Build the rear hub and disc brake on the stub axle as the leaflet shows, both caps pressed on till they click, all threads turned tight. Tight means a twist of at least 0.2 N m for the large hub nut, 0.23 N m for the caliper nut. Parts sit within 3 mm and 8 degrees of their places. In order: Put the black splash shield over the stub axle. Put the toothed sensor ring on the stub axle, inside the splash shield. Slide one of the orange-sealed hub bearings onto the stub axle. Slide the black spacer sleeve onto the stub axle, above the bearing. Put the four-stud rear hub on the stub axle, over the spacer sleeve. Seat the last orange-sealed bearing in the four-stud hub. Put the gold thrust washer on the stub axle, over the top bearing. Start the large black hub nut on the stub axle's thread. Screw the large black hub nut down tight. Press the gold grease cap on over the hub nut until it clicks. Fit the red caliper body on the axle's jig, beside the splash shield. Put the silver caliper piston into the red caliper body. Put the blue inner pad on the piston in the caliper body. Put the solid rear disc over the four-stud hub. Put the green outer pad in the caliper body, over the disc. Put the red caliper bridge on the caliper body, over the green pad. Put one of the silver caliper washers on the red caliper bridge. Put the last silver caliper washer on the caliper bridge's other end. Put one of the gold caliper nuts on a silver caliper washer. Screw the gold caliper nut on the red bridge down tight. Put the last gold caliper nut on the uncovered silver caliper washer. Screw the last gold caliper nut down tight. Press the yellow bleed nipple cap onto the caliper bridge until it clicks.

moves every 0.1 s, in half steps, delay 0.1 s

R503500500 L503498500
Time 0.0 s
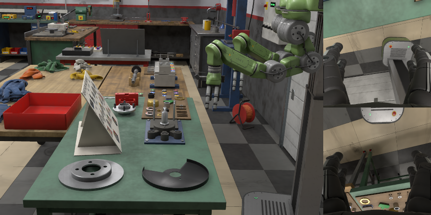C518 R611626766499600500480500402126t518426647i518574647m482574647r482426647e679592789 L565626679500600500521500598126t518574647i518426647m482426647r482574647e637588689

R503494500 L503494500
R503482500e500482500 L503482500e500484500
R501466501e500468500 L501466501e500468500
R501452501e500460500 L501452501e497458500
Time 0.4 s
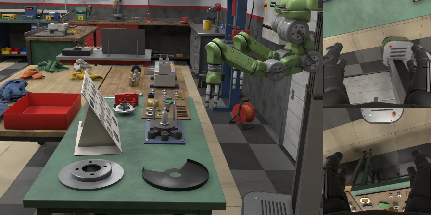C518 R611622766500600500480500402126t518426647i518574647m482574647r482426647e679588789 L565622679500600500521500598126t518574647i518426647m482426647r482574647e637585689

R503450500e501458501 L503448500e499456499
R503452500e501458501 L503450500e500454500
R503456500e500458500 L503456500e500456500
R501454501e500458500 L503456500e500456500
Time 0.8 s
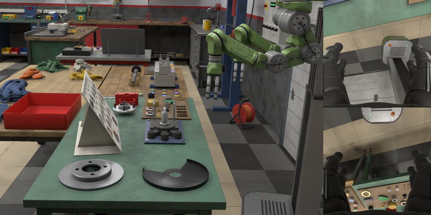C518 R611612766499600500480500402126t518426647i518574647m482574647r482426647e679578789 L565611679500600500521500598126t518574647i518426647m482426647r482574647e637575689

R503456500e500458500 L501456501e500456500
R503464500e500460500 L501464501e503460500
R503480500e500478500 L503480500e503476500
R501494501e500492500
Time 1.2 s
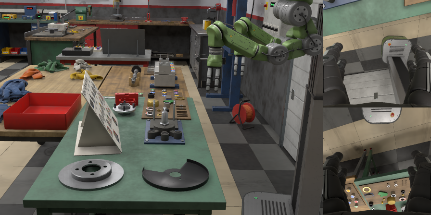C518 R611605766500600500480500402126t518426647i518574647m482574647r482426647e679570789 L565604679500600500521500598126t518574647i518426647m482426647r482574647e637567689

hold
hold
R501498501 L501500499500502500500t500499500i500501500m500501500r500499500
R497498514501502501500 L501512493500510500500t500494500i500506500m500506500r500494500
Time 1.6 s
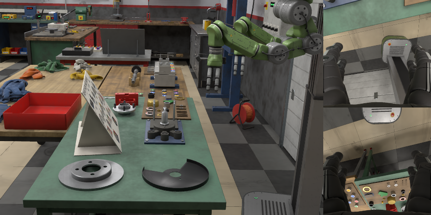C518 R611605766500600500480500402126t518426647i518574647m482574647r482426647e679570789 L565605679500600500521500598126t518574647i518426647m482426647r482574647e637567689

R489496528504506504500 L500524483500522500500t500488500i500512500m500512500r500488500
R469494545507510507500 L499528467500544500500t500489500i500512500m500512500r500488500
R449492562510512507500 L497528455500562500500t500491500i500511500m500511500r500489500
R442492575511514508500 L494530446499570501500t500494500i500511500m500511500r500489500e492516486
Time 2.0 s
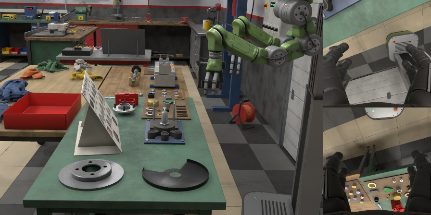C518 R604604776496600505473504404126t518426647i518574647m482574647r482426647e676570788 L565610672501600500550500587105t518561647i518440647m482440647r482560647e635573687

R443490582511514511500 L494530443499574501500t500495500i500511500m500511500r500489500e494504486
R449490588511514511500 L496528442500576500500t500495500i500511500m500511500r500489500
R455488590511514511500 L497528443500576500500t500493500i500511500m500511500r500489500
R460486593511514511500 L497528443500576503500t500492500i500511500m500511500r500489500
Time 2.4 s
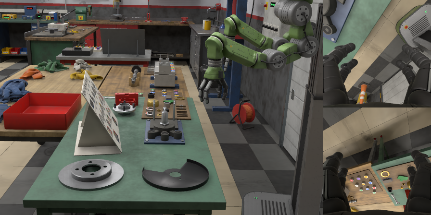C518 R592602794490599513463508408126t518426647i518574647m482574647r482426647e669572788 L563617659501600500589499546084t518553647i518453647m482453647r482547647e632576683

R463488596511514511500 L499530445499576501500t500491500i500512500m500512500r500488500
R467488598511514511500 L497528443499576501500t500491500i500512500m500512500r500488500
R472486599511514511500 L496528445499576501500t500491500i500512500m500512500r500488500
R476486600510512513500 L496528445499574501500t500492500i500512500m500512500r500488500
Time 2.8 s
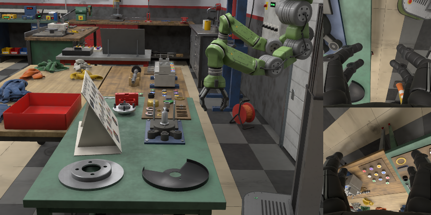C518 R584599816484596521452511413126t518426647i518574647m482574647r482426647e662574790 L561624647500600501600500491059t518542647i518467647m482467647r482533647e629582679

R482486600510512513500 L497530443499576501500t500489500i500513500m500513500r500487500
R490484600510514513500 L497528443499576501500t500488500i500506500m500506500r500494500
R497482602510514513500e486506523 L497528443497576500500t500488500i500506500m500506500r500494500e490508487
R507480603511514514500 L496528445499576501500t500487500
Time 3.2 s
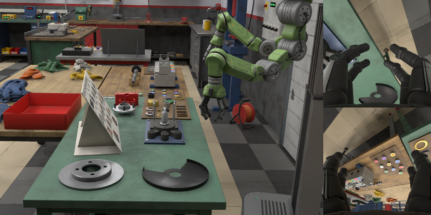C518 R581596838478593529443512419126t518426647i518574647m482574647r482426647e657576795 L560631634500600500579500439034t518528647i518478647m482478647r482522647e625585673

R517480602510514516500 L496528445500576500500t500493498i500513496m500513496r500487496
R523480599510514516500 L497528446499572501500t500498500i500501500m500501500r500499500
R525476599511516517500 L499530451499568501500t500498500
R530474598510518518500 L499528462497552500500
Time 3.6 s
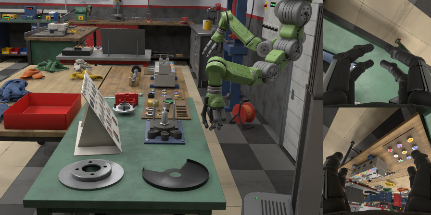C518 R585592860472588538433510426126t518426647i518574647m482574647r482426647e656578801 L559638622500600501536501407023t518521647i518483646m482483646r482517646e621586666

R535472598511518520500 L500526477497532500500
R538470595513518521500 L501516493499516501500
R541466592511518523500
R542462585510518524500
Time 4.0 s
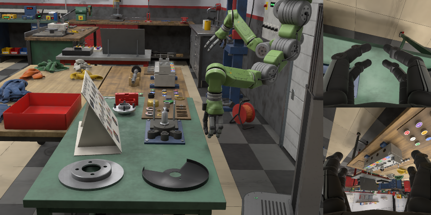C518 R592585881464580549423504436126t518426647i518574647m482574647r482426647e658581807 L558642619500600500521500402022t518519647i518481647m482481647r482519647e620587665

R541462575510518524500 L501498501
R527470558508514520500
R513480538506508511500
R504492518503504506500
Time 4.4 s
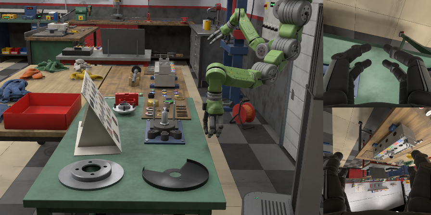C518 R598578894459571556417496444126t518426647i518574647m482574647r482426647e659582811 L558642619500600500521500402022t518519647i518481647m482481647r482519647e620587665

hold
hold
hold
hold
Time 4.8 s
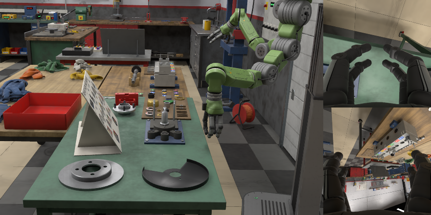C518 R598578895458571557417496445126t518426647i518574647m482574647r482426647e659582811 L558642619500600500521500402022t518519647i518481647m482481647r482519647e620587665

hold
L504498501
R503500500 L504496501
hold
hold
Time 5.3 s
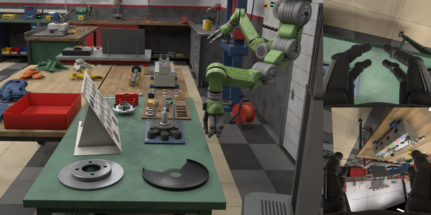C518 R598578895458571557417496445126t518426647i518574647m482574647r482426647e659582811 L559642619500600500521500402022t518519647i518481647m482481647r482519647e620587665

hold
B501502501
B506508503
B512517507
B518526511
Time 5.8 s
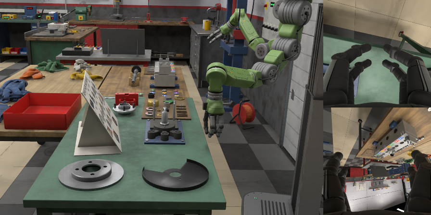C518 R596578893458571557417495444126t518426647i518574647m482574647r482426647e655582808 L558641617500600500522500402022t518519647i518481647m482481647r482519647e618587662

B523534515
B528540518
B532546520
R501498499 B534550521
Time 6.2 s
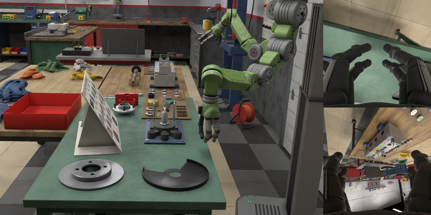C518 R574578875455571555420495440126t518426647i518574647m482574647r482426647e636582792 L550642597500600500526500404022t518519647i518481647m482481647r482519647e607587644

B536553523
B537555524
B537555524
B535553522
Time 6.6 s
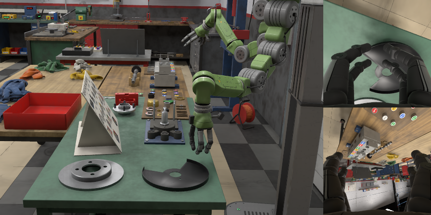C518 R544578847452571551424495435126t518426647i518574647m482574647r482426647e612582768 L539642568500600500533500406022t518519647i518481647m482481647r482519647e593587618

B534549521
B531545520
B527539518
B522532514
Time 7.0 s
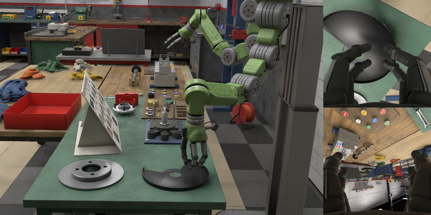C518 R519578819449571549428496430126t518426647i518574647m482574647r482426647e593582746 L532642541500600500539500408022t518519647i518481647m482481647r482519647e583587596

B517524510
B511516507
B505507503
hold
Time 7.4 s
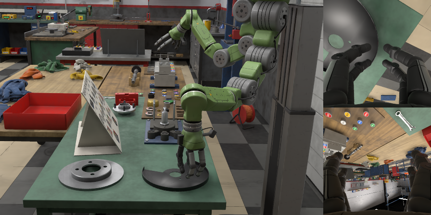C518 R508578806447571547430496428126t518426647i518574647m482574647r482426647e586582738 L529642528500600500542500409022t518519647i518481647m482481647r482519647e580587587

hold
hold
hold
hold
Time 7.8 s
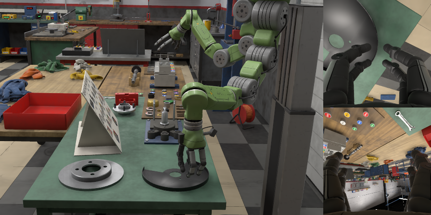C518 R509578808447571547430495428126t518426647i518574647m482574647r482426647e586582738 L530641530500600500541500409022t518519647i518481647m482481647r482519647e580587587

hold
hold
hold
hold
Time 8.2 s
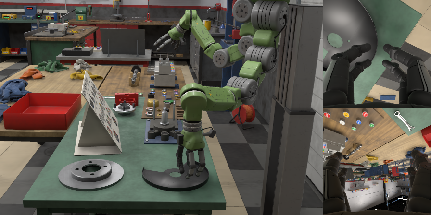C518 R508578806447571547430496428126t518426647i518574647m482574647r482426647e586582738 L529642529500600500541500409022t518519647i518481647m482481647r482519647e580587587

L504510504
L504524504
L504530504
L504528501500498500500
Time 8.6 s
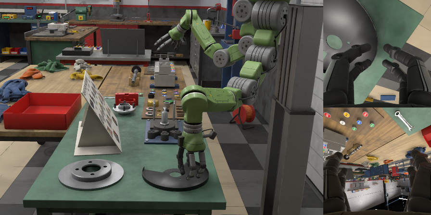C518 R509578807447571547430495428126t518426647i518574647m482574647r482426647e586582738 L530645530500600500541500409022t518519647i518481647m482481647r482519647e580588588

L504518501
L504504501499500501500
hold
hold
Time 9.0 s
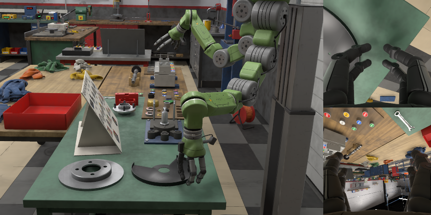C518 R508578807447571547430496428126t518426647i518574647m482574647r482426647e586582738 L530649530500600500542500409022t518519647i518481647m482481647r482519647e581589589

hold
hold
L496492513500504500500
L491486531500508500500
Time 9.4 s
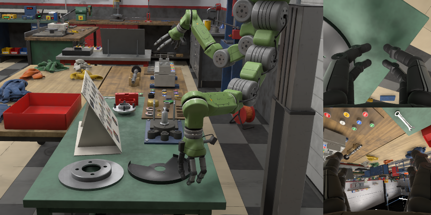C518 R509578807447571547430496428126t518426647i518574647m482574647r482426647e586582738 L530648530500600500542500409022t518519647i518481647m482481647r482519647e581589589

L484486558500514500500
L479488581500520500500
L473488592500522500500
L472490596503524500500
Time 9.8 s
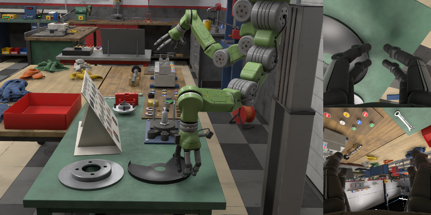C518 R509578807447571547430496428126t518426647i518574647m482574647r482426647e586582738 L526645544500600499530499405022t518519647i518481647m482481647r482519647e583591598

L472494596503526500500
L472498596500526500500
L473500595500524500500
L473502595503524500500
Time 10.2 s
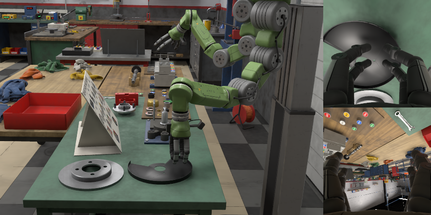C518 R509578807447571547430496428126t518426647i518574647m482574647r482426647e586582738 L519644565500600499512499401022t518519647i518481647m482481647r482519647e585593607

L473504595503524500500
L472506593503526500500
L472508590501524501500
L474512585501522501500
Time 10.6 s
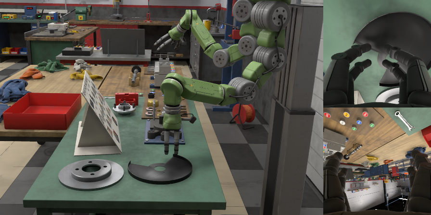C518 R509578807447571547430496428126t518426647i518574647m482574647r482426647e586582738 L513645586500600499493499400022t518519647i518481647m482481647r482519647e585593613

L482514564501516501500
L490512538503510500500
L497506517
L501502504500502500500
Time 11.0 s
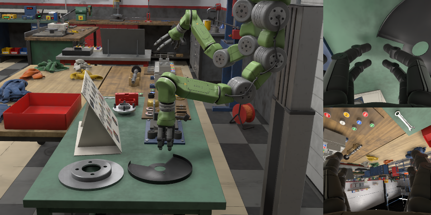C518 R508578807447571547430496428126t518426647i518574647m482574647r482426647e586582738 L509648598500600500482500402022t518519647i518481647m482481647r482519647e584594615

hold
L501498499
L501498499
hold
hold
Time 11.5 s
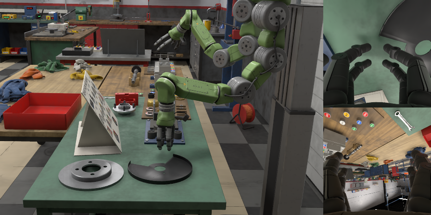C518 R509578807447571547430496428126t518426647i518574647m482574647r482426647e586582738 L509648599500600500482500402022t518519647i518481647m482481647r482519647e584594615

L501500496
hold
hold
hold
L503492486500496500500
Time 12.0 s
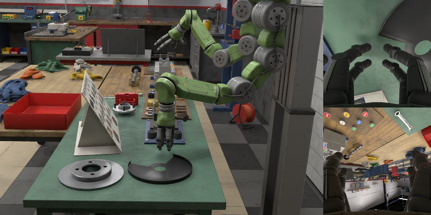C518 R509578807447571547430496428126t518426647i518574647m482574647r482426647e586582738 L509649598500600500482500402022t518519647i518481647m482481647r482519647e584594615

L506486469500490500500
L507486445501484501500
L511488424501478501500e492500477
L513490411500474500500e489498472
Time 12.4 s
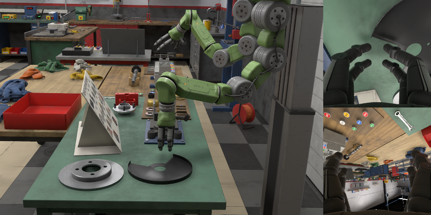C518 R509578807447571547430495428126t518426647i518574647m482574647r482426647e586582738 L510646589499600500491500400022t518519647i518481647m482481647r482519647e583593612

Re499498501 L514494407500472500500e486496469
L513496405500472500500
L514500407499474499500
L513502405497472500500
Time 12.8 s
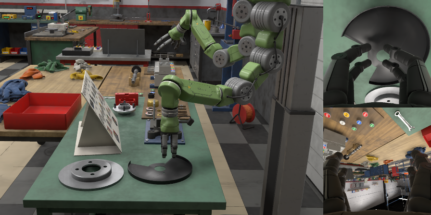C518 R509578807447571547430496428126t518426647i518574647m482574647r482426647e586582738 L513645569500600501512501401022t518519647i518481647m482481647r482519647e579591604

L514504407499472501500
L513506411499474501500
L513508417497476500500
L509510438499482501500
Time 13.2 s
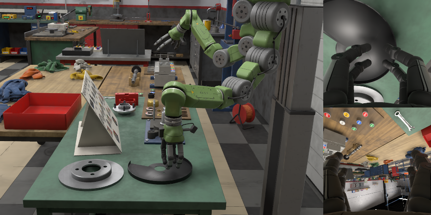C518 R509578807447571547430495428126t518426647i518574647m482574647r482426647e586582738 L515647549499600501532501405022t518519647i518481647m482481647r482519647e576588594

L507510462499488501500
L506506483
L503500497
hold
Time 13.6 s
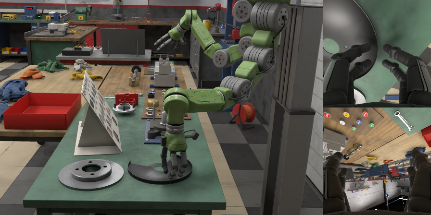C518 R509578807447571547430496428126t518426647i518574647m482574647r482426647e586582738 L516649541499600500539501408022t518519647i518481647m482481647r482519647e575587592

hold
hold
hold
hold
L501500501
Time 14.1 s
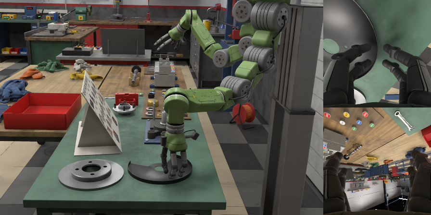C518 R509578807447571547430496428126t518426647i518574647m482574647r482426647e586582738 L516649541499600500539500408022t518519647i518481647m482481647r482519647e575588592

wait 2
L501498501
hold
L501506501500498500500t500495500i500506500m500506500r500494500
L504520501
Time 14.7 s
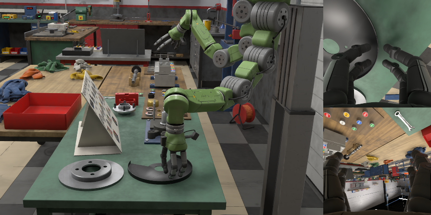C518 R509578807447571547430496428126t518426647i518574647m482574647r482426647e586582738 L516649541499600500539500408022t518519647i518481647m482481647r482519647e575588592

L504530501t500495500i500506500m500506500r500494500
L503530500499500499500t500495500i500506500m500506500r500494500
L500526500t500495500i500506500m500506500r500494500
L500516500500500500500t500495500i500506500m500506500r500494500
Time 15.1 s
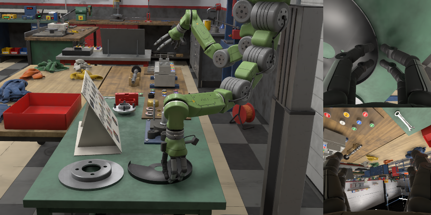C518 R509578807447571547430496428126t518426647i518574647m482574647r482426647e586582738 L516655541500600500540500408008t518512647i518488647m482488647r482512647e574589592

L503508500t500495500i500506499m500506499r500494499
L504510501t500495500i500505500m500505500r500495500
L504514501t500495498i500507497m500508497r500491496
L506518500t500485491i500521488m500522487r500476486
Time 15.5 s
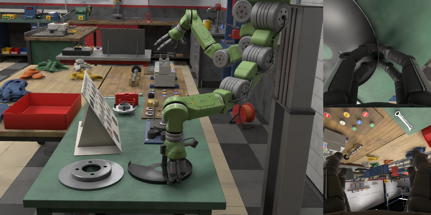C518 R509578807447571547430495428126t518426647i518574647m482574647r482426647e586582738 L516656542499600500540500408000t518508648i518494647m482493647r482508648e574588591

L506522500t500476484i500532478m500533477r500465475
Lt500474483i500534476m500535475r500463473
L506520500t500475484
hold
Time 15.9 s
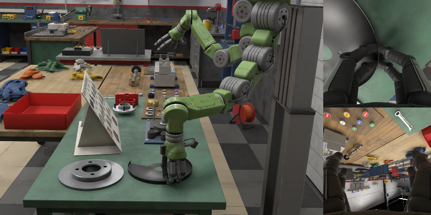C518 R509578808447571547430495428126t518426647i518574647m482574647r482426647e586582738 L516657542499600499540500408000t519506646i518496644m482495645r482506646e574588591

hold
L506514500510500501500
L506506497517500506500
L506496497525500509500
L507486496533500513500
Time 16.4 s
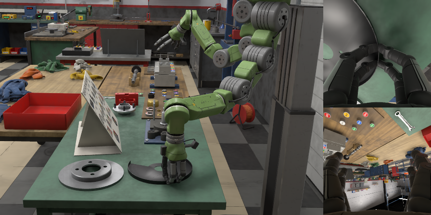C518 R508578807447571547430496428126t518426647i518574647m482574647r482426647e586582738 L516657541497600507539508408000t519506645i518495645m482495645r482506646e574587588

L507472496537498517500i500535475
L507460496535500516500
L506456497528500514500t500477486i500536474m500536474r500465476
L503460497521500510500i500537473m500537473
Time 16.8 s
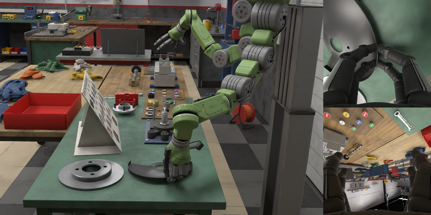C518 R509578807447571547430496428126t518426647i518574647m482574647r482426647e586582738 L516651541486594532537535414000t519505645i518494646m482493647r482505646e574582579

L501474499
Li500537472m500538471
hold
L501496501503500503500
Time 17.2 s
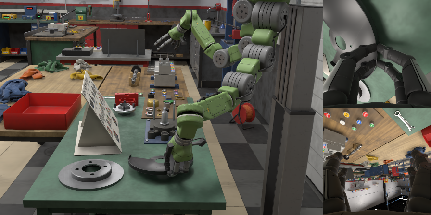C518 R508578807447571547430496428126t518426647i518574647m482574647r482426647e586582738 L516648541484591538536541416000t519505645i518494646m482493647r482505646e574580577

hold
hold
Lt499479487i500538471m500539470
Lm500538471r500465476
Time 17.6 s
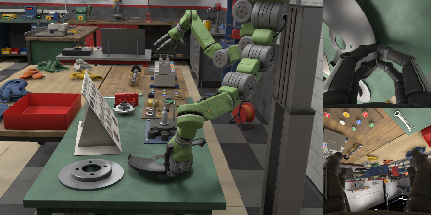C518 R509578807447571547430496428126t518426647i518574647m482574647r482426647e586582738 L516648541483591538536542417000t519505645i518494646m482493647r482505646e574580577

L503496503503500500500
hold
Lt500479488m500539470
hold
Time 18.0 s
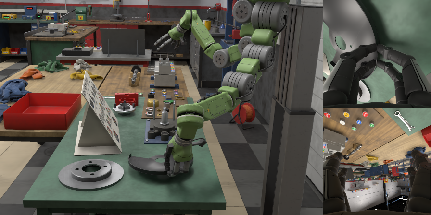C518 R508578807447571547430496428126t518426647i518574647m482574647r482426647e586582738 L516648541484591539536542417000t519505645i518494646m482493647r482505646e574580577

hold
L501484510
L500470523503502503500
L499450544503506503500r500466477
L496434564503508500500e508504540
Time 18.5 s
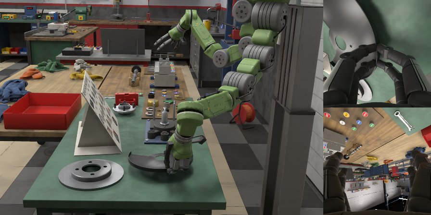C518 R508578807447571547430496428126t518426647i518574647m482574647r482426647e586582738 L516644544483591539535542417000t519505645i518494646m482493647r482506646e576581581

L493434583503510500500
L491442596504512501500
L491448602506514503500i500538470m500539469
L489452602504514501500
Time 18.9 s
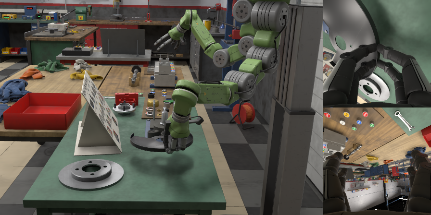C518 R509578807447571547430496428126t518426647i518574647m482574647r482426647e586582738 L514631563486591540529542414000t519505645i518494646m482493647r482506646e579581593

L490456603506514500500
L490456603506514500500
L490458603506514503500
Re499502501 L490460603506514503500t500480489r500466478e511472540
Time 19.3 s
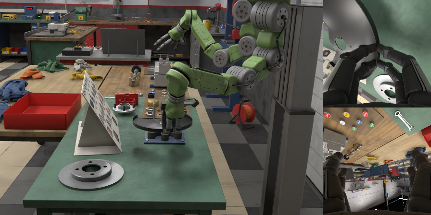C518 R508578807447571547430496428126t518426647i518574647m482574647r482426647e586582738 L512621585490591541520543412000t519505645i518494646m482493647r482506646e581578603

L491462605506512500500
L490466606506512500500
L490482603504514501500m500540468
L490498600504514501500
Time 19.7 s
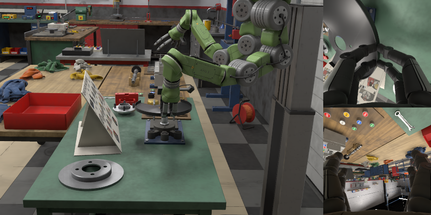C518 R509578807447571547430496428126t518426647i518574647m482574647r482426647e586582738 L510614607493590543511543410000t519505645i518494646m482493647r482506646e584574611

L491506591504512501500
L494508574504508501500
L497510548504506501500i500539469r500467478
L500512528
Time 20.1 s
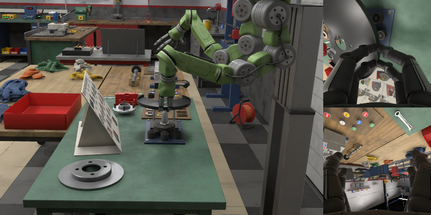C518 R508578807447571547430496428126t518426647i518574647m482574647r482426647e586582738 L508616626496590543504544410000t519506645i518494646m482493647r482506646e584576615

L500506511
hold
hold
hold
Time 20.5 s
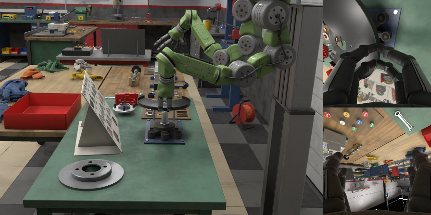C518 R509578807447571547430496428126t518426647i518574647m482574647r482426647e586582738 L507618628497590544503544410000t519506645i518494646m482494647r482506646e584577616

L503498500
L503500500m500540467r500467479
L507516501504502499500
L510534501
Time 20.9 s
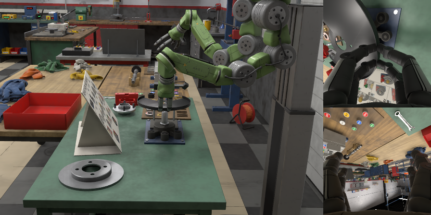C518 R509578807447571547430496428126t518426647i518574647m482574647r482426647e586582738 L507619628497590544503544410000t519506645i518494646m482494647r482506646e584578616

L508548500t500481490i500539468
L506554500
L503558500
L501554499501500501500
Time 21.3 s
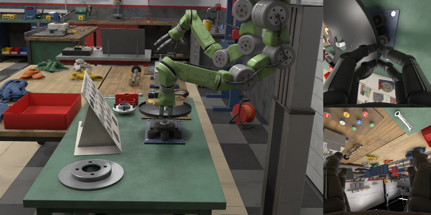C518 R509578807447571547430496428126t518426647i518574647m482574647r482426647e586582738 L509630629498589545502545411000t519506645i518494646m482494647r482506646e585583616

L501540499
L504522499
L504508499
hold
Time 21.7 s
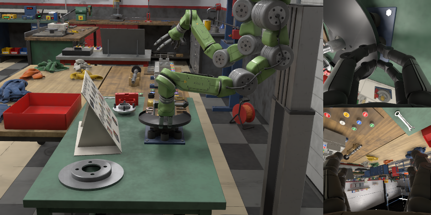C518 R508578807447571547430496428126t518426647i518574647m482574647r482426647e586582738 L509638629498589545502545411000t519506645i518494646m482494646r482506646e586585616

hold
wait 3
L501496499
hold
Lt499481490i500539467m500540466r500468480
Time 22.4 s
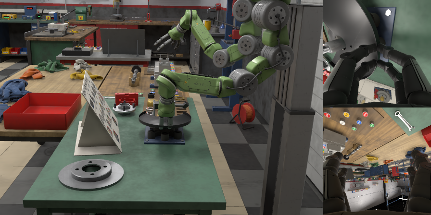C518 R508578807447571547430496428126t518426647i518574647m482574647r482426647e586582738 L509638629497590544502545410000t519506645i518494646m482494646r482506646e586585616

L503498497
hold
hold
L500494500500500500500
L500496500499500501500
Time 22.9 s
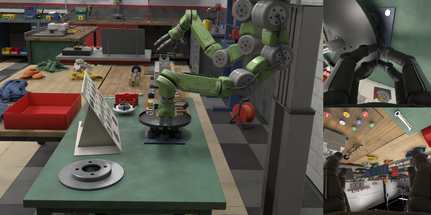C518 R509578807447571547430496428126t518426647i518574647m482574647r482426647e586582738 L509638628497590544502544410000t519506645i518494646m482494646r482506646e586585616

L501506499
L503518497
L503520497
L501514499
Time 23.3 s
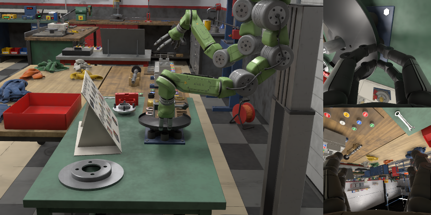C518 R509578807447571547430496428126t518426647i518574647m482574647r482426647e586582738 L508641628497590543502543410000t519506645i518494646m482494646r482506646e586587616

L503510500m500540465
L503508500
hold
L501498499
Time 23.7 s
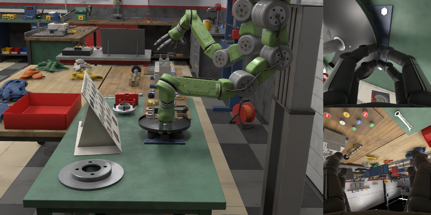C518 R508578807447571547430496428126t518426647i518574647m482574647r482426647e586582738 L508644629497590543502543410000t519506645i518495646m482494646r482506646e586587616

hold
hold
R506546500500496494500t500503500i500497500m500497500r500503500 L501498499500500500500t500486494i500532477m500533476r500475487
R508592500499492487500t500508500i500492500m500492500r500508500 L503496497t500495498i500512494m500513494r500491497
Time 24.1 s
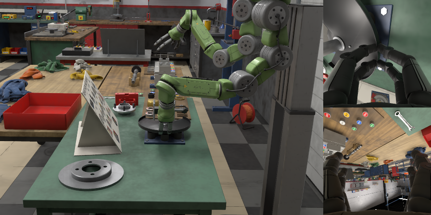C518 R509582807448572546431497427126t518427647i518573647m482573647r482427647e587584738 L508644628497590542502543410000t519506646i518494646m482494646r482506646e586587616

R516606501497486477500t500512500i500488500m500488500r500512500 L503496497500500500500t500501500i500499500m500499500r500501500
R524600501496478470500t500510500i500489500m500489500r500511500 L503494497i500499500m500499500r500501500
R528596500493474465500t500508500i500489500m500489500r500511500 L501490496t500502499i500499499m500499499r500502499
R531596497492470460500t500506500i500489500m500489500r500511500 L503486494t500502499i500499499m500499499r500502499
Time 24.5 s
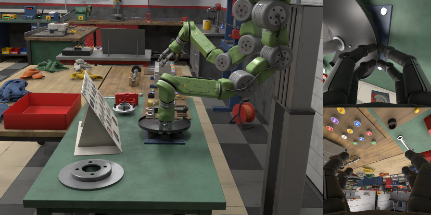C518 R513605807458583536443507418103t518440647i518559647m482559647r482441647e589587737 L508643628497591542502542409001t519508646i518492647m482491647r482508646e586587616

R535594496490468462500t500505500i500489500m500489500r500511500 L503478492t500506500i500494499m500494499r500506500
R537596494489466463500t500506500i500489500m500489500r500511500 L503472486t500508501i500491500m500491500r500509500
R540596494486464463500t500507500i500489500m500489500r500511500 L504478479497498500500t500507501i500492501r500508501
R542596494483462463500t500508500i500489500m500489500r500511500 L504486470492494503500i500495501
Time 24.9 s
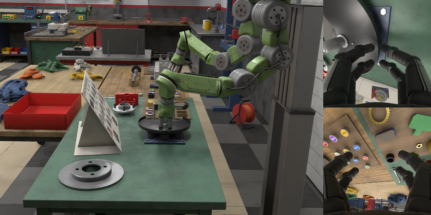C518 R521627806477595520470512406081t518448647i518545647m482545647r482455647e588586740 L509638625497591542503542409016t519516646i518485646m482484646r482515646e586585616

R542592492482462465500t500508500i500496500m500496500r500504500 L503482449486490506500e510506496
R542586492480462469500t500509500i500496500m500496500r500504500e482488527 L501474428480486508500m500499500e504508496
R534562492483470477500t500509500 L501470417477484508500i500499500e513504496
R523538494490482484500t500503499i500488498m500488498r500512498 L501466414476482510500e513498496
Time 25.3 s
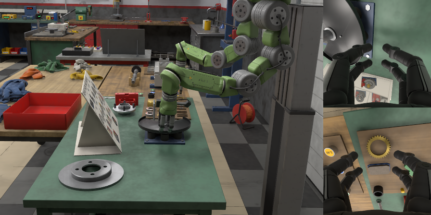C518 R530646804497600502498502400064t518459647i518539647m482539647r482461647e584584745 L508633611488595528510530405019t519518646i518483646m482482646r482517647e589586615

R513518496496492493500t500501500i500499500m500499500r500501500 L503464412476482510500
Rt500501500 L503460412476482510500
Rt500502500 L504456414477482511500
Ri500502500m500502500r500498500 L503454415479484513500
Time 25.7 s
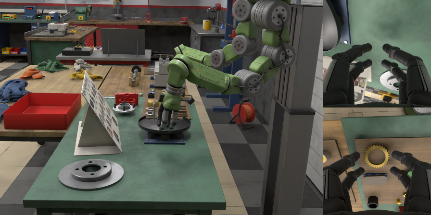C518 R532648804500600500502500400060t518461647i518537647m482537647r482463647e583584746 L508625591477597509521514403020t519518646i518482646m482482646r482518647e591586613

L501452417477484514500
L503450418477484514500
L504446419480484514500
L504442419480484514500
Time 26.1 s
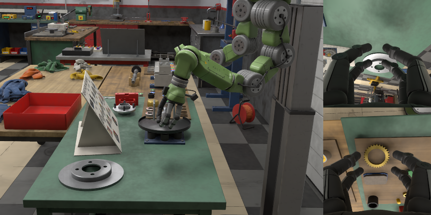C518 R531648804500600500502500400060t518462647i518538647m482538647r482462647e583584746 L508614573467594491532502405020t519518646i518482646m482482646r482518647e591585611

L504440422482484516500
L506440424482484516500
L507438422480484517500
L509434424482484518500
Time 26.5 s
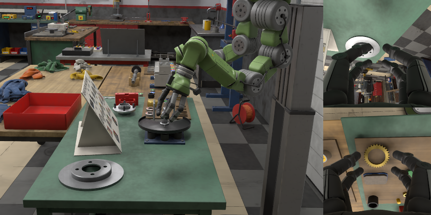C518 R531648804500600500502500400060t518462647i518538647m482538647r482462647e583584746 L508600555458587474543494410020t519518646i518482646m482482646r482518647e590584608

L509432426482486518500
L509432429483486517500
L510432431483486517500
L510434436484488518500
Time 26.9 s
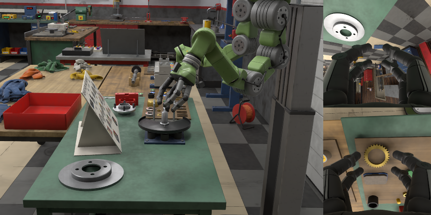C518 R531648804500600500501500400060t518462647i518538647m482538647r482462647e583584746 L510585539451577459553490416020t519518646i518482646m482482646r482518647e588583604

L509450452489492514500
L506468472492494508500
L504484487496496504500
L503494497
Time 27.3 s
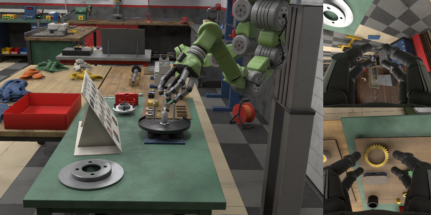C518 R532648804500600500501500400060t518462647i518538647m482538647r482462647e583584746 L510577531448571452558489419020t519518646i518482646m482482646r482518647e587582601

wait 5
R501498499
hold
hold
R501518501
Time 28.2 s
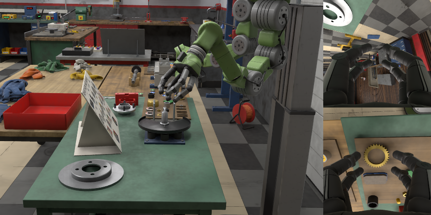C518 R531648803500600500501500400060t518462647i518538647m482538647r482462647e583584746 L510577532448570452558489420020t519518646i518482646m482482646r482518647e587582601

R500534503500498500500
R501532501
R501520501
R503510500
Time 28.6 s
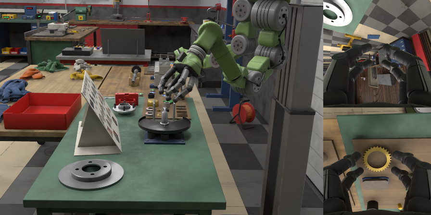C518 R531654804500600500502500400060t518462647i518538647m482538647r482462647e582585747 L510577532448570452558489420020t519518646i518482646m482482646r482518647e587582601

hold
Rr500499500
hold
Rt500503500i500497500m500497500r500503500
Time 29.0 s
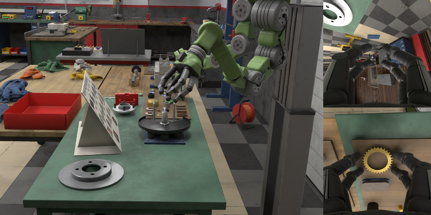C518 R531654804500600500502500400060t518462647i518537647m482538647r482462647e583585747 L510577531448570452558489420020t519518646i518482646m482482646r482518647e587582601

R504498499t500505500i500495500m500495500r500505500
R504494499t500505500
Rt500505500i500495500m500495500r500505500
Rt500505500i500495500m500495500r500505500
Rt500505500i500495500m500495500r500505500
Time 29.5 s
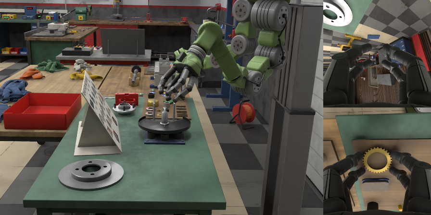C518 R531654804500600500502500400048t518468647i518532647m482532647r482467647e583585747 L510577532448570452558489420020t519518646i518482646m482482646r482518647e587582601

Rt500505500i500495500m500495500r500505500
Rt500505500i500495500m500495500r500505500
Rt500499500i500495500m500495500r500505500
Rt500498500i500495500m500494500r500505500
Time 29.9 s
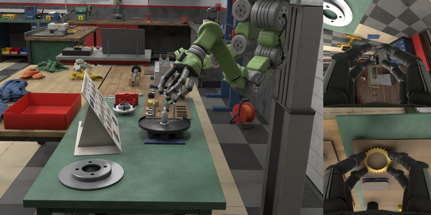C518 R531654804500600500502500400038t518473647i518527647m482527647r482473647e583585747 L510577531448570452558489420020t519518646i518482646m482482646r482518647e587582601

Rt500501500i500499500m500499500r500501500
Rt500506499i500494498m500494498r500507498
Rt500508498i500491497m500491497r500511497
hold
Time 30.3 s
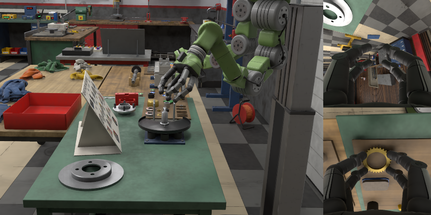C518 R531654804500600500502500400036t519475646i518526647m482526647r482472647e583585747 L510577531448570452558489420020t519518646i518482646m482482646r482518647e587582601

hold
R501488499
R501476499
R500462503
R500456497
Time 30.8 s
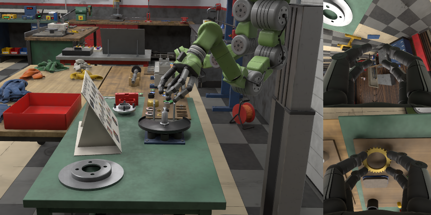C518 R531649804500600500502500400036t519475646i518526647m482526647r482472647e583584747 L510577532448570452558489420020t519518646i518482646m482482646r482518647e587582601

R497456486
R493460470
R486464446
R479466425
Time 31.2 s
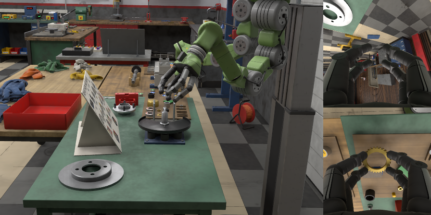C518 R529641797500600500502500400036t519475646i518526647m482526647r482472647e584583743 L510577532448570452558489420020t519518646i518482646m482482646r482518647e587582601

R476466414
R475466409
R473470408
R473472408
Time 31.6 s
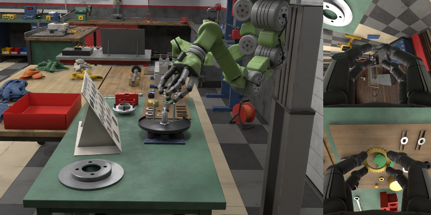C518 R523634778500600501502501400036t519475646i518526647m482526647r482472647e586583734 L510577531448570452558489420020t519518646i518482646m482482646r482518647e587582601

R473472408
R473472408
R473474408
R473476408
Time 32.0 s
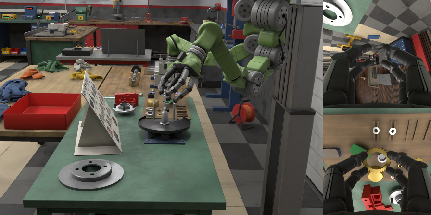C518 R517628758500600501502501400036t519475646i518526647m482526647r482472647e587582728 L510577531448570452558489420020t519518646i518482646m482482646r482518647e587582601

R475476409
R475476409
R475478409
R473480411
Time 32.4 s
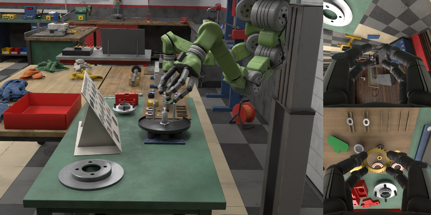C518 R511623737500600501502501400036t519475646i518526647m482526647r482472647e584581724 L510577531448570452558489420020t519518646i518482646m482482646r482518647e587582601

R473480414
R477480421
R484480439
R492482463500500500500
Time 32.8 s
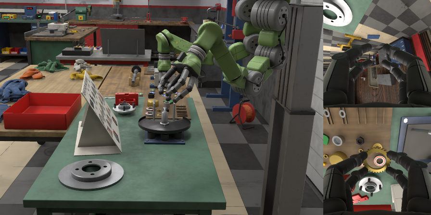C518 R506619720500600501502501400036t519475646i518526647m482526647r482472647e580579720 L510577531448571452558489420020t519518646i518482646m482482646r482518647e587582601

R497488483
hold
R503498503497500500500
hold
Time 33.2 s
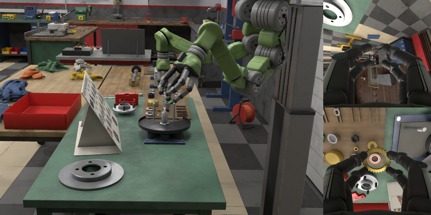C518 R505618718500600500502500400036t519475646i518526647m482526647r482472647e579578719 L510577531448570452558489420020t519518646i518482646m482482646r482518647e587582601

hold
B505493500
B513481501
B522469502
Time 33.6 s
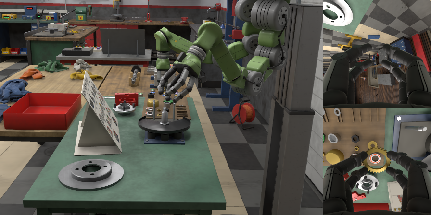C518 R504617720500600501502501400036t519475646i518526647m482526647r482472647e576578723 L509578533447571453558490420020t519518646i518482646m482482646r482518647e585582605

B528460502
B531455501
B531454501
B528459501
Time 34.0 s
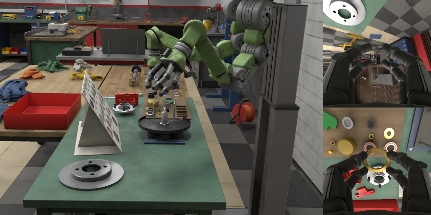C518 R489618741500600499503499400036t519475646i518526647m482526647r482472647e563578741 L495577554448570452559488420020t519518646i518482646m482482646r482518647e572582623

B523468502
B514481501
B505493500
hold
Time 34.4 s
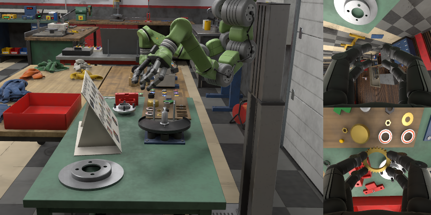C518 R481618750500600499503499400036t519475646i518526647m482526647r482472647e556578750 L488577563448570451559488420020t519518646i518482646m482482646r482518647e565582633

hold
hold
hold
hold
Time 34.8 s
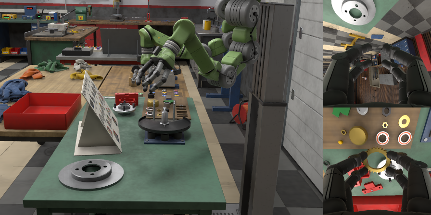C518 R483617748500600500503500400036t519475646i518526647m482526647r482472647e556578750 L490577561448571452559489420020t519518646i518482646m482482646r482518647e566582632

R497502506500500500500
hold
hold
hold
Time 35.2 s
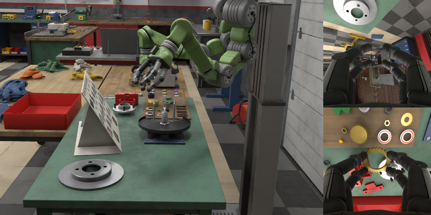C518 R482618749500600500503500400036t519475646i518526647m482526647r482472647e556578750 L489577562448570452559489420020t519518646i518482646m482482646r482518647e565582632

R508494486
R510492470e506486492 Le499502499
R517490446
R524490425
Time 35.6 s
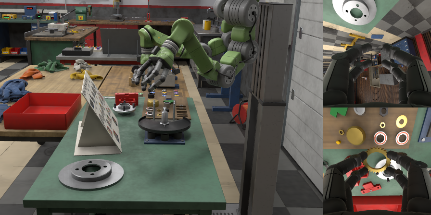C518 R484616741500600500503500400036t519475646i518526647m482526647r482472647e558576748 L489577562448570452559489420020t519518646i518482646m482482646r482518647e565582632

R530492411
R530492405
R531492404
R530494405
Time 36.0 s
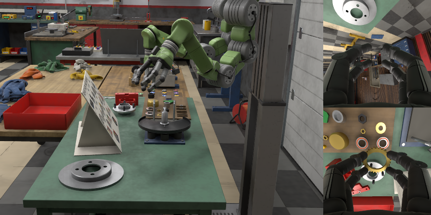C518 R490615721500600501503501400036t519475646i518526647m482526647r482472647e560577743 L489577562448570452559489420020t519518646i518482646m482482646r482518647e565582632

R530496408
R530496408
R530498405
R530498405
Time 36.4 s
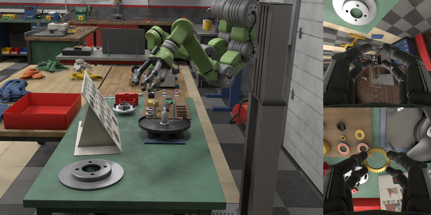C518 R496614700500600501503501400036t519475646i518526647m482526647r482472647e559577736 L489577562448571452559489420020t519518646i518482646m482482646r482518647e565582632

R531500407
R531502407
R531504407
R530504408
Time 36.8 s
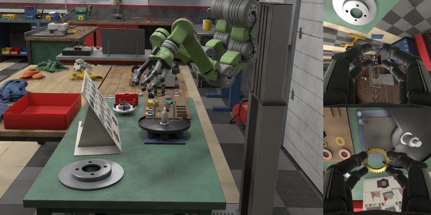C518 R503615678500600501503501400036t519475646i518526647m482526647r482472647e557578726 L489577561448571452559489420020t519518646i518482646m482482646r482518647e565582632

R527504411
R526506418
R520508438
R514510463
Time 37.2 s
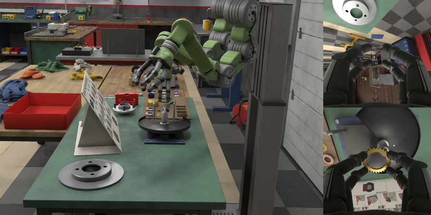C518 R508617661500600501503501400036t519475646i518526647m482526647r482472647e555579716 L489577561448571452559489420020t519518646i518482646m482482646r482518647e565582632

R507514484
R503516497
R501510504
Re506466506
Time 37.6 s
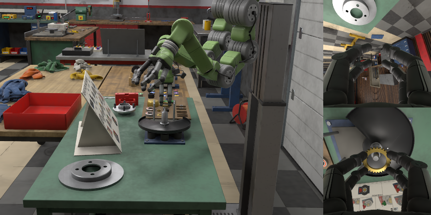C518 R508620658500600500503500400036t519475646i518526647m482526647r482472647e555580715 L489577562448570452559489420020t519518646i518482646m482482646r482518647e565582632

hold
hold
hold
hold
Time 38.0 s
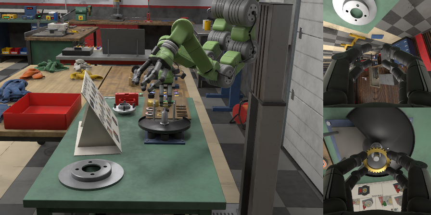C518 R508620658500600500503500400036t519475646i518526647m482526647r482472647e555581715 L489577561448571452559489420020t519518646i518482646m482482646r482518647e565582632

R501498504
R501498507
hold
hold
Re503462503
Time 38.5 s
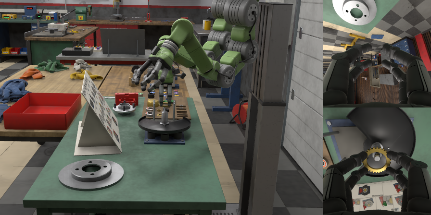C518 R508620659500600500503500400036t519475646i518526647m482526647r482472647e555581716 L489577562448571452559489420020t519518646i518482646m482482646r482518647e565582632

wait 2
R500518500
R499540499
R500554500
R501558501
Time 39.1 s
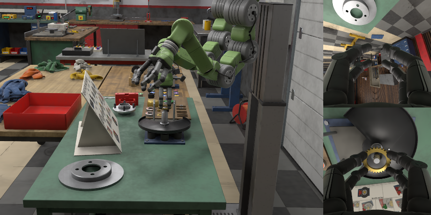C518 R508626658500600500503500400036t519475646i518526647m482526647r482472647e556584716 L489577562448570452559489420020t519518646i518482646m482482646r482518647e565582632

R503562503
R503558503
R503542503
R503526503
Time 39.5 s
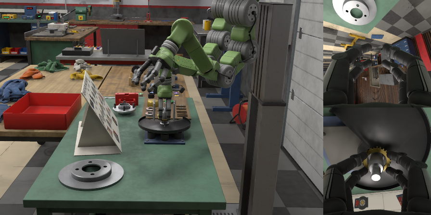C518 R508640658500600500503500400036t519475646i518526647m482526647r482472647e557588717 L489577562448571452559489420020t519518646i518482646m482482646r482518647e565582632

R501516501
R501512501
hold
hold
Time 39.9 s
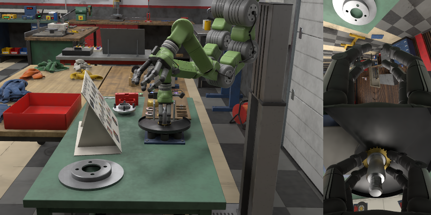C518 R508643658500600500503500400036t519474646i518526647m482526647r482472647e557588717 L489577562448570452559489420020t519518646i518482646m482482646r482518647e565582632

R503502503
hold
Rr500510498
R503500503t500501499i500496498m500496498r500506498
Rt500494500i500504499m500505499r500497499
R503498503t500489501i500510500m500510500r500492500
R501494501t500489501i500511501m500511501r500491500
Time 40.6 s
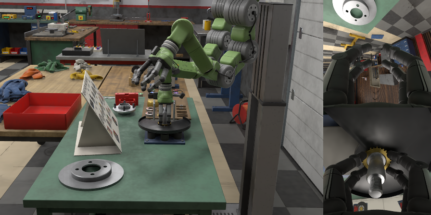C518 R508643658500600500503500400044t519469646i518529646m482529646r482470646e557588718 L489577561448571452559489420020t519518646i518482646m482482646r482518647e565582632

R501478501
R501458501
R501432501i500501500
R501412504
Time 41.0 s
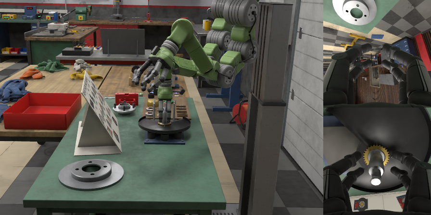C518 R508634658500600500503500400058t519463647i518537647m482537647r482463646e557586717 L489577562448571452559489420020t519518646i518482646m482482646r482518647e565582632

R497408517
R491418534
R484448561
R476478586501502499500
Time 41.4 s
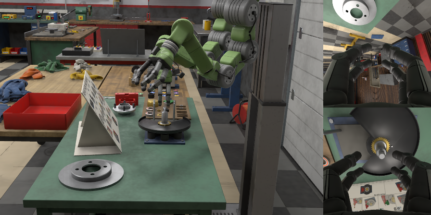C518 R506618665499600499503499400058t519463647i518537647m482537647r482463646e556581719 L489577561448571452559489420020t519518646i518482646m482482646r482518647e565582632

R472494602
R470498606
R470502606
R470506606
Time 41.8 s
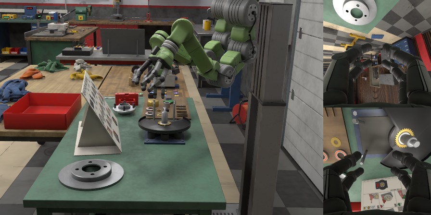C518 R499617687500600499502499400058t519463647i518537647m482537647r482463646e557582731 L489577562448570452559489420020t519518646i518482646m482482646r482518647e565582632

R472510605
R472514605
R472522602
R473534595
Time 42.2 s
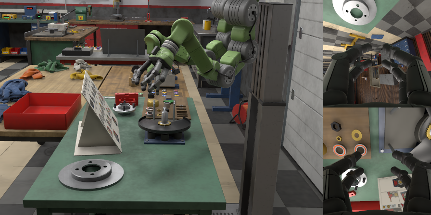C518 R493621710500600499502499400058t519463647i518537647m482537647r482463646e559583739 L489577562448571452559489420020t519518646i518482646m482482646r482518647e565582632

R480562571
R489586545
R496594521
R500586506
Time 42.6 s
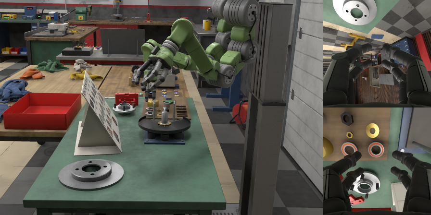C518 R489638721501600500502500400058t519463647i518537647m482537647r482463646e561592743 L489577562448570452559489420020t519518646i518482646m482482646r482518647e565582632

R503566500
R503546500
R503524500
hold
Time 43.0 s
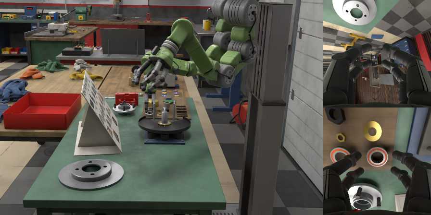C518 R489648721500600500502500400058t519463647i518537647m482537647r482463646e562595743 L489577562448571452559489420020t519518646i518482646m482482646r482518647e565582632

hold
hold
R501514501t500505500i500495500m500495500r500505500
R503528503
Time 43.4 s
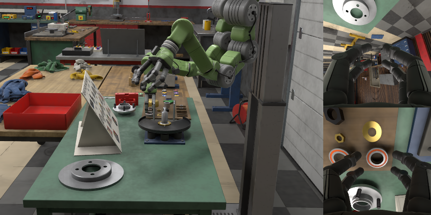C518 R489650721500600500502500400056t519464647i518536647m482536647r482464646e562595744 L489577562448570452559489420020t519518646i518482646m482482646r482518647e565582632

R504526501t500505500i500495500m500495500r500505500
R501516501t500505500i500494500m500494500r500505500
Rt500505500i500494500m500494500r500505500
Rt500505500i500494500m500494500r500505500
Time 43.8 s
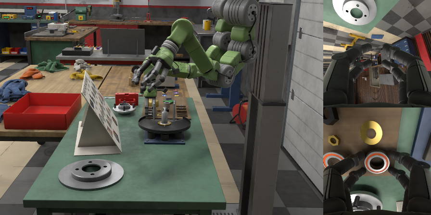C518 R489654721500600500502500400043t519471647i518529647m482529647r482470646e563596744 L489577562448571452559489420020t519518646i518482646m482482646r482518647e565582632

Rt500506500i500494500m500494500r500505500
Rt500506500i500494500m500494500r500505500
Rt500500499i500499499m500499499r500505500
Rt500505499i500492498m500493498r500506499
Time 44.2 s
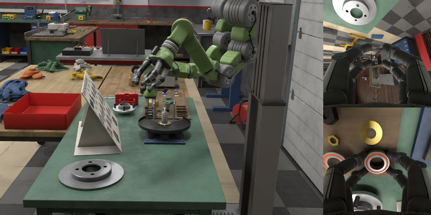C518 R489654721500600500502500400037t519474647i518526647m482526647r482474647e563596744 L489577562448570452559489420020t519518646i518482646m482482646r482518647e565582632

Rt500512496i500483494m500483494r500515495
Rt500517495i500476492m500476492r500521493
Rt500513496i500481494m500481494r500517495
Rt499513496
Rr500517495
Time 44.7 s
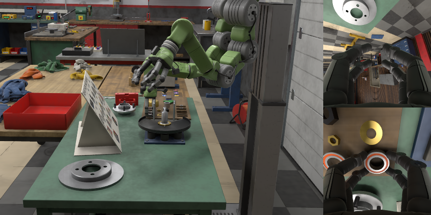C518 R489654721500600500502500400033t519475647i518524646m482524646r482475646e563596744 L489577562448571452559489420020t519518646i518482646m482482646r482518647e565582632

R501488501
R501472501
R501450501
R504432501
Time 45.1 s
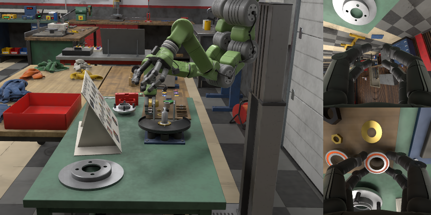C518 R489648721500600500502500400033t519475647i518524646m482524646r482475646e562595744 L489577562448571452559489420020t519518646i518482646m482482646r482518647e565582632

R504416501t500515495i500480493m500480493r500519493
R503404500t500517494i500477492m500478492r500522492
R506410489t499518494i500475491m500475491r500524491
R510420473
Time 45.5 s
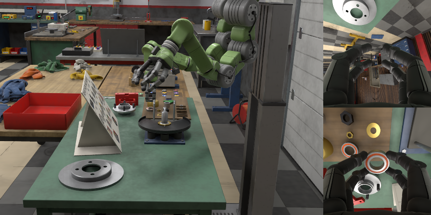C518 R490629720499600500502500400033t519475646i518524646m482524646r482475646e560589743 L489577562448570452559489420020t519518646i518482646m482482646r482518647e565582632

R516428451
R521436431
R527460419
R530484417
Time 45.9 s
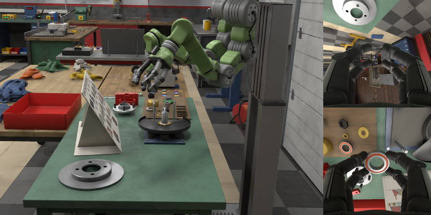C518 R494617706500600500502501400033t519475646i518524646m482524646r482475646e558582737 L489577562448570452559489420020t519518646i518482646m482482646r482518647e565582632

R528494415
R528496415
R527498417
R527498417
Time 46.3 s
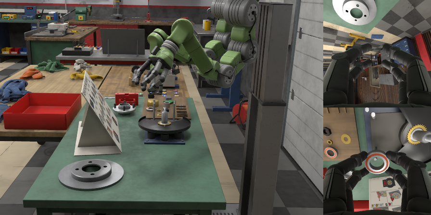C518 R500616686500600501502501400033t519475646i518524646m482524646r482475646e557581730 L489577562448571452559489420020t519518646i518482646m482482646r482518647e565582632

R530500417
R530500417
R527502419
R524504425
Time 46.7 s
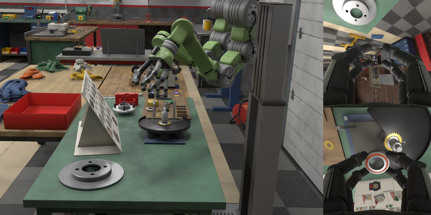C518 R505617668500600501502501400033t519475646i518524646m482524646r482475646e555581720 L489577561448570452559489420020t519518646i518482646m482482646r482518647e565582632

R518506445
R513506467
R507510487
R503516500
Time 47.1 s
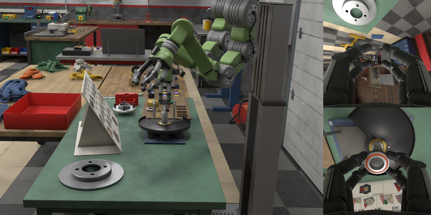C518 R508619658500600501502501400033t519475646i518524646m482524646r482475646e554582714 L489577561448571452559489420020t519518646i518482646m482482646r482518647e565582632

hold
R503502503
hold
hold
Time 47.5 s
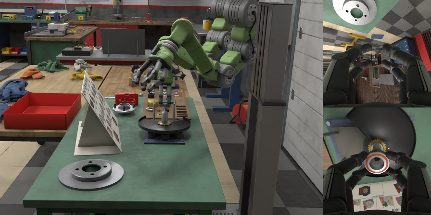C518 R508621659500600500502500400033t519475646i518524646m482524646r482475646e555583715 L489577562448570452559489420020t519518646i518482646m482482646r482518647e565582632

R500518503500500497500
R500538503501500496500
R503536503500500497500
R503526503
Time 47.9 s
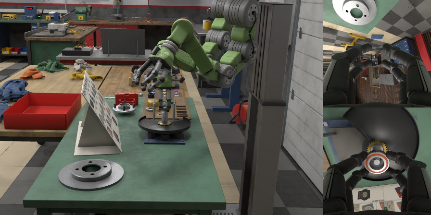C518 R508627659502600501502501400033t519475646i518524646m482524646r482475646e554585715 L489577561448571452559489420020t519518646i518482646m482482646r482518647e565582632

R503522503
R503526503
R503540503
R501554501
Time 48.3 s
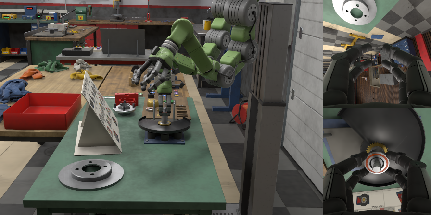C518 R508634659502600501502501400033t519475646i518524646m482524646r482475646e555588716 L489577562448570452559489420020t519518646i518482646m482482646r482518647e565582632

R501546501
R503530503
R503514503
hold
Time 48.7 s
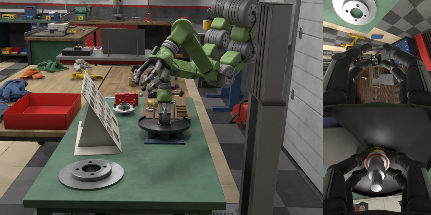C518 R508642659502600500502500400033t519475646i518524646m482524646r482475646e556589717 L489577562448571452559489420020t519518646i518482646m482482646r482518647e565582632

hold
Rt500514496i500481494m500481494r500518494
R500498503t500505499i500493499m500493499r500506499
R500496503t500499500i500501500m500501500r500499500
R501494501t500499500i500501500m500501500r500499500
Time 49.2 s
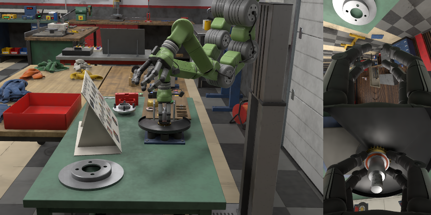C518 R508642659502600500502500400035t519474647i518526647m482525647r482474646e556589717 L489577562448571452559489420020t519518646i518482646m482482646r482518647e565582632

R501482501t500498500i500501500m500501500r500499500
R501470501t500498500i500502500m500502500r500498500
R503478503t499495500i500506500m500506500r500495500
R503492503t499494500i500507500m500508500r500494500
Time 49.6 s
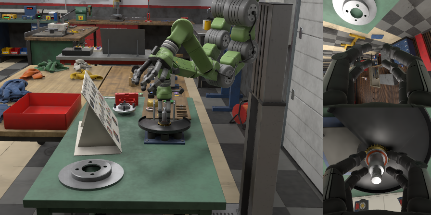C518 R508638659502600500502500400042t519471647i518529647m482528647r482471646e556589717 L489577562448571452559489420020t519518646i518482646m482482646r482518647e565582632

Rr500495500
hold
R501496501t500504500i500496500m500496500r500503501
R503480503t500504499i500494499m500494499r500506499
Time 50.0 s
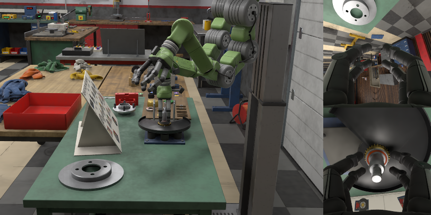C518 R508637659502600500502500400049t518467647i518533647m482533647r482467647e555588716 L489577562448571452559489420020t519518646i518482646m482482646r482518647e565582632

R503458503t500513497i500481495m500481495r500519496
R503432503t500502500i500498500m500497500r500502500
R501416504t500508499i500490498m500490498r500510498
R500434514t500496501i500507502m500507502r500493502
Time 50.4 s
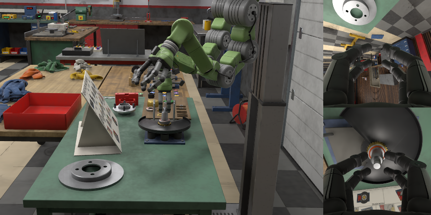C518 R508624659502600500502500400031t518475646i518523646m482522645r482477645e554585715 L489577562448570452559489420020t519518646i518482646m482482646r482518647e565582632

R497460531t500497501
R493480561
R490490586
R489496599i500501500r500499500
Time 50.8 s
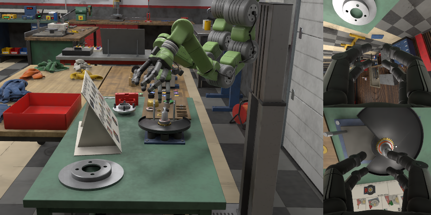C518 R506619671502600500502500400039t518472647i518528647m482528646r482472647e556583722 L489577561448571452559489420020t519518646i518482646m482482646r482518647e565582632

R489498602
R487498603
R487500603
R487500600
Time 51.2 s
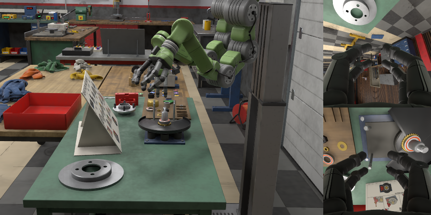C518 R503618693502600500502500400039t518472647i518528647m482528646r482472647e561582734 L489577562448570452559489420020t519518646i518482646m482482646r482518647e565582632

R487502600501500501500
R487508603
R487514603
R487518603
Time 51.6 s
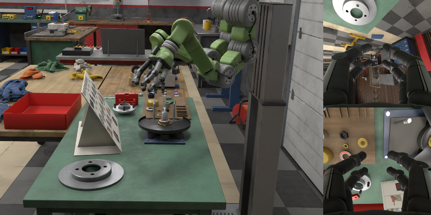C518 R500620715502600500502499400039t518472647i518528647m482528646r482472647e566583743 L489577562448571452559489420020t519518646i518482646m482482646r482518647e565582632

R487520603
R487522603
R487520603501500501500
R487520603
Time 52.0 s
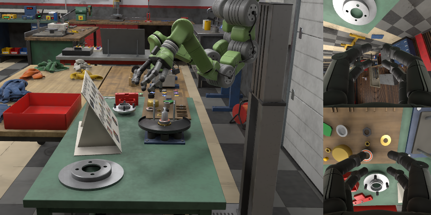C518 R497624737502600499502499400039t518472647i518528647m482528646r482472647e568585748 L489577562448571452559489420020t519518646i518482646m482482646r482518647e565582632

R487522603
R487522600
R487520600
R487522600
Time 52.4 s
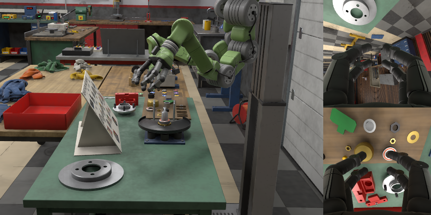C518 R494629759502600500502499400039t518472647i518528647m482528646r482472647e567587752 L489577562448570452559489420020t519518646i518482646m482482646r482518647e565582632

R486522602
R487522603
R489522602
R487524600503500503500
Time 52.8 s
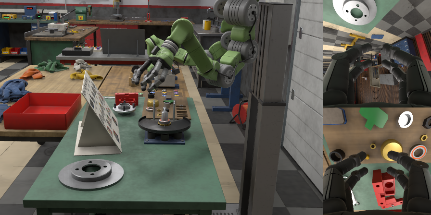C518 R491634781502600500502499400039t518472647i518528647m482528646r482472647e561587758 L489577562448570452559489420020t519518646i518482646m482482646r482518647e565582632

R487524600
R487524598
R487524589
R491524568
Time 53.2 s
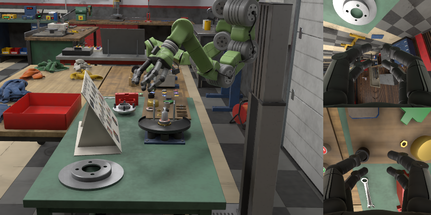C518 R488640802501600500502500400039t518472647i518528647m482528646r482472647e555587766 L489577562448570452559489420020t519518646i518482646m482482646r482518647e565582632

R494522542500500503500
R497522520
R500522506
R503514497
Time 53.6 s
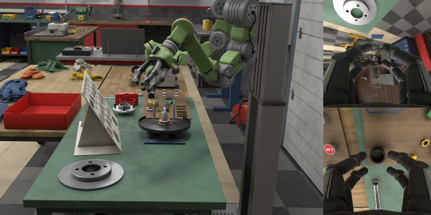C518 R487645808500600500502500400039t518472647i518528647m482528646r482472647e553587769 L489577562448570452559489420020t519518646i518482646m482482646r482518647e565582632

hold
hold
hold
R501518501t500503500i500497500m500498500r500503500
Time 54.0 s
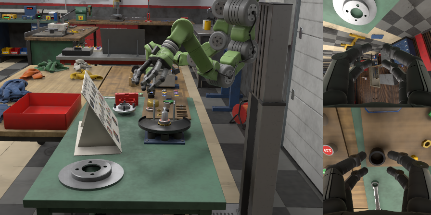C518 R487646808500600500502500400039t518472647i518528647m482528646r482472647e553588769 L489577562448570452559489420020t519518646i518482646m482482646r482518647e565582632

R501536501t500505500i500495500m500495500r500505500
R503532500t500505500r500505500
R503520500t500505500i500495500m500495500r500505500
R503510500t500505500i500495500m500495500r500505500
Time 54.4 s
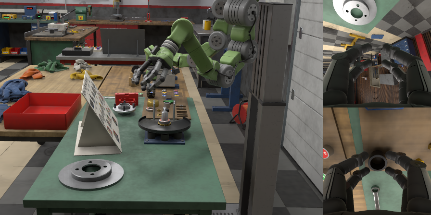C518 R487652808500600500502500400029t518478647i518523647m482523646r482477647e553589769 L489577562448570452559489420020t519518646i518482646m482482646r482518647e565582632

Rt500505500i500495500m500495500r500505500
Rt500505500i500495500m500495500r500505500
Rt500505500i500495500m500495500r500505500
Rt500500499i500501500m500500501r500505500
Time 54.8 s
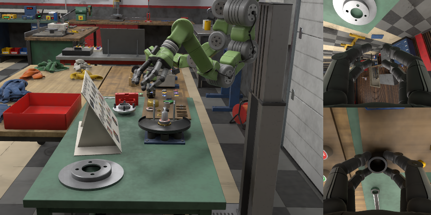C518 R487653808500600500502500400020t518483647i518519647m482519647r482483647e553589769 L489577562448570452559489420020t519518646i518482646m482482646r482518647e565582632

Rt500502499i500497499m500498499r500502499
Rt500509497i500488496m500489496r500510496
Rt500514495i500480492m500481492r500517493
Rr500517493
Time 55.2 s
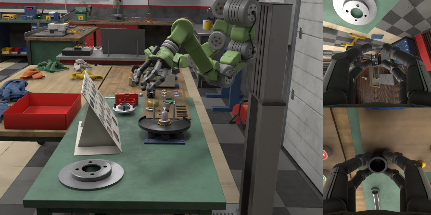C518 R487653808500600500502500400016t519485646i518517646m482517646r482485646e553589769 L489577562448570452559489420020t519518646i518482646m482482646r482518647e565582632

hold
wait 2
R501498499
R503498497
hold
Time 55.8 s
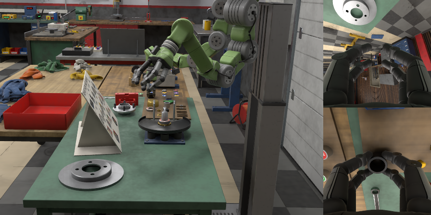C518 R487653808500600500502500400016t519485646i518517646m482516646r482485646e554589769 L489577562448570452559489420020t519518646i518482646m482482646r482518647e565582632

hold
hold
R501486501
R501474501
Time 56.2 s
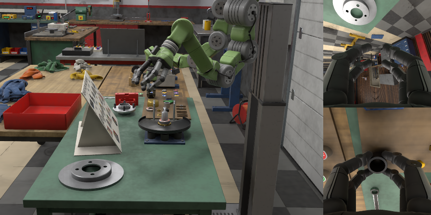C518 R487652808500600500502500400016t519485646i518517646m482516646r482485646e554589769 L489577562448570452559489420020t519518646i518482646m482482646r482518647e565582632

R503466500
R503464497t500513495i500482493m500483493r500517493
R503464486t500514494i500480491m500480492r500519491
R506468469t499516493i500477490m500478490r500522490
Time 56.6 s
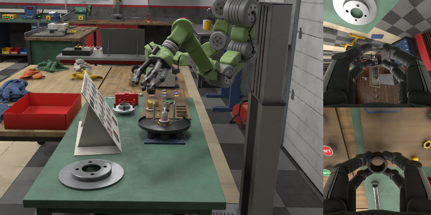C518 R487645807500600500502500400015t519485646i518517646m482516646r482485646e554588768 L489577562448570452559489420020t519518646i518482646m482482646r482518647e565582632

R510470442i500476489m500477490r500523489
R513470417t499516493
R514468404
R516468400
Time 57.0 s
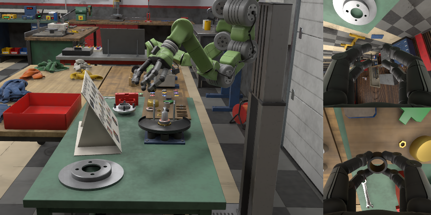C518 R490638791500600501502501400015t519485646i518516646m482516646r482486646e560589761 L489577562448570452559489420020t519518646i518482646m482482646r482518647e565582632

R514470398
R514472398499500499500
R516474400
R516474400
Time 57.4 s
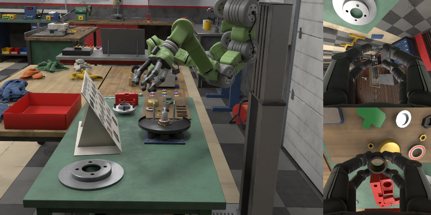C518 R493632768500600501502501400015t519485646i518516646m482516646r482486646e566589754 L489577562448570452559489420020t519518646i518482646m482482646r482518647e565582632

R516472400
R516472400499500499500
R514474398
R516476400
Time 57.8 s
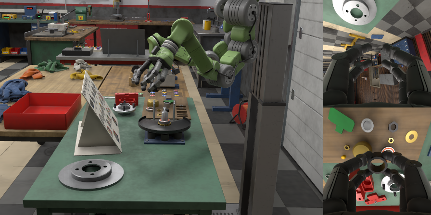C518 R495626746500600501502501400015t519485646i518516646m482516646r482486646e568587750 L489577562448570452559489420020t519518646i518482646m482482646r482518647e565582632

R517474398
R516474400
R516476400
R516476400
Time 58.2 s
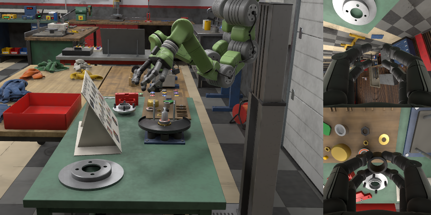C518 R499621724500600501502501400015t519485646i518516646m482516646r482486646e567585745 L489577562448570452559489420020t519518646i518482646m482482646r482518647e565582632

R517476401
R516478402
R516486402
R516492402
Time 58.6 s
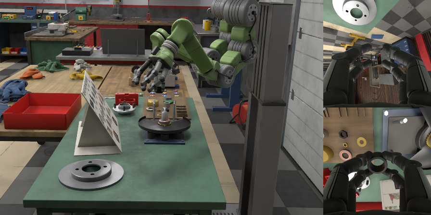C518 R502617702500600501502501400015t519485646i518516646m482516646r482486646e563582738 L489577562448570452559489420020t519518646i518482646m482482646r482518647e565582632

R516496400
R516498400i501477489m501478490r501522489
R516498402
R516498402i501477490m501478490r501522490
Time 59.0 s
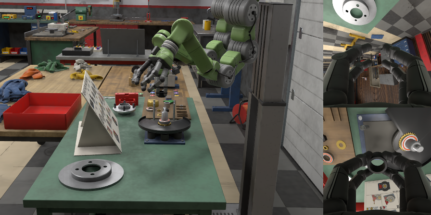C518 R505617679500600501502501400015t519485646i518516646m482516646r482486646e558581727 L489577562448571452559489420020t519518646i518482646m482482646r482518647e565582632

R516500405i501477490m501478490r501522490
R513502414i501477490m501478490r501522490
R510504436i501477490m501478490r501522490
R506506460i501477490m501478490r501522490
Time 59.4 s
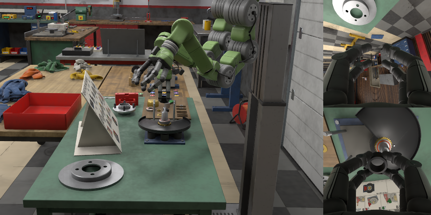C518 R507618661500600501502501400015t519485646i518516646m482516646r482486646e554581715 L489577561448571452559489420020t519518646i518482646m482482646r482518647e565582632

R504510484i501477490m501478490r501522490
R503512497i501477490m501478490r501522490
R501508504i501477490m501478490r501522490
R501502504i501477490m501478490r501522490e506462506
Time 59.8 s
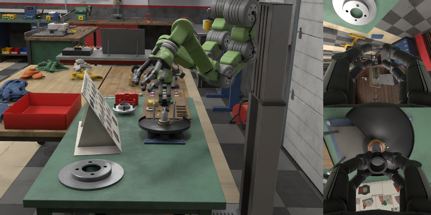C518 R508620658500600500502500400015t519485646i518516646m482516646r482486646e554582714 L489577562448570452559489420020t519518646i518482646m482482646r482518647e565582632

Ri501477490m501478490r501522490
Ri502477490m502478490r501522490
R501498501i502477490m502478490r502522490
Ri502477490m502478490r502522490
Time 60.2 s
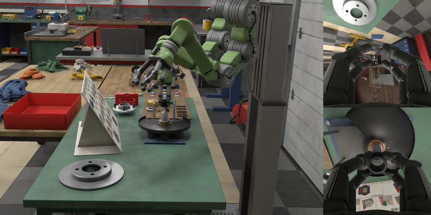C518 R507620658500600500502500400015t519485646i518516646m482516646r482486646e554582714 L489577561448571452559489420020t519518646i518482646m482482646r482518647e565582632

Ri502477490m502478490r502522490
R501498504i502477490m502478490r502522490
Ri502477490m502478490r502522490
Ri502477490m502478490r502522490
Ri502477490m502478490r502522490e504458504
Ri502477489m502478490r502522490e504458504
Ri502477489m502478490r502522490
Ri502477490m502478490r502522490
R503508503i502477490m502478490r502522490
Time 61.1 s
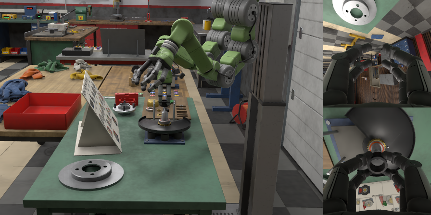C518 R507620658500600500502500400015t519485646i518516646m482516646r482486646e554582714 L489577561448571452559489420020t519518646i518482646m482482646r482518647e565582632

R506526506i502477490m502478490r502522490
R508534506i502477489m502478490r502522490
R506528503i502477489m502478490r502522490
R503520503i502477489m502478490r502522490
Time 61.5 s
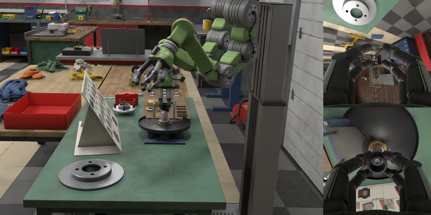C518 R508626659500600500502500400015t519485646i518516646m482516646r482486646e555586716 L489577562448571452559489420020t519518646i518482646m482482646r482518647e565582632

R501518504i502477490m502478490r502522490
R503524503i502477490m502478490r502522490
R501536501i502477489m502478490r502522490
R503540503t498516492i502477489m502478490r502522490
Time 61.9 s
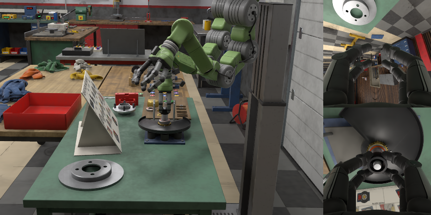C518 R508631659500600500502500400015t519485646i518516646m482516646r482486646e556588716 L489577562448571452559489420020t519518646i518482646m482482646r482518647e565582632

R503530503i502477489m502478490r502522490
R501516501i502477490m502478490r502522490
Ri502477490m502478490r502522490
R503500503i502477490m502478490r502522490
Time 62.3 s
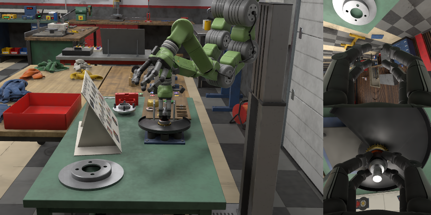C518 R508637659500600500502500400015t518485646i518516646m482516646r482486646e556589717 L489577562448570452559489420020t519518646i518482646m482482646r482518647e565582632

Ri502477490m502478490r502522490
Ri502477490m502478490r502522490
Rt500508497i501488496m501488496r501511496
R503498503t500500501i500499500m500499500r500501500
Rt500499500i500501500m500501500r500499500
Rt500499500i500501500m500501500r500499500
R501488501t500498499i500501499m500502499r500499499
R501470501t500498500i500502500m500502500r500498500
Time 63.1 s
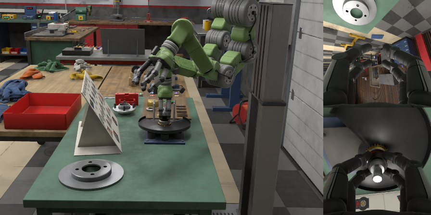C518 R508637659500600500502500400020t519483647i518519647m482518646r482483646e556589717 L489577562448571452559489420020t519518646i518482646m482482646r482518647e565582632

R496444507t499491500i500509500m500509500r500490500
R490418518t500484500i500516500m500515500r500482500
R477424537t500482500i500519500m500518500r500481500
R459454558t500483500i500518500m500518500r500482500
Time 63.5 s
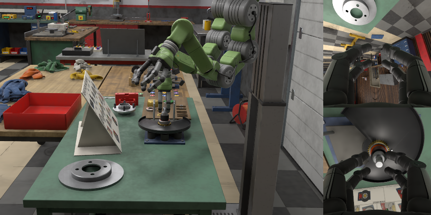C518 R506624661500600499502499400044t518470647i518530647m482529646r482471646e554585717 L489577561448571452559489420020t519518646i518482646m482482646r482518647e565582632

R446478574503498500500t500483500i500517500m500518500r500483500
R443488579t500483500i500517500m500518500r500482500
R443496579500498500500t500483500i500518500m500519500r500482500
R445506581500498500500t500483500i500518500m500519500r500482500
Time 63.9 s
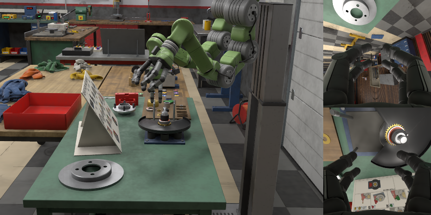C518 R495619677500600500503500400087t518448647i518551647m482551647r482449647e550583724 L489577562448571452559489420020t519518646i518482646m482482646r482518647e565582632

R443512579t500483500i500518500m500518500r500482500
R443516579501498501500t500487500i500514500m500514500r500485500
R443518579
R445522581501498501500t500496500
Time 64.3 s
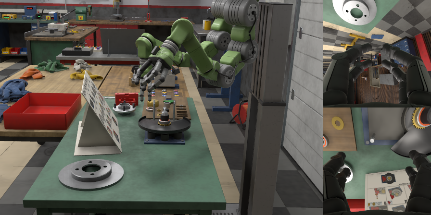C518 R482622694500600500505500400126t518428647i518573647m482573647r482427647e545583730 L489577562448570452559489420020t519518646i518482646m482482646r482518647e565582632

R445524581500498500500
R445524581500498500500
R443522579500498503500
R443524579500498503500t500501500
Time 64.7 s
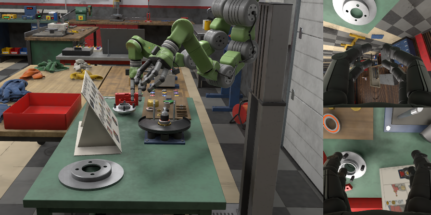C518 R469628711501600500506500400126t518425647i518574647m482574647r482426647e538583736 L489577562448571452559489420020t519518646i518482646m482482646r482518647e565582632

R445526578501498501500
R448526575501498501500
R456526564
R470528544
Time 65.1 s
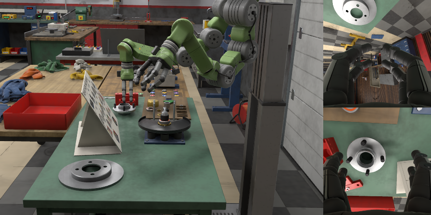C518 R457634728501600500508500400126t518426647i518574647m482574647r482426647e531580742 L489577562448570452559489420020t519518646i518482646m482482646r482518647e565582632

R486530525
R497530511
R501530501
R503530500
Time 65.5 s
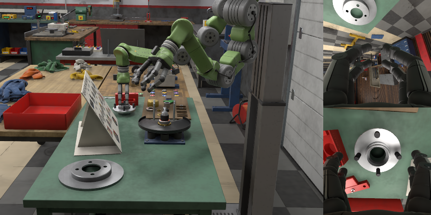C518 R453641733501600501508501400126t518426647i518574647m482574647r482426647e529580743 L489577562448570452559489420020t519518646i518482646m482482646r482518647e565582632

R503524500
R503512500
hold
hold
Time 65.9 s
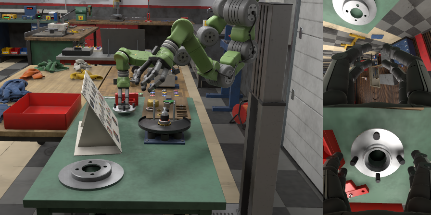C518 R453645732500600501508501400126t518426647i518574647m482574647r482426647e530581743 L489577562448571452559489420020t519518646i518482646m482482646r482518647e565582632

hold
hold
R503518503499498501500t500503500i500497500m500497500r500503500
R503538503t500505500i500495500m500495500r500505500
R503536500
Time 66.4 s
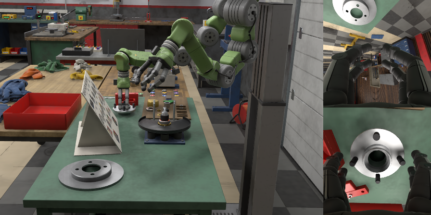C518 R453648732500600500509500400126t518428647i518572647m482572647r482428647e530582743 L489577562448570452559489420020t519518646i518482646m482482646r482518647e565582632

R503522500t500504499i500497499m500496499r500504499
R501510501t500503500i500497500m500496500r500504500
Rt500503500i500496500m500496500r500504500
Rt500503500i500496500m500495500r500505500
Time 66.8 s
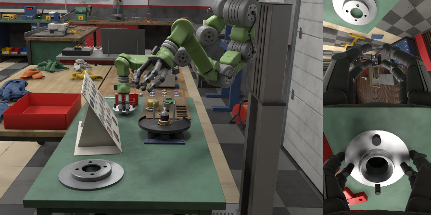C518 R453653732500600500509500400117t518434647i518567647m482566647r482434647e530582743 L489577562448571452559489420020t519518646i518482646m482482646r482518647e565582632

Rt500503500i500496500
Rt500503502i500493502m500493502r500507502
Rt500516503i500474503m500474503r500526503
Rt500529503i500456501m500456501r500544501
R503498503t500533501i500451498m500451498r500549498
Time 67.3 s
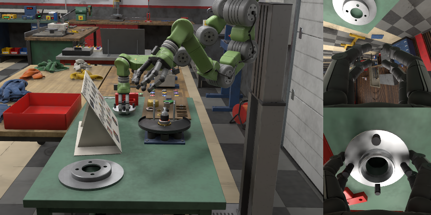C518 R453653732500600500509500400111t519437648i518564647m482563647r482437647e530582743 L489577562448571452559489420020t519518646i518482646m482482646r482518647e565582632

Rr500549498
hold
hold
Ri500451498m500451498
hold
hold
R506498503
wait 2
R503498503
R503496503
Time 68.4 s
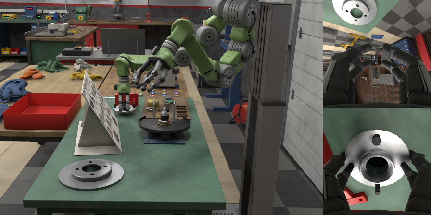C518 R454653732500600500509500400111t519437648i518564647m482563647r482437647e530582743 L489577562448571452559489420020t519518646i518482646m482482646r482518647e565582632

R503486503
R501472501
R499444501
R499418499
R508414489
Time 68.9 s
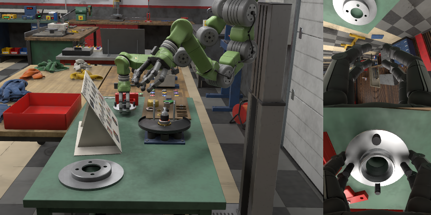C518 R454647733500600500509500400111t519437648i518564647m482563647r482437647e531582743 L489577562448571452559489420020t519518646i518482646m482482646r482518647e566582632

R521406476
R535412453
R547424434
R557436424499502499500
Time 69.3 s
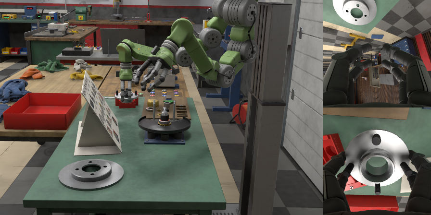C518 R459631725500600500509500400111t519437648i518564647m482563647r482437647e535582740 L489577562448570452559489420020t519518646i518482646m482482646r482518647e566582632

R559434421
R561436419500502500500
R559438421500502500500e524478470 Le497502500
R559438421
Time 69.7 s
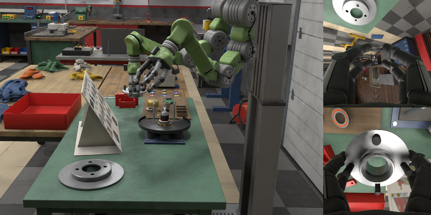C518 R472620708500600500507500400111t519437648i518564647m482563647r482437647e542581733 L489577562448571452559489420020t519518646i518482646m482482646r482518647e565582632

R561442422500502500500
R562462421
R562480421499502499500
R562488421
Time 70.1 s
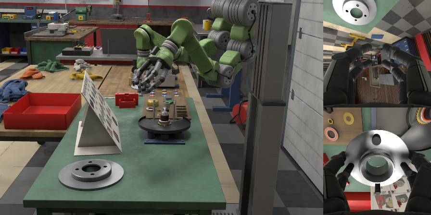C518 R485612691500600501506501400111t519437648i518564647m482563647r482437647e548576727 L489577561448570452559489420020t519518646i518482646m482482646r482518647e565582632

R561490422
R561492422499502501500
R561492425
R559494426
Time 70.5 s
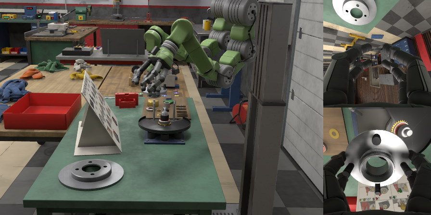C518 R498612674499600501504501400111t519437648i518564647m482563647r482437647e553577721 L489577561448571452559489420020t519518646i518482646m482482646r482518647e565582632

R555496434499502499500
R541498451
R527500470
R513506487
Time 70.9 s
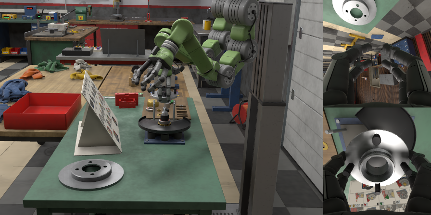C518 R508613660500600501503501400111t519437648i518564647m482563647r482437647e555578715 L489577561448571452559489420020t519518646i518482646m482482646r482518647e565582632

R504510499
hold
R501494504
hold
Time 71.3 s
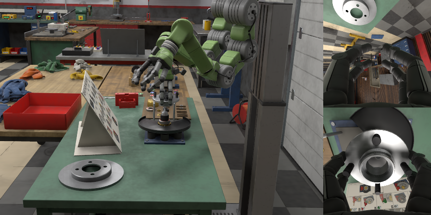C518 R509616659500600500503500400111t519437648i518564647m482563647r482437647e555580715 L489577562448571452559489420020t519518646i518482646m482482646r482518647e565582632

hold
Rt499530501i501451498m501451498r501548498
Ri501451498m501451498r501548498
Ri501451498m501451498r501548498
R501492501i501451498m501451498r501548498
Ri501451498m501451498r501548498
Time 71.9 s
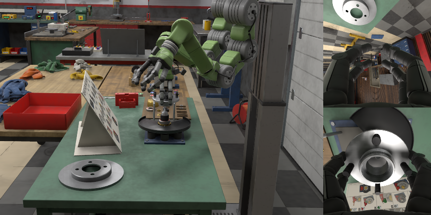C518 R509616659500600500503500400111t519437648i518563647m482563647r482437647e555580715 L489577561448571452559489420020t519518646i518482646m482482646r482518647e565582632

Ri501451498m501451498r501548498
Ri501451498m501451498r501548498
Ri501451498m501451498r501548498
R500500500i501451498m501451498r501548498 Le493508493
R497518500499502499500i501451498m501451498r501548498
R497534500i501451498m501451498r501548498
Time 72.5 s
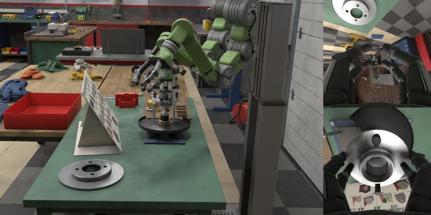C518 R508618659500600500503500400111t519437648i518564647m482563647r482437647e555582715 L489578562448571452559489420020t519518646i518482646m482482646r482518647e565584632

R497540500i501451498m501451498r501548498e501518504
R501534501i501451498m501451498r501549498e504510507
R504520501i501451498m501451498r501549498
R504510501i501451498m501451498r501549498
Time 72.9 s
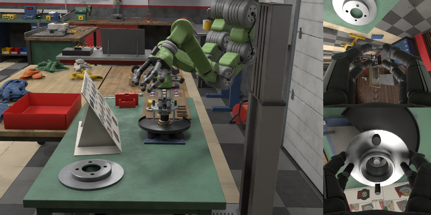C518 R507628659501600500502500400111t519437648i518563647m482563647r482437647e555586716 L489577561448571452559489420020t519518646i518482646m482482646r482518647e565584632

R503512503i501451498m501451498r501548498
R503516503i501450498m501451498r501549498
R503518503i501450498m501451498r501549498
R503514503i501450498m501451498r501549498
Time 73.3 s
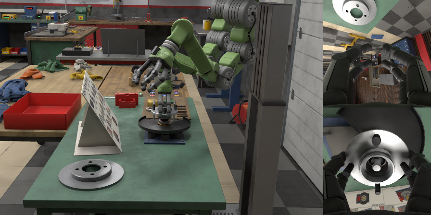C518 R508633659501600500502500400111t519437648i518563647m482563647r482437647e556587717 L489577561448571452559489420020t519518646i518482646m482482646r482518647e565584632

R503510503i502451498m501451498r501549498
R501506501i502451498m502451498r502549498
R503508503i502451498m502451498r502549498
R503504503i502451498m502451498r502549498
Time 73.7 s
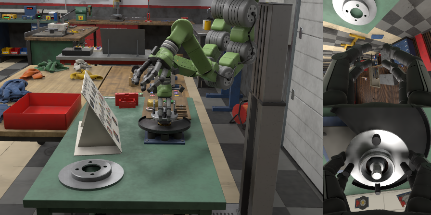C518 R508637659501600500502500400111t519437648i518563647m482563647r482437647e556589717 L489577561448571452559489420020t519518646i518482646m482482646r482518647e565584632

R503498503i502451498m502451498r502549498
R501494501i502451498m502451498r502549498
Ri502451498m502451498r502549498
Ri502451498m502451498r502549498
R503502503t499524502i501460501m501460500r501539500
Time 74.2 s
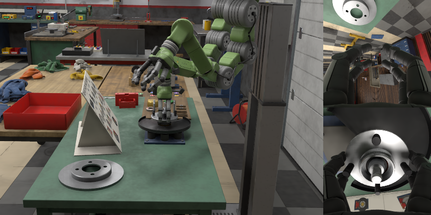C518 R508638659500600500502500400111t519437648i518563647m482563647r482437647e556589717 L489577562448571452559489420020t519518646i518482646m482482646r482518647e565584632

R503500503t500509501i501485502m501485502r501515502
Rt500499500i500501500m500501500r500500501
R503498503i500501500m500501500r500499500
Rt500499500i500502500m500502500r500499500
Rt500499500i500502500m500502500r500499500
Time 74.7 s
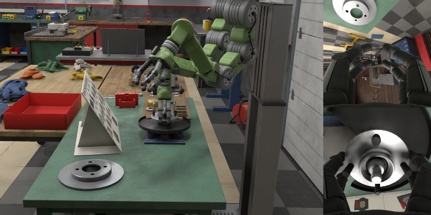C518 R508638659500600500502500400116t519434647i518566647m482565647r482435647e556589717 L489577561448571452559489420020t519518646i518482646m482482646r482518647e565584632

R503496503t500495500i500505500m500505500r500496500
R503484503t500494500i500506500m500505500r500494500
R503472503t500496500i500503500
R503478503m500502500
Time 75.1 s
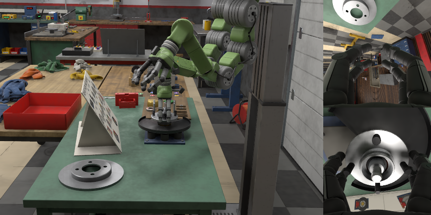C518 R508636659500600500502500400126t519428647i518572647m482571647r482429647e556588717 L489577562448570452559489420020t519518646i518482646m482482646r482518647e565584632

hold
R501498501
hold
R501496501t500502500i500499500m500498500r500501500
R503482503t500507500i500494500m500492500r500507500
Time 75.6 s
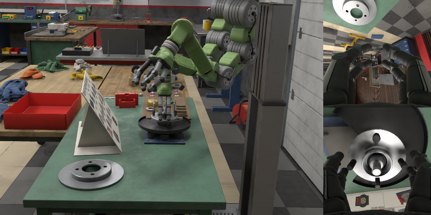C518 R508634659501600500502500400126t519428647i518571647m482572647r482428647e556588716 L489577562448571452559489420020t519518646i518482646m482482646r482518647e565584632

R503462503t500511500i500489500m500489500r500511500
R503452503t500510499i500490499m500489499r500510499
R501450504t500508499i500490499m500489499r500510499
R499456513t500505500i500490500m500489500r500511500
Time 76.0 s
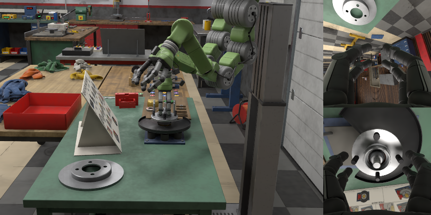C518 R508626659500600499502499400103t519440647i518560647m482559647r482440647e555585716 L489577562448570452559489420020t519518646i518482646m482482646r482518647e565584632

R496460527t500505500i500489500m500488500r500512500
R491470551t500506500i500488500m500487500r500512500
R486480574t500508500i500489500m500488500r500511500
R482488586t500508500i500488500m500489500r500512500
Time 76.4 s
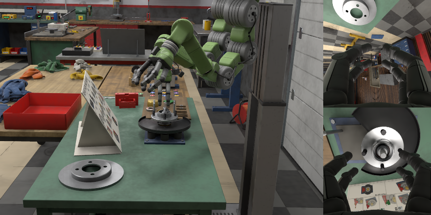C518 R506619667500600499502499400083t519447647i518546647m482545646r482454647e556582721 L489577561448571452559489420020t519518646i518482646m482482646r482518647e565584632

R480492590t500509500i500495500m500495500r500505500
R482496592t500509500i500495500m500496500r500505500
R482498589t500509500i500497500
R482500589t500501500i500494500m500494500r500506500
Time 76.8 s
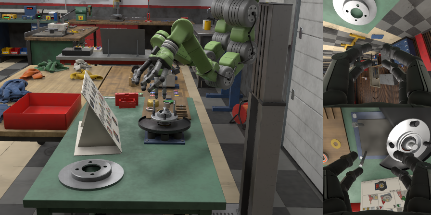C518 R501617686501600499502499400064t519458647i518538647m482537646r482462647e558582731 L489577562448570452559489420020t519518646i518482646m482482646r482518647e564584632

R482502589t500508499i500483497m500484497r500517497
R482504592501500501500t500501500i500499500m500499500r500501500
R482504592t500503500i500504500m500505500r500496500
R480506590m500509501
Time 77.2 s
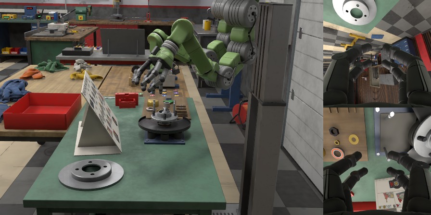C518 R497618706500600499503499400050t519464646i518530646m482529646r482470646e561583740 L489577561448571452559489420020t519518646i518482646m482482646r482518647e564584631

R482510589
R482528589
R482552589
R482566586
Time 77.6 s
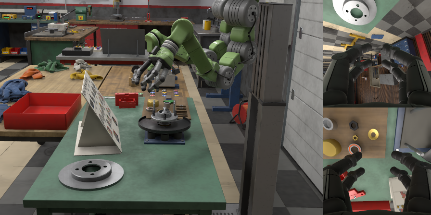C518 R493623725500600499503499400055t519464647i518535646m482536646r482465646e562587745 L489577562448570452559489420020t519518646i518482646m482482646r482518647e564584631

R483572582
R487578564
R493582541
R497568520
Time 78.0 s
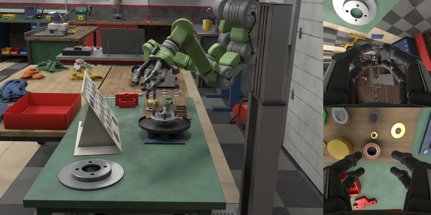C518 R489639741501600499503499400055t519464647i518535646m482536646r482465646e563594749 L489577562448570452559489420020t519518646i518482646m482482646r482518647e564584631

R500548506
R503524500
hold
R503500500
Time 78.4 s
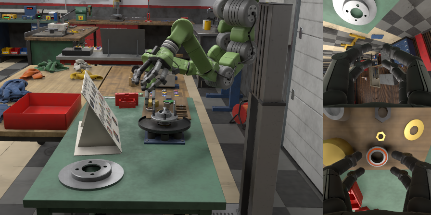C518 R488648742500600500503500400055t519464647i518535646m482536646r482465646e564596749 L489577562448570452559489420020t519518646i518482646m482482646r482518647e565584631

hold
hold
hold
R504516501t500505500i500495500m500495500r500505500
R507530501
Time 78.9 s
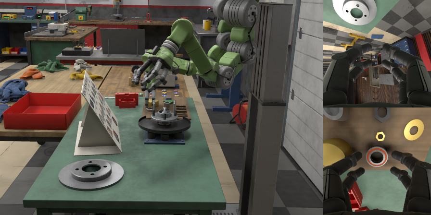C518 R489650742500600500503500400053t519465647i518535646m482535646r482465646e565596749 L489577562448570452559489420020t519518646i518482646m482482646r482518647e564584631

R504526501t500505500i500495500
R501516501t500505500i500495500m500496500r500505500
R501508501t500505500i500495500m500496500
Rt500505500i500495500m500496500r500504500
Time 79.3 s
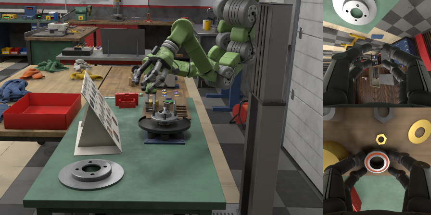C518 R489654742500600500502500400040t519472647i518528646m482530646r482471646e565597749 L489577562448570452559489420020t519518646i518482646m482482646r482518647e564584631

Rt500505500i500495500m500496500r500504500
Rt500499500i500501500m500496500r500504500
Rt500499500i500501500m500496500r500504500
Rt500504499i500495499
Rt500511497i500487497m500489497r500511497
Rt500513496i500483495m500485495r500516495
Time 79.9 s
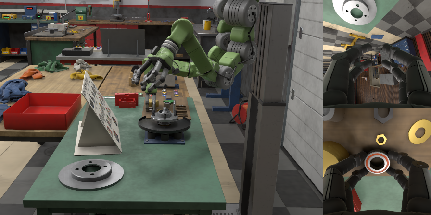C518 R489654742500600500503500400037t519474647i518527647m482526647r482474647e566597749 L489577562448570452559489420020t519518646i518482646m482482646r482518647e564584631

Rt500513496i500481494m500482494r500518494
hold
hold
Rm500484495
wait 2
R501486501
R501472501
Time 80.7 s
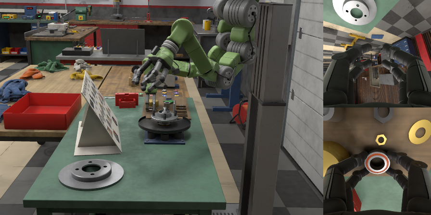C518 R489654742500600500503500400034t519475646i518526646m482525646r482476646e565597749 L489577562448570452559489420020t519518646i518482646m482482646r482518647e564584631

R503452500
R504434499t499513496i500481494m500482494r500518494
R506424489t499515495i500478493m500480493r500520493
R509424475t499517495i500476492m500478492r500523492
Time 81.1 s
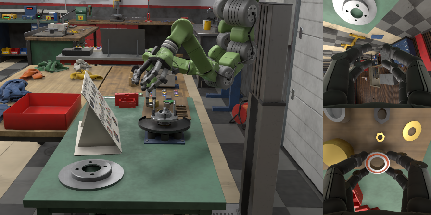C518 R489642741500600500502500400034t519476646i518526646m482525646r482476646e565594748 L489577562448570452559489420020t519518646i518482646m482482646r482518647e565584631

R513430451t500517494i500475491m500476492r500524491
R517440426
R521444414500500500500r500523491
R523444412
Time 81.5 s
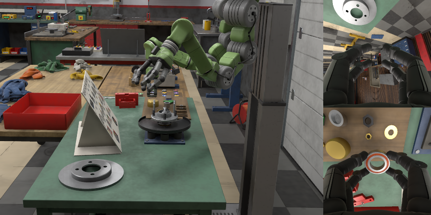C518 R492628729500600500502500400033t519476646i518525646m482524646r482476646e563589745 L489577562448570452559489420020t519518646i518482646m482482646r482518647e564584631

R523444412
R523448412
R523468412
R523486412
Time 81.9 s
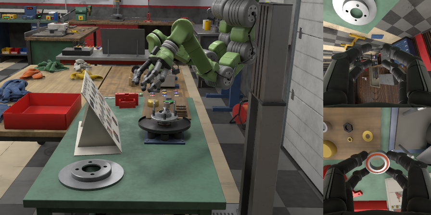C518 R496617709499600501502501400033t519476646i518525646m482524646r482476646e561582739 L489577562448570452559489420020t519518646i518482646m482482646r482518647e564584631

R523496412
R521498414
R521498414
R524500414
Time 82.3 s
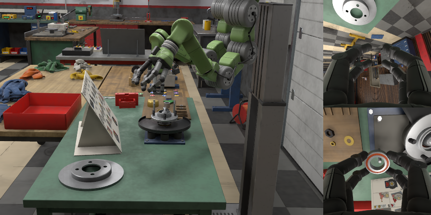C518 R501617689500600501502501400033t519476646i518525646m482524646r482476646e559582731 L489577562448571452559489420020t519518646i518482646m482482646r482518647e564584632

R524500414
R523500415
R521502417
R520504424
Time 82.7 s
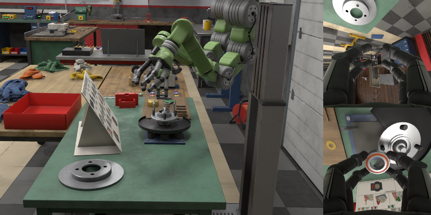C518 R506617670500600501502501400033t519476646i518525646m482524646r482476646e556582720 L489577562448570452559489420020t519518646i518482646m482482646r482518647e564584632

R514504443
R509506466
R506512486
R503516500
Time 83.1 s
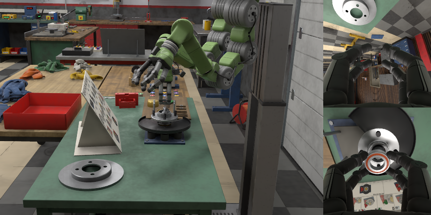C518 R508619658500600500502500400033t519476646i518525646m482524646r482476646e555583714 L489577561448571452559489420020t519518646i518482646m482482646r482518647e565584632

R501510504
hold
hold
hold
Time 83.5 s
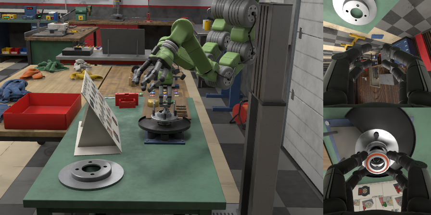C518 R508621658500600500502500400033t519476646i518525646m482524646r482476646e555584715 L489577562448570452559489420020t519518646i518482646m482482646r482518647e565584632

R501516504500500497500
R500534506500500494500
R500532506
R501522504
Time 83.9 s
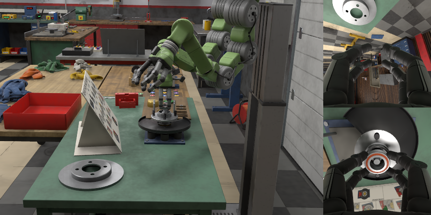C518 R508626659502600500502500400033t519476646i518525646m482524646r482476646e554586715 L489577561448571452559489420020t519518646i518482646m482482646r482518647e565584632

R503510503
hold
hold
R501498501
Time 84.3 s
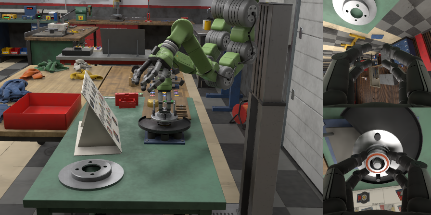C518 R508629659502600500502500400033t519476646i518525646m482524646r482476646e555587716 L489577562448570452559489420020t519518646i518482646m482482646r482518647e565584632

R501500501t499513496i501481494m501482494r501518494
Rt500504499i500493499m500494499r500506499
Rt500499500i500501500m500501500r500499500
Rt500499500i500501500m500501500r500499500
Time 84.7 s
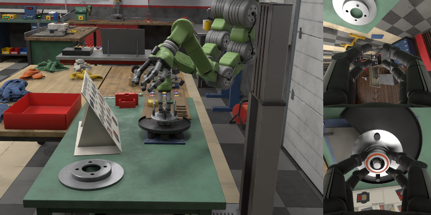C518 R508629659502600500502500400036t519475647i518527647m482525646r482475646e555587716 L489577562448571452559489420020t519518646i518482646m482482646r482518647e565584632

Rt500499500i500501500m500501500r500499500
Rt500498500i500502500m500502500r500498500
Rt500496500i500504500m500504500r500496500
Rm500504500
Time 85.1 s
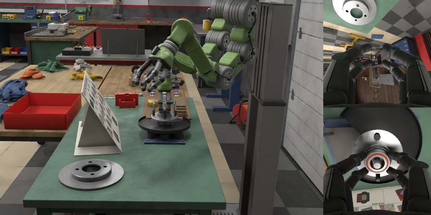C518 R508629659502600500502500400041t519472647i518529647m482528646r482473646e555587716 L489577562448571452559489420020t519518646i518482646m482482646r482518647e565584632

Ri500501500
Rr500498500
Rt499499500
hold
R503496503
hold
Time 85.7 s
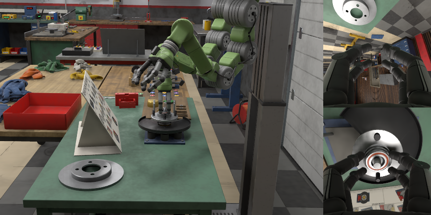C518 R508629659502600500502500400046t518469647i518531647m482531646r482469646e555587716 L489577562448571452559489420020t519518646i518482646m482482646r482518647e565584632

hold
hold
R501490501500500503500
R501482501
R503480503500500503500
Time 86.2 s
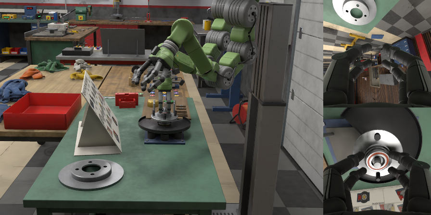C518 R508627659501600500502500400046t518469647i518531647m482531646r482469646e555586715 L489577562448571452559489420020t519518646i518482646m482482646r482518647e565584632

R503482503
hold
hold
hold
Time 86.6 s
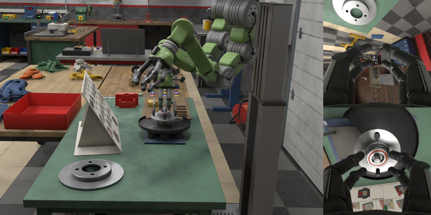C518 R508625659500600500502500400046t518469647i518531647m482531646r482469646e555585715 L489577562448570452559489420020t519518646i518482646m482482646r482518647e565584632

Rt500506500i500494500m500495500r500505500
Rt500511500i500488500m500489500r500511500
Rt500512500i500488500m500488500r500512500
Rt500512500i500487500m500488500r500512500
Rt500503500i500497499m500498500r500502500
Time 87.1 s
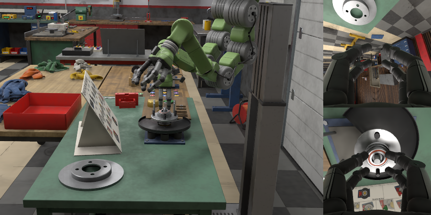C518 R508625659500600500502500400023t518480647i518520647m482520646r482479647e555585715 L489577562448571452559489420020t519518646i518482646m482482646r482518647e565584632

R501498501t500508497i500487495m500489496r500511496
Rt500503500i500497500m500498500r500502500
Rt500504501i500498501m500497501r500503501
Ri500501502m500499502r500501502
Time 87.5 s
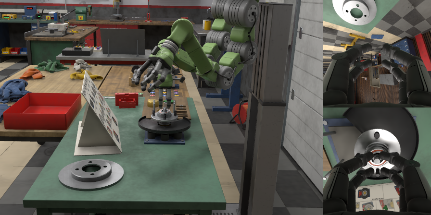C518 R508625659500600500502500400008t518487646i518511645m482513645r482486645e555585715 L489577562448571452559489420020t519518646i518482646m482482646r482518647e565584632

Rt500507497i500489496m500489496r500511496
Rt500500499i500499500m500498500r500502500
Ri500502501
Rt500497502
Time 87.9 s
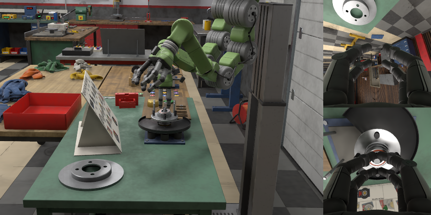C518 R508625659500600500502500400001t518490645i518508645m482509645r482491645e555585715 L489577562448570452559489420020t519518646i518482646m482482646r482518647e565584632

hold
hold
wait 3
R503500503
R503504503
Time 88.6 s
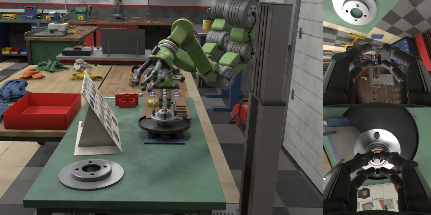C518 R508625659500600500502500400007t518488647i518512647m482511646r482489646e555585715 L489577562448571452559489420020t519518646i518482646m482482646r482518647e565584632

R503508503
R501508501
R501510501
R503508503
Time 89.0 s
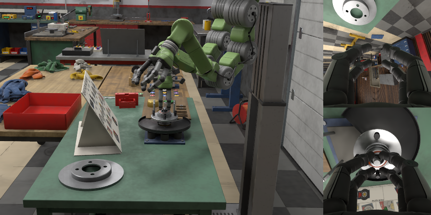C518 R508627659500600500502500400007t518488647i518512647m482511646r482489646e555586715 L489577562448571452559489420020t519518646i518482646m482482646r482518647e565584632

R503506503
R503506503
R501506501
R501504501
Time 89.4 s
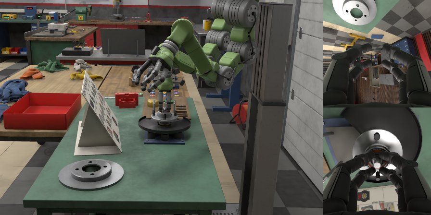C518 R508629659500600500502500400007t518488647i518512647m482511646r482489646e555587716 L489577562448570452559489420020t519518646i518482646m482482646r482518647e565584632

R501504501
R501504504
R501504504
Rt500499500
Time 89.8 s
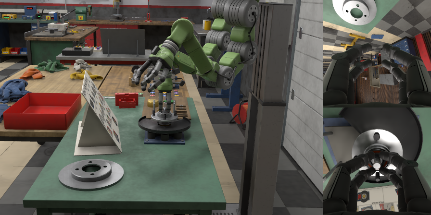C518 R508629659500600500502500400007t518489646i518511646m482511646r482489646e555587716 L489577562448570452559489420020t519518646i518482646m482482646r482518647e565584632

Rm500501500r500499500
hold
R503504503t500499500
R503500503t500493500i500507500m500507501r500493501
R503492503t500486500i500514500m500515501r500486501
R503482503t500484500i500516500m500518500r500482500
R503470503t500492500i500509500m500511500r500489500
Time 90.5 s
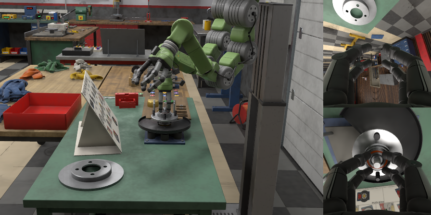C518 R508627659500600500502500400030t518476646i518522646m482523647r482477647e555587716 L489577561448571452559489420020t519518646i518482646m482482646r482518647e564584632

R503464503t500499500i500503500m500503500r500497500
R501464501m500498500r500502500
R500468508500498500500
R500474520500496500500
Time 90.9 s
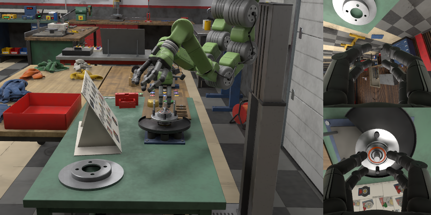C518 R508620659500600500503500400035t518475647i518526646m482526647r482474647e554583715 L489577562448570452559489420020t519518646i518482646m482482646r482518647e565584632

R500484537500492500500
R499490558500488500500
R497496574500484500500
R496500578501482499500
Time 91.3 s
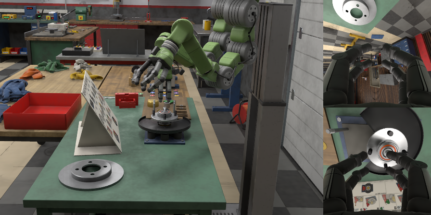C518 R507618670500600499512499401035t518475647i518526646m482526647r482475647e557583722 L489577561448571452559489420020t519518646i518482646m482482646r482518647e565584632

R494506579503482500500
R494508579501482501500
R496510578500482500500
R497512579501482499500
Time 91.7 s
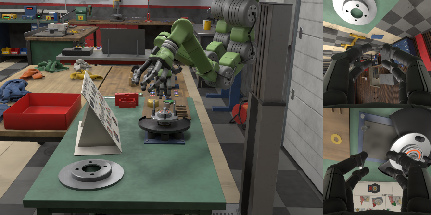C518 R506619687500600499525499403035t518475647i518526646m482526647r482475647e562584733 L489577562448571452559489420020t519518646i518482646m482482646r482518647e564584631

R496522581501482499500
R496538581501482501500
R496554581501482501500
R494566579500482500500
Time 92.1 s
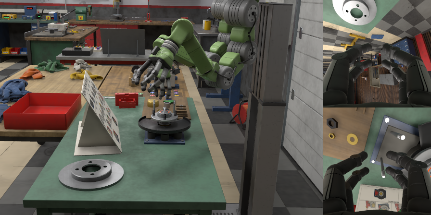C518 R504627705500600500539500408035t518475647i518526646m482525647r482475647e568589741 L489577562448571452559489420020t519518646i518482646m482482646r482518647e564584631

R496576578500482500500
R496582575501484501500
R497574562501486501500
R499556544501490501500
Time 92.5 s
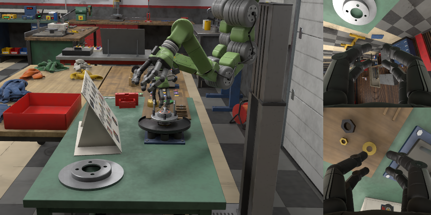C518 R503644720501600500550499413035t518475647i518526646m482525647r482475647e574596747 L489577562448571452559489420020t519518646i518482646m482482646r482518647e564584631

R500532525
R501512510500498500500
Re507462501
hold
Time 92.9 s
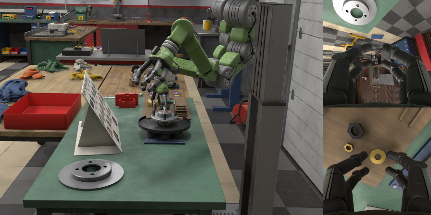C518 R503649723501600500552500415035t518475647i518526646m482525647r482475647e575597747 L489577562448570452559489420020t519518646i518482646m482482646r482518647e564584631

Re507462501
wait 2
R503516500500500503500t500505500i500495500m500495500r500505500
R503530500
R504526501t500505500i500495500m500495500r500505500
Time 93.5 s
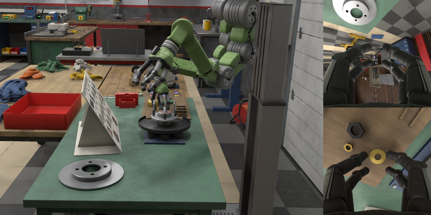C518 R503651723500600500552500415030t518477647i518523646m482523647r482477647e576598747 L489577562448570452559489420020t519518646i518482646m482482646r482518647e564584631

R503516500t500505500i500495500m500495500r500505500
R501508501t500505500i500495500m500495500r500505500
Rt500505500i500495500m500495500r500505500
R503500503500502500500t500505500i500495500m500495500r500505500
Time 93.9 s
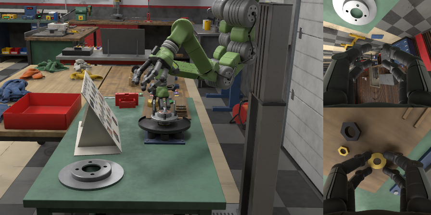C518 R503654723500600500552500415018t518484646i518518646m482518647r482483647e576598748 L489577562448570452559489420020t519518646i518482646m482482646r482518647e564584631

Rt500505500i500495500m500495500r500505500
R501500501t500505500i500495500m500495500r500505500
Rt500505500i500500499m500499500r500501500
Rt500503499i500495498m500495498r500505498
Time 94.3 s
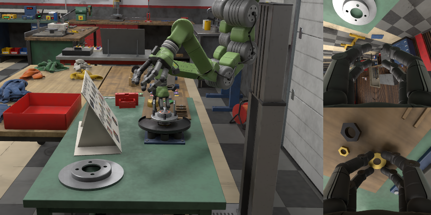C518 R503654723499600500551500414011t519488647i518515647m482515648r482485648e576598748 L489577562448570452559489420020t519518646i518482646m482482646r482518647e564584631

Rt500506497i500490496m500489496r500510496
Rt500509495i500484494m500484493r500515493
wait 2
R501490501i500485494
R501474501
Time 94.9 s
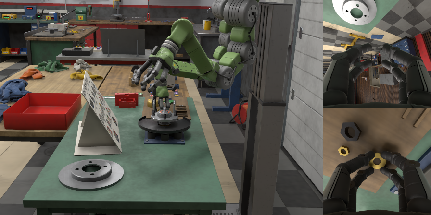C518 R503654723500600500551500414010t520489646i518515647m482514647r482486647e576598748 L489577562448571452559489420020t519518646i518482646m482482646r482518647e564584631

R501452501
R504434499
R504418487500496500500
R504412473500492500500
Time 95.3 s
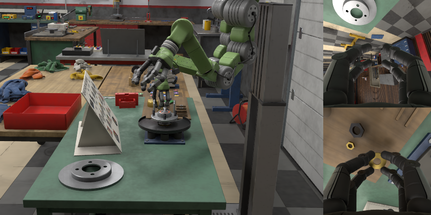C518 R503640722499600500552501415010t520489646i518515647m482514647r482486647e575595747 L489577562448570452559489420020t519518646i518482646m482482646r482518647e564584631

R506420449500488500500
R507432428500484500500
R507438417500480500500
R509444412501478499500
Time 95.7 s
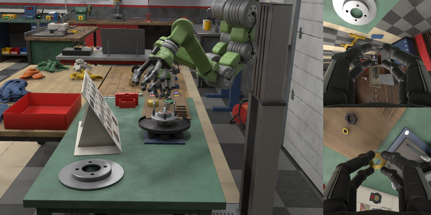C518 R504624708499600500562501421010t520489646i518515647m482514647r482486647e569588742 L489577562448570452559489420020t519518646i518482646m482482646r482518647e564584631

R510460411499478499500
R510476414499480499500
R510486414500480500500
R510490414499478501500
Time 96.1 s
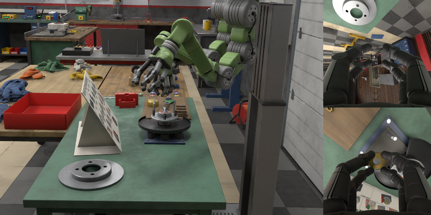C518 R506618688499600501574502432010t520489646i518515647m482514647r482486647e562582733 L489577562448570452559489420020t519518646i518482646m482482646r482518647e564584631

R509490412497478500500
R507492414497480500500
R509498418499480501500
R509502424499482501500
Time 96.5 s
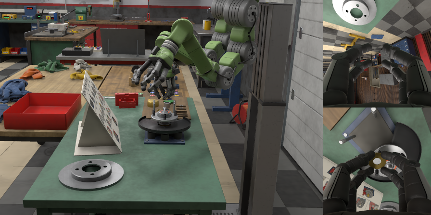C518 R507617668499600501584502445010t520489646i518515647m482514647r482486647e557580721 L489577562448571452559489420020t519518646i518482646m482482646r482518647e564584632

R506506443497486500500
R504508465497492500500
R503516486
R503520500
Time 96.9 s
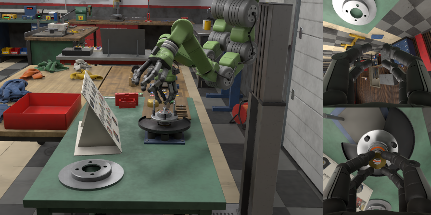C518 R508620659499600501587501451010t520489646i518515647m482514647r482486647e555580715 L489577561448571452559489420020t519518646i518482646m482482646r482518647e565584632

R503514506
hold
hold
R501498501
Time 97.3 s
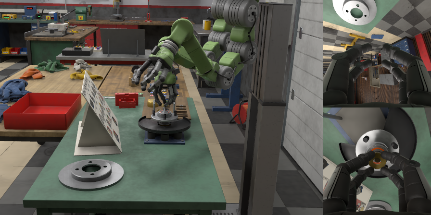C518 R508622659499600500587501451010t520489646i518515647m482514647r482486647e556581716 L489577562448570452559489420020t519518646i518482646m482482646r482518647e565584632

hold
R501500501
R500502500500498500500
R500506500
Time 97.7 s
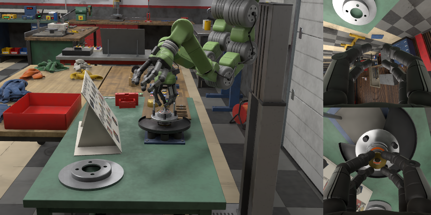C518 R508622659499600500587501451010t520489646i518515647m482514647r482486647e556581716 L489577561448571452559489420020t519518646i518482646m482482646r482518647e565584632

R501512501
R503518503
R503520503
R503522503
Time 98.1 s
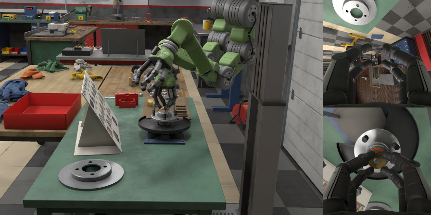C518 R508626659499600501588501452010t520489646i518515647m482514647r482486647e556583716 L489577562448570452559489420020t519518646i518482646m482482646r482518647e565584632

R501520501
hold
hold
hold
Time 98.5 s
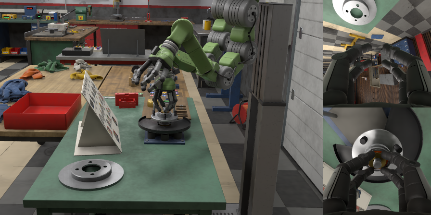C518 R508629659499600500588501452010t520489646i518515647m482514647r482486647e556584716 L489577562448570452559489420020t519518646i518482646m482482646r482518647e564584632

Rt499508497m500485494r500515494
Rt499502498i500492496m500492496r500508496
R503496503t499490500i500504499m500505499r500495499
R503494503t499483501i500513500m500514500r500487500
R501478501t499483501i500515500m500516500r500485500
R503464503m500511500r500489500
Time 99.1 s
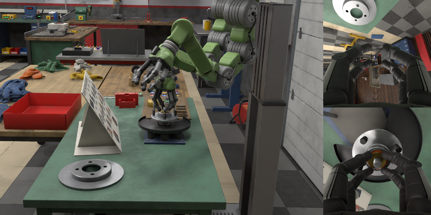C518 R508628659499600500587501452029t519477647i518522646m482522647r482478647e556583716 L489577562448571452559489420020t519518646i518482646m482482646r482518647e564584632

R503460511500496500500t500497500i500505500
R503466525500492500500i500501500
R503478545500484500500
R504488564500476500500
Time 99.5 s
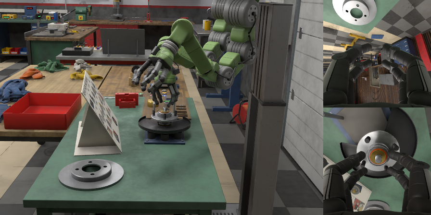C518 R508620662499600500590501456042t519471647i518529646m482529646r482471646e557581719 L489577561448571452559489420020t519518646i518482646m482482646r482518647e565584632

R507492572501472499500
R506492574501472499500
R504496575500472500500
R504498575500472500500
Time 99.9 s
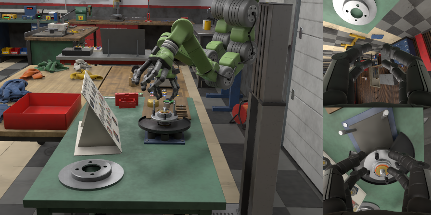C518 R509618677499600499597501475042t519471647i518529646m482529646r482471646e562581730 L489577562448570452559489420020t519518646i518482646m482482646r482518647e564584632

R504498575503470500500
R504498575503470500500
R506500576501472499500
R507502575501472499500
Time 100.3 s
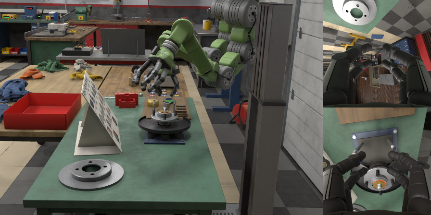C518 R509618694499600500600501497042t519471647i518529646m482529646r482471646e569580739 L489577561448571452559489420020t519518646i518482646m482482646r482518647e564584631

R506508574500470500500
R504516575501470501500
R504534575503472500500
R504554575501472499500
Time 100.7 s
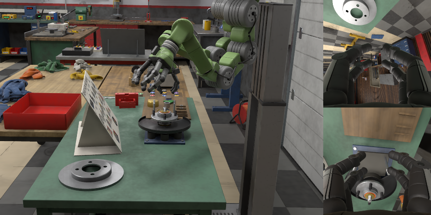C518 R510621710499600500598501519042t519471647i518529646m482529646r482471646e576581746 L489577562448570452559489420020t519518646i518482646m482482646r482518647e564584631

R504566575500472500500
R504570575501472501500
R504576572501472501500
R504578566500474500500
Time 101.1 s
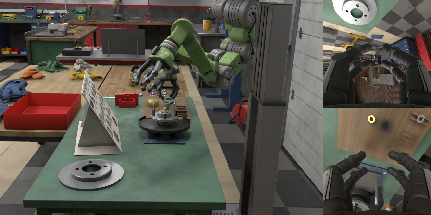C518 R511636726500600500592500540042t519471647i518529646m482529646r482471646e584587750 L489577562448571452559489420020t519518646i518482646m482482646r482518647e564584631

R504566550500482500500
R504546533501488501500
R501522516
R503506506
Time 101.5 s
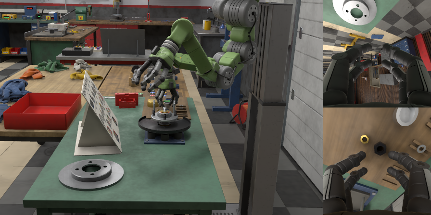C518 R511648735500600500586500552042t519471647i518529646m482529646r482471646e586590751 L489577562448570452559489420020t519518646i518482646m482482646r482518647e564584631

hold
hold
R507514501t500503500i500498500m500498500r500502500
R511530500499502501500t500505500i500496500m500496500r500505500
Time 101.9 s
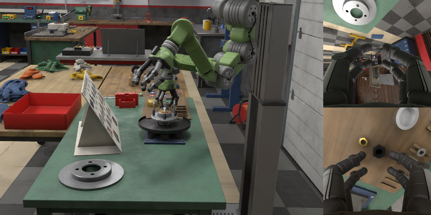C518 R512649736500600500586500552042t519471647i518529646m482529646r482471646e587590751 L489577562448570452559489420020t519518646i518482646m482482646r482518647e564584631

R508528500t500505500i500496500m500496500
R504516501t500505500i500496500m500496500r500505500
R504508501t500505500i500496500m500496500r500505500
Rt500505500i500496500m500496500
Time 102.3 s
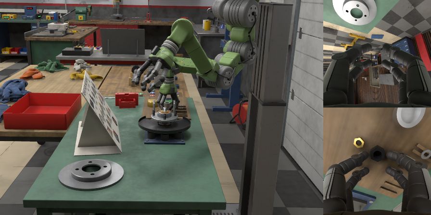C518 R513654735500600500586500551031t519478647i518525646m482525646r482476646e588591751 L489577562448570452559489420020t519518646i518482646m482482646r482518647e564584631

Rt500505500i500496500m500496500r500504500
Rt500505500i500496500m500496500r500504500
Rt500500499i500501500m500496500r500504500
Rt500499499m500496500r500504500
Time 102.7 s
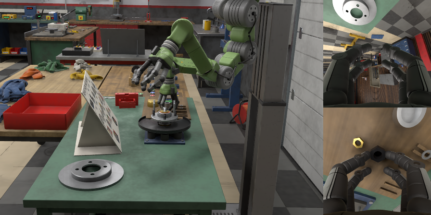C518 R513654735499600500586501551024t519482647i518522647m482520646r482481646e589591751 L489577562448570452559489420020t519518646i518482646m482482646r482518647e564584631

Rm500496500r500504500
Rm500496500r500504500
Rm500496500r500504500
Rm500496500r500504500
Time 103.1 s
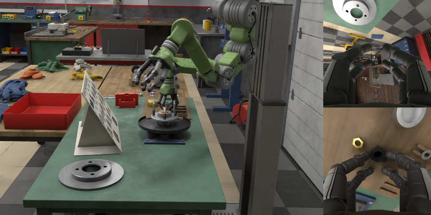C518 R513654735500600500586500551026t519481646i518523647m482515646r482486646e589591751 L489577562448570452559489420020t519518646i518482646m482482646r482518647e564584631

Rt500499500m500496500r500505500
Rm500496500r500505500
Rm500496500r500505500
Rm500496500r500505500
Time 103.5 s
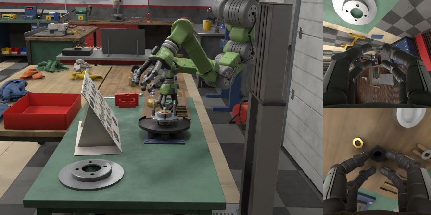C518 R513654735500600500586501551027t519480646i518523646m482511646r482491647e589591751 L489577562448570452559489420020t519518646i518482646m482482646r482518647e564584631

Rm500496500r500504500
Rm500496500r500503500
Rt500501500i500497500m500498499r500503499
Rt500507498i500489497m500490495r500511495
Rt500503500i500497500m500496499r500502499
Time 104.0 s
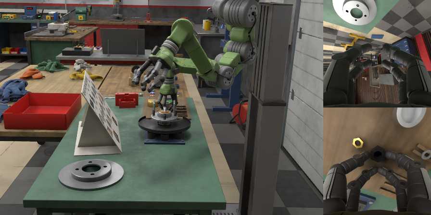C518 R513654735500600500586501551026t519480646i518522646m482508647r482494647e589591751 L489577562448570452559489420020t519518646i518482646m482482646r482518647e564584631

Ri500497500m500497499r500504499
Rt500506498i500490497m500489495r500511495
Rt500512495i500482493m500482491r500519490
Rt500513495i500480493m500480490r500520489
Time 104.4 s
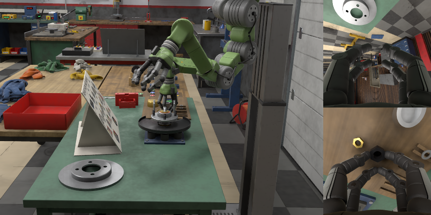C518 R513654735500600500586500551022t519482646i518520646m482507646r482495646e589591751 L489577562448570452559489420020t519518646i518482646m482482646r482518647e564584631

Rt500513495i500480493m500480490r500521489
Ri500481493
hold
Rr500520489
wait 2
R501488501
R501472501
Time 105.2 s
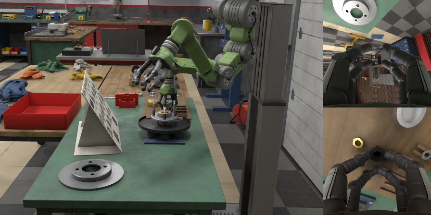C518 R513653735500600500586501551021t519482646i518520646m482506646r482496646e589591751 L489577562448570452559489420020t519518646i518482646m482482646r482518647e564584631

R501452501
R501434499500498500500
R503428489500490500500
R504430473500478500500
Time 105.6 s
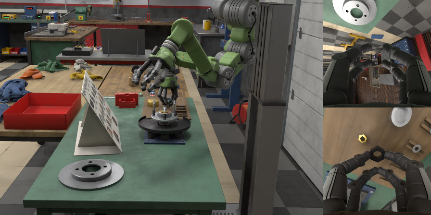C518 R513641734499600500584501554021t519482646i518520646m482506646r482496646e588587751 L489577562448570452559489420020t519518646i518482646m482482646r482518647e564584631

R506436449500458500500
R507442428500440500500
R504446417500430500500
R504448414499426499500
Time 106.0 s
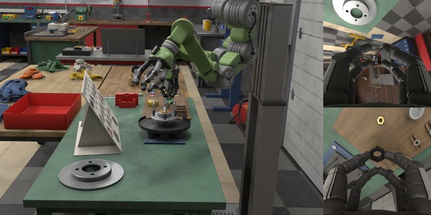C518 R514628720499600500556501583021t519482646i518520646m482506646r482496646e583582750 L489577562448570452559489420020t519518646i518482646m482482646r482518647e564584631

R504448414499426499500
R503450415500426500500
R501466417499426501500
R499484417497426500500
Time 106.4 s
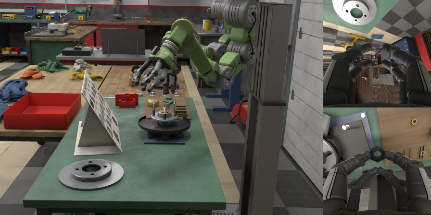C518 R514618701499600500503500600021t519482646i518520646m482506646r482496646e575574744 L489577562448570452559489420020t519518646i518482646m482482646r482518647e564584631

R497492415497426500500
R494494415497428500500
R492496415499428501500
R492498415499426501500
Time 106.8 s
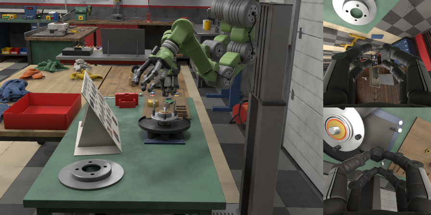C518 R512617681500600500449500586021t519482646i518520646m482506646r482496646e567570734 L489577562448570452559489420020t519518646i518482646m482482646r482518647e564584631

R492502418497428500500
R492504424497434500500
R493506442499452501500
R494510463499470501500
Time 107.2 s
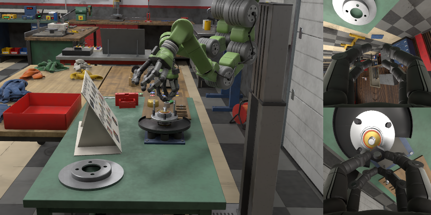C518 R511618665500600501415500553021t519482646i518520646m482506646r482496646e560566723 L489577561448571452559489420020t519518646i518482646m482482646r482518647e564584632

R499516484497486500500
R499516499
R501512504
R501504504499500501500
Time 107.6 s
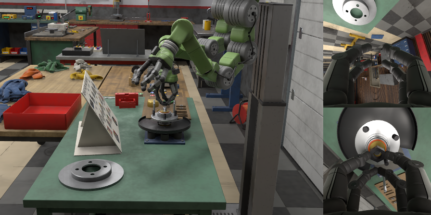C518 R510621662500600500412500548021t519482646i518520646m482506646r482496646e560568721 L489577562448570452559489420020t519518646i518482646m482482646r482518647e565584632

hold
hold
R503500503
R504502504499500499500
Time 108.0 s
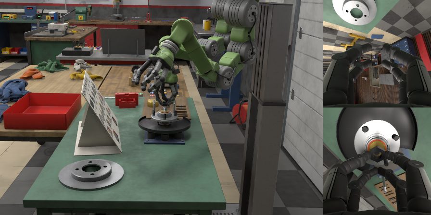C518 R510621662500600500412500547021t519482646i518520646m482506646r482496646e560568721 L489577561448571452559489420020t519518646i518482646m482482646r482518647e564584632

R504508504
R503512503
R503514503
R501512501
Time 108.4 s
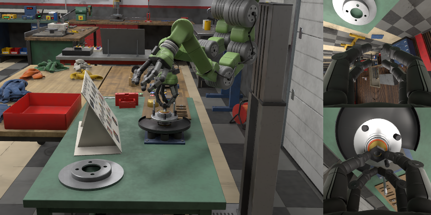C518 R510624663500600499412501547021t519482646i518520646m482506646r482496646e560569722 L489577562448570452559489420020t519518646i518482646m482482646r482518647e564584632

R503514500
R503514500
hold
R501500501
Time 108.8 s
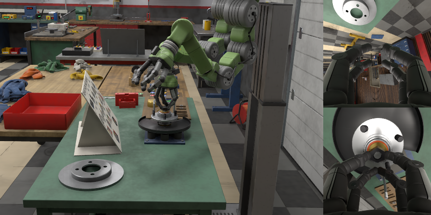C518 R511627663500600499412501548021t519482646i518520646m482506646r482496646e560570722 L489577562448570452559489420020t519518646i518482646m482482646r482518647e564584632

R501500501
hold
R501500501500502500500
R503500500500518500500
R504500499501538501500
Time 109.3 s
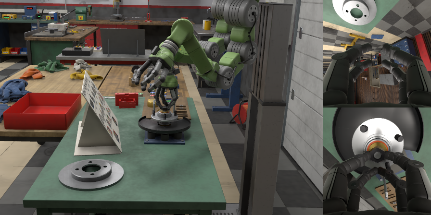C518 R511627663500600499415501552021t519482646i518520646m482506646r482496646e560571722 L489577562448570452559489420020t519518646i518482646m482482646r482518647e564584632

R507500493501570501500
R508500489500598500500
R507500487500610500500
R506500486500612500500
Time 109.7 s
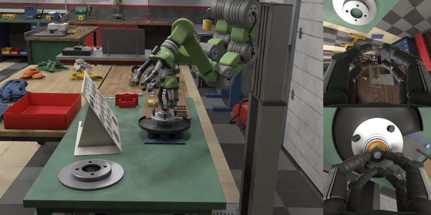C518 R512627660500600499464501593021t518482646i518520646m482506646r482496646e560574720 L489577562448570452559489420020t519518646i518482646m482482646r482518647e564584631

R501500484500614500500
R499500484501614499500
R494500486501612499500
R492500489500612500500
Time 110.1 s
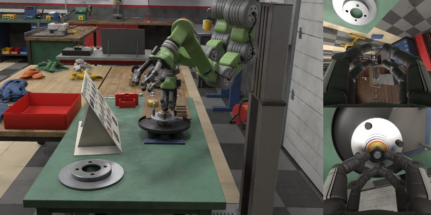C518 R512627656500600500546500589021t518482646i518520646m482506646r482496646e558576717 L489577562448570452559489420020t519518646i518482646m482482646r482518647e564584632

R490500490500612500500
R487500493500612500500
R486500497500612500500
R486500500500612500500
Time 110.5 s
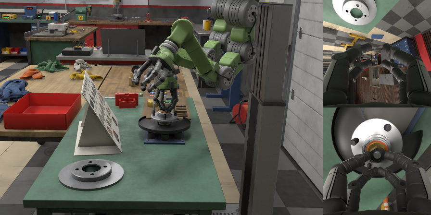C518 R509627654500600500597500524021t519482646i518520646m482506646r482496646e556578714 L489577561448571452559489420020t519518646i518482646m482482646r482518647e564584632

R486500503500610500500
R486500506500610500500
R487500510500612500500
R490500513500612500500
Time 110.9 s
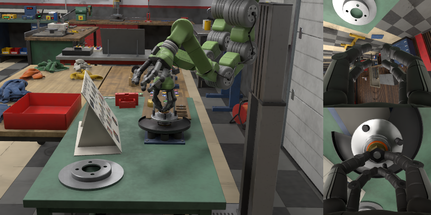C518 R505627655500600500583500444021t519482646i518520646m482506646r482496646e554580713 L489577562448570452559489420020t519518646i518482646m482482646r482518647e564584632

R492500514500612500500
R494500517500612500500
R497500517500612500500
R503500517500612500500
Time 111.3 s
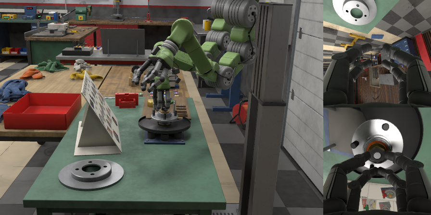C518 R503627658500600500513500401021t519482646i518519646m482506646r482496646e553583714 L489577562448570452559489420020t519518646i518482646m482482646r482518647e565584632

R506500517500610500500
R507500516500612500500
R511500514500612500500
R514500511500612500500
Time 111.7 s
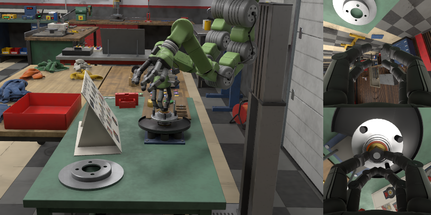C518 R505627662500600500435500424021t518481646i518519646m482506646r482496646e554586717 L489577562448570452559489420020t519518646i518482646m482482646r482518647e564584632

R516500510500612500500
R517500506500608500500i499483494
R516500501500592500500
R511500500500570500500
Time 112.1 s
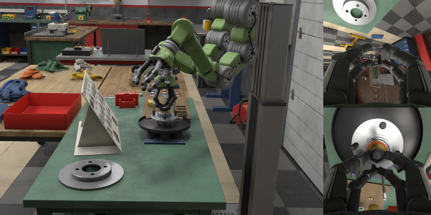C518 R508627663500600500400500492021t518481646i518519646m482506646r482496646e556589718 L489577562448570452559489420020t519518646i518482646m482482646r482518647e564584631

R507500499500538500500
hold
R501500499501502501500
hold
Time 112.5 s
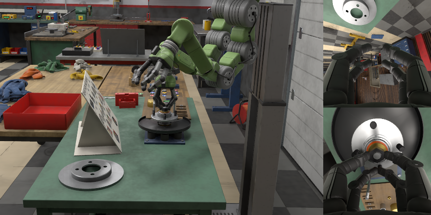C518 R509627663500600500401500510021t518481646i518519646m482506646r482496646e556590718 L489577562448570452559489420020t519518646i518482646m482482646r482518647e564584631

hold
R499500499503496500500t500511496i499487496m500485493r500515492
R500498497506494500500t500504499i500496499m500495498r500505498
R500496497508494500500t500499500i500501500m500501500r500499500
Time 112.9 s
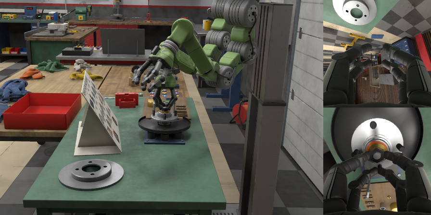C518 R509627663500600502400500509022t518481646i518519646m482507646r482495647e556589717 L489577562448570452559489420020t519518646i518482646m482482646r482518647e564584631

R500496497508494500500t500499500i500501500m500501500r500499500
R500498500506494500500t500498500i500502500m500502500r500499500
R501498501503490500500t500498500i500502500m500502500r500498500
R499498504501476501500t500495500i500506500m500507500r500493500
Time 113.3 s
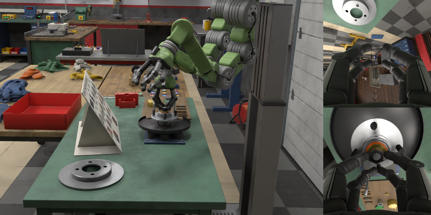C518 R508627663500600507400500504027t518478647i518521646m482509647r482493647e555587715 L489577561448571452559489420020t519518646i518482646m482482646r482518647e564584631

R496496504500456500500t500492500i500508500m500515500r500485500
R493496501500426500500t500495500i500506500m500515500r500483500
R489498497499398501500t500499500i500501500
R487498493499386501500t500503500i500498500
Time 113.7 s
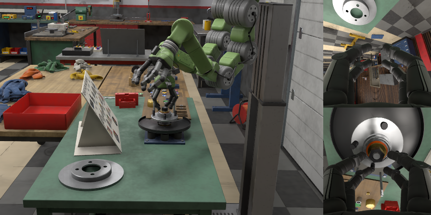C518 R506626662496600506412500452040t518472647i518528646m482524647r482477647e555586715 L489577562448570452559489420020t519518646i518482646m482482646r482518647e565584632

R490500490500384500500
R493498487500384500500
R496498487499384501500
R499498487499384501500
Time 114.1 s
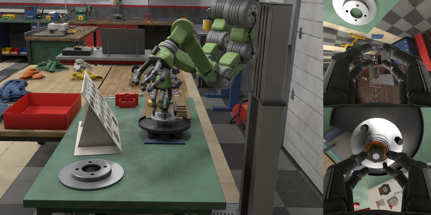C518 R504626659493600501481500402035t518474647i518526646m482525647r482475647e555585716 L489577561448571452559489420020t519518646i518482646m482482646r482518647e564584632

R504500487500384500500
R508498486500384500500
R510496487499384501500
R513498490499384501500
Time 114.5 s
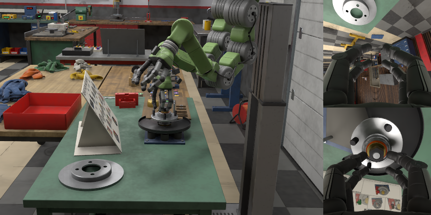C518 R505626656494600495564500423035t518474647i518526646m482525647r482475647e556584716 L489577562448570452559489420020t519518646i518482646m482482646r482518647e565584632

R516500493500384500500
R518498496500384500500
R520498500500384500500
R518498504500382500500
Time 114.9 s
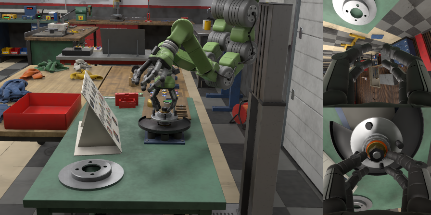C518 R508626654500600493600500500035t518474647i518526646m482525647r482475647e556582716 L489577562448571452559489420020t519518646i518482646m482482646r482518647e565584632

R517498506499384501500
R516500510499384501500
R516498513500384500500
R513498516500384500500
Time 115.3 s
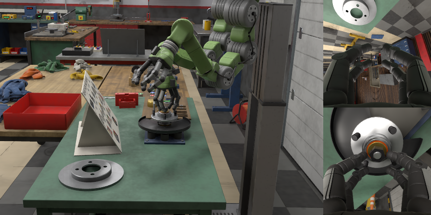C518 R511626656505600495564500577035t518474647i518526646m482525647r482475647e557579717 L489577562448570452559489420020t519518646i518482646m482482646r482518647e565584632

R508498517500382500500
R506500520500382500500
R503498520500384500500
R499498518500384500500
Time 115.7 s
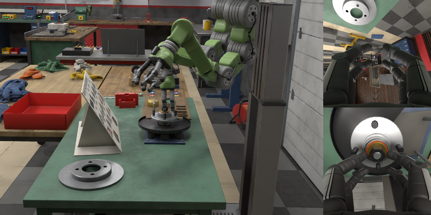C518 R512626659507600501481500598035t518474647i518526646m482525647r482475647e557574718 L489577562448571452559489420020t519518646i518482646m482482646r482518647e564584632

R494498517500384500500
R492500514500384500500
R490500513499386501500
R490500510499406501500
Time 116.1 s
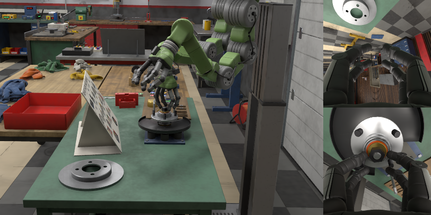C518 R510626662503600506412500548035t518474647i518526646m482525647r482475647e558570718 L489577562448571452559489420020t519518646i518482646m482482646r482518647e564584632

R493502507500430500500
R497500503500460500500e499474499 Le499502499
hold
hold
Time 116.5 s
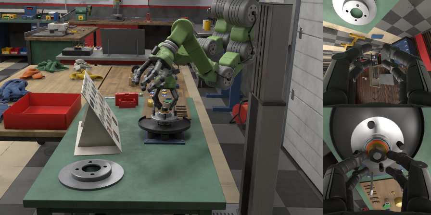C518 R509627663501600507401500516035t518474647i518526646m482525647r482475647e558566718 L489577562448570452559489420020t519518646i518482646m482482646r482518647e564584631

hold
R501498504500502500500t500503500i500498500m500497500r500504500
R501500504500506500500t500505500i500496500m500495500r500506500
R503500503500510500500t500505500i500496500m500495500r500506500
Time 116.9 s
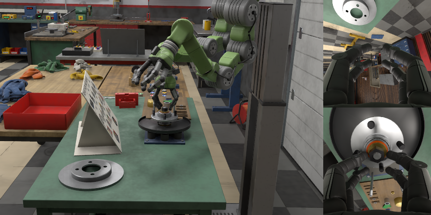C518 R509627663501600507402500518031t518477647i518524646m482523647r482478647e558566718 L489577562448571452559489420020t519518646i518482646m482482646r482518647e564584631

R504498501500516500500t500504500i500496500m500495500
R506498500500534500500t500501500i500499500m500498500r500502499
R510498499500556500500t500505498i500495498m500494498r500507497
R513498496500582500500t500506498i500493498m500493497r500508497
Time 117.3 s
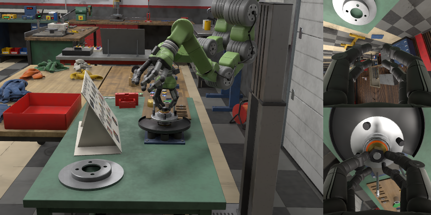C518 R510627663503600506410500543026t518479647i518521646m482519646r482483646e558567718 L489577562448570452559489420020t519518646i518482646m482482646r482518647e564584631

R513498493500604500500t500504498i500495498m500496498r500504498
R511498489500616500500t500506498i500493498m500497499r500504499
R508498486500618500500t501507498i500492498m500497500r500503500
R506498486500616500500t501509498i500490498m500495499r500505499
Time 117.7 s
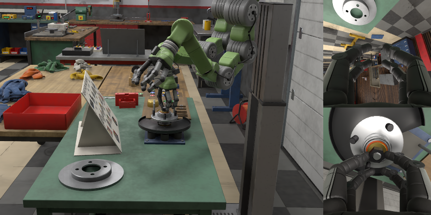C518 R512627660507600502471500596024t518480646i518521646m482513644r482489644e557572718 L489577562448570452559489420020t519518646i518482646m482482646r482518647e564584631

R501498487500616500500t501509497i500489496m500495498r500505498
R497498486500618500500i500490497m500497499r500503499
R493500487500618500500t500506498i500493498m500502501r500498501
R490498490500618500500t500504499i500495499m500505502r500495502
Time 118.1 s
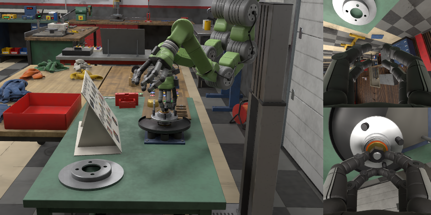C518 R512627656506600496556500583024t519481646i518521646m482509643r482492643e557576717 L489577561448571452559489420020t519518646i518482646m482482646r482518647e564584631

R489498492500618500500t500502499i500496499m500506502r500494502
R487500496501616501500t500502499i500497499m500505501r500495501
R487500499501616501500i500498499m500504501r500496501
R484500501500618500500t500503499i500496499m500501500r500499501
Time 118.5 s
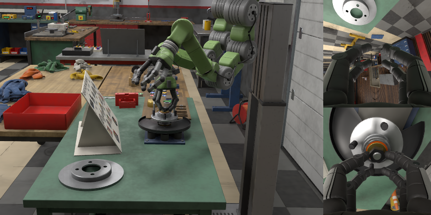C518 R508627654500600493600500510025t518480647i518521646m482516645r482486645e556580717 L489577562448571452559489420020t519518646i518482646m482482646r482518647e564584631

R486498506499618499500t500506498i500492498m500497499r500503499
R487498510500618500500t500507498i500490497m500494498r500507498
R489500511501616499500
R492498514500616500500i500490497
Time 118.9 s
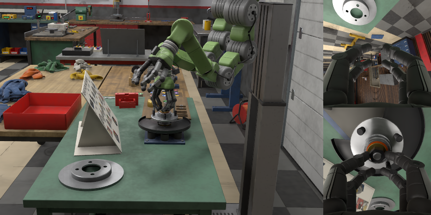C518 R505627656495600495570500429024t518481646i518521646m482511644r482491644e556583717 L489577562448571452559489420020t519518646i518482646m482482646r482518647e564584631

R494498517500618500500i500492498m500499500r500499500
R497500517500618500500t500505499i500493498m500502501r500497501
R500500517500616500500t500504499i500495499m500504502r500496502
R504498518500616500500t500503499i500496499r500496501
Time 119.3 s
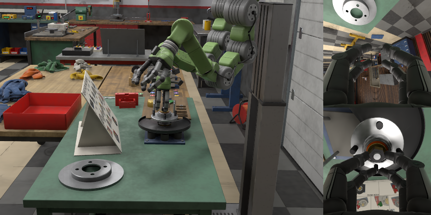C518 R504627659493600500490499401024t518480647i518521646m482512644r482489644e556585716 L489577562448570452559489420020t519518646i518482646m482482646r482518647e564584631

R508498517501618499500i500497499m500504501r500497501
R510500516501618499500t500503500m500503501r500497501
R513500513500618500500i501497500
R516498510500618500500t500504499i501496499m500500499r500501500
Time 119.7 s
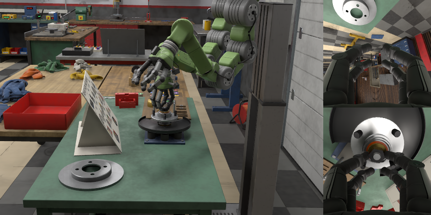C518 R506627662496600505416500445025t518479647i518521646m482516646r482486646e555586716 L489577562448571452559489420020t519518646i518482646m482482646r482518647e564584631

R517500506500612500500i501497500m500500499r500500499
R514500503500594500500t500504498i501498499m500501500r500499500
R513500501500570500500t501503499
R507500501500540500500t501504499i500497499m500500501r500500501
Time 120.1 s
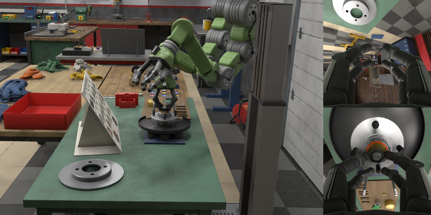C518 R509627663501600506401500513025t518479647i518521646m482516645r482486645e555587716 L489577562448570452559489420020t519518646i518482646m482482646r482518647e564584631

Rt500506498i500494498m500497499r500503499
Ri500493498m500496499r500504499
Ri501494498
Rt500504499i500496499m500499500r500501500
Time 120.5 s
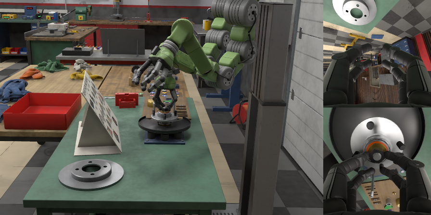C518 R509627663501600506402500519024t518480647i518520646m482513645r482489645e555587716 L489577562448570452559489420020t519518646i518482646m482482646r482518647e564584631

R500496503500496500500t500501500i500499500m500501500r500499500
R500494503500492500500t500499500i500501500m500502500r500498500
R497494503500478500500t500499500i500501500m500503501r500497501
R496494501500458500500t500498500i500502500m500504501r500496501
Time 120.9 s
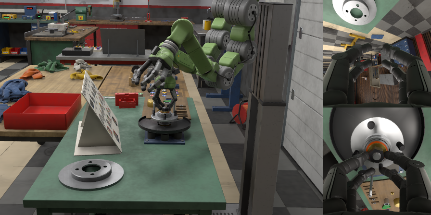C518 R508627663501600507401500510027t518478647i518521646m482515645r482487645e555586716 L489577561448571452559489420020t519518646i518482646m482482646r482518647e564584631

R493496501500428500500t500498499i500503500m500504500r500496500
R489498500499402501500t500496499i500505500m500507500r500492500
R489500497499392501500t500497500i500503500m500507501r500491501
R490498493499390501500m500506501r500492501
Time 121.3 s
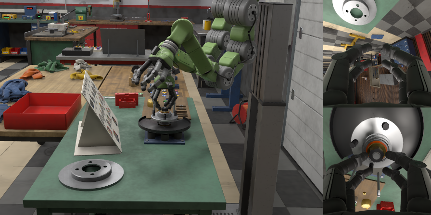C518 R506627662496600506415500447034t518474646i518525646m482521646r482480646e555586716 L489577562448570452559489420020t519518646i518482646m482482646r482518647e564584631

R492498492500390500500m500504501r500495501
R493498490500392500500
R496498487499392501500
R500498486499390501500m500501500r500499500
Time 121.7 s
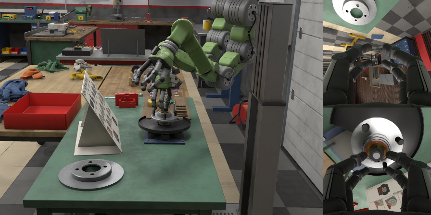C518 R504627659493600501482500402035t518474647i518525646m482525646r482475646e555585716 L489577562448571452559489420020t519518646i518482646m482482646r482518647e564584631

R504498487499390501500
R507498487500390500500
R508498489500390500500
R513498490499390501500
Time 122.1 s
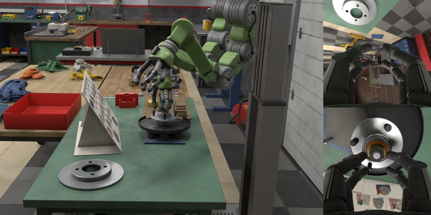C518 R504626656495600496561500421035t518474647i518525646m482525646r482475646e556583716 L489577562448570452559489420020t519518646i518482646m482482646r482518647e564584631

R516500493499390501500
R516498496499390501500
R518498499500390500500
R517498503500390500500
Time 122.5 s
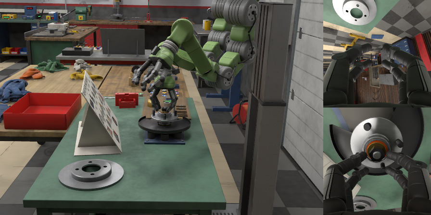C518 R508626654499600493600500492035t518474647i518525646m482525646r482475646e556581717 L489577562448570452559489420020t519518646i518482646m482482646r482518647e564584631

R517498506500390500500
R517498508499390501500
R516498510499390501500
R514500514500390500500
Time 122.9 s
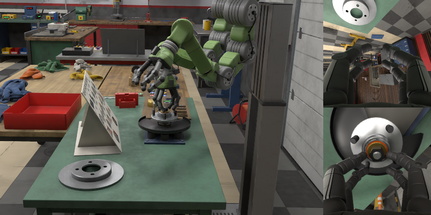C518 R511626656505600495573500569035t518474647i518525646m482525646r482475646e557579717 L489577562448571452559489420020t519518646i518482646m482482646r482518647e564584631

R510498516500390500500
R506498517500390500500
R503498517499390501500
R501500518499390501500
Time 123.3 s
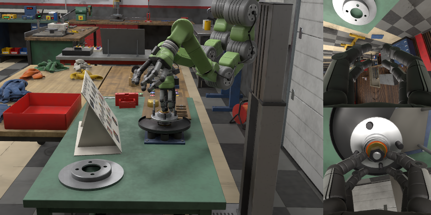C518 R512626659507600500498500600035t518474647i518525646m482525646r482475646e557574718 L489577562448571452559489420020t519518646i518482646m482482646r482518647e564584631

R499498518500390500500
R496498516500390500500
R493498513500390500500
R492498511500392500500
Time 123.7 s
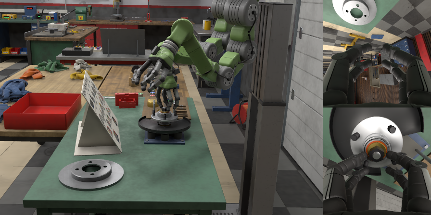C518 R511626662505600505425500566035t518474647i518525646m482525646r482475646e557570718 L489577562448570452559489420020t519518646i518482646m482482646r482518647e564584631

R492500508499410501500
R493504507499432501500
R497502506500462500500
R500498503500486500500
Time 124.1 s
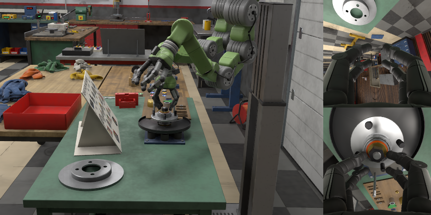C518 R509627663501600507402500520035t518474647i518525646m482525646r482475646e558568719 L489577562448570452559489420020t519518646i518482646m482482646r482518647e564584631

hold
hold
R503500500500504500500t501503500i500498500m500498500r500503500
R503500500500506500500t501506500i500496500m500495500r500505500
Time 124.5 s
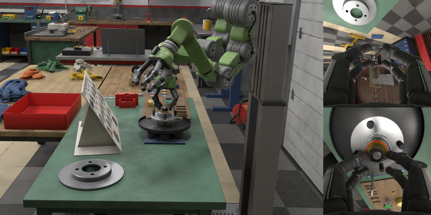C518 R509627663501600507402500519034t518475647i518525646m482525646r482475646e558568718 L489577562448571452559489420020t519518646i518482646m482482646r482518647e564584631

R504498501500510500500
R506498503500516500500t500505500i500496500m500495500r500505500
R507500501500534500500t500503499i500498499m500498499r500502499
R508500500500556500500t500507497i500491497m500492497r500508497
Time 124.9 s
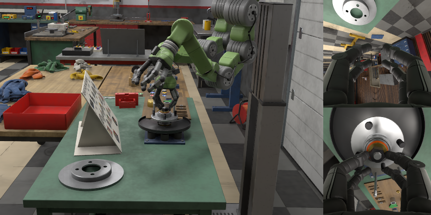C518 R510627663502600506406500534026t519479647i518522646m482520646r482480646e558569718 L489577562448570452559489420020t519518646i518482646m482482646r482518647e564584631

R511500497500582500500t500511496i500485495m500486495r500514495
R513498493500604500500t500511496i500485495
R511498489500614500500t500511496i500485495r500509497
R510498487500616500500i500486495r500503499
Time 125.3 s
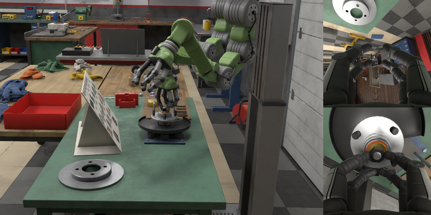C518 R512627661506600503452500588024t519480646i518520646m482507642r482493642e557572718 L489577561448571452559489420020t519518646i518482646m482482646r482518647e564584631

R506498486500616500500t500509497i500489497m500502501r500498501
R503498486500616500500t500507497i500491497m500504501r500496501
R499498487500616500500t500506498i500493498m500505502r500495502
R496498487500616500500t500505498m500505502r500495502
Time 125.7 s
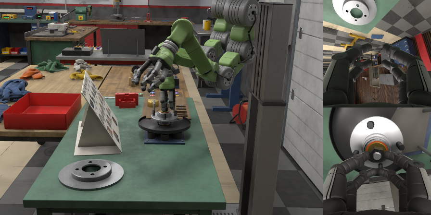C518 R512627657507600497537500593024t519480646i518520646m482510643r482490643e557577718 L489577562448571452559489420020t519518646i518482646m482482646r482518647e564584631

R492498489500616500500t500506498i500492498m500502501r500498501
R489498492500616500500t500507497i500491497m500499499r500501499
R489498494500616500500t500510498i500488497m500496499r500504499
R486498497500616500500m500496499r500504499
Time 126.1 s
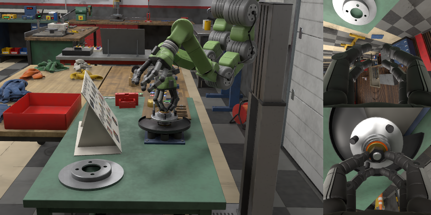C518 R509627654502600493595500531024t519480646i518520646m482511643r482489643e556581717 L489577562448570452559489420020t519518646i518482646m482482646r482518647e564584631

R486498500500616500500t500510497i500487496m500496499r500504499
R487500504501616499500t500508497i500489496m500499500r500501500
R487500507501616499500t500506498i500492498m500504502r500496502
R489500511500616500500t500505498i500494498m500506502r500494502
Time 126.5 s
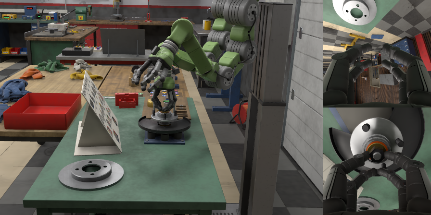C518 R506627655497600494585500447024t519480647i518521646m482509643r482491643e556583716 L489577562448570452559489420020t519518646i518482646m482482646r482518647e564584631

R492500514500616500500t500504499i500496499m500507502r500493502
R494500514500616500500t500503499i500497499m500506501r500494501
R497500517500616500500
R500500517500616500500t500505498i500495499m500500501r500500501
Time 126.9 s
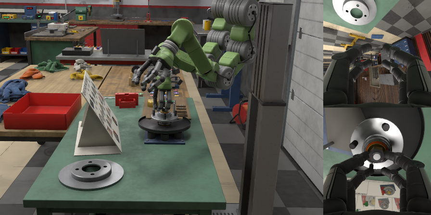C518 R504627658493600498514499401025t519479647i518521646m482517645r482484645e556585716 L489577562448570452559489420020t519518646i518482646m482482646r482518647e564584631

R504500518500616500500t500509497i500491497m500495498r500505498
R508498517500616500500t500510497i500489497m500492498r500508498
R510498516501616499500
R513500513501616499500t500509497m500497499r500503499
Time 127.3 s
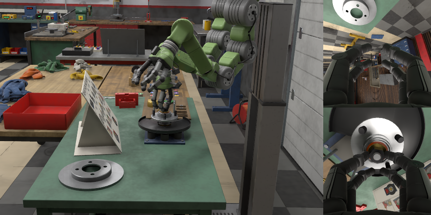C518 R505627662495600504432500426024t519480647i518520646m482510644r482490644e555586716 L489577562448570452559489420020t519518646i518482646m482482646r482518647e564584631

R516500510500616500500t500507497i500492497m500501500r500499500
R516498507500612500500t500506498i500494498m500504501r500496501
R514498503500594500500t500505499i500496499m500506502r500494502
R511498500500572500500i500495499m500504501r500496501
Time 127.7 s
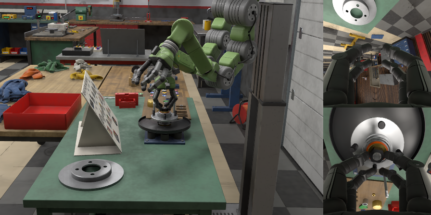C518 R508627663500600506400500498025t518479647i518520646m482513644r482488644e555587716 L489577562448570452559489420020t519518646i518482646m482482646r482518647e564584631

R507498501500540500500t500507498i499493498m500501500r500499500
Rm500499500r500501500
R501500501i499494498
Ri499494498
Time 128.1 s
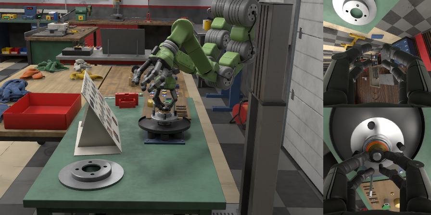C518 R509627663501600506401500516024t518480647i518520646m482513645r482487645e555588716 L489577562448570452559489420020t519518646i518482646m482482646r482518647e564584631

hold
Rt500504499i499496499
R501496501500498500500t500501500i500498500
R500494503500492500500t500499500i500501500m500501500r500499500
R497494503500476500500t500499500i500501500m500502500r500498500
R496494501500458500500t500498499i500502499m500503500r500497500
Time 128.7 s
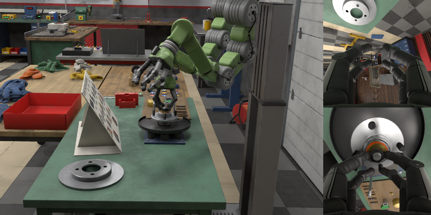C518 R509627663501600506401500510027t518478647i518521646m482514645r482487645e555587716 L489577561448571452559489420020t519518646i518482646m482482646r482518647e564584631

R493496501500428500500t500498500i500503500m500503500r500497500
R489498500499404501500t500496500i500505500m500507501r500493501
R489500497499394501500t500497500i500503500m500508501r500492501
R490500493500392500500i500502500m500507501r500492501
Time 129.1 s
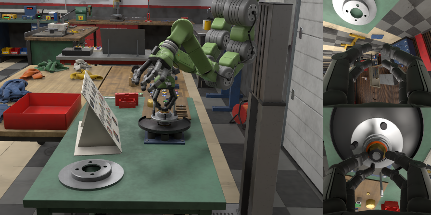C518 R506627662497600506411500454033t518475647i518524646m482519645r482482645e555586716 L489577562448570452559489420020t519518646i518482646m482482646r482518647e564584631

R490498490500390500500m500505501r500495501
R494498489499390501500r500497501
R499498487499390501500i500500501
R501498487499390501500
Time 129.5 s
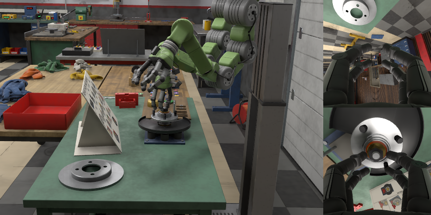C518 R504627660493600501475500403035t518474647i518525646m482525646r482475646e555585716 L489577561448571452559489420020t519518646i518482646m482482646r482518647e564584631

R504498487499392501500r500499500
R506498489500392500500
R510498490500390500500
R513498490499390501500
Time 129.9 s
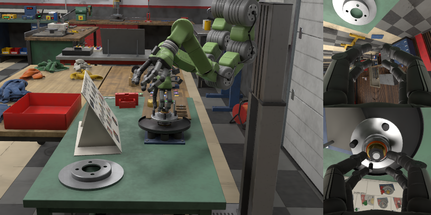C518 R504627656494600496554500416035t518474647i518525647m482525646r482474646e556584716 L489577562448570452559489420020t519518646i518482646m482482646r482518647e564584631

R514498492499390501500
R516498496500392500500
R517498500500392500500
R518498501500390500500
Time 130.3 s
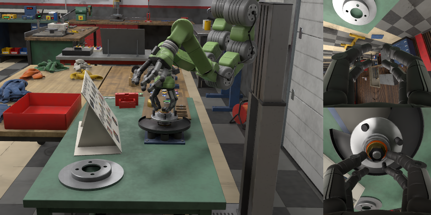C518 R507626654499600493599500483035t518474647i518525647m482525646r482474646e556582716 L489577562448571452559489420020t519518646i518482646m482482646r482518647e564584631

R517500506499390501500
R517498508499392501500
R516498513500390500500
R513498513500390500500
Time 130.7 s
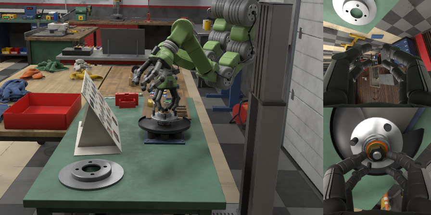C518 R511626655504600494579500561035t518474647i518525647m482525646r482474646e557579717 L489577562448571452559489420020t519518646i518482646m482482646r482518647e564584631

R510500516500392500500
R507498516500390500500
R504498518500390500500
R501498518497390500500
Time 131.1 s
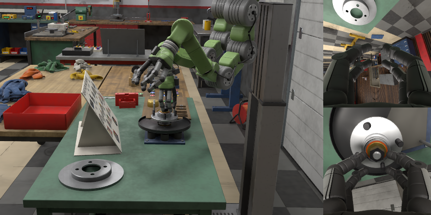C518 R512627658507600500508500600035t518474647i518525647m482525646r482474646e557575717 L489577562448571452559489420020t519518646i518482646m482482646r482518647e564584631

R499500518497390500500
R496498516500392500500
R492498514501392501500
R492498511499394501500
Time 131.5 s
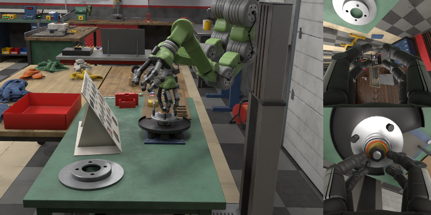C518 R511626662505600505432500573035t518474647i518525647m482525646r482474646e557571718 L489577562448570452559489420020t519518646i518482646m482482646r482518647e564584631

R492500508499408501500
R492502506500430500500
R496502504500462500500
R500500503500488500500
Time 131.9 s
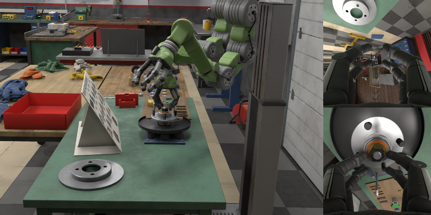C518 R509627663502600507402500521035t518474647i518525647m482525646r482474646e557569718 L489577562448570452559489420020t519518646i518482646m482482646r482518647e564584631

hold
hold
R503498503500502500500t500505500i500494500m500496500r500505500
R503498503500506500500
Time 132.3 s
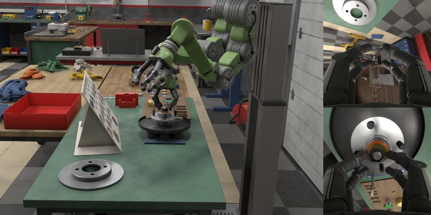C518 R509627663502600507402500519035t518474647i518525647m482525646r482474646e557569718 L489577562448571452559489420020t519518646i518482646m482482646r482518647e564584631

R503498503499510501500t500505500i500494500m500496500
R504498501499516501500t500501500i500498499m500499500r500501500
R508498500500534500500t500507497i500489496m500492497r500509497
R510498499500556500500t500514495i500480492m500483494r500518494
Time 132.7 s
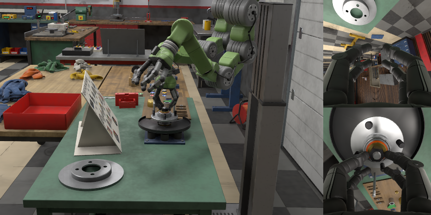C518 R509627663502600506404500529027t518478647i518521647m482521646r482479646e558570718 L489577562448571452559489420020t519518646i518482646m482482646r482518647e564584631

R513498496500582500500t500516494i500476490m500480492r500520492
R514498492500604500500t500514495i500478491m500487495r500513495
R511498489500614500500i500479492m500495499r500505499
R510498487500616500500t500511497i500482494m500499501r500501501
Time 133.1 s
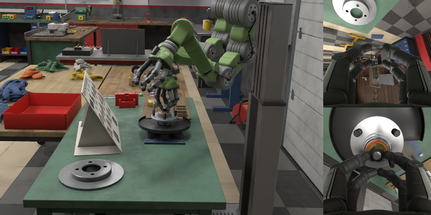C518 R512627661505600504443500582023t518480646i518520646m482506641r482494641e557573718 L489577562448571452559489420020t519518646i518482646m482482646r482518647e564584631

R506498486500616500500t500509497i500485495m500502501r500498501
R501498484500616500500t500508498i500488497m500504502r500496502
R497498486500616500500t500506498i500490497m500506502r500494502
R496498487500616500500t501504499i500492498m500507502r500493502
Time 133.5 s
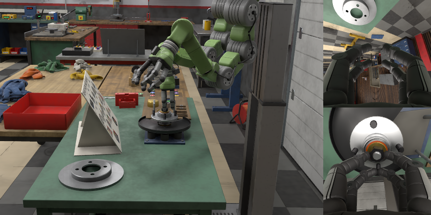C518 R512627657507600498527500596024t518480647i518520647m482509643r482491643e557578717 L489577562448571452559489420020t519518646i518482646m482482646r482518647e564584631

R492500489500616500500i500493498m500506502r500494502
R489500492500618500500t500503499i500494498m500505501r500495501
R487498496500616500500t500504499i500493498m500502501r500498501
R486500497500616500500t500505499i500491498m500499500r500501500
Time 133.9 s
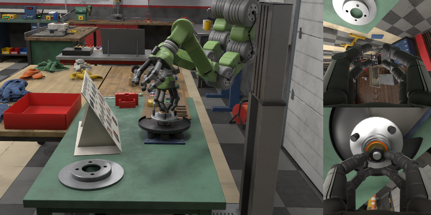C518 R510627655503600494591500541025t518479647i518521647m482516645r482484645e556582717 L489577562448570452559489420020t519518646i518482646m482482646r482518647e564584631

R484500501500616500500t500507498i500489497m500496499r500504499
R486498506500616500500
R486500508500618500500t500506498i500490497m500498499r500502499
R489500511500618500500t500505498i500492497m500501500r500499500
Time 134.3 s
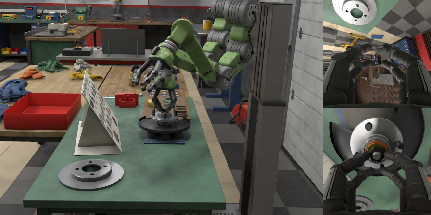C518 R506627655497600494590500456024t518480647i518520647m482513644r482487645e556584716 L489577562448571452559489420020t519518646i518482646m482482646r482518647e564584631

R492498514500616500500t500504499i500493498m500503501r500497501
R494500517500616500500i500494498m500504501r500496501
R497500517500616500500i500493498m500502501r500498501
R501498518500616500500t500505499i500492498m500499500
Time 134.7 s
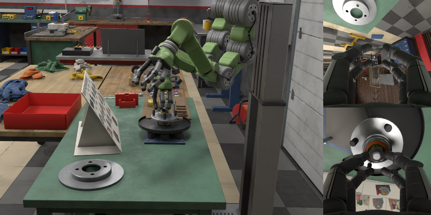C518 R504627658493600498523500403025t518479647i518520647m482516645r482485645e556586716 L489577562448571452559489420020t519518646i518482646m482482646r482518647e564584631

R504500518500616500500t500506498i500491497r500502499
R508500517500616500500
R513500516500616500500i500492498r500501499
R514500514500616500500t500505498i500493498m500501500r500499500
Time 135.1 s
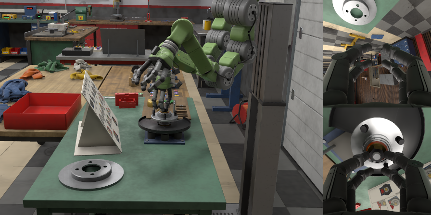C518 R505627661494600504440500420024t518480647i518520647m482515645r482486645e556587716 L489577562448570452559489420020t519518646i518482646m482482646r482518647e564584631

R516498510500616500500
R517498506500612500500i500492498m500500499r500500501
R516500504500594500500t501507498i500490497m500497499r500503499
R513498501500570500500t501509497i500488496m500495498r500505498
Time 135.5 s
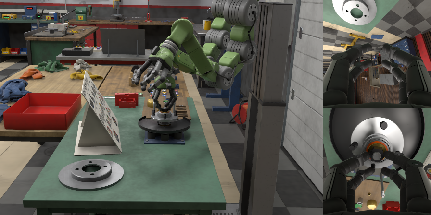C518 R508627663499600507400499493025t518479647i518520647m482515645r482485645e555588716 L489577562448570452559489420020t519518646i518482646m482482646r482518647e564584631

R507498501500538500500i500487496m500496499
R503498500500514500500i500488496
Rt500507498m500500501r500500501
Ri500490497m500501501r500499501
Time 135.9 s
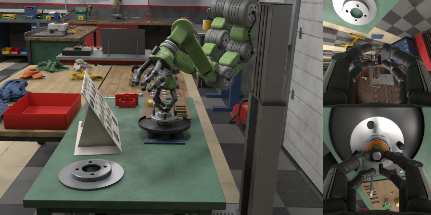C518 R509627663501600507402500518024t519480646i518520647m482511643r482490643e555588715 L489577562448570452559489420020t519518646i518482646m482482646r482518647e564584631

R501498501t500505499i500493498
R501498501499494499500t500502499i500497499m500500499r500500499
R501496501500490500500t500499500i500501500
R499494501500476500500i500501500m500501500r500499500
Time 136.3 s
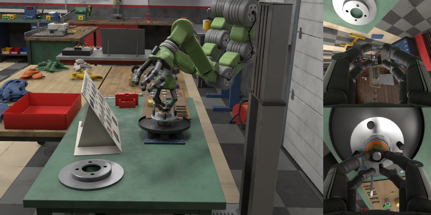C518 R509627663501600507401500515025t518479647i518520647m482511644r482489643e555588715 L489577562448571452559489420020t519518646i518482646m482482646r482518647e564584631

R496494501500458500500t500498500i500502500m500502500r500498500
R492496503499432501500t500498500i500502500m500503500r500497500
R490498501499410501500t500496500i500505500m500508501r500492501
R489498497500400500500t500498500m500510502r500490502
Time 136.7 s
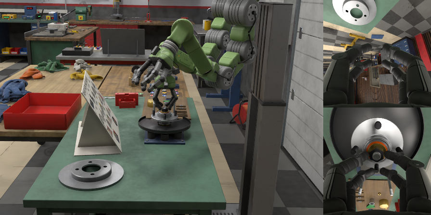C518 R507627663498600506403500475030t518477647i518522647m482514643r482487643e555587716 L489577561448571452559489420020t519518646i518482646m482482646r482518647e564584631

R490498496500398500500m500509503r500491503
R492498492500398500500m500506502r500493502
R494500492500400500500m500504501
R497498489499400501500
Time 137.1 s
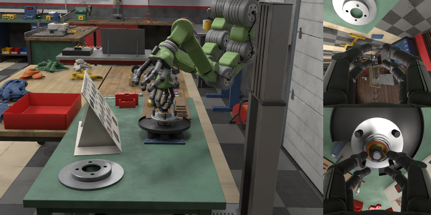C518 R504627661494600504448500415035t518475647i518526647m482523646r482477646e555586716 L489577562448571452559489420020t519518646i518482646m482482646r482518647e564584631

R499498487499398501500
R501498487500398500500r500499500
R506498489500398500500
R507498490499398501500
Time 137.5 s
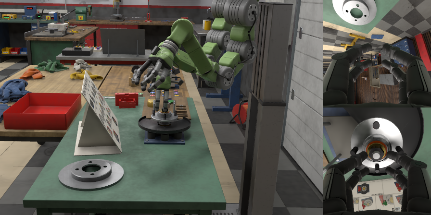C518 R504626658493600499522500402035t518475647i518526647m482525646r482475646e556585716 L489577562448570452559489420020t519518646i518482646m482482646r482518647e564584631

R510498490499400501500i500499499
R511498492500400500500
R513498493500402500500t500499500
R513500496500414500500
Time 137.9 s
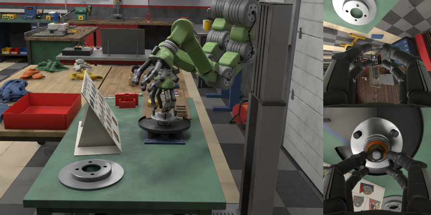C518 R506626655496600494583500445034t518475647i518525646m482525646r482475646e556584716 L489577562448570452559489420020t519518646i518482646m482482646r482518647e564584631

R511502500500432500500
R507500501499462501500e503488503 Le499502499
hold
R503498503500498500500
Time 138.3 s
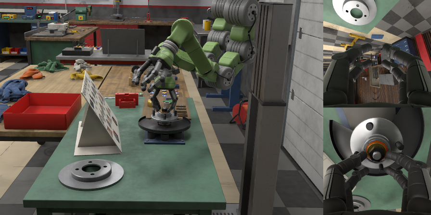C518 R507627654498600493599500483035t518474647i518525646m482525646r482475646e556582717 L489577562448570452559489420020t519518646i518482646m482482646r482518647e564584631

R503500503
hold
R501500501500496500500t500503499i500498500m500498500r500502500
R506502500500472500500t500509499i500493500m500492500r500508500
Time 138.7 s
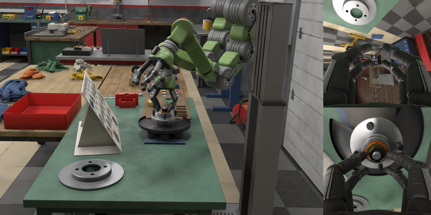C518 R507627654499600493599500484035t518474647i518525646m482525646r482475646e556582717 L489577562448570452559489420020t519518646i518482646m482482646r482518647e564584631

R508502500500450500500t500512500i500489500m500488500r500511500
R507502501500462500500t500508500i500492500m500492500r500508500
Rt500505497i500490496m500491496r500509496
R503500503500498500500t500515492i500475488m500480489r500520490
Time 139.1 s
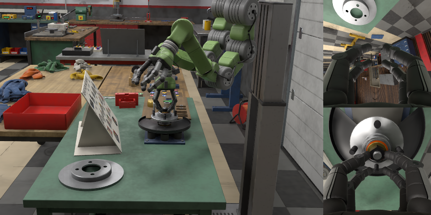C518 R508627654501600493600500509023t519482647i518521647m482515646r482484646e556581716 L489577562448570452559489420020t519518646i518482646m482482646r482518647e564584631

Rt500524487i500463479m500469481r500530482
Rt500525487m500476485
Rt500527487i500462479m500477487r500523487
R500498503499506501500
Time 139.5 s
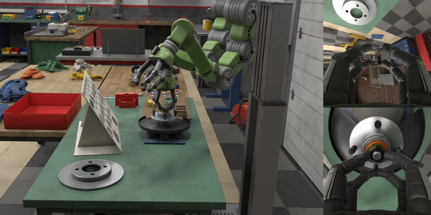C518 R508628654501600493600500509020t519482645i518519646m482505640r482495641e556581716 L489577561448571452559489420020t519518646i518482646m482482646r482518647e564584631

R500498503499514501500
R497498503500528500500
R496498504500542500500
R493498504500566500500
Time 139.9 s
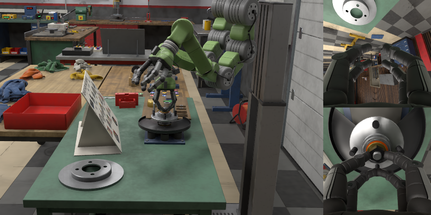C518 R508628654499600493600500494020t519483645i518519646m482505641r482495641e556582717 L489577562448570452559489420020t519518646i518482646m482482646r482518647e564584631

R490498507500588500500
R492498508500596500500
R492498511500598500500
R494498511500598500500
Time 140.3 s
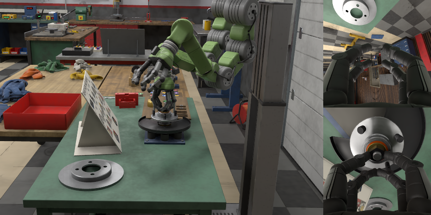C518 R505628655495600494576500435020t518482645i518519646m482505641r482495641e556584716 L489577562448571452559489420020t519518646i518482646m482482646r482518647e564584631

R496498513500598500500
R499498513500590500500
R500498511500582500500
R501498510500568500500
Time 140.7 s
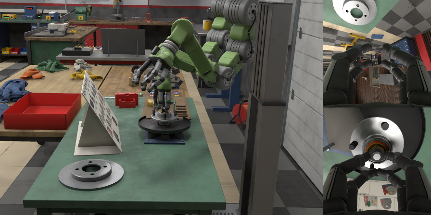C518 R504628658493600499516500401020t518482646i518518646m482505641r482495641e556585716 L489577562448570452559489420020t519518646i518482646m482482646r482518647e564584631

R503498508500556500500
R503498506500544500500
R504498504500532500500
R503500503500518500500
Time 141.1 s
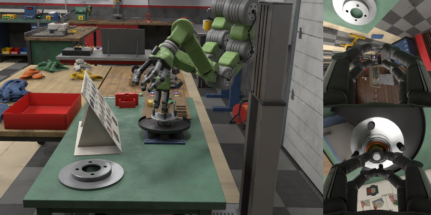C518 R504628660493600502479500402020t517482646i518518646m482505641r482495641e556585716 L489577562448570452559489420020t519518646i518482646m482482646r482518647e564584631

hold
hold
R503498500t502521491i499471486m500482490r500518490
R503496500t501508497i500489496m500494497r500507497
Rt500499500i500501500m500501500r500499500
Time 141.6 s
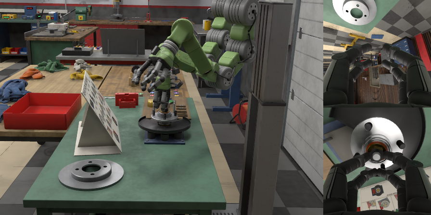C518 R504628660493600502474500403021t517481646i518518646m482505642r482494642e556585716 L489577562448570452559489420020t519518646i518482646m482482646r482518647e564584631

R501494501t500499500
Rt500499500i500502500m500501500r500499500
R503492503t500499499i500502500m500501500r500498500
R503478503t501496499i500506500m500508501r500492501
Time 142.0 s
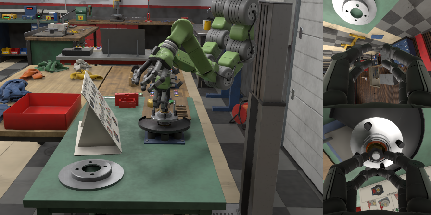C518 R504627660493600502474500404027t516478646i518521646m482507642r482492642e556585716 L489577561448571452559489420020t519518646i518482646m482482646r482518647e564584631

R501468504500502500500t501488499i500511500m500519503r500482503
R501470516500506500500t501484501i500516501m500525504r500476504
R499476533499508499500t501483501i500518501m500527503r500474503
R494484559499516499500i500514500m500520501r500480501
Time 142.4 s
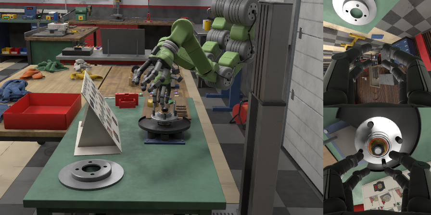C518 R503621663493600502470500405058t518462647i518536647m482531646r482469646e555583717 L489577561448571452559489420020t519518646i518482646m482482646r482518647e564584631

R491490585499522499500m500513501
R491494599499526499500r500494500
R490494603499528499500i500501500m500503500
R489496602499528499500
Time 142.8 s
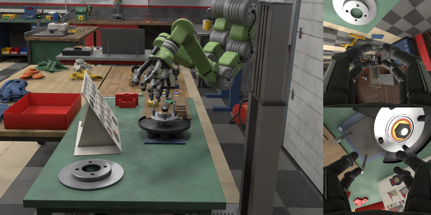C518 R501619683494600501453498412072t518456647i518544646m482543647r482457646e559586729 L489577562448570452559489420020t519518646i518482646m482482646r482518647e564584631

R489496602499528499500
R489498602500528497500r500499500
R489498602501528499500
R490500603501528499500
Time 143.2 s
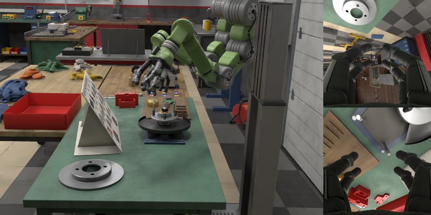C518 R498618705496600500435498424072t518456647i518544647m482544646r482456646e563586739 L489577561448571452559489420020t519518646i518482646m482482646r482518647e564584631

R490504603500528497500
R490518603499528499500
R489530602500528500500
R489538602501528499500
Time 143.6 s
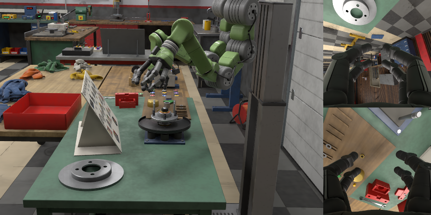C518 R496622727497600500420497439072t518456647i518544647m482544646r482456646e566589746 L489577562448570452559489420020t519518646i518482646m482482646r482518647e564584631

R489540602501528499500
R489540602501528499500
R490542600500528497500
R490542598500528500500
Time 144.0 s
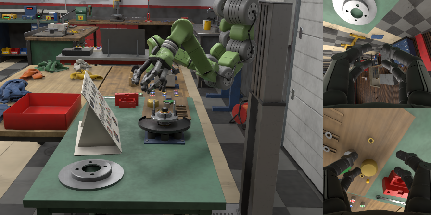C518 R493631749499600499409499458072t518456647i518544647m482544646r482456646e566593750 L489577562448571452559489420020t519518646i518482646m482482646r482518647e564584631

R491542591500526500500
R494544568501518499500
R497546542503510500500
R499544521501506501500
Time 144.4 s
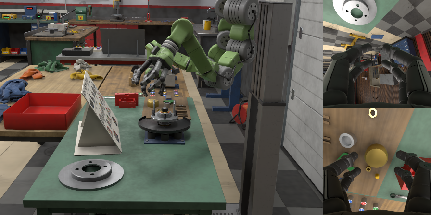C518 R492641764500600499404500471072t518456647i518544647m482544646r482456646e566596753 L489577562448570452559489420020t519518646i518482646m482482646r482518647e564584631

R500536506
R503522500
hold
hold
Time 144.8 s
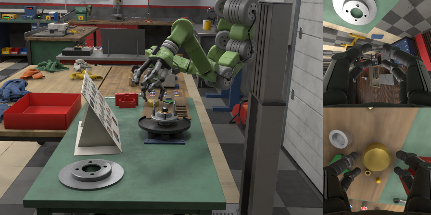C518 R491646765500600500404500472072t518456647i518544647m482544646r482456646e566597753 L489577562448570452559489420020t519518646i518482646m482482646r482518647e564584631

hold
R503516500t500505500i500495500m500495500r500505500e499516499 Le494508494
R503532500500498500500
R501530501t500505500i500495500m500495500r500505500
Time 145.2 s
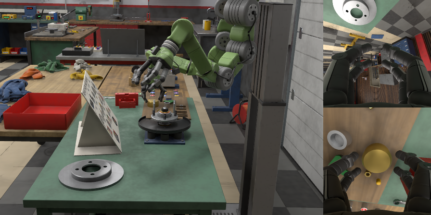C518 R492650764500600500404500472065t518460647i518541647m482541646r482459646e567600753 L489578562448571452559489420020t519518646i518482646m482482646r482518647e564585631

R501518501t500505500i500495500m500495500r500505500
Rt500505500i500495500m500495500r500505500
Rt500505500i500495500m500495500r500505500
Rt500505500i500495500m500495500r500505500
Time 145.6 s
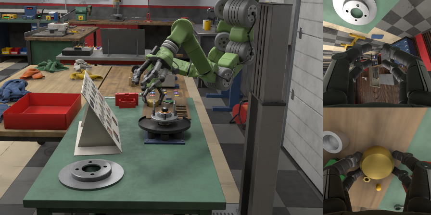C518 R492653764500600500404500471055t518465647i518536647m482536646r482464646e567600753 L489577562448570452559489420020t519518646i518482646m482482646r482518647e564585631

R501500501t500501500i500499500m500495500r500505500
Rt500510497i500485497m500485497r500515497
Rt500522494i500469491m500470491r500530491
Rt500530489i500458483m500459483r500541483
Rm500460484r500540484
R501496501
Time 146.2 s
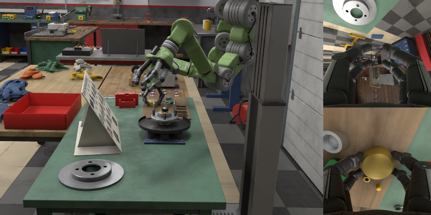C518 R492653765500600500404500471049t519469646i518533646m482533646r482468646e567600753 L489577562448570452559489420020t519518646i518482646m482482646r482518647e564585631

R501486501
R501474501
R503456500
R503442497
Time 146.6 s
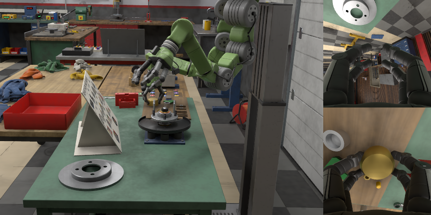C518 R492649765500600500404500471048t519469646i518533646m482533646r482468646e567599753 L489577562448570452559489420020t519518646i518482646m482482646r482518647e564585631

R503444486501496499500
R507452470501488499500
R510454442500478500500
R514456418499470499500
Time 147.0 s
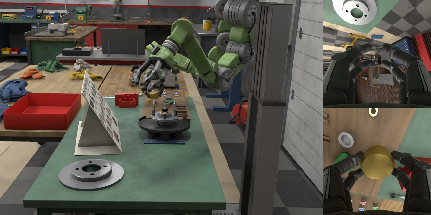C518 R493637760500600501406500465048t519469646i518533646m482533646r482468646e566597752 L489577562448570452559489420020t519518646i518482646m482482646r482518647e564585631

R517458404499466499500
R518458400499464499500
R518458400499464499500
R518458400499464499500
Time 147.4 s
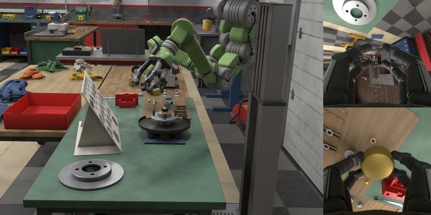C518 R496628738500600501418500443048t519469646i518533646m482533646r482468646e567592747 L489577562448570452559489420020t519518646i518482646m482482646r482518647e564585631

R518460400497464500500
R520460401497464500500
R520462401499464499500
R518464400499464499500
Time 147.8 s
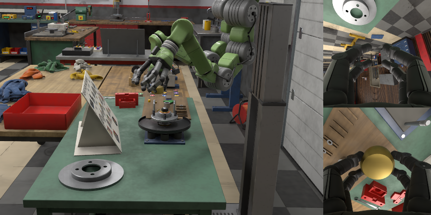C518 R499619716500600500437500422048t519469646i518533646m482533646r482468646e565583742 L489577562448570452559489420020t519518646i518482646m482482646r482518647e564585631

R518476400497464500500
R517490401497464500500
R517498401499464501500
R517500401499464501500
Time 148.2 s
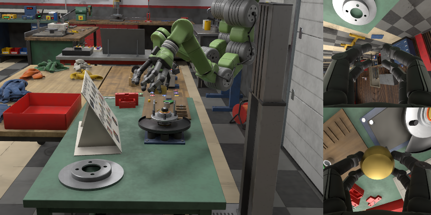C518 R503615694500600501460501408048t519469646i518533646m482533646r482468646e561580733 L489577562448570452559489420020t519518646i518482646m482482646r482518647e564585631

R517500401497464500500
R518502402497464500500
R517504407497466500500
R516504414497468500500
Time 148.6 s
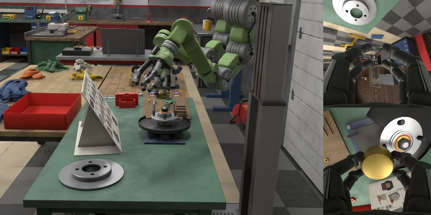C518 R507616671500600501487501401048t519469646i518533646m482533646r482468646e557579721 L489577562448570452559489420020t519518646i518482646m482482646r482518647e564585631

R511504435497476500500
R507506459499484501500
R503514483
R501516499
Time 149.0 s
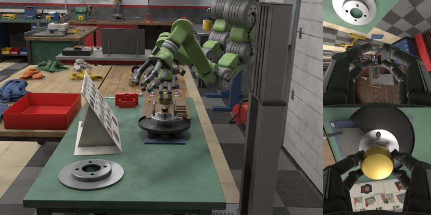C518 R509618658500600501503501400048t519469646i518533646m482533646r482468646e555579715 L489577561448571452559489420020t519518646i518482646m482482646r482518647e564585631

R501510504497500500500
hold
hold
Rt499527491i501459484m501460485r501539485
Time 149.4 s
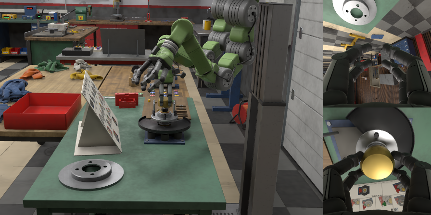C518 R508620658500600500503500400048t519469646i518533646m482533646r482468646e555580715 L489577562448570452559489420020t519518646i518482646m482482646r482518647e564585631

R501502501i501459484m501460485r501539485
R500516503i501459484m501460485r501539485
R497532506i501459484m501460485r501539485
R497532506i501459484m501460485r501539485
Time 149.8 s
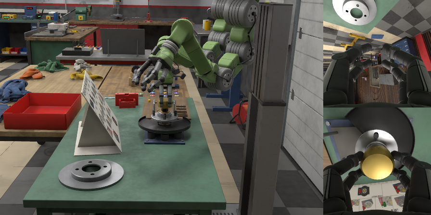C518 R508623658500600500503500400048t519469646i518533646m482533646r482468646e555582716 L489577561448571452559489420020t519518646i518482646m482482646r482518647e564585631

R501526504i501459484m501460485r501539485
R503520503i501459484m501460485r501539485
R503514503i502459484m502460485r502539485
Ri502459484m502460485r502539485
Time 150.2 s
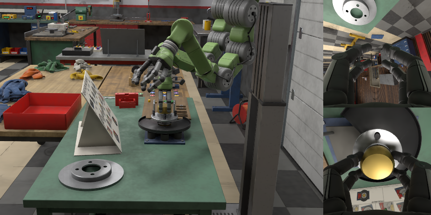C518 R508628659500600500503500400048t519469646i518533646m482533646r482468646e556584716 L489577562448571452559489420020t519518646i518482646m482482646r482518647e564585631

Ri502459484m502461485r502539485
Ri502459484m502460485r502539485
Ri502459484m502460485r502539485
Ri502459484m502460484r502539484
R501504501i502459484m502460484r502539484
R501506501i502459484m502460485r502539485
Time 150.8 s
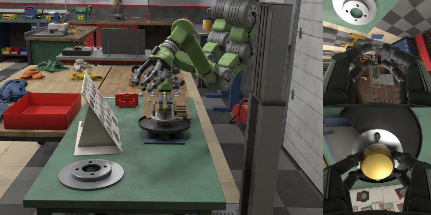C518 R508629659500600499503499400048t519469646i518533646m482532646r482468646e556584716 L489577562448570452559489420020t519518646i518482646m482482646r482518647e564585631

R503510503i502460484m502461485r502539485
R503512503i502459484m502461485r502539485
R503516503i502459484m502460485r502539485
R503518503i502460484m502461484r502539484
hold
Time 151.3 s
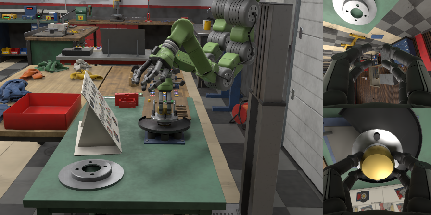C518 R508629659500600499503499400048t519469646i518533646m482532646r482468646e556584716 L490577562448570452559489420020t519518646i518482646m482482646r482518647e564585631

R500516503
hold
hold
R501510504t500515496i500479495m500479495r500521495
R501504504t500501500i500499500m500499500r500501500
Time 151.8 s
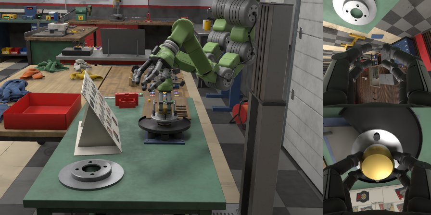C518 R508629659500600500503500400049t519468646i518533646m482532646r482468646e556584716 L490577562448570452559489420020t519518646i518482646m482482646r482518647e564585631

R500502503t500499500i500501500m500501500r500499500
R501498504t500499500i500501500m500501500r500499500
R501496504t500499500i500501500m500501500r500499500
R503494503t500498500i500501500m500502500r500498500
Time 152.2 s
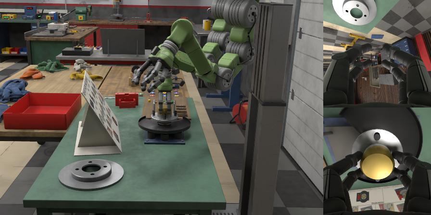C518 R508629659500600500503500400054t519466646i518536646m482535646r482465646e556584716 L489577561448571452559489420020t519518646i518482646m482482646r482518647e564585631

R503480503t499492500i500506500m500507500r500493500
R503470503t499492500i500507500m500508500
R501478501i500505501m500506501r500495501
Rt500499501i500501501m500502501
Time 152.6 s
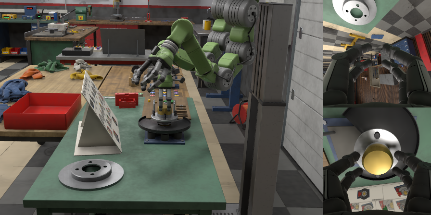C518 R508625659500600500503500400068t518458646i518542646m482542646r482459646e555583716 L489577562448570452559489420020t519518646i518482646m482482646r482518647e564585631

hold
Ri500499500m500499500
R503496503t500503500i500498500m500497500r500503500
R503480503t500505500i500492500m500492500r500508500
R501464504i500495500m500495500r500505500
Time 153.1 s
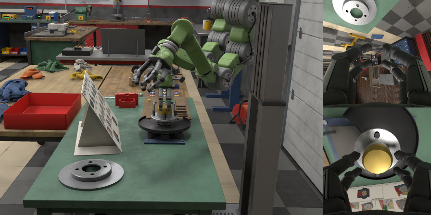C518 R508624659500600500503500400065t519460647i518541647m482541647r482459647e555582716 L489577561448571452559489420020t519518646i518482646m482482646r482518647e564585631

R496468516t500505500i500495500m500495500r500505500
R489480531t500505500i500495500m500495500r500505500
R477488554500498500500t500507498i500489498m500489498r500511498e497488528 Le499502499
R465492575t500502500i500498500m500498500r500502500
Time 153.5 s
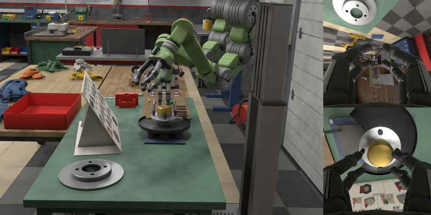C518 R506618663500600499503499400052t519466647i518534647m482534647r482466647e555579719 L489577561448571452559489420020t519518646i518482646m482482646r482518647e563585631

R460494588500496500500i500500501m500500501
R459496592i500502501m500502501r500497501
R459498592500498500500i500501500r500499500
R459500592503496500500
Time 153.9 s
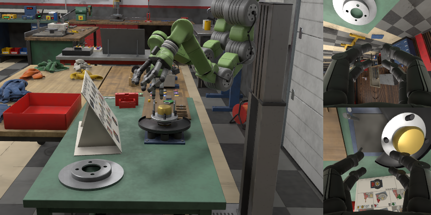C518 R496617682500600499505499400048t519467647i518532647m482532647r482468647e554579729 L489577562448570452559489420020t519518646i518482646m482482646r482518647e563585631

R458502590503496500500
R458504590
R459504592500498500500
R459504592501496501500
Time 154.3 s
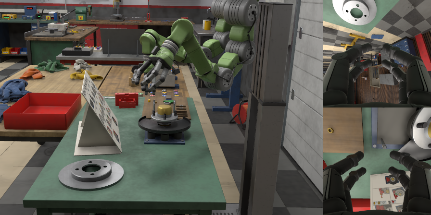C518 R487618702501600499508499400049t519467647i518532647m482532647r482468647e552578736 L489577561448571452559489420020t519518646i518482646m482482646r482518647e563585631

R458510593
R459514592501498501500
R459518592501496501500
R458518590
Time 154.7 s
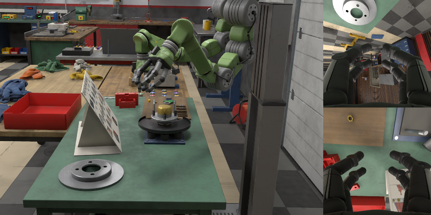C518 R477621722501600500510499401049t519467647i518532647m482532647r482468647e548579742 L489577562448570452559489420020t519518646i518482646m482482646r482518647e563585631

R456518592501498501500
R459518592501498501500
R459520592500496503500
R459520592
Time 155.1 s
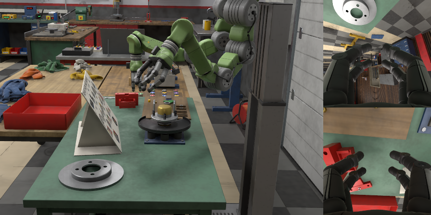C518 R468625742501600500512500401049t519467647i518532647m482532647r482468647e542579748 L489577562448571452559489420020t519518646i518482646m482482646r482518647e564585630

R459520592501498501500
R459522589501498501500
R460522588501496501500
R463522582
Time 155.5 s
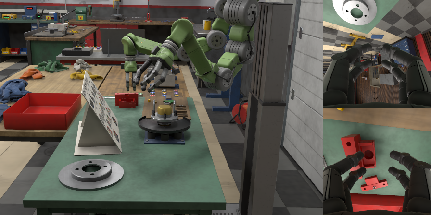C518 R458630762501600500515500401049t519467647i518532647m482532647r482468647e533576756 L489577562448570452559489420020t519518646i518482646m482482646r482518647e564585631

R473522561
R483522537
R494522517
R501522504
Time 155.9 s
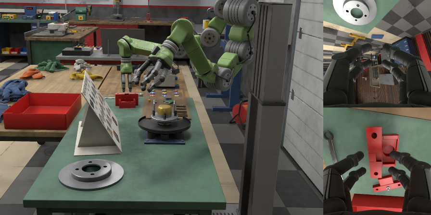C518 R452636773501600500516500401049t519467647i518532647m482532647r482468647e528574760 L489577562448570452559489420020t519518646i518482646m482482646r482518647e564585631

hold
R503502497
hold
R501500501500498500500
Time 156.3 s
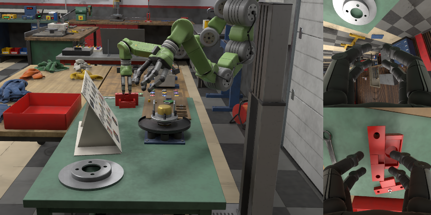C518 R452638773500600500516500401049t519467647i518532647m482532647r482468647e529575760 L489577562448570452559489420020t519518646i518482646m482482646r482518647e564585631

hold
hold
R504516499t500504500i500497500m500497500r500503500
R506532500499500501500t500506500i500495500m500494500r500505500
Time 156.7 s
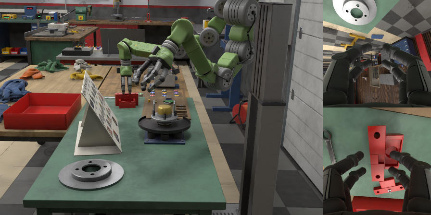C518 R452638773500600500516500401049t519467647i518532647m482532647r482468647e528575760 L489577562448570452559489420020t519518646i518482646m482482646r482518647e564585631

R506530500t500506500i500495500r500505500
R501518501t500506500i500494500m500494500r500505500
Rt500506500i500494500m500494500r500505500
R503500500t500506500i500495500m500494500r500505500
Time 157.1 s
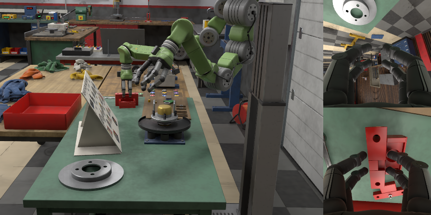C518 R453644773500600500516500401035t519475647i518526647m482525647r482474647e529576760 L489577562448570452559489420020t519518646i518482646m482482646r482518647e564585631

Rt500506500i500494500m500494500r500505500
Rt500501500i500494500m500499500r500505500
Rt500507498i500493498m500492497r500507498
Rt500518493i500478491m500476491r500522492
Rt500528487i500465482m500463482r500535483
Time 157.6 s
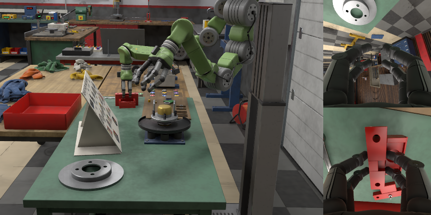C518 R453644773500600500516500401028t519478647i518522647m482522647r482478647e529576760 L489577562448570452559489420020t519518646i518482646m482482646r482518647e564585631

Rt500530485i500461478m500460478r500539479
R503496500r500538479
R503486500i500462479
R503472500r500537480
R500448500
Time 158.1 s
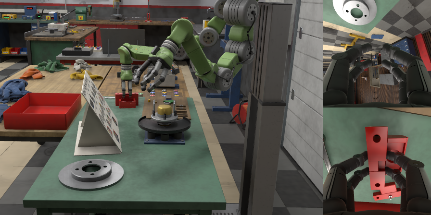C518 R453644773500600500517500401025t519480647i518521646m482521647r482479646e529576760 L489577562448570452559489420020t519518646i518482646m482482646r482518647e564585631

R501432499
R510426487
R521434473500502500500
R537444449500504500500
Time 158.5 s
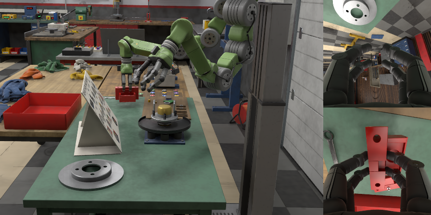C518 R454632772500600500516500401025t519480647i518521646m482521647r482479646e531575759 L489577562448570452559489420020t519518646i518482646m482482646r482518647e564585631

R548448429
R555450417499504499500
R559450412
R561452411499504499500
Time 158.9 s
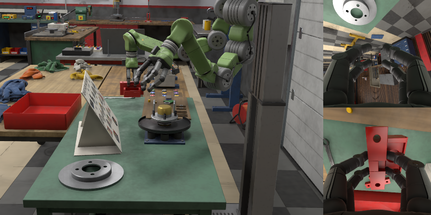C518 R464622756500600500513500401025t519480647i518521646m482521647r482479646e541577752 L489577562448570452559489420020t519518646i518482646m482482646r482518647e564585631

R561452411497506500500
R561454414
R561456414499504499500
R561456414499504499500
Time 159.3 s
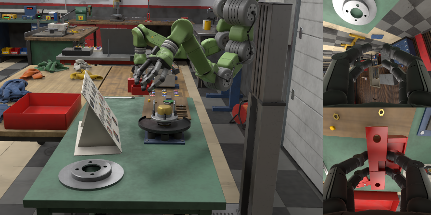C518 R477614737499600500510500401025t519480647i518521646m482521647r482479646e552576746 L489577562448570452559489420020t519518646i518482646m482482646r482518647e564585631

R561458411499504499500
R561460414499506499500
R561462414
R561476414499504499500
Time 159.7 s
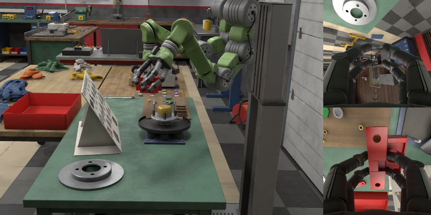C518 R490606718499600501506501400025t519480646i518521646m482521647r482479646e559571741 L489577562448571452559489420020t519518646i518482646m482482646r482518647e564585631

R561492414499506499500
R561500417e521498484 Le499502499
R554500424497504500500e516502484
R541500445e510502487
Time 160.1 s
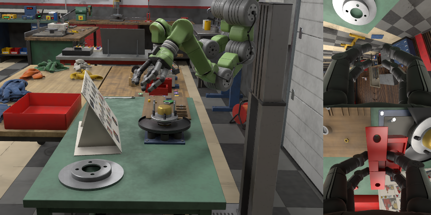C518 R502606699499600501503501400025t519480646i518521646m482521647r482479646e564571737 L489577561448571452559489420020t519518646i518482646m482482646r482518647e563586630

R527502465e506500492
R513508484e503502497
R506514497e503506503 Le501496501
R503506503e501504501
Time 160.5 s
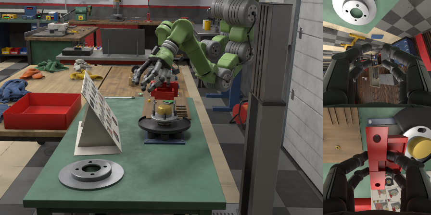C518 R507609692499600500502500400025t519480646i518521646m482521647r482479646e566572736 L489577561448571452559489420020t519518646i518482646m482482646r482518647e563585630

R503496503e499500501
R503494503497500500500e499498501
Re497496500
hold
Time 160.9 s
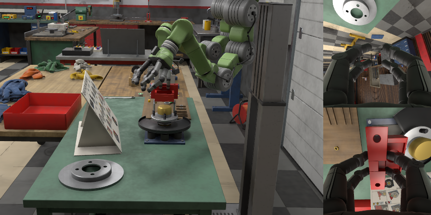C518 R507610692500600500502500400025t519480646i518521646m482521647r482479646e566572737 L489577562448571452559489420020t519518646i518482646m482482646r482518647e563585630

hold
R503494503497500500500
R503496506
R503504506497498500500e500504503
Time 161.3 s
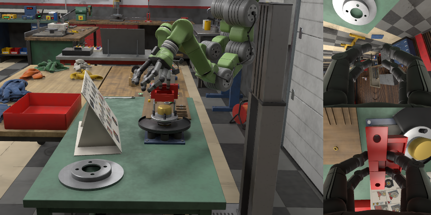C518 R507610693500600499502499400025t519480646i518521646m482521647r482479646e566573737 L489577562448571452559489420020t519518646i518482646m482482646r482518647e563585630

R503512503e503504503
R503514503e503504503
R503516503e504504504
R503534503e503518503 Le499498499
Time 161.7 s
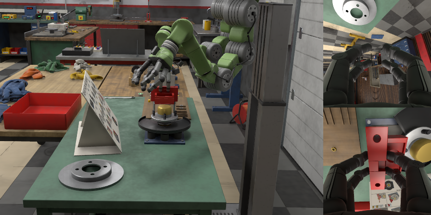C518 R507615693500600498503498400025t519480646i518521646m482521647r482479646e567574738 L489577562448571452559489420020t519518646i518482646m482482646r482518647e563586630

R501550501e503530503 Le500496500
R501558501
R501558501
R503562503
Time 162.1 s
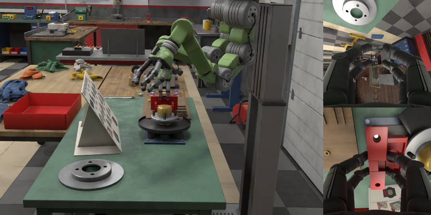C518 R507628693500600498503498400025t519480646i518521646m482521647r482479646e568582738 L489577562448571452559489420020t519518646i518482646m482482646r482518647e563585630

R503558503
R501542501
R501524501
R501506501
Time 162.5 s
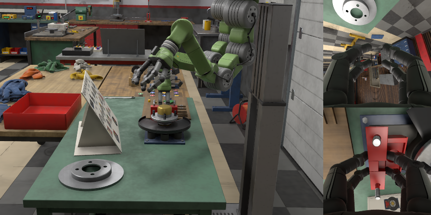C518 R507639693500600498503498400025t519480646i518521646m482521646r482479646e569586739 L489577562448571452559489420020t519518646i518482646m482482646r482518647e563585630

hold
hold
hold
R503502503t500515495i500479492m500478492r500521492
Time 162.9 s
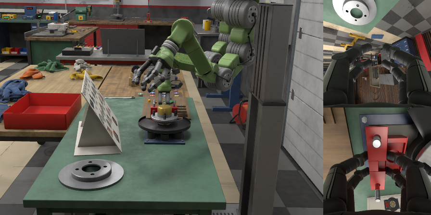C518 R507639693500600498503498400025t519480646i518521646m482521646r482479646e569586739 L489577562448571452559489420020t519518646i518482646m482482646r482518647e563585630

R503500503t499500500i500499500m500499500r500501500
Rt500499500i500501500m500501500r500499500
Rt500499500i500501500m500501500r500499500
Rt500499500i500501500m500501500r500499500
R503496503t500498500i500502500m500502500r500498500
R503480503t500491500i500508500m500508500r500491500
R501462501m500508499r500492500
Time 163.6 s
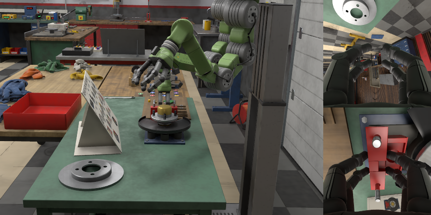C518 R507638693500600498503498400033t519476647i518525647m482525647r482476647e569586739 L489577561448571452559489420020t519518646i518482646m482482646r482518647e563585630

R501456501r500495500
R501458504t500499500i500502500m500502500
R500470517
R494484534501496499500
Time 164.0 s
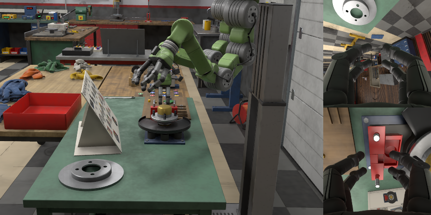C518 R507629693499600498503498400047t519469647i518531647m482531647r482469647e568583739 L489577562448570452559489420020t519518646i518482646m482482646r482518647e563585630

R490492561500490500500
R487494583500488500500
R484494598501486501500
R483496602503484500500
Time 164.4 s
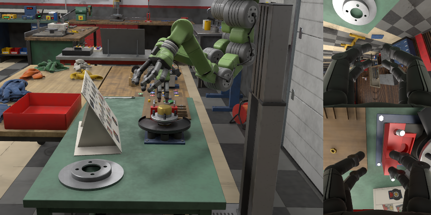C518 R504628707500600498510498401046t519469647i518531647m482531647r482469647e572582744 L489577562448571452559489420020t519518646i518482646m482482646r482518647e563585630

R483504602503484500500
R483510602501486501500
R482512603501486501500
R482514603503484500500
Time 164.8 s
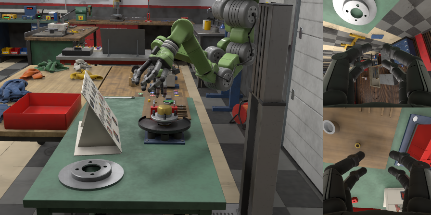C518 R500629730500600498522498402046t519469647i518531647m482531647r482469647e574581748 L489577562448570452559489420020t519518646i518482646m482482646r482518647e563585630

R483518602503484500500e494492511
R483518602501484501500
R483518605501484501500
R483520605503486500500
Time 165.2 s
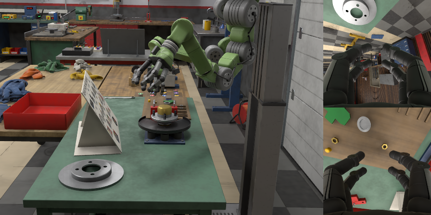C518 R496633752500600498533498406046t519469647i518531647m482531647r482469647e572580751 L489577562448571452559489420020t519518646i518482646m482482646r482518647e564585631

R482520603503486500500
R482520600503484503500
R483520599503484503500
R484520592503486500500
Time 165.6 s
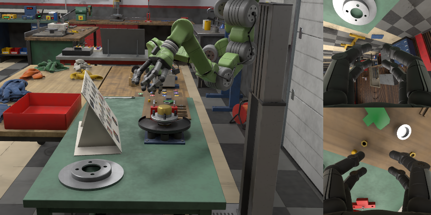C518 R492637774500600499544499410046t519469647i518531647m482531647r482469647e565580756 L489577562448571452559489420020t519518646i518482646m482482646r482518647e564585631

R487522569503490500500
R493522544501494501500
R499512521
hold
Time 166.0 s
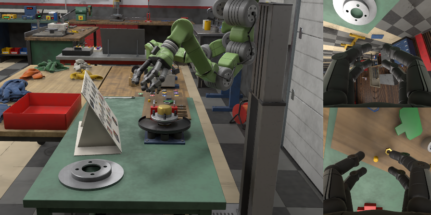C518 R490642787500600499550499413046t519469647i518531647m482531647r482469647e561580760 L489577562448570452559489420020t519518646i518482646m482482646r482518647e564585631

hold
hold
hold
hold
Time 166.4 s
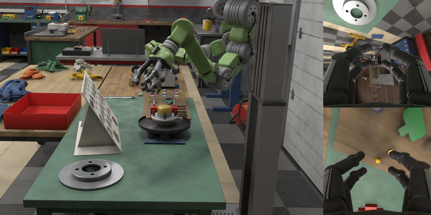C518 R490642787500600500550500413046t519469647i518531647m482531647r482469647e561581759 L489577562448570452559489420020t519518646i518482646m482482646r482518647e564585631

B501502500
B503510500
B505521500
B508533500
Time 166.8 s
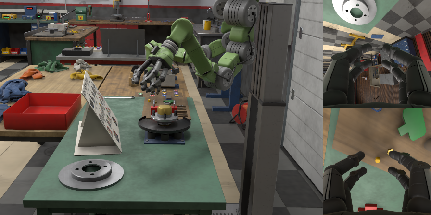C518 R489642786500600499550499413046t519469647i518531647m482531647r482469647e560581755 L489576561448570451559488420020t519518646i518482646m482482646r482518647e563585626

B511542501
B513549501
B514553501
B514556501
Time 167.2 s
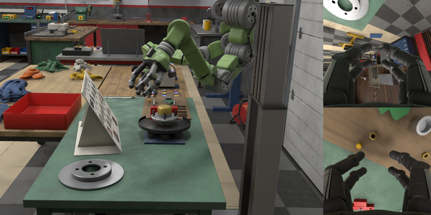C518 R484642765500600500550500413046t519469647i518531647m482531647r482469647e555581734 L484577539448571452559489420020t519518646i518482646m482482646r482518647e558585606

B514556500
B514553500
B513548501
B511542501
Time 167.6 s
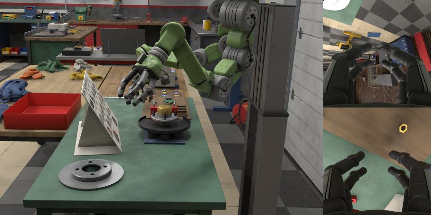C518 R478642740500600500550500413046t519469647i518531647m482531647r482469647e550581711 L479577515448571452559489420020t519518646i518482646m482482646r482518647e552585582

B508534500
B506524500
B503512501
hold
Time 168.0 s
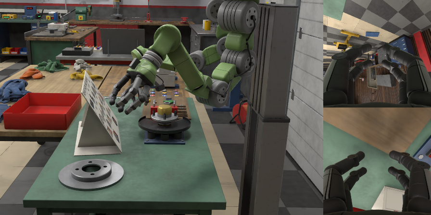C518 R475642726500600500550500414046t519469647i518531647m482531647r482469647e547581700 L476578501448571452559489420020t519518646i518482646m482482646r482518647e550585571

R503502508
hold
hold
hold
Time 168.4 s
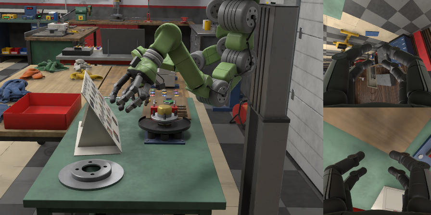C518 R475642728500600499550499414046t519469647i518531647m482531647r482469647e547581700 L476576503448570451559488420020t519518646i518482646m482482646r482518647e550585571

hold
hold
hold
hold
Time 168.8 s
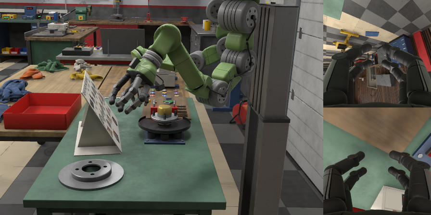C518 R475642726500600500550500414046t519469647i518531647m482531647r482469647e547581700 L476578501448571452559489420020t519518646i518482646m482482646r482518647e550585571

hold
R506496514500498500500
R511492528500496500500
R520492551500494500500
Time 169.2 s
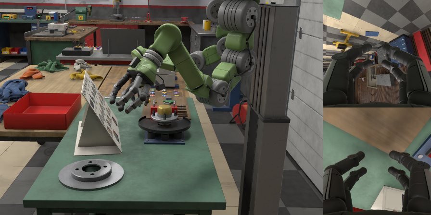C518 R476641729500600500551500414046t519469647i518531647m482531647r482469647e547580701 L476577502448570451559489420020t519518646i518482646m482482646r482518647e550585571

R528492571500490500500
R538494581500488500500
R547498581500486500500
R557500574501486501500
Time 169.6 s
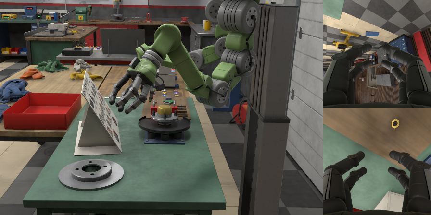C518 R482640744500600499558499418046t519469647i518531647m482531647r482469647e548579705 L476577502448570451559489420020t519518646i518482646m482482646r482518647e550585571

R568502562501486501500
R578506550501486499500
R585508540501486499500
R586510530501486499500
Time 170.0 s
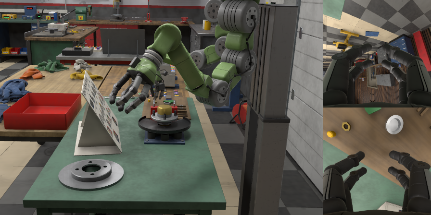C518 R497641757500600499566500425046t519469647i518531647m482531647r482469647e555579705 L476577502448570451559489420020t519518646i518482646m482482646r482518647e550585571

R582512520501488499500
R561514513500492500500
R540516509500496500500
R518510504501498499500
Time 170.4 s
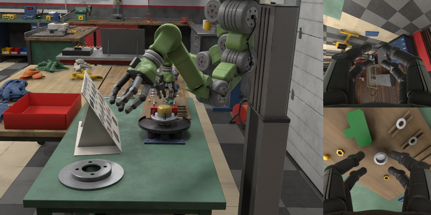C518 R513644761499600499572500431046t519469647i518531647m482531647r482469647e561580702 L476577502448570451559489420020t519518646i518482646m482482646r482518647e550585571

hold
hold
hold
R503498500
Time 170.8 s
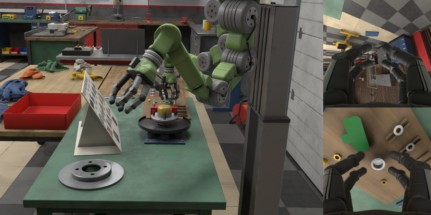C518 R514645761500600500572500431046t519469647i518531647m482531647r482469647e562580701 L476577502448570451559489420020t519518646i518482646m482482646r482518647e550585571

hold
R504500499
hold
hold
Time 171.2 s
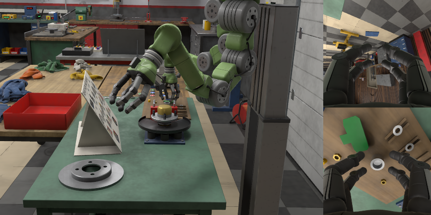C518 R514645761500600500572500431046t519469647i518531647m482531647r482469647e562580701 L476577502448570451559489420020t519518646i518482646m482482646r482518647e550585571

hold
Rt500480500i500516501
hold
Rt500480500i500516500
Rt500480497i500516499
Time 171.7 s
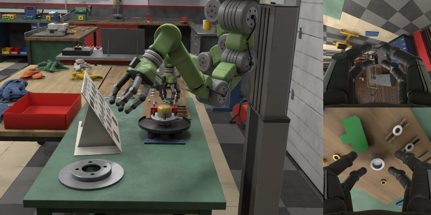C518 R514645761500600500572500431081t519449647i518546648m482531647r482469647e562580701 L476577502448570451559489420020t519518646i518482646m482482646r482518647e550585571

Rt500478495i500516498
Rt500481495i500516497
Rt500487497i500516496
Rt500491498i500516495
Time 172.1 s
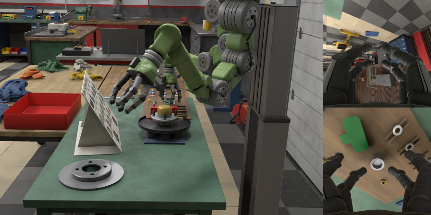C518 R514645761500600500572500431124t519425642i518565645m482531647r482469647e562580701 L476577502448570451559489420020t519518646i518482646m482482646r482518647e550585571

Rt500492498i500516494
Rt500492498i500514495
Rt500492497i500510496
Rt500492497i500508497
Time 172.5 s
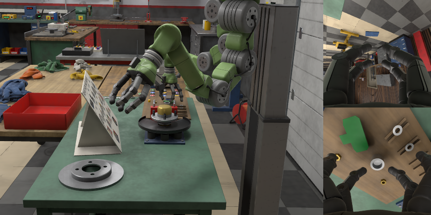C518 R514645761500600500572500431126t519415640i518583639m482531647r482469647e562580701 L476577502448570451559489420020t519518646i518482646m482482646r482518647e550585571

Rt500492496i500507497
Rt500493496i500506498
Rt500493496i500505498
Rt500494496i500505498
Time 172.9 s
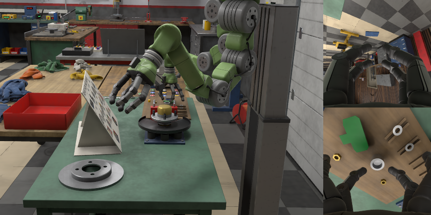C518 R514645761500600500572500431126t519405635i518591636m482531647r482469647e562580701 L476577502448570451559489420020t519518646i518482646m482482646r482518647e550585571

R500500500t500495496i500506497
Rt500494495i500506497
Rt500496497i500506496
Rt500498499i500506495
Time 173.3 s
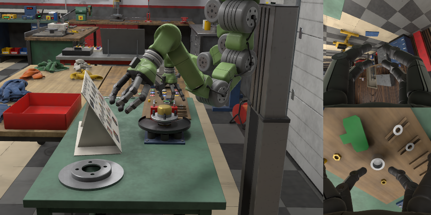C518 R514645761500600500572500431126t519398629i518598632m482531647r482469647e562580701 L476577502448570451559489420020t519518646i518482646m482482646r482518647e550585571

R504506501i500505496
R508520503
R507526504t500500499
R504520501
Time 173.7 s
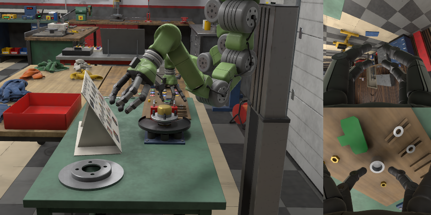C518 R515649761500600500572500431126t519398630i518604628m482531647r482469647e562582701 L476577502448570451559489420020t519518646i518482646m482482646r482518647e550585571

R503512500t500501500
Rt500502501
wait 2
Rm500491501r500508502
Rm500487498r500513498
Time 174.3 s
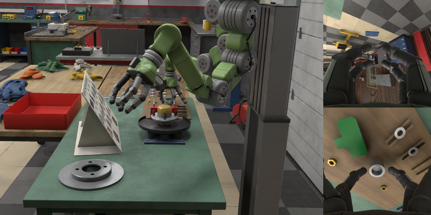C518 R515650761500600500572500431126t519400630i518604628m482531647r482470647e562582701 L476577502448570451559489420020t519518646i518482646m482482646r482518647e550585571

Rm500486497r500514497
Rm500486497r500515496
Rm500486495r500515495
Rm500485495
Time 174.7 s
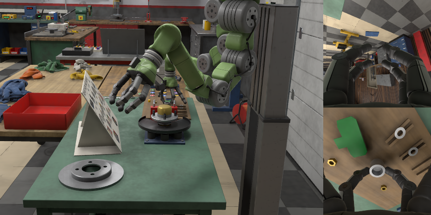C518 R515650761500600500572500431126t519400630i518604628m482522647r482478647e562582701 L476577502448570451559489420020t519518646i518482646m482482646r482518647e550585571

hold
Rm500486495
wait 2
R501486501
R501474501
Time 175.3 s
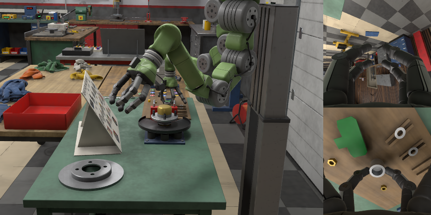C518 R515650761500600500572500431126t519400630i518604628m482522646r482478646e562582701 L476577502448570451559489420020t519518646i518482646m482482646r482518647e550585571

R503466500
R501464499
R490464493499506501500
R473466484499514501500
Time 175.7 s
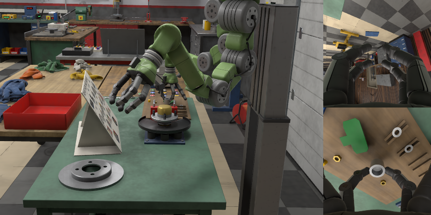C518 R514643761500600500572500430126t519400630i518604628m482522646r482478646e562580701 L476577502448570451559489420020t519518646i518482646m482482646r482518647e550585571

R449466472500524500500e484488504
R428466462500534500500e476490507
R417468453500540500500e467492510
R414470448499544501500
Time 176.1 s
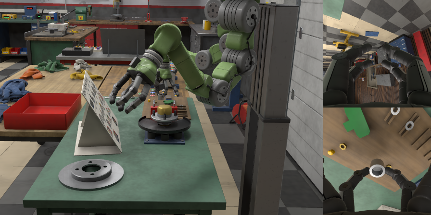C518 R502636755500600500556500417126t519400630i518604628m482522646r482478646e557578702 L476577502448570451559489420020t519518646i518482646m482482646r482518647e550585571

R414468445499546501500
R417468442499548501500
R418470438499552501500
R422470431499558501500
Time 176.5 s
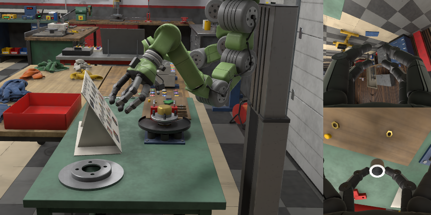C518 R482630742500600501523501403126t519400630i518604628m482522646r482478646e547577704 L476577502448570451559489420020t519518646i518482646m482482646r482518647e550585571

R432470424499564501500
R443472418499566501500
R466472415499568501500
R490472414499570501500
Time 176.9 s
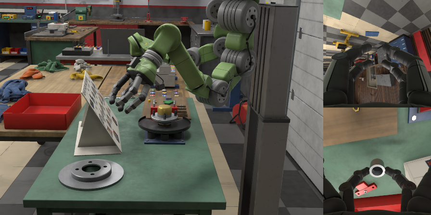C518 R468624725500600500475500403126t519400630i518604628m482522646r482478646e540577700 L476577502448570451559489420020t519518646i518482646m482482646r482518647e550585571

R517474412499570501500
R538474414497568500500
R557476418497564500500e552500473 Le499502499
R568478427497560500500
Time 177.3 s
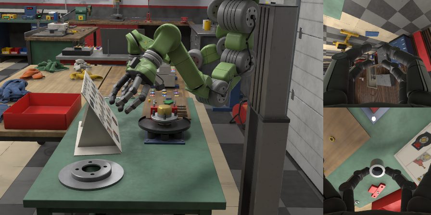C518 R472618706499600500430500429126t519400630i518604628m482522646r482478646e547578694 L476577502448570451559489420020t519518646i518482646m482482646r482518647e550585571

R576480432499556499500
R579482438499550499500
R581490442499546499500
R582502446499544499500
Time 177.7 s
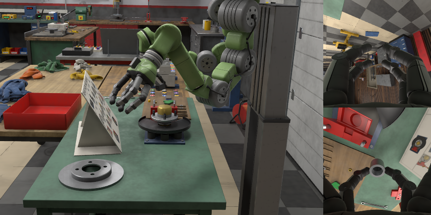C518 R488614691498600500407499462126t519400630i518604628m482522646r482478646e563580691 L476577501448570451559489420020t519518646i518482646m482482646r482518647e550585571

R583506451499542499500
R578512456499538499500
R558534468499528499500
R537556480497518497500
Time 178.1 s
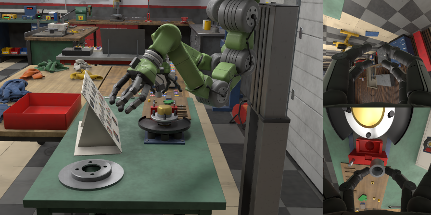C518 R505616680498600500400498492126t519400630i518604628m482522646r482478646e577584692 L476577501448570451559489420020t519518646i518482646m482482646r482518647e550585571

R518558493
R506544500499502499500
R501524501
hold
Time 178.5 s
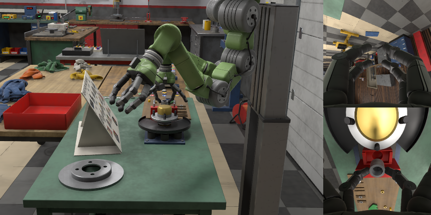C518 R508627678499600499400499498126t519400630i518604628m482522646r482478646e579592693 L476577502448571451559489420020t519518646i518482646m482482646r482518647e550585571

hold
hold
hold
hold
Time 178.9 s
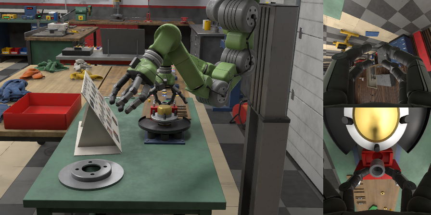C518 R508628678499600499400499498126t519400630i518604628m482522646r482478646e579592693 L476577501448570451559489420020t519518646i518482646m482482646r482518647e550585571

hold
R501500504
hold
hold
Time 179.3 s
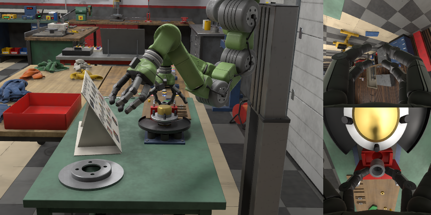C518 R508628678499600499400499498126t519400630i518604628m482522646r482478646e579592693 L476577502448571451559489420020t519518646i518482646m482482646r482518647e550585571

hold
R501518501
R501540501e507514501
R501550501500502500500e510516501 Le500498500
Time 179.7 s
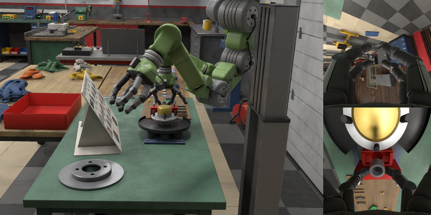C518 R508631678499600499400499497126t519400630i518604628m482522646r482478646e579593693 L476577501448570451559489420020t519518646i518482646m482482646r482518647e550585571

R503550503
R501534501501500501500
R501520501
R503516500
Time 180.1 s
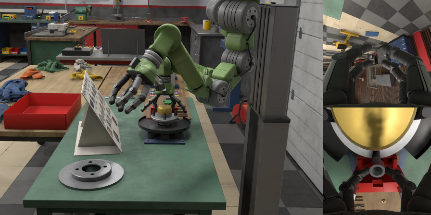C518 R508640678499600500400499498126t519400630i518604628m482522646r482478646e581596693 L476577502448571451559489420020t519518646i518482646m482482646r482518647e550585571

R503514503
R503508503
R501502501
hold
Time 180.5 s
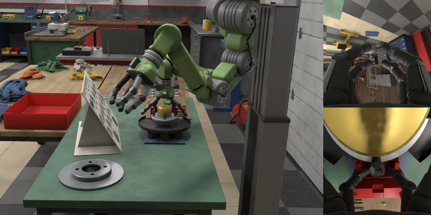C518 R508643678499600500400499498126t519400630i518604628m482522646r482478646e581597693 L476577501448571451559489420020t519518646i518482646m482482646r482518647e550585571

hold
hold
hold
R504498501
hold
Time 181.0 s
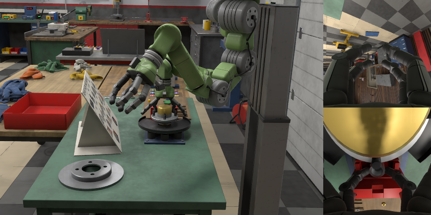C518 R508643678499600500400499498126t519400630i518604628m482522646r482478646e582597693 L476577502448570451559489420020t519518646i518482646m482482646r482518647e550585571

hold
Rm500504500r500496500
Rm500507500r500493500
Rm500509500r500491500
Rm500505500r500490500
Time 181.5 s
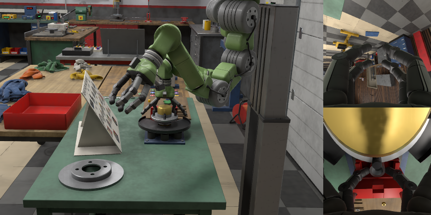C518 R508643678499600500400499498126t519400630i518604628m482526646r482475646e582597693 L476577502448571451559489420020t519518646i518482646m482482646r482518647e550585571

hold
Rm500501501r500492502
Rm500499502r500494503
Rm500498502r500498502
Rm500498502r500500503
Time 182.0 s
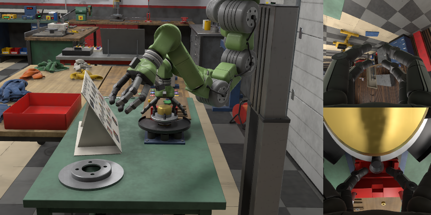C518 R508642678499600500400499498126t519400630i518604628m482525647r482473647e581597693 L476577502448570451559489420020t519518646i518482646m482482646r482518647e550585571

Rm500498501r500502502
hold
Rm500501499r500500498
R501498501m500501498r500494498
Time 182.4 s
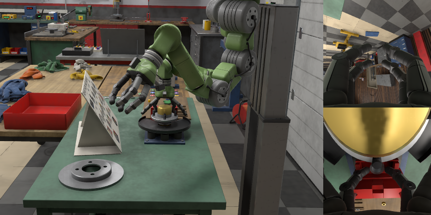C518 R508643678499600500400499498126t519400630i518604628m482524648r482476648e582597693 L476577501448571451559489420020t519518646i518482646m482482646r482518647e550585571

R501492501
R501482501m500501499r500497499
R503470500r500501500
R503458500m500501500
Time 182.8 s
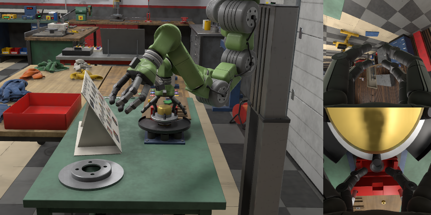C518 R508639678499600500400499498126t519400630i518604628m482525646r482472646e581596693 L476577502448570451559489420020t519518646i518482646m482482646r482518647e550585571

R501446501
R500442503m500501500r500501500e492462497 Le500502500
R489442508499498499500
R476446518500494500500
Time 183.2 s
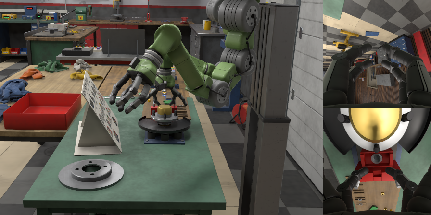C518 R507627679499600500400499497126t519400630i518604628m482525646r482473646e578589692 L476577501448570451559489420020t519518646i518482646m482482646r482518647e550585571

R452458534500490500500
R429468548500486500500
R418480557500484500500
R417490558501482501500
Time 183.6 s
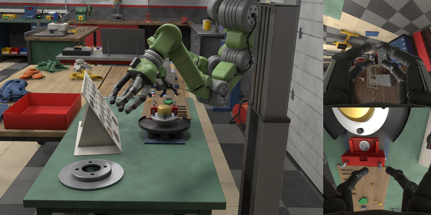C518 R493620688500600499401500488126t519400630i518604628m482526646r482473646e565583691 L476577501448570451559489420020t519518646i518482646m482482646r482518647e550585571

R417494561501480501500
R418494565501480501500
R422494569500480503500
R426494573500476503500
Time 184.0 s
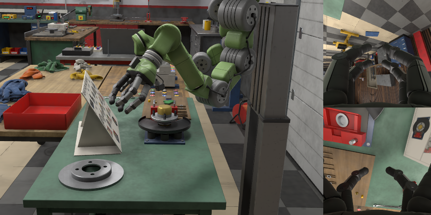C518 R474619702500600500404500473126t519400630i518604628m482526646r482473646e547580694 L476577502448570451559489420020t519518646i518482646m482482646r482518647e550585571

R439496581501472501500
R455496590501470501500
R480496599500466503500
R501496603501464504500
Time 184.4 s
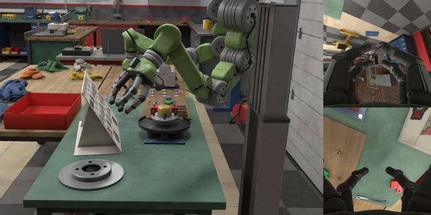C518 R464618721501600499413500452126t519400630i518604628m482526646r482473646e535576701 L476577502448571452559489420020t519518646i518482646m482482646r482518647e550585571

R520496602503464503500
R530496600501464501500
R537496599501464501500
R542498596501464501500
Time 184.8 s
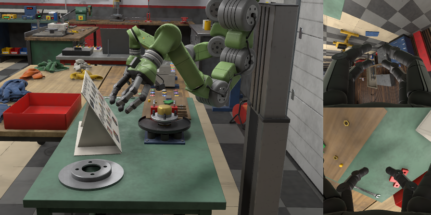C518 R470617743499600499429499430126t519400630i518604628m482526646r482473646e536573709 L476577502448570451559489420020t519518646i518482646m482482646r482518647e550585571

R549500592501466499500
R552498589501466499500
R558498586503466500500
R562498585501468501500
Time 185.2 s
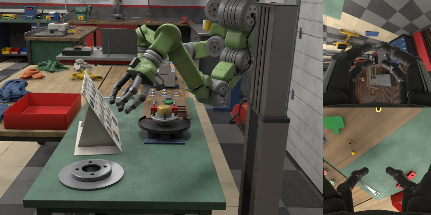C518 R481617763500600500450500414126t519400630i518604628m482526646r482473646e540571716 L476577502448570451559489420020t519518646i518482646m482482646r482518647e550585571

R565500582500470500500
R566500581501470499500
R569500578503470500500
R571500576503470500500
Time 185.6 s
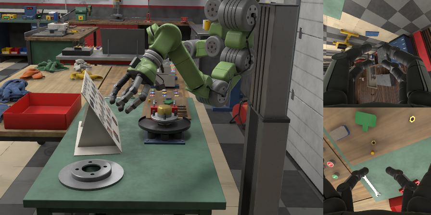C518 R495618781500600499471499404126t519400630i518604628m482526646r482473646e544569723 L476577502448570451559489420020t519518646i518482646m482482646r482518647e550585571

R572498578503470500500
R572500575501472499500
R571502571501472499500
R566502564501474499500
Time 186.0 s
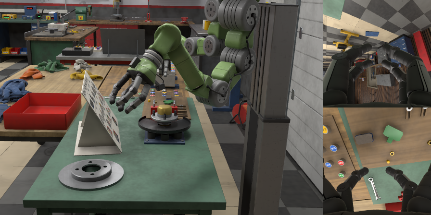C518 R511618798500600500493500400126t519400630i518604628m482526646r482473646e548566731 L476577502448570451559489420020t519518646i518482646m482482646r482518647e550585571

R551502548500482500500
R533506530501488501500
R516528513
R506552503
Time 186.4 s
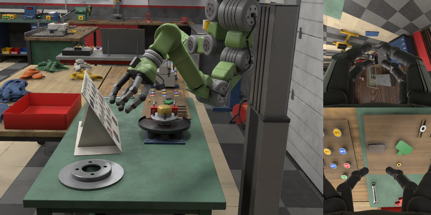C518 R518621805499600500503500400126t519400630i518604628m482526646r482473646e550565735 L476577502448570451559489420020t519518646i518482646m482482646r482518647e550585571

R501566499
R501570499501500499500
R501576499
R501578499
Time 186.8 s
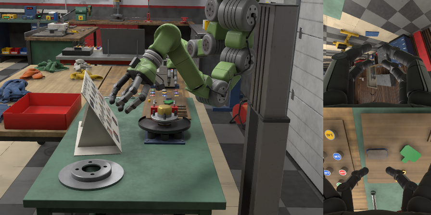C518 R518637805501600500503500400126t519400630i518604628m482526646r482473646e550572736 L476577502448570451559489420020t519518646i518482646m482482646r482518647e550585571

R501564499
R501544499
R501522499
hold
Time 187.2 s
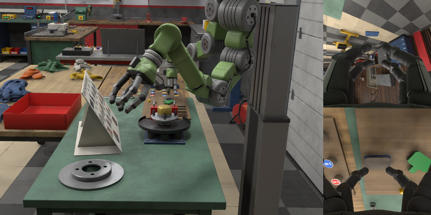C518 R518648805500600500503500400126t519400630i518604628m482526646r482473646e550575736 L476577502448570451559489420020t519518646i518482646m482482646r482518647e550585571

hold
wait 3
R501498499
hold
hold
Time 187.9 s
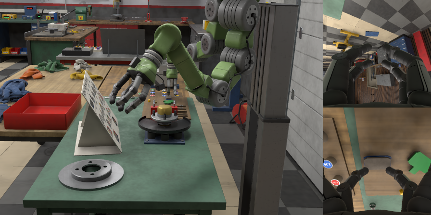C518 R518648805500600500503500400126t519400630i518604628m482526646r482473646e550575736 L476577502448570451559489420020t519518646i518482646m482482646r482518647e550585571

R503498497t500510508m500514501r500485501
Rt500502501m500515501
Rt500498499m500514501r500486501
Rt500495496m500512499r500489499
Rt500498498
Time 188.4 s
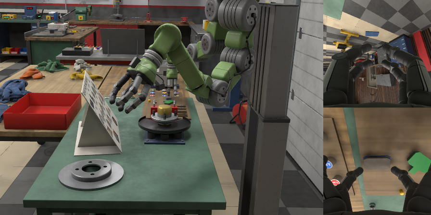C518 R518648805500600500503500400126t519401632i518604628m482540648r482459648e550575735 L476577502448570451559489420020t519518646i518482646m482482646r482518647e550585571

Rt500499499
hold
Rt500501500m500501500
Rt500501500
Rt500501501
hold
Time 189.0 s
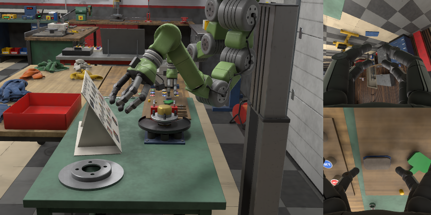C518 R518648805500600500503500400126t519401631i518604628m482547646r482453647e550575735 L476577502448570451559489420020t519518646i518482646m482482646r482518647e550585571

hold
R503516500e499514501 Le496506496
R503530500500502500500
R503528500
R501514501
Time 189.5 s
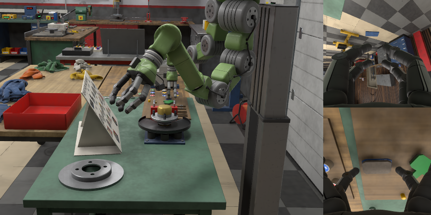C518 R518652805500600500503500400126t519401631i518604628m482547646r482453647e550578736 L476577502448570451559489420020t519518646i518482646m482482646r482518647e549586570

R501508499
hold
hold
hold
Rm500486500r500514500
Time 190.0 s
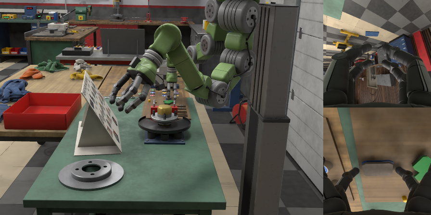C518 R518654805500600500502500400126t519401631i518604628m482547646r482453647e550578736 L476577502448570451559489420020t519518646i518482646m482482646r482518647e549586571

hold
Rm500487500r500513500
Rm500487500r500513500
Rm500486499r500513499
hold
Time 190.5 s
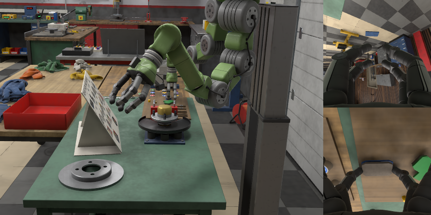C518 R518653805500600500503500400126t519401631i518604628m482538647r482462647e550578736 L476577502448570451559489420020t519518646i518482646m482482646r482518647e549586571

Rt500499499r500513498
hold
hold
Rm500484498r500515498
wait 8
R501488499
R501474499
R503450500
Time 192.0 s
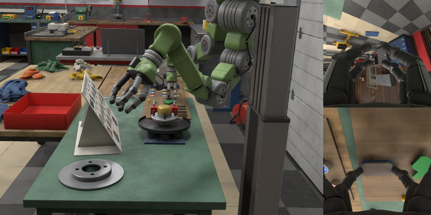C518 R518651805500600500503500400126t519401631i518604628m482538648r482462647e550578736 L476577502448570451559489420020t519518646i518482646m482482646r482518647e549586571

R503428500
R501412499
R501400499
R501396499
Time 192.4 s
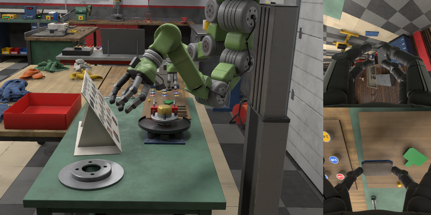C518 R519634805500600501503501400126t519401631i518604628m482538648r482462647e550573735 L476577502448570451559489420020t519518646i518482646m482482646r482518647e549586571

R500402497
R492432489499504501500
R479462476499508501500
R462482453499516499500
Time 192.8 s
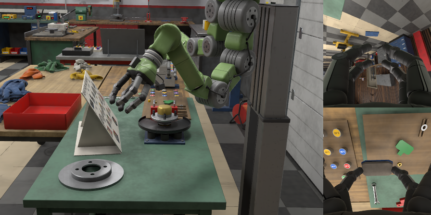C518 R516619803499600501499501400126t519401631i518604628m482538648r482462647e550567734 L476577502448570451559489420020t519518646i518482646m482482646r482518647e549586571

R445490436499524499500
R436494425500528500500
R434494419500528500500
R432494418499528501500
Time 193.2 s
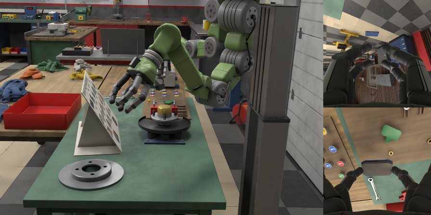C518 R502618787500600501480501402126t519401631i518604628m482538648r482462647e546570725 L476577502448570451559489420020t519518646i518482646m482482646r482518647e549586571

R434494419499530501500
R435494418499530501500
R439496417497530500500
R441496415497530500500e479504470
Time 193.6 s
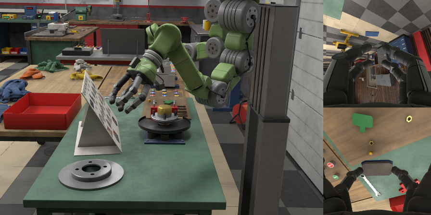C518 R488617769500600500458501409126t519401631i518604628m482538648r482462647e542573718 L476577502448570451559489420020t519518646i518482646m482482646r482518647e549586571

R441496412499530501500e483504469
R443496409499532501500
R448496408499534501500
R453496405499534501500
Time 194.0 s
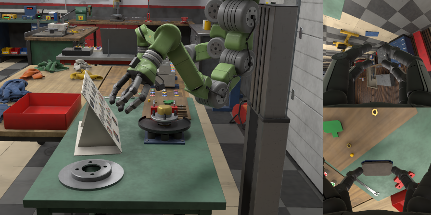C518 R475616750500600500437500422126t519401631i518604628m482538648r482462647e538575711 L476577502448570451559489420020t519518646i518482646m482482646r482518647e549586571

R458498404500534500500
R465498402500536500500e487506467
R472498401499536501500e493502467
R482498400499536501500e500502466
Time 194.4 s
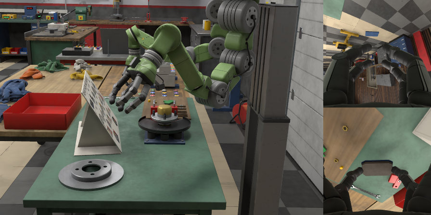C518 R466616728500600501419501442126t519401631i518604628m482538648r482462647e536576703 L476577502448570451559489420020t519518646i518482646m482482646r482518647e550585571

R494498398499536501500e510500465 Le500502500
R517500404499534501500
R541500411499532501500
R561500422497528500500
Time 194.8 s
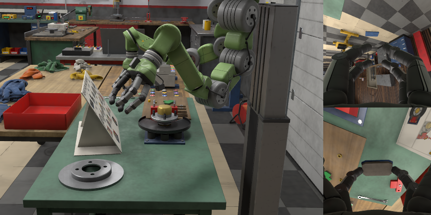C518 R469617706500600501406500465126t519401631i518604628m482538648r482462647e542578695 L476577502448571451559489420020t519518646i518482646m482482646r482518647e550586571

R572500431497524500500
R579502438499522499500
R582504443499520499500
R583504448499520499500
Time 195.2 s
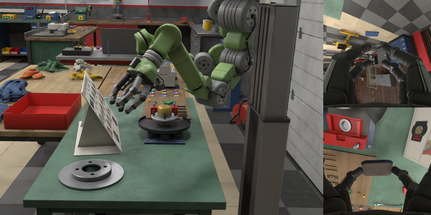C518 R485617692499600500402499482126t519401631i518604628m482538648r482462647e558582691 L476577502448570451559489420020t519518646i518482646m482482646r482518647e549586571

R588506449499518499500
R585506452499516499500
R579506458499514499500
R562508469500512497500
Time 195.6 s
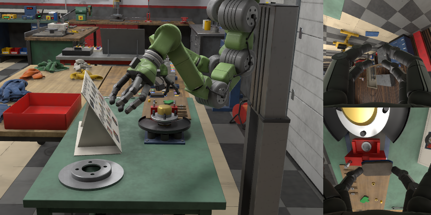C518 R503618681499600500400499494126t519401631i518604628m482538648r482462647e574584691 L476577501448570451559489420020t519518646i518482646m482482646r482518647e549586571

R538516482500508497500
R518534493
R506546500
R501548501
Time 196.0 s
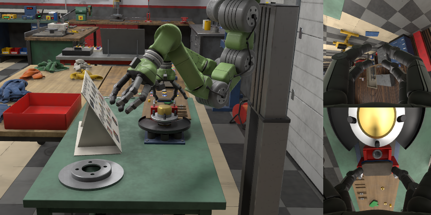C518 R508625678500600500400500498126t519401631i518604628m482538648r482462647e579589693 L476577502448570451559489420020t519518646i518482646m482482646r482518647e549586571

R501540501
R503522500
R504506501
hold
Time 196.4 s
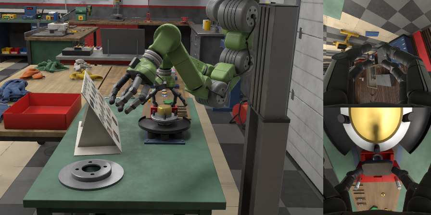C518 R508631678500600500400500498126t519401631i518604628m482538648r482462647e579593693 L476577502448571451559489420020t519518646i518482646m482482646r482518647e549586571

hold
hold
hold
hold
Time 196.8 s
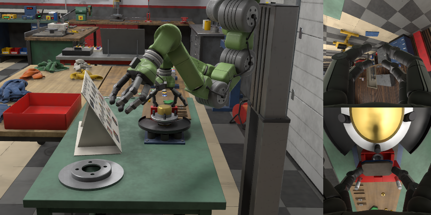C518 R508631678500600500400500498126t519401631i518604628m482538648r482462647e579593693 L476577502448570451559489420020t519518646i518482646m482482646r482518647e549586571

R501500504
hold
hold
hold
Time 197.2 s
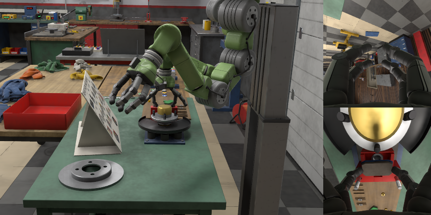C518 R508631679500600500400500498126t519401631i518604628m482538648r482462647e579593693 L476577502448570451559489420020t519518646i518482646m482482646r482518647e549586571

R501522501494500500500
R500544503490500501500e513514499
R500540503493500501500
R501526501
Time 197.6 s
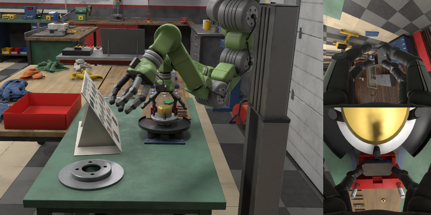C518 R508638679500600496400500498126t519401631i518604628m482538648r482462647e581595692 L476577502448571451559489420020t519518646i518482646m482482646r482518647e549586571

R501510501
hold
hold
hold
Rm500508500r500492500
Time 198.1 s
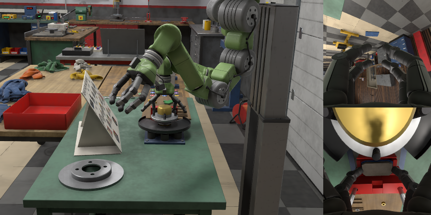C518 R508639679500600496400500498126t519401631i518604628m482538648r482462647e581596692 L476577501448570451559489420020t519518646i518482646m482482646r482518647e549586571

Rm500514500r500486500
Rm500516499r500484499
R504502501m500508499r500492499
Rm500499499r500502499
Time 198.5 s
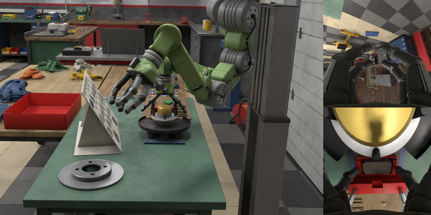C518 R508639679500600496400500498126t519401631i518604628m482551647r482449647e581596692 L476577502448571451559489420020t519518646i518482646m482482646r482518647e549586571

Rm500495500r500506500
R501498501t500501501m500495500r500505500
hold
hold
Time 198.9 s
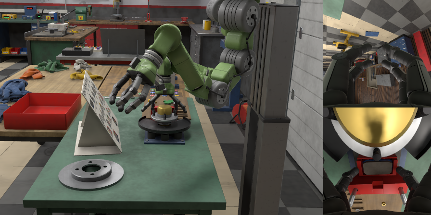C518 R508639679500600496400500498126t519401631i518604628m482547647r482453647e582596692 L476577501448570451559489420020t519518646i518482646m482482646r482518647e549586571

hold
R501492501t500530515i500465518m500496499r500505499
R501482501t500536515i500459518m500496500r500505500
R503470503t500530511i500465513m500495500r500505500
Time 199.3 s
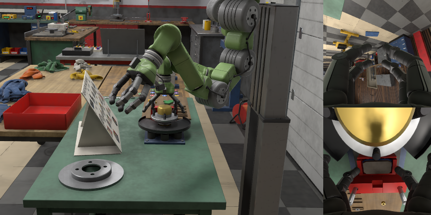C518 R508638679500600496400500498126t519425644i518577643m482544646r482457646e581595692 L476577502448570451559489420020t519518646i518482646m482482646r482518647e549586571

R503456500t500515502i500481503m500496500r500504500
R500436489500492500500t500508500i500486501
R499424473500482500500t500506500i500487500
R496426450500468500500t500508500i500488500
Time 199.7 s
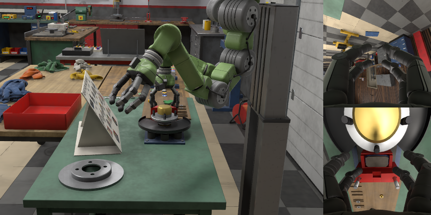C518 R507625676500600496400499491096t519442647i518554647m482540647r482460646e578590692 L476577502448570451559489420020t519518646i518482646m482482646r482518647e549586571

R493436431501454501500t500512500i500488500
R490460419501448501500t500514500i500489500
R489482415500446503500t500512500i500495500
R490494414500444503500t500503500i500496500
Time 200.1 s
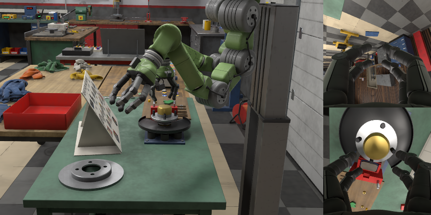C518 R505616659500600497410499455068t519457647i518542646m482540647r482460646e570582691 L476577501448570451559489420020t519518646i518482646m482482646r482518647e549586571

R490498414500444503500i500499500m500499500
R490500414499444501500t500503500i500493500m500493500r500506500
R490502414499444501500t500502500i500499500m500499500r500500501
R489504415500444503500t500503500i500496500m500496500r500504500
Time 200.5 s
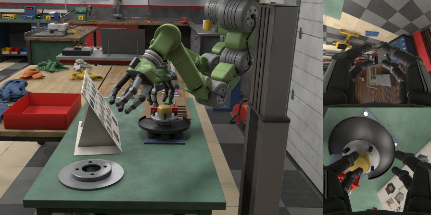C518 R503616640500600499437499422062t519460647i518538647m482537647r482463647e560580684 L476577501448570451559489420020t519518646i518482646m482482646r482518647e549586571

R489508415499446501500i500502500m500503500r500497500
R490522417499446501500
R489536424499450501500i500502500
R492542443499462501500
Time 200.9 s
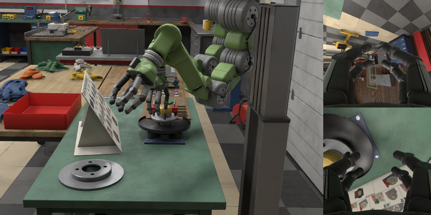C518 R500621621500600500473500404063t519461647i518539647m482539647r482461647e552581673 L476577501448570451559489420020t519518646i518482646m482482646r482518647e549586571

R496538465499476501500
R499522484
R500506497496498501500
Re507456507
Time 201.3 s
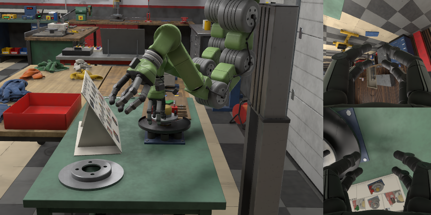C518 R499626616500600500483500401063t519461647i518539647m482539647r482461647e551584670 L476577501448571451559489420020t519518646i518482646m482482646r482518647e549586571

hold
R500500503500500500500 B500500501
B502501508
R501498501 B505503521
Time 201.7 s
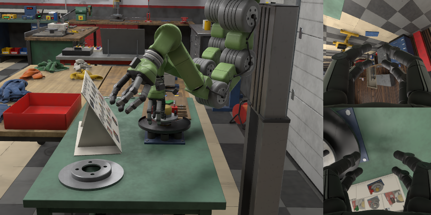C518 R499626616500600499484499401063t519461647i518539647m482539647r482460647e550584670 L477577501449570451560489421020t519518646i518482646m482482646r482518647e550586570

B509506535
B511508548
B514509559
B516511567
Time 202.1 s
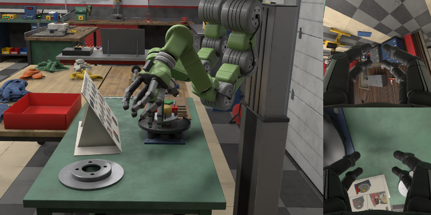C518 R499626600500600499498499400063t519461647i518539647m482539647r482460647e542584661 L493577483456570444571489430020t519518646i518482646m482482646r482518647e556586562

B517512571
B516512572
B516511569
B515510564
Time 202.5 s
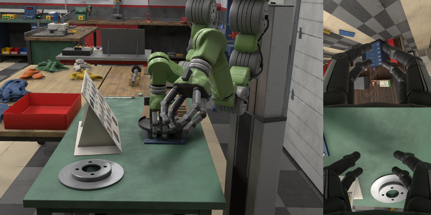C518 R503626575500600500520500402063t519461647i518539647m482539647r482460647e532584644 L523578459469571436584489447020t519518646i518482646m482482646r482518647e567586550

B513509557
B510507546
B507505533
B504503518
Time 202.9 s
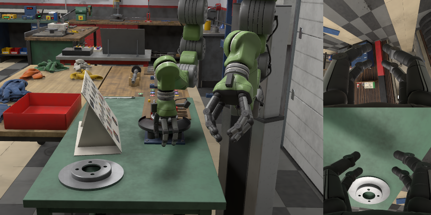C518 R510626560500600500534500406063t519461647i518539647m482539647r482460647e528584632 L545578448478571433591489459020t519518646i518482646m482482646r482518647e576586545

hold
hold
hold
hold
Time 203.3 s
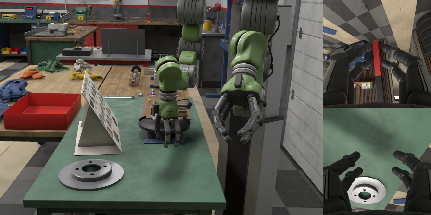C518 R510626559500600499534499406063t519461647i518539647m482539647r482460647e528584632 L547577448479570432591489460020t519518646i518482646m482482646r482518647e576586544

hold
hold
hold
hold
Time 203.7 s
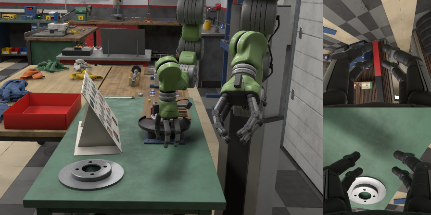C518 R510626559500600500534500406063t519461647i518539647m482539647r482460647e528584631 L547577447479571432591489460020t519518646i518482646m482482646r482518647e576586544

hold
R487502507500492500500 L493498510500504497500t500503500i500498500m500497500r500503500
R469506508500480500500 L483502517501508490500t500508500i500492500m500492500r500508500
R443510511500464500500 L466514528503514483500t500513500i500487500m500487500r500513500
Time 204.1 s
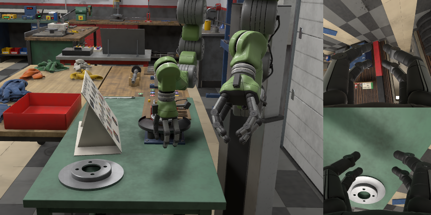C518 R507627560500600500541500409063t519461647i518539647m482539647r482460647e527584631 L545578449479571433589486458025t519521646i518480647m482479646r482520647e575585544

R422510516499450501500 L453524538504522479500t500516500i500483500m500483500r500517500
R409510520499442501500 L448530544506526475500t500514500i500485500m500485500r500515500
R405510521499440501500 L449530548506526475500
R405512521499440501500 L448532549507528476500
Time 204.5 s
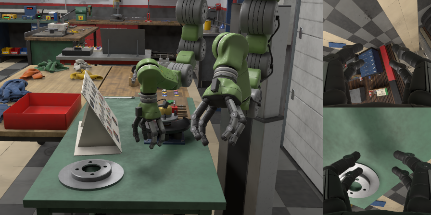C518 R488630563501600500574499433063t519461647i518539647m482539647r482460647e521582631 L534584458482577439577473442060t519538646i518462647m482462647r482537647e572586548

R405516521499438501500 L446532551507528476500
R405518521499438501500 L448530549507528476500
R405520521500438503500 L448530549507530476500
R405522521500438503500 L446530551507532479500
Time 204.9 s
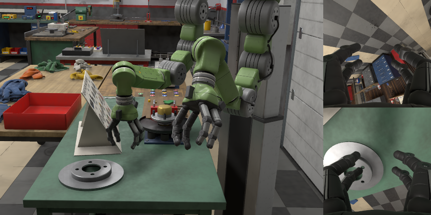C518 R467634567501600500597499474063t519461647i518539647m482539647r482460647e512580629 L522592469484583447556463426062t519539646i518461647m482461646r482539647e568587551

R407522520499438501500 L446530551507530479500
R407526520499438501500 L448528549508530480500
R407528520500440503500 L448526549508532480500
R409528520500442503500 L446528551508532480500
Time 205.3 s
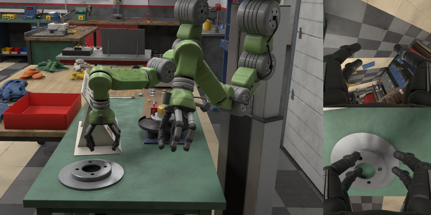C518 R446640571501600500598499520063t519461647i518539647m482539647r482460647e500576625 L511598479487588455531461413063t519539646i518461647m482461646r482539647e564586553

R417528518499444501500 L448528552510532482500
R438530514497458503500 L448526552508534483500
R460530508497474503500 L448524552508534483500
R484518504500488503500 L448524552510534484500
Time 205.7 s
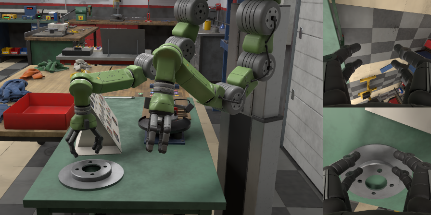C518 R431647574501600500587499550063t519461647i518539647m482539647r482460647e490572623 L498605491490593464502464407063t519539646i518461647m482461646r482539647e559585554

R497504503 L449524551508534486500
L450524552510534487500e466496500
Re497494497 L449522554510534487500e463494500
L446522554510534487500e463490500
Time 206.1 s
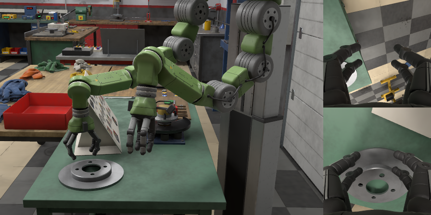C518 R431648574500600500586500551063t519461647i518539647m482539647r482460647e490572623 L487611502492596473474472408063t519539646i518461647m482461646r482539647e552583555

L445522552511534489500e463486500
L448522552511536489500e463486500
L449520554511536492500e462486501
L449520554511536492500e460486503
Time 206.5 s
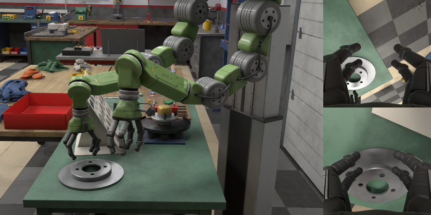C518 R431648574500600500586500551063t519461647i518539647m482539647r482460647e490571622 L475616514495598483448483416063t519539646i518461647m482461646r482539647e544580555

Re497498497 L449524554511536492500e456488501
L448544552513536493500
L446566554511536494500
L449576551513536496500
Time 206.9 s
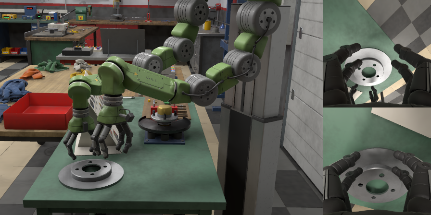C518 R431648574500600500586500551063t519461647i518539647m482539647r482460647e490572623 L463626526499600493426494433063t519539646i518461647m482461646r482539647e535579556

L455576548511532497500
L466572537508524500500
L480564523504516501500
L492552511501508501500
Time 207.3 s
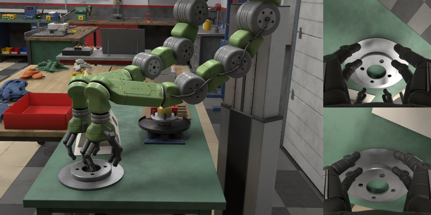C518 R431648574500600500586500551063t519461647i518539647m482539647r482460647e490572623 L455642534501600499415500448063t519539646i518461647m482461646r482539647e529577557

L500540503
L503522500
hold
hold
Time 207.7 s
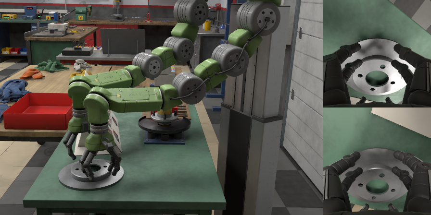C518 R431648574500600500586500551063t519461647i518539647m482539647r482460647e490572623 L454648534500600500414500449063t519539646i518461647m482461646r482539647e528578557

L503498500
hold
hold
R504496501
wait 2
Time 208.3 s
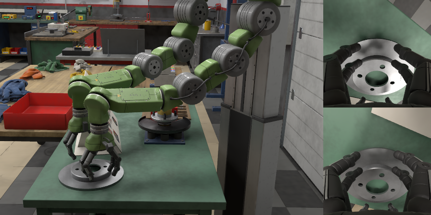C518 R431648574500600500586500551063t519461647i518539647m482539647r482460647e490572623 L454648534500600499414500448063t519539646i518461647m482461646r482539647e528578557

R503498500
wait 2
R500514497500498500500 L504514499501498501500
R500526494500496500500 L506526497
R501526496 L504526496
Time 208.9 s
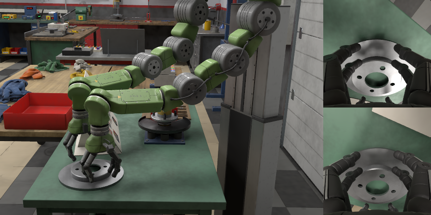C518 R431651573500600500585500552063t519461647i518539647m482539647r482460647e489572621 L455651534500600500415500448063t519539646i518461647m482461646r482539647e529578557

R501518499 L503518497
R501510501 L504510501
R504506501 L503504503
R506502497 L501502507
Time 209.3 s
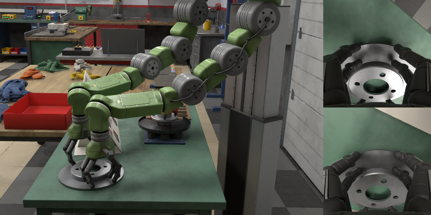C518 R431654573500600500585500553063t519461647i518539647m482539647r482460647e489572621 L455654534500600500415500448063t519539646i518461647m482461646r482539647e528578556

R507500493 L499498510
R510498490 L496498513501500501500
R511498489 L494498514
R513498487499500499500 L493498516501500501500
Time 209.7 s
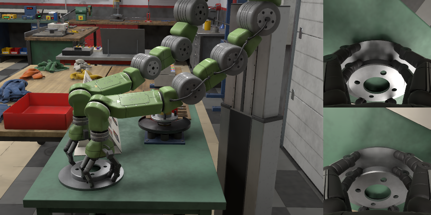C518 R432654571500600500585500553063t519461647i518539647m482540647r482460647e489572620 L454654536500600500415500448063t519539646i518461647m482460646r482539647e527578557

R516498484 L492498520
R520496480497500497500r500501500 L487496524503502503500
R521496476 L484496527504502504500
R523496475496498496500 L483496528
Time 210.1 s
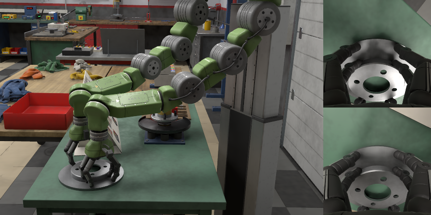C518 R432654571500600501585500552063t519461647i518539647m482540647r482459647e489572619 L454654536500600500415500447063t519539646i518461647m482460646r482540647e527577557

R524496473m500499500r500503500 L483494531506502506500r500499500
R525496472 L482494533m500502500
L479494533
R527496470m500498500r500504500 L479494535
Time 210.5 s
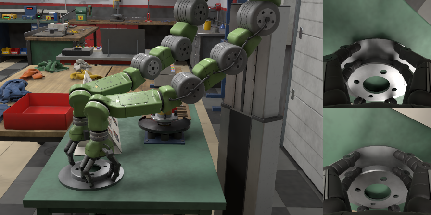C518 R432654571500600501585500553063t519461647i518539647m482540647r482458647e489572619 L453654536500600500415500447063t519539646i518461647m482459646r482540647e527577557

L479492535507504507500
R528494469r500505500 L477492537r500498500
Lm500503500
Rr500506500 Lr500497500
hold
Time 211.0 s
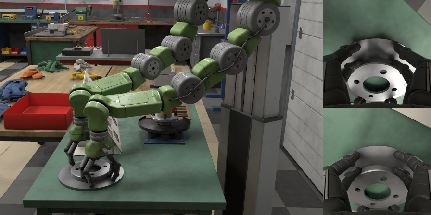C518 R432654571499600501585500553063t519461647i518539647m482540647r482458647e489572619 L454654536500600500415500447063t519539646i518460647m482459646r482541647e527577557

Rm500497500r500507500
hold
R527496467 Lm500504501r500496500
Rr500508500
Rm500496500
R503498500500500500500t500499500m500496500 L503498500500500500500m500504500
Rr500508499 Lr500495500
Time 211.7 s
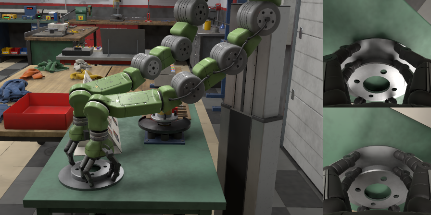C518 R432654571499600501585500553063t519461647i518539647m482541647r482460647e489572620 L454654536500600500416500446063t519539646i518460647m482460647r482540647e527577557

hold
hold
hold
R508498497497500497500r500505499 L497498508501502504500m500504499
R513498496494500497500m500495500 L496498513503504506500
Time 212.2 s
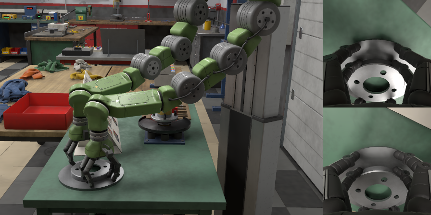C518 R431654571500600501585500553064t519460647i518539647m482541647r482461647e489572620 L454654536500600500415500447063t519539646i518460647m482460647r482539647e527577557

R516498493 L493498516
R517496489497500497500 L492496520503502503500
R518496484m500496499 L489496523504502504500r500496499
R518496482 L486496525
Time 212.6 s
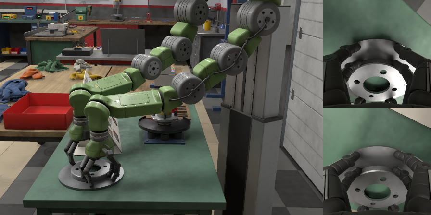C518 R432654571500600500585500552064t519460647i518539647m482539647r482458646e489572620 L454654536499600500415500447063t519539646i518460646m482460647r482540647e527578557

R520496480496498496500m500497499 L484494527
R521496479r500509500 L483494528
R523494477 L482494530504504507500
R524494476 L482492533r500495500
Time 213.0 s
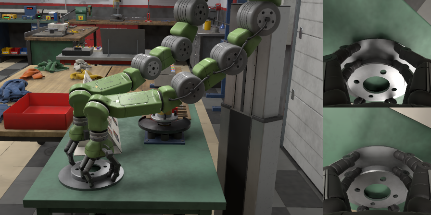C518 R432654571500600500585500552064t519460647i518539647m482540646r482458646e489572620 L453654536500600500415500447063t519539646i518460646m482459646r482540646e527577557

Rm500497500r500510500 L482492533507502507500
Lm500505500
R524494476494498494500r500510499 Lm500506500
Rr500510499 Li500500501r500494500
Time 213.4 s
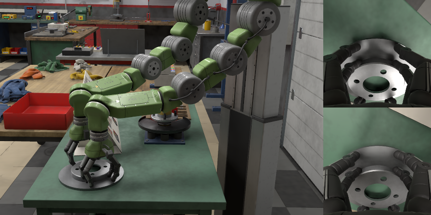C518 R432654571500600500586500552064t519460647i518539647m482541647r482459647e489572620 L453654536499600501415500447063t519539646i518461646m482459647r482541647e527577557

Rm500495500
Rr500510499
hold
R524496473r500511499 Lm500507499r500494499
Rm500494499 Lr500493499
L480494531
Li500499500
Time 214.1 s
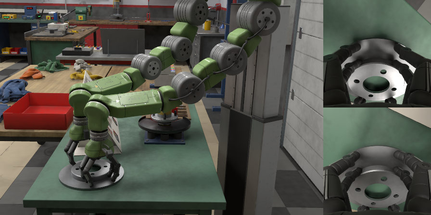C518 R432654571501600500586500552064t519460647i518539647m482541647r482460647e489572620 L453654536500600501415500448063t519539646i518461647m482459647r482540647e527577557

Rm500493499 Lm500508499
R524494473 L480492531
hold
R523492472494498497500m500492499 L477490531506502508500
R521490470r500511499 L477488531r500493499
R521488470 L477486531m500509499
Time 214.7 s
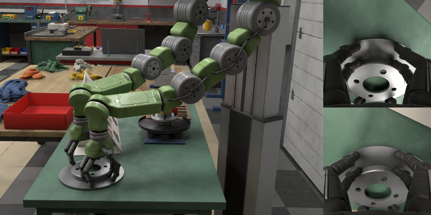C518 R432654571500600500586500551064t519460647i518539647m482542647r482460647e490573620 L453654536499600501415500448063t519539646i518460647m482459647r482540647e527577557

R521484470m500491499 L476482530
R520480469 L475478531m500510499
R520476469m500490499 L475474531504500510500r500493499
R520472469 L475470531i500501500
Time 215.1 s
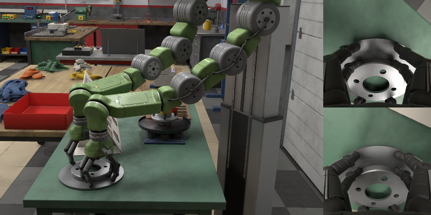C518 R432654571500600500586500551064t519460647i518539647m482542647r482460647e490572620 L453654536500600500415500448064t519539646i518460647m482459647r482540647e527578557

R521468470492496497500m500489499 L477466531
R521464470 L477462531m500510499r500492499
R523464472r500511498 L477460531
R523466472m500489498 L477462531507502510500m500510498r500491499
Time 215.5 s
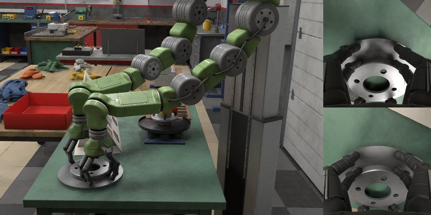C518 R431652571500600500586500552064t519460647i518539647m482541647r482459647e490572621 L453652536499600500415499448063t519539646i518460647m482460647r482541647e528578558

R523468472 L477464531
R521468470 L475464531r500491498
R521468470r500512497 L475464531
R521470470 L477466531r500490498
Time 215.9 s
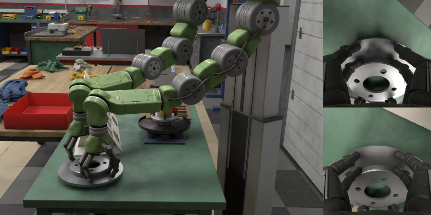C518 R432649571500600501586500552064t519460647i518539647m482541647r482459647e491572621 L453650536500600500415500448063t519539646i518460647m482460647r482540647e528578558

Rm500489497 Lm500511498
R521476470 L477472531r500490498
hold
Lm500511497
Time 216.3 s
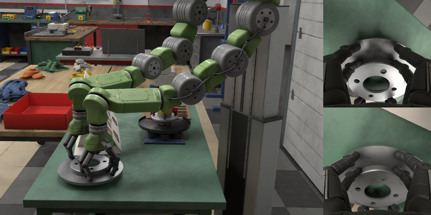C518 R432649571500600500586500552064t519460647i518539647m482541647r482459647e491572621 L453649536500600500415499448063t519539646i518461647m482460647r482540647e528578558

Rm500488498r500513498 Lr500490497
R523476472 L477474531
R527468470 L482466530r500489497
R533458467 L489454528
R542444463 L499440524
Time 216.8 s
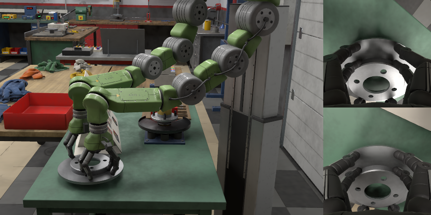C518 R432646571500600500586500552064t519460647i518539647m482541647r482459647e492572621 L454646536500600500415500448063t519539646i518461647m482460646r482541646e530578558

R554434460 L510432521m500511498
R562432458493496496500r500514497 L520434517
R571438455493494496500 L528440514m500512498r500488498
R574442452m500487497 L533444513507500507500
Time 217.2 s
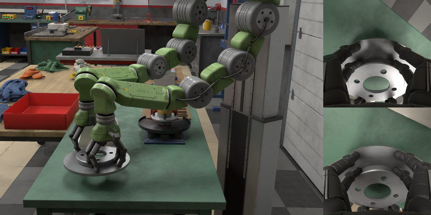C518 R441637568499600500585501552064t519460647i518540647m482541647r482459646e497571622 L462637533499600500415499447063t519539646i518461647m482460646r482541646e537582558

R575446453 L534446511r500488498
R574446455 L533448510
R575446456492494494500 L533450510r500487498
R575446456m500486498r500514498 L535450510
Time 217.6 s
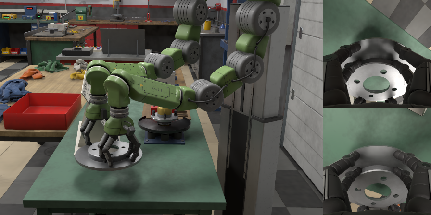C518 R452630563499600500585501553064t519460647i518539647m482541646r482459646e504571623 L474630529499600500415499447063t519539646i518461647m482460646r482541646e545584558

R576446458 L535452510507500507500
R576448458r500515498 L535454510r500487498
R574450458494494494500 L535454510r500487498
R575452459 L537456509
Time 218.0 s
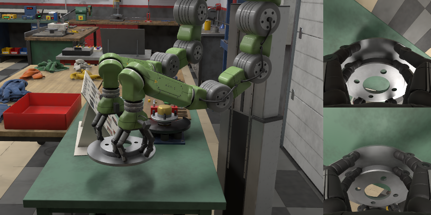C518 R463624559499600501584500554064t519460647i518539647m482541647r482460647e509570622 L486624525499600500416499446063t519539646i518461647m482460646r482540647e553584558

R575452459 L535458507
R575452459492494494500 L535460507506500506500m500513498r500486498
R574452460m500485497 L534460509
R574454463 L535462510
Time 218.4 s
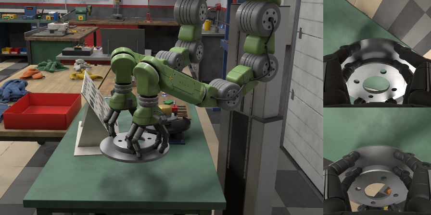C518 R475618555499600501583500555064t519460647i518539647m482541647r482460647e513568621 L497619520499600500417500445063t519539646i518461647m482460647r482540647e560582559

R572454465 L533462510506502508500
R564454468493494496500m500485497r500515497 L525462511
R555456470 L516464513m500514498
R544456473m500484497 L506464517506502506500
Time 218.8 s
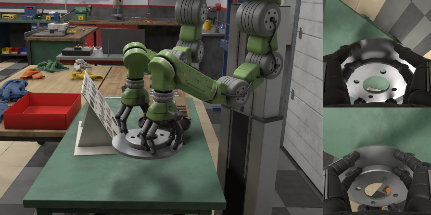C518 R484613551499600501583500556064t519460647i518540647m482541647r482460647e517566620 L507614517499600500417499444063t519539646i518461647m482459647r482540647e566580560

R535458479 L496466521
L487472524
Rr500516497 Lr500486497
R521478484 Lm500515498
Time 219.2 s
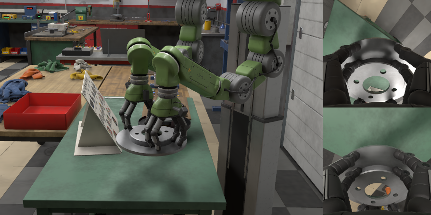C518 R486611551499600501583500556064t519460647i518540647m482541647r482460647e517565620 L509612516499600500417500444063t519539646i518461647m482459647r482540647e567577560

hold
Rm500484497 B499500499
B493497493
Lm500516497 B482491483
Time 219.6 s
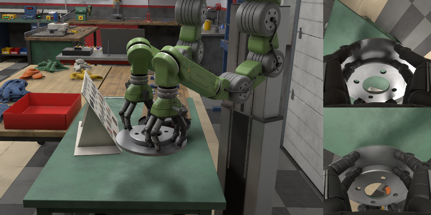C518 R486611552500600501583500555064t519460647i518540647m482540647r482459647e518565621 L508612517500600501417500445063t519539646i518461647m482460647r482540647e567577561

B470485470
Rm500484497 B459481460
Rr500517497 B451478452
B446476447
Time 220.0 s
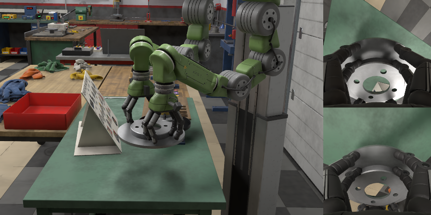C518 R488610578500600501589500545064t519460647i518540647m482540647r482459647e529565644 L507612541500600501411500454063t519539646i518461647m482460647r482540647e571577578

Rm500483497 B445475446
Lr500485496 B447477449
Lm500516496 B453479454
B462483461
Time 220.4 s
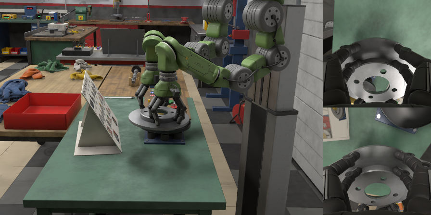C518 R498610614499600500595500531064t519460647i518540647m482540647r482459647e546565671 L510611575500600500405500469063t519539646i518461647m482460647r482540647e578577599

B473488472
Rr500518496 B485493484
hold
L484488521508502506500r500485497
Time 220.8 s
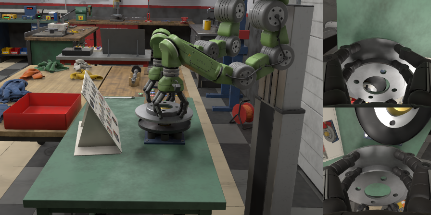C518 R502610626499600500597500525064t519460647i518540647m482540647r482460647e553565679 L512611586499600500403499474063t519539646i518461647m482460647r482540646e580577607

hold
Lm500517496
hold
hold
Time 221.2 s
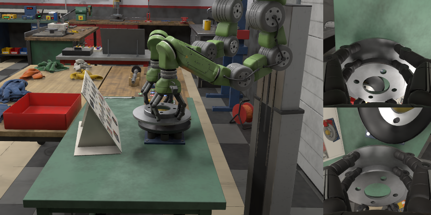C518 R500611623500600501597500526064t519460647i518540647m482540647r482459646e553565679 L511612584500600501403500474063t519539646i518461647m482460646r482540646e581577606

hold
Rm500483496 L491484531
Rr500519496 Lm500518497
hold
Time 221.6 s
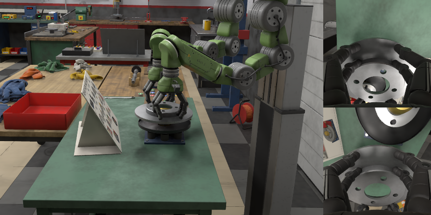C518 R502610625500600501597500526064t519460647i518540647m482540647r482459646e553565679 L512611585499600500403499474063t519539646i518461647m482460646r482540646e581577607

hold
R516476484 L491482537
R518474493 L496478547
R517474506e497496497 L496478558e504480510
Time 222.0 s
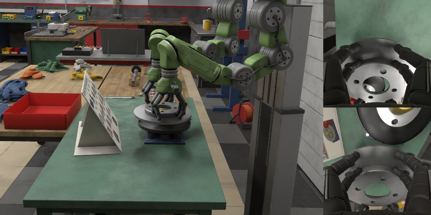C518 R501610625500600501597500526064t519460647i518540647m482540647r482459646e554565680 L511611585500600500403500474063t519539646i518461647m482460647r482540646e581577607

R516474516r500520496 L494478571
R514478528 L493480581508500506500r500484498
R514480537492494497500 L493482592
R513482541 L493482595
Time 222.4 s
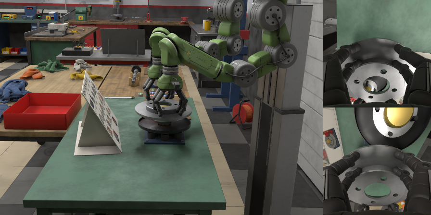C518 R501610636500600501596500526064t519460647i518540646m482540646r482459646e557566687 L512611596499600500404500473063t519539646i518461647m482460647r482540647e584575610

R513482544 L493484598
R513484544492496497500 L494484599508500506500
R514486542 L497484599510500504500r500483497
R514488542492494497500m500482497e514510525 L497484599m500518496
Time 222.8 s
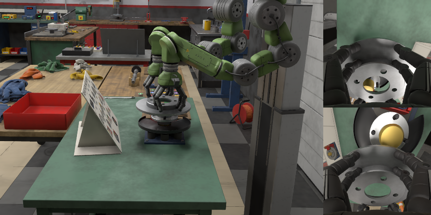C518 R501610650500600500596500527064t519460647i518540646m482540646r482460646e562567695 L512611611500600500404499472063t519539646i518461647m482460647r482540647e586574613

R513488541e513514524 L496486598r500483496
R511492542r500520497e514512523 L494488599510500504500e494490514
R511494540 L494488599e493490516
R511496540 L496490598r500482496e490494516
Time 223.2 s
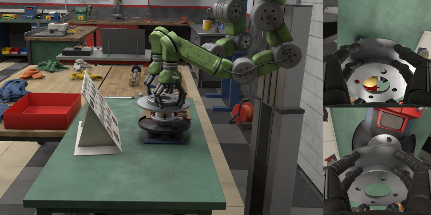C518 R501612665500600500596500528064t519460647i518540646m482541647r482460647e566571701 L513612625500600500404500471063t519539646i518461647m482461647r482541647e586574616

R513496535493496499500e514508517 L497490593511500506500
R513496527e510512513 L497490585e490496510
R513498516492496497500e501504504 L496490575e487498513
R513500501m500480496 L494490559
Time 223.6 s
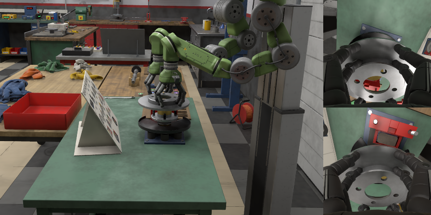C518 R501615677500600500596500530064t519460647i518540646m482541647r482461647e570573705 L513615637500600500405500470063t519539646i518461647m482461647r482541647e585574618

R513500490r500519496 L494490548r500481496
R513494479 L494486537
R513488473
hold
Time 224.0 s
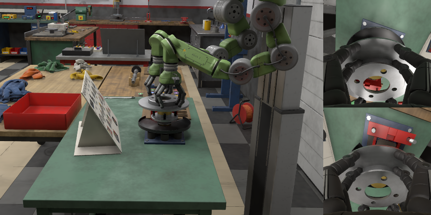C518 R501617679500600500596500530064t519460647i518540646m482541647r482460647e570574706 L513617640500600500405500470063t519539646i518461647m482461647r482540647e585575619

Rm500479496
R514488472 L494480531r500481495
R514504472 L496498530m500517497
R517520469 L497514528510502507500r500480495
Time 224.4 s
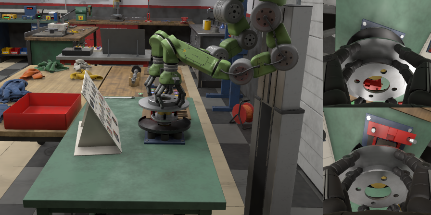C518 R501618679500600500596500530064t519460647i518540646m482541647r482460647e571575706 L513619640500600500405500470063t519539646i518461647m482461647r482541646e585576619

R518524467490496499500 L500516525
R518518467m500478496 L499508527510500507500
R517512469 L497502528
R514510472r500518495 L493500530
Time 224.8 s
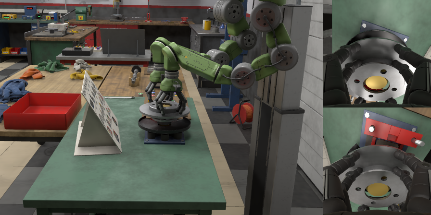C518 R502626678500600500595500530064t519460647i518540646m482541647r482460647e572580706 L515626639499600500405499469063t519539646i518461647m482460647r482540646e588580618

R511510472m500478495 L490504533
R511512472 L490506533r500480496
R511512472r500519496 L490504533
R511510472 L489500531
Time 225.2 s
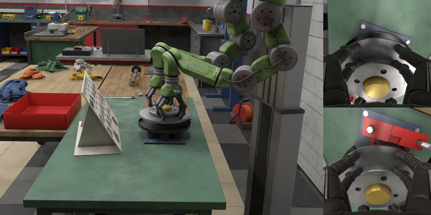C518 R502632678500600500595500531064t519460647i518540646m482541647r482460646e573583706 L514632639500600500405499469063t519539646i518461647m482460647r482540646e588583618

R513510473 L490500533r500479496
R514510472m500478495 L490502533
R514502472 L491496531
R513494473 L491488531
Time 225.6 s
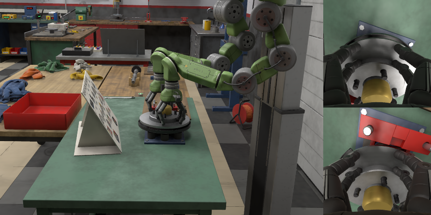C518 R502637678500600500595500531064t519460647i518540646m482540647r482460646e573585707 L515637639499600500405499469063t519539646i518461647m482460647r482540646e589585618

R513492473
R514492472m500478495 L491486531508502506500
R513492473
Rr500520497
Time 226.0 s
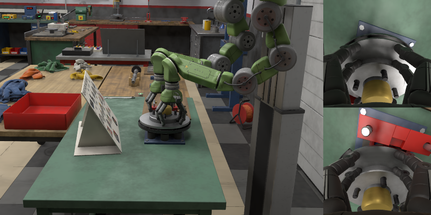C518 R502637678500600499595501531064t519460647i518540646m482540646r482459646e574585707 L515637639499600500405499469063t519539646i518461647m482461646r482540646e589585618

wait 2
Rt500494500i500506500m500485497r500515498 L491488528t500506500i500494500m500511498r500484497
R510494476t500489500i500512500m500492499r500508500 L493490524t500511500i500489500m500504499r500491499
R507494482t500485500i500519500m500499501r500500502 L496490518t500516501i500482500m500496501r500499501
R506492489t500488500i500520499m500503502r500495502 L499492510t500513500i500480499m500492501r500504501
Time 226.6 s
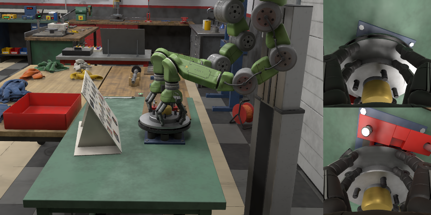C518 R502637678500600498595501531078t519452647i518546647m482541646r482459646e573585707 L515637639499600501405499469076t519547647i518455647m482459646r482540647e589585617

R504492493i500515499m500506502r500492502 L500492506i500483499m500489501r500508501
R501494496i500503500m500509501r500490500 L501494501i500493499m500488500r500510500
R500494500499500499500m500510500r500490499 L503494497i500501500m500490500r500510500
R500494503i500496500m500509499r500491498 L504494496i500505500m500493499r500509499
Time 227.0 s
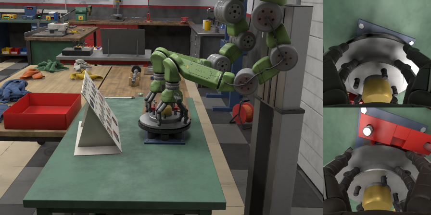C518 R502636678501600496595500531103t519443647i518562646m482549648r482450648e573585707 L515636639497600503405498469104t519557647i518437646m482447647r482549648e590585617

R501494501m500507499 L503494497r500507499
R501492501i500498500m500505499r500496499 L501492499
R501476501m500503499 L501482499
R500462503 L503474497
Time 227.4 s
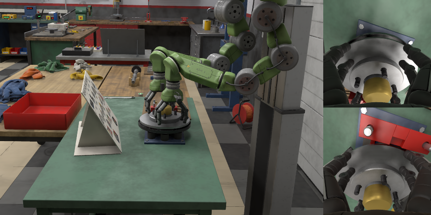C518 R502635678501600496595500531100t519443647i518558646m482557647r482443647e572584707 L515635638497600504405498470100t519558646i518442646m482442647r482557647e590584617

R497468514500508500500 L503478486499494501500r500501500
R491482528501520499500 L500486469496488501500
R480490554501536499500 L492482443492478506500
R470492578501550499500 L483476421489470508500
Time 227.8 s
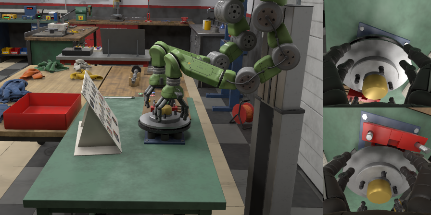C518 R500629683501600496598500521100t519442647i518558646m482558647r482442647e571582707 L514630633496600501407496464100t519558646i518442646m482442646r482558647e591583616

R467494592501560499500 L476474408490464510500
R467494595501564499500 L476472405489464511500
R473496598503566497500 L479470402489464511500
R480498599504568499500 L482468400490464513500
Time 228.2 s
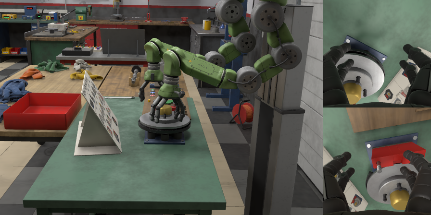C518 R493628703501600496597498475100t519442647i518558646m482558647r482442647e566582710 L509625613489599492420486441100t519558646i518442646m482442646r482558647e590582614

R487506600504570499500 L486468401490464516500
R496514600504572499500 L490468400490466516500
R507520600503572500500 L493468400492468514500
R517522599503572500500 L496468400492468514500
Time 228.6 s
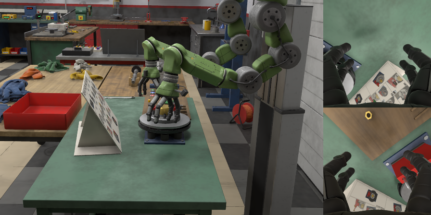C518 R490630725501600497570497429100t519442647i518558646m482558647r482442647e564585714 L505618591482597482440475424100t519558646i518442646m482442646r482558647e589582611

R528522596504572499500 L501466400492468517500
R538522592504570499500 L507466400492468517500
R548524591503570500500 L510466400494468517500
R555526586503568500500 L511464401494468520500
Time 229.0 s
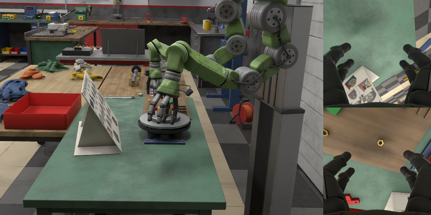C518 R497636746500600498523498403100t519442647i518558646m482558647r482442647e567589718 L505611569476593473463466414100t519558646i518442646m482442646r482558647e588582608

R561528581501566499500e513508504 L517462401494468520500e493506482
R564528578501564499500 L521460402494468520500
R566528575504562499500 L526460404494468523500
R562530568504556499500 L528458407496468524500
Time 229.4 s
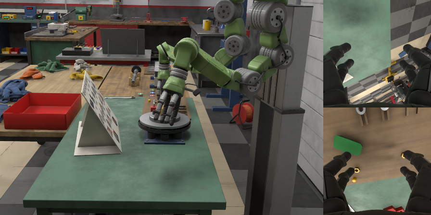C518 R510642764500600498473498404100t519442647i518558646m482558647r482442647e571592719 L508603547470588464491460409100t519558646i518442646m482442646r482558647e587582604

R547530550503540500500 L533456408496468524500
R531528531501524499500 L535452408497468525500
R516516516501512499500 L538450411497466528500
L540448415499466530500
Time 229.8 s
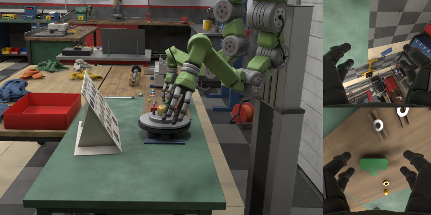C518 R519648774500600499448499415100t519442647i518558646m482558647r482442647e573594720 L515593526464581455521460411100t519558646i518442646m482442646r482558647e587581598

L544446422499468530500
L542448429499470530500
L531462446499476524500
L517476466499486516500
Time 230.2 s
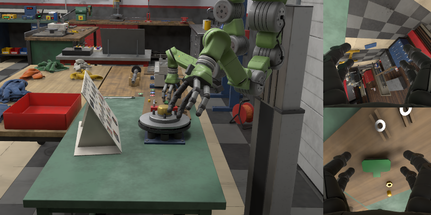C518 R519648774500600500447500415100t519442647i518558646m482558647r482442647e573594720 L523582509458573445549468419100t519558646i518442646m482442646r482558647e588580594

L507488484499494507500
hold
hold
L501498501500500500500
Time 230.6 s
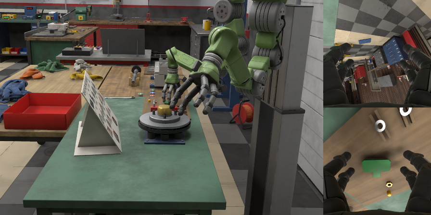C518 R519648774500600500447500415100t519442647i518558646m482558647r482442647e573594720 L524580506457571443554470422100t519558646i518442646m482442646r482558647e588580593

hold
Rt500494500i500504501m500492500r500508500
Rt500495500i500507500m500491500r500510500
Rt500487497i500515496m500491500 L503500500
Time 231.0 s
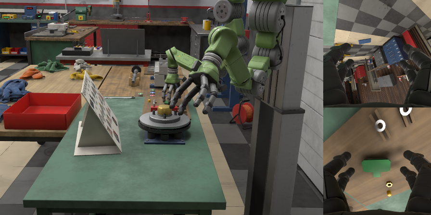C518 R519648774500600500447500415105t519439647i518561647m482554647r482446647e573594720 L524579506457571443554470422100t519558646i518442646m482442646r482558647e588579593

Rt500482494i500516495
Rt500484494i500516494m500498500
Rt500489496i500514494
Rt500493498i500512495
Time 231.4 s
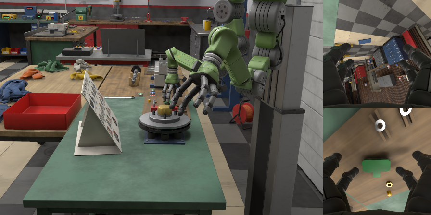C518 R519648774500600500447500415126t519421641i518579642m482548647r482452647e573594720 L524580506457571443554470422100t519558646i518442646m482442646r482558647e588579593

Rt500494498i500509496
Rt500494498i500507497
Rt500494497i500507497
Rt500494497i500506497
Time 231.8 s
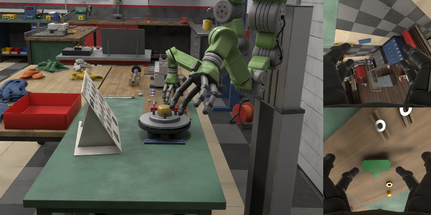C518 R519648774500600500447500415126t519413638i518590637m482548647r482452647e573594720 L524580506457571443554470422100t519558646i518442646m482442646r482558647e588579593

Rt500494497i500506496
Rt500495497i500506496
R501502501t500495497i500506496
R501514504t500495496
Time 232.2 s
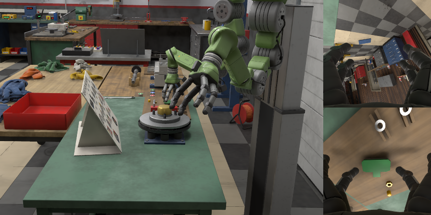C518 R519648774500600500448500415126t519406635i518599632m482548647r482452647e573594720 L524580506457571443554470422100t519558646i518442646m482442646r482558647e588579593

R501526507500498500500i500504497
R500524506t500497498
R500516503t500499499
hold
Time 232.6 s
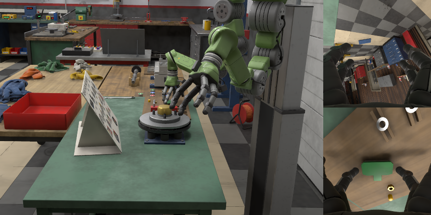C518 R518653775500600500448500414126t519401631i518604628m482548647r482452647e572595721 L524580506457571443554470422100t519558646i518442646m482442646r482558647e588579593

hold
Rt500501500
hold
Rm500491500r500509500
Rm500485500r500515500
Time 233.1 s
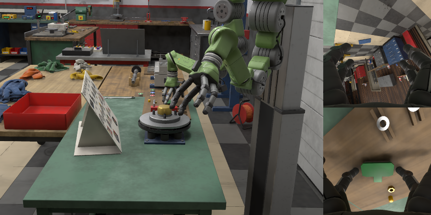C518 R519654775500600500448500414126t519402631i518604628m482548647r482452647e572595721 L525580506457571443554470422100t519558646i518442646m482442646r482558647e588579593

Rm500486500r500514500
Rm500486500r500513500
Rm500484498r500515499
hold
Rm500485498r500515498
hold
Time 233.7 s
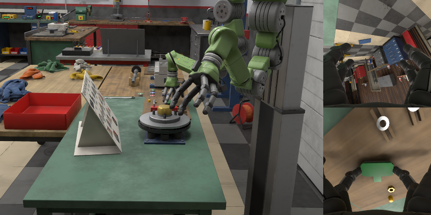C518 R519654775500600500448500414126t519402631i518604628m482540647r482459647e572595721 L524580506457571443554470422100t519558646i518442646m482442646r482558647e588579593

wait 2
R503488500
R503476500
R501462501
R499454499
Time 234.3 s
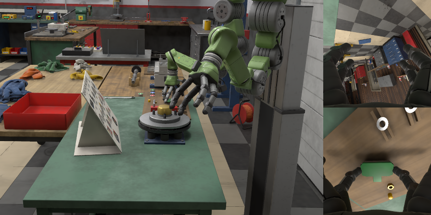C518 R519649775500600500448500414126t519402631i518604628m482540647r482459647e572594721 L524580506457571443554470422100t519558646i518442646m482442646r482558647e588579593

R492452489500506500500
R482458473500514500500
R465462450500526500500
R451462431500534500500
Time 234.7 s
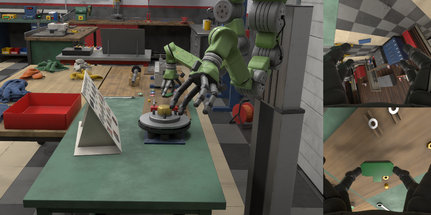C518 R514640769500600500439500421126t519402631i518604628m482540647r482459647e571592720 L524580506457571443554470422100t519558646i518442646m482442646r482558647e588579593

R443462418499540501500
R442464414499544501500
R445464411499546501500
R449464407497548500500
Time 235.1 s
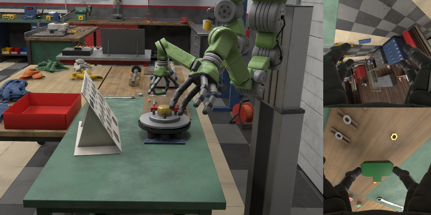C518 R501632750500600501417500444126t519402631i518604628m482540647r482459647e568591718 L524580506458571443554470422100t519558646i518442646m482442646r482558647e588579593

R456464405497548500500e477484489
R463466404499548501500e486476483 Le497504497
R476468402499550501500
R487470400499548501500
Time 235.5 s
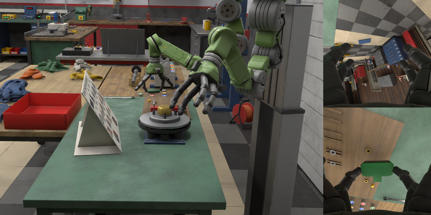C518 R493625729500600501402500479126t519402631i518604628m482540647r482459647e564587714 L524580506458571443554470422100t519558646i518442646m482442646r482558647e588580592

R497468401499536501500
R510468402497524500500
R524470405497512500500
R534474407
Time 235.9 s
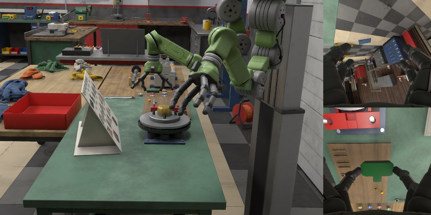C518 R494619707499600500400499499126t519402631i518604628m482540647r482459647e566584710 L524580506458571443554470422100t519558646i518442646m482442646r482558647e588580592

R540486410
R544498411
R545504415
R541506422
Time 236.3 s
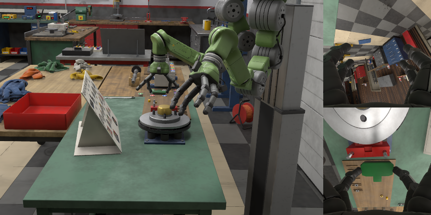C518 R503617687499600500400499499126t519402631i518604628m482540647r482459647e572583707 L525580506457571443554470422100t519558646i518442646m482442646r482558647e588580592

R533518442
R523528466
R511532486
R504534499
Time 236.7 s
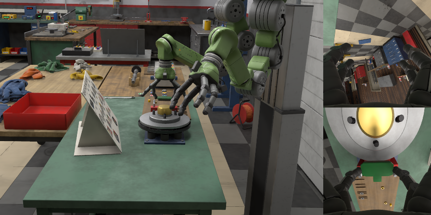C518 R508623678499600500400499499126t519402631i518604628m482540647r482459647e574588707 L524580506457571443554470422100t519558646i518442646m482442646r482558647e588580592

R500534503
R500530503
R501518501500500500500
hold
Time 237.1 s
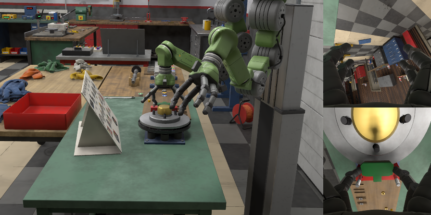C518 R508629678499600500400499499126t519402631i518604628m482540647r482459647e575592707 L524580506457571443554470422100t519558646i518442646m482442646r482558647e588580592

hold
R503498503 L503498503
hold
hold
R500500503
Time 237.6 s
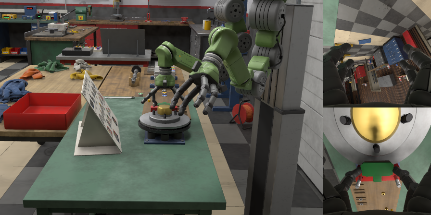C518 R508629678499600500400499499126t519402631i518604628m482540647r482459647e575592707 L525580506457571443554470422100t519558646i518442646m482442646r482558647e588580592

R501500504
Re511454503
hold
R501498501e508454503
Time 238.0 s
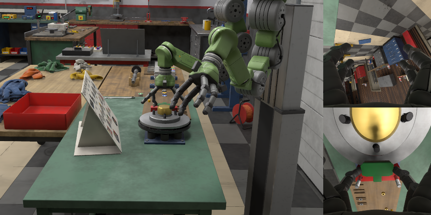C518 R508629678499600500400499499126t519402631i518604628m482540647r482459647e575593707 L525580506457571443554470422100t519558646i518442646m482442646r482558647e588580592

Re508454503
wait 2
R500500503500498500500
R501502504501494501500
R501510504
R501516501e503502500
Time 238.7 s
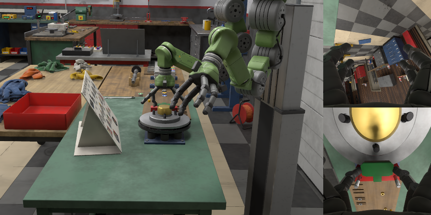C518 R508630678499600500400499496126t519402631i518604628m482540647r482459647e575593707 L524580506457571443554470422100t519558646i518442646m482442646r482558647e588580592

R501518501e503502500
R503516503e503502500
R503516503
R501514501
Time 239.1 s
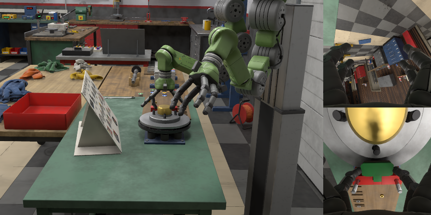C518 R508634678499600500400499496126t519402631i518604628m482540647r482459647e576594707 L525580506457571443554470422100t519558646i518442646m482442646r482558647e588580592

R501508501
hold
hold
Rm500506500r500494500
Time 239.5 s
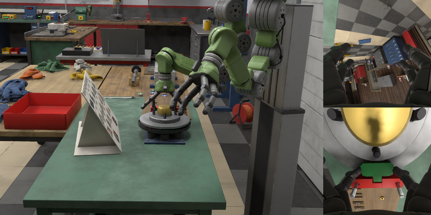C518 R508636679499600500400499496126t519402631i518604628m482540647r482459647e576594708 L524580506457571443554470422100t519558646i518442646m482442646r482558647e588580592

Rm500511500r500489500
Rm500514499r500486499
R501500501m500507499r500493499
Rm500498500r500502500
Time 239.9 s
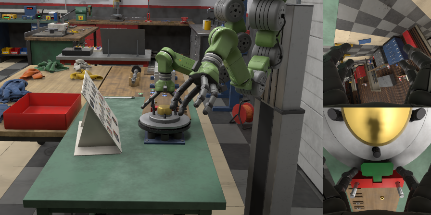C518 R508636678499600500400499496126t519402631i518604628m482552647r482447647e576594708 L525580506457571443554470422100t519558646i518442646m482442646r482558647e588580592

Rm500494500r500506500
hold
Rr500503500
hold
hold
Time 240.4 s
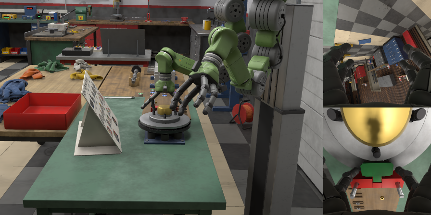C518 R508636678499600500400499496126t519402631i518604628m482546647r482453647e576594707 L525580506457571443554470422100t519558646i518442646m482442646r482558647e588580592

R501492501t500529516i500465519m500505500r500496500
R501482501t500535516i500459519
R503470503t500531511i500465513m500504500
R501456501499500499500t500515503i500482503
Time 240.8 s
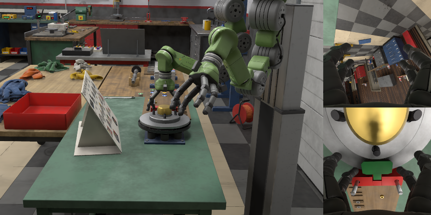C518 R508632678499600500400499496117t519434646i518567646m482551647r482450647e576593707 L524580506457571443554470422100t519558646i518442646m482442646r482558647e588580592

R501440501t500508500i500487500
R501430501t500506500i500488500
R501452501t500507500i500495500
Rt500503500i500496500
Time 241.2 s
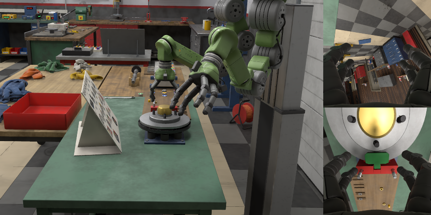C518 R508620678499600500400499496093t519444647i518553647m482551647r482450647e574585707 L525580506457571443554470422100t519558646i518442646m482442646r482558647e588580592

Rt500504500
Rt500501500i500497500m500498500r500502500e503480500
Rt500506500i500490500m500490500r500510500e503480500
R503498503t500511500i500482500m500482499r500517499
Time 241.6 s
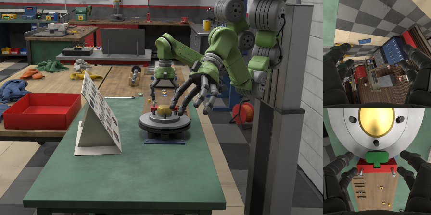C518 R507620678500600500400500496085t519448647i518549647m482548647r482452647e574585707 L524580506457571443554470422100t519558646i518442646m482442646r482558647e588580592

R503498503t500501500i500502500m500503500r500497500e501486499
Rr500491500e501486499 B505494500
Ri500510500e501482501 B514484500
Re500486500 B524473500
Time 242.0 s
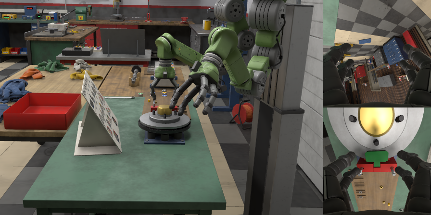C518 R506619680499600500400499496084t519450647i518550647m482549647r482451647e571585709 L523580507457571444554471421100t519558646i518442646m482442646r482558647e585580595

Re501486499 B531464499
Re500486500 B536458499
R490504507500500497500 B539456499
Re503488500 B538457499
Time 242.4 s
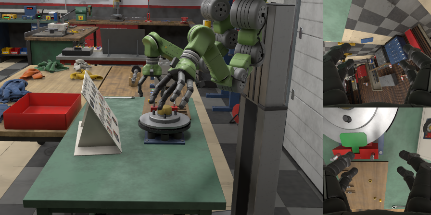C518 R486620696500600500400500496085t519449647i518550647m482551647r482450647e552585723 L502579523457571443554469421100t519558646i518442646m482442646r482558647e566580609

R506498494500500500500e504484501 Le500502497 B534462499
B527469500
B518479500
B508490500
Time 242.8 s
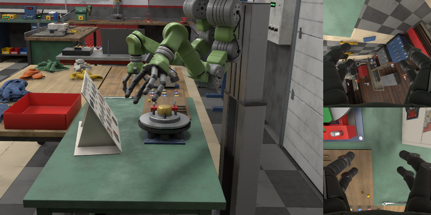C518 R470621707501600500400501497085t519449647i518551647m482551647r482450647e538583735 L487580535458571443554469422100t519558646i518442646m482442646r482558647e551580620

hold
hold
hold
hold
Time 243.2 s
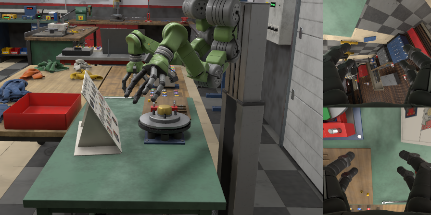C518 R472620706500600500400500497085t519449647i518551647m482551647r482450647e538583735 L488580534457570444554470421100t519558646i518442646m482442646r482558647e551580620

hold
hold
hold
hold
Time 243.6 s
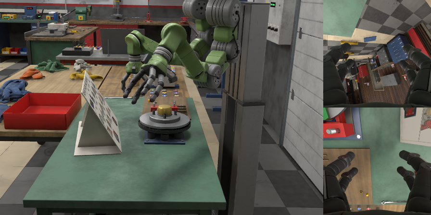C518 R470620707500600500400500497085t519449647i518551647m482551647r482450647e537583735 L486580534457571444554470421100t519558646i518442646m482442646r482558647e551580620

hold
R499502504500490500500
R487508513500476500500e497490500 Le499502499
R476512524500456500500
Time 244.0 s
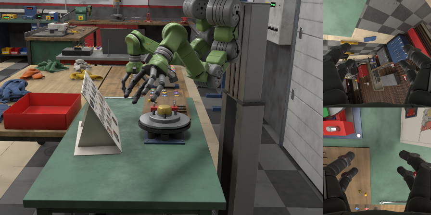C518 R470621708500600500401500488085t519449647i518551647m482551647r482450647e537582735 L487580534457571444554470421100t519558646i518442646m482442646r482558647e551580620

R467510533499440501500
R465510538499432501500
R465510538499428501500
R465510538501426501500
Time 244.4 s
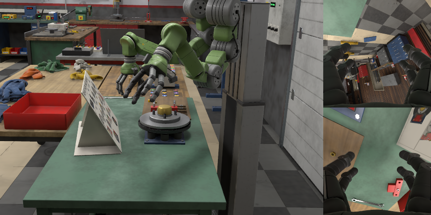C518 R462624715501600499419500442085t519449647i518551647m482551647r482450647e533580735 L487580534457571444554470421100t519558646i518442646m482442646r482558647e551580620

R463510537501426501500
R462510538499426501500
R462512538499426501500
R462514538500426503500
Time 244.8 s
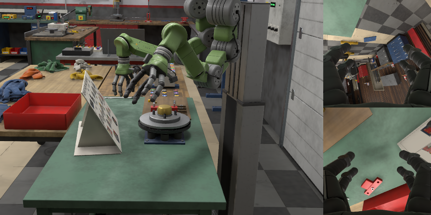C518 R453626723501600499462500407085t519449647i518551647m482551647r482450647e527578735 L487580534457571444554470421100t519558646i518442646m482442646r482558647e551580620

R462514538500426503500
R465514538501426501500
R465516538501426501500
R463518537499426501500
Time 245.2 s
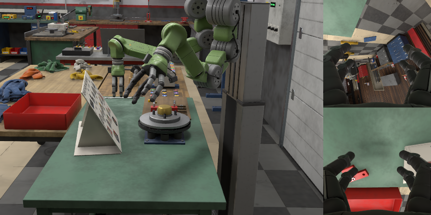C518 R444630731500600500518500402085t519449647i518551647m482551647r482450647e521576737 L487580534457571444554470421100t519558646i518442646m482442646r482558647e551580620

R462518538499426501500
R462518538500426503500
R463518537501426501500
R463518537501426501500
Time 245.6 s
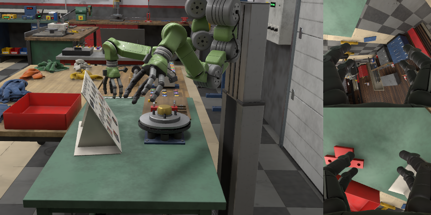C518 R436634739501600500568499427085t519449647i518551647m482551647r482450647e512574739 L487580534457571444554470421100t519558646i518442646m482442646r482558647e551580620

R465520538500426503500
R463522537500426503500
R462522538500426503500
R462522538500426503500
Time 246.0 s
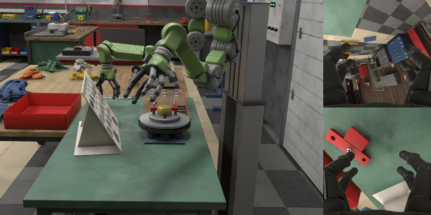C518 R427640747500600500597500474085t519449647i518551647m482551647r482450647e503571742 L487580534457571444554470421100t519558646i518442646m482442646r482558647e551580620

R463524537500428503500
R465524535501430501500
R467526533501434501500e456478516
R476530524500450503500e467490513
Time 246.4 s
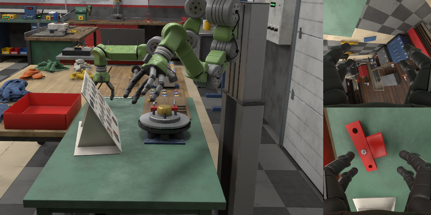C518 R419645755501600500596499527085t519449647i518551647m482551647r482450647e494568745 L487580534457571444554470421100t519558646i518442646m482442646r482558647e551580620

R487532516500468503500e480504508
R497522508500484500500e489508503 Le501494501
Re496502501
hold
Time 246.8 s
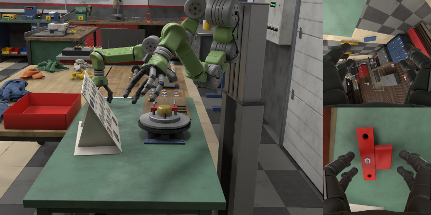C518 R416650757500600500591500541085t519449647i518551647m482551647r482450647e491568747 L487579534457571444554470421100t519558646i518442646m482442646r482558647e551580621

hold
hold
hold
R501500499
R500498497
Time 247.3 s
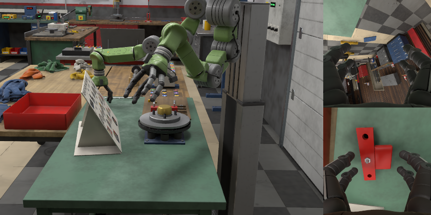C518 R417650757500600500591500541085t519449647i518551647m482551647r482450647e491568747 L487580534457571444554470421100t519558646i518442646m482442646r482558647e551580621

hold
hold
hold
R503516500500500503500t500507500i500495500m500496500r500504500
R503530500
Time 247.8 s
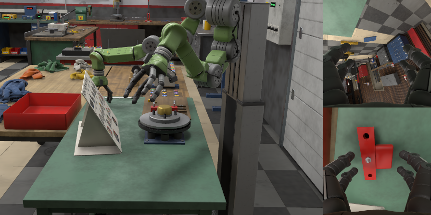C518 R416650757500600500591500541085t519450647i518550647m482551647r482450647e491569746 L487580534457571444554470421100t519558646i518442646m482442646r482558647e551580621

R504528501m500496500r500504500
R501516501t500501500i500495500m500496500r500505500
R501508501i500495500m500496500r500505500
Ri500495500m500496500r500505500
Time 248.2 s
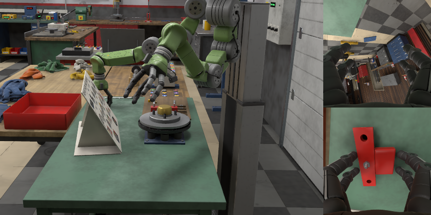C518 R416656757499600500591501541073t519456647i518544647m482546647r482455647e490570747 L487580534457571444554470421100t519558646i518442646m482442646r482558647e551580621

Rt500503500i500495500m500495500r500505500
Rt500504500i500501500m500495500r500500499
Rt500504500i500501500m500500499r500500499
Rt500505499i500490499m500491499r500510499
Rt500517497i500473495m500474495r500527496
Rt500528493i500459488m500459488r500541489
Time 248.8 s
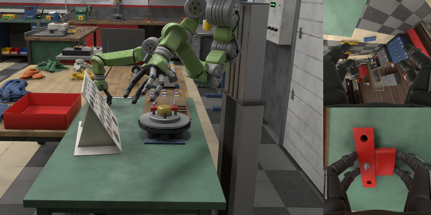C518 R416656757499600500591501541066t519459647i518541646m482541646r482459646e490570747 L487580534457571444554470421100t519558646i518442646m482442646r482558647e551580621

Rt500530493i500457487m500457487r500544487
Rr500543487
R503496500i500457487m500457487
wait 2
R501484501
R503468500
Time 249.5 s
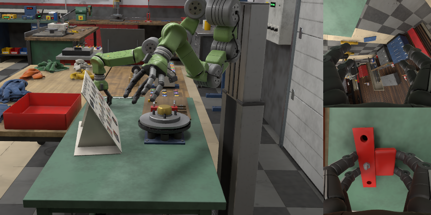C518 R417656757499600500591500541065t519459646i518541646m482541646r482459646e491570747 L487580534457571444554470421100t519558646i518442646m482442646r482558647e551580621

R501446501
R504430499
R507430487500508500500
R514438469500516500500
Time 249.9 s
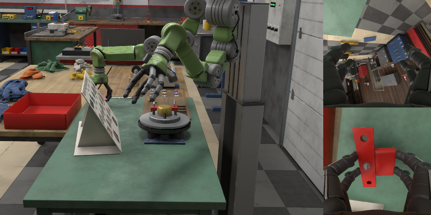C518 R417643756499600500592501539065t519459646i518541646m482541646r482459646e494568746 L487580534457571443554470421100t519558646i518442646m482442646r482558647e551580621

R523446443500530500500
R528450421500542500500
R534454407500548500500
R535456402500552500500
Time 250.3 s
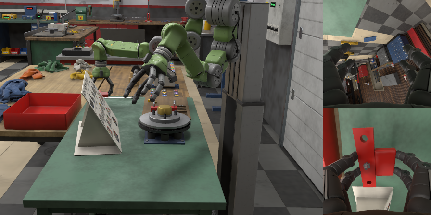C518 R423633740498600501599502512065t519459646i518541646m482541646r482459646e501568739 L487580534457571443554470421100t519558646i518442646m482442646r482558647e551580621

R534458401499554499500
R533460402499554499500
R531462407499550499500e513494467
R528462412499546499500e510492470
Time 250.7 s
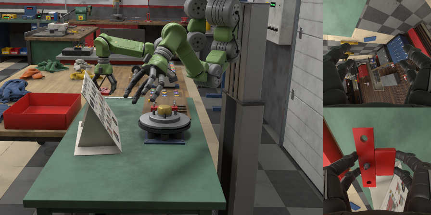C518 R429625719499600501596501472065t519459646i518541646m482541646r482459646e506569732 L487580534457571444554470421100t519558646i518442646m482442646r482558647e551580621

R521462434500536500500e504490476
R514468460500524500500e500488486 Le500502500
R507478482
hold
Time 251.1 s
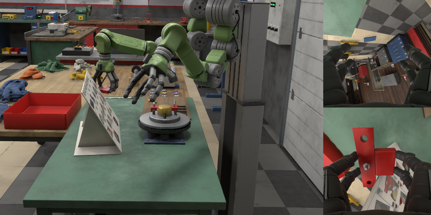C518 R432619709499600501589502454065t519459646i518541646m482541646r482459646e507567728 L487580534457571444554470421100t519558646i518442646m482442646r482558647e551580621

hold
hold
hold
hold
hold
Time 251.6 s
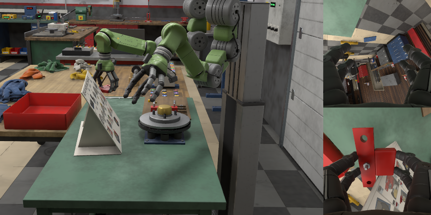C518 R432619709499600501589501455065t519459646i518541646m482541646r482459646e507567728 L487580534457571444554470421100t519558646i518442646m482442646r482558647e551580621

hold
B497500499
B489501496
R504496504 B476502491
B464504486
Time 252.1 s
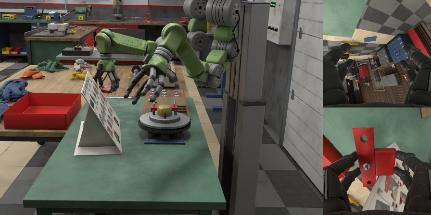C518 R436620711500600501589501454065t519459646i518540646m482540646r482459646e513567730 L488580536457571444553470421100t519558646i518442646m482442646r482558647e555580622

B453505482
B445506480
B440506478
B437507476
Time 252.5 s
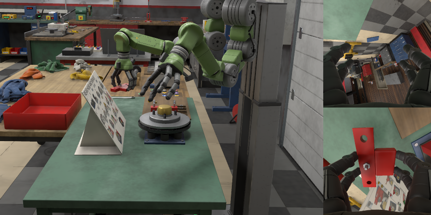C518 R463619722499600501586501448065t519459646i518541646m482541646r482459646e539567735 L505579543453570447548470418100t519558646i518442646m482442646r482558647e574580625

B437507476
B440507477
B445506479
B452505482
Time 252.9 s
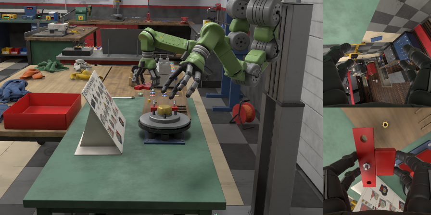C518 R491619732499600501582501442065t519459646i518541646m482541646r482459646e567567740 L520580551450571450542470414100t519558646i518442646m482442646r482558647e595580627

B462504486
B473503490
B485501494
hold
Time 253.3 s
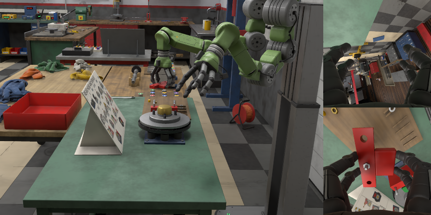C518 R506618736499600501580502440065t519459646i518541646m482541646r482459646e582567741 L529579554448570452539470413100t519558646i518442646m482442646r482558647e606580628

hold
hold
hold
hold
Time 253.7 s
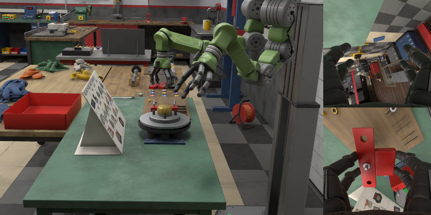C518 R503620736500600501580501440065t519459646i518541646m482541646r482459646e581567742 L526580554448571452539470413100t519558646i518442646m482442646r482558647e606580628

hold
hold
hold
hold
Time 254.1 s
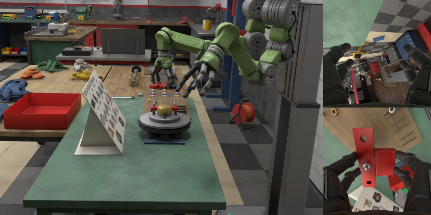C518 R505619736499600501580502440065t519459646i518541646m482541646r482459646e582567742 L528579554448571452539470413100t519558646i518442646m482442646r482558647e606580628

hold
R503494486500508500500
R509488469500516500500
R511486443500530500500
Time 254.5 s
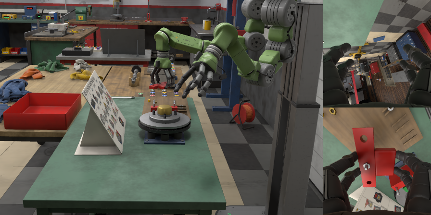C518 R505618732500600501576501435065t519459646i518541646m482541646r482459646e582567740 L527580554448571452539470413100t519558646i518442646m482442646r482558647e606580628

R511488421500542500500
R510492405500550500500
R507496402500552500500
R507498402497552500500
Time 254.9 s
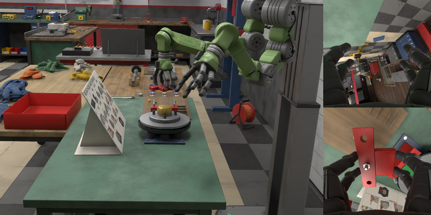C518 R507617713500600502549501413065t519459646i518541646m482541646r482459646e580568733 L528580554448571452539470413100t519558646i518442646m482442646r482558647e606580628

R509498407497552500500
R510500411500550500500
R509502418500548500500 L506496503
R507504439499536501500
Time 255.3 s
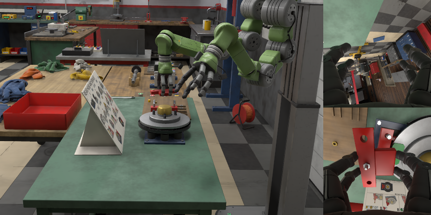C518 R508618693501600502513501401065t519459646i518541646m482541646r482459646e576569724 L528580554448571452539470413100t519558646i518442646m482442646r482558647e606580628

R506506463499522501500
R503512486497510500500
R501514499
R501506504
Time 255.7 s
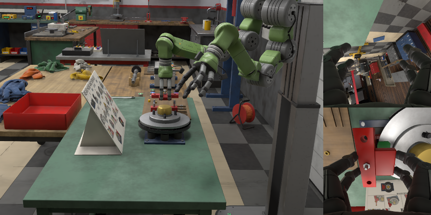C518 R508622687501600501502500400065t519459646i518541646m482541646r482459646e576571722 L528580554448571452539470413100t519558646i518442646m482442646r482558647e606580628

hold
R503496503
hold
hold
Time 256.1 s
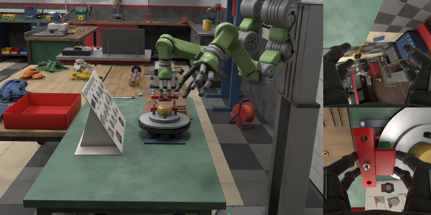C518 R508622688501600500502500400065t519459646i518541646m482541646r482459646e576571722 L528580554448571452539470413100t519558646i518442646m482442646r482558647e606580628

R501496501500502503500
R499498501
R500506503
R500512503
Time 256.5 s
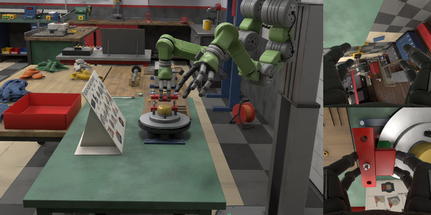C518 R508623687500600500502500400065t519459646i518541646m482541646r482459646e576572722 L528580554448571452539470413100t519558646i518442646m482442646r482558647e606580628

R503514503
R503512503
R504524501
R503534503
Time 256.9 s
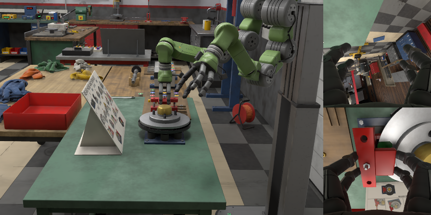C518 R508628687500600500502500400065t519459646i518541646m482541646r482459646e576574722 L528580554448571452539470413100t519558646i518442646m482442646r482558647e606580628

R503530503
R501518501499500501500
R501508501
hold
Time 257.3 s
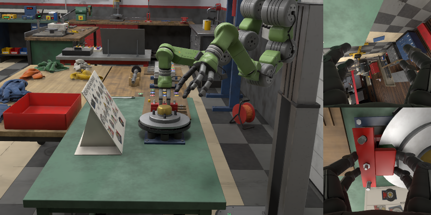C518 R507633687499600500502500400065t519459646i518540646m482541646r482459646e577576722 L528580554448571452539470413100t519558646i518442646m482442646r482558647e606580628

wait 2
Rt500522495i500467491m500467492r500533492
Rt500508499i500488499m500488499r500512499
Rt500499500i500501500m500501500r500499500
Rt500499500i500501500m500501500r500499500
Rt500498500i500501500m500501500r500499500
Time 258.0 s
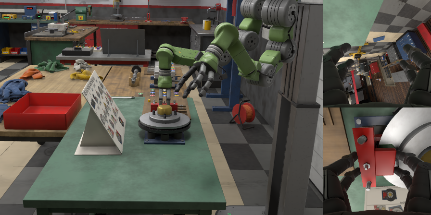C518 R507633687499600500502500400070t519457646i518543646m482543646r482457646e577576722 L528580554448571452539470413100t519558646i518442646m482442646r482558647e606580628

R503494503t500498500i500501500m500501500r500498500
R503482503t500496500i500504500m500504500r500496500
R503472503i500504500m500504500r500496500
R501478501
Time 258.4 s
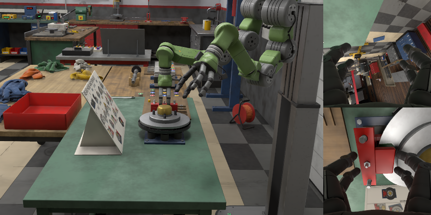C518 R508630687499600500502500400076t519454646i518546647m482546647r482454646e577575722 L528580554448571452539470413100t519558646i518442646m482442646r482558647e606580628

Rr500499500
hold
hold
R503484503t500506500i500494500m500494500r500506500e497504497 Le493510493
R504472504t500512500i500489500m500489500r500512500e494500497
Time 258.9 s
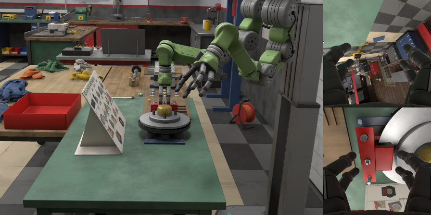C518 R508629687500600500502500400078t519453646i518547647m482547647r482453646e576575722 L528580554448571452539470413100t519558646i518442646m482442646r482558647e606580628

R507468513t500512500i500488500m500488500r500512500e500492503 Le497504497
R508468525t500512500i500488500m500488500r500512500
R516470547t500511500i500488500m500488500r500512500
R523472565t500512500i500488500m500488500r500512500
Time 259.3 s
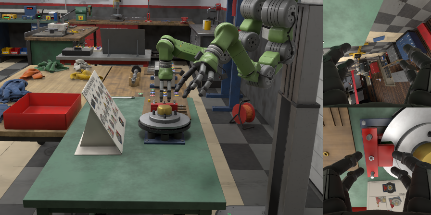C518 R509622691499600500502500400049t519468646i518533647m482533647r482467646e579574725 L528580554448571452539470413100t519558646i518442646m482442646r482558647e605581627

R525480574t500503499i500495499m500495499r500505499
R525490579t500512497i500482495m500482495r500517495
R524496581t500502500i500496500m500496500r500503500
R524502581t500506499i500492498m500492498r500508499
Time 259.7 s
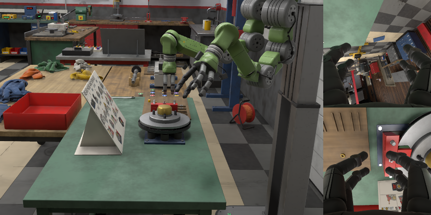C518 R514618707499600499502499400023t519480645i518519644m482519644r482481644e586575733 L528580554448571452539470413100t519558646i518442646m482442646r482558647e605581627

R524520578501502499500t500513496i500483494m500483494r500517494
R525538579t500498502i500504502m500504502r500497502
R525546579t500494502
R525550579t500491503
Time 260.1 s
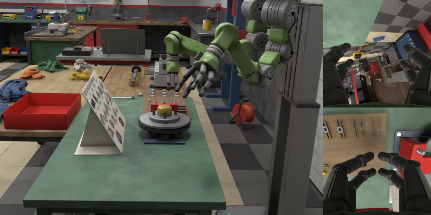C518 R519624724499600500501500400013t519484645i518513644m482513644r482487644e594580740 L528580554448571452539470413100t519558646i518442646m482442646r482558647e605581627

R524552578
R524554578i500502500m500502500
R524560575r500499500
R524564569
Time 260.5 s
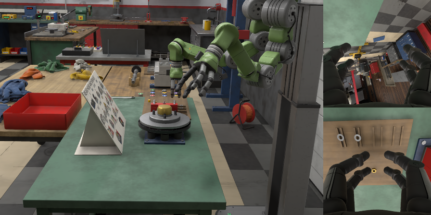C518 R524636741500600500501500400027t519478647i518522647m482522647r482479647e601586744 L528580554448571452539470413100t519558646i518442646m482442646r482558647e605581627

R518556552
R511542534
R504524516
hold
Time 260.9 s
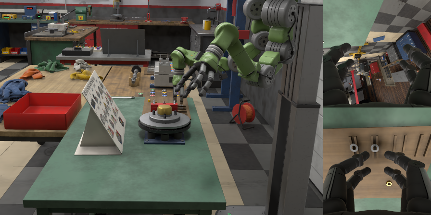C518 R527647751500600500501500400028t519478647i518522647m482522647r482478647e604589746 L528580554448571452539470413100t519558646i518442646m482442646r482558647e605581627

R503498500
hold
R503502500t500503500i500497500m500497500r500503500
R501514501t500505500i500495500m500495500r500505500
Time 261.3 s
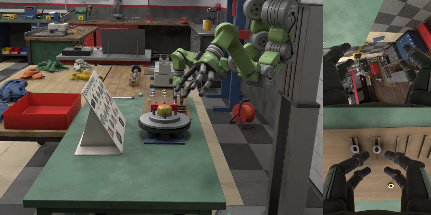C518 R527647751500600500501500400027t519478647i518522647m482522647r482478647e604589746 L528580554448571452539470413100t519558646i518442646m482442646r482558647e605581627

R503526503t500505500i500495500m500495500r500505500
R503526503500502500500t500505500i500495500m500495500r500505500
R501516501t500505500i500495500m500495500r500505500
R503506500500500500500t500505500i500495500m500495500r500505500
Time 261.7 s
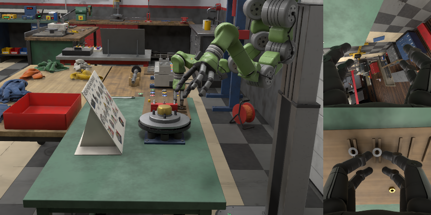C518 R527652751500600500500500400015t519485647i518516647m482516647r482484647e604590746 L528580554448571452539470413100t519558646i518442646m482442646r482558647e605581627

R503502500t500505500i500495500m500495500r500506500
Rt500505500i500495500m500495500r500506500
Rt500505500i500495500m500495500r500506500
Rt500505500i500495500m500495500r500506500
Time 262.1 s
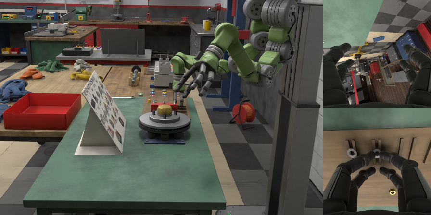C518 R527653751500600500500500400004t519491647i518511647m482511647r482491647e604590746 L528580554448571452539470413100t519558646i518442646m482442646r482558647e605581627

Rt500500499i500499500m500495500
Rt500504498i500495497m500497498r500504498
Rt500507496i500489495m500492496r500508495
Rt500511495i500485493m500488493r500513493
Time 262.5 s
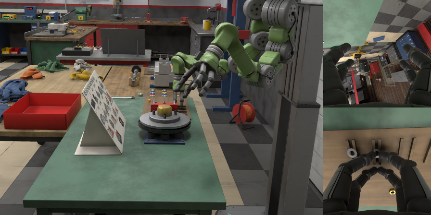C518 R527653751500600500500500400004t519491647i518511647m482507647r482494647e604590746 L528580554448571452539470413100t519558646i518442646m482442646r482558647e605581627

Ri500484493
hold
hold
R501488501
R501474501
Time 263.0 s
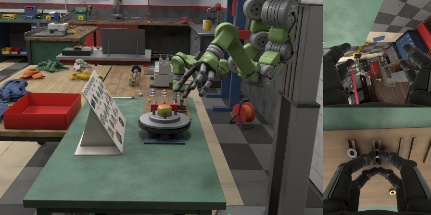C518 R527652751500600500500500400004t519491647i518511647m482506646r482495646e604590746 L528580554448571452539470413100t519558646i518442646m482442646r482558647e605581627

R501454501
R501442499
R493444490500504500500
R486452477500510500500
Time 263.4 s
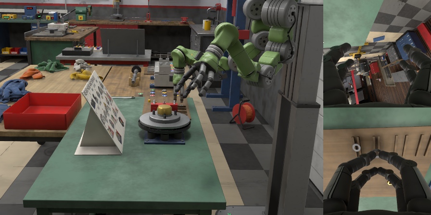C518 R527641750500600500499500400004t519491647i518511647m482506646r482495646e603587746 L528580554448571452539470413100t519558646i518442646m482442646r482558647e605581627

R470456459500518500500
R458456441499526499500
R449458429499530499500
R448460428500530500500
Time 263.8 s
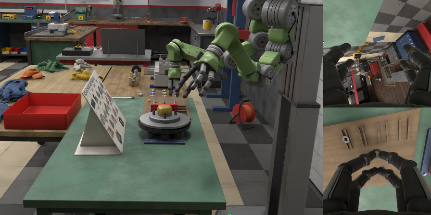C518 R518632738500600500481500402004t519491647i518511647m482506646r482495646e593584743 L528580554448571452539470413100t519558646i518442646m482442646r482558647e605581627

R449460426500530500500
R452462426500532500500
R451464428499532501500
R451466428499530501500
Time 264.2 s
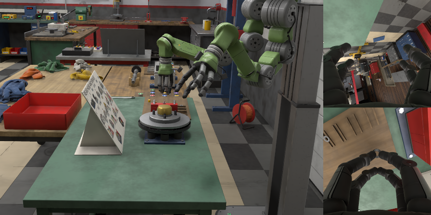C518 R506624721501600501459501409004t519491647i518511647m482506646r482495646e579578736 L528580554448571452539470413100t519558646i518442646m482442646r482558647e605581627

R451466428499530501500
R451470428499530501500
R452484429499530501500e446460460 Le499502499
R458498435499528501500
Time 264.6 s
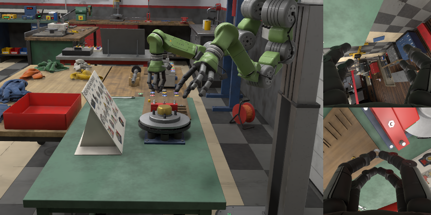C518 R495618705501600501439501421004t519491647i518511647m482506646r482495646e567570728 L528580554448571452539470413100t519558646i518442646m482442646r482558647e605581627

R469506452499522501500
R480508472499514501500
R493516490
R501522501
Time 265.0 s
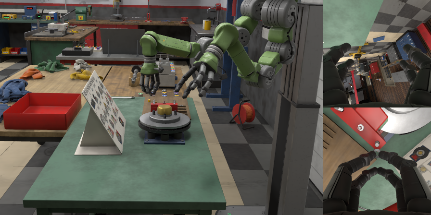C518 R489621697501600501430501429004t519491647i518511647m482506646r482495646e561566723 L528580554448571452539470413100t519558646i518442646m482442646r482558647e605581627

R504516504
hold
hold
R501498501
R503498500
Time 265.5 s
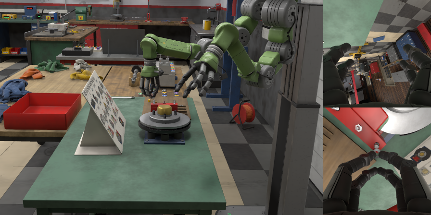C518 R489623697501600500430501428004t519491647i518511647m482506646r482495646e562567723 L528580554448571452539470413100t519558646i518442646m482442646r482558647e605581627

R508498497
R513500493
R513500493499500501500
R510500496
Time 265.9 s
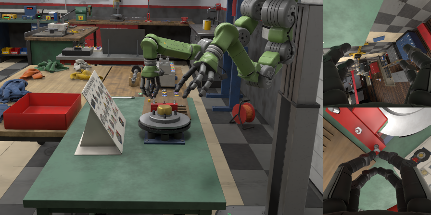C518 R491623696500600500430500428004t519491647i518511647m482506646r482495646e563569723 L528580554448571452539470413100t519558646i518442646m482442646r482558647e605581627

R507504499
R503508500
R503510503
R501508504
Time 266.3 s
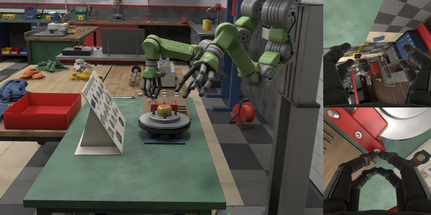C518 R492625695500600500430500428004t519491647i518511647m482506646r482495646e563569723 L528580554448571452539470413100t519558646i518442646m482442646r482558647e605581627

hold
R501502501
hold
hold
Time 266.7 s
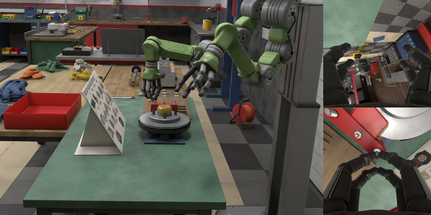C518 R492626695500600500430500428004t519491647i518511647m482506646r482495646e563570723 L528580554448571452539470413100t519558646i518442646m482442646r482558647e605581627

Ri500485493m500489495r500511494
Rt500505497i500491495m500495497r500505497
Rt500495499i500502498m500507500r500492500
Rt500488500i500510500m500515501r500484501
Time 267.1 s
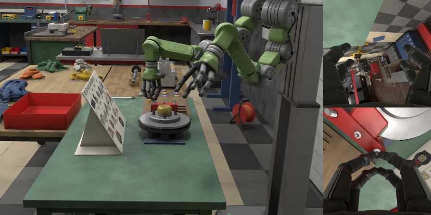C518 R491626695500600500430500428004t519490646i518510646m482508645r482494645e563570723 L528580554448571452539470413100t519558646i518442646m482442646r482558647e605581627

R503498503t500487500i500513500r500484501
Rt500491500i500510501m500510501r500489501
Rt500497500
hold
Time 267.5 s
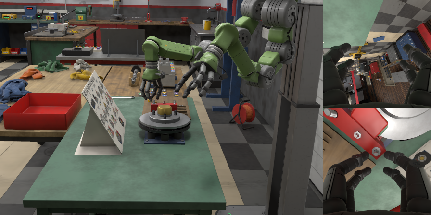C518 R492626695500600500430500428028t519478647i518522646m482522647r482478647e564570723 L528580554448571452539470413100t519558646i518442646m482442646r482558647e605581627

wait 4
R503494503
R503478503
R504466504
R510472513500496500500
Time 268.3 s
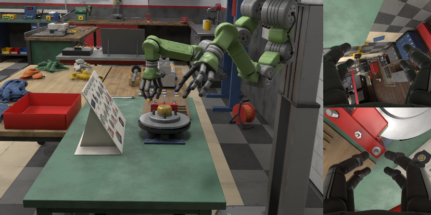C518 R491623695500600500430500428028t519478647i518522647m482522647r482478647e564569723 L528580554448571452539470413100t519558646i518442646m482442646r482558647e605581627

R516484527500492500500
R527490550500484500500
R537494571500478500500
R544506581500474500500
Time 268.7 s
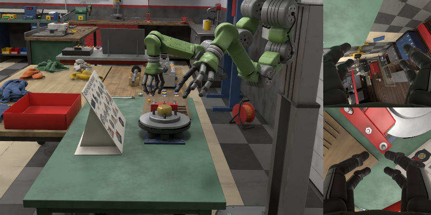C518 R496619703499600500437499422028t519478647i518522647m482522647r482478647e569572728 L528580554448571452539470413100t519558646i518442646m482442646r482558647e605581627

R545520585501472499500
R547528586501472499500
R545532585501474499500
R544534583501474499500
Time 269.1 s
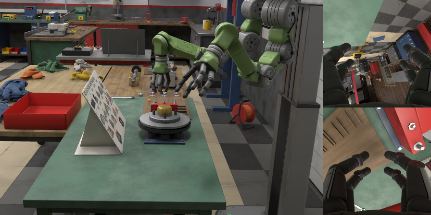C518 R505624721499600499454499411028t519478647i518522647m482522647r482478647e581579737 L528580554448571452539470413100t519558646i518442646m482442646r482558647e605581627

R544534583501472499500
R545536585500472500500
R545538585500474500500
R545538585500474500500
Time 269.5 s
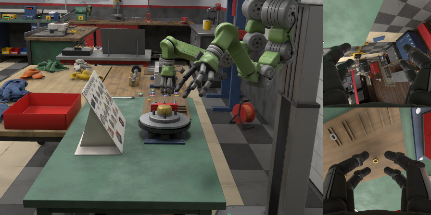C518 R515632739499600499474499404028t519478647i518522647m482522647r482478647e592584744 L528580554448571452539470413100t519558646i518442646m482442646r482558647e605581627

R544540583503472500500
R542542579503474500500
R540544574500476500500
R530542555500482500500
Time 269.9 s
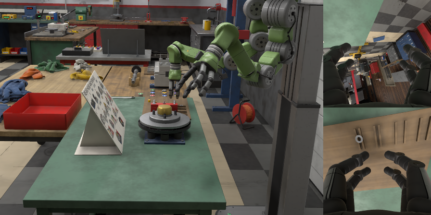C518 R524641757500600499493499400028t519478647i518522647m482522647r482478647e601588748 L528580554448571452539470413100t519558646i518442646m482442646r482558647e605581627

R518538535503488500500
R508522517
hold
hold
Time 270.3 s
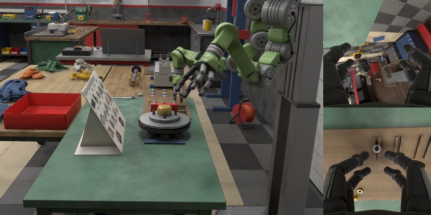C518 R527647764500600500501500400028t519478647i518522647m482522647r482478647e603589749 L528580554448571452539470413100t519558646i518442646m482442646r482558647e605581627

R503498500
hold
R503508503t500505500i500495500m500495500r500505500
R504522501
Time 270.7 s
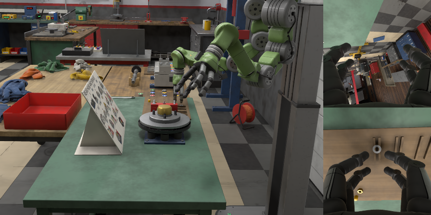C518 R527647764500600500501500400028t519478647i518522647m482522647r482478647e603589749 L528580554448571452539470413100t519558646i518442646m482442646r482558647e605581627

R506526500t500505500i500495500m500495500r500505500
R503520500t500505500i500495500m500495500r500505500
R501512501t500505500i500495500m500495500r500505500
Rt500505500i500495500m500495500r500505500
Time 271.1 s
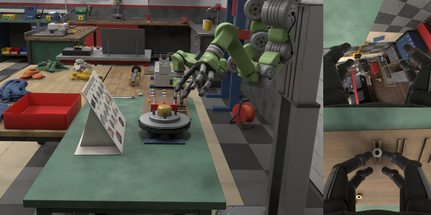C518 R528652764500600500501500400015t519485647i518516647m482515647r482485647e603591748 L528580554448571452539470413100t519558646i518442646m482442646r482558647e605581627

Rt500505500i500495500m500495500r500505500
Rt500505500i500495500m500495500r500505500
Rt500505500i500495500m500495500r500505500
Rt500505500i500495500m500495500r500505500
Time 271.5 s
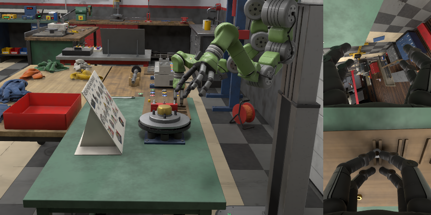C518 R528653764500600500501500400004t519491647i518511647m482510647r482490647e603591748 L528580554448571452539470413100t519558646i518442646m482442646r482558647e605581627

Rt500502499i500498499m500499499r500501499
Rt500505497i500493496m500495497r500505497
Rt500508496i500488494m500491495r500510495
Rt500510495i500485493m500488494r500512494
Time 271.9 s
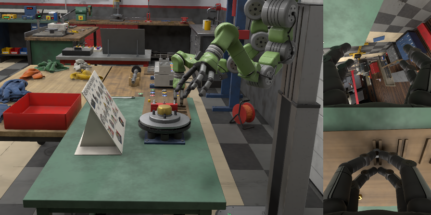C518 R528653764500600500501500400004t519491647i518511647m482506645r482494645e603591748 L528580554448571452539470413100t519558646i518442646m482442646r482558647e605581627

Rm500489495r500511495
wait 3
R503488500
R503474500
R501460501
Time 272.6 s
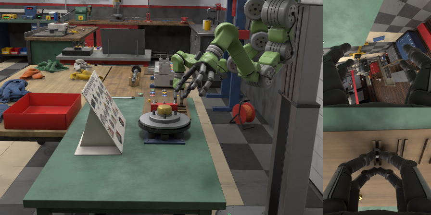C518 R528651764500600500501500400004t519491647i518511647m482506645r482494645e604590748 L528580554448571452539470413100t519558646i518442646m482442646r482558647e605581627

R500450500
R499450487499496499500
R497456472499490499500
R493460448500484500500
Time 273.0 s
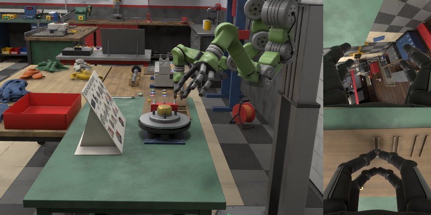C518 R527641762500600500503500400004t519491647i518511647m482506645r482494645e603587748 L528580554448571452539470413100t519558646i518442646m482442646r482558647e605581627

R489462426500478500500
R486462415500474500500
R484464411500472500500
R486464409499472499500
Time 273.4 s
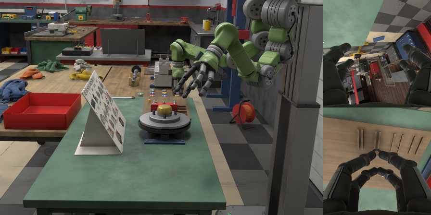C518 R524633745500600501520501402004t519491647i518511647m482506645r482494645e600584744 L528580554448571452539470413100t519558646i518442646m482442646r482558647e605581627

R486464409497472500500
R486466409497472500500
R487468411499472501500
R487468411499472501500
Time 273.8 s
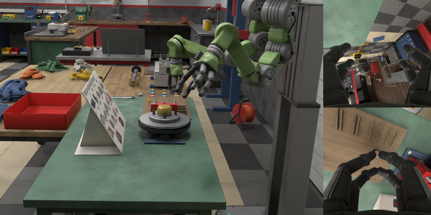C518 R521625725500600500541500409004t519491647i518511647m482506645r482494645e594580739 L528580554448571452539470413100t519558646i518442646m482442646r482558647e605581627

R487470411500472500500
R487470411499472499500
R489474412497474500500
R490486414499474501500
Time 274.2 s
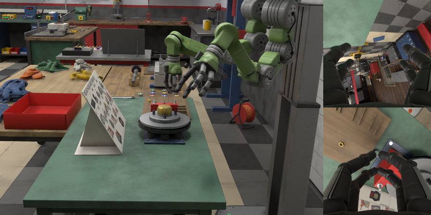C518 R517619705500600501559500419004t519491647i518511647m482506645r482494645e586575730 L528580554448571452539470413100t519558646i518442646m482442646r482558647e605581627

R490500422499474501500
R493506442499482501500
R496508465499490501500
R500516486497494500500
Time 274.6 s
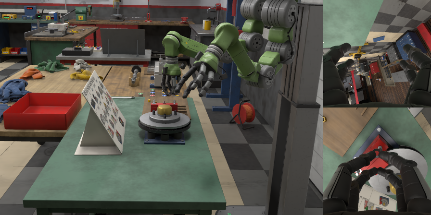C518 R515619689500600501571501430004t519491647i518511647m482506645r482494645e582573724 L528580554448571452539470413100t519558646i518442646m482442646r482558647e605581627

R501520499
R501514504499500501500
hold
hold
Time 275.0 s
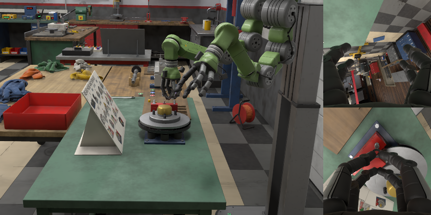C518 R515623688500600500572500431004t519491647i518511647m482506645r482494645e582575724 L528580554448571452539470413100t519558646i518442646m482442646r482558647e605581627

hold
R508500506
R513500510
R511500511
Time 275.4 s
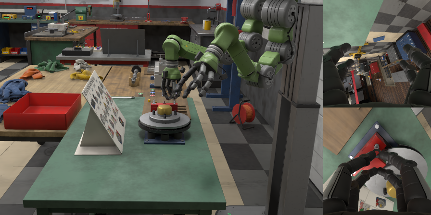C518 R516623689500600500572500431004t519491647i518511647m482506645r482494645e583576724 L528580554448571452539470413100t519558646i518442646m482442646r482558647e605581627

hold
R506506506
R503512503
R501512501
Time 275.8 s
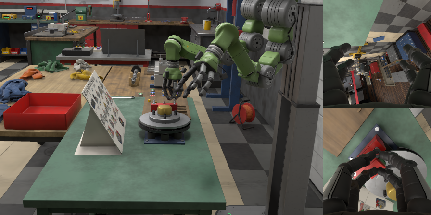C518 R517624690500600500572500431004t519491647i518511647m482506645r482494645e584576725 L528580554448571452539470413100t519558646i518442646m482442646r482558647e605581627

R501508501
hold
hold
R503500503
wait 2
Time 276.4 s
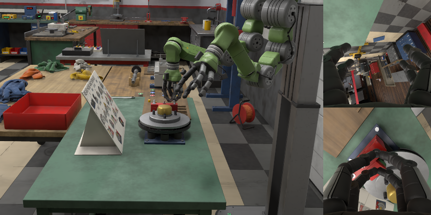C518 R517626690500600500572500431004t519491647i518511647m482506645r482494645e584577725 L528580554448571452539470413100t519558646i518442646m482442646r482558647e605581627

hold
Rt500508496i500487494m500491496r500508496
Rt500501498i500495497m500500499r500500499
Rt500493500i500504499m500509501r500490501
Rt500491500i500508500m500512501r500488501
Rt500491501i500510501
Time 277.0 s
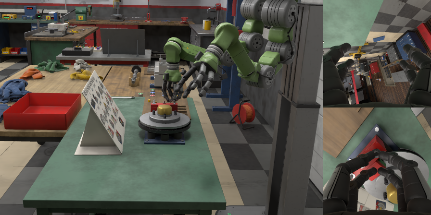C518 R517626689500600500572500431012t519485646i518513646m482512646r482487646e584577725 L528580554448571452539470413100t519558646i518442646m482442646r482558647e605581627

Rt500496500i500506501m500506501r500494501
Ri500502500
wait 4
R501496501
R501488501
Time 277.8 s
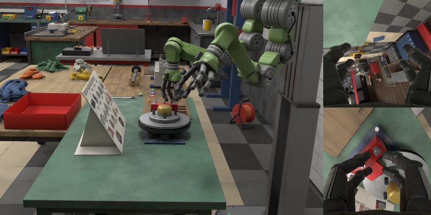C518 R517626689500600500572500431021t519481646i518519647m482518647r482482647e584577725 L528580554448571452539470413100t519558646i518442646m482442646r482558647e605581627

R503474503
R501470507500498500500
R497478517501492501500
R491488531500484500500
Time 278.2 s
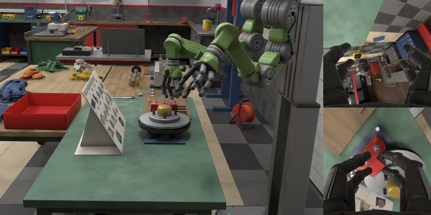C518 R516621691499600500574501433021t519481646i518519647m482518647r482482647e584575725 L528580554448571452539470413100t519558646i518442646m482442646r482558647e605581627

R486492548500474500500
R482496558500468500500
R480502565500464500500
R480512565500464500500
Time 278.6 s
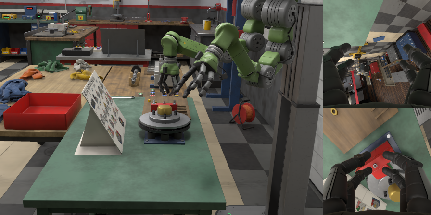C518 R512620703500600500588500452021t519481646i518519647m482518647r482482647e583573730 L528580554448571452539470413100t519558646i518442646m482442646r482558647e605581627

R480524565500464500500
R480536565501462501500
R480544565501462501500
R480548565500464500500
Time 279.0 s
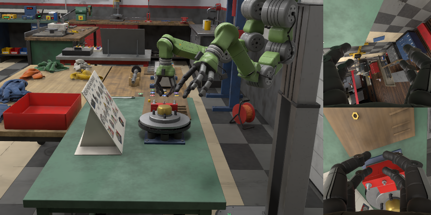C518 R507628716500600500598500478021t519481646i518519647m482518647r482482647e582575735 L528580554448571452539470413100t519558646i518442646m482442646r482558647e605581627

R479550566500464500500
R480554565500464503500
R482562561500466503500
R484560552500472500500
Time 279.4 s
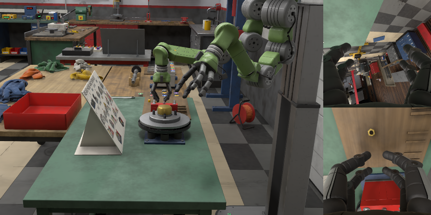C518 R502640730500600500600500505021t519481646i518519647m482518647r482482647e579578740 L528580554448571452539470413100t519558646i518442646m482442646r482558647e605581627

R490550535500480500500
R494532520500490503500
hold
R503500503
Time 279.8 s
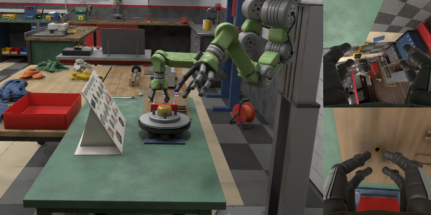C518 R500648735500600500599500515021t519481646i518519647m482518647r482482647e578579742 L528580554448571452539470413100t519558646i518442646m482442646r482558647e605581627

hold
hold
R504514501500498500500
R506530503
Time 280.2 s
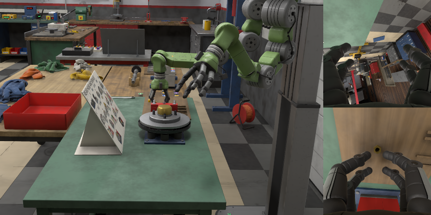C518 R501649735500600500599500515021t519481646i518519647m482518647r482482647e578579742 L528580554448571452539470413100t519558646i518442646m482442646r482558647e605581627

R504528501
R501516501
hold
hold
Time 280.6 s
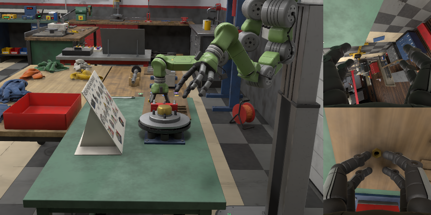C518 R501654736500600500599500516021t519481646i518519647m482518647r482482647e578581742 L528580554448571452539470413100t519558646i518442646m482442646r482558647e605581627

hold
Rt500511500i500492501
hold
R501500501t500508500i500492500
Rt500505500i500489498
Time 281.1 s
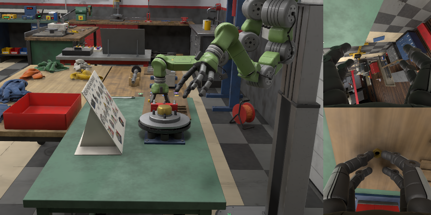C518 R501653736500600500599500516009t519489647i518515648m482518647r482482647e578581742 L528580554448571452539470413100t519558646i518442646m482442646r482558647e605581627

Rt500506499i500488497
Rt500508498
Rt499507497
hold
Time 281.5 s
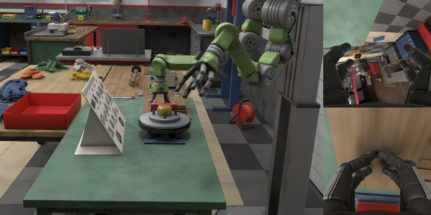C518 R501653735499600500599501516001t519492647i518509647m482518647r482482647e578580741 L528580554448571452539470413100t519558646i518442646m482442646r482558647e605581627

Rt499506496
hold
hold
hold
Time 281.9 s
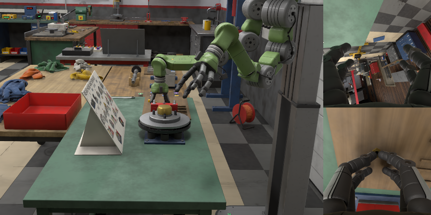C518 R501653735499600500599501516001t518492646i518509648m482518647r482482647e578580741 L528580554448571452539470413100t519558646i518442646m482442646r482558647e605581627

R504492501
R504478501
R501454501500500500500t501499501
R503436500500498500500t502497502
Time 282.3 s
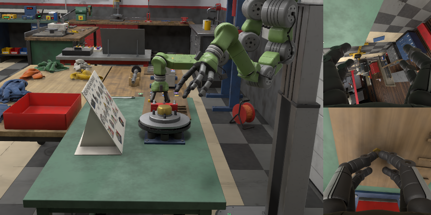C518 R501648736500600500599500516001t518493646i518510648m482518647r482482647e578579742 L528580554448571452539470413100t519558646i518442646m482442646r482558647e605581627

R504434490500490500500t503496502
R504442476500478500500t503499501i500494498
R504448456500460500500t501502499i500495498
R504450439500446500500t499505498
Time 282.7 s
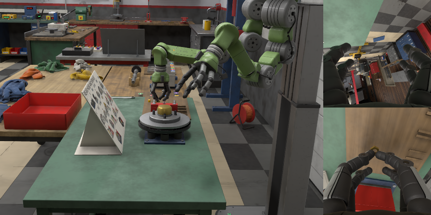C518 R502635730499600500595501532000t521489648i518503646m482518647r482482647e579575740 L528580554448571452539470413100t519558646i518442646m482442646r482558647e605581627

R506454432501436499500t498503498
R506456432500434497500t498502499
R503472458499458499500
R501490487
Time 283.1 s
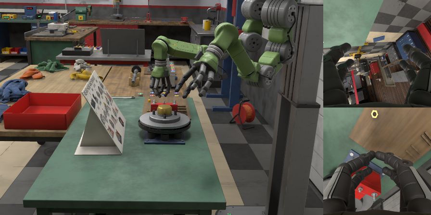C518 R502626717500600501573500568000t519490647i518503646m482518647r482482647e577570734 L528580554448571452539470413100t519558646i518442646m482442646r482558647e605581627

hold
R501500504500500500500t500498499i500504500m500494500r500506500
R497512508500496500500t500492499i500514501m500499500r500501500
R492528517500490500500t500487500i500519501m500506500r500495500
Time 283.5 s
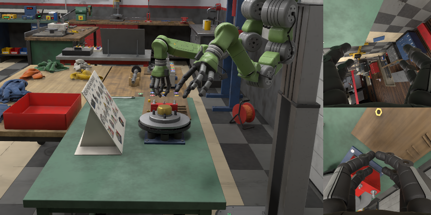C518 R502628717500600501572500570004t519487646i518507646m482515647r482484647e577570734 L528580554448571452539470413100t519558646i518442646m482442646r482558647e605581627

R480540534500482500500
R466542551499474501500r500494500
R462552561499468501500
R460560562499466501500
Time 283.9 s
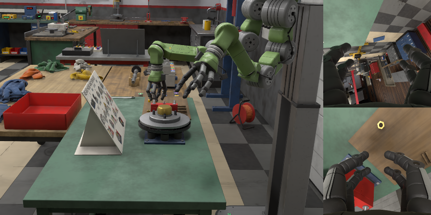C518 R495638727500600500558500582029t519477647i518522647m482523647r482477647e571571738 L528580554448571452539470413100t519558646i518442646m482442646r482558647e605581627

R469558551499472501500
R480546534500482503500
R490528518500490503500
hold
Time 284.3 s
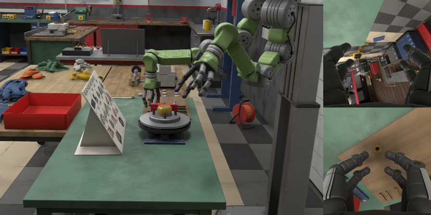C518 R490648735500600500544500590030t519477647i518523647m482523647r482477647e565571741 L528580554448571452539470413100t519558646i518442646m482442646r482558647e605581627

hold
R504498501
Rt500502500i500499500m500498500r500502500
R504510501t500506500i500495500m500495500r500506500
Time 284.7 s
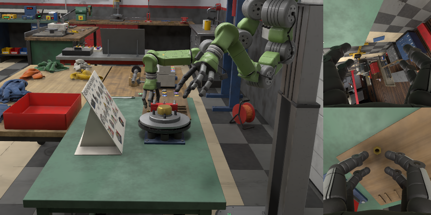C518 R490648735500600500544500590030t519477647i518523647m482523647r482477647e566571741 L528580554448571452539470413100t519558646i518442646m482442646r482558647e605581627

R506526500t500506500m500495500
R506528500501500501500t500506500i500495500m500495500r500506500
R504518501t500506500i500495500m500495500r500506500
R504508501t500506500i500495500m500495500r500506500
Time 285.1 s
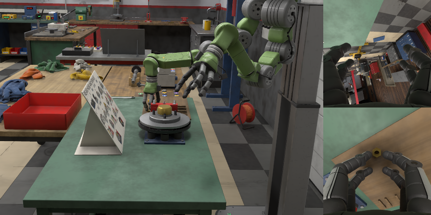C518 R490653734499600500544500590016t519485647i518517647m482517647r482484647e566573740 L528580554448571452539470413100t519558646i518442646m482442646r482558647e605581627

R501502501t500506500i500495500m500494500r500506500
Rt500501500i500495500m500494500r500506500
Ri500499500m500494500r500506500
Rt500499499i500500499m500494499r500506499
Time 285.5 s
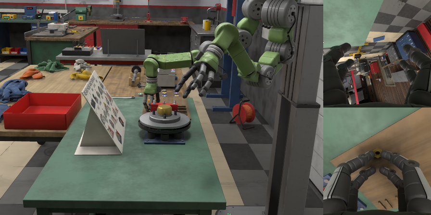C518 R490653734499600500544500590010t519488647i518514647m482510647r482491647e566573740 L528580554448571452539470413100t519558646i518442646m482442646r482558647e605581627

Rm500494499
Rt500505498i500494498m500497498r500503498
Rt500508498i500489497m500493497r500507497
Rt500507498i500490497m500494497
hold
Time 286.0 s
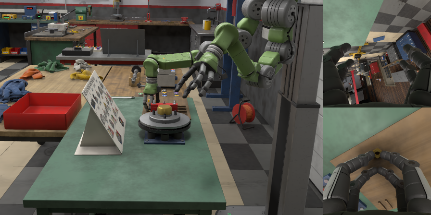C518 R490653734499600500544500590002t519492646i518510646m482507646r482494646e566573740 L528580554448571452539470413100t519558646i518442646m482442646r482558647e605581627

Rr500506497
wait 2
R504494501
R504482501
R501458501
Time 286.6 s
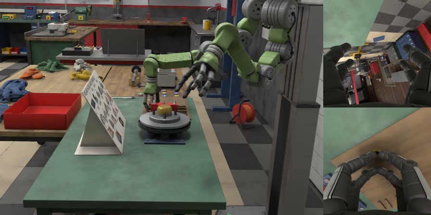C518 R490652734499600500544500590002t519492646i518510646m482507646r482495646e566573740 L528580554448571452539470413100t519558646i518442646m482442646r482558647e605581627

R504438501
R506426492499496499500
R508424480499492499500
R513430459500486500500
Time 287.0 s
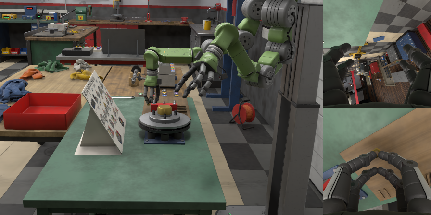C518 R491639733499600500542501591002t519492646i518510646m482507646r482495646e569569740 L528580554448571452539470413100t519558646i518442646m482442646r482558647e605581627

R520440438500480500500
R523446424501476499500
R526448418501472499500
R527448417500472500500
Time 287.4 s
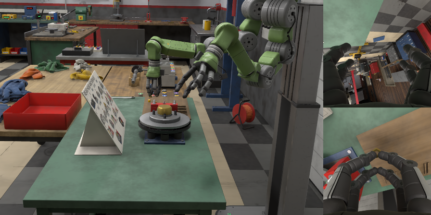C518 R494626719499600500528500596002t519492646i518510646m482507646r482495646e571566733 L528580554448571452539470413100t519558646i518442646m482442646r482558647e605581627

R526452418500472500500
R523468421500474500500
R523488424499474499500
R518502439499480499500
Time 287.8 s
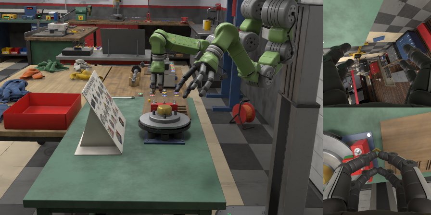C518 R499618701498600501507499600002t519492646i518510646m482507646r482495646e573562726 L528580554448571452539470413100t519558646i518442646m482442646r482558647e605581627

R513508462499486501500
R507510482
R504514496
R503512503
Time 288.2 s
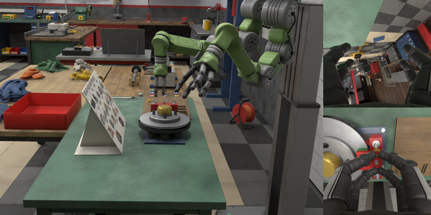C518 R502620692498600500498500600002t519492646i518510646m482507646r482495646e574563724 L528580554448571452539470413100t519558646i518442646m482442646r482558647e605581627

hold
hold
hold
R496498501
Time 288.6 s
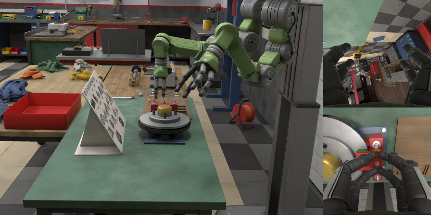C518 R502621693498600500499500600002t519492646i518510646m482507646r482495646e574564724 L528580554448571452539470413100t519558646i518442646m482442646r482558647e605581627

R490500501499498499500
R492500503
R496500501
R499506501
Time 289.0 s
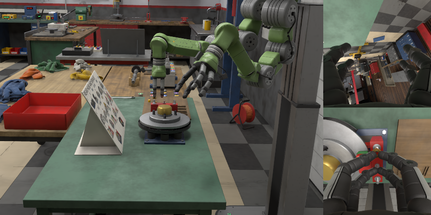C518 R499622693499600499498500600002t519492646i518510646m482507646r482495646e571563723 L528580554448571452539470413100t519558646i518442646m482442646r482558647e605581627

R501514501
R503514503
R503512503
hold
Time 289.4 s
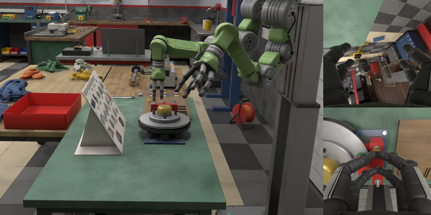C518 R499625693499600500498500600002t519492646i518510646m482507646r482495646e571564723 L528580554448571452539470413100t519558646i518442646m482442646r482558647e605581627

hold
hold
R501500501501500496500
R500498500501500490500t500500499i500498499m500498499r500502499
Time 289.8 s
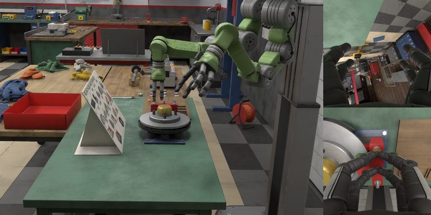C518 R499625693500600500498500600002t519492646i518510646m482507646r482495646e571564723 L528580554448571452539470413100t519558646i518442646m482442646r482558647e605581627

R500496500500500489500t500495500i500504500m500505500r500494500
R501498501499500490500t500491501i500507501m500510501r500489501
R503502503i500508501m500510501r500489501
R503504503i500505501
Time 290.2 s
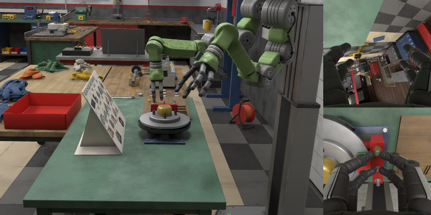C518 R499625692507600500498500600015t519484646i518515646m482515647r482486647e567561722 L528580554448571452539470413100t519558646i518442646m482442646r482558647e605581627

R503508503
R503512503
R503510503
R503508503
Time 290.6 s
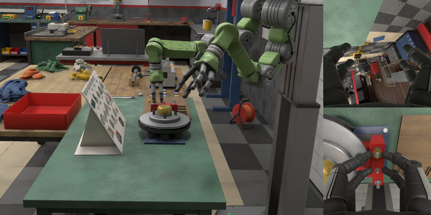C518 R499628692507600500498500600018t519483647i518517647m482518647r482482647e567562722 L528580554448571452539470413100t519558646i518442646m482442646r482558647e605581627

hold
hold
hold
hold
R503498500500504500500t500502499i500498499m500497499r500503499
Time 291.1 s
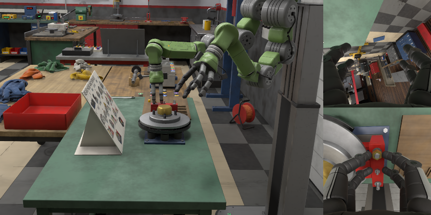C518 R499628692507600500498500600018t519483647i518517647m482518647r482482647e567562722 L528580554448571452539470413100t519558646i518442646m482442646r482558647e605581627

R503500500500512500500t500507498i500491497m500490497r500510497
R501500499500526500500t500502499i500498499m500497499r500503499
R501498496500542500500t500506498i500490497m500491497r500508497
R500498492500570500500t500511496i500483493m500487494r500513494
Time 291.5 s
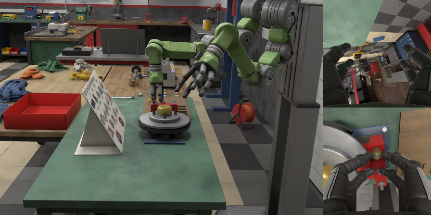C518 R499628691507600499517500599014t519485646i518515646m482511645r482488645e567563722 L528580554448571452539470413100t519558646i518442646m482442646r482558647e605581627

R497498489500596500500t500512495i500482492m500486493r500514493
R494498489500608500500i500483493m500491496r500509496
R492498492500610500500t500509496i500485494m500494498r500506498e499508499
R490498493500608500500t500508497i500487495m500496499r500505499
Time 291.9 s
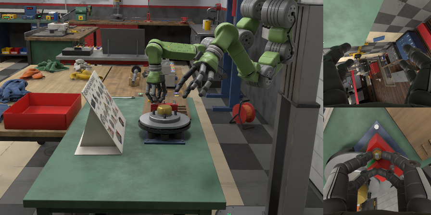C518 R497628689504600494581500559012t519486646i518514646m482506643r482494643e567566722 L528580554448571452539470413100t519558646i518442646m482442646r482558647e605581627

R489498497500610500500i500488496m500497499r500504499
R487498499500610500500t500507497i500489496m500497499r500503499
R487498501500610500500t500506498i500490497m500498500r500502500
R489498506500610500500i500492497m500499500r500501500
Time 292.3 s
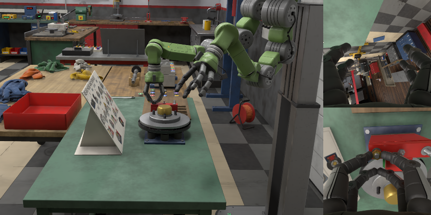C518 R494628688499600493598500480013t519486646i518514646m482507644r482493644e566569722 L528580554448571452539470413100t519558646i518442646m482442646r482558647e605581627

R489498508500610500500t500505499i500493498m500499500r500500499
R489500511500608500500i500494498m500501500r500499500
R492500514500608500500t500504499i500495499m500502501r500498501
R496498516500610500500t500503499i500496499m500503501r500497501
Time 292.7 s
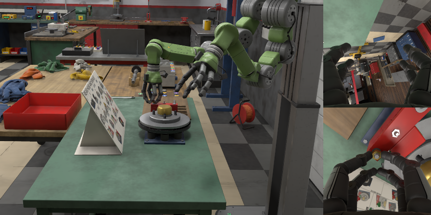C518 R491628690494600496552500415013t519485647i518515646m482508644r482492644e566571722 L528580554448571452539470413100t519558646i518442646m482442646r482558647e605581627

R499500516500610500500t500502499i500497499m500504501r500497501
R500500517500610500500i500498499r500497501
R504500518500610500500t500502499m500503501r500497501
R508500517500610500500t500504499i500497499m500499500r500500501
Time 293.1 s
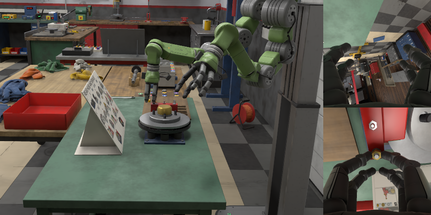C518 R491629694493600502472500404014t518485646i518515646m482511645r482489645e566573722 L528580554448571452539470413100t519558646i518442646m482442646r482558647e605581627

R510498516500608500500t500505498i500494498m500497499r500503499
R513498513500608500500t500506498i500493498m500496498r500505498
R514500511500610500500t500505498r500503498
R516500507500610500500i500494498m500499500r500501500
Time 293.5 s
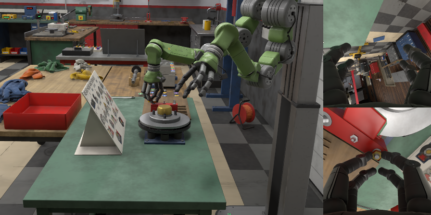C518 R493629696497600506410500455013t518485646i518515646m482508644r482492644e566574722 L528580554448571452539470413100t519558646i518442646m482442646r482558647e605581627

R517498506500606500500t500504499m500501501r500499501
R514498503500590500500i500495499
R511500500500570500500r500499500
R508498500500540500500t500503499i499496499m500501500r500498500
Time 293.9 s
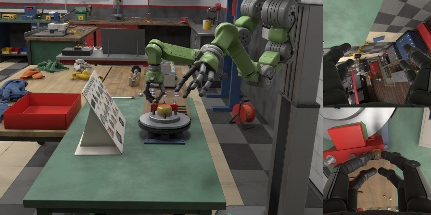C518 R496629697501600507402500522014t518485647i518515647m482509645r482491645e566575722 L528580554448571452539470413100t519558646i518442646m482442646r482558647e605581627

Ri499498499m500502501r500497501
Rt501502499i499498499m500503501r500497501
Ri499498499m500503501
Rt500501499m500501500
R501496501500498500500t500501500i500499500m500499500r500501500
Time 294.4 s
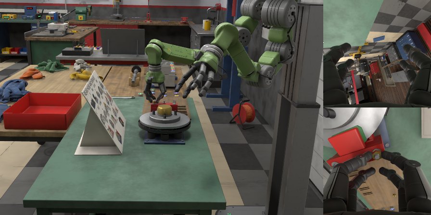C518 R496628696502600507404500527015t519485646i518515647m482512646r482488646e566575722 L528580554448571452539470413100t519558646i518442646m482442646r482558647e605581627

R500494503500492500500t499500500i500501500
R499494504500476500500t500499500m500500499r500499500
R497494503500456500500t500498500i500502500m500502500r500498500
R492494503500426500500i500502500r500497500
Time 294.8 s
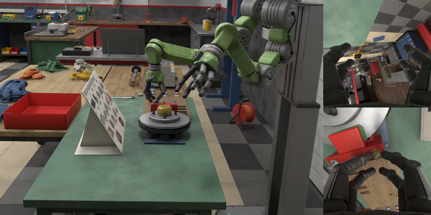C518 R496628697501600507401500514017t518484647i518516647m482511645r482488646e566574722 L528580554448571452539470413100t519558646i518442646m482442646r482558647e605581627

R489496500500400500500i500501500m500504501r500497500
R487500499500390500500m500504501r500497501
R489500494499388501500m500504501r500497501
R489498492499386501500
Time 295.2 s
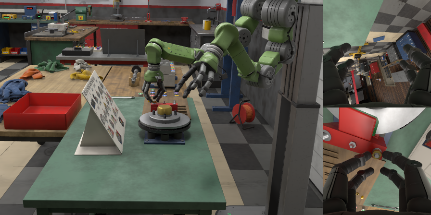C518 R492628696496600506417500444019t518482647i518518647m482515646r482485646e566574722 L528580554448571452539470413100t519558646i518442646m482442646r482558647e605581627

R493498490500386500500r500498500
R497498489500386500500m500501500
R500498486500386500500r500499500
R503498486500386500500m500501500
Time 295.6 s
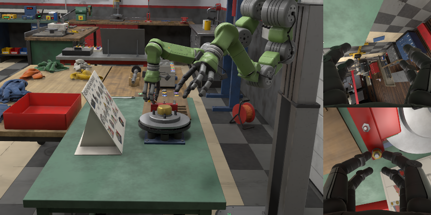C518 R491627693493600501489500401019t518482647i518518647m482517646r482483646e566572722 L528580554448571452539470413100t519558646i518442646m482442646r482558647e605581627

R506498486500386500500
R510498487499386499500
R513498490499386499500
R516498493499386501500
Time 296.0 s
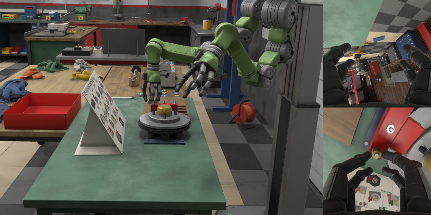C518 R492627689495600496569500427019t518482647i518518647m482517646r482483646e566571722 L528580554448571452539470413100t519558646i518442646m482442646r482558647e605581627

R518498496499388501500
R518498499500388500500
R518498501500386500500
R518500504500386500500
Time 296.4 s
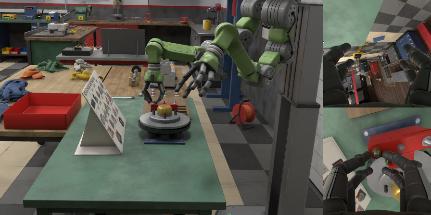C518 R495627688500600493600500504019t518482647i518518647m482518646r482483646e566569722 L528580554448571452539470413100t519558646i518442646m482442646r482558647e605581627

R517498508500386500500
R516498513500386500500
R514498514499386499500
R511498517499386499500
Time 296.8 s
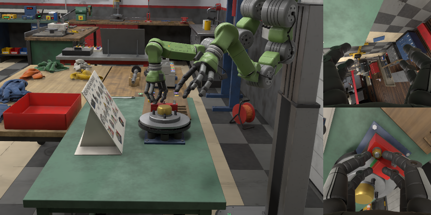C518 R498628690505600496562500578019t518482647i518518647m482518646r482483646e566566722 L528580554448571452539470413100t519558646i518442646m482442646r482558647e605581627

R507498518499386501500
R504500518499386501500
R500498517500386500500
R496498518500386500500
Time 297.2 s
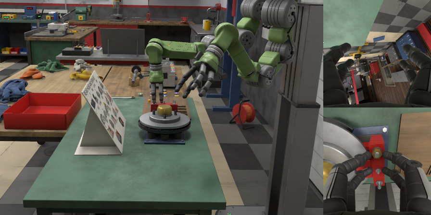C518 R499628693507600501481500598019t518482647i518518647m482517646r482483646e567562722 L528580554448571452539470413100t519558646i518442646m482442646r482558647e605581627

R493498516500390500500
R494502511500408500500
R494502508500430500500
R499502507500460500500
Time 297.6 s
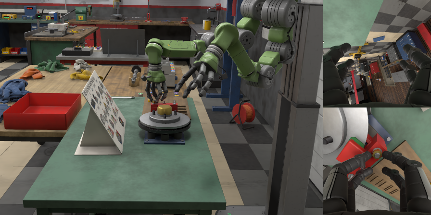C518 R497628696504600506419500559020t518482647i518518647m482517646r482483646e566559722 L528580554448571452539470413100t519558646i518442646m482442646r482558647e605581627

hold
hold
hold
R501500501499504501500t500501500i500499500
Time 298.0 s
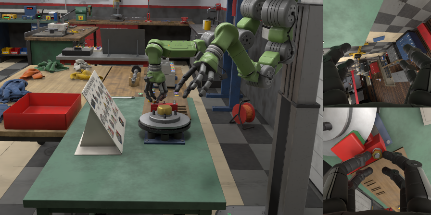C518 R497628696503600507413500549020t518482647i518518647m482517646r482483646e566559722 L528580554448571452539470413100t519558646i518442646m482442646r482558647e605581627

R504500501499510501500t500506498i500492497m500492498r500507498
R506498500500524500500t500513495i500482493m500483493r500517493
R507498499499544499500t500517492i500475488m500476489r500524489
R510498496497574500500t500515493i500477489m500484492r500516492
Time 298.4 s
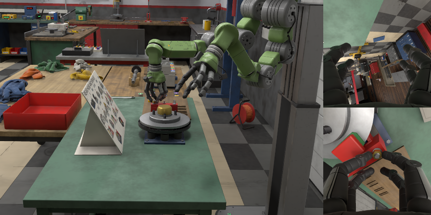C518 R498628696504600506420500560014t518485646i518515646m482507643r482493643e566560722 L528580554448571452539470413100t519558646i518442646m482442646r482558647e605581627

R511498492499600501500t500514494i500480491m500490496r500510496
R510496487500610500500t500512495i500482493m500492497r500508497
R506496486500612500500t500512496i500483494m500493498r500507498
R503498486500614500500t500511496i500484494m500494498r500506498
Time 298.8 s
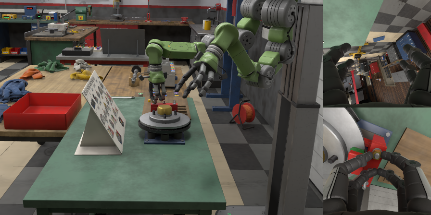C518 R499628693506600501482500598013t518486646i518514646m482506643r482494643e567564722 L528580554448571452539470413100t519558646i518442646m482442646r482558647e605581627

R500498486499614499500t500510496i500485494m500495498r500505498e496510499
R496498487499614499500t500508497i500488495m500497499r500503499e496506499
R492498489500614500500t500507498i500490497m500499500r500501500
R490498490500614500500t500506498i500492497m500501500r500499500
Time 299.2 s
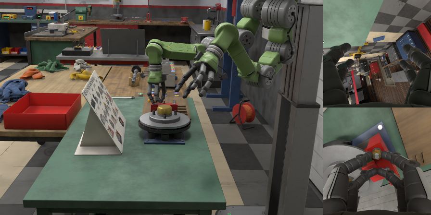C518 R498629690505600495563501578013t518485646i518515646m482506643r482494643e567567722 L528580554448571452539470413100t519558646i518442646m482442646r482558647e605581627

R489498494500614500500t500505498i500493497m500502500r500498500
R487500499500612500500t500503499i500494498m500503501r500497501
R486500500499612499500i500495498m500503501r500497501
R487498504499614499500i500494498r500498501
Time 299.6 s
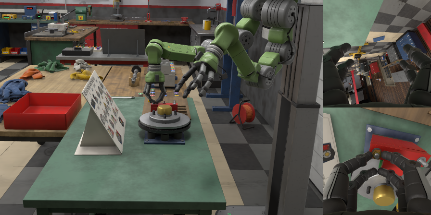C518 R495629688500600493600501503014t518485647i518515646m482509644r482491644e567570722 L528580554448571452539470413100t519558646i518442646m482442646r482558647e605581627

R487498507500614500500t500504498
R489500511500614500500t500505498i500493498m500499500r500501500
R490498513500614500500
R493498516500614500500t500506498i500491497m500497499r500503499
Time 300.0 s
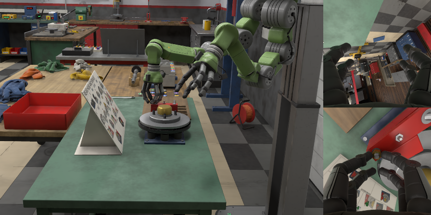C518 R492629689494600495568500426015t518485646i518515646m482510644r482490645e567572722 L528580554448571452539470413100t519558646i518442646m482442646r482558647e605581627

R497498517500614500500
R499500518499614499500
R503500517499614499500i500492497m500501500r500500499
R507498518500614500500t500505498i500493497r500499500
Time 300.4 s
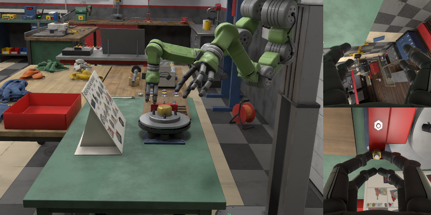C518 R491629693493600500488499401014t518485646i518515646m482508644r482492644e566574722 L528580554448571452539470413100t519558646i518442646m482442646r482558647e605581627

R510498516500612500500
R511500514499612499500
R514500511499614499500t501506498i500492497m500499500r500501500
R517498508501614499500t501507497i500491497m500498499r500502499
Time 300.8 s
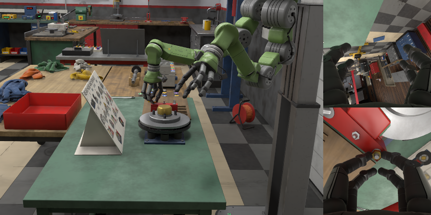C518 R492629696496600505417499444014t518484646i518515646m482509644r482492644e566575722 L528580554448571452539470413100t519558646i518442646m482442646r482558647e605581627

R517498506501610499500m500497499
R516498501500592500500
R513498501500570500500
R508498500500540500500t500508498i500490497r500502500
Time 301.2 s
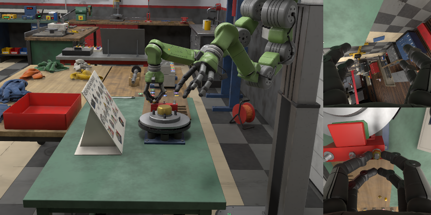C518 R496629697501600507401500515014t519485646i518515646m482507643r482493643e566576722 L528580554448571452539470413100t519558646i518442646m482442646r482558647e605581627

Ri500490496
R501498501
Rt500506498i500491497m500499500r500501500
Rt500504498i500494498m500501500r500499500
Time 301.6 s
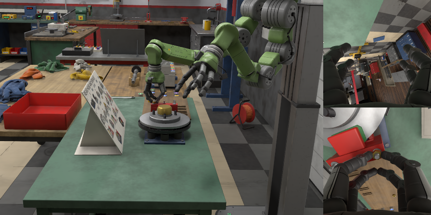C518 R496629697502600507404500526013t519485647i518515646m482507644r482493644e566576722 L528580554448571452539470413100t519558646i518442646m482442646r482558647e605581627

R501496501500498500500t500501499i500498499m500500499r500499500
R501494501500492500500t500499500i500501500m500500499
R499492501499476501500t500499500i500501500m500501500r500499500
R496492504499456501500t500499500i500502500m500502501r500498500
R493496504500428500500t500499500m500502501
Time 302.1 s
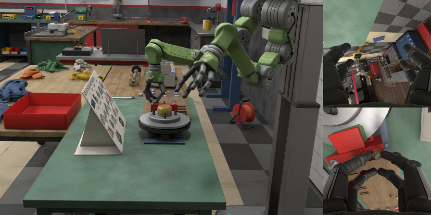C518 R495628696500600506401499513017t519483647i518516646m482508643r482492644e566576722 L528580554448571452539470413100t519558646i518442646m482442646r482558647e605581627

R490500501500402500500i500501500m500503501r500498500
R487500499500390500500m500505502r500495502
R489498494500386500500m500506502r500494502
R490496490499386501500m500505502
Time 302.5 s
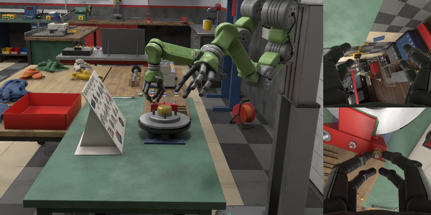C518 R492628696496600505418500443019t519483647i518517646m482512645r482488645e566574722 L528580554448571452539470413100t519558646i518442646m482442646r482558647e605581627

R494500489499388501500m500504501r500496501
R496498487500388503500
R500498486500386503500r500498501e499488499
R503498486500386500500e499484499 Le501496501
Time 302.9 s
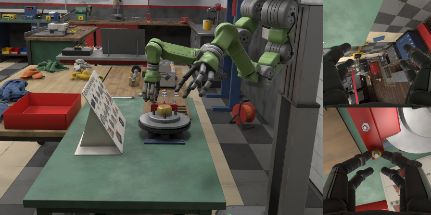C518 R491628693493600500489500401019t519482647i518517646m482517646r482484646e566573722 L528580554448571452539470413100t519558646i518442646m482442646r482558647e605581627

R507498487500386500500
R510500490500388500500m500501500
R513498490499388501500
R514498492499386501500
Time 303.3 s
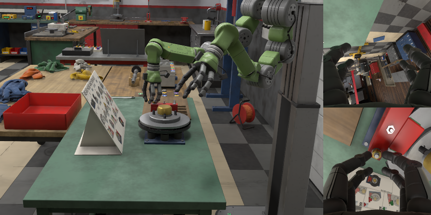C518 R492628689495600495568500427019t519482647i518517646m482517646r482483647e566571722 L528580554448571452539470413100t519558646i518442646m482442646r482558647e605581627

R517498494499386501500
R518498499500386500500
R520498503501386501500
R517498506499386501500
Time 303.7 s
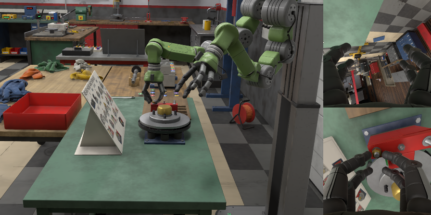C518 R495628688500600493600500504019t519482647i518517646m482518646r482483647e567569722 L528580554448571452539470413100t519558646i518442646m482442646r482558647e605581627

R517498508499388501500
R516498513499388501500
R514498514500386500500
R511498517501386501500
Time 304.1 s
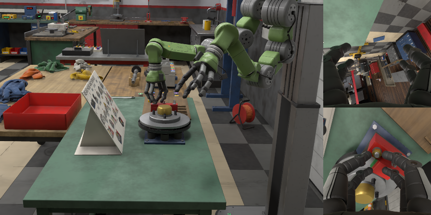C518 R498628690505600495563501578019t519482647i518517646m482518646r482483647e567567722 L528580554448571452539470413100t519558646i518442646m482442646r482558647e605581627

R508498517501386501500
R504500518500386500500
R500498517499386501500
R497498517499386501500
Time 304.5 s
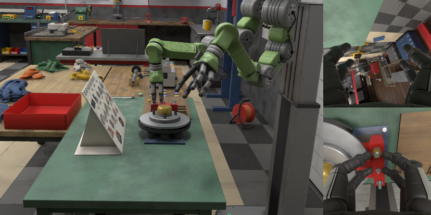C518 R499628693507600501482500598019t519482647i518517646m482518646r482483647e567563722 L528580554448571452539470413100t519558646i518442646m482442646r482558647e605581627

R494500517500390500500
R494502514500408500500
R494502508500430500500
R499502504500460500500
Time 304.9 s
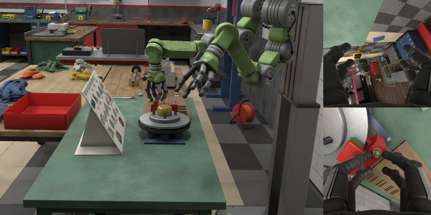C518 R498628696504600505420500560019t519482647i518517646m482518646r482483647e566560722 L528580554448571452539470413100t519558646i518442646m482442646r482558647e605581627

hold
hold
R503498503499506501500t500503500i500501500m500498500r500503500
R504500501501512501500t500503499i500497499m500497499r500504499
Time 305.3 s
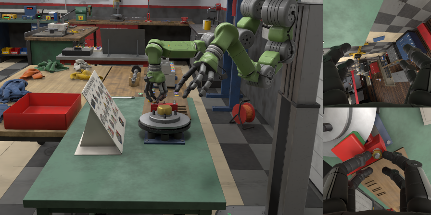C518 R497628696503600505414500550019t519482647i518518646m482518646r482483647e567560722 L528580554448571452539470413100t519558646i518442646m482442646r482558647e605581627

R506500500501524501500t500509497i500488496m500489496r500512496
R507498499500542500500t500514494i500479492m500481492r500519491
R510498496500574500500t500515493i500478490m500482492r500518491
R511498492500600500500t500514494i500480491m500489495r500511495
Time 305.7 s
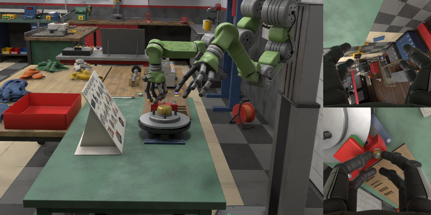C518 R498628695504600505430500571013t519486646i518515646m482507642r482495642e567562722 L528580554448571452539470413100t519558646i518442646m482442646r482558647e605581627

R508498489500610500500t500512496i500484494m500493498r500507498
R506500486499614499500t500510496i500486495m500495498r500505498
R503500486499614501500t500509497i500488496m500496499r500504499
R499498487500614500500t500507497i500490496m500498499r500502499
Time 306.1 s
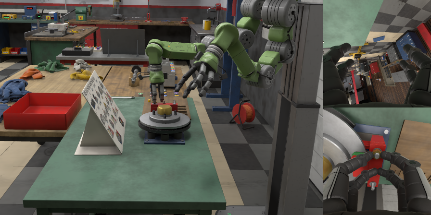C518 R499628692507600499506500600012t518486646i518514646m482507643r482495643e567566722 L528580554448571452539470413100t519558646i518442646m482442646r482558647e605581627

R494500489499614499500t500506498i500492497m500500501r500500501
R493500490500614500500t500505498i500494498m500502501r500498501
R490500493500614500500t500504499i500495499m500502501r500498501
R489500494499614501500t501503499i500497499m500503501r500497501
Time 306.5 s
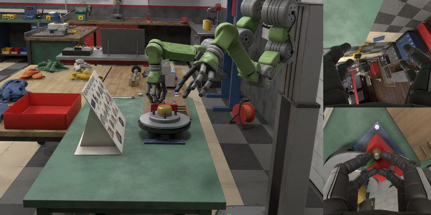C518 R498628689504600495579500561013t518485646i518514646m482508644r482493644e567569722 L528580554448571452539470413100t519558646i518442646m482442646r482558647e605581627

R486498497499614501500m500503501r500497501
R486498500499614499500t500502499i500497499m500504501r500497501
R487500504499614499500t500502499i500498500r500497501
R487498507500612500500
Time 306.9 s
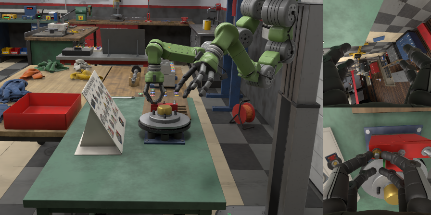C518 R494628688498600493598500480014t518485647i518515646m482512645r482490645e567572722 L528580554448571452539470413100t519558646i518442646m482442646r482558647e605581627

R489498511500612500500t500504499i499495499m500499500r500501500
R492500514500614500500t500505498i499493497m500497499r500503498
R493498516500614500500
R497498517500614500500m500497499r500502499
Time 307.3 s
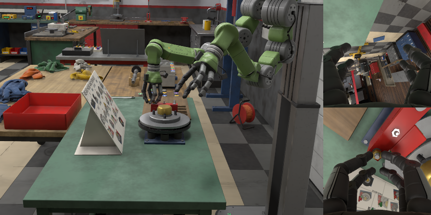C518 R491629690493600497549500413013t518486646i518515646m482511645r482491645e566573722 L528580554448571452539470413100t519558646i518442646m482442646r482558647e605581627

R500498517500614500500i499493498
R503498517499614501500t500505499i499493498r500501500
R506498517499614501500i499493498
R510498516499614499500i499493498
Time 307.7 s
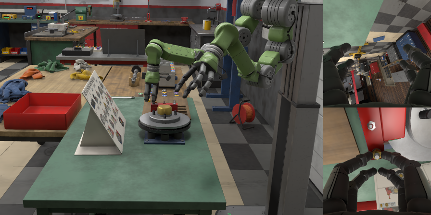C518 R491629694492600502466499406013t518485647i518515646m482509644r482492644e567575722 L528580554448571452539470413100t519558646i518442646m482442646r482558647e605581627

R511500514499614499500t500504498i499494498m500501500r500499500
R516500513500614500500t501504499i499496499m500502501r500498501
R517498508500614500500t501503499i499497499m500503501r500497501
R517500506500610500500i499497499m500503501
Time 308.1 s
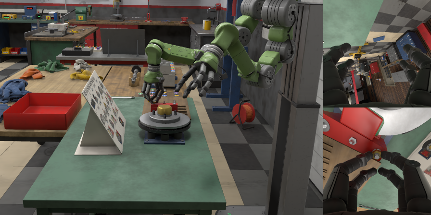C518 R494629696497600506406499465014t518485647i518515647m482510645r482491644e566575722 L528580554448571452539470413100t519558646i518442646m482442646r482558647e605581627

R514500503500592500500t500502499i499498499r500497501
R513498501500570500500i499498499m500502501
R507498501500540500500i499498499
Rt500504499i499496499m500499500r500501500
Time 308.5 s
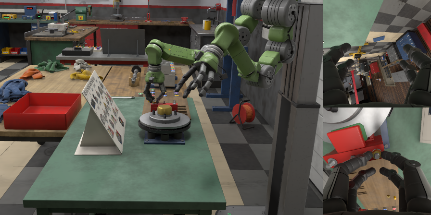C518 R496629697501600507404499526014t519485647i518515646m482513646r482488645e566576722 L528580554448571452539470413100t519558646i518442646m482442646r482558647e605581627

Rt500505498i499495498m500498499r500503499
Ri499495498
Rt500503499i499497499r500501500
R501496501500498500500t500501500i500499500m500500501r500499501
R500494503500492500500t500499500i500501500m500502501r500498501
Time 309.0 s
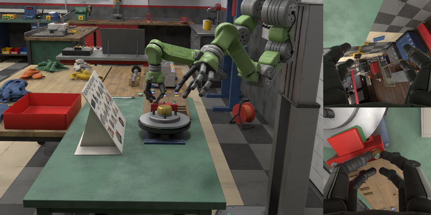C518 R496629697501600507404499528014t518485647i518515646m482511645r482490645e566575722 L528580554448571452539470413100t519558646i518442646m482442646r482558647e605581627

R500494503499476501500t500499500i500501500m500503501r500497500
R497494503499456501500t500498500i500502500m500503500r500496500
R492496503500426500500m500503500
R487498501500400500500m500503500r500497501
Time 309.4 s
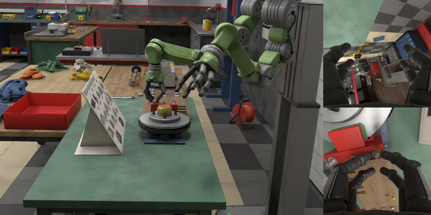C518 R495628697499600507400499503017t518483647i518516646m482514646r482487645e566575722 L528580554448571452539470413100t519558646i518442646m482442646r482558647e605581627

R487498499500388500500r500497501
R489498494500386500500m500502501
R490498490501386501500
R494498489500386503500r500498500
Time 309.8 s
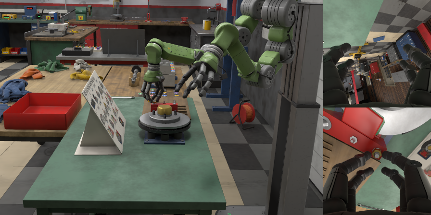C518 R492628695495600505431500427019t518482647i518517647m482517646r482484646e566574722 L528580554448571452539470413100t519558646i518442646m482442646r482558647e605581627

R499498487500384500500
R499498487500384500500
R501498487500386500500
R507498487500386500500
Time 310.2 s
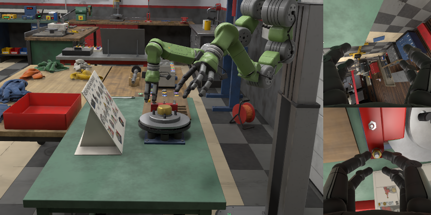C518 R491628692493600499512500401019t518482647i518517647m482517647r482482646e566573722 L528580554448571452539470413100t519558646i518442646m482442646r482558647e605581627

R510498487499384501500
R513498490499384501500
R516498493500386500500
R517498494501386501500
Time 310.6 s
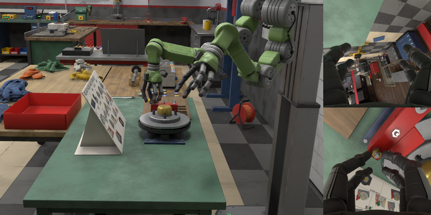C518 R492628689496600494583500445019t518482647i518517647m482517647r482482646e566572722 L528580554448571452539470413100t519558646i518442646m482442646r482558647e605581627

R520498497500384503500
R520500503500384500500
R518498507500386500500
R517498508500386500500
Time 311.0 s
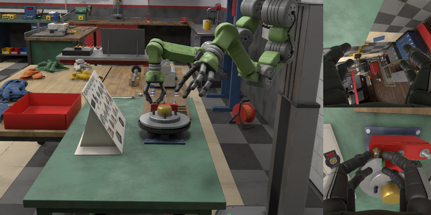C518 R496628688501600493596501528019t518482647i518517647m482517647r482482646e567570722 L528580554448571452539470413100t519558646i518442646m482442646r482558647e605581627

R516498513500384500500
R513498516500384500500
R508498517500386500500
R507500518500388500500
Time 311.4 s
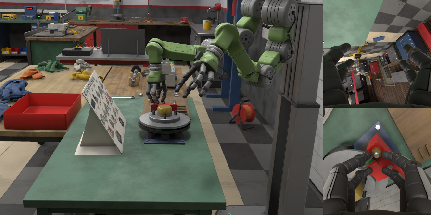C518 R499628691506600497540500592019t518482647i518517647m482517647r482482646e567567722 L528580554448571452539470413100t519558646i518442646m482442646r482558647e605581627

R504502516499406501500
R503504511499430501500
R501500507501460501500
R501500504
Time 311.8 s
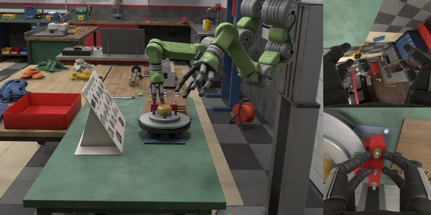C518 R499628693506600501479500598019t518482647i518517647m482517647r482482646e567565722 L528580554448571452539470413100t519558646i518442646m482442646r482558647e605581627

hold
hold
R503498500499504499500t500504499i500497500m500497500r500502500
R503498500499510499500i500497499m500496499r500503499
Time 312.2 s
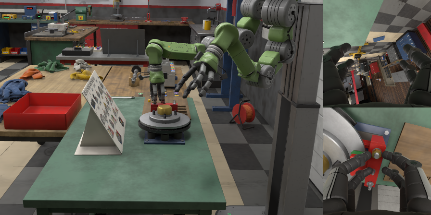C518 R499628693506600502477500597019t518482647i518517647m482517647r482482646e567565722 L528580554448571452539470413100t519558646i518442646m482442646r482558647e605581627

R504498499499526501500t500508497i500490496m500489496r500510497
R504498496499544501500t500511496i500485494m500485494r500514495
R503498492499574499500t500510496m500488495
R500498489500600497500
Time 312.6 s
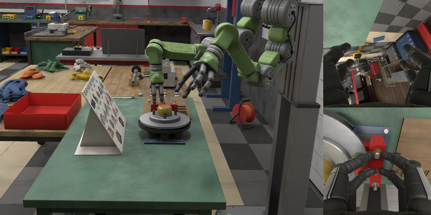C518 R499628692506600499503501600012t518486646i518514646m482506643r482492643e567567722 L528580554448571452539470413100t519558646i518442646m482442646r482558647e605581627

R496498487501612499500t500508497i500489496m500498499r500503499
R494498489500614500500t500507498i500491497m500499500r500501500
R492498492500616500500t500506498i500492497m500501500r500500501
R489500494500616500500t500505498i500493498m500501501r500499501
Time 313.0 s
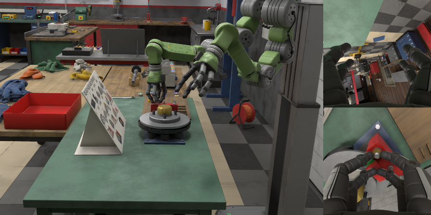C518 R498628689504600494576501565012t518486646i518514646m482506643r482492644e567570722 L528580554448571452539470413100t519558646i518442646m482442646r482558647e605581627

R487500496500614500500t500504499i500495499m500502502r500498501
R486498500499614499500i500496500m500503502r500497501
R487498504499614499500t500503499i500497499m500503501r500496501
R487500507500616500500t500502499i500497499m500504501r500496501
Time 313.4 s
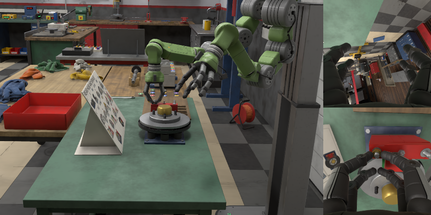C518 R494628688499600492599500484013t518485647i518515647m482509645r482490645e566572722 L528580554448571452539470413100t519558646i518442646m482442646r482558647e605581627

R487500510501616499500i500498499
R490500513500614500500t500502499i500499500m500503501r500497501
R493500516500614500500i500498499m500501500r500499500
R497500517499616499500t500504499i500496499m500499500r500501500
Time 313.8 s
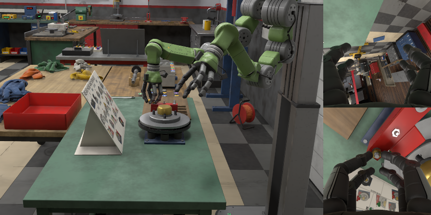C518 R491628690494600496552500414014t518485647i518515647m482512646r482486646e566574722 L528580554448571452539470413100t519558646i518442646m482442646r482558647e605581627

R501500518499616499500t500505498i500495498m500497499r500503499
R504500518500616500500t500506498i500494498m500496498r500504499
R506500517501614499500t501505498m500497499
R510498516501614499500i500495499m500499500r500501500
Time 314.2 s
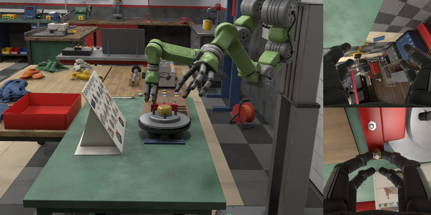C518 R491628694493600501467499405013t518485646i518515646m482509645r482489645e566574722 L528580554448571452539470413100t519558646i518442646m482442646r482558647e605581627

R514498514500614500500t500504499m500501500r500499500
R514500511500616500500i500496499
R517500508499616499500t500503499m500502500r500498500
R517498506500610500500i500497499m500502501
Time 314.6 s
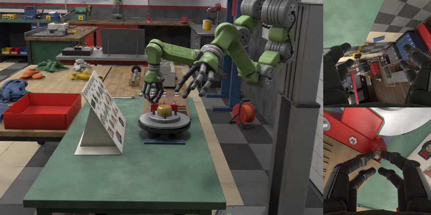C518 R493628696497600506407500464013t518485647i518515647m482510645r482489645e566575722 L528580554448571452539470413100t519558646i518442646m482442646r482558647e605581627

R516500504501594499500r500498501
R513500501500572500500r500499501
R507500501500538500500i499496499m500499500r500501500
R504500501500512500500r500501500
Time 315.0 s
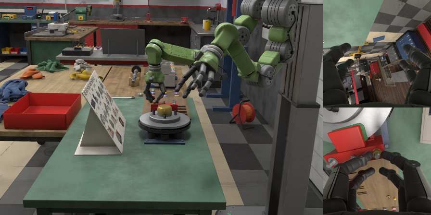C518 R496629697501600506403500525014t518485647i518515647m482511645r482487646e566576722 L528580554448571452539470413100t519558646i518442646m482442646r482558647e605581627

hold
Rm500501500
R501498501t500502499i500497499m500501500
R501496501500496500500t500501500i500499500
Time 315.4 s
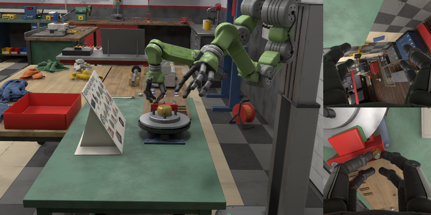C518 R496629697502600506404500527014t518485647i518515647m482511645r482488646e566576722 L528580554448571452539470413100t519558646i518442646m482442646r482558647e605581627

R501494501500492500500t500499500i500501500r500499500
R500494503500478500500t500499500i500502500m500501500r500498500
R496494504500458500500t500498500i500502500m500502500r500497500
R492496503500430500500m500504500r500497500
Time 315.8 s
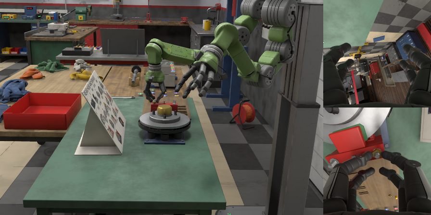C518 R495628697501600507400500510017t518484647i518517647m482512645r482486646e566575722 L528580554448571452539470413100t519558646i518442646m482442646r482558647e605581627

R490498501499410501500m500505501r500497501
R490498499499402501500
R490498496500400500500m500503501r500498501
R490498493499398501500
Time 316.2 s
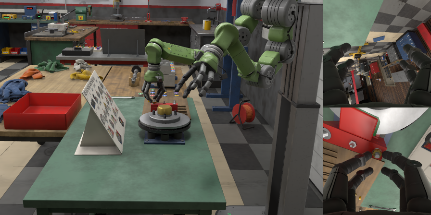C518 R493628696496600505418500442018t518483647i518517647m482516646r482484646e566575722 L528580554448571452539470413100t519558646i518442646m482442646r482558647e605581627

R492498492499398501500
R494498492500398503500
R497496489500398503500
R501500487500398500500
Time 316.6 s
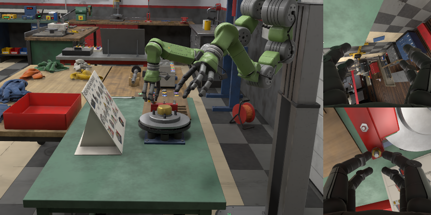C518 R491627693493600500482499402018t518483647i518517647m482517646r482483647e566574722 L528580554448571452539470413100t519558646i518442646m482442646r482558647e605581627

R504498487500398500500
R506498489499398501500
R508498489499398501500
R511498492500398503500
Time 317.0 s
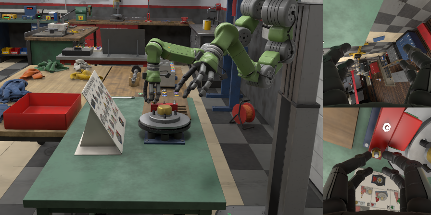C518 R491627690494600495556499417018t518483647i518517647m482517646r482483647e566573722 L528580554448571452539470413100t519558646i518442646m482442646r482558647e605581627

R513498493499402501500
R513502496500414500500
R510502499500432500500
R508504500500462500500
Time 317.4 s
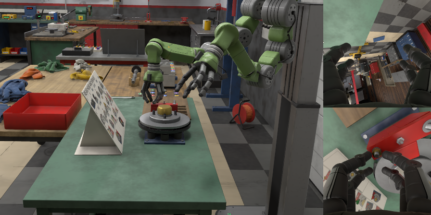C518 R494628688498600493595500467018t518483647i518517647m482517646r482483647e566572722 L528580554448571452539470413100t519558646i518442646m482442646r482558647e605581627

hold
hold
hold
R501498501500504500500t500502500i500498500m500499500r500502500
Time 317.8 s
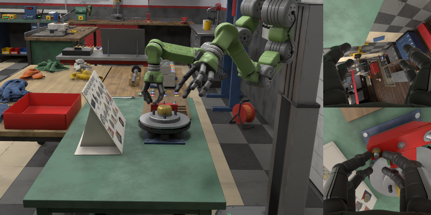C518 R494628688498600493596500472019t518483647i518517647m482517646r482483647e566572722 L528580554448571452539470413100t519558646i518442646m482442646r482558647e605581627

R499498501501510501500t500506498i500492497m500493498r500508497
R497498503501524501500t500503500i500497500m500498500r500502500
R497498503500536500500t500503499i500496499m500497499r500503499
R499498504500536500500t500506498i500491497m500494498r500506498
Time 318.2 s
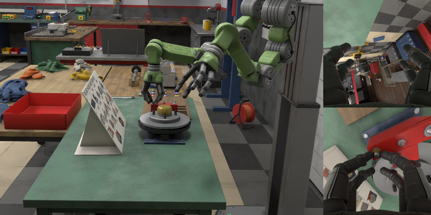C518 R493628688497600494590500457015t518485647i518516647m482514646r482487646e566572722 L528580554448571452539470413100t519558646i518442646m482442646r482558647e605581627

R499500504500532500500t500508496i500487495m500491496r500510496
R499500504500528500500t500504498i500493497m500497499r500503499
R499500507500532500500t500502499i500497499m500503501r500497501
R496502510500560500500
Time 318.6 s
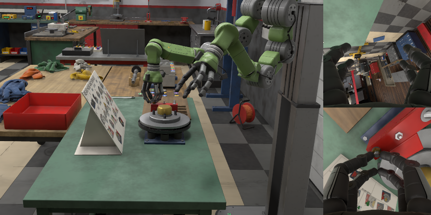C518 R492628689495600495577500436009t518488645i518512645m482509644r482492644e566572722 L528580554448571452539470413100t519558646i518442646m482442646r482558647e605581627

R494502514500590500500
R496502516500602500500t500501500i500497499m500501500r500499500
R499502518500606500500t500503499i500495498m500498499r500502499
R501502518500606500500m500497499r500503499
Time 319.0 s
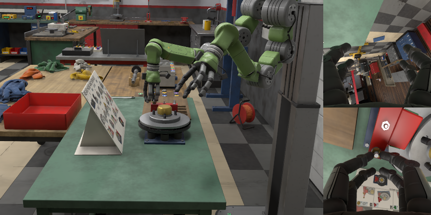C518 R490628691493600499515500401008t518487645i518512645m482511644r482490644e566573722 L528580554448571452539470413100t519558646i518442646m482442646r482558647e605581627

R506504517500606500500t501504499i500494498m500496499r500504499
R508504517500606500500t501505499i500494499m500496499r500504499
R513504516500606500500
R514504514500606500500t500504499i500496499m500499500r500501500
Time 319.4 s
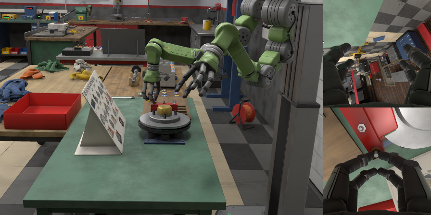C518 R491628695494600504440500420006t518488646i518510645m482508643r482493643e566574722 L528580554448571452539470413100t519558646i518442646m482442646r482558647e605581627

R516504510500606500500t500503499i500498500m500501501r500499501
R517504508500606500500t500502499i500500501m500503501r500497501
R518504504499604499500t501501500i500501501m500504502r500496502
R517506503500590500500t501501500i500502501
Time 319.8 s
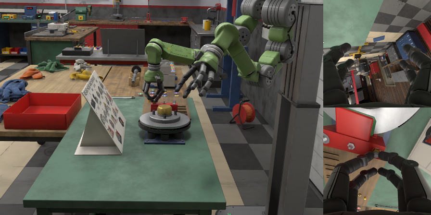C518 R494628697498600506401499486007t518487646i518510645m482510645r482491645e566575722 L528580554448571452539470413100t519558646i518442646m482442646r482558647e605581627

R513506501501570499500t501500500m500503501r500497501
R508504503501538499500i500502501
R506504503500512500500m500502500r500498500
R504504501500502500500
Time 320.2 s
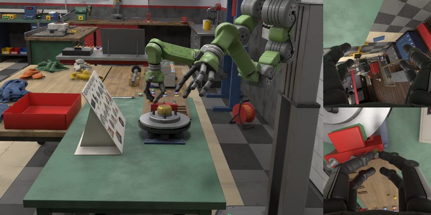C518 R496628697500600507402499519008t518488646i518511645m482513646r482488646e566575722 L528580554448571452539470413100t519558646i518442646m482442646r482558647e605581627

hold
hold
R501502501500496500500i500501500
R501500501500492500500
R500498503500476500500t500498500i500501500m500501500r500499500
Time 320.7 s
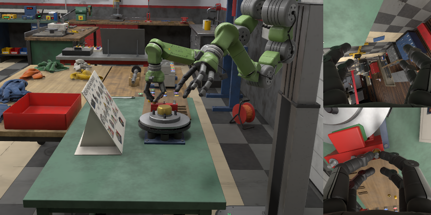C518 R496628696500600507402499517008t518487646i518512646m482514646r482487646e566575722 L528580554448571452539470413100t519558646i518442646m482442646r482558647e605581627

R497496503500456500500t500497500i500502500m500502500r500498500
R493496501500430500500i500502500r500498500
R489496500500406500500i500503500r500498500
R489498497500396500500t500498501i500503501m500502501r500497501
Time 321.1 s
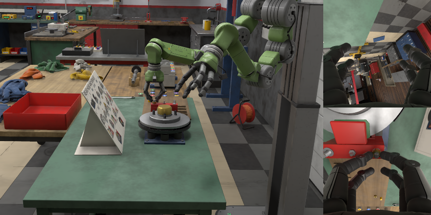C518 R494627696498600506403499476013t518485646i518514646m482515646r482486646e566575722 L528580554448571452539470413100t519558646i518442646m482442646r482558647e605581627

R492500494500398500500i500503501
R493500493501412501500
R496504496500432500500t500499500m500501500
R499502499500462500500r500499500
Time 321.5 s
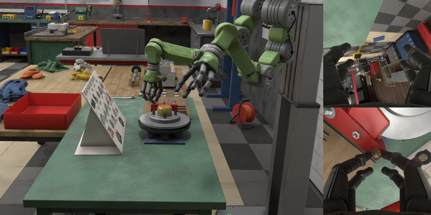C518 R491628695494600504441500419017t518483647i518517646m482517647r482483647e566574722 L528580554448571452539470413100t519558646i518442646m482442646r482558647e605581627

Ri500501500
R501498501500498500500
hold
R503498503
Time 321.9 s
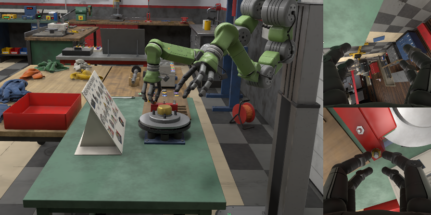C518 R491628694494600504451500413019t518483646i518517646m482517646r482483647e566574722 L528580554448571452539470413100t519558646i518442646m482442646r482558647e605581627

hold
hold
R503502503t500505500i500495500m500495500r500505500
R504504504499500501500
R504506504t500505500r500505500
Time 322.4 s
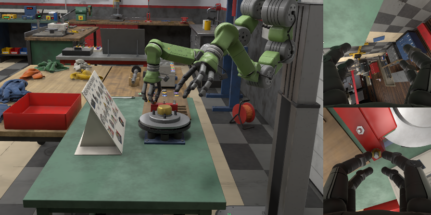C518 R491629695494600503451500413014t518485647i518515647m482514647r482486647e566575722 L528580554448571452539470413100t519558646i518442646m482442646r482558647e605581627

R503508503t500499500i500500499m500495500r500505500
R503512503m500495500r500505500
R506514503m500495500r500505500
R506516503i500501500m500495500r500505500
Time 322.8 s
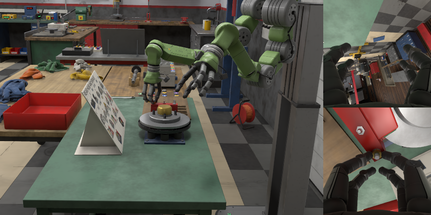C518 R491629695493600503451499413015t518485646i518516646m482509647r482491647e566575722 L528580554448571452539470413100t519558646i518442646m482442646r482558647e605581627

R506518503m500497500r500503500
Rt500509497i500486495m500486493r500514493
Rt500519492i500472487m500473483r500527483
Rt500526486i500463478m500465474r500535474
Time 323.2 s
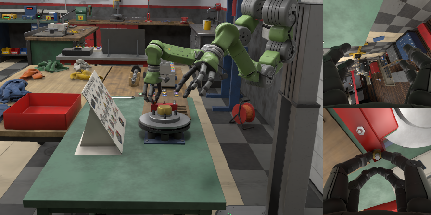C518 R491630695493600503451499413012t518487645i518514645m482505646r482495646e566575722 L528580554448571452539470413100t519558646i518442646m482442646r482558647e605581627

hold
Ri500465479m500467476
Rr500533476
R507516504500506500500
R506516506500514500500
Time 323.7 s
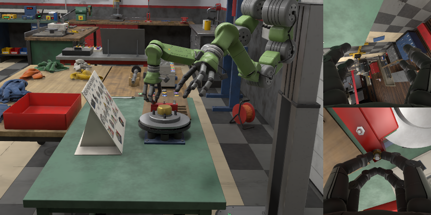C518 R491630695494600503451499413010t518487645i518514645m482505645r482495645e566575722 L528580554448571452539470413100t519558646i518442646m482442646r482558647e605581627

R507516507501526501500
R508516508503540500500
R511516508501564499500
R514516511500582500500
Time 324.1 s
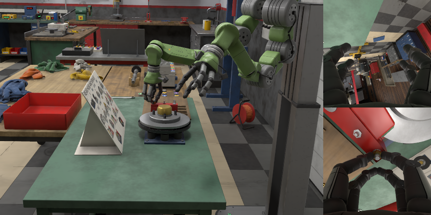C518 R492630696495600504431499427010t518488644i518514645m482505645r482495645e566575722 L528580554448571452539470413100t519558646i518442646m482442646r482558647e605581627

R516516510500578500500
R513516507501564499500
R511514506503548500500
R510514504503536500500
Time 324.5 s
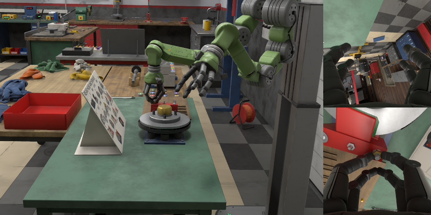C518 R494630697498600505404499471010t517488644i518514645m482505645r482495645e566576722 L528580554448571452539470413100t519558646i518442646m482442646r482558647e605581627

R507514504503522500500
hold
hold
R503512503501498499500t501518491i499473486m500474483r500526483
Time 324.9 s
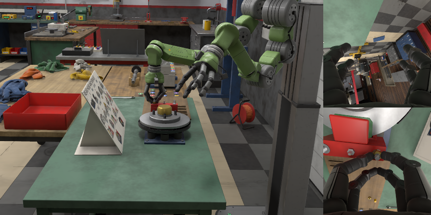C518 R494630697498600506401499484010t517488644i518514645m482505645r482495645e566576722 L528580554448571452539470413100t519558646i518442646m482442646r482558647e605581627

R500508503t500506498i500490497m500490496r500510496
R500504503503496500500t500499500i500500501m500501500r500499500
R501502501501496501500t500499500i500501500m500501500r500499500
R503500503501496501500t500499500i500502500m500501500r500499500
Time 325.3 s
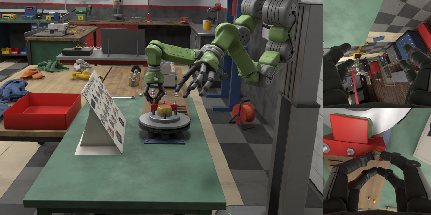C518 R494630697498600506402499481013t518485645i518514645m482506646r482493646e566575722 L528580554448571452539470413100t519558646i518442646m482442646r482558647e605581627

R503498503500496500500i500502500m500501500
R503496503500496500500i500502500
R501494504500494500500t500500499m500500499r500500499
R501492501501494501500
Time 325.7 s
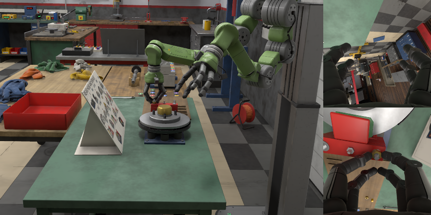C518 R494629697498600506402500478016t518484645i518516645m482508646r482493646e566575722 L528580554448571452539470413100t519558646i518442646m482442646r482558647e605581627

R501492501501492501500i500499499
R499494501500476500500i500498500m500501500r500498500
R497494500500460500500t500499501i500499501m500508501r500492501
R496494499500446500500t500499502i500501501m500509501r500491501
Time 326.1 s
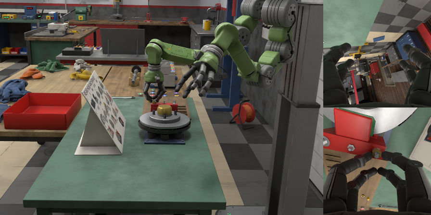C518 R493628697497600506406499465015t518484644i518516645m482508645r482491645e566575722 L528580554448571452539470413100t519558646i518442646m482442646r482558647e605581627

R494498497500436500500i500501501
R494498497500432500500i500501501m500504501
R496500496500434500500i500501501
R497502494499434501500r500499500
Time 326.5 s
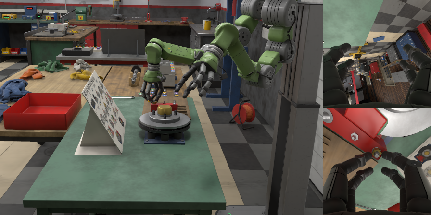C518 R492628695495600505433500425018t518483646i518517646m482517646r482483646e566574722 L528580554448571452539470413100t519558646i518442646m482442646r482558647e605581627

R497502494499440501500t501499500
R499502499500462500500
hold
hold
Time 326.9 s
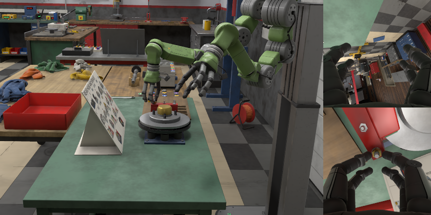C518 R491628694493600502464500407019t519482646i518517647m482517647r482483646e566574722 L528580554448571452539470413100t519558646i518442646m482442646r482558647e605581627

hold
R504500501t500504501i500495500m500495500r500504501
R504502501
R504506501t500504500i500495500m500495500r500505500
R503508503t500500499i500500499m500495500r500506500
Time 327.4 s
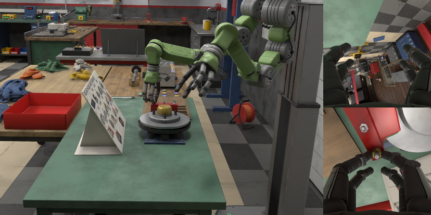C518 R491629694493600502463500407014t519485647i518515647m482513647r482486647e566575722 L528580554448571452539470413100t519558646i518442646m482442646r482558647e605581627

R504510504m500495500r500506500
R504512504m500494500r500506500
R506514503t500499501m500494500r500506500
R506516503t500504499i500493498m500492496r500508496
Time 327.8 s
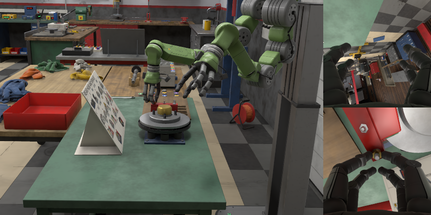C518 R491629694493600502463499407015t519485646i518516646m482508647r482492647e566574722 L528580554448571452539470413100t519558646i518442646m482442646r482558647e605581627

R506518503t500515494i500478490m500479487r500522487
Rt500524488i500466481m500468477r500533476
Rt500525487i500464479m500466475r500534475
Rm500467476
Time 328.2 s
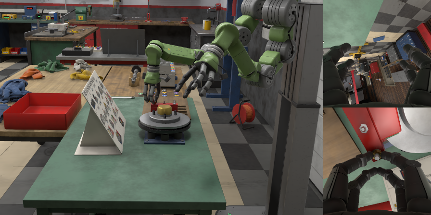C518 R491630694493600502463500407011t519487645i518514645m482505645r482495645e566574722 L528580554448571452539470413100t519558646i518442646m482442646r482558647e605581627

hold
hold
R507514504501506501500
R506514506501514501500
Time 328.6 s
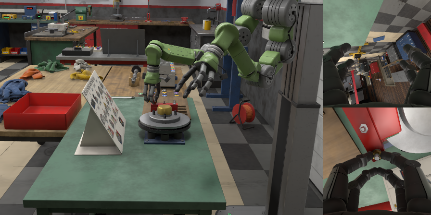C518 R491630694494600502463500407010t519487644i518513645m482505645r482495645e566574722 L528580554448571452539470413100t519558646i518442646m482442646r482558647e605581627

R507514507500526500500
R508514508500538500500
R510514510500552500500
R511514511501562501500
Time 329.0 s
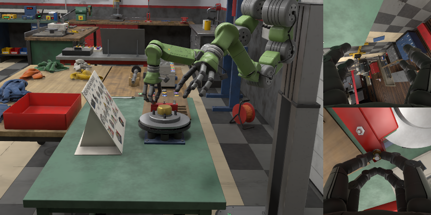C518 R491630695494600503443499418010t518487644i518513645m482505645r482495645e566575722 L528580554448571452539470413100t519558646i518442646m482442646r482558647e605581627

R513514510503566500500
R513514510501566499500
R514514508500564500500
R513514507501558501500
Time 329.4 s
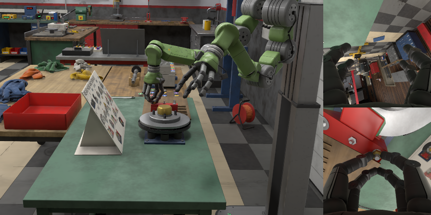C518 R493630696497600505412500453010t518487644i518513645m482505645r482495645e566575722 L528580554448571452539470413100t519558646i518442646m482442646r482558647e605581627

R511514506503548500500
R510514504501536499500
R507514504501522499500
hold
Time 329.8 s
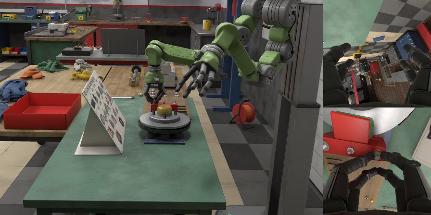C518 R494630697498600506402499482010t518487644i518513645m482505645r482495645e566575722 L528580554448571452539470413100t519558646i518442646m482442646r482558647e605581627

hold
hold
hold
R503510503503498500500t501521489i499468482m500470479r500531479
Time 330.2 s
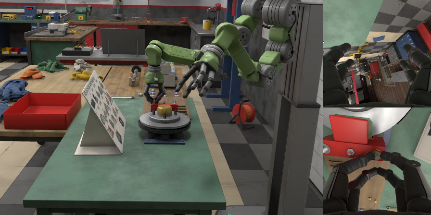C518 R494630697499600506401500484010t518487644i518513645m482505645r482495645e566575722 L528580554448571452539470413100t519558646i518442646m482442646r482558647e605581627

R500506503t500510496i500484494m500485492r500515492
R500504503503496500500t499500500i500500501m500500501r500500501
R501502501501496501500t500499500i500501500m500501500r500499500
R503500503501496501500t500499500i500502500m500501500r500499500
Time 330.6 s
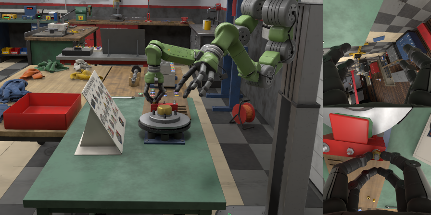C518 R494630697498600506402500481013t518485645i518514645m482507646r482493646e566575722 L528580554448571452539470413100t519558646i518442646m482442646r482558647e605581627

R503498503500496500500t500499500i500502500m500501499r500499499
R503494503500496500500
R501492504500496500500i500501500
R501492501500494500500
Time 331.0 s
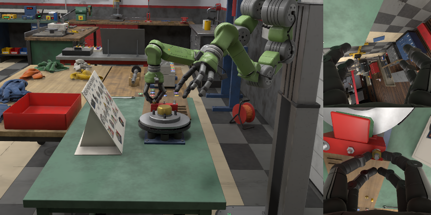C518 R494629697498600506402500478016t518484645i518516645m482508645r482492646e566575722 L528580554448571452539470413100t519558646i518442646m482442646r482558647e605581627

R501492501501490501500m500502500r500498500
R499494501501476501500t500499501i500500501m500508501r500492501
R497494500500460500500m500509501r500491501
R496494499500446500500i500501501
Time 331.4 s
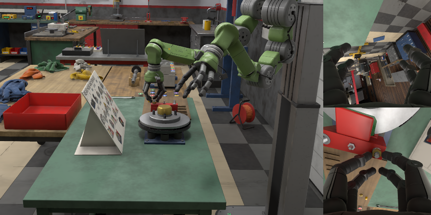C518 R493628696497600507408500461018t518483646i518517646m482514646r482486646e566575722 L528580554448571452539470413100t519558646i518442646m482442646r482558647e605581627

R494498497500436500500
R494500497500432500500
R496500496500432500500m500501500r500499500
R497500494499434501500
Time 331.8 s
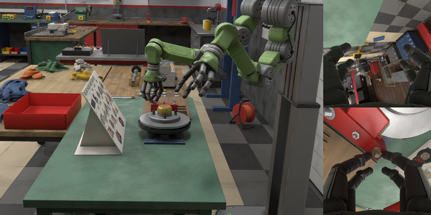C518 R492628695494600505438500421018t518483646i518517646m482517646r482483647e566574722 L528580554448571452539470413100t519558646i518442646m482442646r482558647e605581627

R497502494499440501500
R500502497500464500500
R501502501500488500500
R503500503
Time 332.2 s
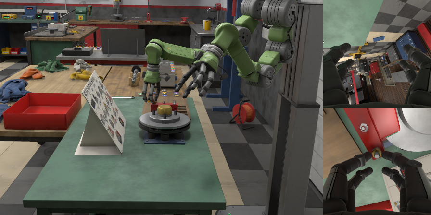C518 R491628694493600503463500407019t518483646i518517646m482517646r482483647e566574722 L528580554448571452539470413100t519558646i518442646m482442646r482558647e605581627

hold
Rt501501500i500498500m500498500r500503500
Rt501504500i500496500m500496500r500505500
R503502503m500496500
R503506503499500499500t500504500i500496500m500496500r500505500
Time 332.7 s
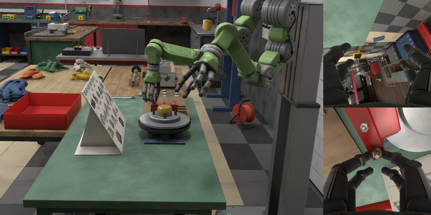C518 R491628694493600503463500407014t519485646i518515646m482515646r482486647e566574722 L528580554448571452539470413100t519558646i518442646m482442646r482558647e605581627

R504508501t500499500i500501500m500496500r500505500
R506510503501500499500m500496500r500505500
R504512504t500499500m500496500r500505500
R506514503m500496500r500505500
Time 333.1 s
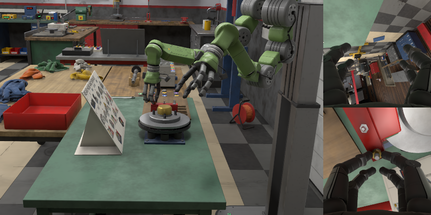C518 R491629694494600502463500407015t519485646i518516646m482511646r482491647e566574722 L528580554448571452539470413100t519558646i518442646m482442646r482558647e605581627

R506516503t500499501i500501501m500495500r500504500
Rm500495500
Rt500504499i500493498m500492496r500508496
Rt500514494i500479491m500479488r500523487
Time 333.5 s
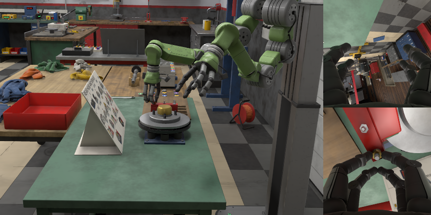C518 R491629694494600502463500407015t519485646i518516646m482507647r482494647e566574722 L528580554448571452539470413100t519558646i518442646m482442646r482558647e605581627

Rt500524488i500466481m500467477r500535475
Rt500525487i500465479m500466475r500536473
hold
R506514506500506500500i500466480r500535474
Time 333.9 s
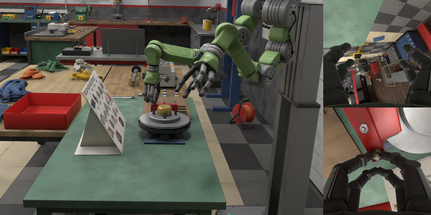C518 R491630694494600503463500407011t519487645i518514645m482505645r482496646e565574722 L528580554448571452539470413100t519558646i518442646m482442646r482558647e605581627

R506514506500514500500
R507514507501526501500
R508514508501538501500
R510514510500552500500
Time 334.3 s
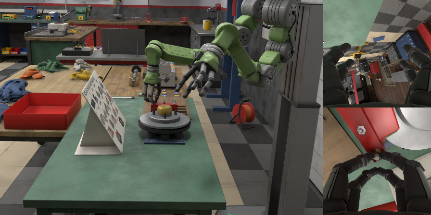C518 R491630695495600504448500415010t518487644i518514645m482505645r482496646e566574722 L528580554448571452539470413100t519558646i518442646m482442646r482558647e605581627

R511514511500562500500
R513514510501566501500
R513514510501568501500
R513514510501564499500
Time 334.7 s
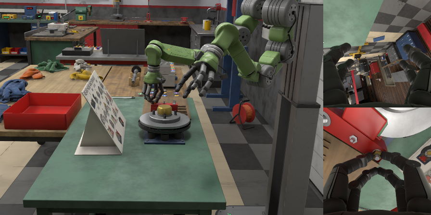C518 R493630696496600505415500448011t517487644i518514645m482505645r482496646e566575722 L528580554448571452539470413100t519558646i518442646m482442646r482558647e605581627

R513514507501558499500
R511514508503550500500
R508514508503538500500
R506512511503522500500
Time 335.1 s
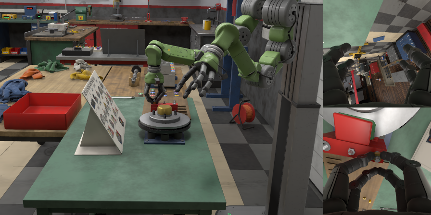C518 R495630695499600506402500480008t519489644i518513644m482505645r482496646e566575722 L528580553448571452539470413100t519558646i518442646m482442646r482558647e605581627

hold
hold
hold
R501508513503500500500t500516492i499474487m500474483r500528482
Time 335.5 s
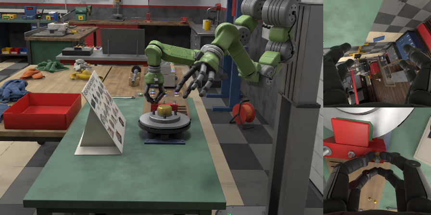C518 R495630695499600506401500483007t519489644i518512644m482505645r482496646e566575722 L528580554448571452539470413100t519558646i518442646m482442646r482558647e605581628

R500504511503498500500t500506498i500491497m500490496r500510496
R499502513503496500500t500499500i500500501m500501500r500499500
R500500511501496501500i500501500
R500498511501496501500t499499499i500501499m500501499r500499499
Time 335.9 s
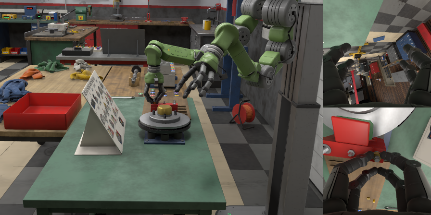C518 R494630696499600506402500480012t519486645i518514645m482507646r482494646e566575722 L528580554448571452539470413100t519558646i518442646m482442646r482558647e605581628

R501496510t499499499i500502499m500501499r500499499
R500494508501496501500
R501492504500496500500m500501500
R501492501500494500500i500499500
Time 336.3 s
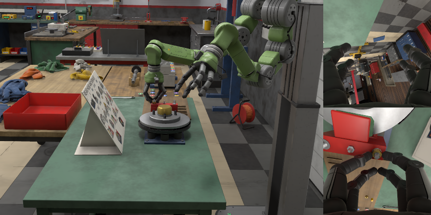C518 R494629697499600506403500478016t518484644i518517644m482509645r482493646e566575722 L528580554448571452539470413100t519558646i518442646m482442646r482558647e605581628

R500492500500490500500
R500494500500478500500t500499501i500500501m500506501r500494501
R497494500500460500500t500499502i500501502m500508501r500490501
R493496499500434500500t500499502i500500502
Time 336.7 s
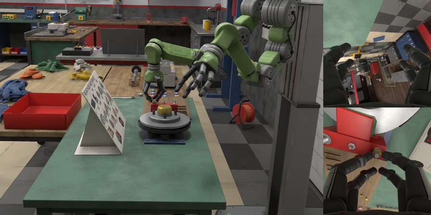C518 R493628697498600506408501460017t518484645i518517645m482513646r482488646e566574722 L528580554448571452539470413100t519558646i518442646m482442646r482558647e605581627

R493496496499414501500t500499501i500500501
R493498493499406501500t500499501m500502501
R494498492499404501500
R496498490500404500500i500501500m500501500
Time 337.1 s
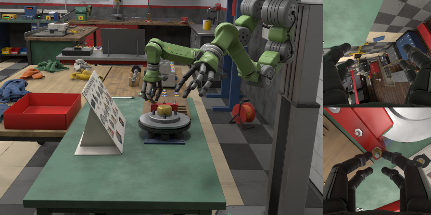C518 R491627694494600503454500411018t518483646i518517646m482517647r482483647e566574722 L528580554448571452539470413100t519558646i518442646m482442646r482558647e605581627

R499500490500404500500
R501498487499404501500
R506500489499402501500
R506498489500404500500
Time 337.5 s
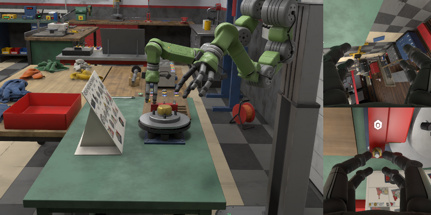C518 R491628691493600498525500403019t518483647i518518646m482517646r482483647e566573722 L528580554448571452539470413100t519558646i518442646m482442646r482558647e605581627

R507498490500406500500
R510500493499418501500
R510504496497434500500
R507502499500462500500
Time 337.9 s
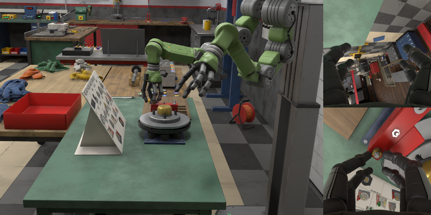C518 R492628689496600494576499436019t518483647i518518646m482517646r482483647e566572722 L528580554448571452539470413100t519558646i518442646m482442646r482558647e605581627

R501498501500486500500
hold
R503500503
Rt500503500i500498500m500498500r500503500
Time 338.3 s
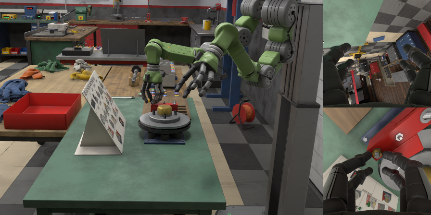C518 R492628689496600494580499441019t518483647i518518646m482517646r482483647e566572722 L528580554448571452539470413100t519558646i518442646m482442646r482558647e605581627

R503500500t500505500i500496500m500496500r500505500
R503502500t500505500m500496500r500505500
R504506501t500499500i500496500m500495500r500505500
R504510501t500499499i500501500m500495500r500505500
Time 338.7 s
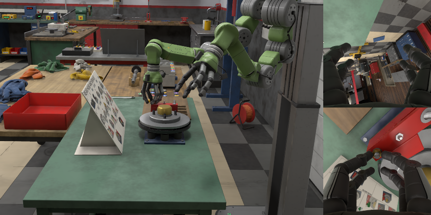C518 R492629689496600494580500440015t518485647i518516647m482513646r482488647e566572722 L528580554448571452539470413100t519558646i518442646m482442646r482558647e605581627

R506512503501502501500m500495500r500505500
R506512503m500495500r500505500
R506514503500500500500t500499500m500495500r500505500
R506518503i500501501m500495500
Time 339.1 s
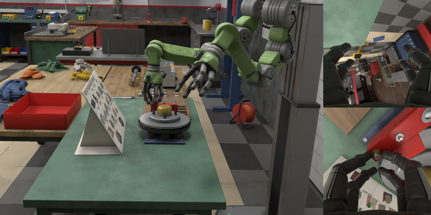C518 R492629689495600495580501440017t518483646i518516646m482508647r482493647e566573722 L528580554448571452539470413100t519558646i518442646m482442646r482558647e605581627

Rt500509497i500488496m500487494r500513493
Rt500519492i500474488m500474484r500527483
Rt500527486i500464479m500465473r500536472
Rm500466475r500535474
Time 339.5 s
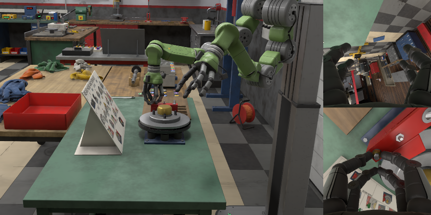C518 R492630689495600496580501440012t518486645i518514645m482505646r482496646e566572722 L528580554448571452539470413100t519558646i518442646m482442646r482558647e605581627

Rt500524488
hold
R507514504497504500500
R504514504497510500500
R504514504499522499500
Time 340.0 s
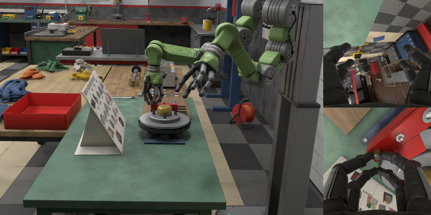C518 R492630689495600495578501438012t518486645i518514644m482505645r482496645e566573722 L528580554448571452539470413100t519558646i518442646m482442646r482558647e605581627

R503514506499530499500
R501514507499538499500
R501514507499542499500
R501514507499536499500
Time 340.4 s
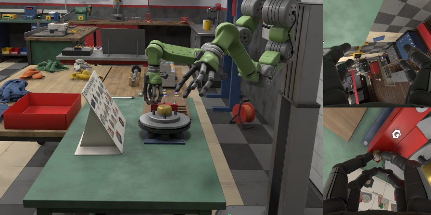C518 R492630690494600497560501420011t518487644i518513644m482505645r482496645e566573722 L528579554448571452539470413100t519558646i518442646m482442646r482558647e605581627

R499514504497528500500
R499514501499518501500
hold
hold
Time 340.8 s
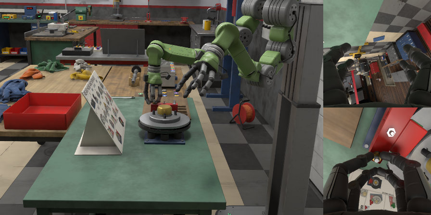C518 R492630691493600497549501413009t518487644i518513644m482505645r482496645e567574722 L528579554448571452539470413100t519558646i518442646m482442646r482558647e605581627

R496510499497498500500t500517492i500474487m500474483r500527483
R494506497497496500500t500506498i500491497m500490496r500510496
R494502497499496501500t500499500i500500501m500501500r500499500
R496500499499496501500t500499500i500501500r500499500
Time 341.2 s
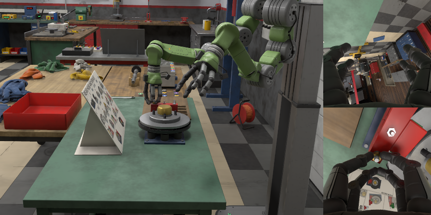C518 R492630690494600497551500414012t518486645i518514645m482506646r482494646e566573722 L528579554448571452539470413100t519558646i518442646m482442646r482558647e605581627

R496498499499496501500t500499499i500501499m500501499r500499499
R497496500499496501500r500499499
R500494500499496501500
R504492501499496501500t499501500i500499500
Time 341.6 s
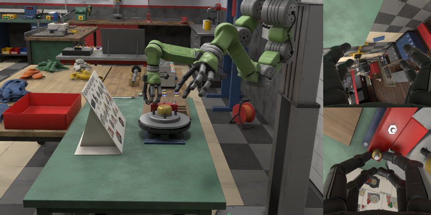C518 R491629690494600496554500416017t519483644i518516644m482508645r482493646e566573722 L527580554448571452539470413100t519558646i518442646m482442646r482558647e605581627

R504492501500494500500
R504492501500490500500
R506492500500476500500
R506494497500464500500t500499501i500500501m500505501r500496501
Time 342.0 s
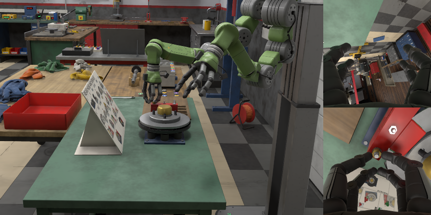C518 R492628689494600496562500422015t518484644i518515644m482508645r482492645e566573722 L528580554448571452539470413100t519558646i518442646m482442646r482558647e605581627

R504498499500466500500m500509501r500491501
R506500500500470500500t501499502i500501502r500491501
R507502499500460500500
R508502497499450501500i500501501m500503500
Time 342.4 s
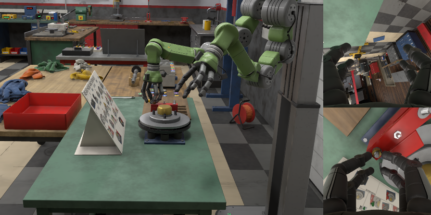C518 R492628689496600495581500442018t518483646i518517646m482516646r482484647e566572722 L528580554448571452539470413100t519558646i518442646m482442646r482558647e605581627

R506502500499464501500
R506500503i500501500
R503498503
Rt500499500
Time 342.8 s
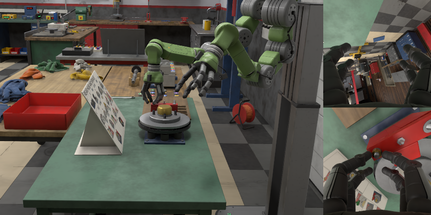C518 R493628688497600494590500456018t519483647i518517646m482517646r482483647e566572722 L528580554448571452539470413100t519558646i518442646m482442646r482558647e605581627

Rt500503500i500497500m500498500r500503500
R501500501t500505500i500495500m500496500r500505500
R501502501r500505500
R503504503t500499500i500501500m500496500r500505500
R503508503501500499500t500499500i500500499m500496501r500505500
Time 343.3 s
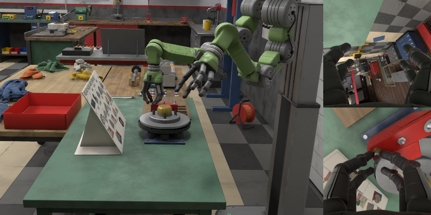C518 R493629688496600494590500455014t519486647i518515647m482514646r482487647e566572722 L528580554448571452539470413100t519558646i518442646m482442646r482558647e605581627

R504512501m500496501r500505500
R504512501m500495500r500505500
R506514503i500501500m500494499r500505500
R507516504i500499500m500498499r500501499
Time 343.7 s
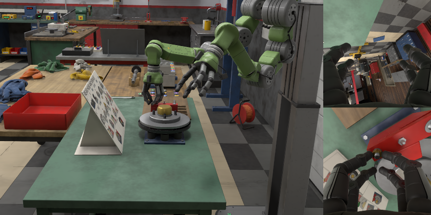C518 R493629688497600495589501455015t519485646i518516646m482509647r482493647e566572722 L528580554448571452539470413100t519558646i518442646m482442646r482558647e605581627

Rt500510496i500485495m500485493r500514492
Rt500520490i500471486m500472483r500528482
R506516503t500527485i500463478m500465474r500535474
Rt500526486i500465479m500466475r500534475
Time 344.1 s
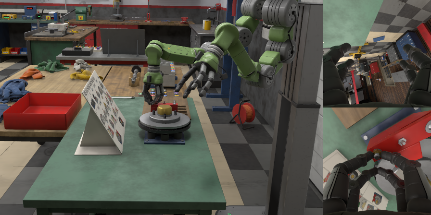C518 R493630688497600495590501456011t519487645i518514645m482505645r482496645e566572722 L528580554448571452539470413100t519558646i518442646m482442646r482558647e605581627

Rm500466476r500534476
hold
R506514503499506499500
R504514504497514500500
R503514506497524500500
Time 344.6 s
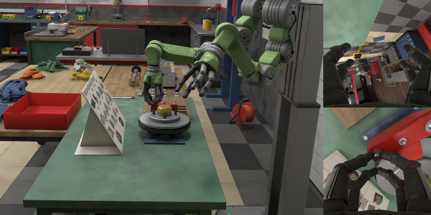C518 R493630688496600495587501452010t518488645i518514645m482505645r482496645e566572722 L528580554448571452539470413100t519558646i518442646m482442646r482558647e605581627

R503514506499536499500
R501514507499546499500
R501514507499550499500
R501514507499546499500
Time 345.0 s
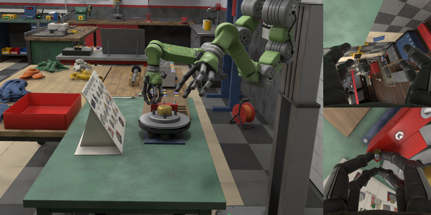C518 R492630689494600496569501428011t517487645i518514645m482505645r482496645e566573722 L528580554448571452539470413100t519558646i518442646m482442646r482558647e605581627

R503514506499536499500
R504514504499522499500
hold
R506514503
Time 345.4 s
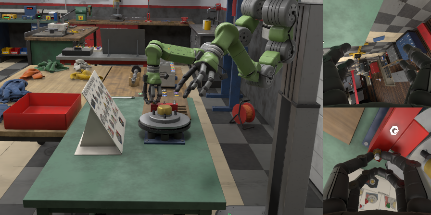C518 R491630690494600497556501417011t517487645i518514645m482505645r482496645e566573722 L528580554448571452539470413100t519558646i518442646m482442646r482558647e605581627

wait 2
R506514503499510501500
R504514504499520501500t502525487i499465479
R503514506499528499500i499465480
R503514506499534499500i498465480
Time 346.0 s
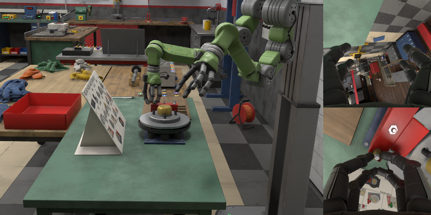C518 R491630690493600498549501413011t517487645i518514645m482505645r482496645e566573722 L528580554448571452539470413100t519558646i518442646m482442646r482558647e605581627

R504514507499536499500i498465480
R506516508499532499500i498465479
R511514508499526499500i498466480
R516514507499518499500i498466480
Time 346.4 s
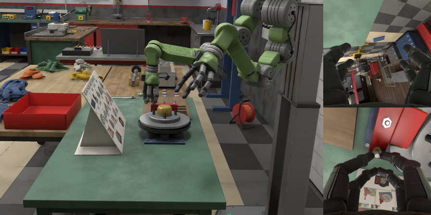C518 R489630691493600499528501404008t519489645i518513644m482505645r482496645e565573722 L527580554448571452539470413100t519558646i518442646m482442646r482558647e605581627

R517514506499510499500i498466480
R516514504i498466480
Ri498466480
Ri498466480
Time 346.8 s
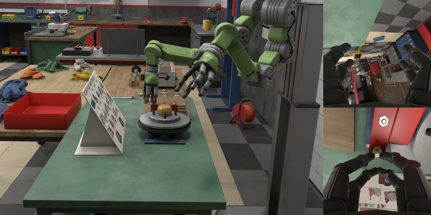C518 R489630691493600499523501403008t518489645i518513645m482505645r482496645e565573722 L528580554448571452539470413100t519558646i518442646m482442646r482558647e605581628

Rt501518491i498474486m500474483r500526483
R516510504t500506498i499490497m500490496r500510496
R516504504t500499500i500501500m500501500r500499500
R516500504t500499500i500501500
R513498504t501499499i500501499m500501499r500499499
R511496503t501499499i500501499m500501499r500498499
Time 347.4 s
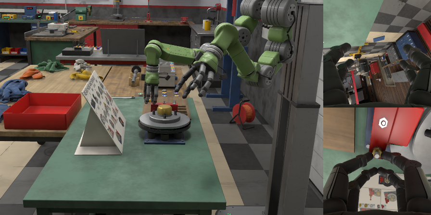C518 R490629691493600499523500403015t517485646i518516645m482508646r482494645e566574722 L528580554448571452539470413100t519558646i518442646m482442646r482558647e605581628

R507492501t501496500i500504500m500507500r500493500
R501492501t500491501i500509501m500513501r500486501
R500492503i500508501m500513501r500486501
R500482503t500496501i500504501m500509501r500490501
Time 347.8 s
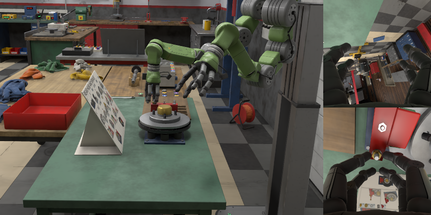C518 R491628691493600499522500403028t518478646i518522646m482516646r482485646e566573722 L528580554448571452539470413100t519558646i518442646m482442646r482558647e605581627

R501466501t500500501i500500501
R503460503
R504462504
R506474517500490500500
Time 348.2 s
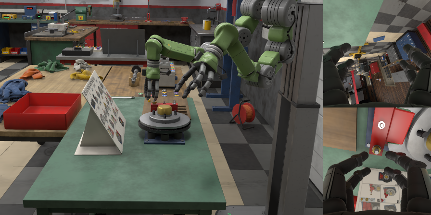C518 R491622691493600499522500403031t518477647i518524647m482522646r482478646e566571722 L528580554448571452539470413100t519558646i518442646m482442646r482558647e605581627

R506486534503476500500
R506492562504458499500
R507496586504442499500
R508508599504432499500
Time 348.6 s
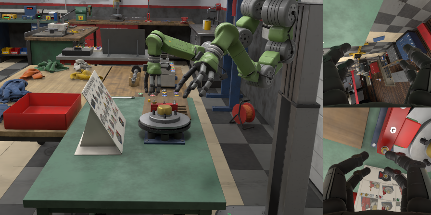C518 R492619701494600499545502411030t518477647i518523647m482522646r482478646e568573728 L528580554448571452539470413100t519558646i518442646m482442646r482558647e605581627

R511522602504426499500e517506545 Le499502499
R510530603504426499500
R508534602504426499500
R511536602504426499500
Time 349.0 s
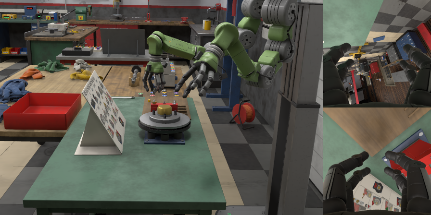C518 R493624723495600499585503447030t518477647i518523647m482522646r482478646e572575738 L528580554448571452539470413100t519558646i518442646m482442646r482558647e605581627

R510536603504426499500
R510536603504426499500
R510536603504426499500
R510538603501426499500
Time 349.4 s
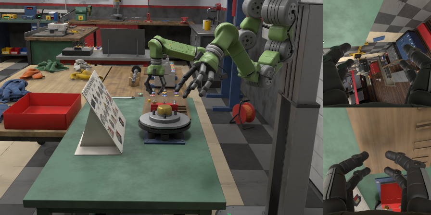C518 R495632745498600500600502500030t518477647i518523647m482522646r482478646e574576746 L528580554448571452539470413100t519558646i518442646m482442646r482558647e605581627

R510540603501426499500
R510542598503428500500
R508544591503434500500
R508542568501450499500
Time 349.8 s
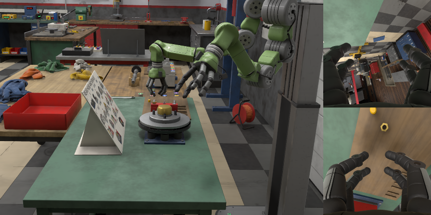C518 R497641767499600500585501552030t518477647i518523647m482522646r482478646e573576755 L528580554448571452539470413100t519558646i518442646m482442646r482558647e605581627

R506536542501468499500
R503520520501484501500
R503504506501496501500
hold
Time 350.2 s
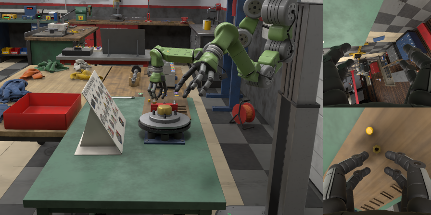C518 R498648776500600500572500569030t518477647i518523647m482522646r482478646e572576757 L528580554448571452539470413100t519558646i518442646m482442646r482558647e605581627

R501498499
hold
R501502501t500504500i500497500m500498500r500502500e500512500 Le493512493
R500516500t500506500i500495500m500496500r500504500
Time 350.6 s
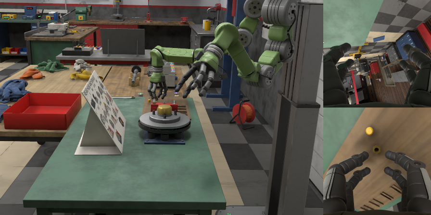C518 R498648775500600500573500569030t518477647i518523647m482522646r482478646e572577757 L528580554448571452539470413100t519558646i518442646m482442646r482558647e605582627

R500528500t500506500i500495500m500496500
R499524499t500506500i500495500m500496500r500504500
R504518499t500506500i500495500m500496500r500504500
R503506500500500503500t500506500i500495500m500496500r500504500
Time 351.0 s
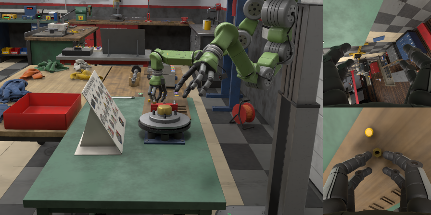C518 R497653775500600500573499569017t518485647i518517647m482518646r482482646e571578757 L528580554448571452539470413100t519558646i518442646m482442646r482558647e604583627

Rt500506500i500495500m500496500r500504500
Rt500501500i500499500m500496501r500504501
Rm500496500r500504500
Rm500495500r500505500
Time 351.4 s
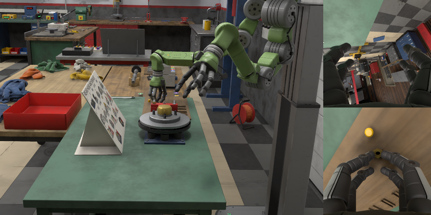C518 R497653775499600500573500569011t518489647i518515647m482513647r482487647e572579757 L528580554448571452539470413100t519558646i518442646m482442646r482558647e604583627

Rm500494500r500505500
Rm500495500r500505500
Rm500494500r500505500
Rt500503499i500496499m500497499r500502499
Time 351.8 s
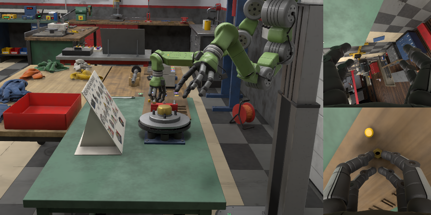C518 R497653775499600500573500569011t518488647i518515647m482507647r482492647e572579757 L528580554448571452539470413100t519558646i518442646m482442646r482558647e604583627

Rt500507497i500491496m500493496r500506496
Ri500491497
Ri500492497m500493497r500507497
hold
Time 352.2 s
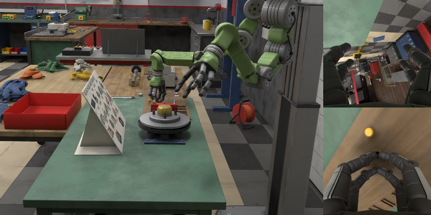C518 R497653775499600500573500569002t518493645i518511645m482505646r482493645e572579757 L528580554448571452539470413100t519558646i518442646m482442646r482558647e604583627

R503490500
R503476500
R501460501t500503499m500494497
R503452500
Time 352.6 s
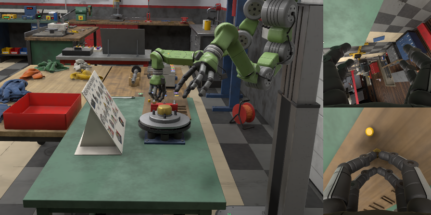C518 R497649775499600500573500569002t518492645i518510645m482505646r482493646e573578757 L528580554448571452539470413100t519558646i518442646m482442646r482558647e604583627

R506452489500496500500
R513460473499492499500
R521462448499486499500
R528462426500480500500
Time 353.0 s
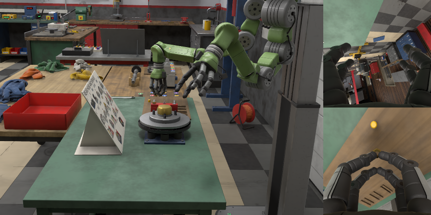C518 R500639769499600500569501573002t518492646i518510645m482505646r482493646e576578754 L528580554448571452539470413100t519558646i518442646m482442646r482558647e604583627

R533464417500476500500
R534464412500474500500
R534466412500474500500
R534466412499474499500
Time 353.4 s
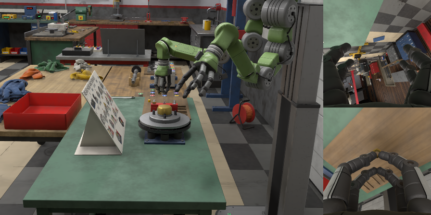C518 R507632750498600501554500584002t518492646i518510645m482505646r482493646e584579747 L528580554448571452539470413100t519558646i518442646m482442646r482558647e604583627

R534468412499474499500
R534470412499474499500
R534470412499474499500
R533472414499472499500
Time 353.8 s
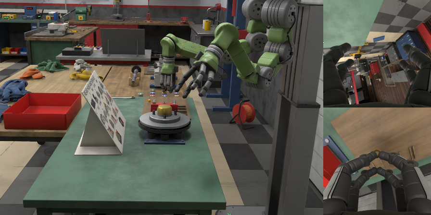C518 R514625731498600500536500593002t518492646i518510645m482505646r482493646e590577741 L528580554448571452539470413100t519558646i518442646m482442646r482558647e604583627

R533472414500474500500
R533472414500474500500
R533474414499474499500
R533478417499474499500
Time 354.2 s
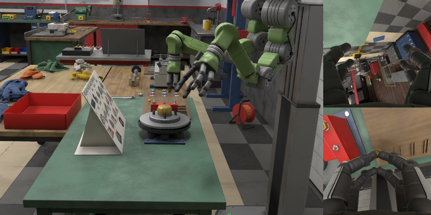C518 R520619711498600500516500599002t518492646i518510645m482505646r482493646e592575735 L528580554448571452539470413100t519558646i518442646m482442646r482558647e604583627

R531488418499476499500
R530500425500478500500
R523506443499482501500
R514508466497488500500
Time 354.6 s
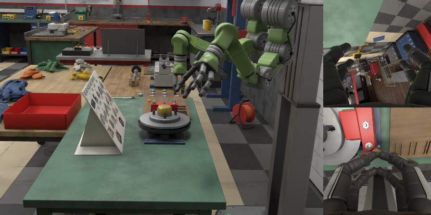C518 R526619695498600501500499600002t518492646i518510645m482505646r482493646e594574730 L528580554448571452539470413100t519558646i518442646m482442646r482558647e604583627

R506512486
R503516497
R503510503
hold
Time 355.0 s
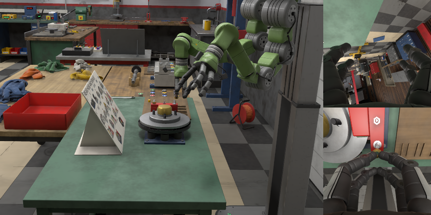C518 R527621693499600500498500600002t518492646i518510645m482505646r482493646e594575729 L528580554448571452539470413100t519558646i518442646m482442646r482558647e604583627

hold
hold
R494500503
R489500503
R490500504
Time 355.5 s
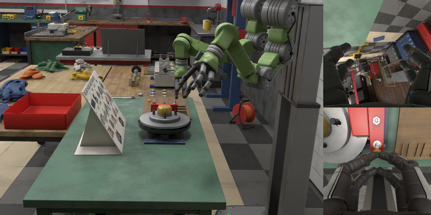C518 R526622693499600500498500600002t518492646i518510645m482505646r482493646e593575729 L528580554448571452539470413100t519558646i518442646m482442646r482558647e604583627

R494500503
R499506501
R501514501
R503516503
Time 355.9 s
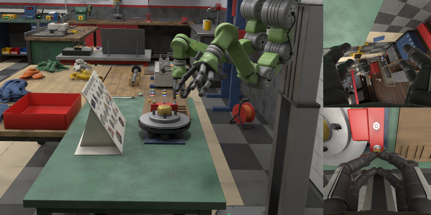C518 R524623693499600500498500600002t518492646i518510645m482505646r482493646e592576729 L528580554448571452539470413100t519558646i518442646m482442646r482558647e604583627

R503512503
R501506501
hold
hold
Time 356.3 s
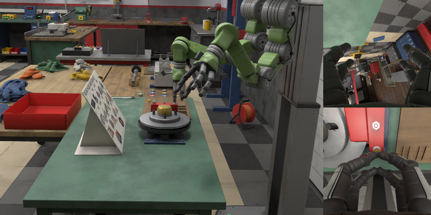C518 R524625693499600499498500600002t518492646i518510645m482505646r482493646e592577729 L528580554448571452539470413100t519558646i518442646m482442646r482558647e604583627

hold
R503498503501500496500t500502499i500496499m500495498r500505498
R501498501500500492500t500497500i500501500m500502499r500499499
R499496501500500489500t500492501i500506501m500509501r500492501
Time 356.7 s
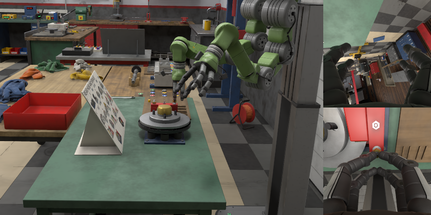C518 R524625693502600500498500600002t518492645i518510645m482506646r482493646e591576728 L528580554448571452539470413100t519558646i518442646m482442646r482558647e604582627

R500498503501500490500t500490501i500507501m500511501r500490501
R500502503i500506501r500491501
R503506503
R504508501
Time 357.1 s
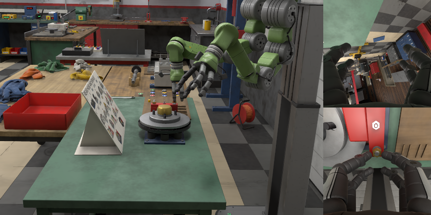C518 R524626693506600501498499600019t518482646i518517646m482516647r482483647e588574728 L528580554448571452539470413100t519558646i518442646m482442646r482558647e604583627

R504512501m500501500
R503510503
R500508503
hold
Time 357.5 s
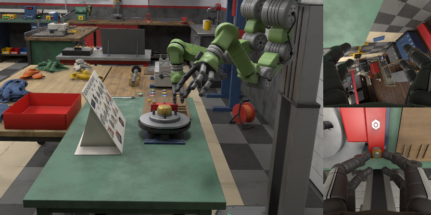C518 R524628693506600501498500600019t518482646i518517646m482517647r482482647e588576728 L528580554448571452539470413100t519558646i518442646m482442646r482558647e604583627

hold
hold
hold
R504498501499504499500i500499500m500498499r500501500
R504500501499510499500t500505498i500492497m500491496r500509497
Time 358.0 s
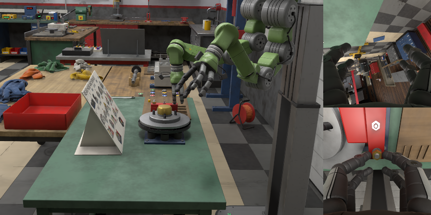C518 R524628693507600500499500600019t518482646i518517646m482517647r482483647e588576728 L528580554448571452539470413100t519558646i518442646m482442646r482558647e604583627

R503500500499524499500t500502500i500498500m500497500r500502500
R501500496499544499500t500503499i500495498m500496499r500505498
R500498492500574500500t500509497i500486495m500489496r500512495
R497498489500602500500t500516493i500477489m500479490r500521490
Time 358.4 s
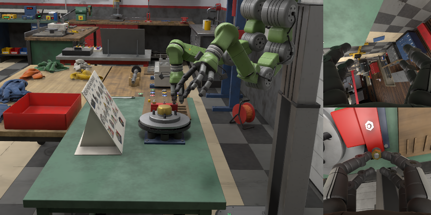C518 R524628692507600497533500594013t518484646i518514645m482510644r482490644e588578728 L528580554448571452539470413100t519558646i518442646m482442646r482558647e604583627

R493498487500616500500t500514494i500480491m500484492r500516493
R490498490500618500500i500481492m500488494r500511495
R487498493500618500500t500512496i500484494m500491496r500508497
R486498497501618499500t501511496i500486494m500493497r500507497
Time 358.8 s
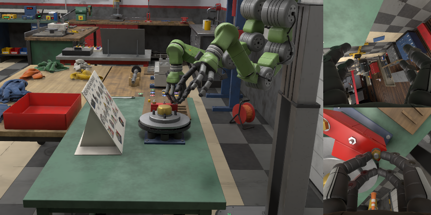C518 R522628689502600493594500535012t518485646i518513646m482506643r482494643e588582728 L528580554448571452539470413100t519558646i518442646m482442646r482558647e604583627

R484498501501618499500t501510497i500487495m500494498r500506498
R484500504500618500500t500508497i500489496m500496499r500504499
R487500510500618500500t500507497i500490496m500497499r500502499
R490500513500618500500t500506498i500492497m500499499r500501500
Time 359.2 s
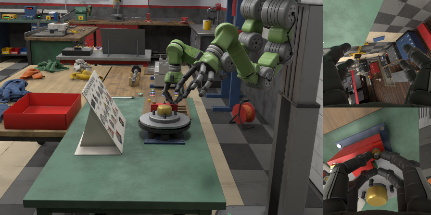C518 R518628689496600493586500449012t518485646i518514646m482506644r482494643e587586727 L528580554448571452539470413100t519558646i518442646m482442646r482558647e604583627

R492500514501618499500t500504498i500494498m500501500r500499500
R494500517501616499500i500495499r500498501
R499500518500618500500t500504499m500501501
R501500518500618500500i500494498
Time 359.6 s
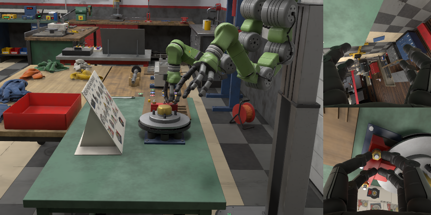C518 R516628692493600499515500401014t518485646i518514646m482508644r482492644e586588727 L528580554448571452539470413100t519558646i518442646m482442646r482558647e604583627

R506500520500618500500t501505498i500492497m500499499r500501499
R510500518500618500500t501504498i500493497m500499499
R513500516500618497500t501503499i500495498m500501500r500499500
R516500513500618497500t500503499i500494498m500501501
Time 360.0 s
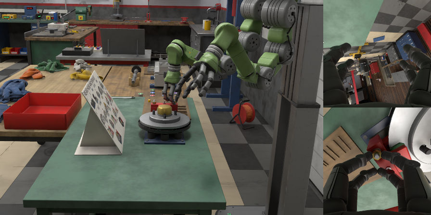C518 R517629696495600504432500427014t518485646i518515646m482508644r482492644e586589727 L528580554448571452539470413100t519558646i518442646m482442646r482558647e604583627

R517498511500616500500t500505499i500491497m500498500r500501500
R518500507500616500500t500505498m500497499r500502499
R520500503501618499500m500498499
R518498499501614499500t500503499i500493498m500500499r500501500
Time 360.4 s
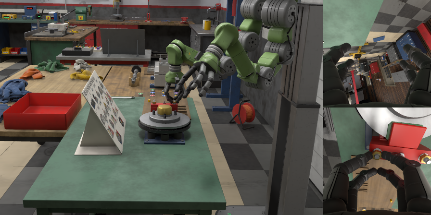C518 R521629697500600507400500507013t518486646i518515646m482507644r482492644e586590727 L528580554448571452539470413100t519558646i518442646m482442646r482558647e604583627

R514500497500594500500m500501500r500499501
R511500497500570500500
R507498499500538500500
R504498501500512500500i500494498
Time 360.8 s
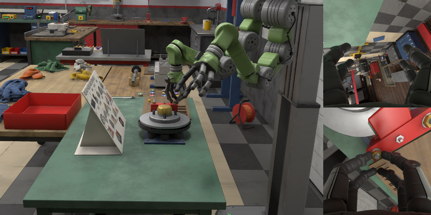C518 R523629697504600505418500557014t518485646i518515646m482508644r482492644e586590726 L528580554448571452539470413100t519558646i518442646m482442646r482558647e604583627

Rm500501501
Rt500503499r500499500
Rt500502499i500496498
R503496503500496500500t500501500i500499500r500499500
R501494501500492500500t500499500i500501500m500500499
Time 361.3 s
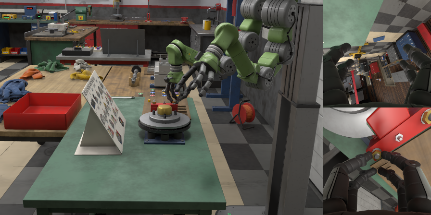C518 R523629697504600506418500557014t518485646i518515646m482509645r482491644e586589727 L528580554448571452539470413100t519558646i518442646m482442646r482558647e604583627

R500494503500478500500i500501500m500501499r500499500
R497494506500458500500t500498500i500502500m500502500r500498500
R493496507499428501500i500501500m500502500
R489496506499402501500t500499500
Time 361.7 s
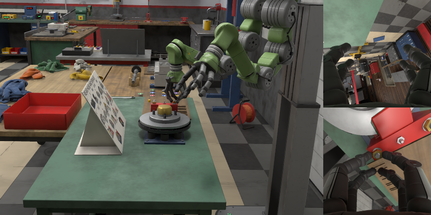C518 R522628697503600506407500536018t518483646i518517647m482510644r482490644e586589727 L528580554448571452539470413100t519558646i518442646m482442646r482558647e604583627

R486498503500392500500m500504501r500496501
R486500500500390500500
R487498496499390501500
R490498493499390501500m500503501r500498501
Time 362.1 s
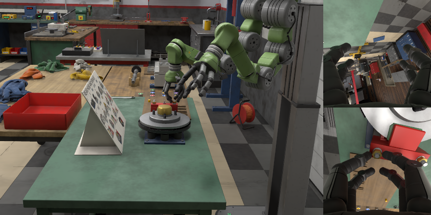C518 R518628697497600506410500456019t518483646i518518647m482513645r482486645e586587727 L528580554448571452539470413100t519558646i518442646m482442646r482558647e604583627

R492498492499390501500m500503501r500498501
R494498489499392501500m500503501r500497501
R497500489500390500500
R499498487499390501500m500502501
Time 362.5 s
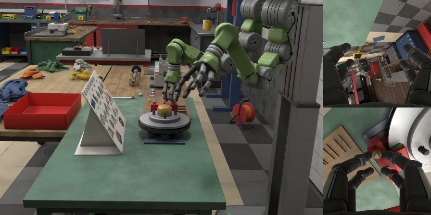C518 R516628694494600501472499404019t518483646i518518647m482516646r482484646e586586727 L528580554448571452539470413100t519558646i518442646m482442646r482558647e604583627

R503498486499390501500
R507498487499390501500
R511498489499390501500
R513498490500390503500
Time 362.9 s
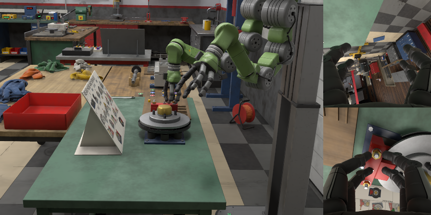C518 R517628691495600496552499415019t518483646i518518647m482517647r482483646e587585727 L528580554448571452539470413100t519558646i518442646m482442646r482558647e604583627

R514500492499390501500
R516498496500390500500
R517498500500390500500
R518498501499390501500
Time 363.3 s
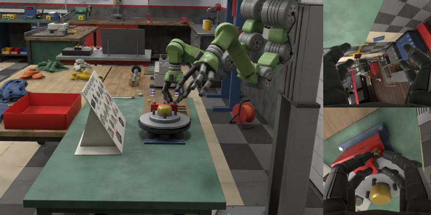C518 R519627689499600493598500481019t518482646i518518647m482517647r482483646e587582727 L528580554448571452539470413100t519558646i518442646m482442646r482558647e604583627

R518498504499390501500
R517500508499390501500
R516500510499390501500
R513498513500390500500
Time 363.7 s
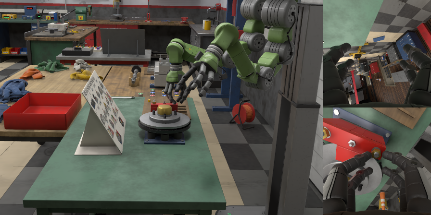C518 R523628690504600494580500560019t518482646i518518647m482517647r482483646e588579728 L528580554448571452539470413100t519558646i518442646m482442646r482558647e604583627

R510498516500390500500
R508498517499390501500
R504500518499390501500
R501500518499390501500
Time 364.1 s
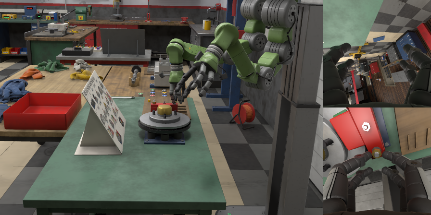C518 R525628693507600499509501600019t518482646i518518647m482517647r482483646e589574728 L528580554448571452539470413100t519558646i518442646m482442646r482558647e604583627

R499498518499390501500
R496498516500394500500
R494502511501410501500
R494504508499430501500
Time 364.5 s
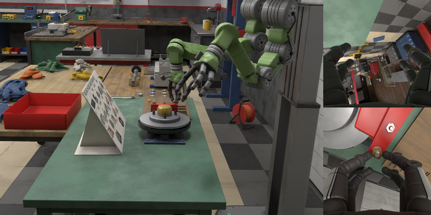C518 R524628696506600504435501576019t518482646i518518647m482517647r482483646e589570728 L528580554448571452539470413100t519558646i518442646m482442646r482558647e604583627

R497502506499460501500e500480500 Le499502499
R501500504
hold
hold
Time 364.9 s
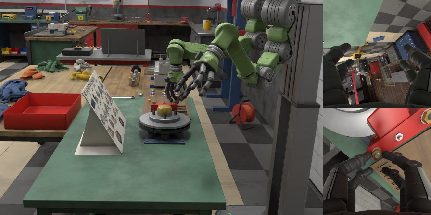C518 R523628697504600505418500557019t518482646i518518647m482517647r482483646e589568728 L528580554448571452539470413100t519558646i518442646m482442646r482558647e604583626

R503498500500504500500t500503500i500497500m500497500r500502500
R501500499500510500500t500503499i500496499m500496499r500504499
R504500499500526500500t500508497i500487495m500487495r500512496
R506498497500544500500t500508496i500485494m500486494r500513495
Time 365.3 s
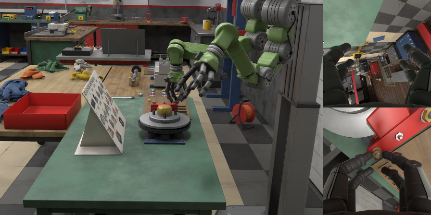C518 R523628696504600505422500562015t518485646i518516647m482514646r482485646e589568728 L528580554448571452539470413100t519558646i518442646m482442646r482558647e604583626

R508498494500572500500m500490496
R510498490500596500500t500508497m500495498r500506498
R507498487500606500500m500495498r500505498
R503498486500610500500t500509497i500485495m500494498r500506498
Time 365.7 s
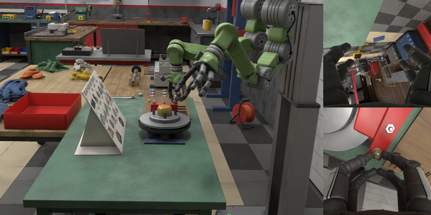C518 R524629694507600502470500595013t518486645i518515646m482506643r482493643e589571728 L528580554448571452539470413100t519558646i518442646m482442646r482558647e604583626

R500498486500610500500i500486495
R499498487500610500500i500487495m500495498r500505498
R496498487500610500500t501507498i500488496m500497499r500503499
R492498489500610500500t501506498i500490496m500499499r500502499
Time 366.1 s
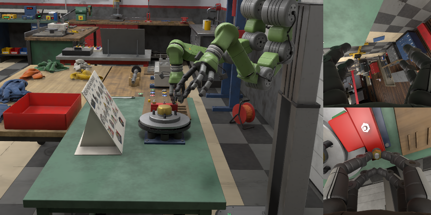C518 R524629691506600496550500586013t518486646i518515646m482506643r482493643e588576728 L528580554448571452539470413100t519558646i518442646m482442646r482558647e604583626

R490498493500610500500t500505498i500491497m500499500r500501500
R487498496500610500500t500504498i500493497m500501500r500499500
R487498499500610500500t500504499i500494498m500502501r500498501
R487498501500610500500t500503499
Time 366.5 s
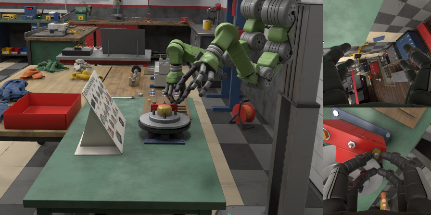C518 R521628688501600493598500521014t518485646i518515646m482507644r482492644e588580727 L528580554448571452539470413100t519558646i518442646m482442646r482558647e604583626

R487500504500610500500t500504499
R487500507500610500500
R489498511500610500500
R490498513501610499500t500504499i500495498r500499500
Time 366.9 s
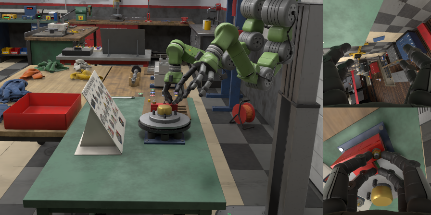C518 R517628689496600494581500442014t518485646i518515646m482508644r482491645e587583727 L528580554448571452539470413100t519558646i518442646m482442646r482558647e604583626

R494500514500610500500m500501500
R496500516500610500500t500503499i500496499m500502501
R500500517500610500500r500498501
R503498517500610500500
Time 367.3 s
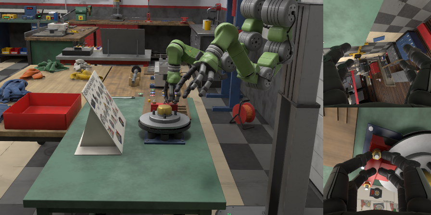C518 R516629692493600499512500401014t518485647i518515647m482509645r482490645e586585727 L528580554448571452539470413100t519558646i518442646m482442646r482558647e604583626

R506498517500612500500r500499500
R510500516500610500500
R511500514500610500500
R514500511500610500500i500497499m500501500r500499500
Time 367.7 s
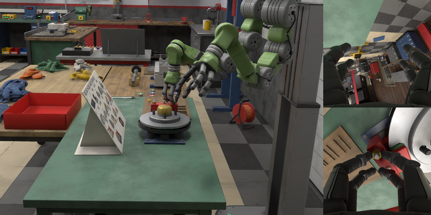C518 R517629696494600505434500425014t518485647i518515647m482510645r482489645e586587727 L528580554448571452539470413100t519558646i518442646m482442646r482558647e604583626

R517498508500610500500i500496498
R517500506500610500500r500501500
R517500503500610500500t500504499i500494498m500499500
R517498500499606499500t500505498i500494498m500497499r500503499
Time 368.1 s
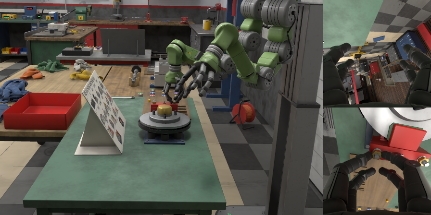C518 R520629697500600507400500498014t518485646i518515646m482511645r482489645e586588727 L528580554448571452539470413100t519558646i518442646m482442646r482558647e604583626

R514498497499590499500i500493498
R510498496501570499500m500497499
R507498499501540499500m500499500
Ri500494498
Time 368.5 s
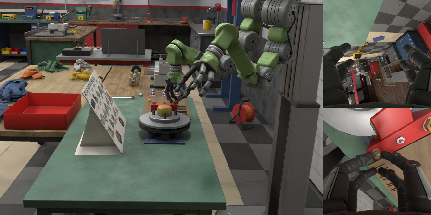C518 R523629696504600506417500556014t518486646i518515647m482508644r482491644e585589726 L528580554448571452539470413100t519558646i518442646m482442646r482558647e604583626

Rm500501500
Rt501504499r500499501
Rt500503499i500496498m500501500
R500496503499496501500t500501500i500498500m500500501r500499500
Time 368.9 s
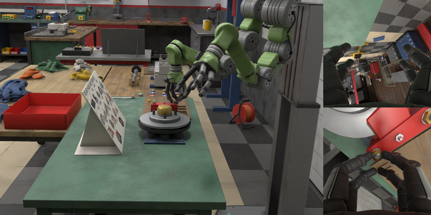C518 R523629696505600506419501558014t518485646i518515647m482508644r482491645e585589726 L528580554448571452539470413100t519558646i518442646m482442646r482558647e604583626

R500494503499492501500t500499500i500501500m500500501r500500499
R499494504500476500500t500499500i500501500m500501500r500499499
R496494504500458500500t500498500i500502500m500502500r500498500
R492496506500428500500
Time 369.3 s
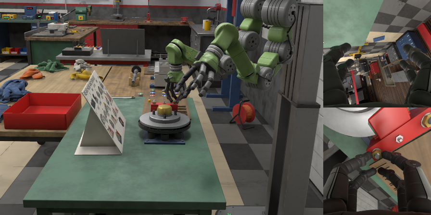C518 R522628697504600506412501547016t518484647i518516647m482509645r482490644e585588726 L528580554448571452539470413100t519558646i518442646m482442646r482558647e604583626

R489498506499402501500i500501500m500504500r500497501
R489498503499392501500m500506501r500496502
R489498500499392501500m500506501r500495502
R489500497500390500500
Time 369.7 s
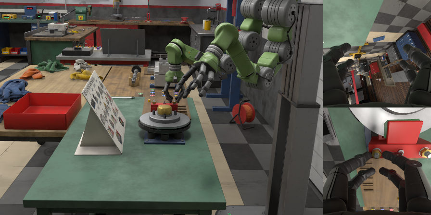C518 R519627697499600506403500477019t518482647i518518647m482514645r482487645e586587727 L528580554448571452539470413100t519558646i518442646m482442646r482558647e604583626

R489500494500390500500m500503501r500497501
R490498490499390501500
R494498489499390501500
R497498489499390501500r500499500
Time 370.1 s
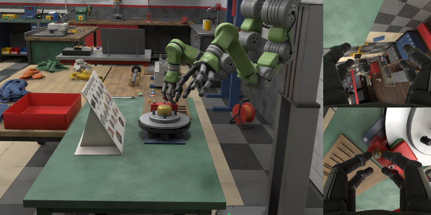C518 R516628695494600503452500412019t518482647i518518647m482516646r482483646e586586727 L528580554448571452539470413100t519558646i518442646m482442646r482558647e604583626

R500498486499390501500
R503498486499392501500
R507498487500392500500
R508498489500390500500
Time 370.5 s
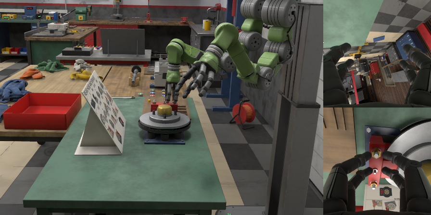C518 R516628691494600498533500405019t518482647i518518647m482517646r482483646e586584727 L528580554448571452539470413100t519558646i518442646m482442646r482558647e604583626

R513498490499390501500
R516500493499390501500
R516500496499390501500
R516498499500390500500
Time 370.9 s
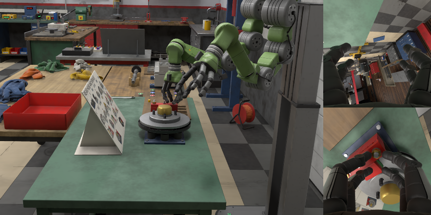C518 R518628689497600493592500461019t518482647i518518647m482517646r482483646e587582727 L528580554448571452539470413100t519558646i518442646m482442646r482558647e604583626

R518498501500390500500
R518498504499390501500
R517500508499390501500
R514498511500390500500
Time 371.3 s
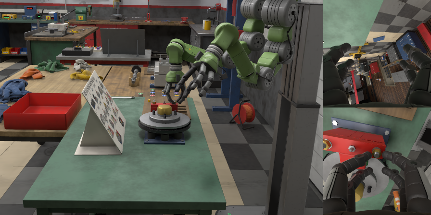C518 R522628689503600493591500542019t518482647i518518647m482517646r482483646e588579728 L528580554448571452539470413100t519558646i518442646m482442646r482558647e604583626

R514498514500390500500
R511498514500390500500
R508500517500390500500
R504498518499390501500
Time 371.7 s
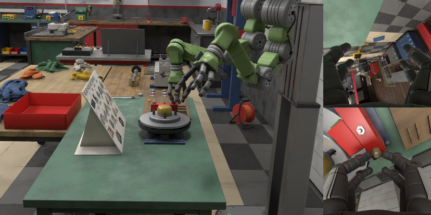C518 R524628691507600498530500595019t518482647i518518647m482517646r482483646e588575728 L528580554448571452539470413100t519558646i518442646m482442646r482558647e604583626

R501498518499390501500
R499498516500390500500
R496500516500392500500
R493502513500408500500
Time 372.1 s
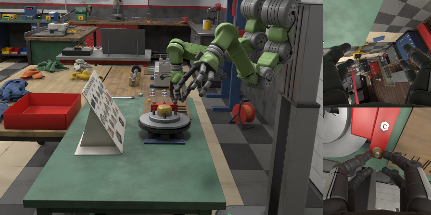C518 R524628695506600503450500587019t518482647i518518647m482517646r482483646e589570728 L528580554448571452539470413100t519558646i518442646m482442646r482558647e604583626

R494504508500430500500
R499502504500462500500
hold
hold
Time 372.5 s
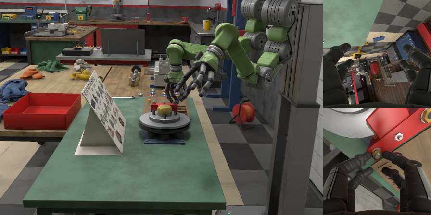C518 R523628696504600506419500558019t518482647i518518647m482517646r482483646e589569728 L528580554448571452539470413100t519558646i518442646m482442646r482558647e604583626

R501498504499504501500t500503500i500497500m500498500r500502500
R501498504499510501500t500504499i500495499m500496499r500504499
R504498501499524501500t500509497i500487496m500488496r500512496
R507500499500544500500t501511495i500485493m500485494r500515494
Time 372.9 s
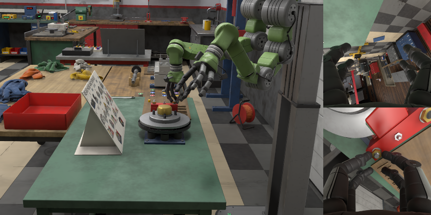C518 R523628696504600505422500563015t518484647i518515647m482515646r482485646e589570728 L528580554448571452539470413100t519558646i518442646m482442646r482558647e604583626

R508500494499572499500t501510496i500486494m500489496r500511496
R510498490499596499500i500488495m500495498r500505498
R507498487500606500500t500508497i500489496m500497499r500503499
R503498486500610500500i500490497m500498500r500502500
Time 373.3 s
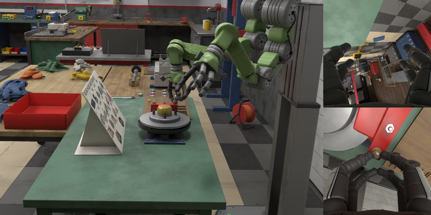C518 R524628694507600501470501595012t519485646i518514646m482506643r482494643e589573728 L528580554448571452539470413100t519558646i518442646m482442646r482558647e604583626

R500498486500610500500t500507498i500491497m500499500r500501500
R497500486500610500500i500491497m500499500r500501500
R494500489500610500500t500506498i500492497m500501500r500499500
R492500492499610499500t500504499i500494498m500502501r500498501
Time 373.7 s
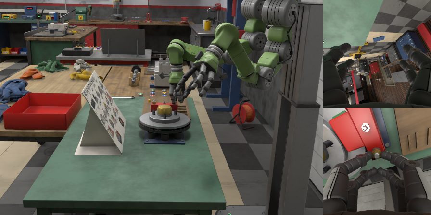C518 R524628691505600496550501586013t518485646i518514646m482507644r482493644e588578728 L528580554448571452539470413100t519558646i518442646m482442646r482558647e604583626

R489500494499610499500t500503499i500495499m500503501r500497501
R487500496500610500500i501496499m500503501r500497501
R487500499501608499500t500502499i501497499m500504501r500497501
R487500501499608499500i501497499r500497501
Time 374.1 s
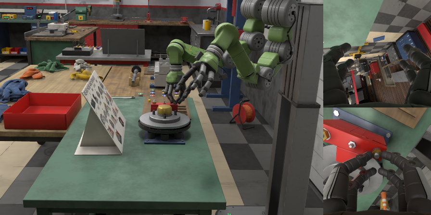C518 R521628689501600493598501521014t518485647i518515647m482510645r482490645e587582728 L528580554448571452539470413100t519558646i518442646m482442646r482558647e604583626

R486500506499610499500i501497499
R486500508500610500500t500504499i501495498m500499500r500501500
R489500511500610500500t500505498i501492497m500497499r500503499
R490498513500610500500i501491497m500496499r500504499
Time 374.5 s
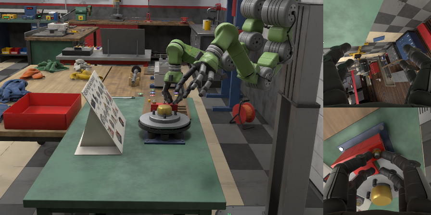C518 R517628689495600494582500443014t518485646i518516647m482511645r482489645e587585727 L528580554448571452539470413100t519558646i518442646m482442646r482558647e604583626

R493500516500610497500i501492497
R496500516499608499500t500503499i501493498m500499500r500501500
R500498517500608500500i501493498m500501500r500499500
R503498517500610500500i501494498
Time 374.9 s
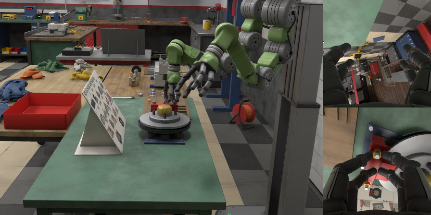C518 R516628692493600498513499401014t518485646i518515647m482509644r482492645e587586727 L528580554448571452539470413100t519558646i518442646m482442646r482558647e604583626

R506500517500610500500t500503499i501494498r500498500
R508500517499608499500i501495498m500501500
R511500514500608497500i501494498
R513500513501610499500i501493498r500501500
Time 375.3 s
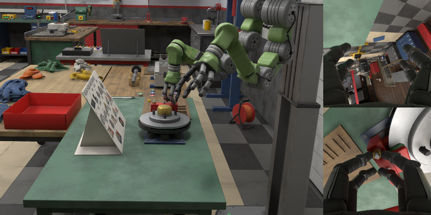C518 R517629696494600503436499423014t518485646i518515647m482510644r482490645e586588727 L528580554448571452539470413100t519558646i518442646m482442646r482558647e604583626

R516500510500610500500t500504499i501492498m500499500
R516498507500610500500t500505498i501492497m500498499r500502499
R516500504499608499500i501492497
R517500500499606499500i501493498m500499500
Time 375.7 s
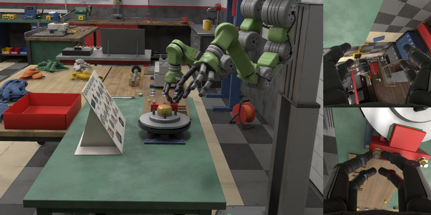C518 R520629697499600506400499496014t518485647i518514646m482509644r482491644e586589727 L528580554448571452539470413100t519558646i518442646m482442646r482558647e604583626

R516498499501590499500
R510498499501568499500
R506500500500538500500i501492497
Ri501493497
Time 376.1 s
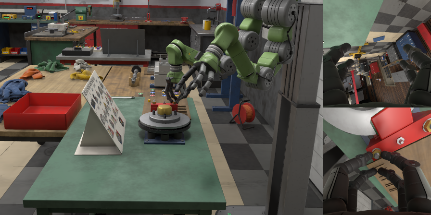C518 R522629697504600505415500553014t518485646i518514647m482508644r482492644e586589727 L528580554448571452539470413100t519558646i518442646m482442646r482558647e604583626

Ri501494498
Ri501494498
Rt500504499i500495498
R501496501500498500500t500501500i500498500
R501494501500492500500t500499500i500501500m500501500r500499500
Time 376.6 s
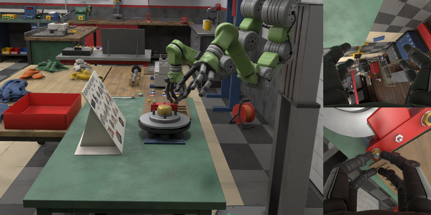C518 R522629697503600505416500555014t518484647i518514646m482508644r482492644e586589727 L528580554448571452539470413100t519558646i518442646m482442646r482558647e604583626

R500494503500476500500t500499500i500501500m500502500r500498500
R496494504500458500500t500498499i500502499
R492496506499428501500t500499500i500501500m500502500r500498500
R489496506499404501500i500502500m500504501r500497501
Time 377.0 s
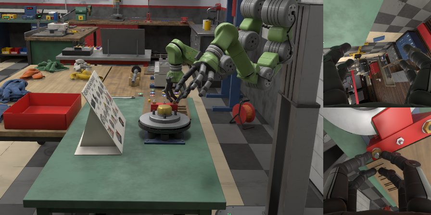C518 R521628697502600506405500533017t518482646i518516646m482510644r482490644e586588727 L528580554448571452539470413100t519558646i518442646m482442646r482558647e604583626

R489498503500394500500m500505501r500495502
R487498499500390500500m500505502r500495502
R487498496500390503500t501500500m500504502r500495502
R490498493500390503500m500503501
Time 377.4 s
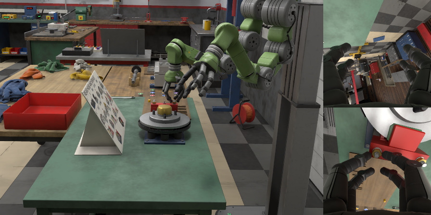C518 R518627697497600506411500454019t518482647i518517646m482515646r482485646e586587727 L528580554448571452539470413100t519558646i518442646m482442646r482558647e604583626

R492498492499390501500
R494498489499390501500
R497498489499390501500
R501500487501390501500
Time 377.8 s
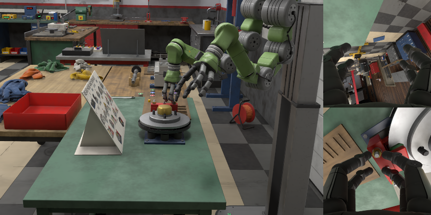C518 R516627694493600501474499403019t519482647i518517646m482517646r482483646e586586727 L528580554448571452539470413100t519558646i518442646m482442646r482558647e604583626

R503500486501390501500
R506498486499390501500
R511498489499390501500
R513498490499390501500
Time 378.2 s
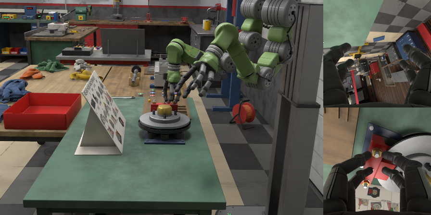C518 R516627691494600495554500416019t519482647i518517646m482517646r482483646e587585727 L528580554448571452539470413100t519558646i518442646m482442646r482558647e604583626

R514498492500390500500
R516498496501390501500
R517500500500390503500
R518498501499390501500
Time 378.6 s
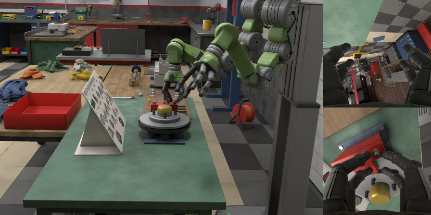C518 R519627689498600493599500484019t519482647i518517646m482517646r482483647e587583727 L528580554448571452539470413100t519558646i518442646m482442646r482558647e604583626

R520498506500390500500
R517498508500390500500
R514500511499390501500
R511498514499390501500
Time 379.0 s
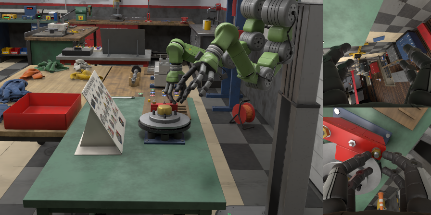C518 R523627690504600494578501562019t519482647i518517646m482517646r482483647e588579728 L528580554448571452539470413100t519558646i518442646m482442646r482558647e604583626

R510498516500390503500
R508498517501390501500
R504500518500390500500
R501500518500390500500
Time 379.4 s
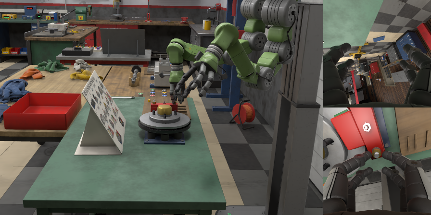C518 R524627693507600499507500600019t519482647i518517646m482517646r482483647e588575728 L528580554448571452539470413100t519558646i518442646m482442646r482558647e604583626

R497498517499390501500
R494498514499392501500
R494502511500408500500
R496504510501432501500
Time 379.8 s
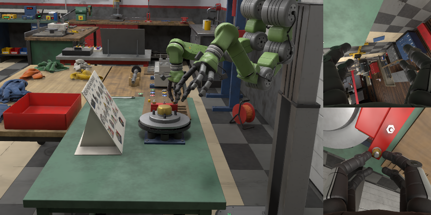C518 R523628696505600504432501574019t519482647i518517646m482517646r482483647e589571728 L528580554448571452539470413100t519558646i518442646m482442646r482558647e604583626

R497502506499462501500
hold
R503500503500498500500
hold
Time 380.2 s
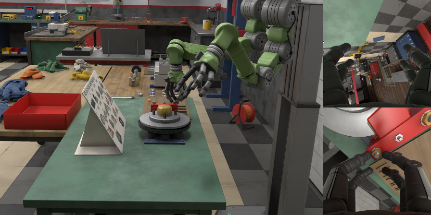C518 R522628697504600505417500555019t519482647i518517646m482517646r482483647e589570728 L528580554448571452539470413100t519558646i518442646m482442646r482558647e604583626

R503498503500502500500t500503500i500498500m500498500r500503500
R503498500500506500500t500503499i500496499m500497499r500504499
R503500500501510501500t500509497i500488496m500488496r500513496
R506500500501524501500t500501500i500499500m500499500r500501500
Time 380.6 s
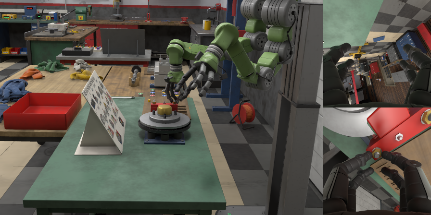C518 R523628697504600505419500558014t519485646i518515646m482513645r482488645e589571728 L528580554448571452539470413100t519558646i518442646m482442646r482558647e604583626

R507500499500542500500t500505498i500493497m500495498r500505498
R508500494500572500500t500509496i500487495m500492497r500508496
R510500490500598500500t500510496
R507500487500608500500r500506498
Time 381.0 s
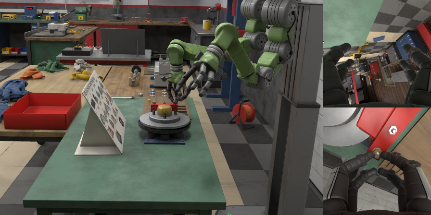C518 R524628695506600503458500591012t519486646i518514645m482507643r482494643e589573728 L528580554448571452539470413100t519558646i518442646m482442646r482558647e604583626

R504500487500610500500t500506498i500492497m500499500r500501500
R501500487500610500500t500505499i500494498m500501501r500499501
R499500487500610500500
R494500489499610499500
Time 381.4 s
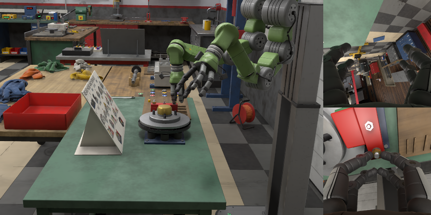C518 R524628691506600498539500592012t519485646i518514646m482508644r482493644e588577728 L528580554448571452539470413100t519558646i518442646m482442646r482558647e604583626

R493500490499612499500
R490500493500612500500t500505498i500494498m500501500
R487500496500610500500t500504498i500496499m500502500r500498500
R487500499500610500500t500503499i500497500m500503501r500497501
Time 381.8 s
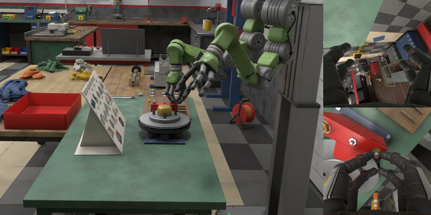C518 R521628689502600493594500533013t518486646i518514646m482509644r482493644e587581727 L528580554448571452539470413100t519558646i518442646m482442646r482558647e604583626

R487502501500610500500m500503501
R487500504500610500500i500495498m500501500r500500501
R487500507500612500500t500504499m500499500r500501500
R489502511500612500500
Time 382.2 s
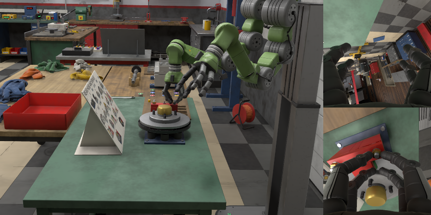C518 R518628689496600494588500452013t518485647i518514646m482511645r482491645e587584727 L528580554448571452539470413100t519558646i518442646m482442646r482558647e604583626

R492502514500610500500i500496499
R493500516500610500500m500501500r500499500
R497500517500610500500t500503499i499497499
R500500517500610500500t500502499m500502500r500498500
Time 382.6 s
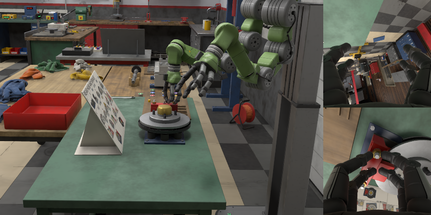C518 R516628692493600499523500403013t518486647i518515646m482510645r482491645e586586727 L528580554448571452539470413100t519558646i518442646m482442646r482558647e604583626

R503502517500610500500i499497499
R506502517500610500500i499497499
R508500517500610500500t501505498i499494498m500498499r500502499
R511500514500610500500t501507497i499491497m500495498r500505498
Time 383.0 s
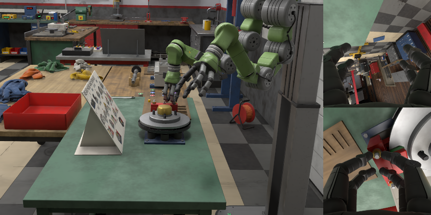C518 R516628696494600504444500417013t518486646i518515646m482511645r482490645e586588727 L528580554448571452539470413100t519558646i518442646m482442646r482558647e604583626

R514500511500612500500i499490497m500494498r500506498
R516500510500612500500t500507497i499490496m500495498r500505498
R517500506500610500500t500506498i499492498m500499500r500501500
R517500503500610500500t500505499i499494499m500500501r500500501
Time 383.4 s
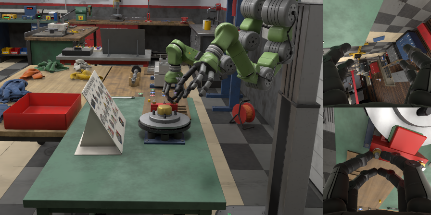C518 R520629697499600507401500487012t519486646i518514645m482507643r482494643e586589727 L528580554448571452539470413100t519558646i518442646m482442646r482558647e604583626

R517500500500606500500
R514500497500590500500i499493498
R511502497500570500500t500505498i499494498m500501500r500499500
R506502500500540500500t500503498i499496498m500502500r500498500
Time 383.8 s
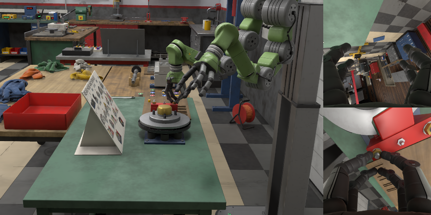C518 R522629697503600506415499552012t519486646i518514646m482508644r482493644e586590727 L528580554448571452539470413100t519558646i518442646m482442646r482558647e604583626

Rt500502499i499498499m500504501r500497501
R501500501i499499499r500496501
Rt500505499i499495499m500499500r500501500
Ri499495499m500497499r500503499
R500496503500496500500t500501500i500498500m500499500r500502500
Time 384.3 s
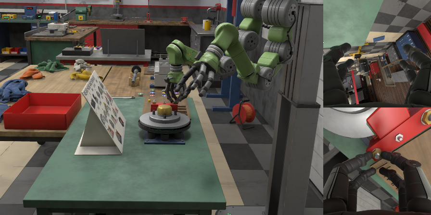C518 R523629697503600506418500557013t518485646i518515646m482511645r482491645e586590726 L528580554448571452539470413100t519558646i518442646m482442646r482558647e604583626

R500496503500490500500t500499500i500501500m500501500r500499500
R499494504500476500500t500498500m500503501r500497501
R496494504500456500500i500502499m500503500r500497500
R492496506500428500500i500501500m500503500r500497500
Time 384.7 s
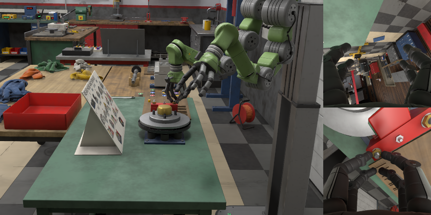C518 R522628697503600506411500546015t518484647i518515646m482511645r482490645e585589726 L528580554448571452539470413100t519558646i518442646m482442646r482558647e604583626

R490498504500404500500m500504501r500495501
R489498503500394500500t500499500i500501501m500504501r500494501
R489498500500392500500
R489498497500392500500m500503501r500497501
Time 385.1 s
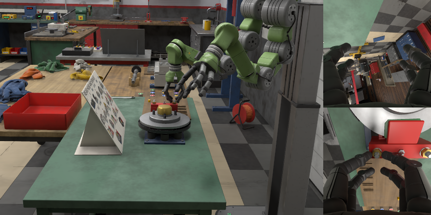C518 R519628697498600507403500476018t518483647i518517646m482515646r482485646e586588726 L528580554448571452539470413100t519558646i518442646m482442646r482558647e604583626

R487498493500390500500i500501500
R490498490499390501500r500499501
R494498489499394501500
R497502492500410500500
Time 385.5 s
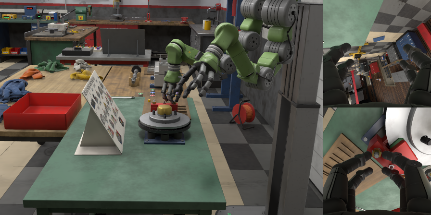C518 R516628695494600503452500412019t518483647i518518646m482517646r482483647e586587727 L528580554448571452539470413100t519558646i518442646m482442646r482558647e604583626

R500504494500432500500
R503502497500462500500e504490501 Le499502499
hold
hold
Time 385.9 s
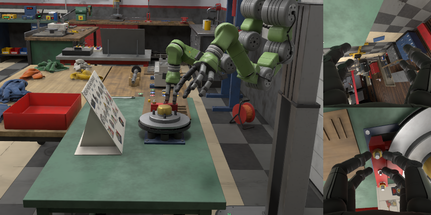C518 R516628693493600501492500400019t518482647i518518646m482517646r482483647e586586727 L528580554448571452539470413100t519558646i518442646m482442646r482558647e604583626

hold
R500500503499504501500t500503500i500498500m500498500r500503500
R500500503499510501500t500503499i500496499m500496499r500505498
R501500507500526500500t500509497i500488496m500487496r500513495
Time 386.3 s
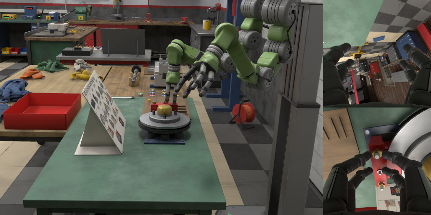C518 R516629693493600501490500401017t518484647i518517646m482517646r482484647e586586727 L528580554448571452539470413100t519558646i518442646m482442646r482558647e604583626

R503500508499538499500t500501500i500500501m500499500r500501500
R504500507499538499500t500504499i500494498m500496499r500504499
R503498506500532500500t500508497i500488495m500493497r500507497
R503498506500528500500t500509496i500486494m500491496r500510496
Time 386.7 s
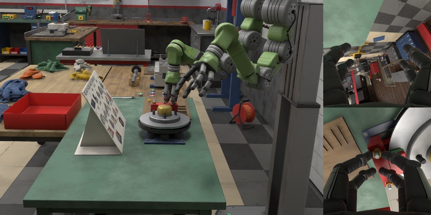C518 R516629695494600502465500406014t518485646i518515646m482510645r482490645e586586727 L528580554448571452539470413100t519558646i518442646m482442646r482558647e604583626

R503500506500526500500t500509497i500489496m500494498r500506498
R503500506500526500500t500505498i500496499m500500501r500500501
R506502506500528500500t500503499i500496499m500499500r500501500
R506504506500528500500i500496499m500499500r500501500
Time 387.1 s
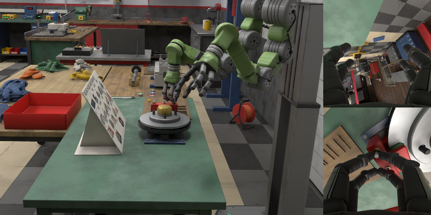C518 R516628695494600503447499415007t518488645i518511644m482508644r482493644e586587727 L528580554448571452539470413100t519558646i518442646m482442646r482558647e604583626

R504504504500528500500t500502500i500498500m500501500r500499500
R506504506500528500500i500499501m500502501r500498501
R506504506501532501500t500501500i500501501m500503501r500497501
R507504507501554499500m500503501
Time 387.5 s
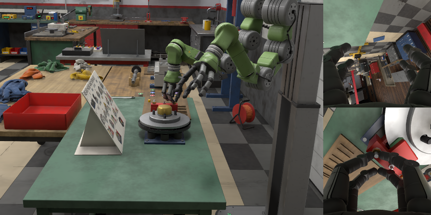C518 R517628696495600504430499429007t518488646i518511645m482509645r482492644e586587727 L528580554448571452539470413100t519558646i518442646m482442646r482558647e604583626

R511504508501580499500r500498501
R514504508500592500500t501500500i500502501m500502501r500497501
R514504506500592500500r500498501
R514504503500582500500r500497501
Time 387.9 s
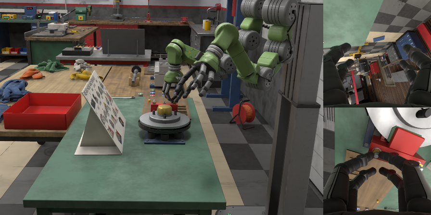C518 R519628697498600506402499480008t518487646i518511645m482511646r482489645e586588727 L528580554448571452539470413100t519558646i518442646m482442646r482558647e604583626

R513504501501568499500r500500501
R508504500501540499500r500501500
R504504501t500502500i500499500m500499499
hold
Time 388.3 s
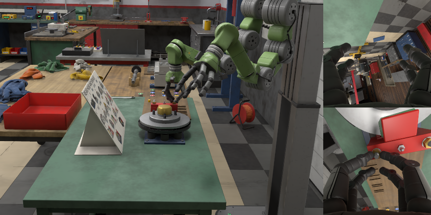C518 R521628697501600506402500520010t519487646i518513646m482512646r482489646e586588727 L528580554448571452539470413100t519558646i518442646m482442646r482558647e604583626

Ri500499500
Rt500501500m500501500
R501500504500496500500i500499500
R501498504500490500500t500499500i500501500r500499500
R499498504501476501500t500498500i500502500m500501500r500498500
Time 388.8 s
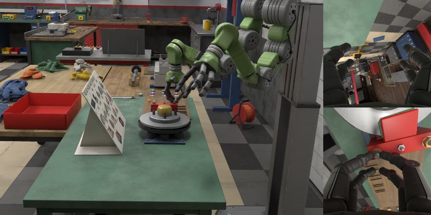C518 R521628697501600506402500518010t518487646i518513646m482512645r482489646e586588727 L528580554448571452539470413100t519558646i518442646m482442646r482558647e604583626

R496496504501458501500t500497500i500503500m500502500r500497500
R493496501500432500500m500503500
R490498499500410500500i500501500r500498500
R489498497500400500500i500501500m500503501r500496500
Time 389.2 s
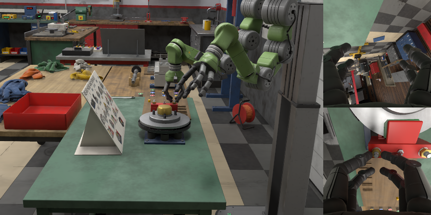C518 R519628697499600506402500478016t519484646i518516646m482514645r482487646e586587727 L528580554448571452539470413100t519558646i518442646m482442646r482558647e604583626

R490498496499398501500t500499500m500503501
R490498493499398501500i500501501
R493498490500398503500i500501501
R497500489501398501500r500499501
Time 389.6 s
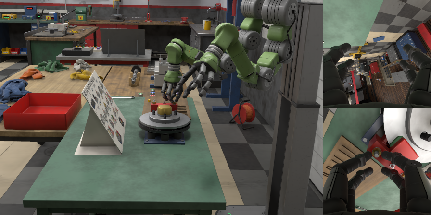C518 R516627695494600503445499416018t519483646i518517646m482516646r482483646e586586727 L528580554448571452539470413100t519558646i518442646m482442646r482558647e604583626

R500500489500400500500
R500498489500400500500
R503498489499398501500
R507498487499398501500
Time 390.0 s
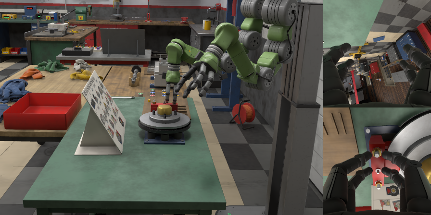C518 R515628692493600499519500402018t519483646i518517647m482517646r482482647e586585727 L528580554448571452539470413100t519558646i518442646m482442646r482558647e604583626

R510500490500400500500
R508500492500414500500
R503502489499430501500r500504499
R497502486499458501500r500507498
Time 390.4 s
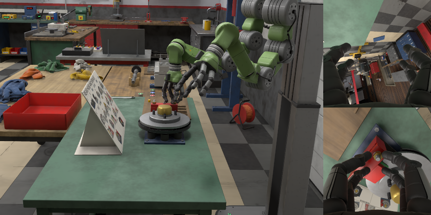C518 R518628691495600494576500436018t519483646i518517647m482517646r482479648e587584727 L529579555448570452539470413100t519558646i518442646m482442646r482558647e604583626

Rr500502499
hold
hold
hold
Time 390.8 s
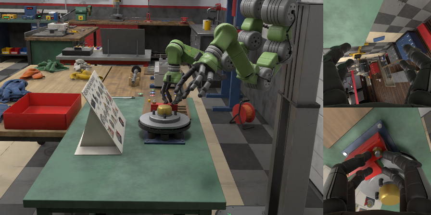C518 R517628689496600494584500445018t519483646i518517647m482517646r482483646e587584727 L527580553448571452539470413100t519558646i518442646m482442646r482558647e604583626

hold
R503500506
R503500506
hold
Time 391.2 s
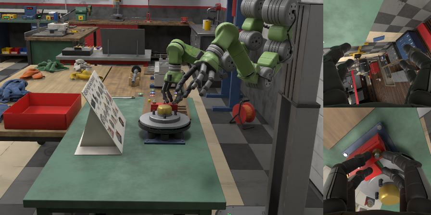C518 R518628690496600494584500445018t519483646i518517647m482517646r482483646e587584727 L528580554448571452539470413100t519558646i518442646m482442646r482558647e604583626

hold
hold
hold
R503500500t500502500i500496500m500498500r500503500
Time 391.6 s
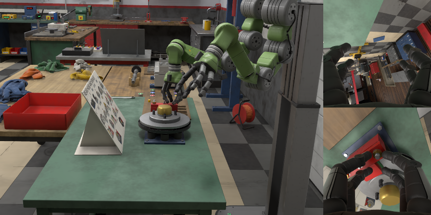C518 R518628690496600494584500445018t519483646i518517647m482517646r482483646e587584728 L528580554448571452539470413100t519558646i518442646m482442646r482558647e604583626

R501504496t500504500i500495499m500496500r500504500
R501508499i500495499r500504500
R501508501t500499500i500499500m500496500r500505500
R503508503t500499500m500496500r500505500
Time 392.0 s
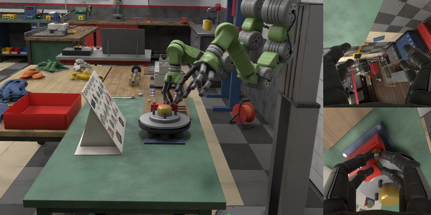C518 R518629689496600494584500445014t519485647i518515646m482513646r482486646e587584727 L528580554448571452539470413100t519558646i518442646m482442646r482558647e604583626

R503512503m500496500r500505500
R503514503m500496500r500505500
R504518504i500501500m500496500r500505500
Rm500496500r500505500
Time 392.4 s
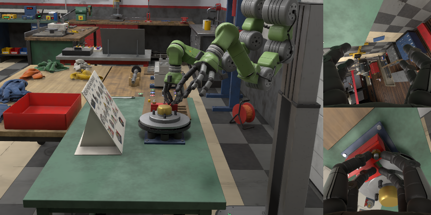C518 R518629689495600494584501445014t519484646i518514646m482509646r482492647e587584727 L528580554448571452539470413100t519558646i518442646m482442646r482558647e604583626

Rt500499501m500496500
Rt500508497i500487495m500487493r500514493
Rt500518492i500473487m500473483r500527482
Rt500526487i500463479m500465474r500536473
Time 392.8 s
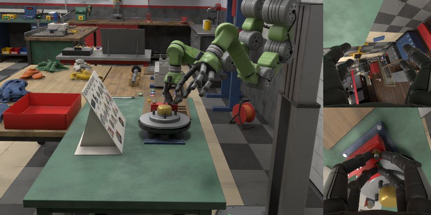C518 R518630689495600495584501445013t519485645i518514645m482506646r482495646e587585727 L528580554448571452539470413100t519558646i518442646m482442646r482558647e604583626

hold
R504514504499506499500t500524488i500465480m500466476r500534475
R503514506499514499500
R503514506499526499500
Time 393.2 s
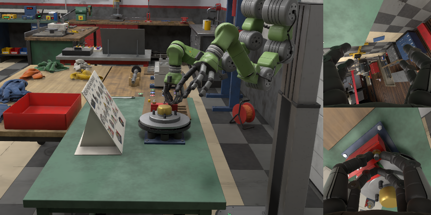C518 R518630689495600495582501443010t518487645i518513644m482505645r482496646e587585727 L528580554448571452539470413100t519558646i518442646m482442646r482558647e604583626

R501514507499538499500
R499514510497554497500
R499514513497568500500
R501514513497568500500
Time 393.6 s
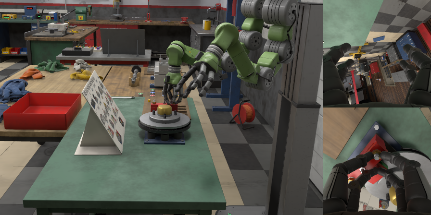C518 R516630690494600496559501419010t518487644i518513644m482505645r482496646e587585727 L528580554448571452539470413100t519558646i518442646m482442646r482558647e604583626

R501514513499560499500
R501514510499548499500
R503514508500536500500
R504514507499522501500
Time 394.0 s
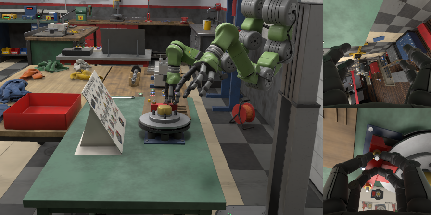C518 R516630692493600499523500403010t518487644i518513644m482505645r482496646e586586727 L528580554448571452539470413100t519558646i518442646m482442646r482558647e604583626

hold
hold
R503510503500500500500t501518492i500473487m500474484r500527483
R501506501500498500500t500506498i500490497m500490496r500510496
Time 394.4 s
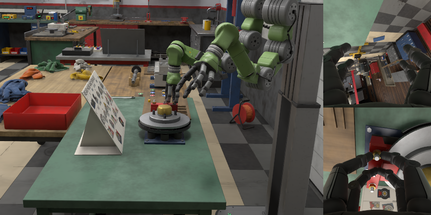C518 R516630692493600499518500402011t518486645i518513644m482505645r482496646e586586727 L528580554448571452539470413100t519558646i518442646m482442646r482558647e604583626

R501504501499496499500t500499500i500500501m500501500r500499500
R501502501t500499500i500501500
R501498504499496501500t500499499i500502500m500501499r500499499
R501496504500496503500i500502500m500501499r500499499
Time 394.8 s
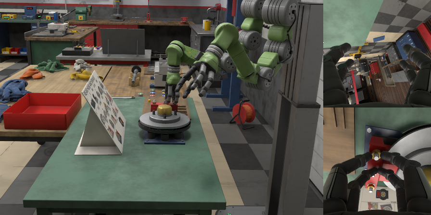C518 R516630692494600499520500402014t518484645i518514645m482508646r482494646e586586727 L528580554448571452539470413100t519558646i518442646m482442646r482558647e604583626

R501494501500496503500i500501500
R503492500500496500500
R503492500500494500500
R501494501500490500500t500499501m500504501r500496501
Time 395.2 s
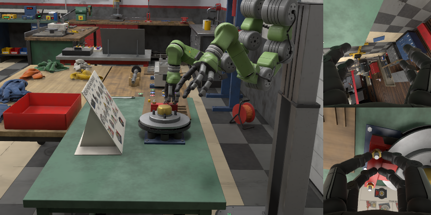C518 R516629692493600498524500403016t518484644i518516645m482508645r482493645e586585727 L528580554448571452539470413100t519558646i518442646m482442646r482558647e604583626

R503496500500476500500i500500501m500508501r500490501
R506494497500460500500t501500502i500501501m500508501
R506496494499442501500i500501501
R507498493499426501500t501500501
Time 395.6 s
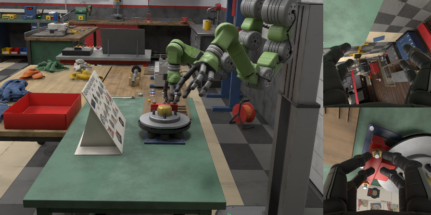C518 R516628691494600497546500411018t518483646i518517646m482516646r482484646e586585727 L528580554448571452539470413100t519558646i518442646m482442646r482558647e604583626

R510498493500420500500
R511498494500420500500
R511502497500426500500
R510504499500438500500
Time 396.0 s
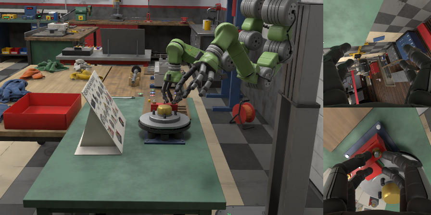C518 R518628689497600494588500452018t519483646i518517646m482517646r482483646e587583727 L528580554448571452539470413100t519558646i518442646m482442646r482558647e604583626

R507502501500464500500
R504500501500488500500
hold
hold
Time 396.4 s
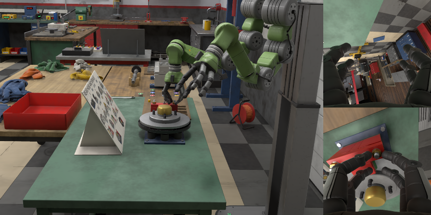C518 R519628689498600494596500473018t519483646i518517646m482517646r482483646e587583727 L528580554448571452539470413100t519558646i518442646m482442646r482558647e604583626

hold
hold
R500500500
R499500499
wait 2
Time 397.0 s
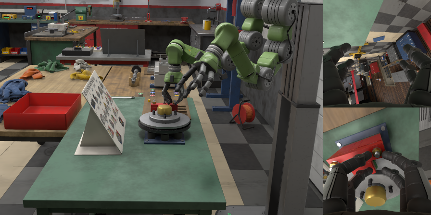C518 R518628688498600494596500473018t519483646i518517646m482517646r482483646e586583727 L528580554448571452539470413100t519558646i518442646m482442646r482558647e604583626

R504500504t500501500r500501500
R506502506497500500500t500505500i500496500m500496500r500505500
R504506504
R506508503t500502500i500496500r500505500
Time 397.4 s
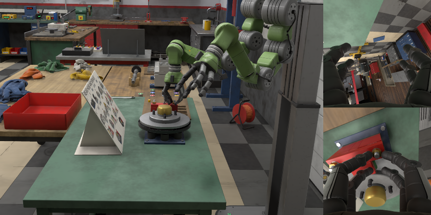C518 R519629688498600493596500473014t519485647i518516646m482515646r482486647e587583727 L528580554448571452539470413100t519558646i518442646m482442646r482558647e604583626

R506510503t500499499i500501500m500496500r500505500
R506512503t500499500m500496501r500505500
R506516503m500496500r500505500
R506518503m500495500r500505500
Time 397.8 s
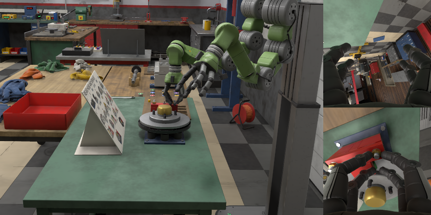C518 R519629688497600493596501473015t519485646i518516646m482510647r482492647e587584727 L528580554448571452539470413100t519558646i518442646m482442646r482558647e604583626

Rt500499501m500495500r500504500
Ri500502501m500495500
Rt500505498i500494498m500492496r500508496
R507518504t500515494i500479491m500478487r500523487
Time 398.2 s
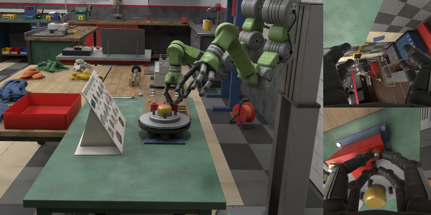C518 R519629688497600493596501473015t519485646i518516645m482507647r482494647e587584727 L528580554448571452539470413100t519558646i518442646m482442646r482558647e604583626

Rt500524488i500466482m500467477r500534476
R507516504t500525487i500465480m500466475r500536474
R507516504499506499500
R506516506499514499500
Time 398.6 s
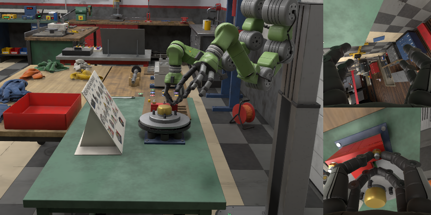C518 R519630688497600494596501471011t518487645i518514644m482505645r482496646e587584727 L528580554448571452539470413100t519558646i518442646m482442646r482558647e604583626

R503516506497526497500
R503516506497536497500
R501516507499542499500
R501516507500546497500
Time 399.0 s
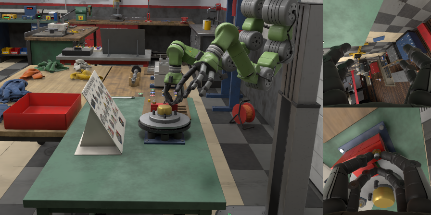C518 R518630689495600494587501450011t518487645i518514644m482505645r482496646e587584727 L528580554448571452539470413100t519558646i518442646m482442646r482558647e604583626

R501516507499552496500
R500516508497554497500
R503516508499548499500
R504516507499538499500
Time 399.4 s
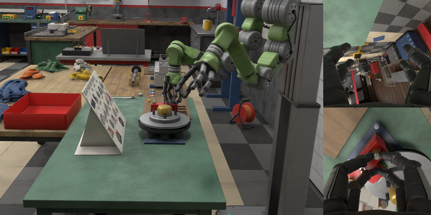C518 R516630690494600496564501423011t517487645i518514645m482505645r482496646e587585727 L528580554448571452539470413100t519558646i518442646m482442646r482558647e604583626

R507516507499522499500
R510516507
R513516507499504499500
hold
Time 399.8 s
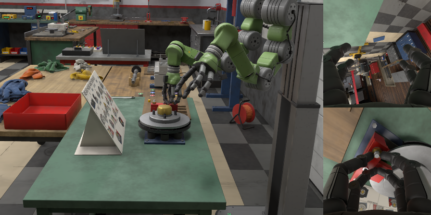C518 R515630690493600496556501417009t518488644i518513644m482505645r482496646e587585727 L528580554448571452539470413100t519558646i518442646m482442646r482558647e604583626

hold
R511512506499498499500t500518491i500474486m500474483r500528482
R510508504t500506497i500490496m500490495r500510495
R510504504499496499500t500499500i500500501m500501500r500499500
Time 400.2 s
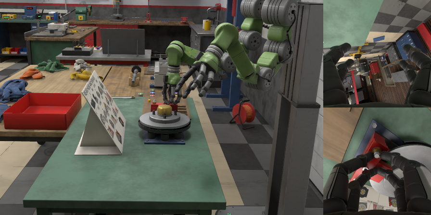C518 R515630690493600496557501418010t518487644i518513644m482506645r482496646e587585727 L528580554448571452539470413100t519558646i518442646m482442646r482558647e604583626

R510502504499496499500t500499500i500501500
R508500506499496499500t500499500i500502500m500501500r500499500
R507498504m500501500r500499500
R506496503500496500500t501500499
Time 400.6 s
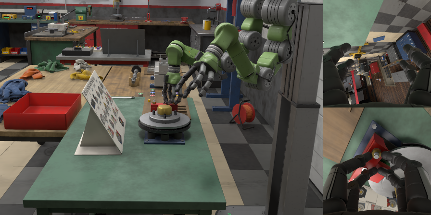C518 R516629690494600495559500419017t517484645i518516645m482508646r482493646e587585727 L528580554448571452539470413100t519558646i518442646m482442646r482558647e604583626

R506494503500496500500
R504494501500496500500
R503494500500492500500
R503494500500480500500t500501500i500498500
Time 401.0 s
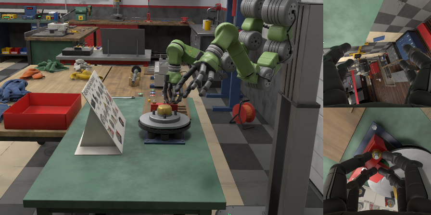C518 R517628690495600495562500422016t518484644i518516645m482508646r482493646e587585727 L528580554448571452539470413100t519558646i518442646m482442646r482558647e604583626

R504494499500466500500i500497499
R506498497499456501500t500499501i500499501m500507500r500493500
R507502499499452501500t500499502i500502501m500508500r500490500
R506502500500468500500i500503502m500508501
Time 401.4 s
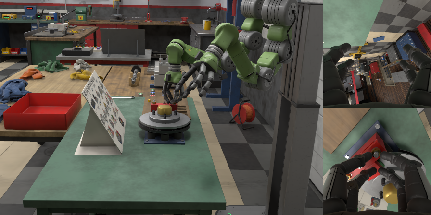C518 R518628689496600494583500444015t518483645i518515645m482513646r482488646e587584727 L528580554448571452539470413100t519558646i518442646m482442646r482558647e604583626

hold
Rt500499501
Rm500501500
Rt500502500i500498500m500497500r500502500
R501502504t500505500i500495500m500495500r500505500
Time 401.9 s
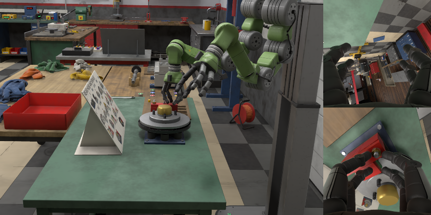C518 R518628689496600494586500449018t518483647i518517647m482517647r482483646e587584727 L528580554448571452539470413100t519558646i518442646m482442646r482558647e604583626

R501504504t500505500m500495500
R503506503t501500500i500498500m500495500r500505500
R503510503t500499500i500500499m500495500r500505500
R503512503m500495500r500505500
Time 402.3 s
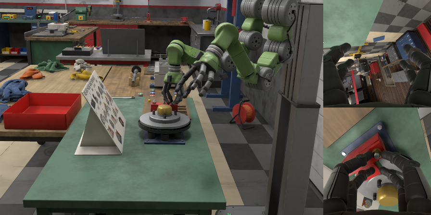C518 R518629689496600494586500448014t519485647i518515647m482511647r482489647e587584727 L528580554448571452539470413100t519558646i518442646m482442646r482558647e604583626

R504512504m500494500r500505500
R506516503500500500500i500501500m500495500r500505500
R506518503t500505499i500493498m500493497r500507497
Rt500515494i500478491m500479488r500520488
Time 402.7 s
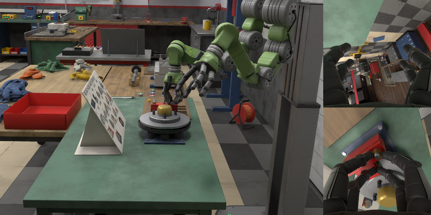C518 R518629689495600494586501449015t518485646i518516646m482506647r482493647e587584727 L528580554448571452539470413100t519558646i518442646m482442646r482558647e604583626

R506518503t500524488i500466482m500467477r500532478
Rt500526486i500463478m500465474r500534475
Ri500464479
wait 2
R507516504499506499500
R504516504499512499500
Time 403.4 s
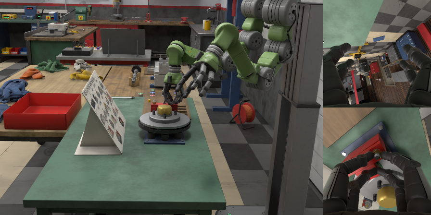C518 R518630689495600495586501448010t518487645i518514645m482504645r482495645e587584727 L528580554448571452539470413100t519558646i518442646m482442646r482558647e604583626

R504516504499520499500
R503516506497530500500
R501516507497540500500
R501516507497544497500
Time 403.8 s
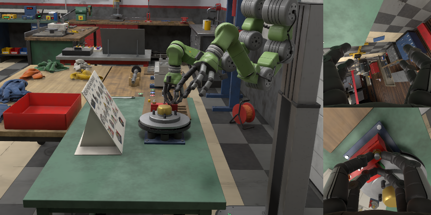C518 R517630690494600495575501434010t517487645i518514645m482504645r482495645e587585727 L528580554448571452539470413100t519558646i518442646m482442646r482558647e604583626

R501516507499540499500
R503516506499532499500
R504516504499520499500
hold
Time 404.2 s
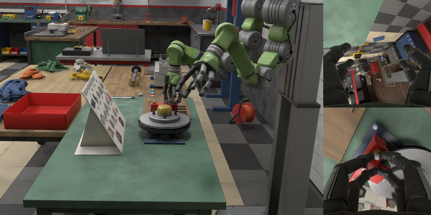C518 R516630690494600497557501418011t516487645i518514645m482504645r482495645e586585727 L528580554448571452539470413100t519558646i518442646m482442646r482558647e604583626

hold
R507512504t502520491i500472486m500473483r500526484
R507506504t501507497i500490496m500490495r500510495
R507504504t500499500i500500501m500501500r500499500
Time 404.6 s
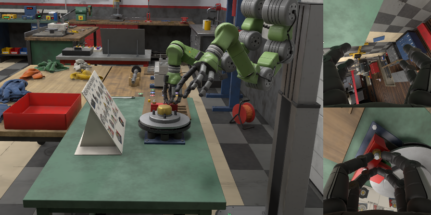C518 R516630690494600497556501417012t516487645i518514645m482505646r482495645e586585727 L528580554448571452539470413100t519558646i518442646m482442646r482558647e604583626

R507500504i500501500m500501500
R506496506t500499500i500501500m500501500r500499500
R504494504t500499499i500502499m500501499r500499499
Rt501495500i500506500m500506500r500493500
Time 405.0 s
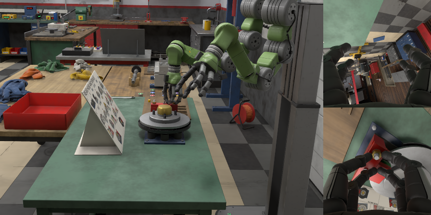C518 R517629691494600497555500417017t516484646i518517646m482507646r482493646e587585727 L528580554448571452539470413100t519558646i518442646m482442646r482558647e604583626

R503492503t502493500i500507500m500513500r500488500
R501480501t502494501i500504501r500489501
R501468501t501499501i500501501r500492501
R501462501t501502501i500498501
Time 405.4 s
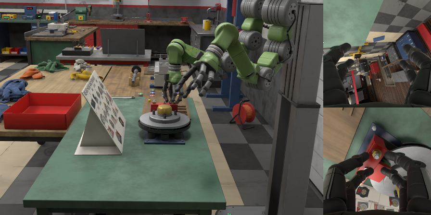C518 R517626691494600496555500417029t518477646i518522646m482518646r482482646e586584727 L528580554448571452539470413100t519558646i518442646m482442646r482558647e604583626

R501464504
R499474516500504500500i500499500
R493486530501512501500
R483492554501522501500
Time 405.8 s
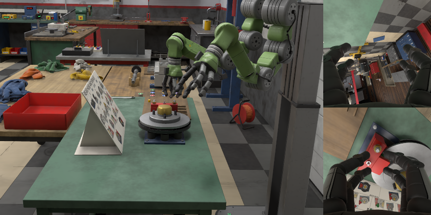C518 R516620693494600497553500415025t519479647i518521646m482520646r482480646e586582727 L528580554448571452539470413100t519558646i518442646m482442646r482558647e604583626

R474496576503530503500
R472506588503534503500
R469516593503536503500
R466520593503538506500
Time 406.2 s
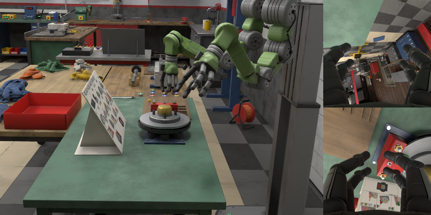C518 R510620709492600500532503405025t519480647i518521646m482520646r482479646e584583733 L528580554448571452539470413100t519558646i518442646m482442646r482558647e604583626

R469522590503538506500
R470524592503536506500
R470524592503536506500
R469526593503538506500
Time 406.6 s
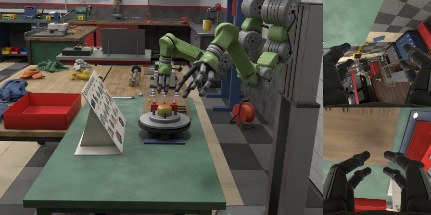C518 R503625729489599504505505400025t519480647i518521646m482520646r482479646e582585739 L528580554448571452539470413100t519558646i518442646m482442646r482558647e604583626

R467526592503538506500
R470528592503536508500
R470530592503536508500
R470530592503538508500
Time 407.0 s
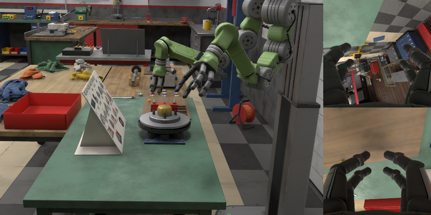C518 R495632749486599509476506403025t519480647i518521646m482520646r482479646e579586745 L528580554448571452539470413100t519558646i518442646m482442646r482558647e604583626

R469528590501536510500
R470530592501536510500
R470532592501536510500
R470534589500536511500
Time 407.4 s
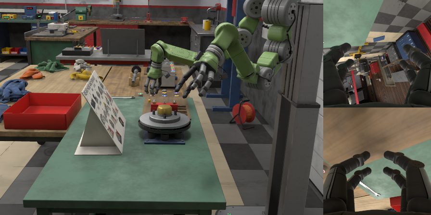C518 R488639770484598514450504414025t519480647i518521646m482520646r482479646e574584752 L528580554448571452539470413100t519558646i518442646m482442646r482558647e604583626

R473532581499532510500
R480532559500524508500
R489530537500516506500
R496518516
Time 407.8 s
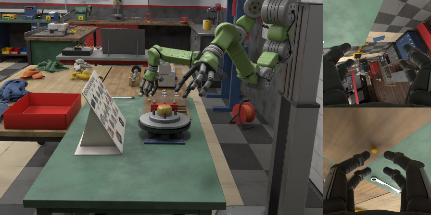C518 R483646785482597517432500426025t519480647i518521646m482520646r482479646e569581758 L528580554448571452539470413100t519558646i518442646m482442646r482558647e604583626

R500504503
hold
R503498500501500501500
hold
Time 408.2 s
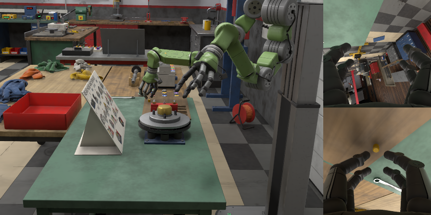C518 R482648786481597517431499428025t519480647i518521646m482520646r482479646e569581758 L528580554448571452539470413100t519558646i518442646m482442646r482558647e604583626

R503502500t500503499i500498500m500498500r500502500e499514499 Le492508494
R503514500t500506499i500495500m500496500r500504500
R504526501501498499500t500505500
R503522503t500504500i500495500m500496500r500504500
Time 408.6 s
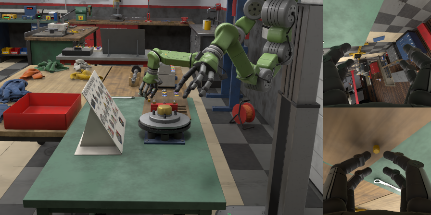C518 R482650787481597518431500428018t519484646i518518646m482518646r482482646e569583758 L528580554448571452539470413100t519558646i518442646m482442646r482558647e603584626

R504516501t500504500i500495500m500496500r500504500
R501506501t500504500i500495500m500496500r500504500
Rt500504500i500495500m500496500r500504500
Rt500499500i500501500m500496500r500504500
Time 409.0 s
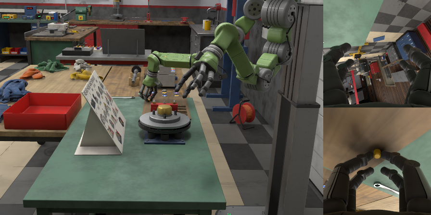C518 R482653787481596518432500427011t519487647i518514647m482513646r482486646e568582758 L528580554448571452539470413100t519558646i518442646m482442646r482558647e604584626

Rm500496501r500504501
Rm500496500r500504500
Rm500495500r500505500
Rm500495500r500506500
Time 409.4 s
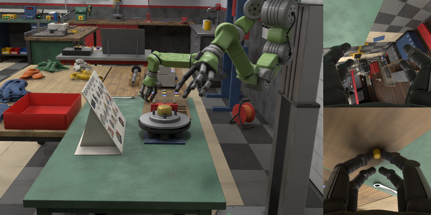C518 R482653787481597518432500427012t519486646i518514646m482509647r482491647e568582758 L528580554448571452539470413100t519558646i518442646m482442646r482558647e604584626

Rt500502499i500497499m500497499r500503499
Rt500505498i500493498m500495497r500505497
hold
Ri500493498m500495497r500505497
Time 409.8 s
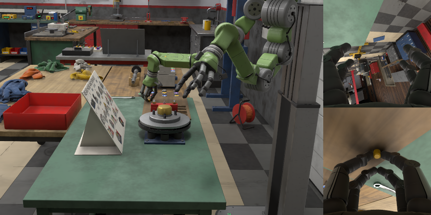C518 R482653787481597518432500427010t519487646i518513646m482506646r482494646e568582758 L528580554448571452539470413100t519558646i518442646m482442646r482558647e604584626

Rt500503500i500495499m500497499r500503499
hold
R503498500t500503499
R503488500
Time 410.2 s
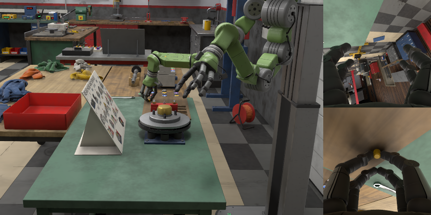C518 R482653787481597518432500427010t519487647i518513647m482507646r482493646e569583758 L528580554448571452539470413100t519558646i518442646m482442646r482558647e604584626

R501476501
R501464501
R503458497
R506458486
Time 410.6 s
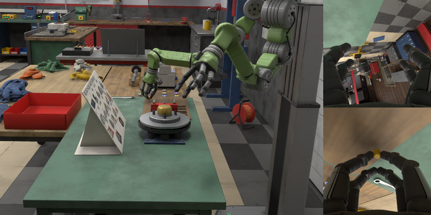C518 R482646787481596518431500427010t519487646i518513647m482507646r482493646e569583757 L528580554448571452539470413100t519558646i518442646m482442646r482558647e604584626

R509464472
R513464445
R520466421
R524468408
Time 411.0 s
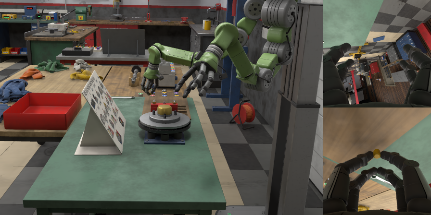C518 R485639775481596518432500427010t519487646i518513647m482506646r482493646e573585752 L528580554448571452539470413100t519558646i518442646m482442646r482558647e604584626

R523468404
R523470404t500504499i500494498m500495498r500505498
R523472404r500506498
R523472404
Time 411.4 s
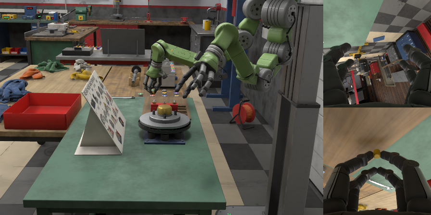C518 R490632754481596519431500427010t519487647i518513647m482506646r482494646e577587744 L528580554448571452539470413100t519558646i518442646m482442646r482558647e604584626

R526472404
R526474404t500505498i500493497
R524476405
R523476407t500504498i500494498r500504498
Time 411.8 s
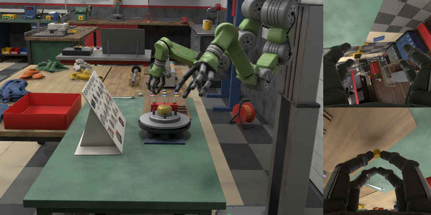C518 R495627733481596519431500427009t519487647i518513646m482506646r482494646e579587736 L528580554448571452539470413100t519558646i518442646m482442646r482558647e603584626

R523476407i500496498m500496498
R524478405t500503499
R524478405
R523480410i500495498
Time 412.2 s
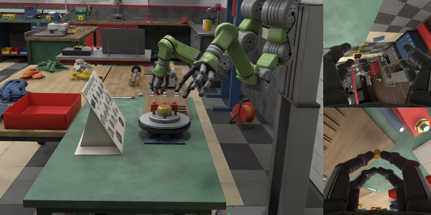C518 R499622712481596519431500427010t519487646i518513646m482506646r482494646e579585728 L528580554448571452539470413100t519558646i518442646m482442646r482558647e603584626

R521486417
R517496438
R511504463
R507512484
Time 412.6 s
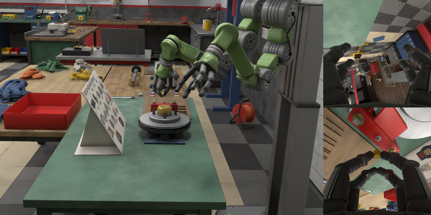C518 R503621697481596519431501427010t519487647i518513646m482507646r482494646e579583721 L528580554448571452539470413100t519558646i518442646m482442646r482558647e603584626

R503516497
R503512503
hold
hold
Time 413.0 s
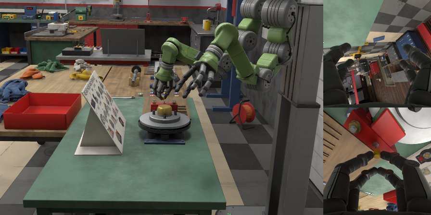C518 R503623696481597518431500427010t519487647i518513646m482507646r482494646e579584721 L528580554448571452539470413100t519558646i518442646m482442646r482558647e604584626

hold
R507498499
R511500497
R510506499
R506512500
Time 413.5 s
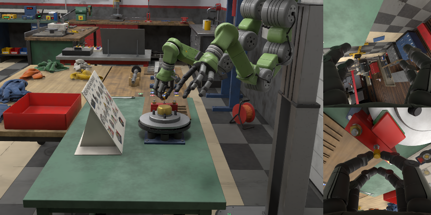C518 R504624696481596518431500427010t519487647i518513646m482507646r482494646e580585721 L528580554448571452539470413100t519558646i518442646m482442646r482558647e604584626

R503516503
R503514503
R503508503
hold
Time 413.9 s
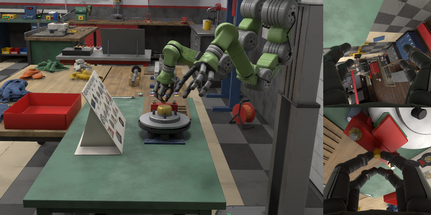C518 R504627696481597518432500427010t519487646i518513646m482507646r482494646e581585722 L528580554448571452539470413100t519558646i518442646m482442646r482558647e603584626

hold
R503500500t500502499i500498499m500498499r500502499
R504500499t500500499i500500501m500499500r500501500
Rt500499500i500501500m500501500r500499500
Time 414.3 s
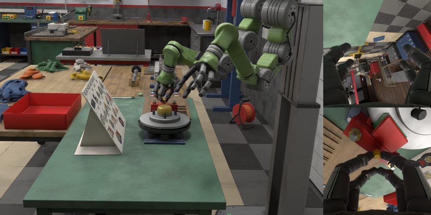C518 R505627695481597518431500427011t519487646i518513646m482507646r482493646e581585721 L528580554448571452539470413100t519558646i518442646m482442646r482558647e603584626

R504498501t500498500i500502500m500502500r500498500
R503496503t500497501i500502500m500503500r500497500
R501492501t500497500i500503500m500503500r500497500
R501486501m500507500r500493500
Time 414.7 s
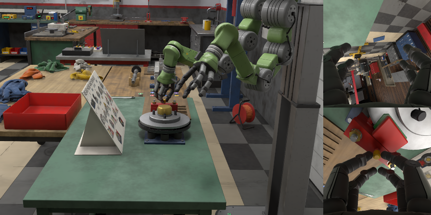C518 R505626695481596518431500427016t519484647i518516646m482510646r482491646e581585721 L528580554448571452539470413100t519558646i518442646m482442646r482558647e603584626

R503482503i500501500r500493500
R503482503m500505500
R503484503t500501500
R501490501
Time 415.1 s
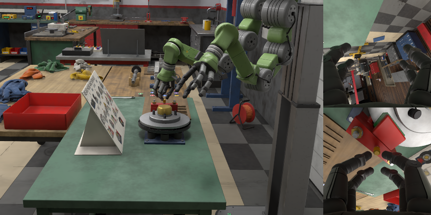C518 R505623695481597518432500427018t519483646i518517646m482516646r482484646e581584721 L528580554448571452539470413100t519558646i518442646m482442646r482558647e604584626

hold
R503498503
hold
Rt500502500i500498500m500498500r500502500
Rt500504500i500496500m500496500r500504500
Rt500504500i500496500r500504500
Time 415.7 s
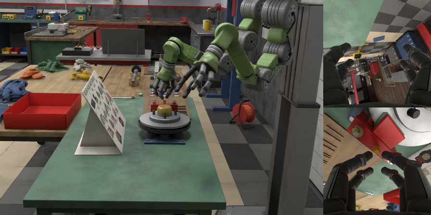C518 R505622695481597518432500427013t519486646i518515646m482514646r482485646e581584721 L528580554448571452539470413100t519558646i518442646m482442646r482558647e604584626

Rt500504500i500496500m500496500r500504500
Rt500504500i500496500m500496500r500504500
Rt500504500i500496500m500496500r500504500
Rt500504500i500496500m500496500r500505500
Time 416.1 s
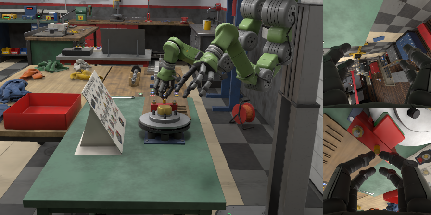C518 R505622695481597518432500427003t519491646i518511646m482510646r482490646e581584721 L528580554448571452539470413100t519558646i518442646m482442646r482558647e603584626

Rt500504500i500496500m500496500r500505500
Rt500504500i500495500m500496500r500505500
Rt499500500i500499500m500499500r500501500
Rt500507497i500489495m500489495r500511495
Rt500504498i500494497m500494497r500506497
R501500501t500506497i500491496m500491496r500509496
R501504501t500504499i500495498m500495498r500505498
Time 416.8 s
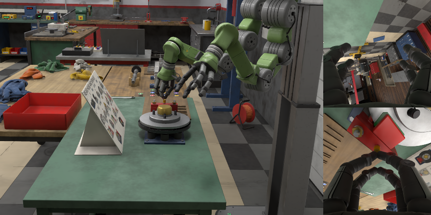C518 R505622695481597518432500427000t518495646i518507646m482506646r482494646e581584721 L528580554448571452539470413100t519558646i518442646m482442646r482558647e603584626

R503506503
R503506503t500503499m500496498
R503508503t500506497i500492496m500492496r500508496
R503510503i500491496r500509496
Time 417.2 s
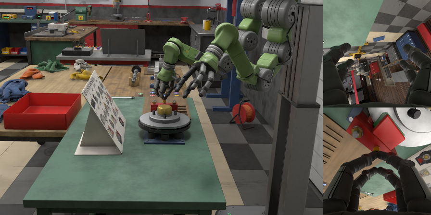C518 R505623695481596518431500427000t518495647i518507646m482507646r482494647e581585721 L528580554448571452539470413100t519558646i518442646m482442646r482558647e604584626

R503514503
R503516503
R503520503
R501522504
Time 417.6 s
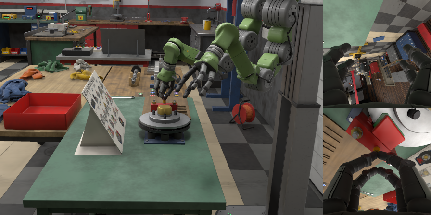C518 R505624695481597518432500427000t518494646i518507646m482506646r482495646e581585721 L528580554448571452539470413100t519558646i518442646m482442646r482558647e603584626

R501522504
hold
hold
R503526506
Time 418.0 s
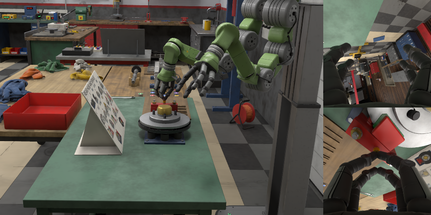C518 R505624695481597517432499427000t518494646i518507646m482506646r482495646e580584721 L528580554448571452539470413100t519558646i518442646m482442646r482558647e603584626

R503528506
R503532506
R503534506501500499500
R503538506
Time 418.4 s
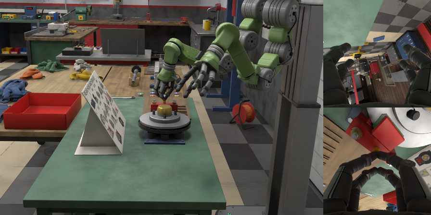C518 R505624695481597517432499427000t518494646i518507646m482506646r482495646e580585721 L529579554448570452539470413100t519558646i518442646m482442646r482558647e603584626

R503540506
R503540506
hold
hold
R503544506
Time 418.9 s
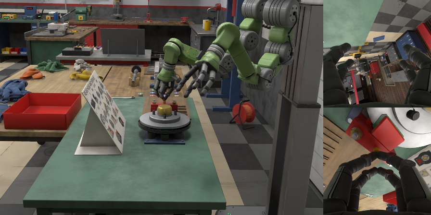C518 R505624695481597516432499427000t518494646i518507645m482506646r482495646e580585721 L529579554448570452539470413100t519558646i518442646m482442646r482558647e603584626

R503546506
R503548506
R500550506
hold
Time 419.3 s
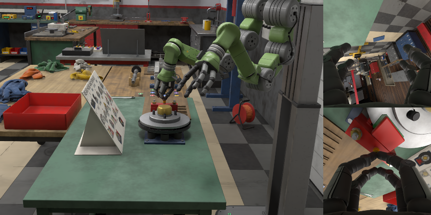C518 R505624695481597516432498427000t517493646i518507645m482506646r482495646e580584721 L529579554448570452539470413100t519558646i518442646m482442646r482558647e603584626

hold
hold
R501532507t501504500i500495499m500495498r500505498
R503516506t501490502i500510502m500510501r500490501
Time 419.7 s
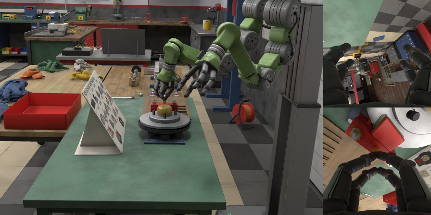C518 R505624695481597516432499427000t517494646i518507645m482506646r482495646e580584721 L529579554448570452539470413100t519558646i518442646m482442646r482558647e603584626

R501504504t501479502i500525502m500526501r500473501
R501492504t501473501i500530501m500530500r500469500
R504480504t500474500m500523500
R508478506t500486499
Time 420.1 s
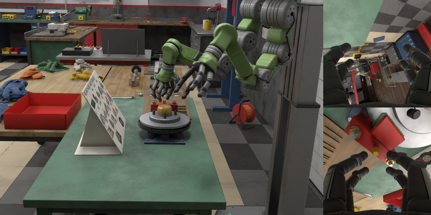C518 R504623695482597518432500427050t518467647i518533647m482534647r482467647e580584721 L527580554448571452539470413100t519558646i518442646m482442646r482558647e603584626

R514474508497500500500t500494500
R517464511494500494500
R525458520490500487500
R535460527484500482500t500501500
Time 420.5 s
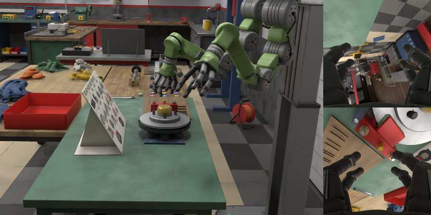C518 R508616697486598513432500427060t518461647i518538647m482538647r482462647e581582723 L528579554448571452539470413100t519558646i518442646m482442646r482558647e603584626

R541458530482500482500
R541456530483500483500
R534456523489500486500
R524460516493500490500
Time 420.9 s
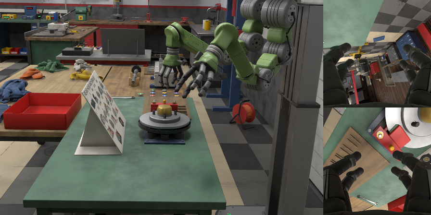C518 R516607702497600502432499427060t518462647i518538647m482538647r482462647e584573729 L528580554448571452539470413100t519558646i518442646m482442646r482558647e603584626

R513476507
hold
R499500501500500497500
R500500503
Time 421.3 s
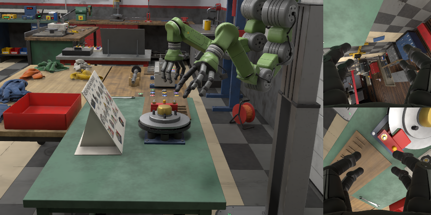C518 R518604703500600500432500427060t518462647i518538647m482538647r482462647e584569730 L528580554448571452539470413100t519558646i518442646m482442646r482558647e603584626

hold
hold
hold
hold
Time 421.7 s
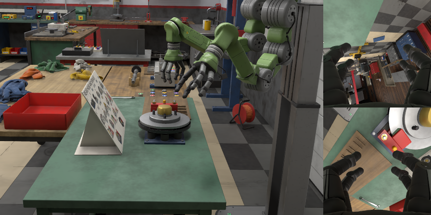C518 R518604703500600500432500427060t518462647i518538647m482538647r482462647e584568730 L528580554448571452539470413100t519558646i518442646m482442646r482558647e603584626

hold
hold
hold
hold
hold
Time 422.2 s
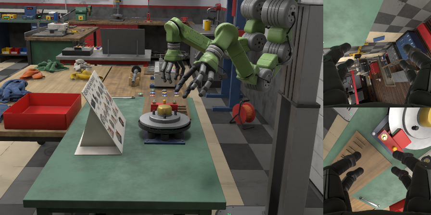C518 R518604703500600500432500427060t518462647i518538647m482538647r482462647e584568730 L528580554448571452539470413100t519558646i518442646m482442646r482558647e603584626

hold
hold
hold
hold
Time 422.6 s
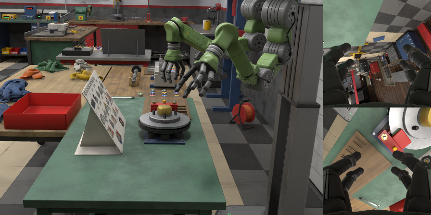C518 R518604703500600500432500427060t518462647i518538647m482538647r482462647e584568730 L528580554448571452539470413100t519558646i518442646m482442646r482558647e603584626

hold
hold
hold
hold
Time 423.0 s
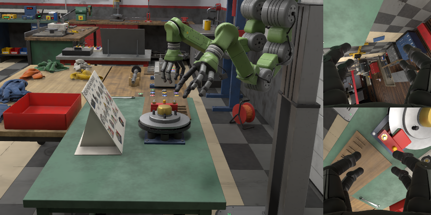C518 R518604703500600500432500427060t518462647i518538647m482538647r482462647e584568730 L528580554448571452539470413100t519558646i518442646m482442646r482558647e603584626

done
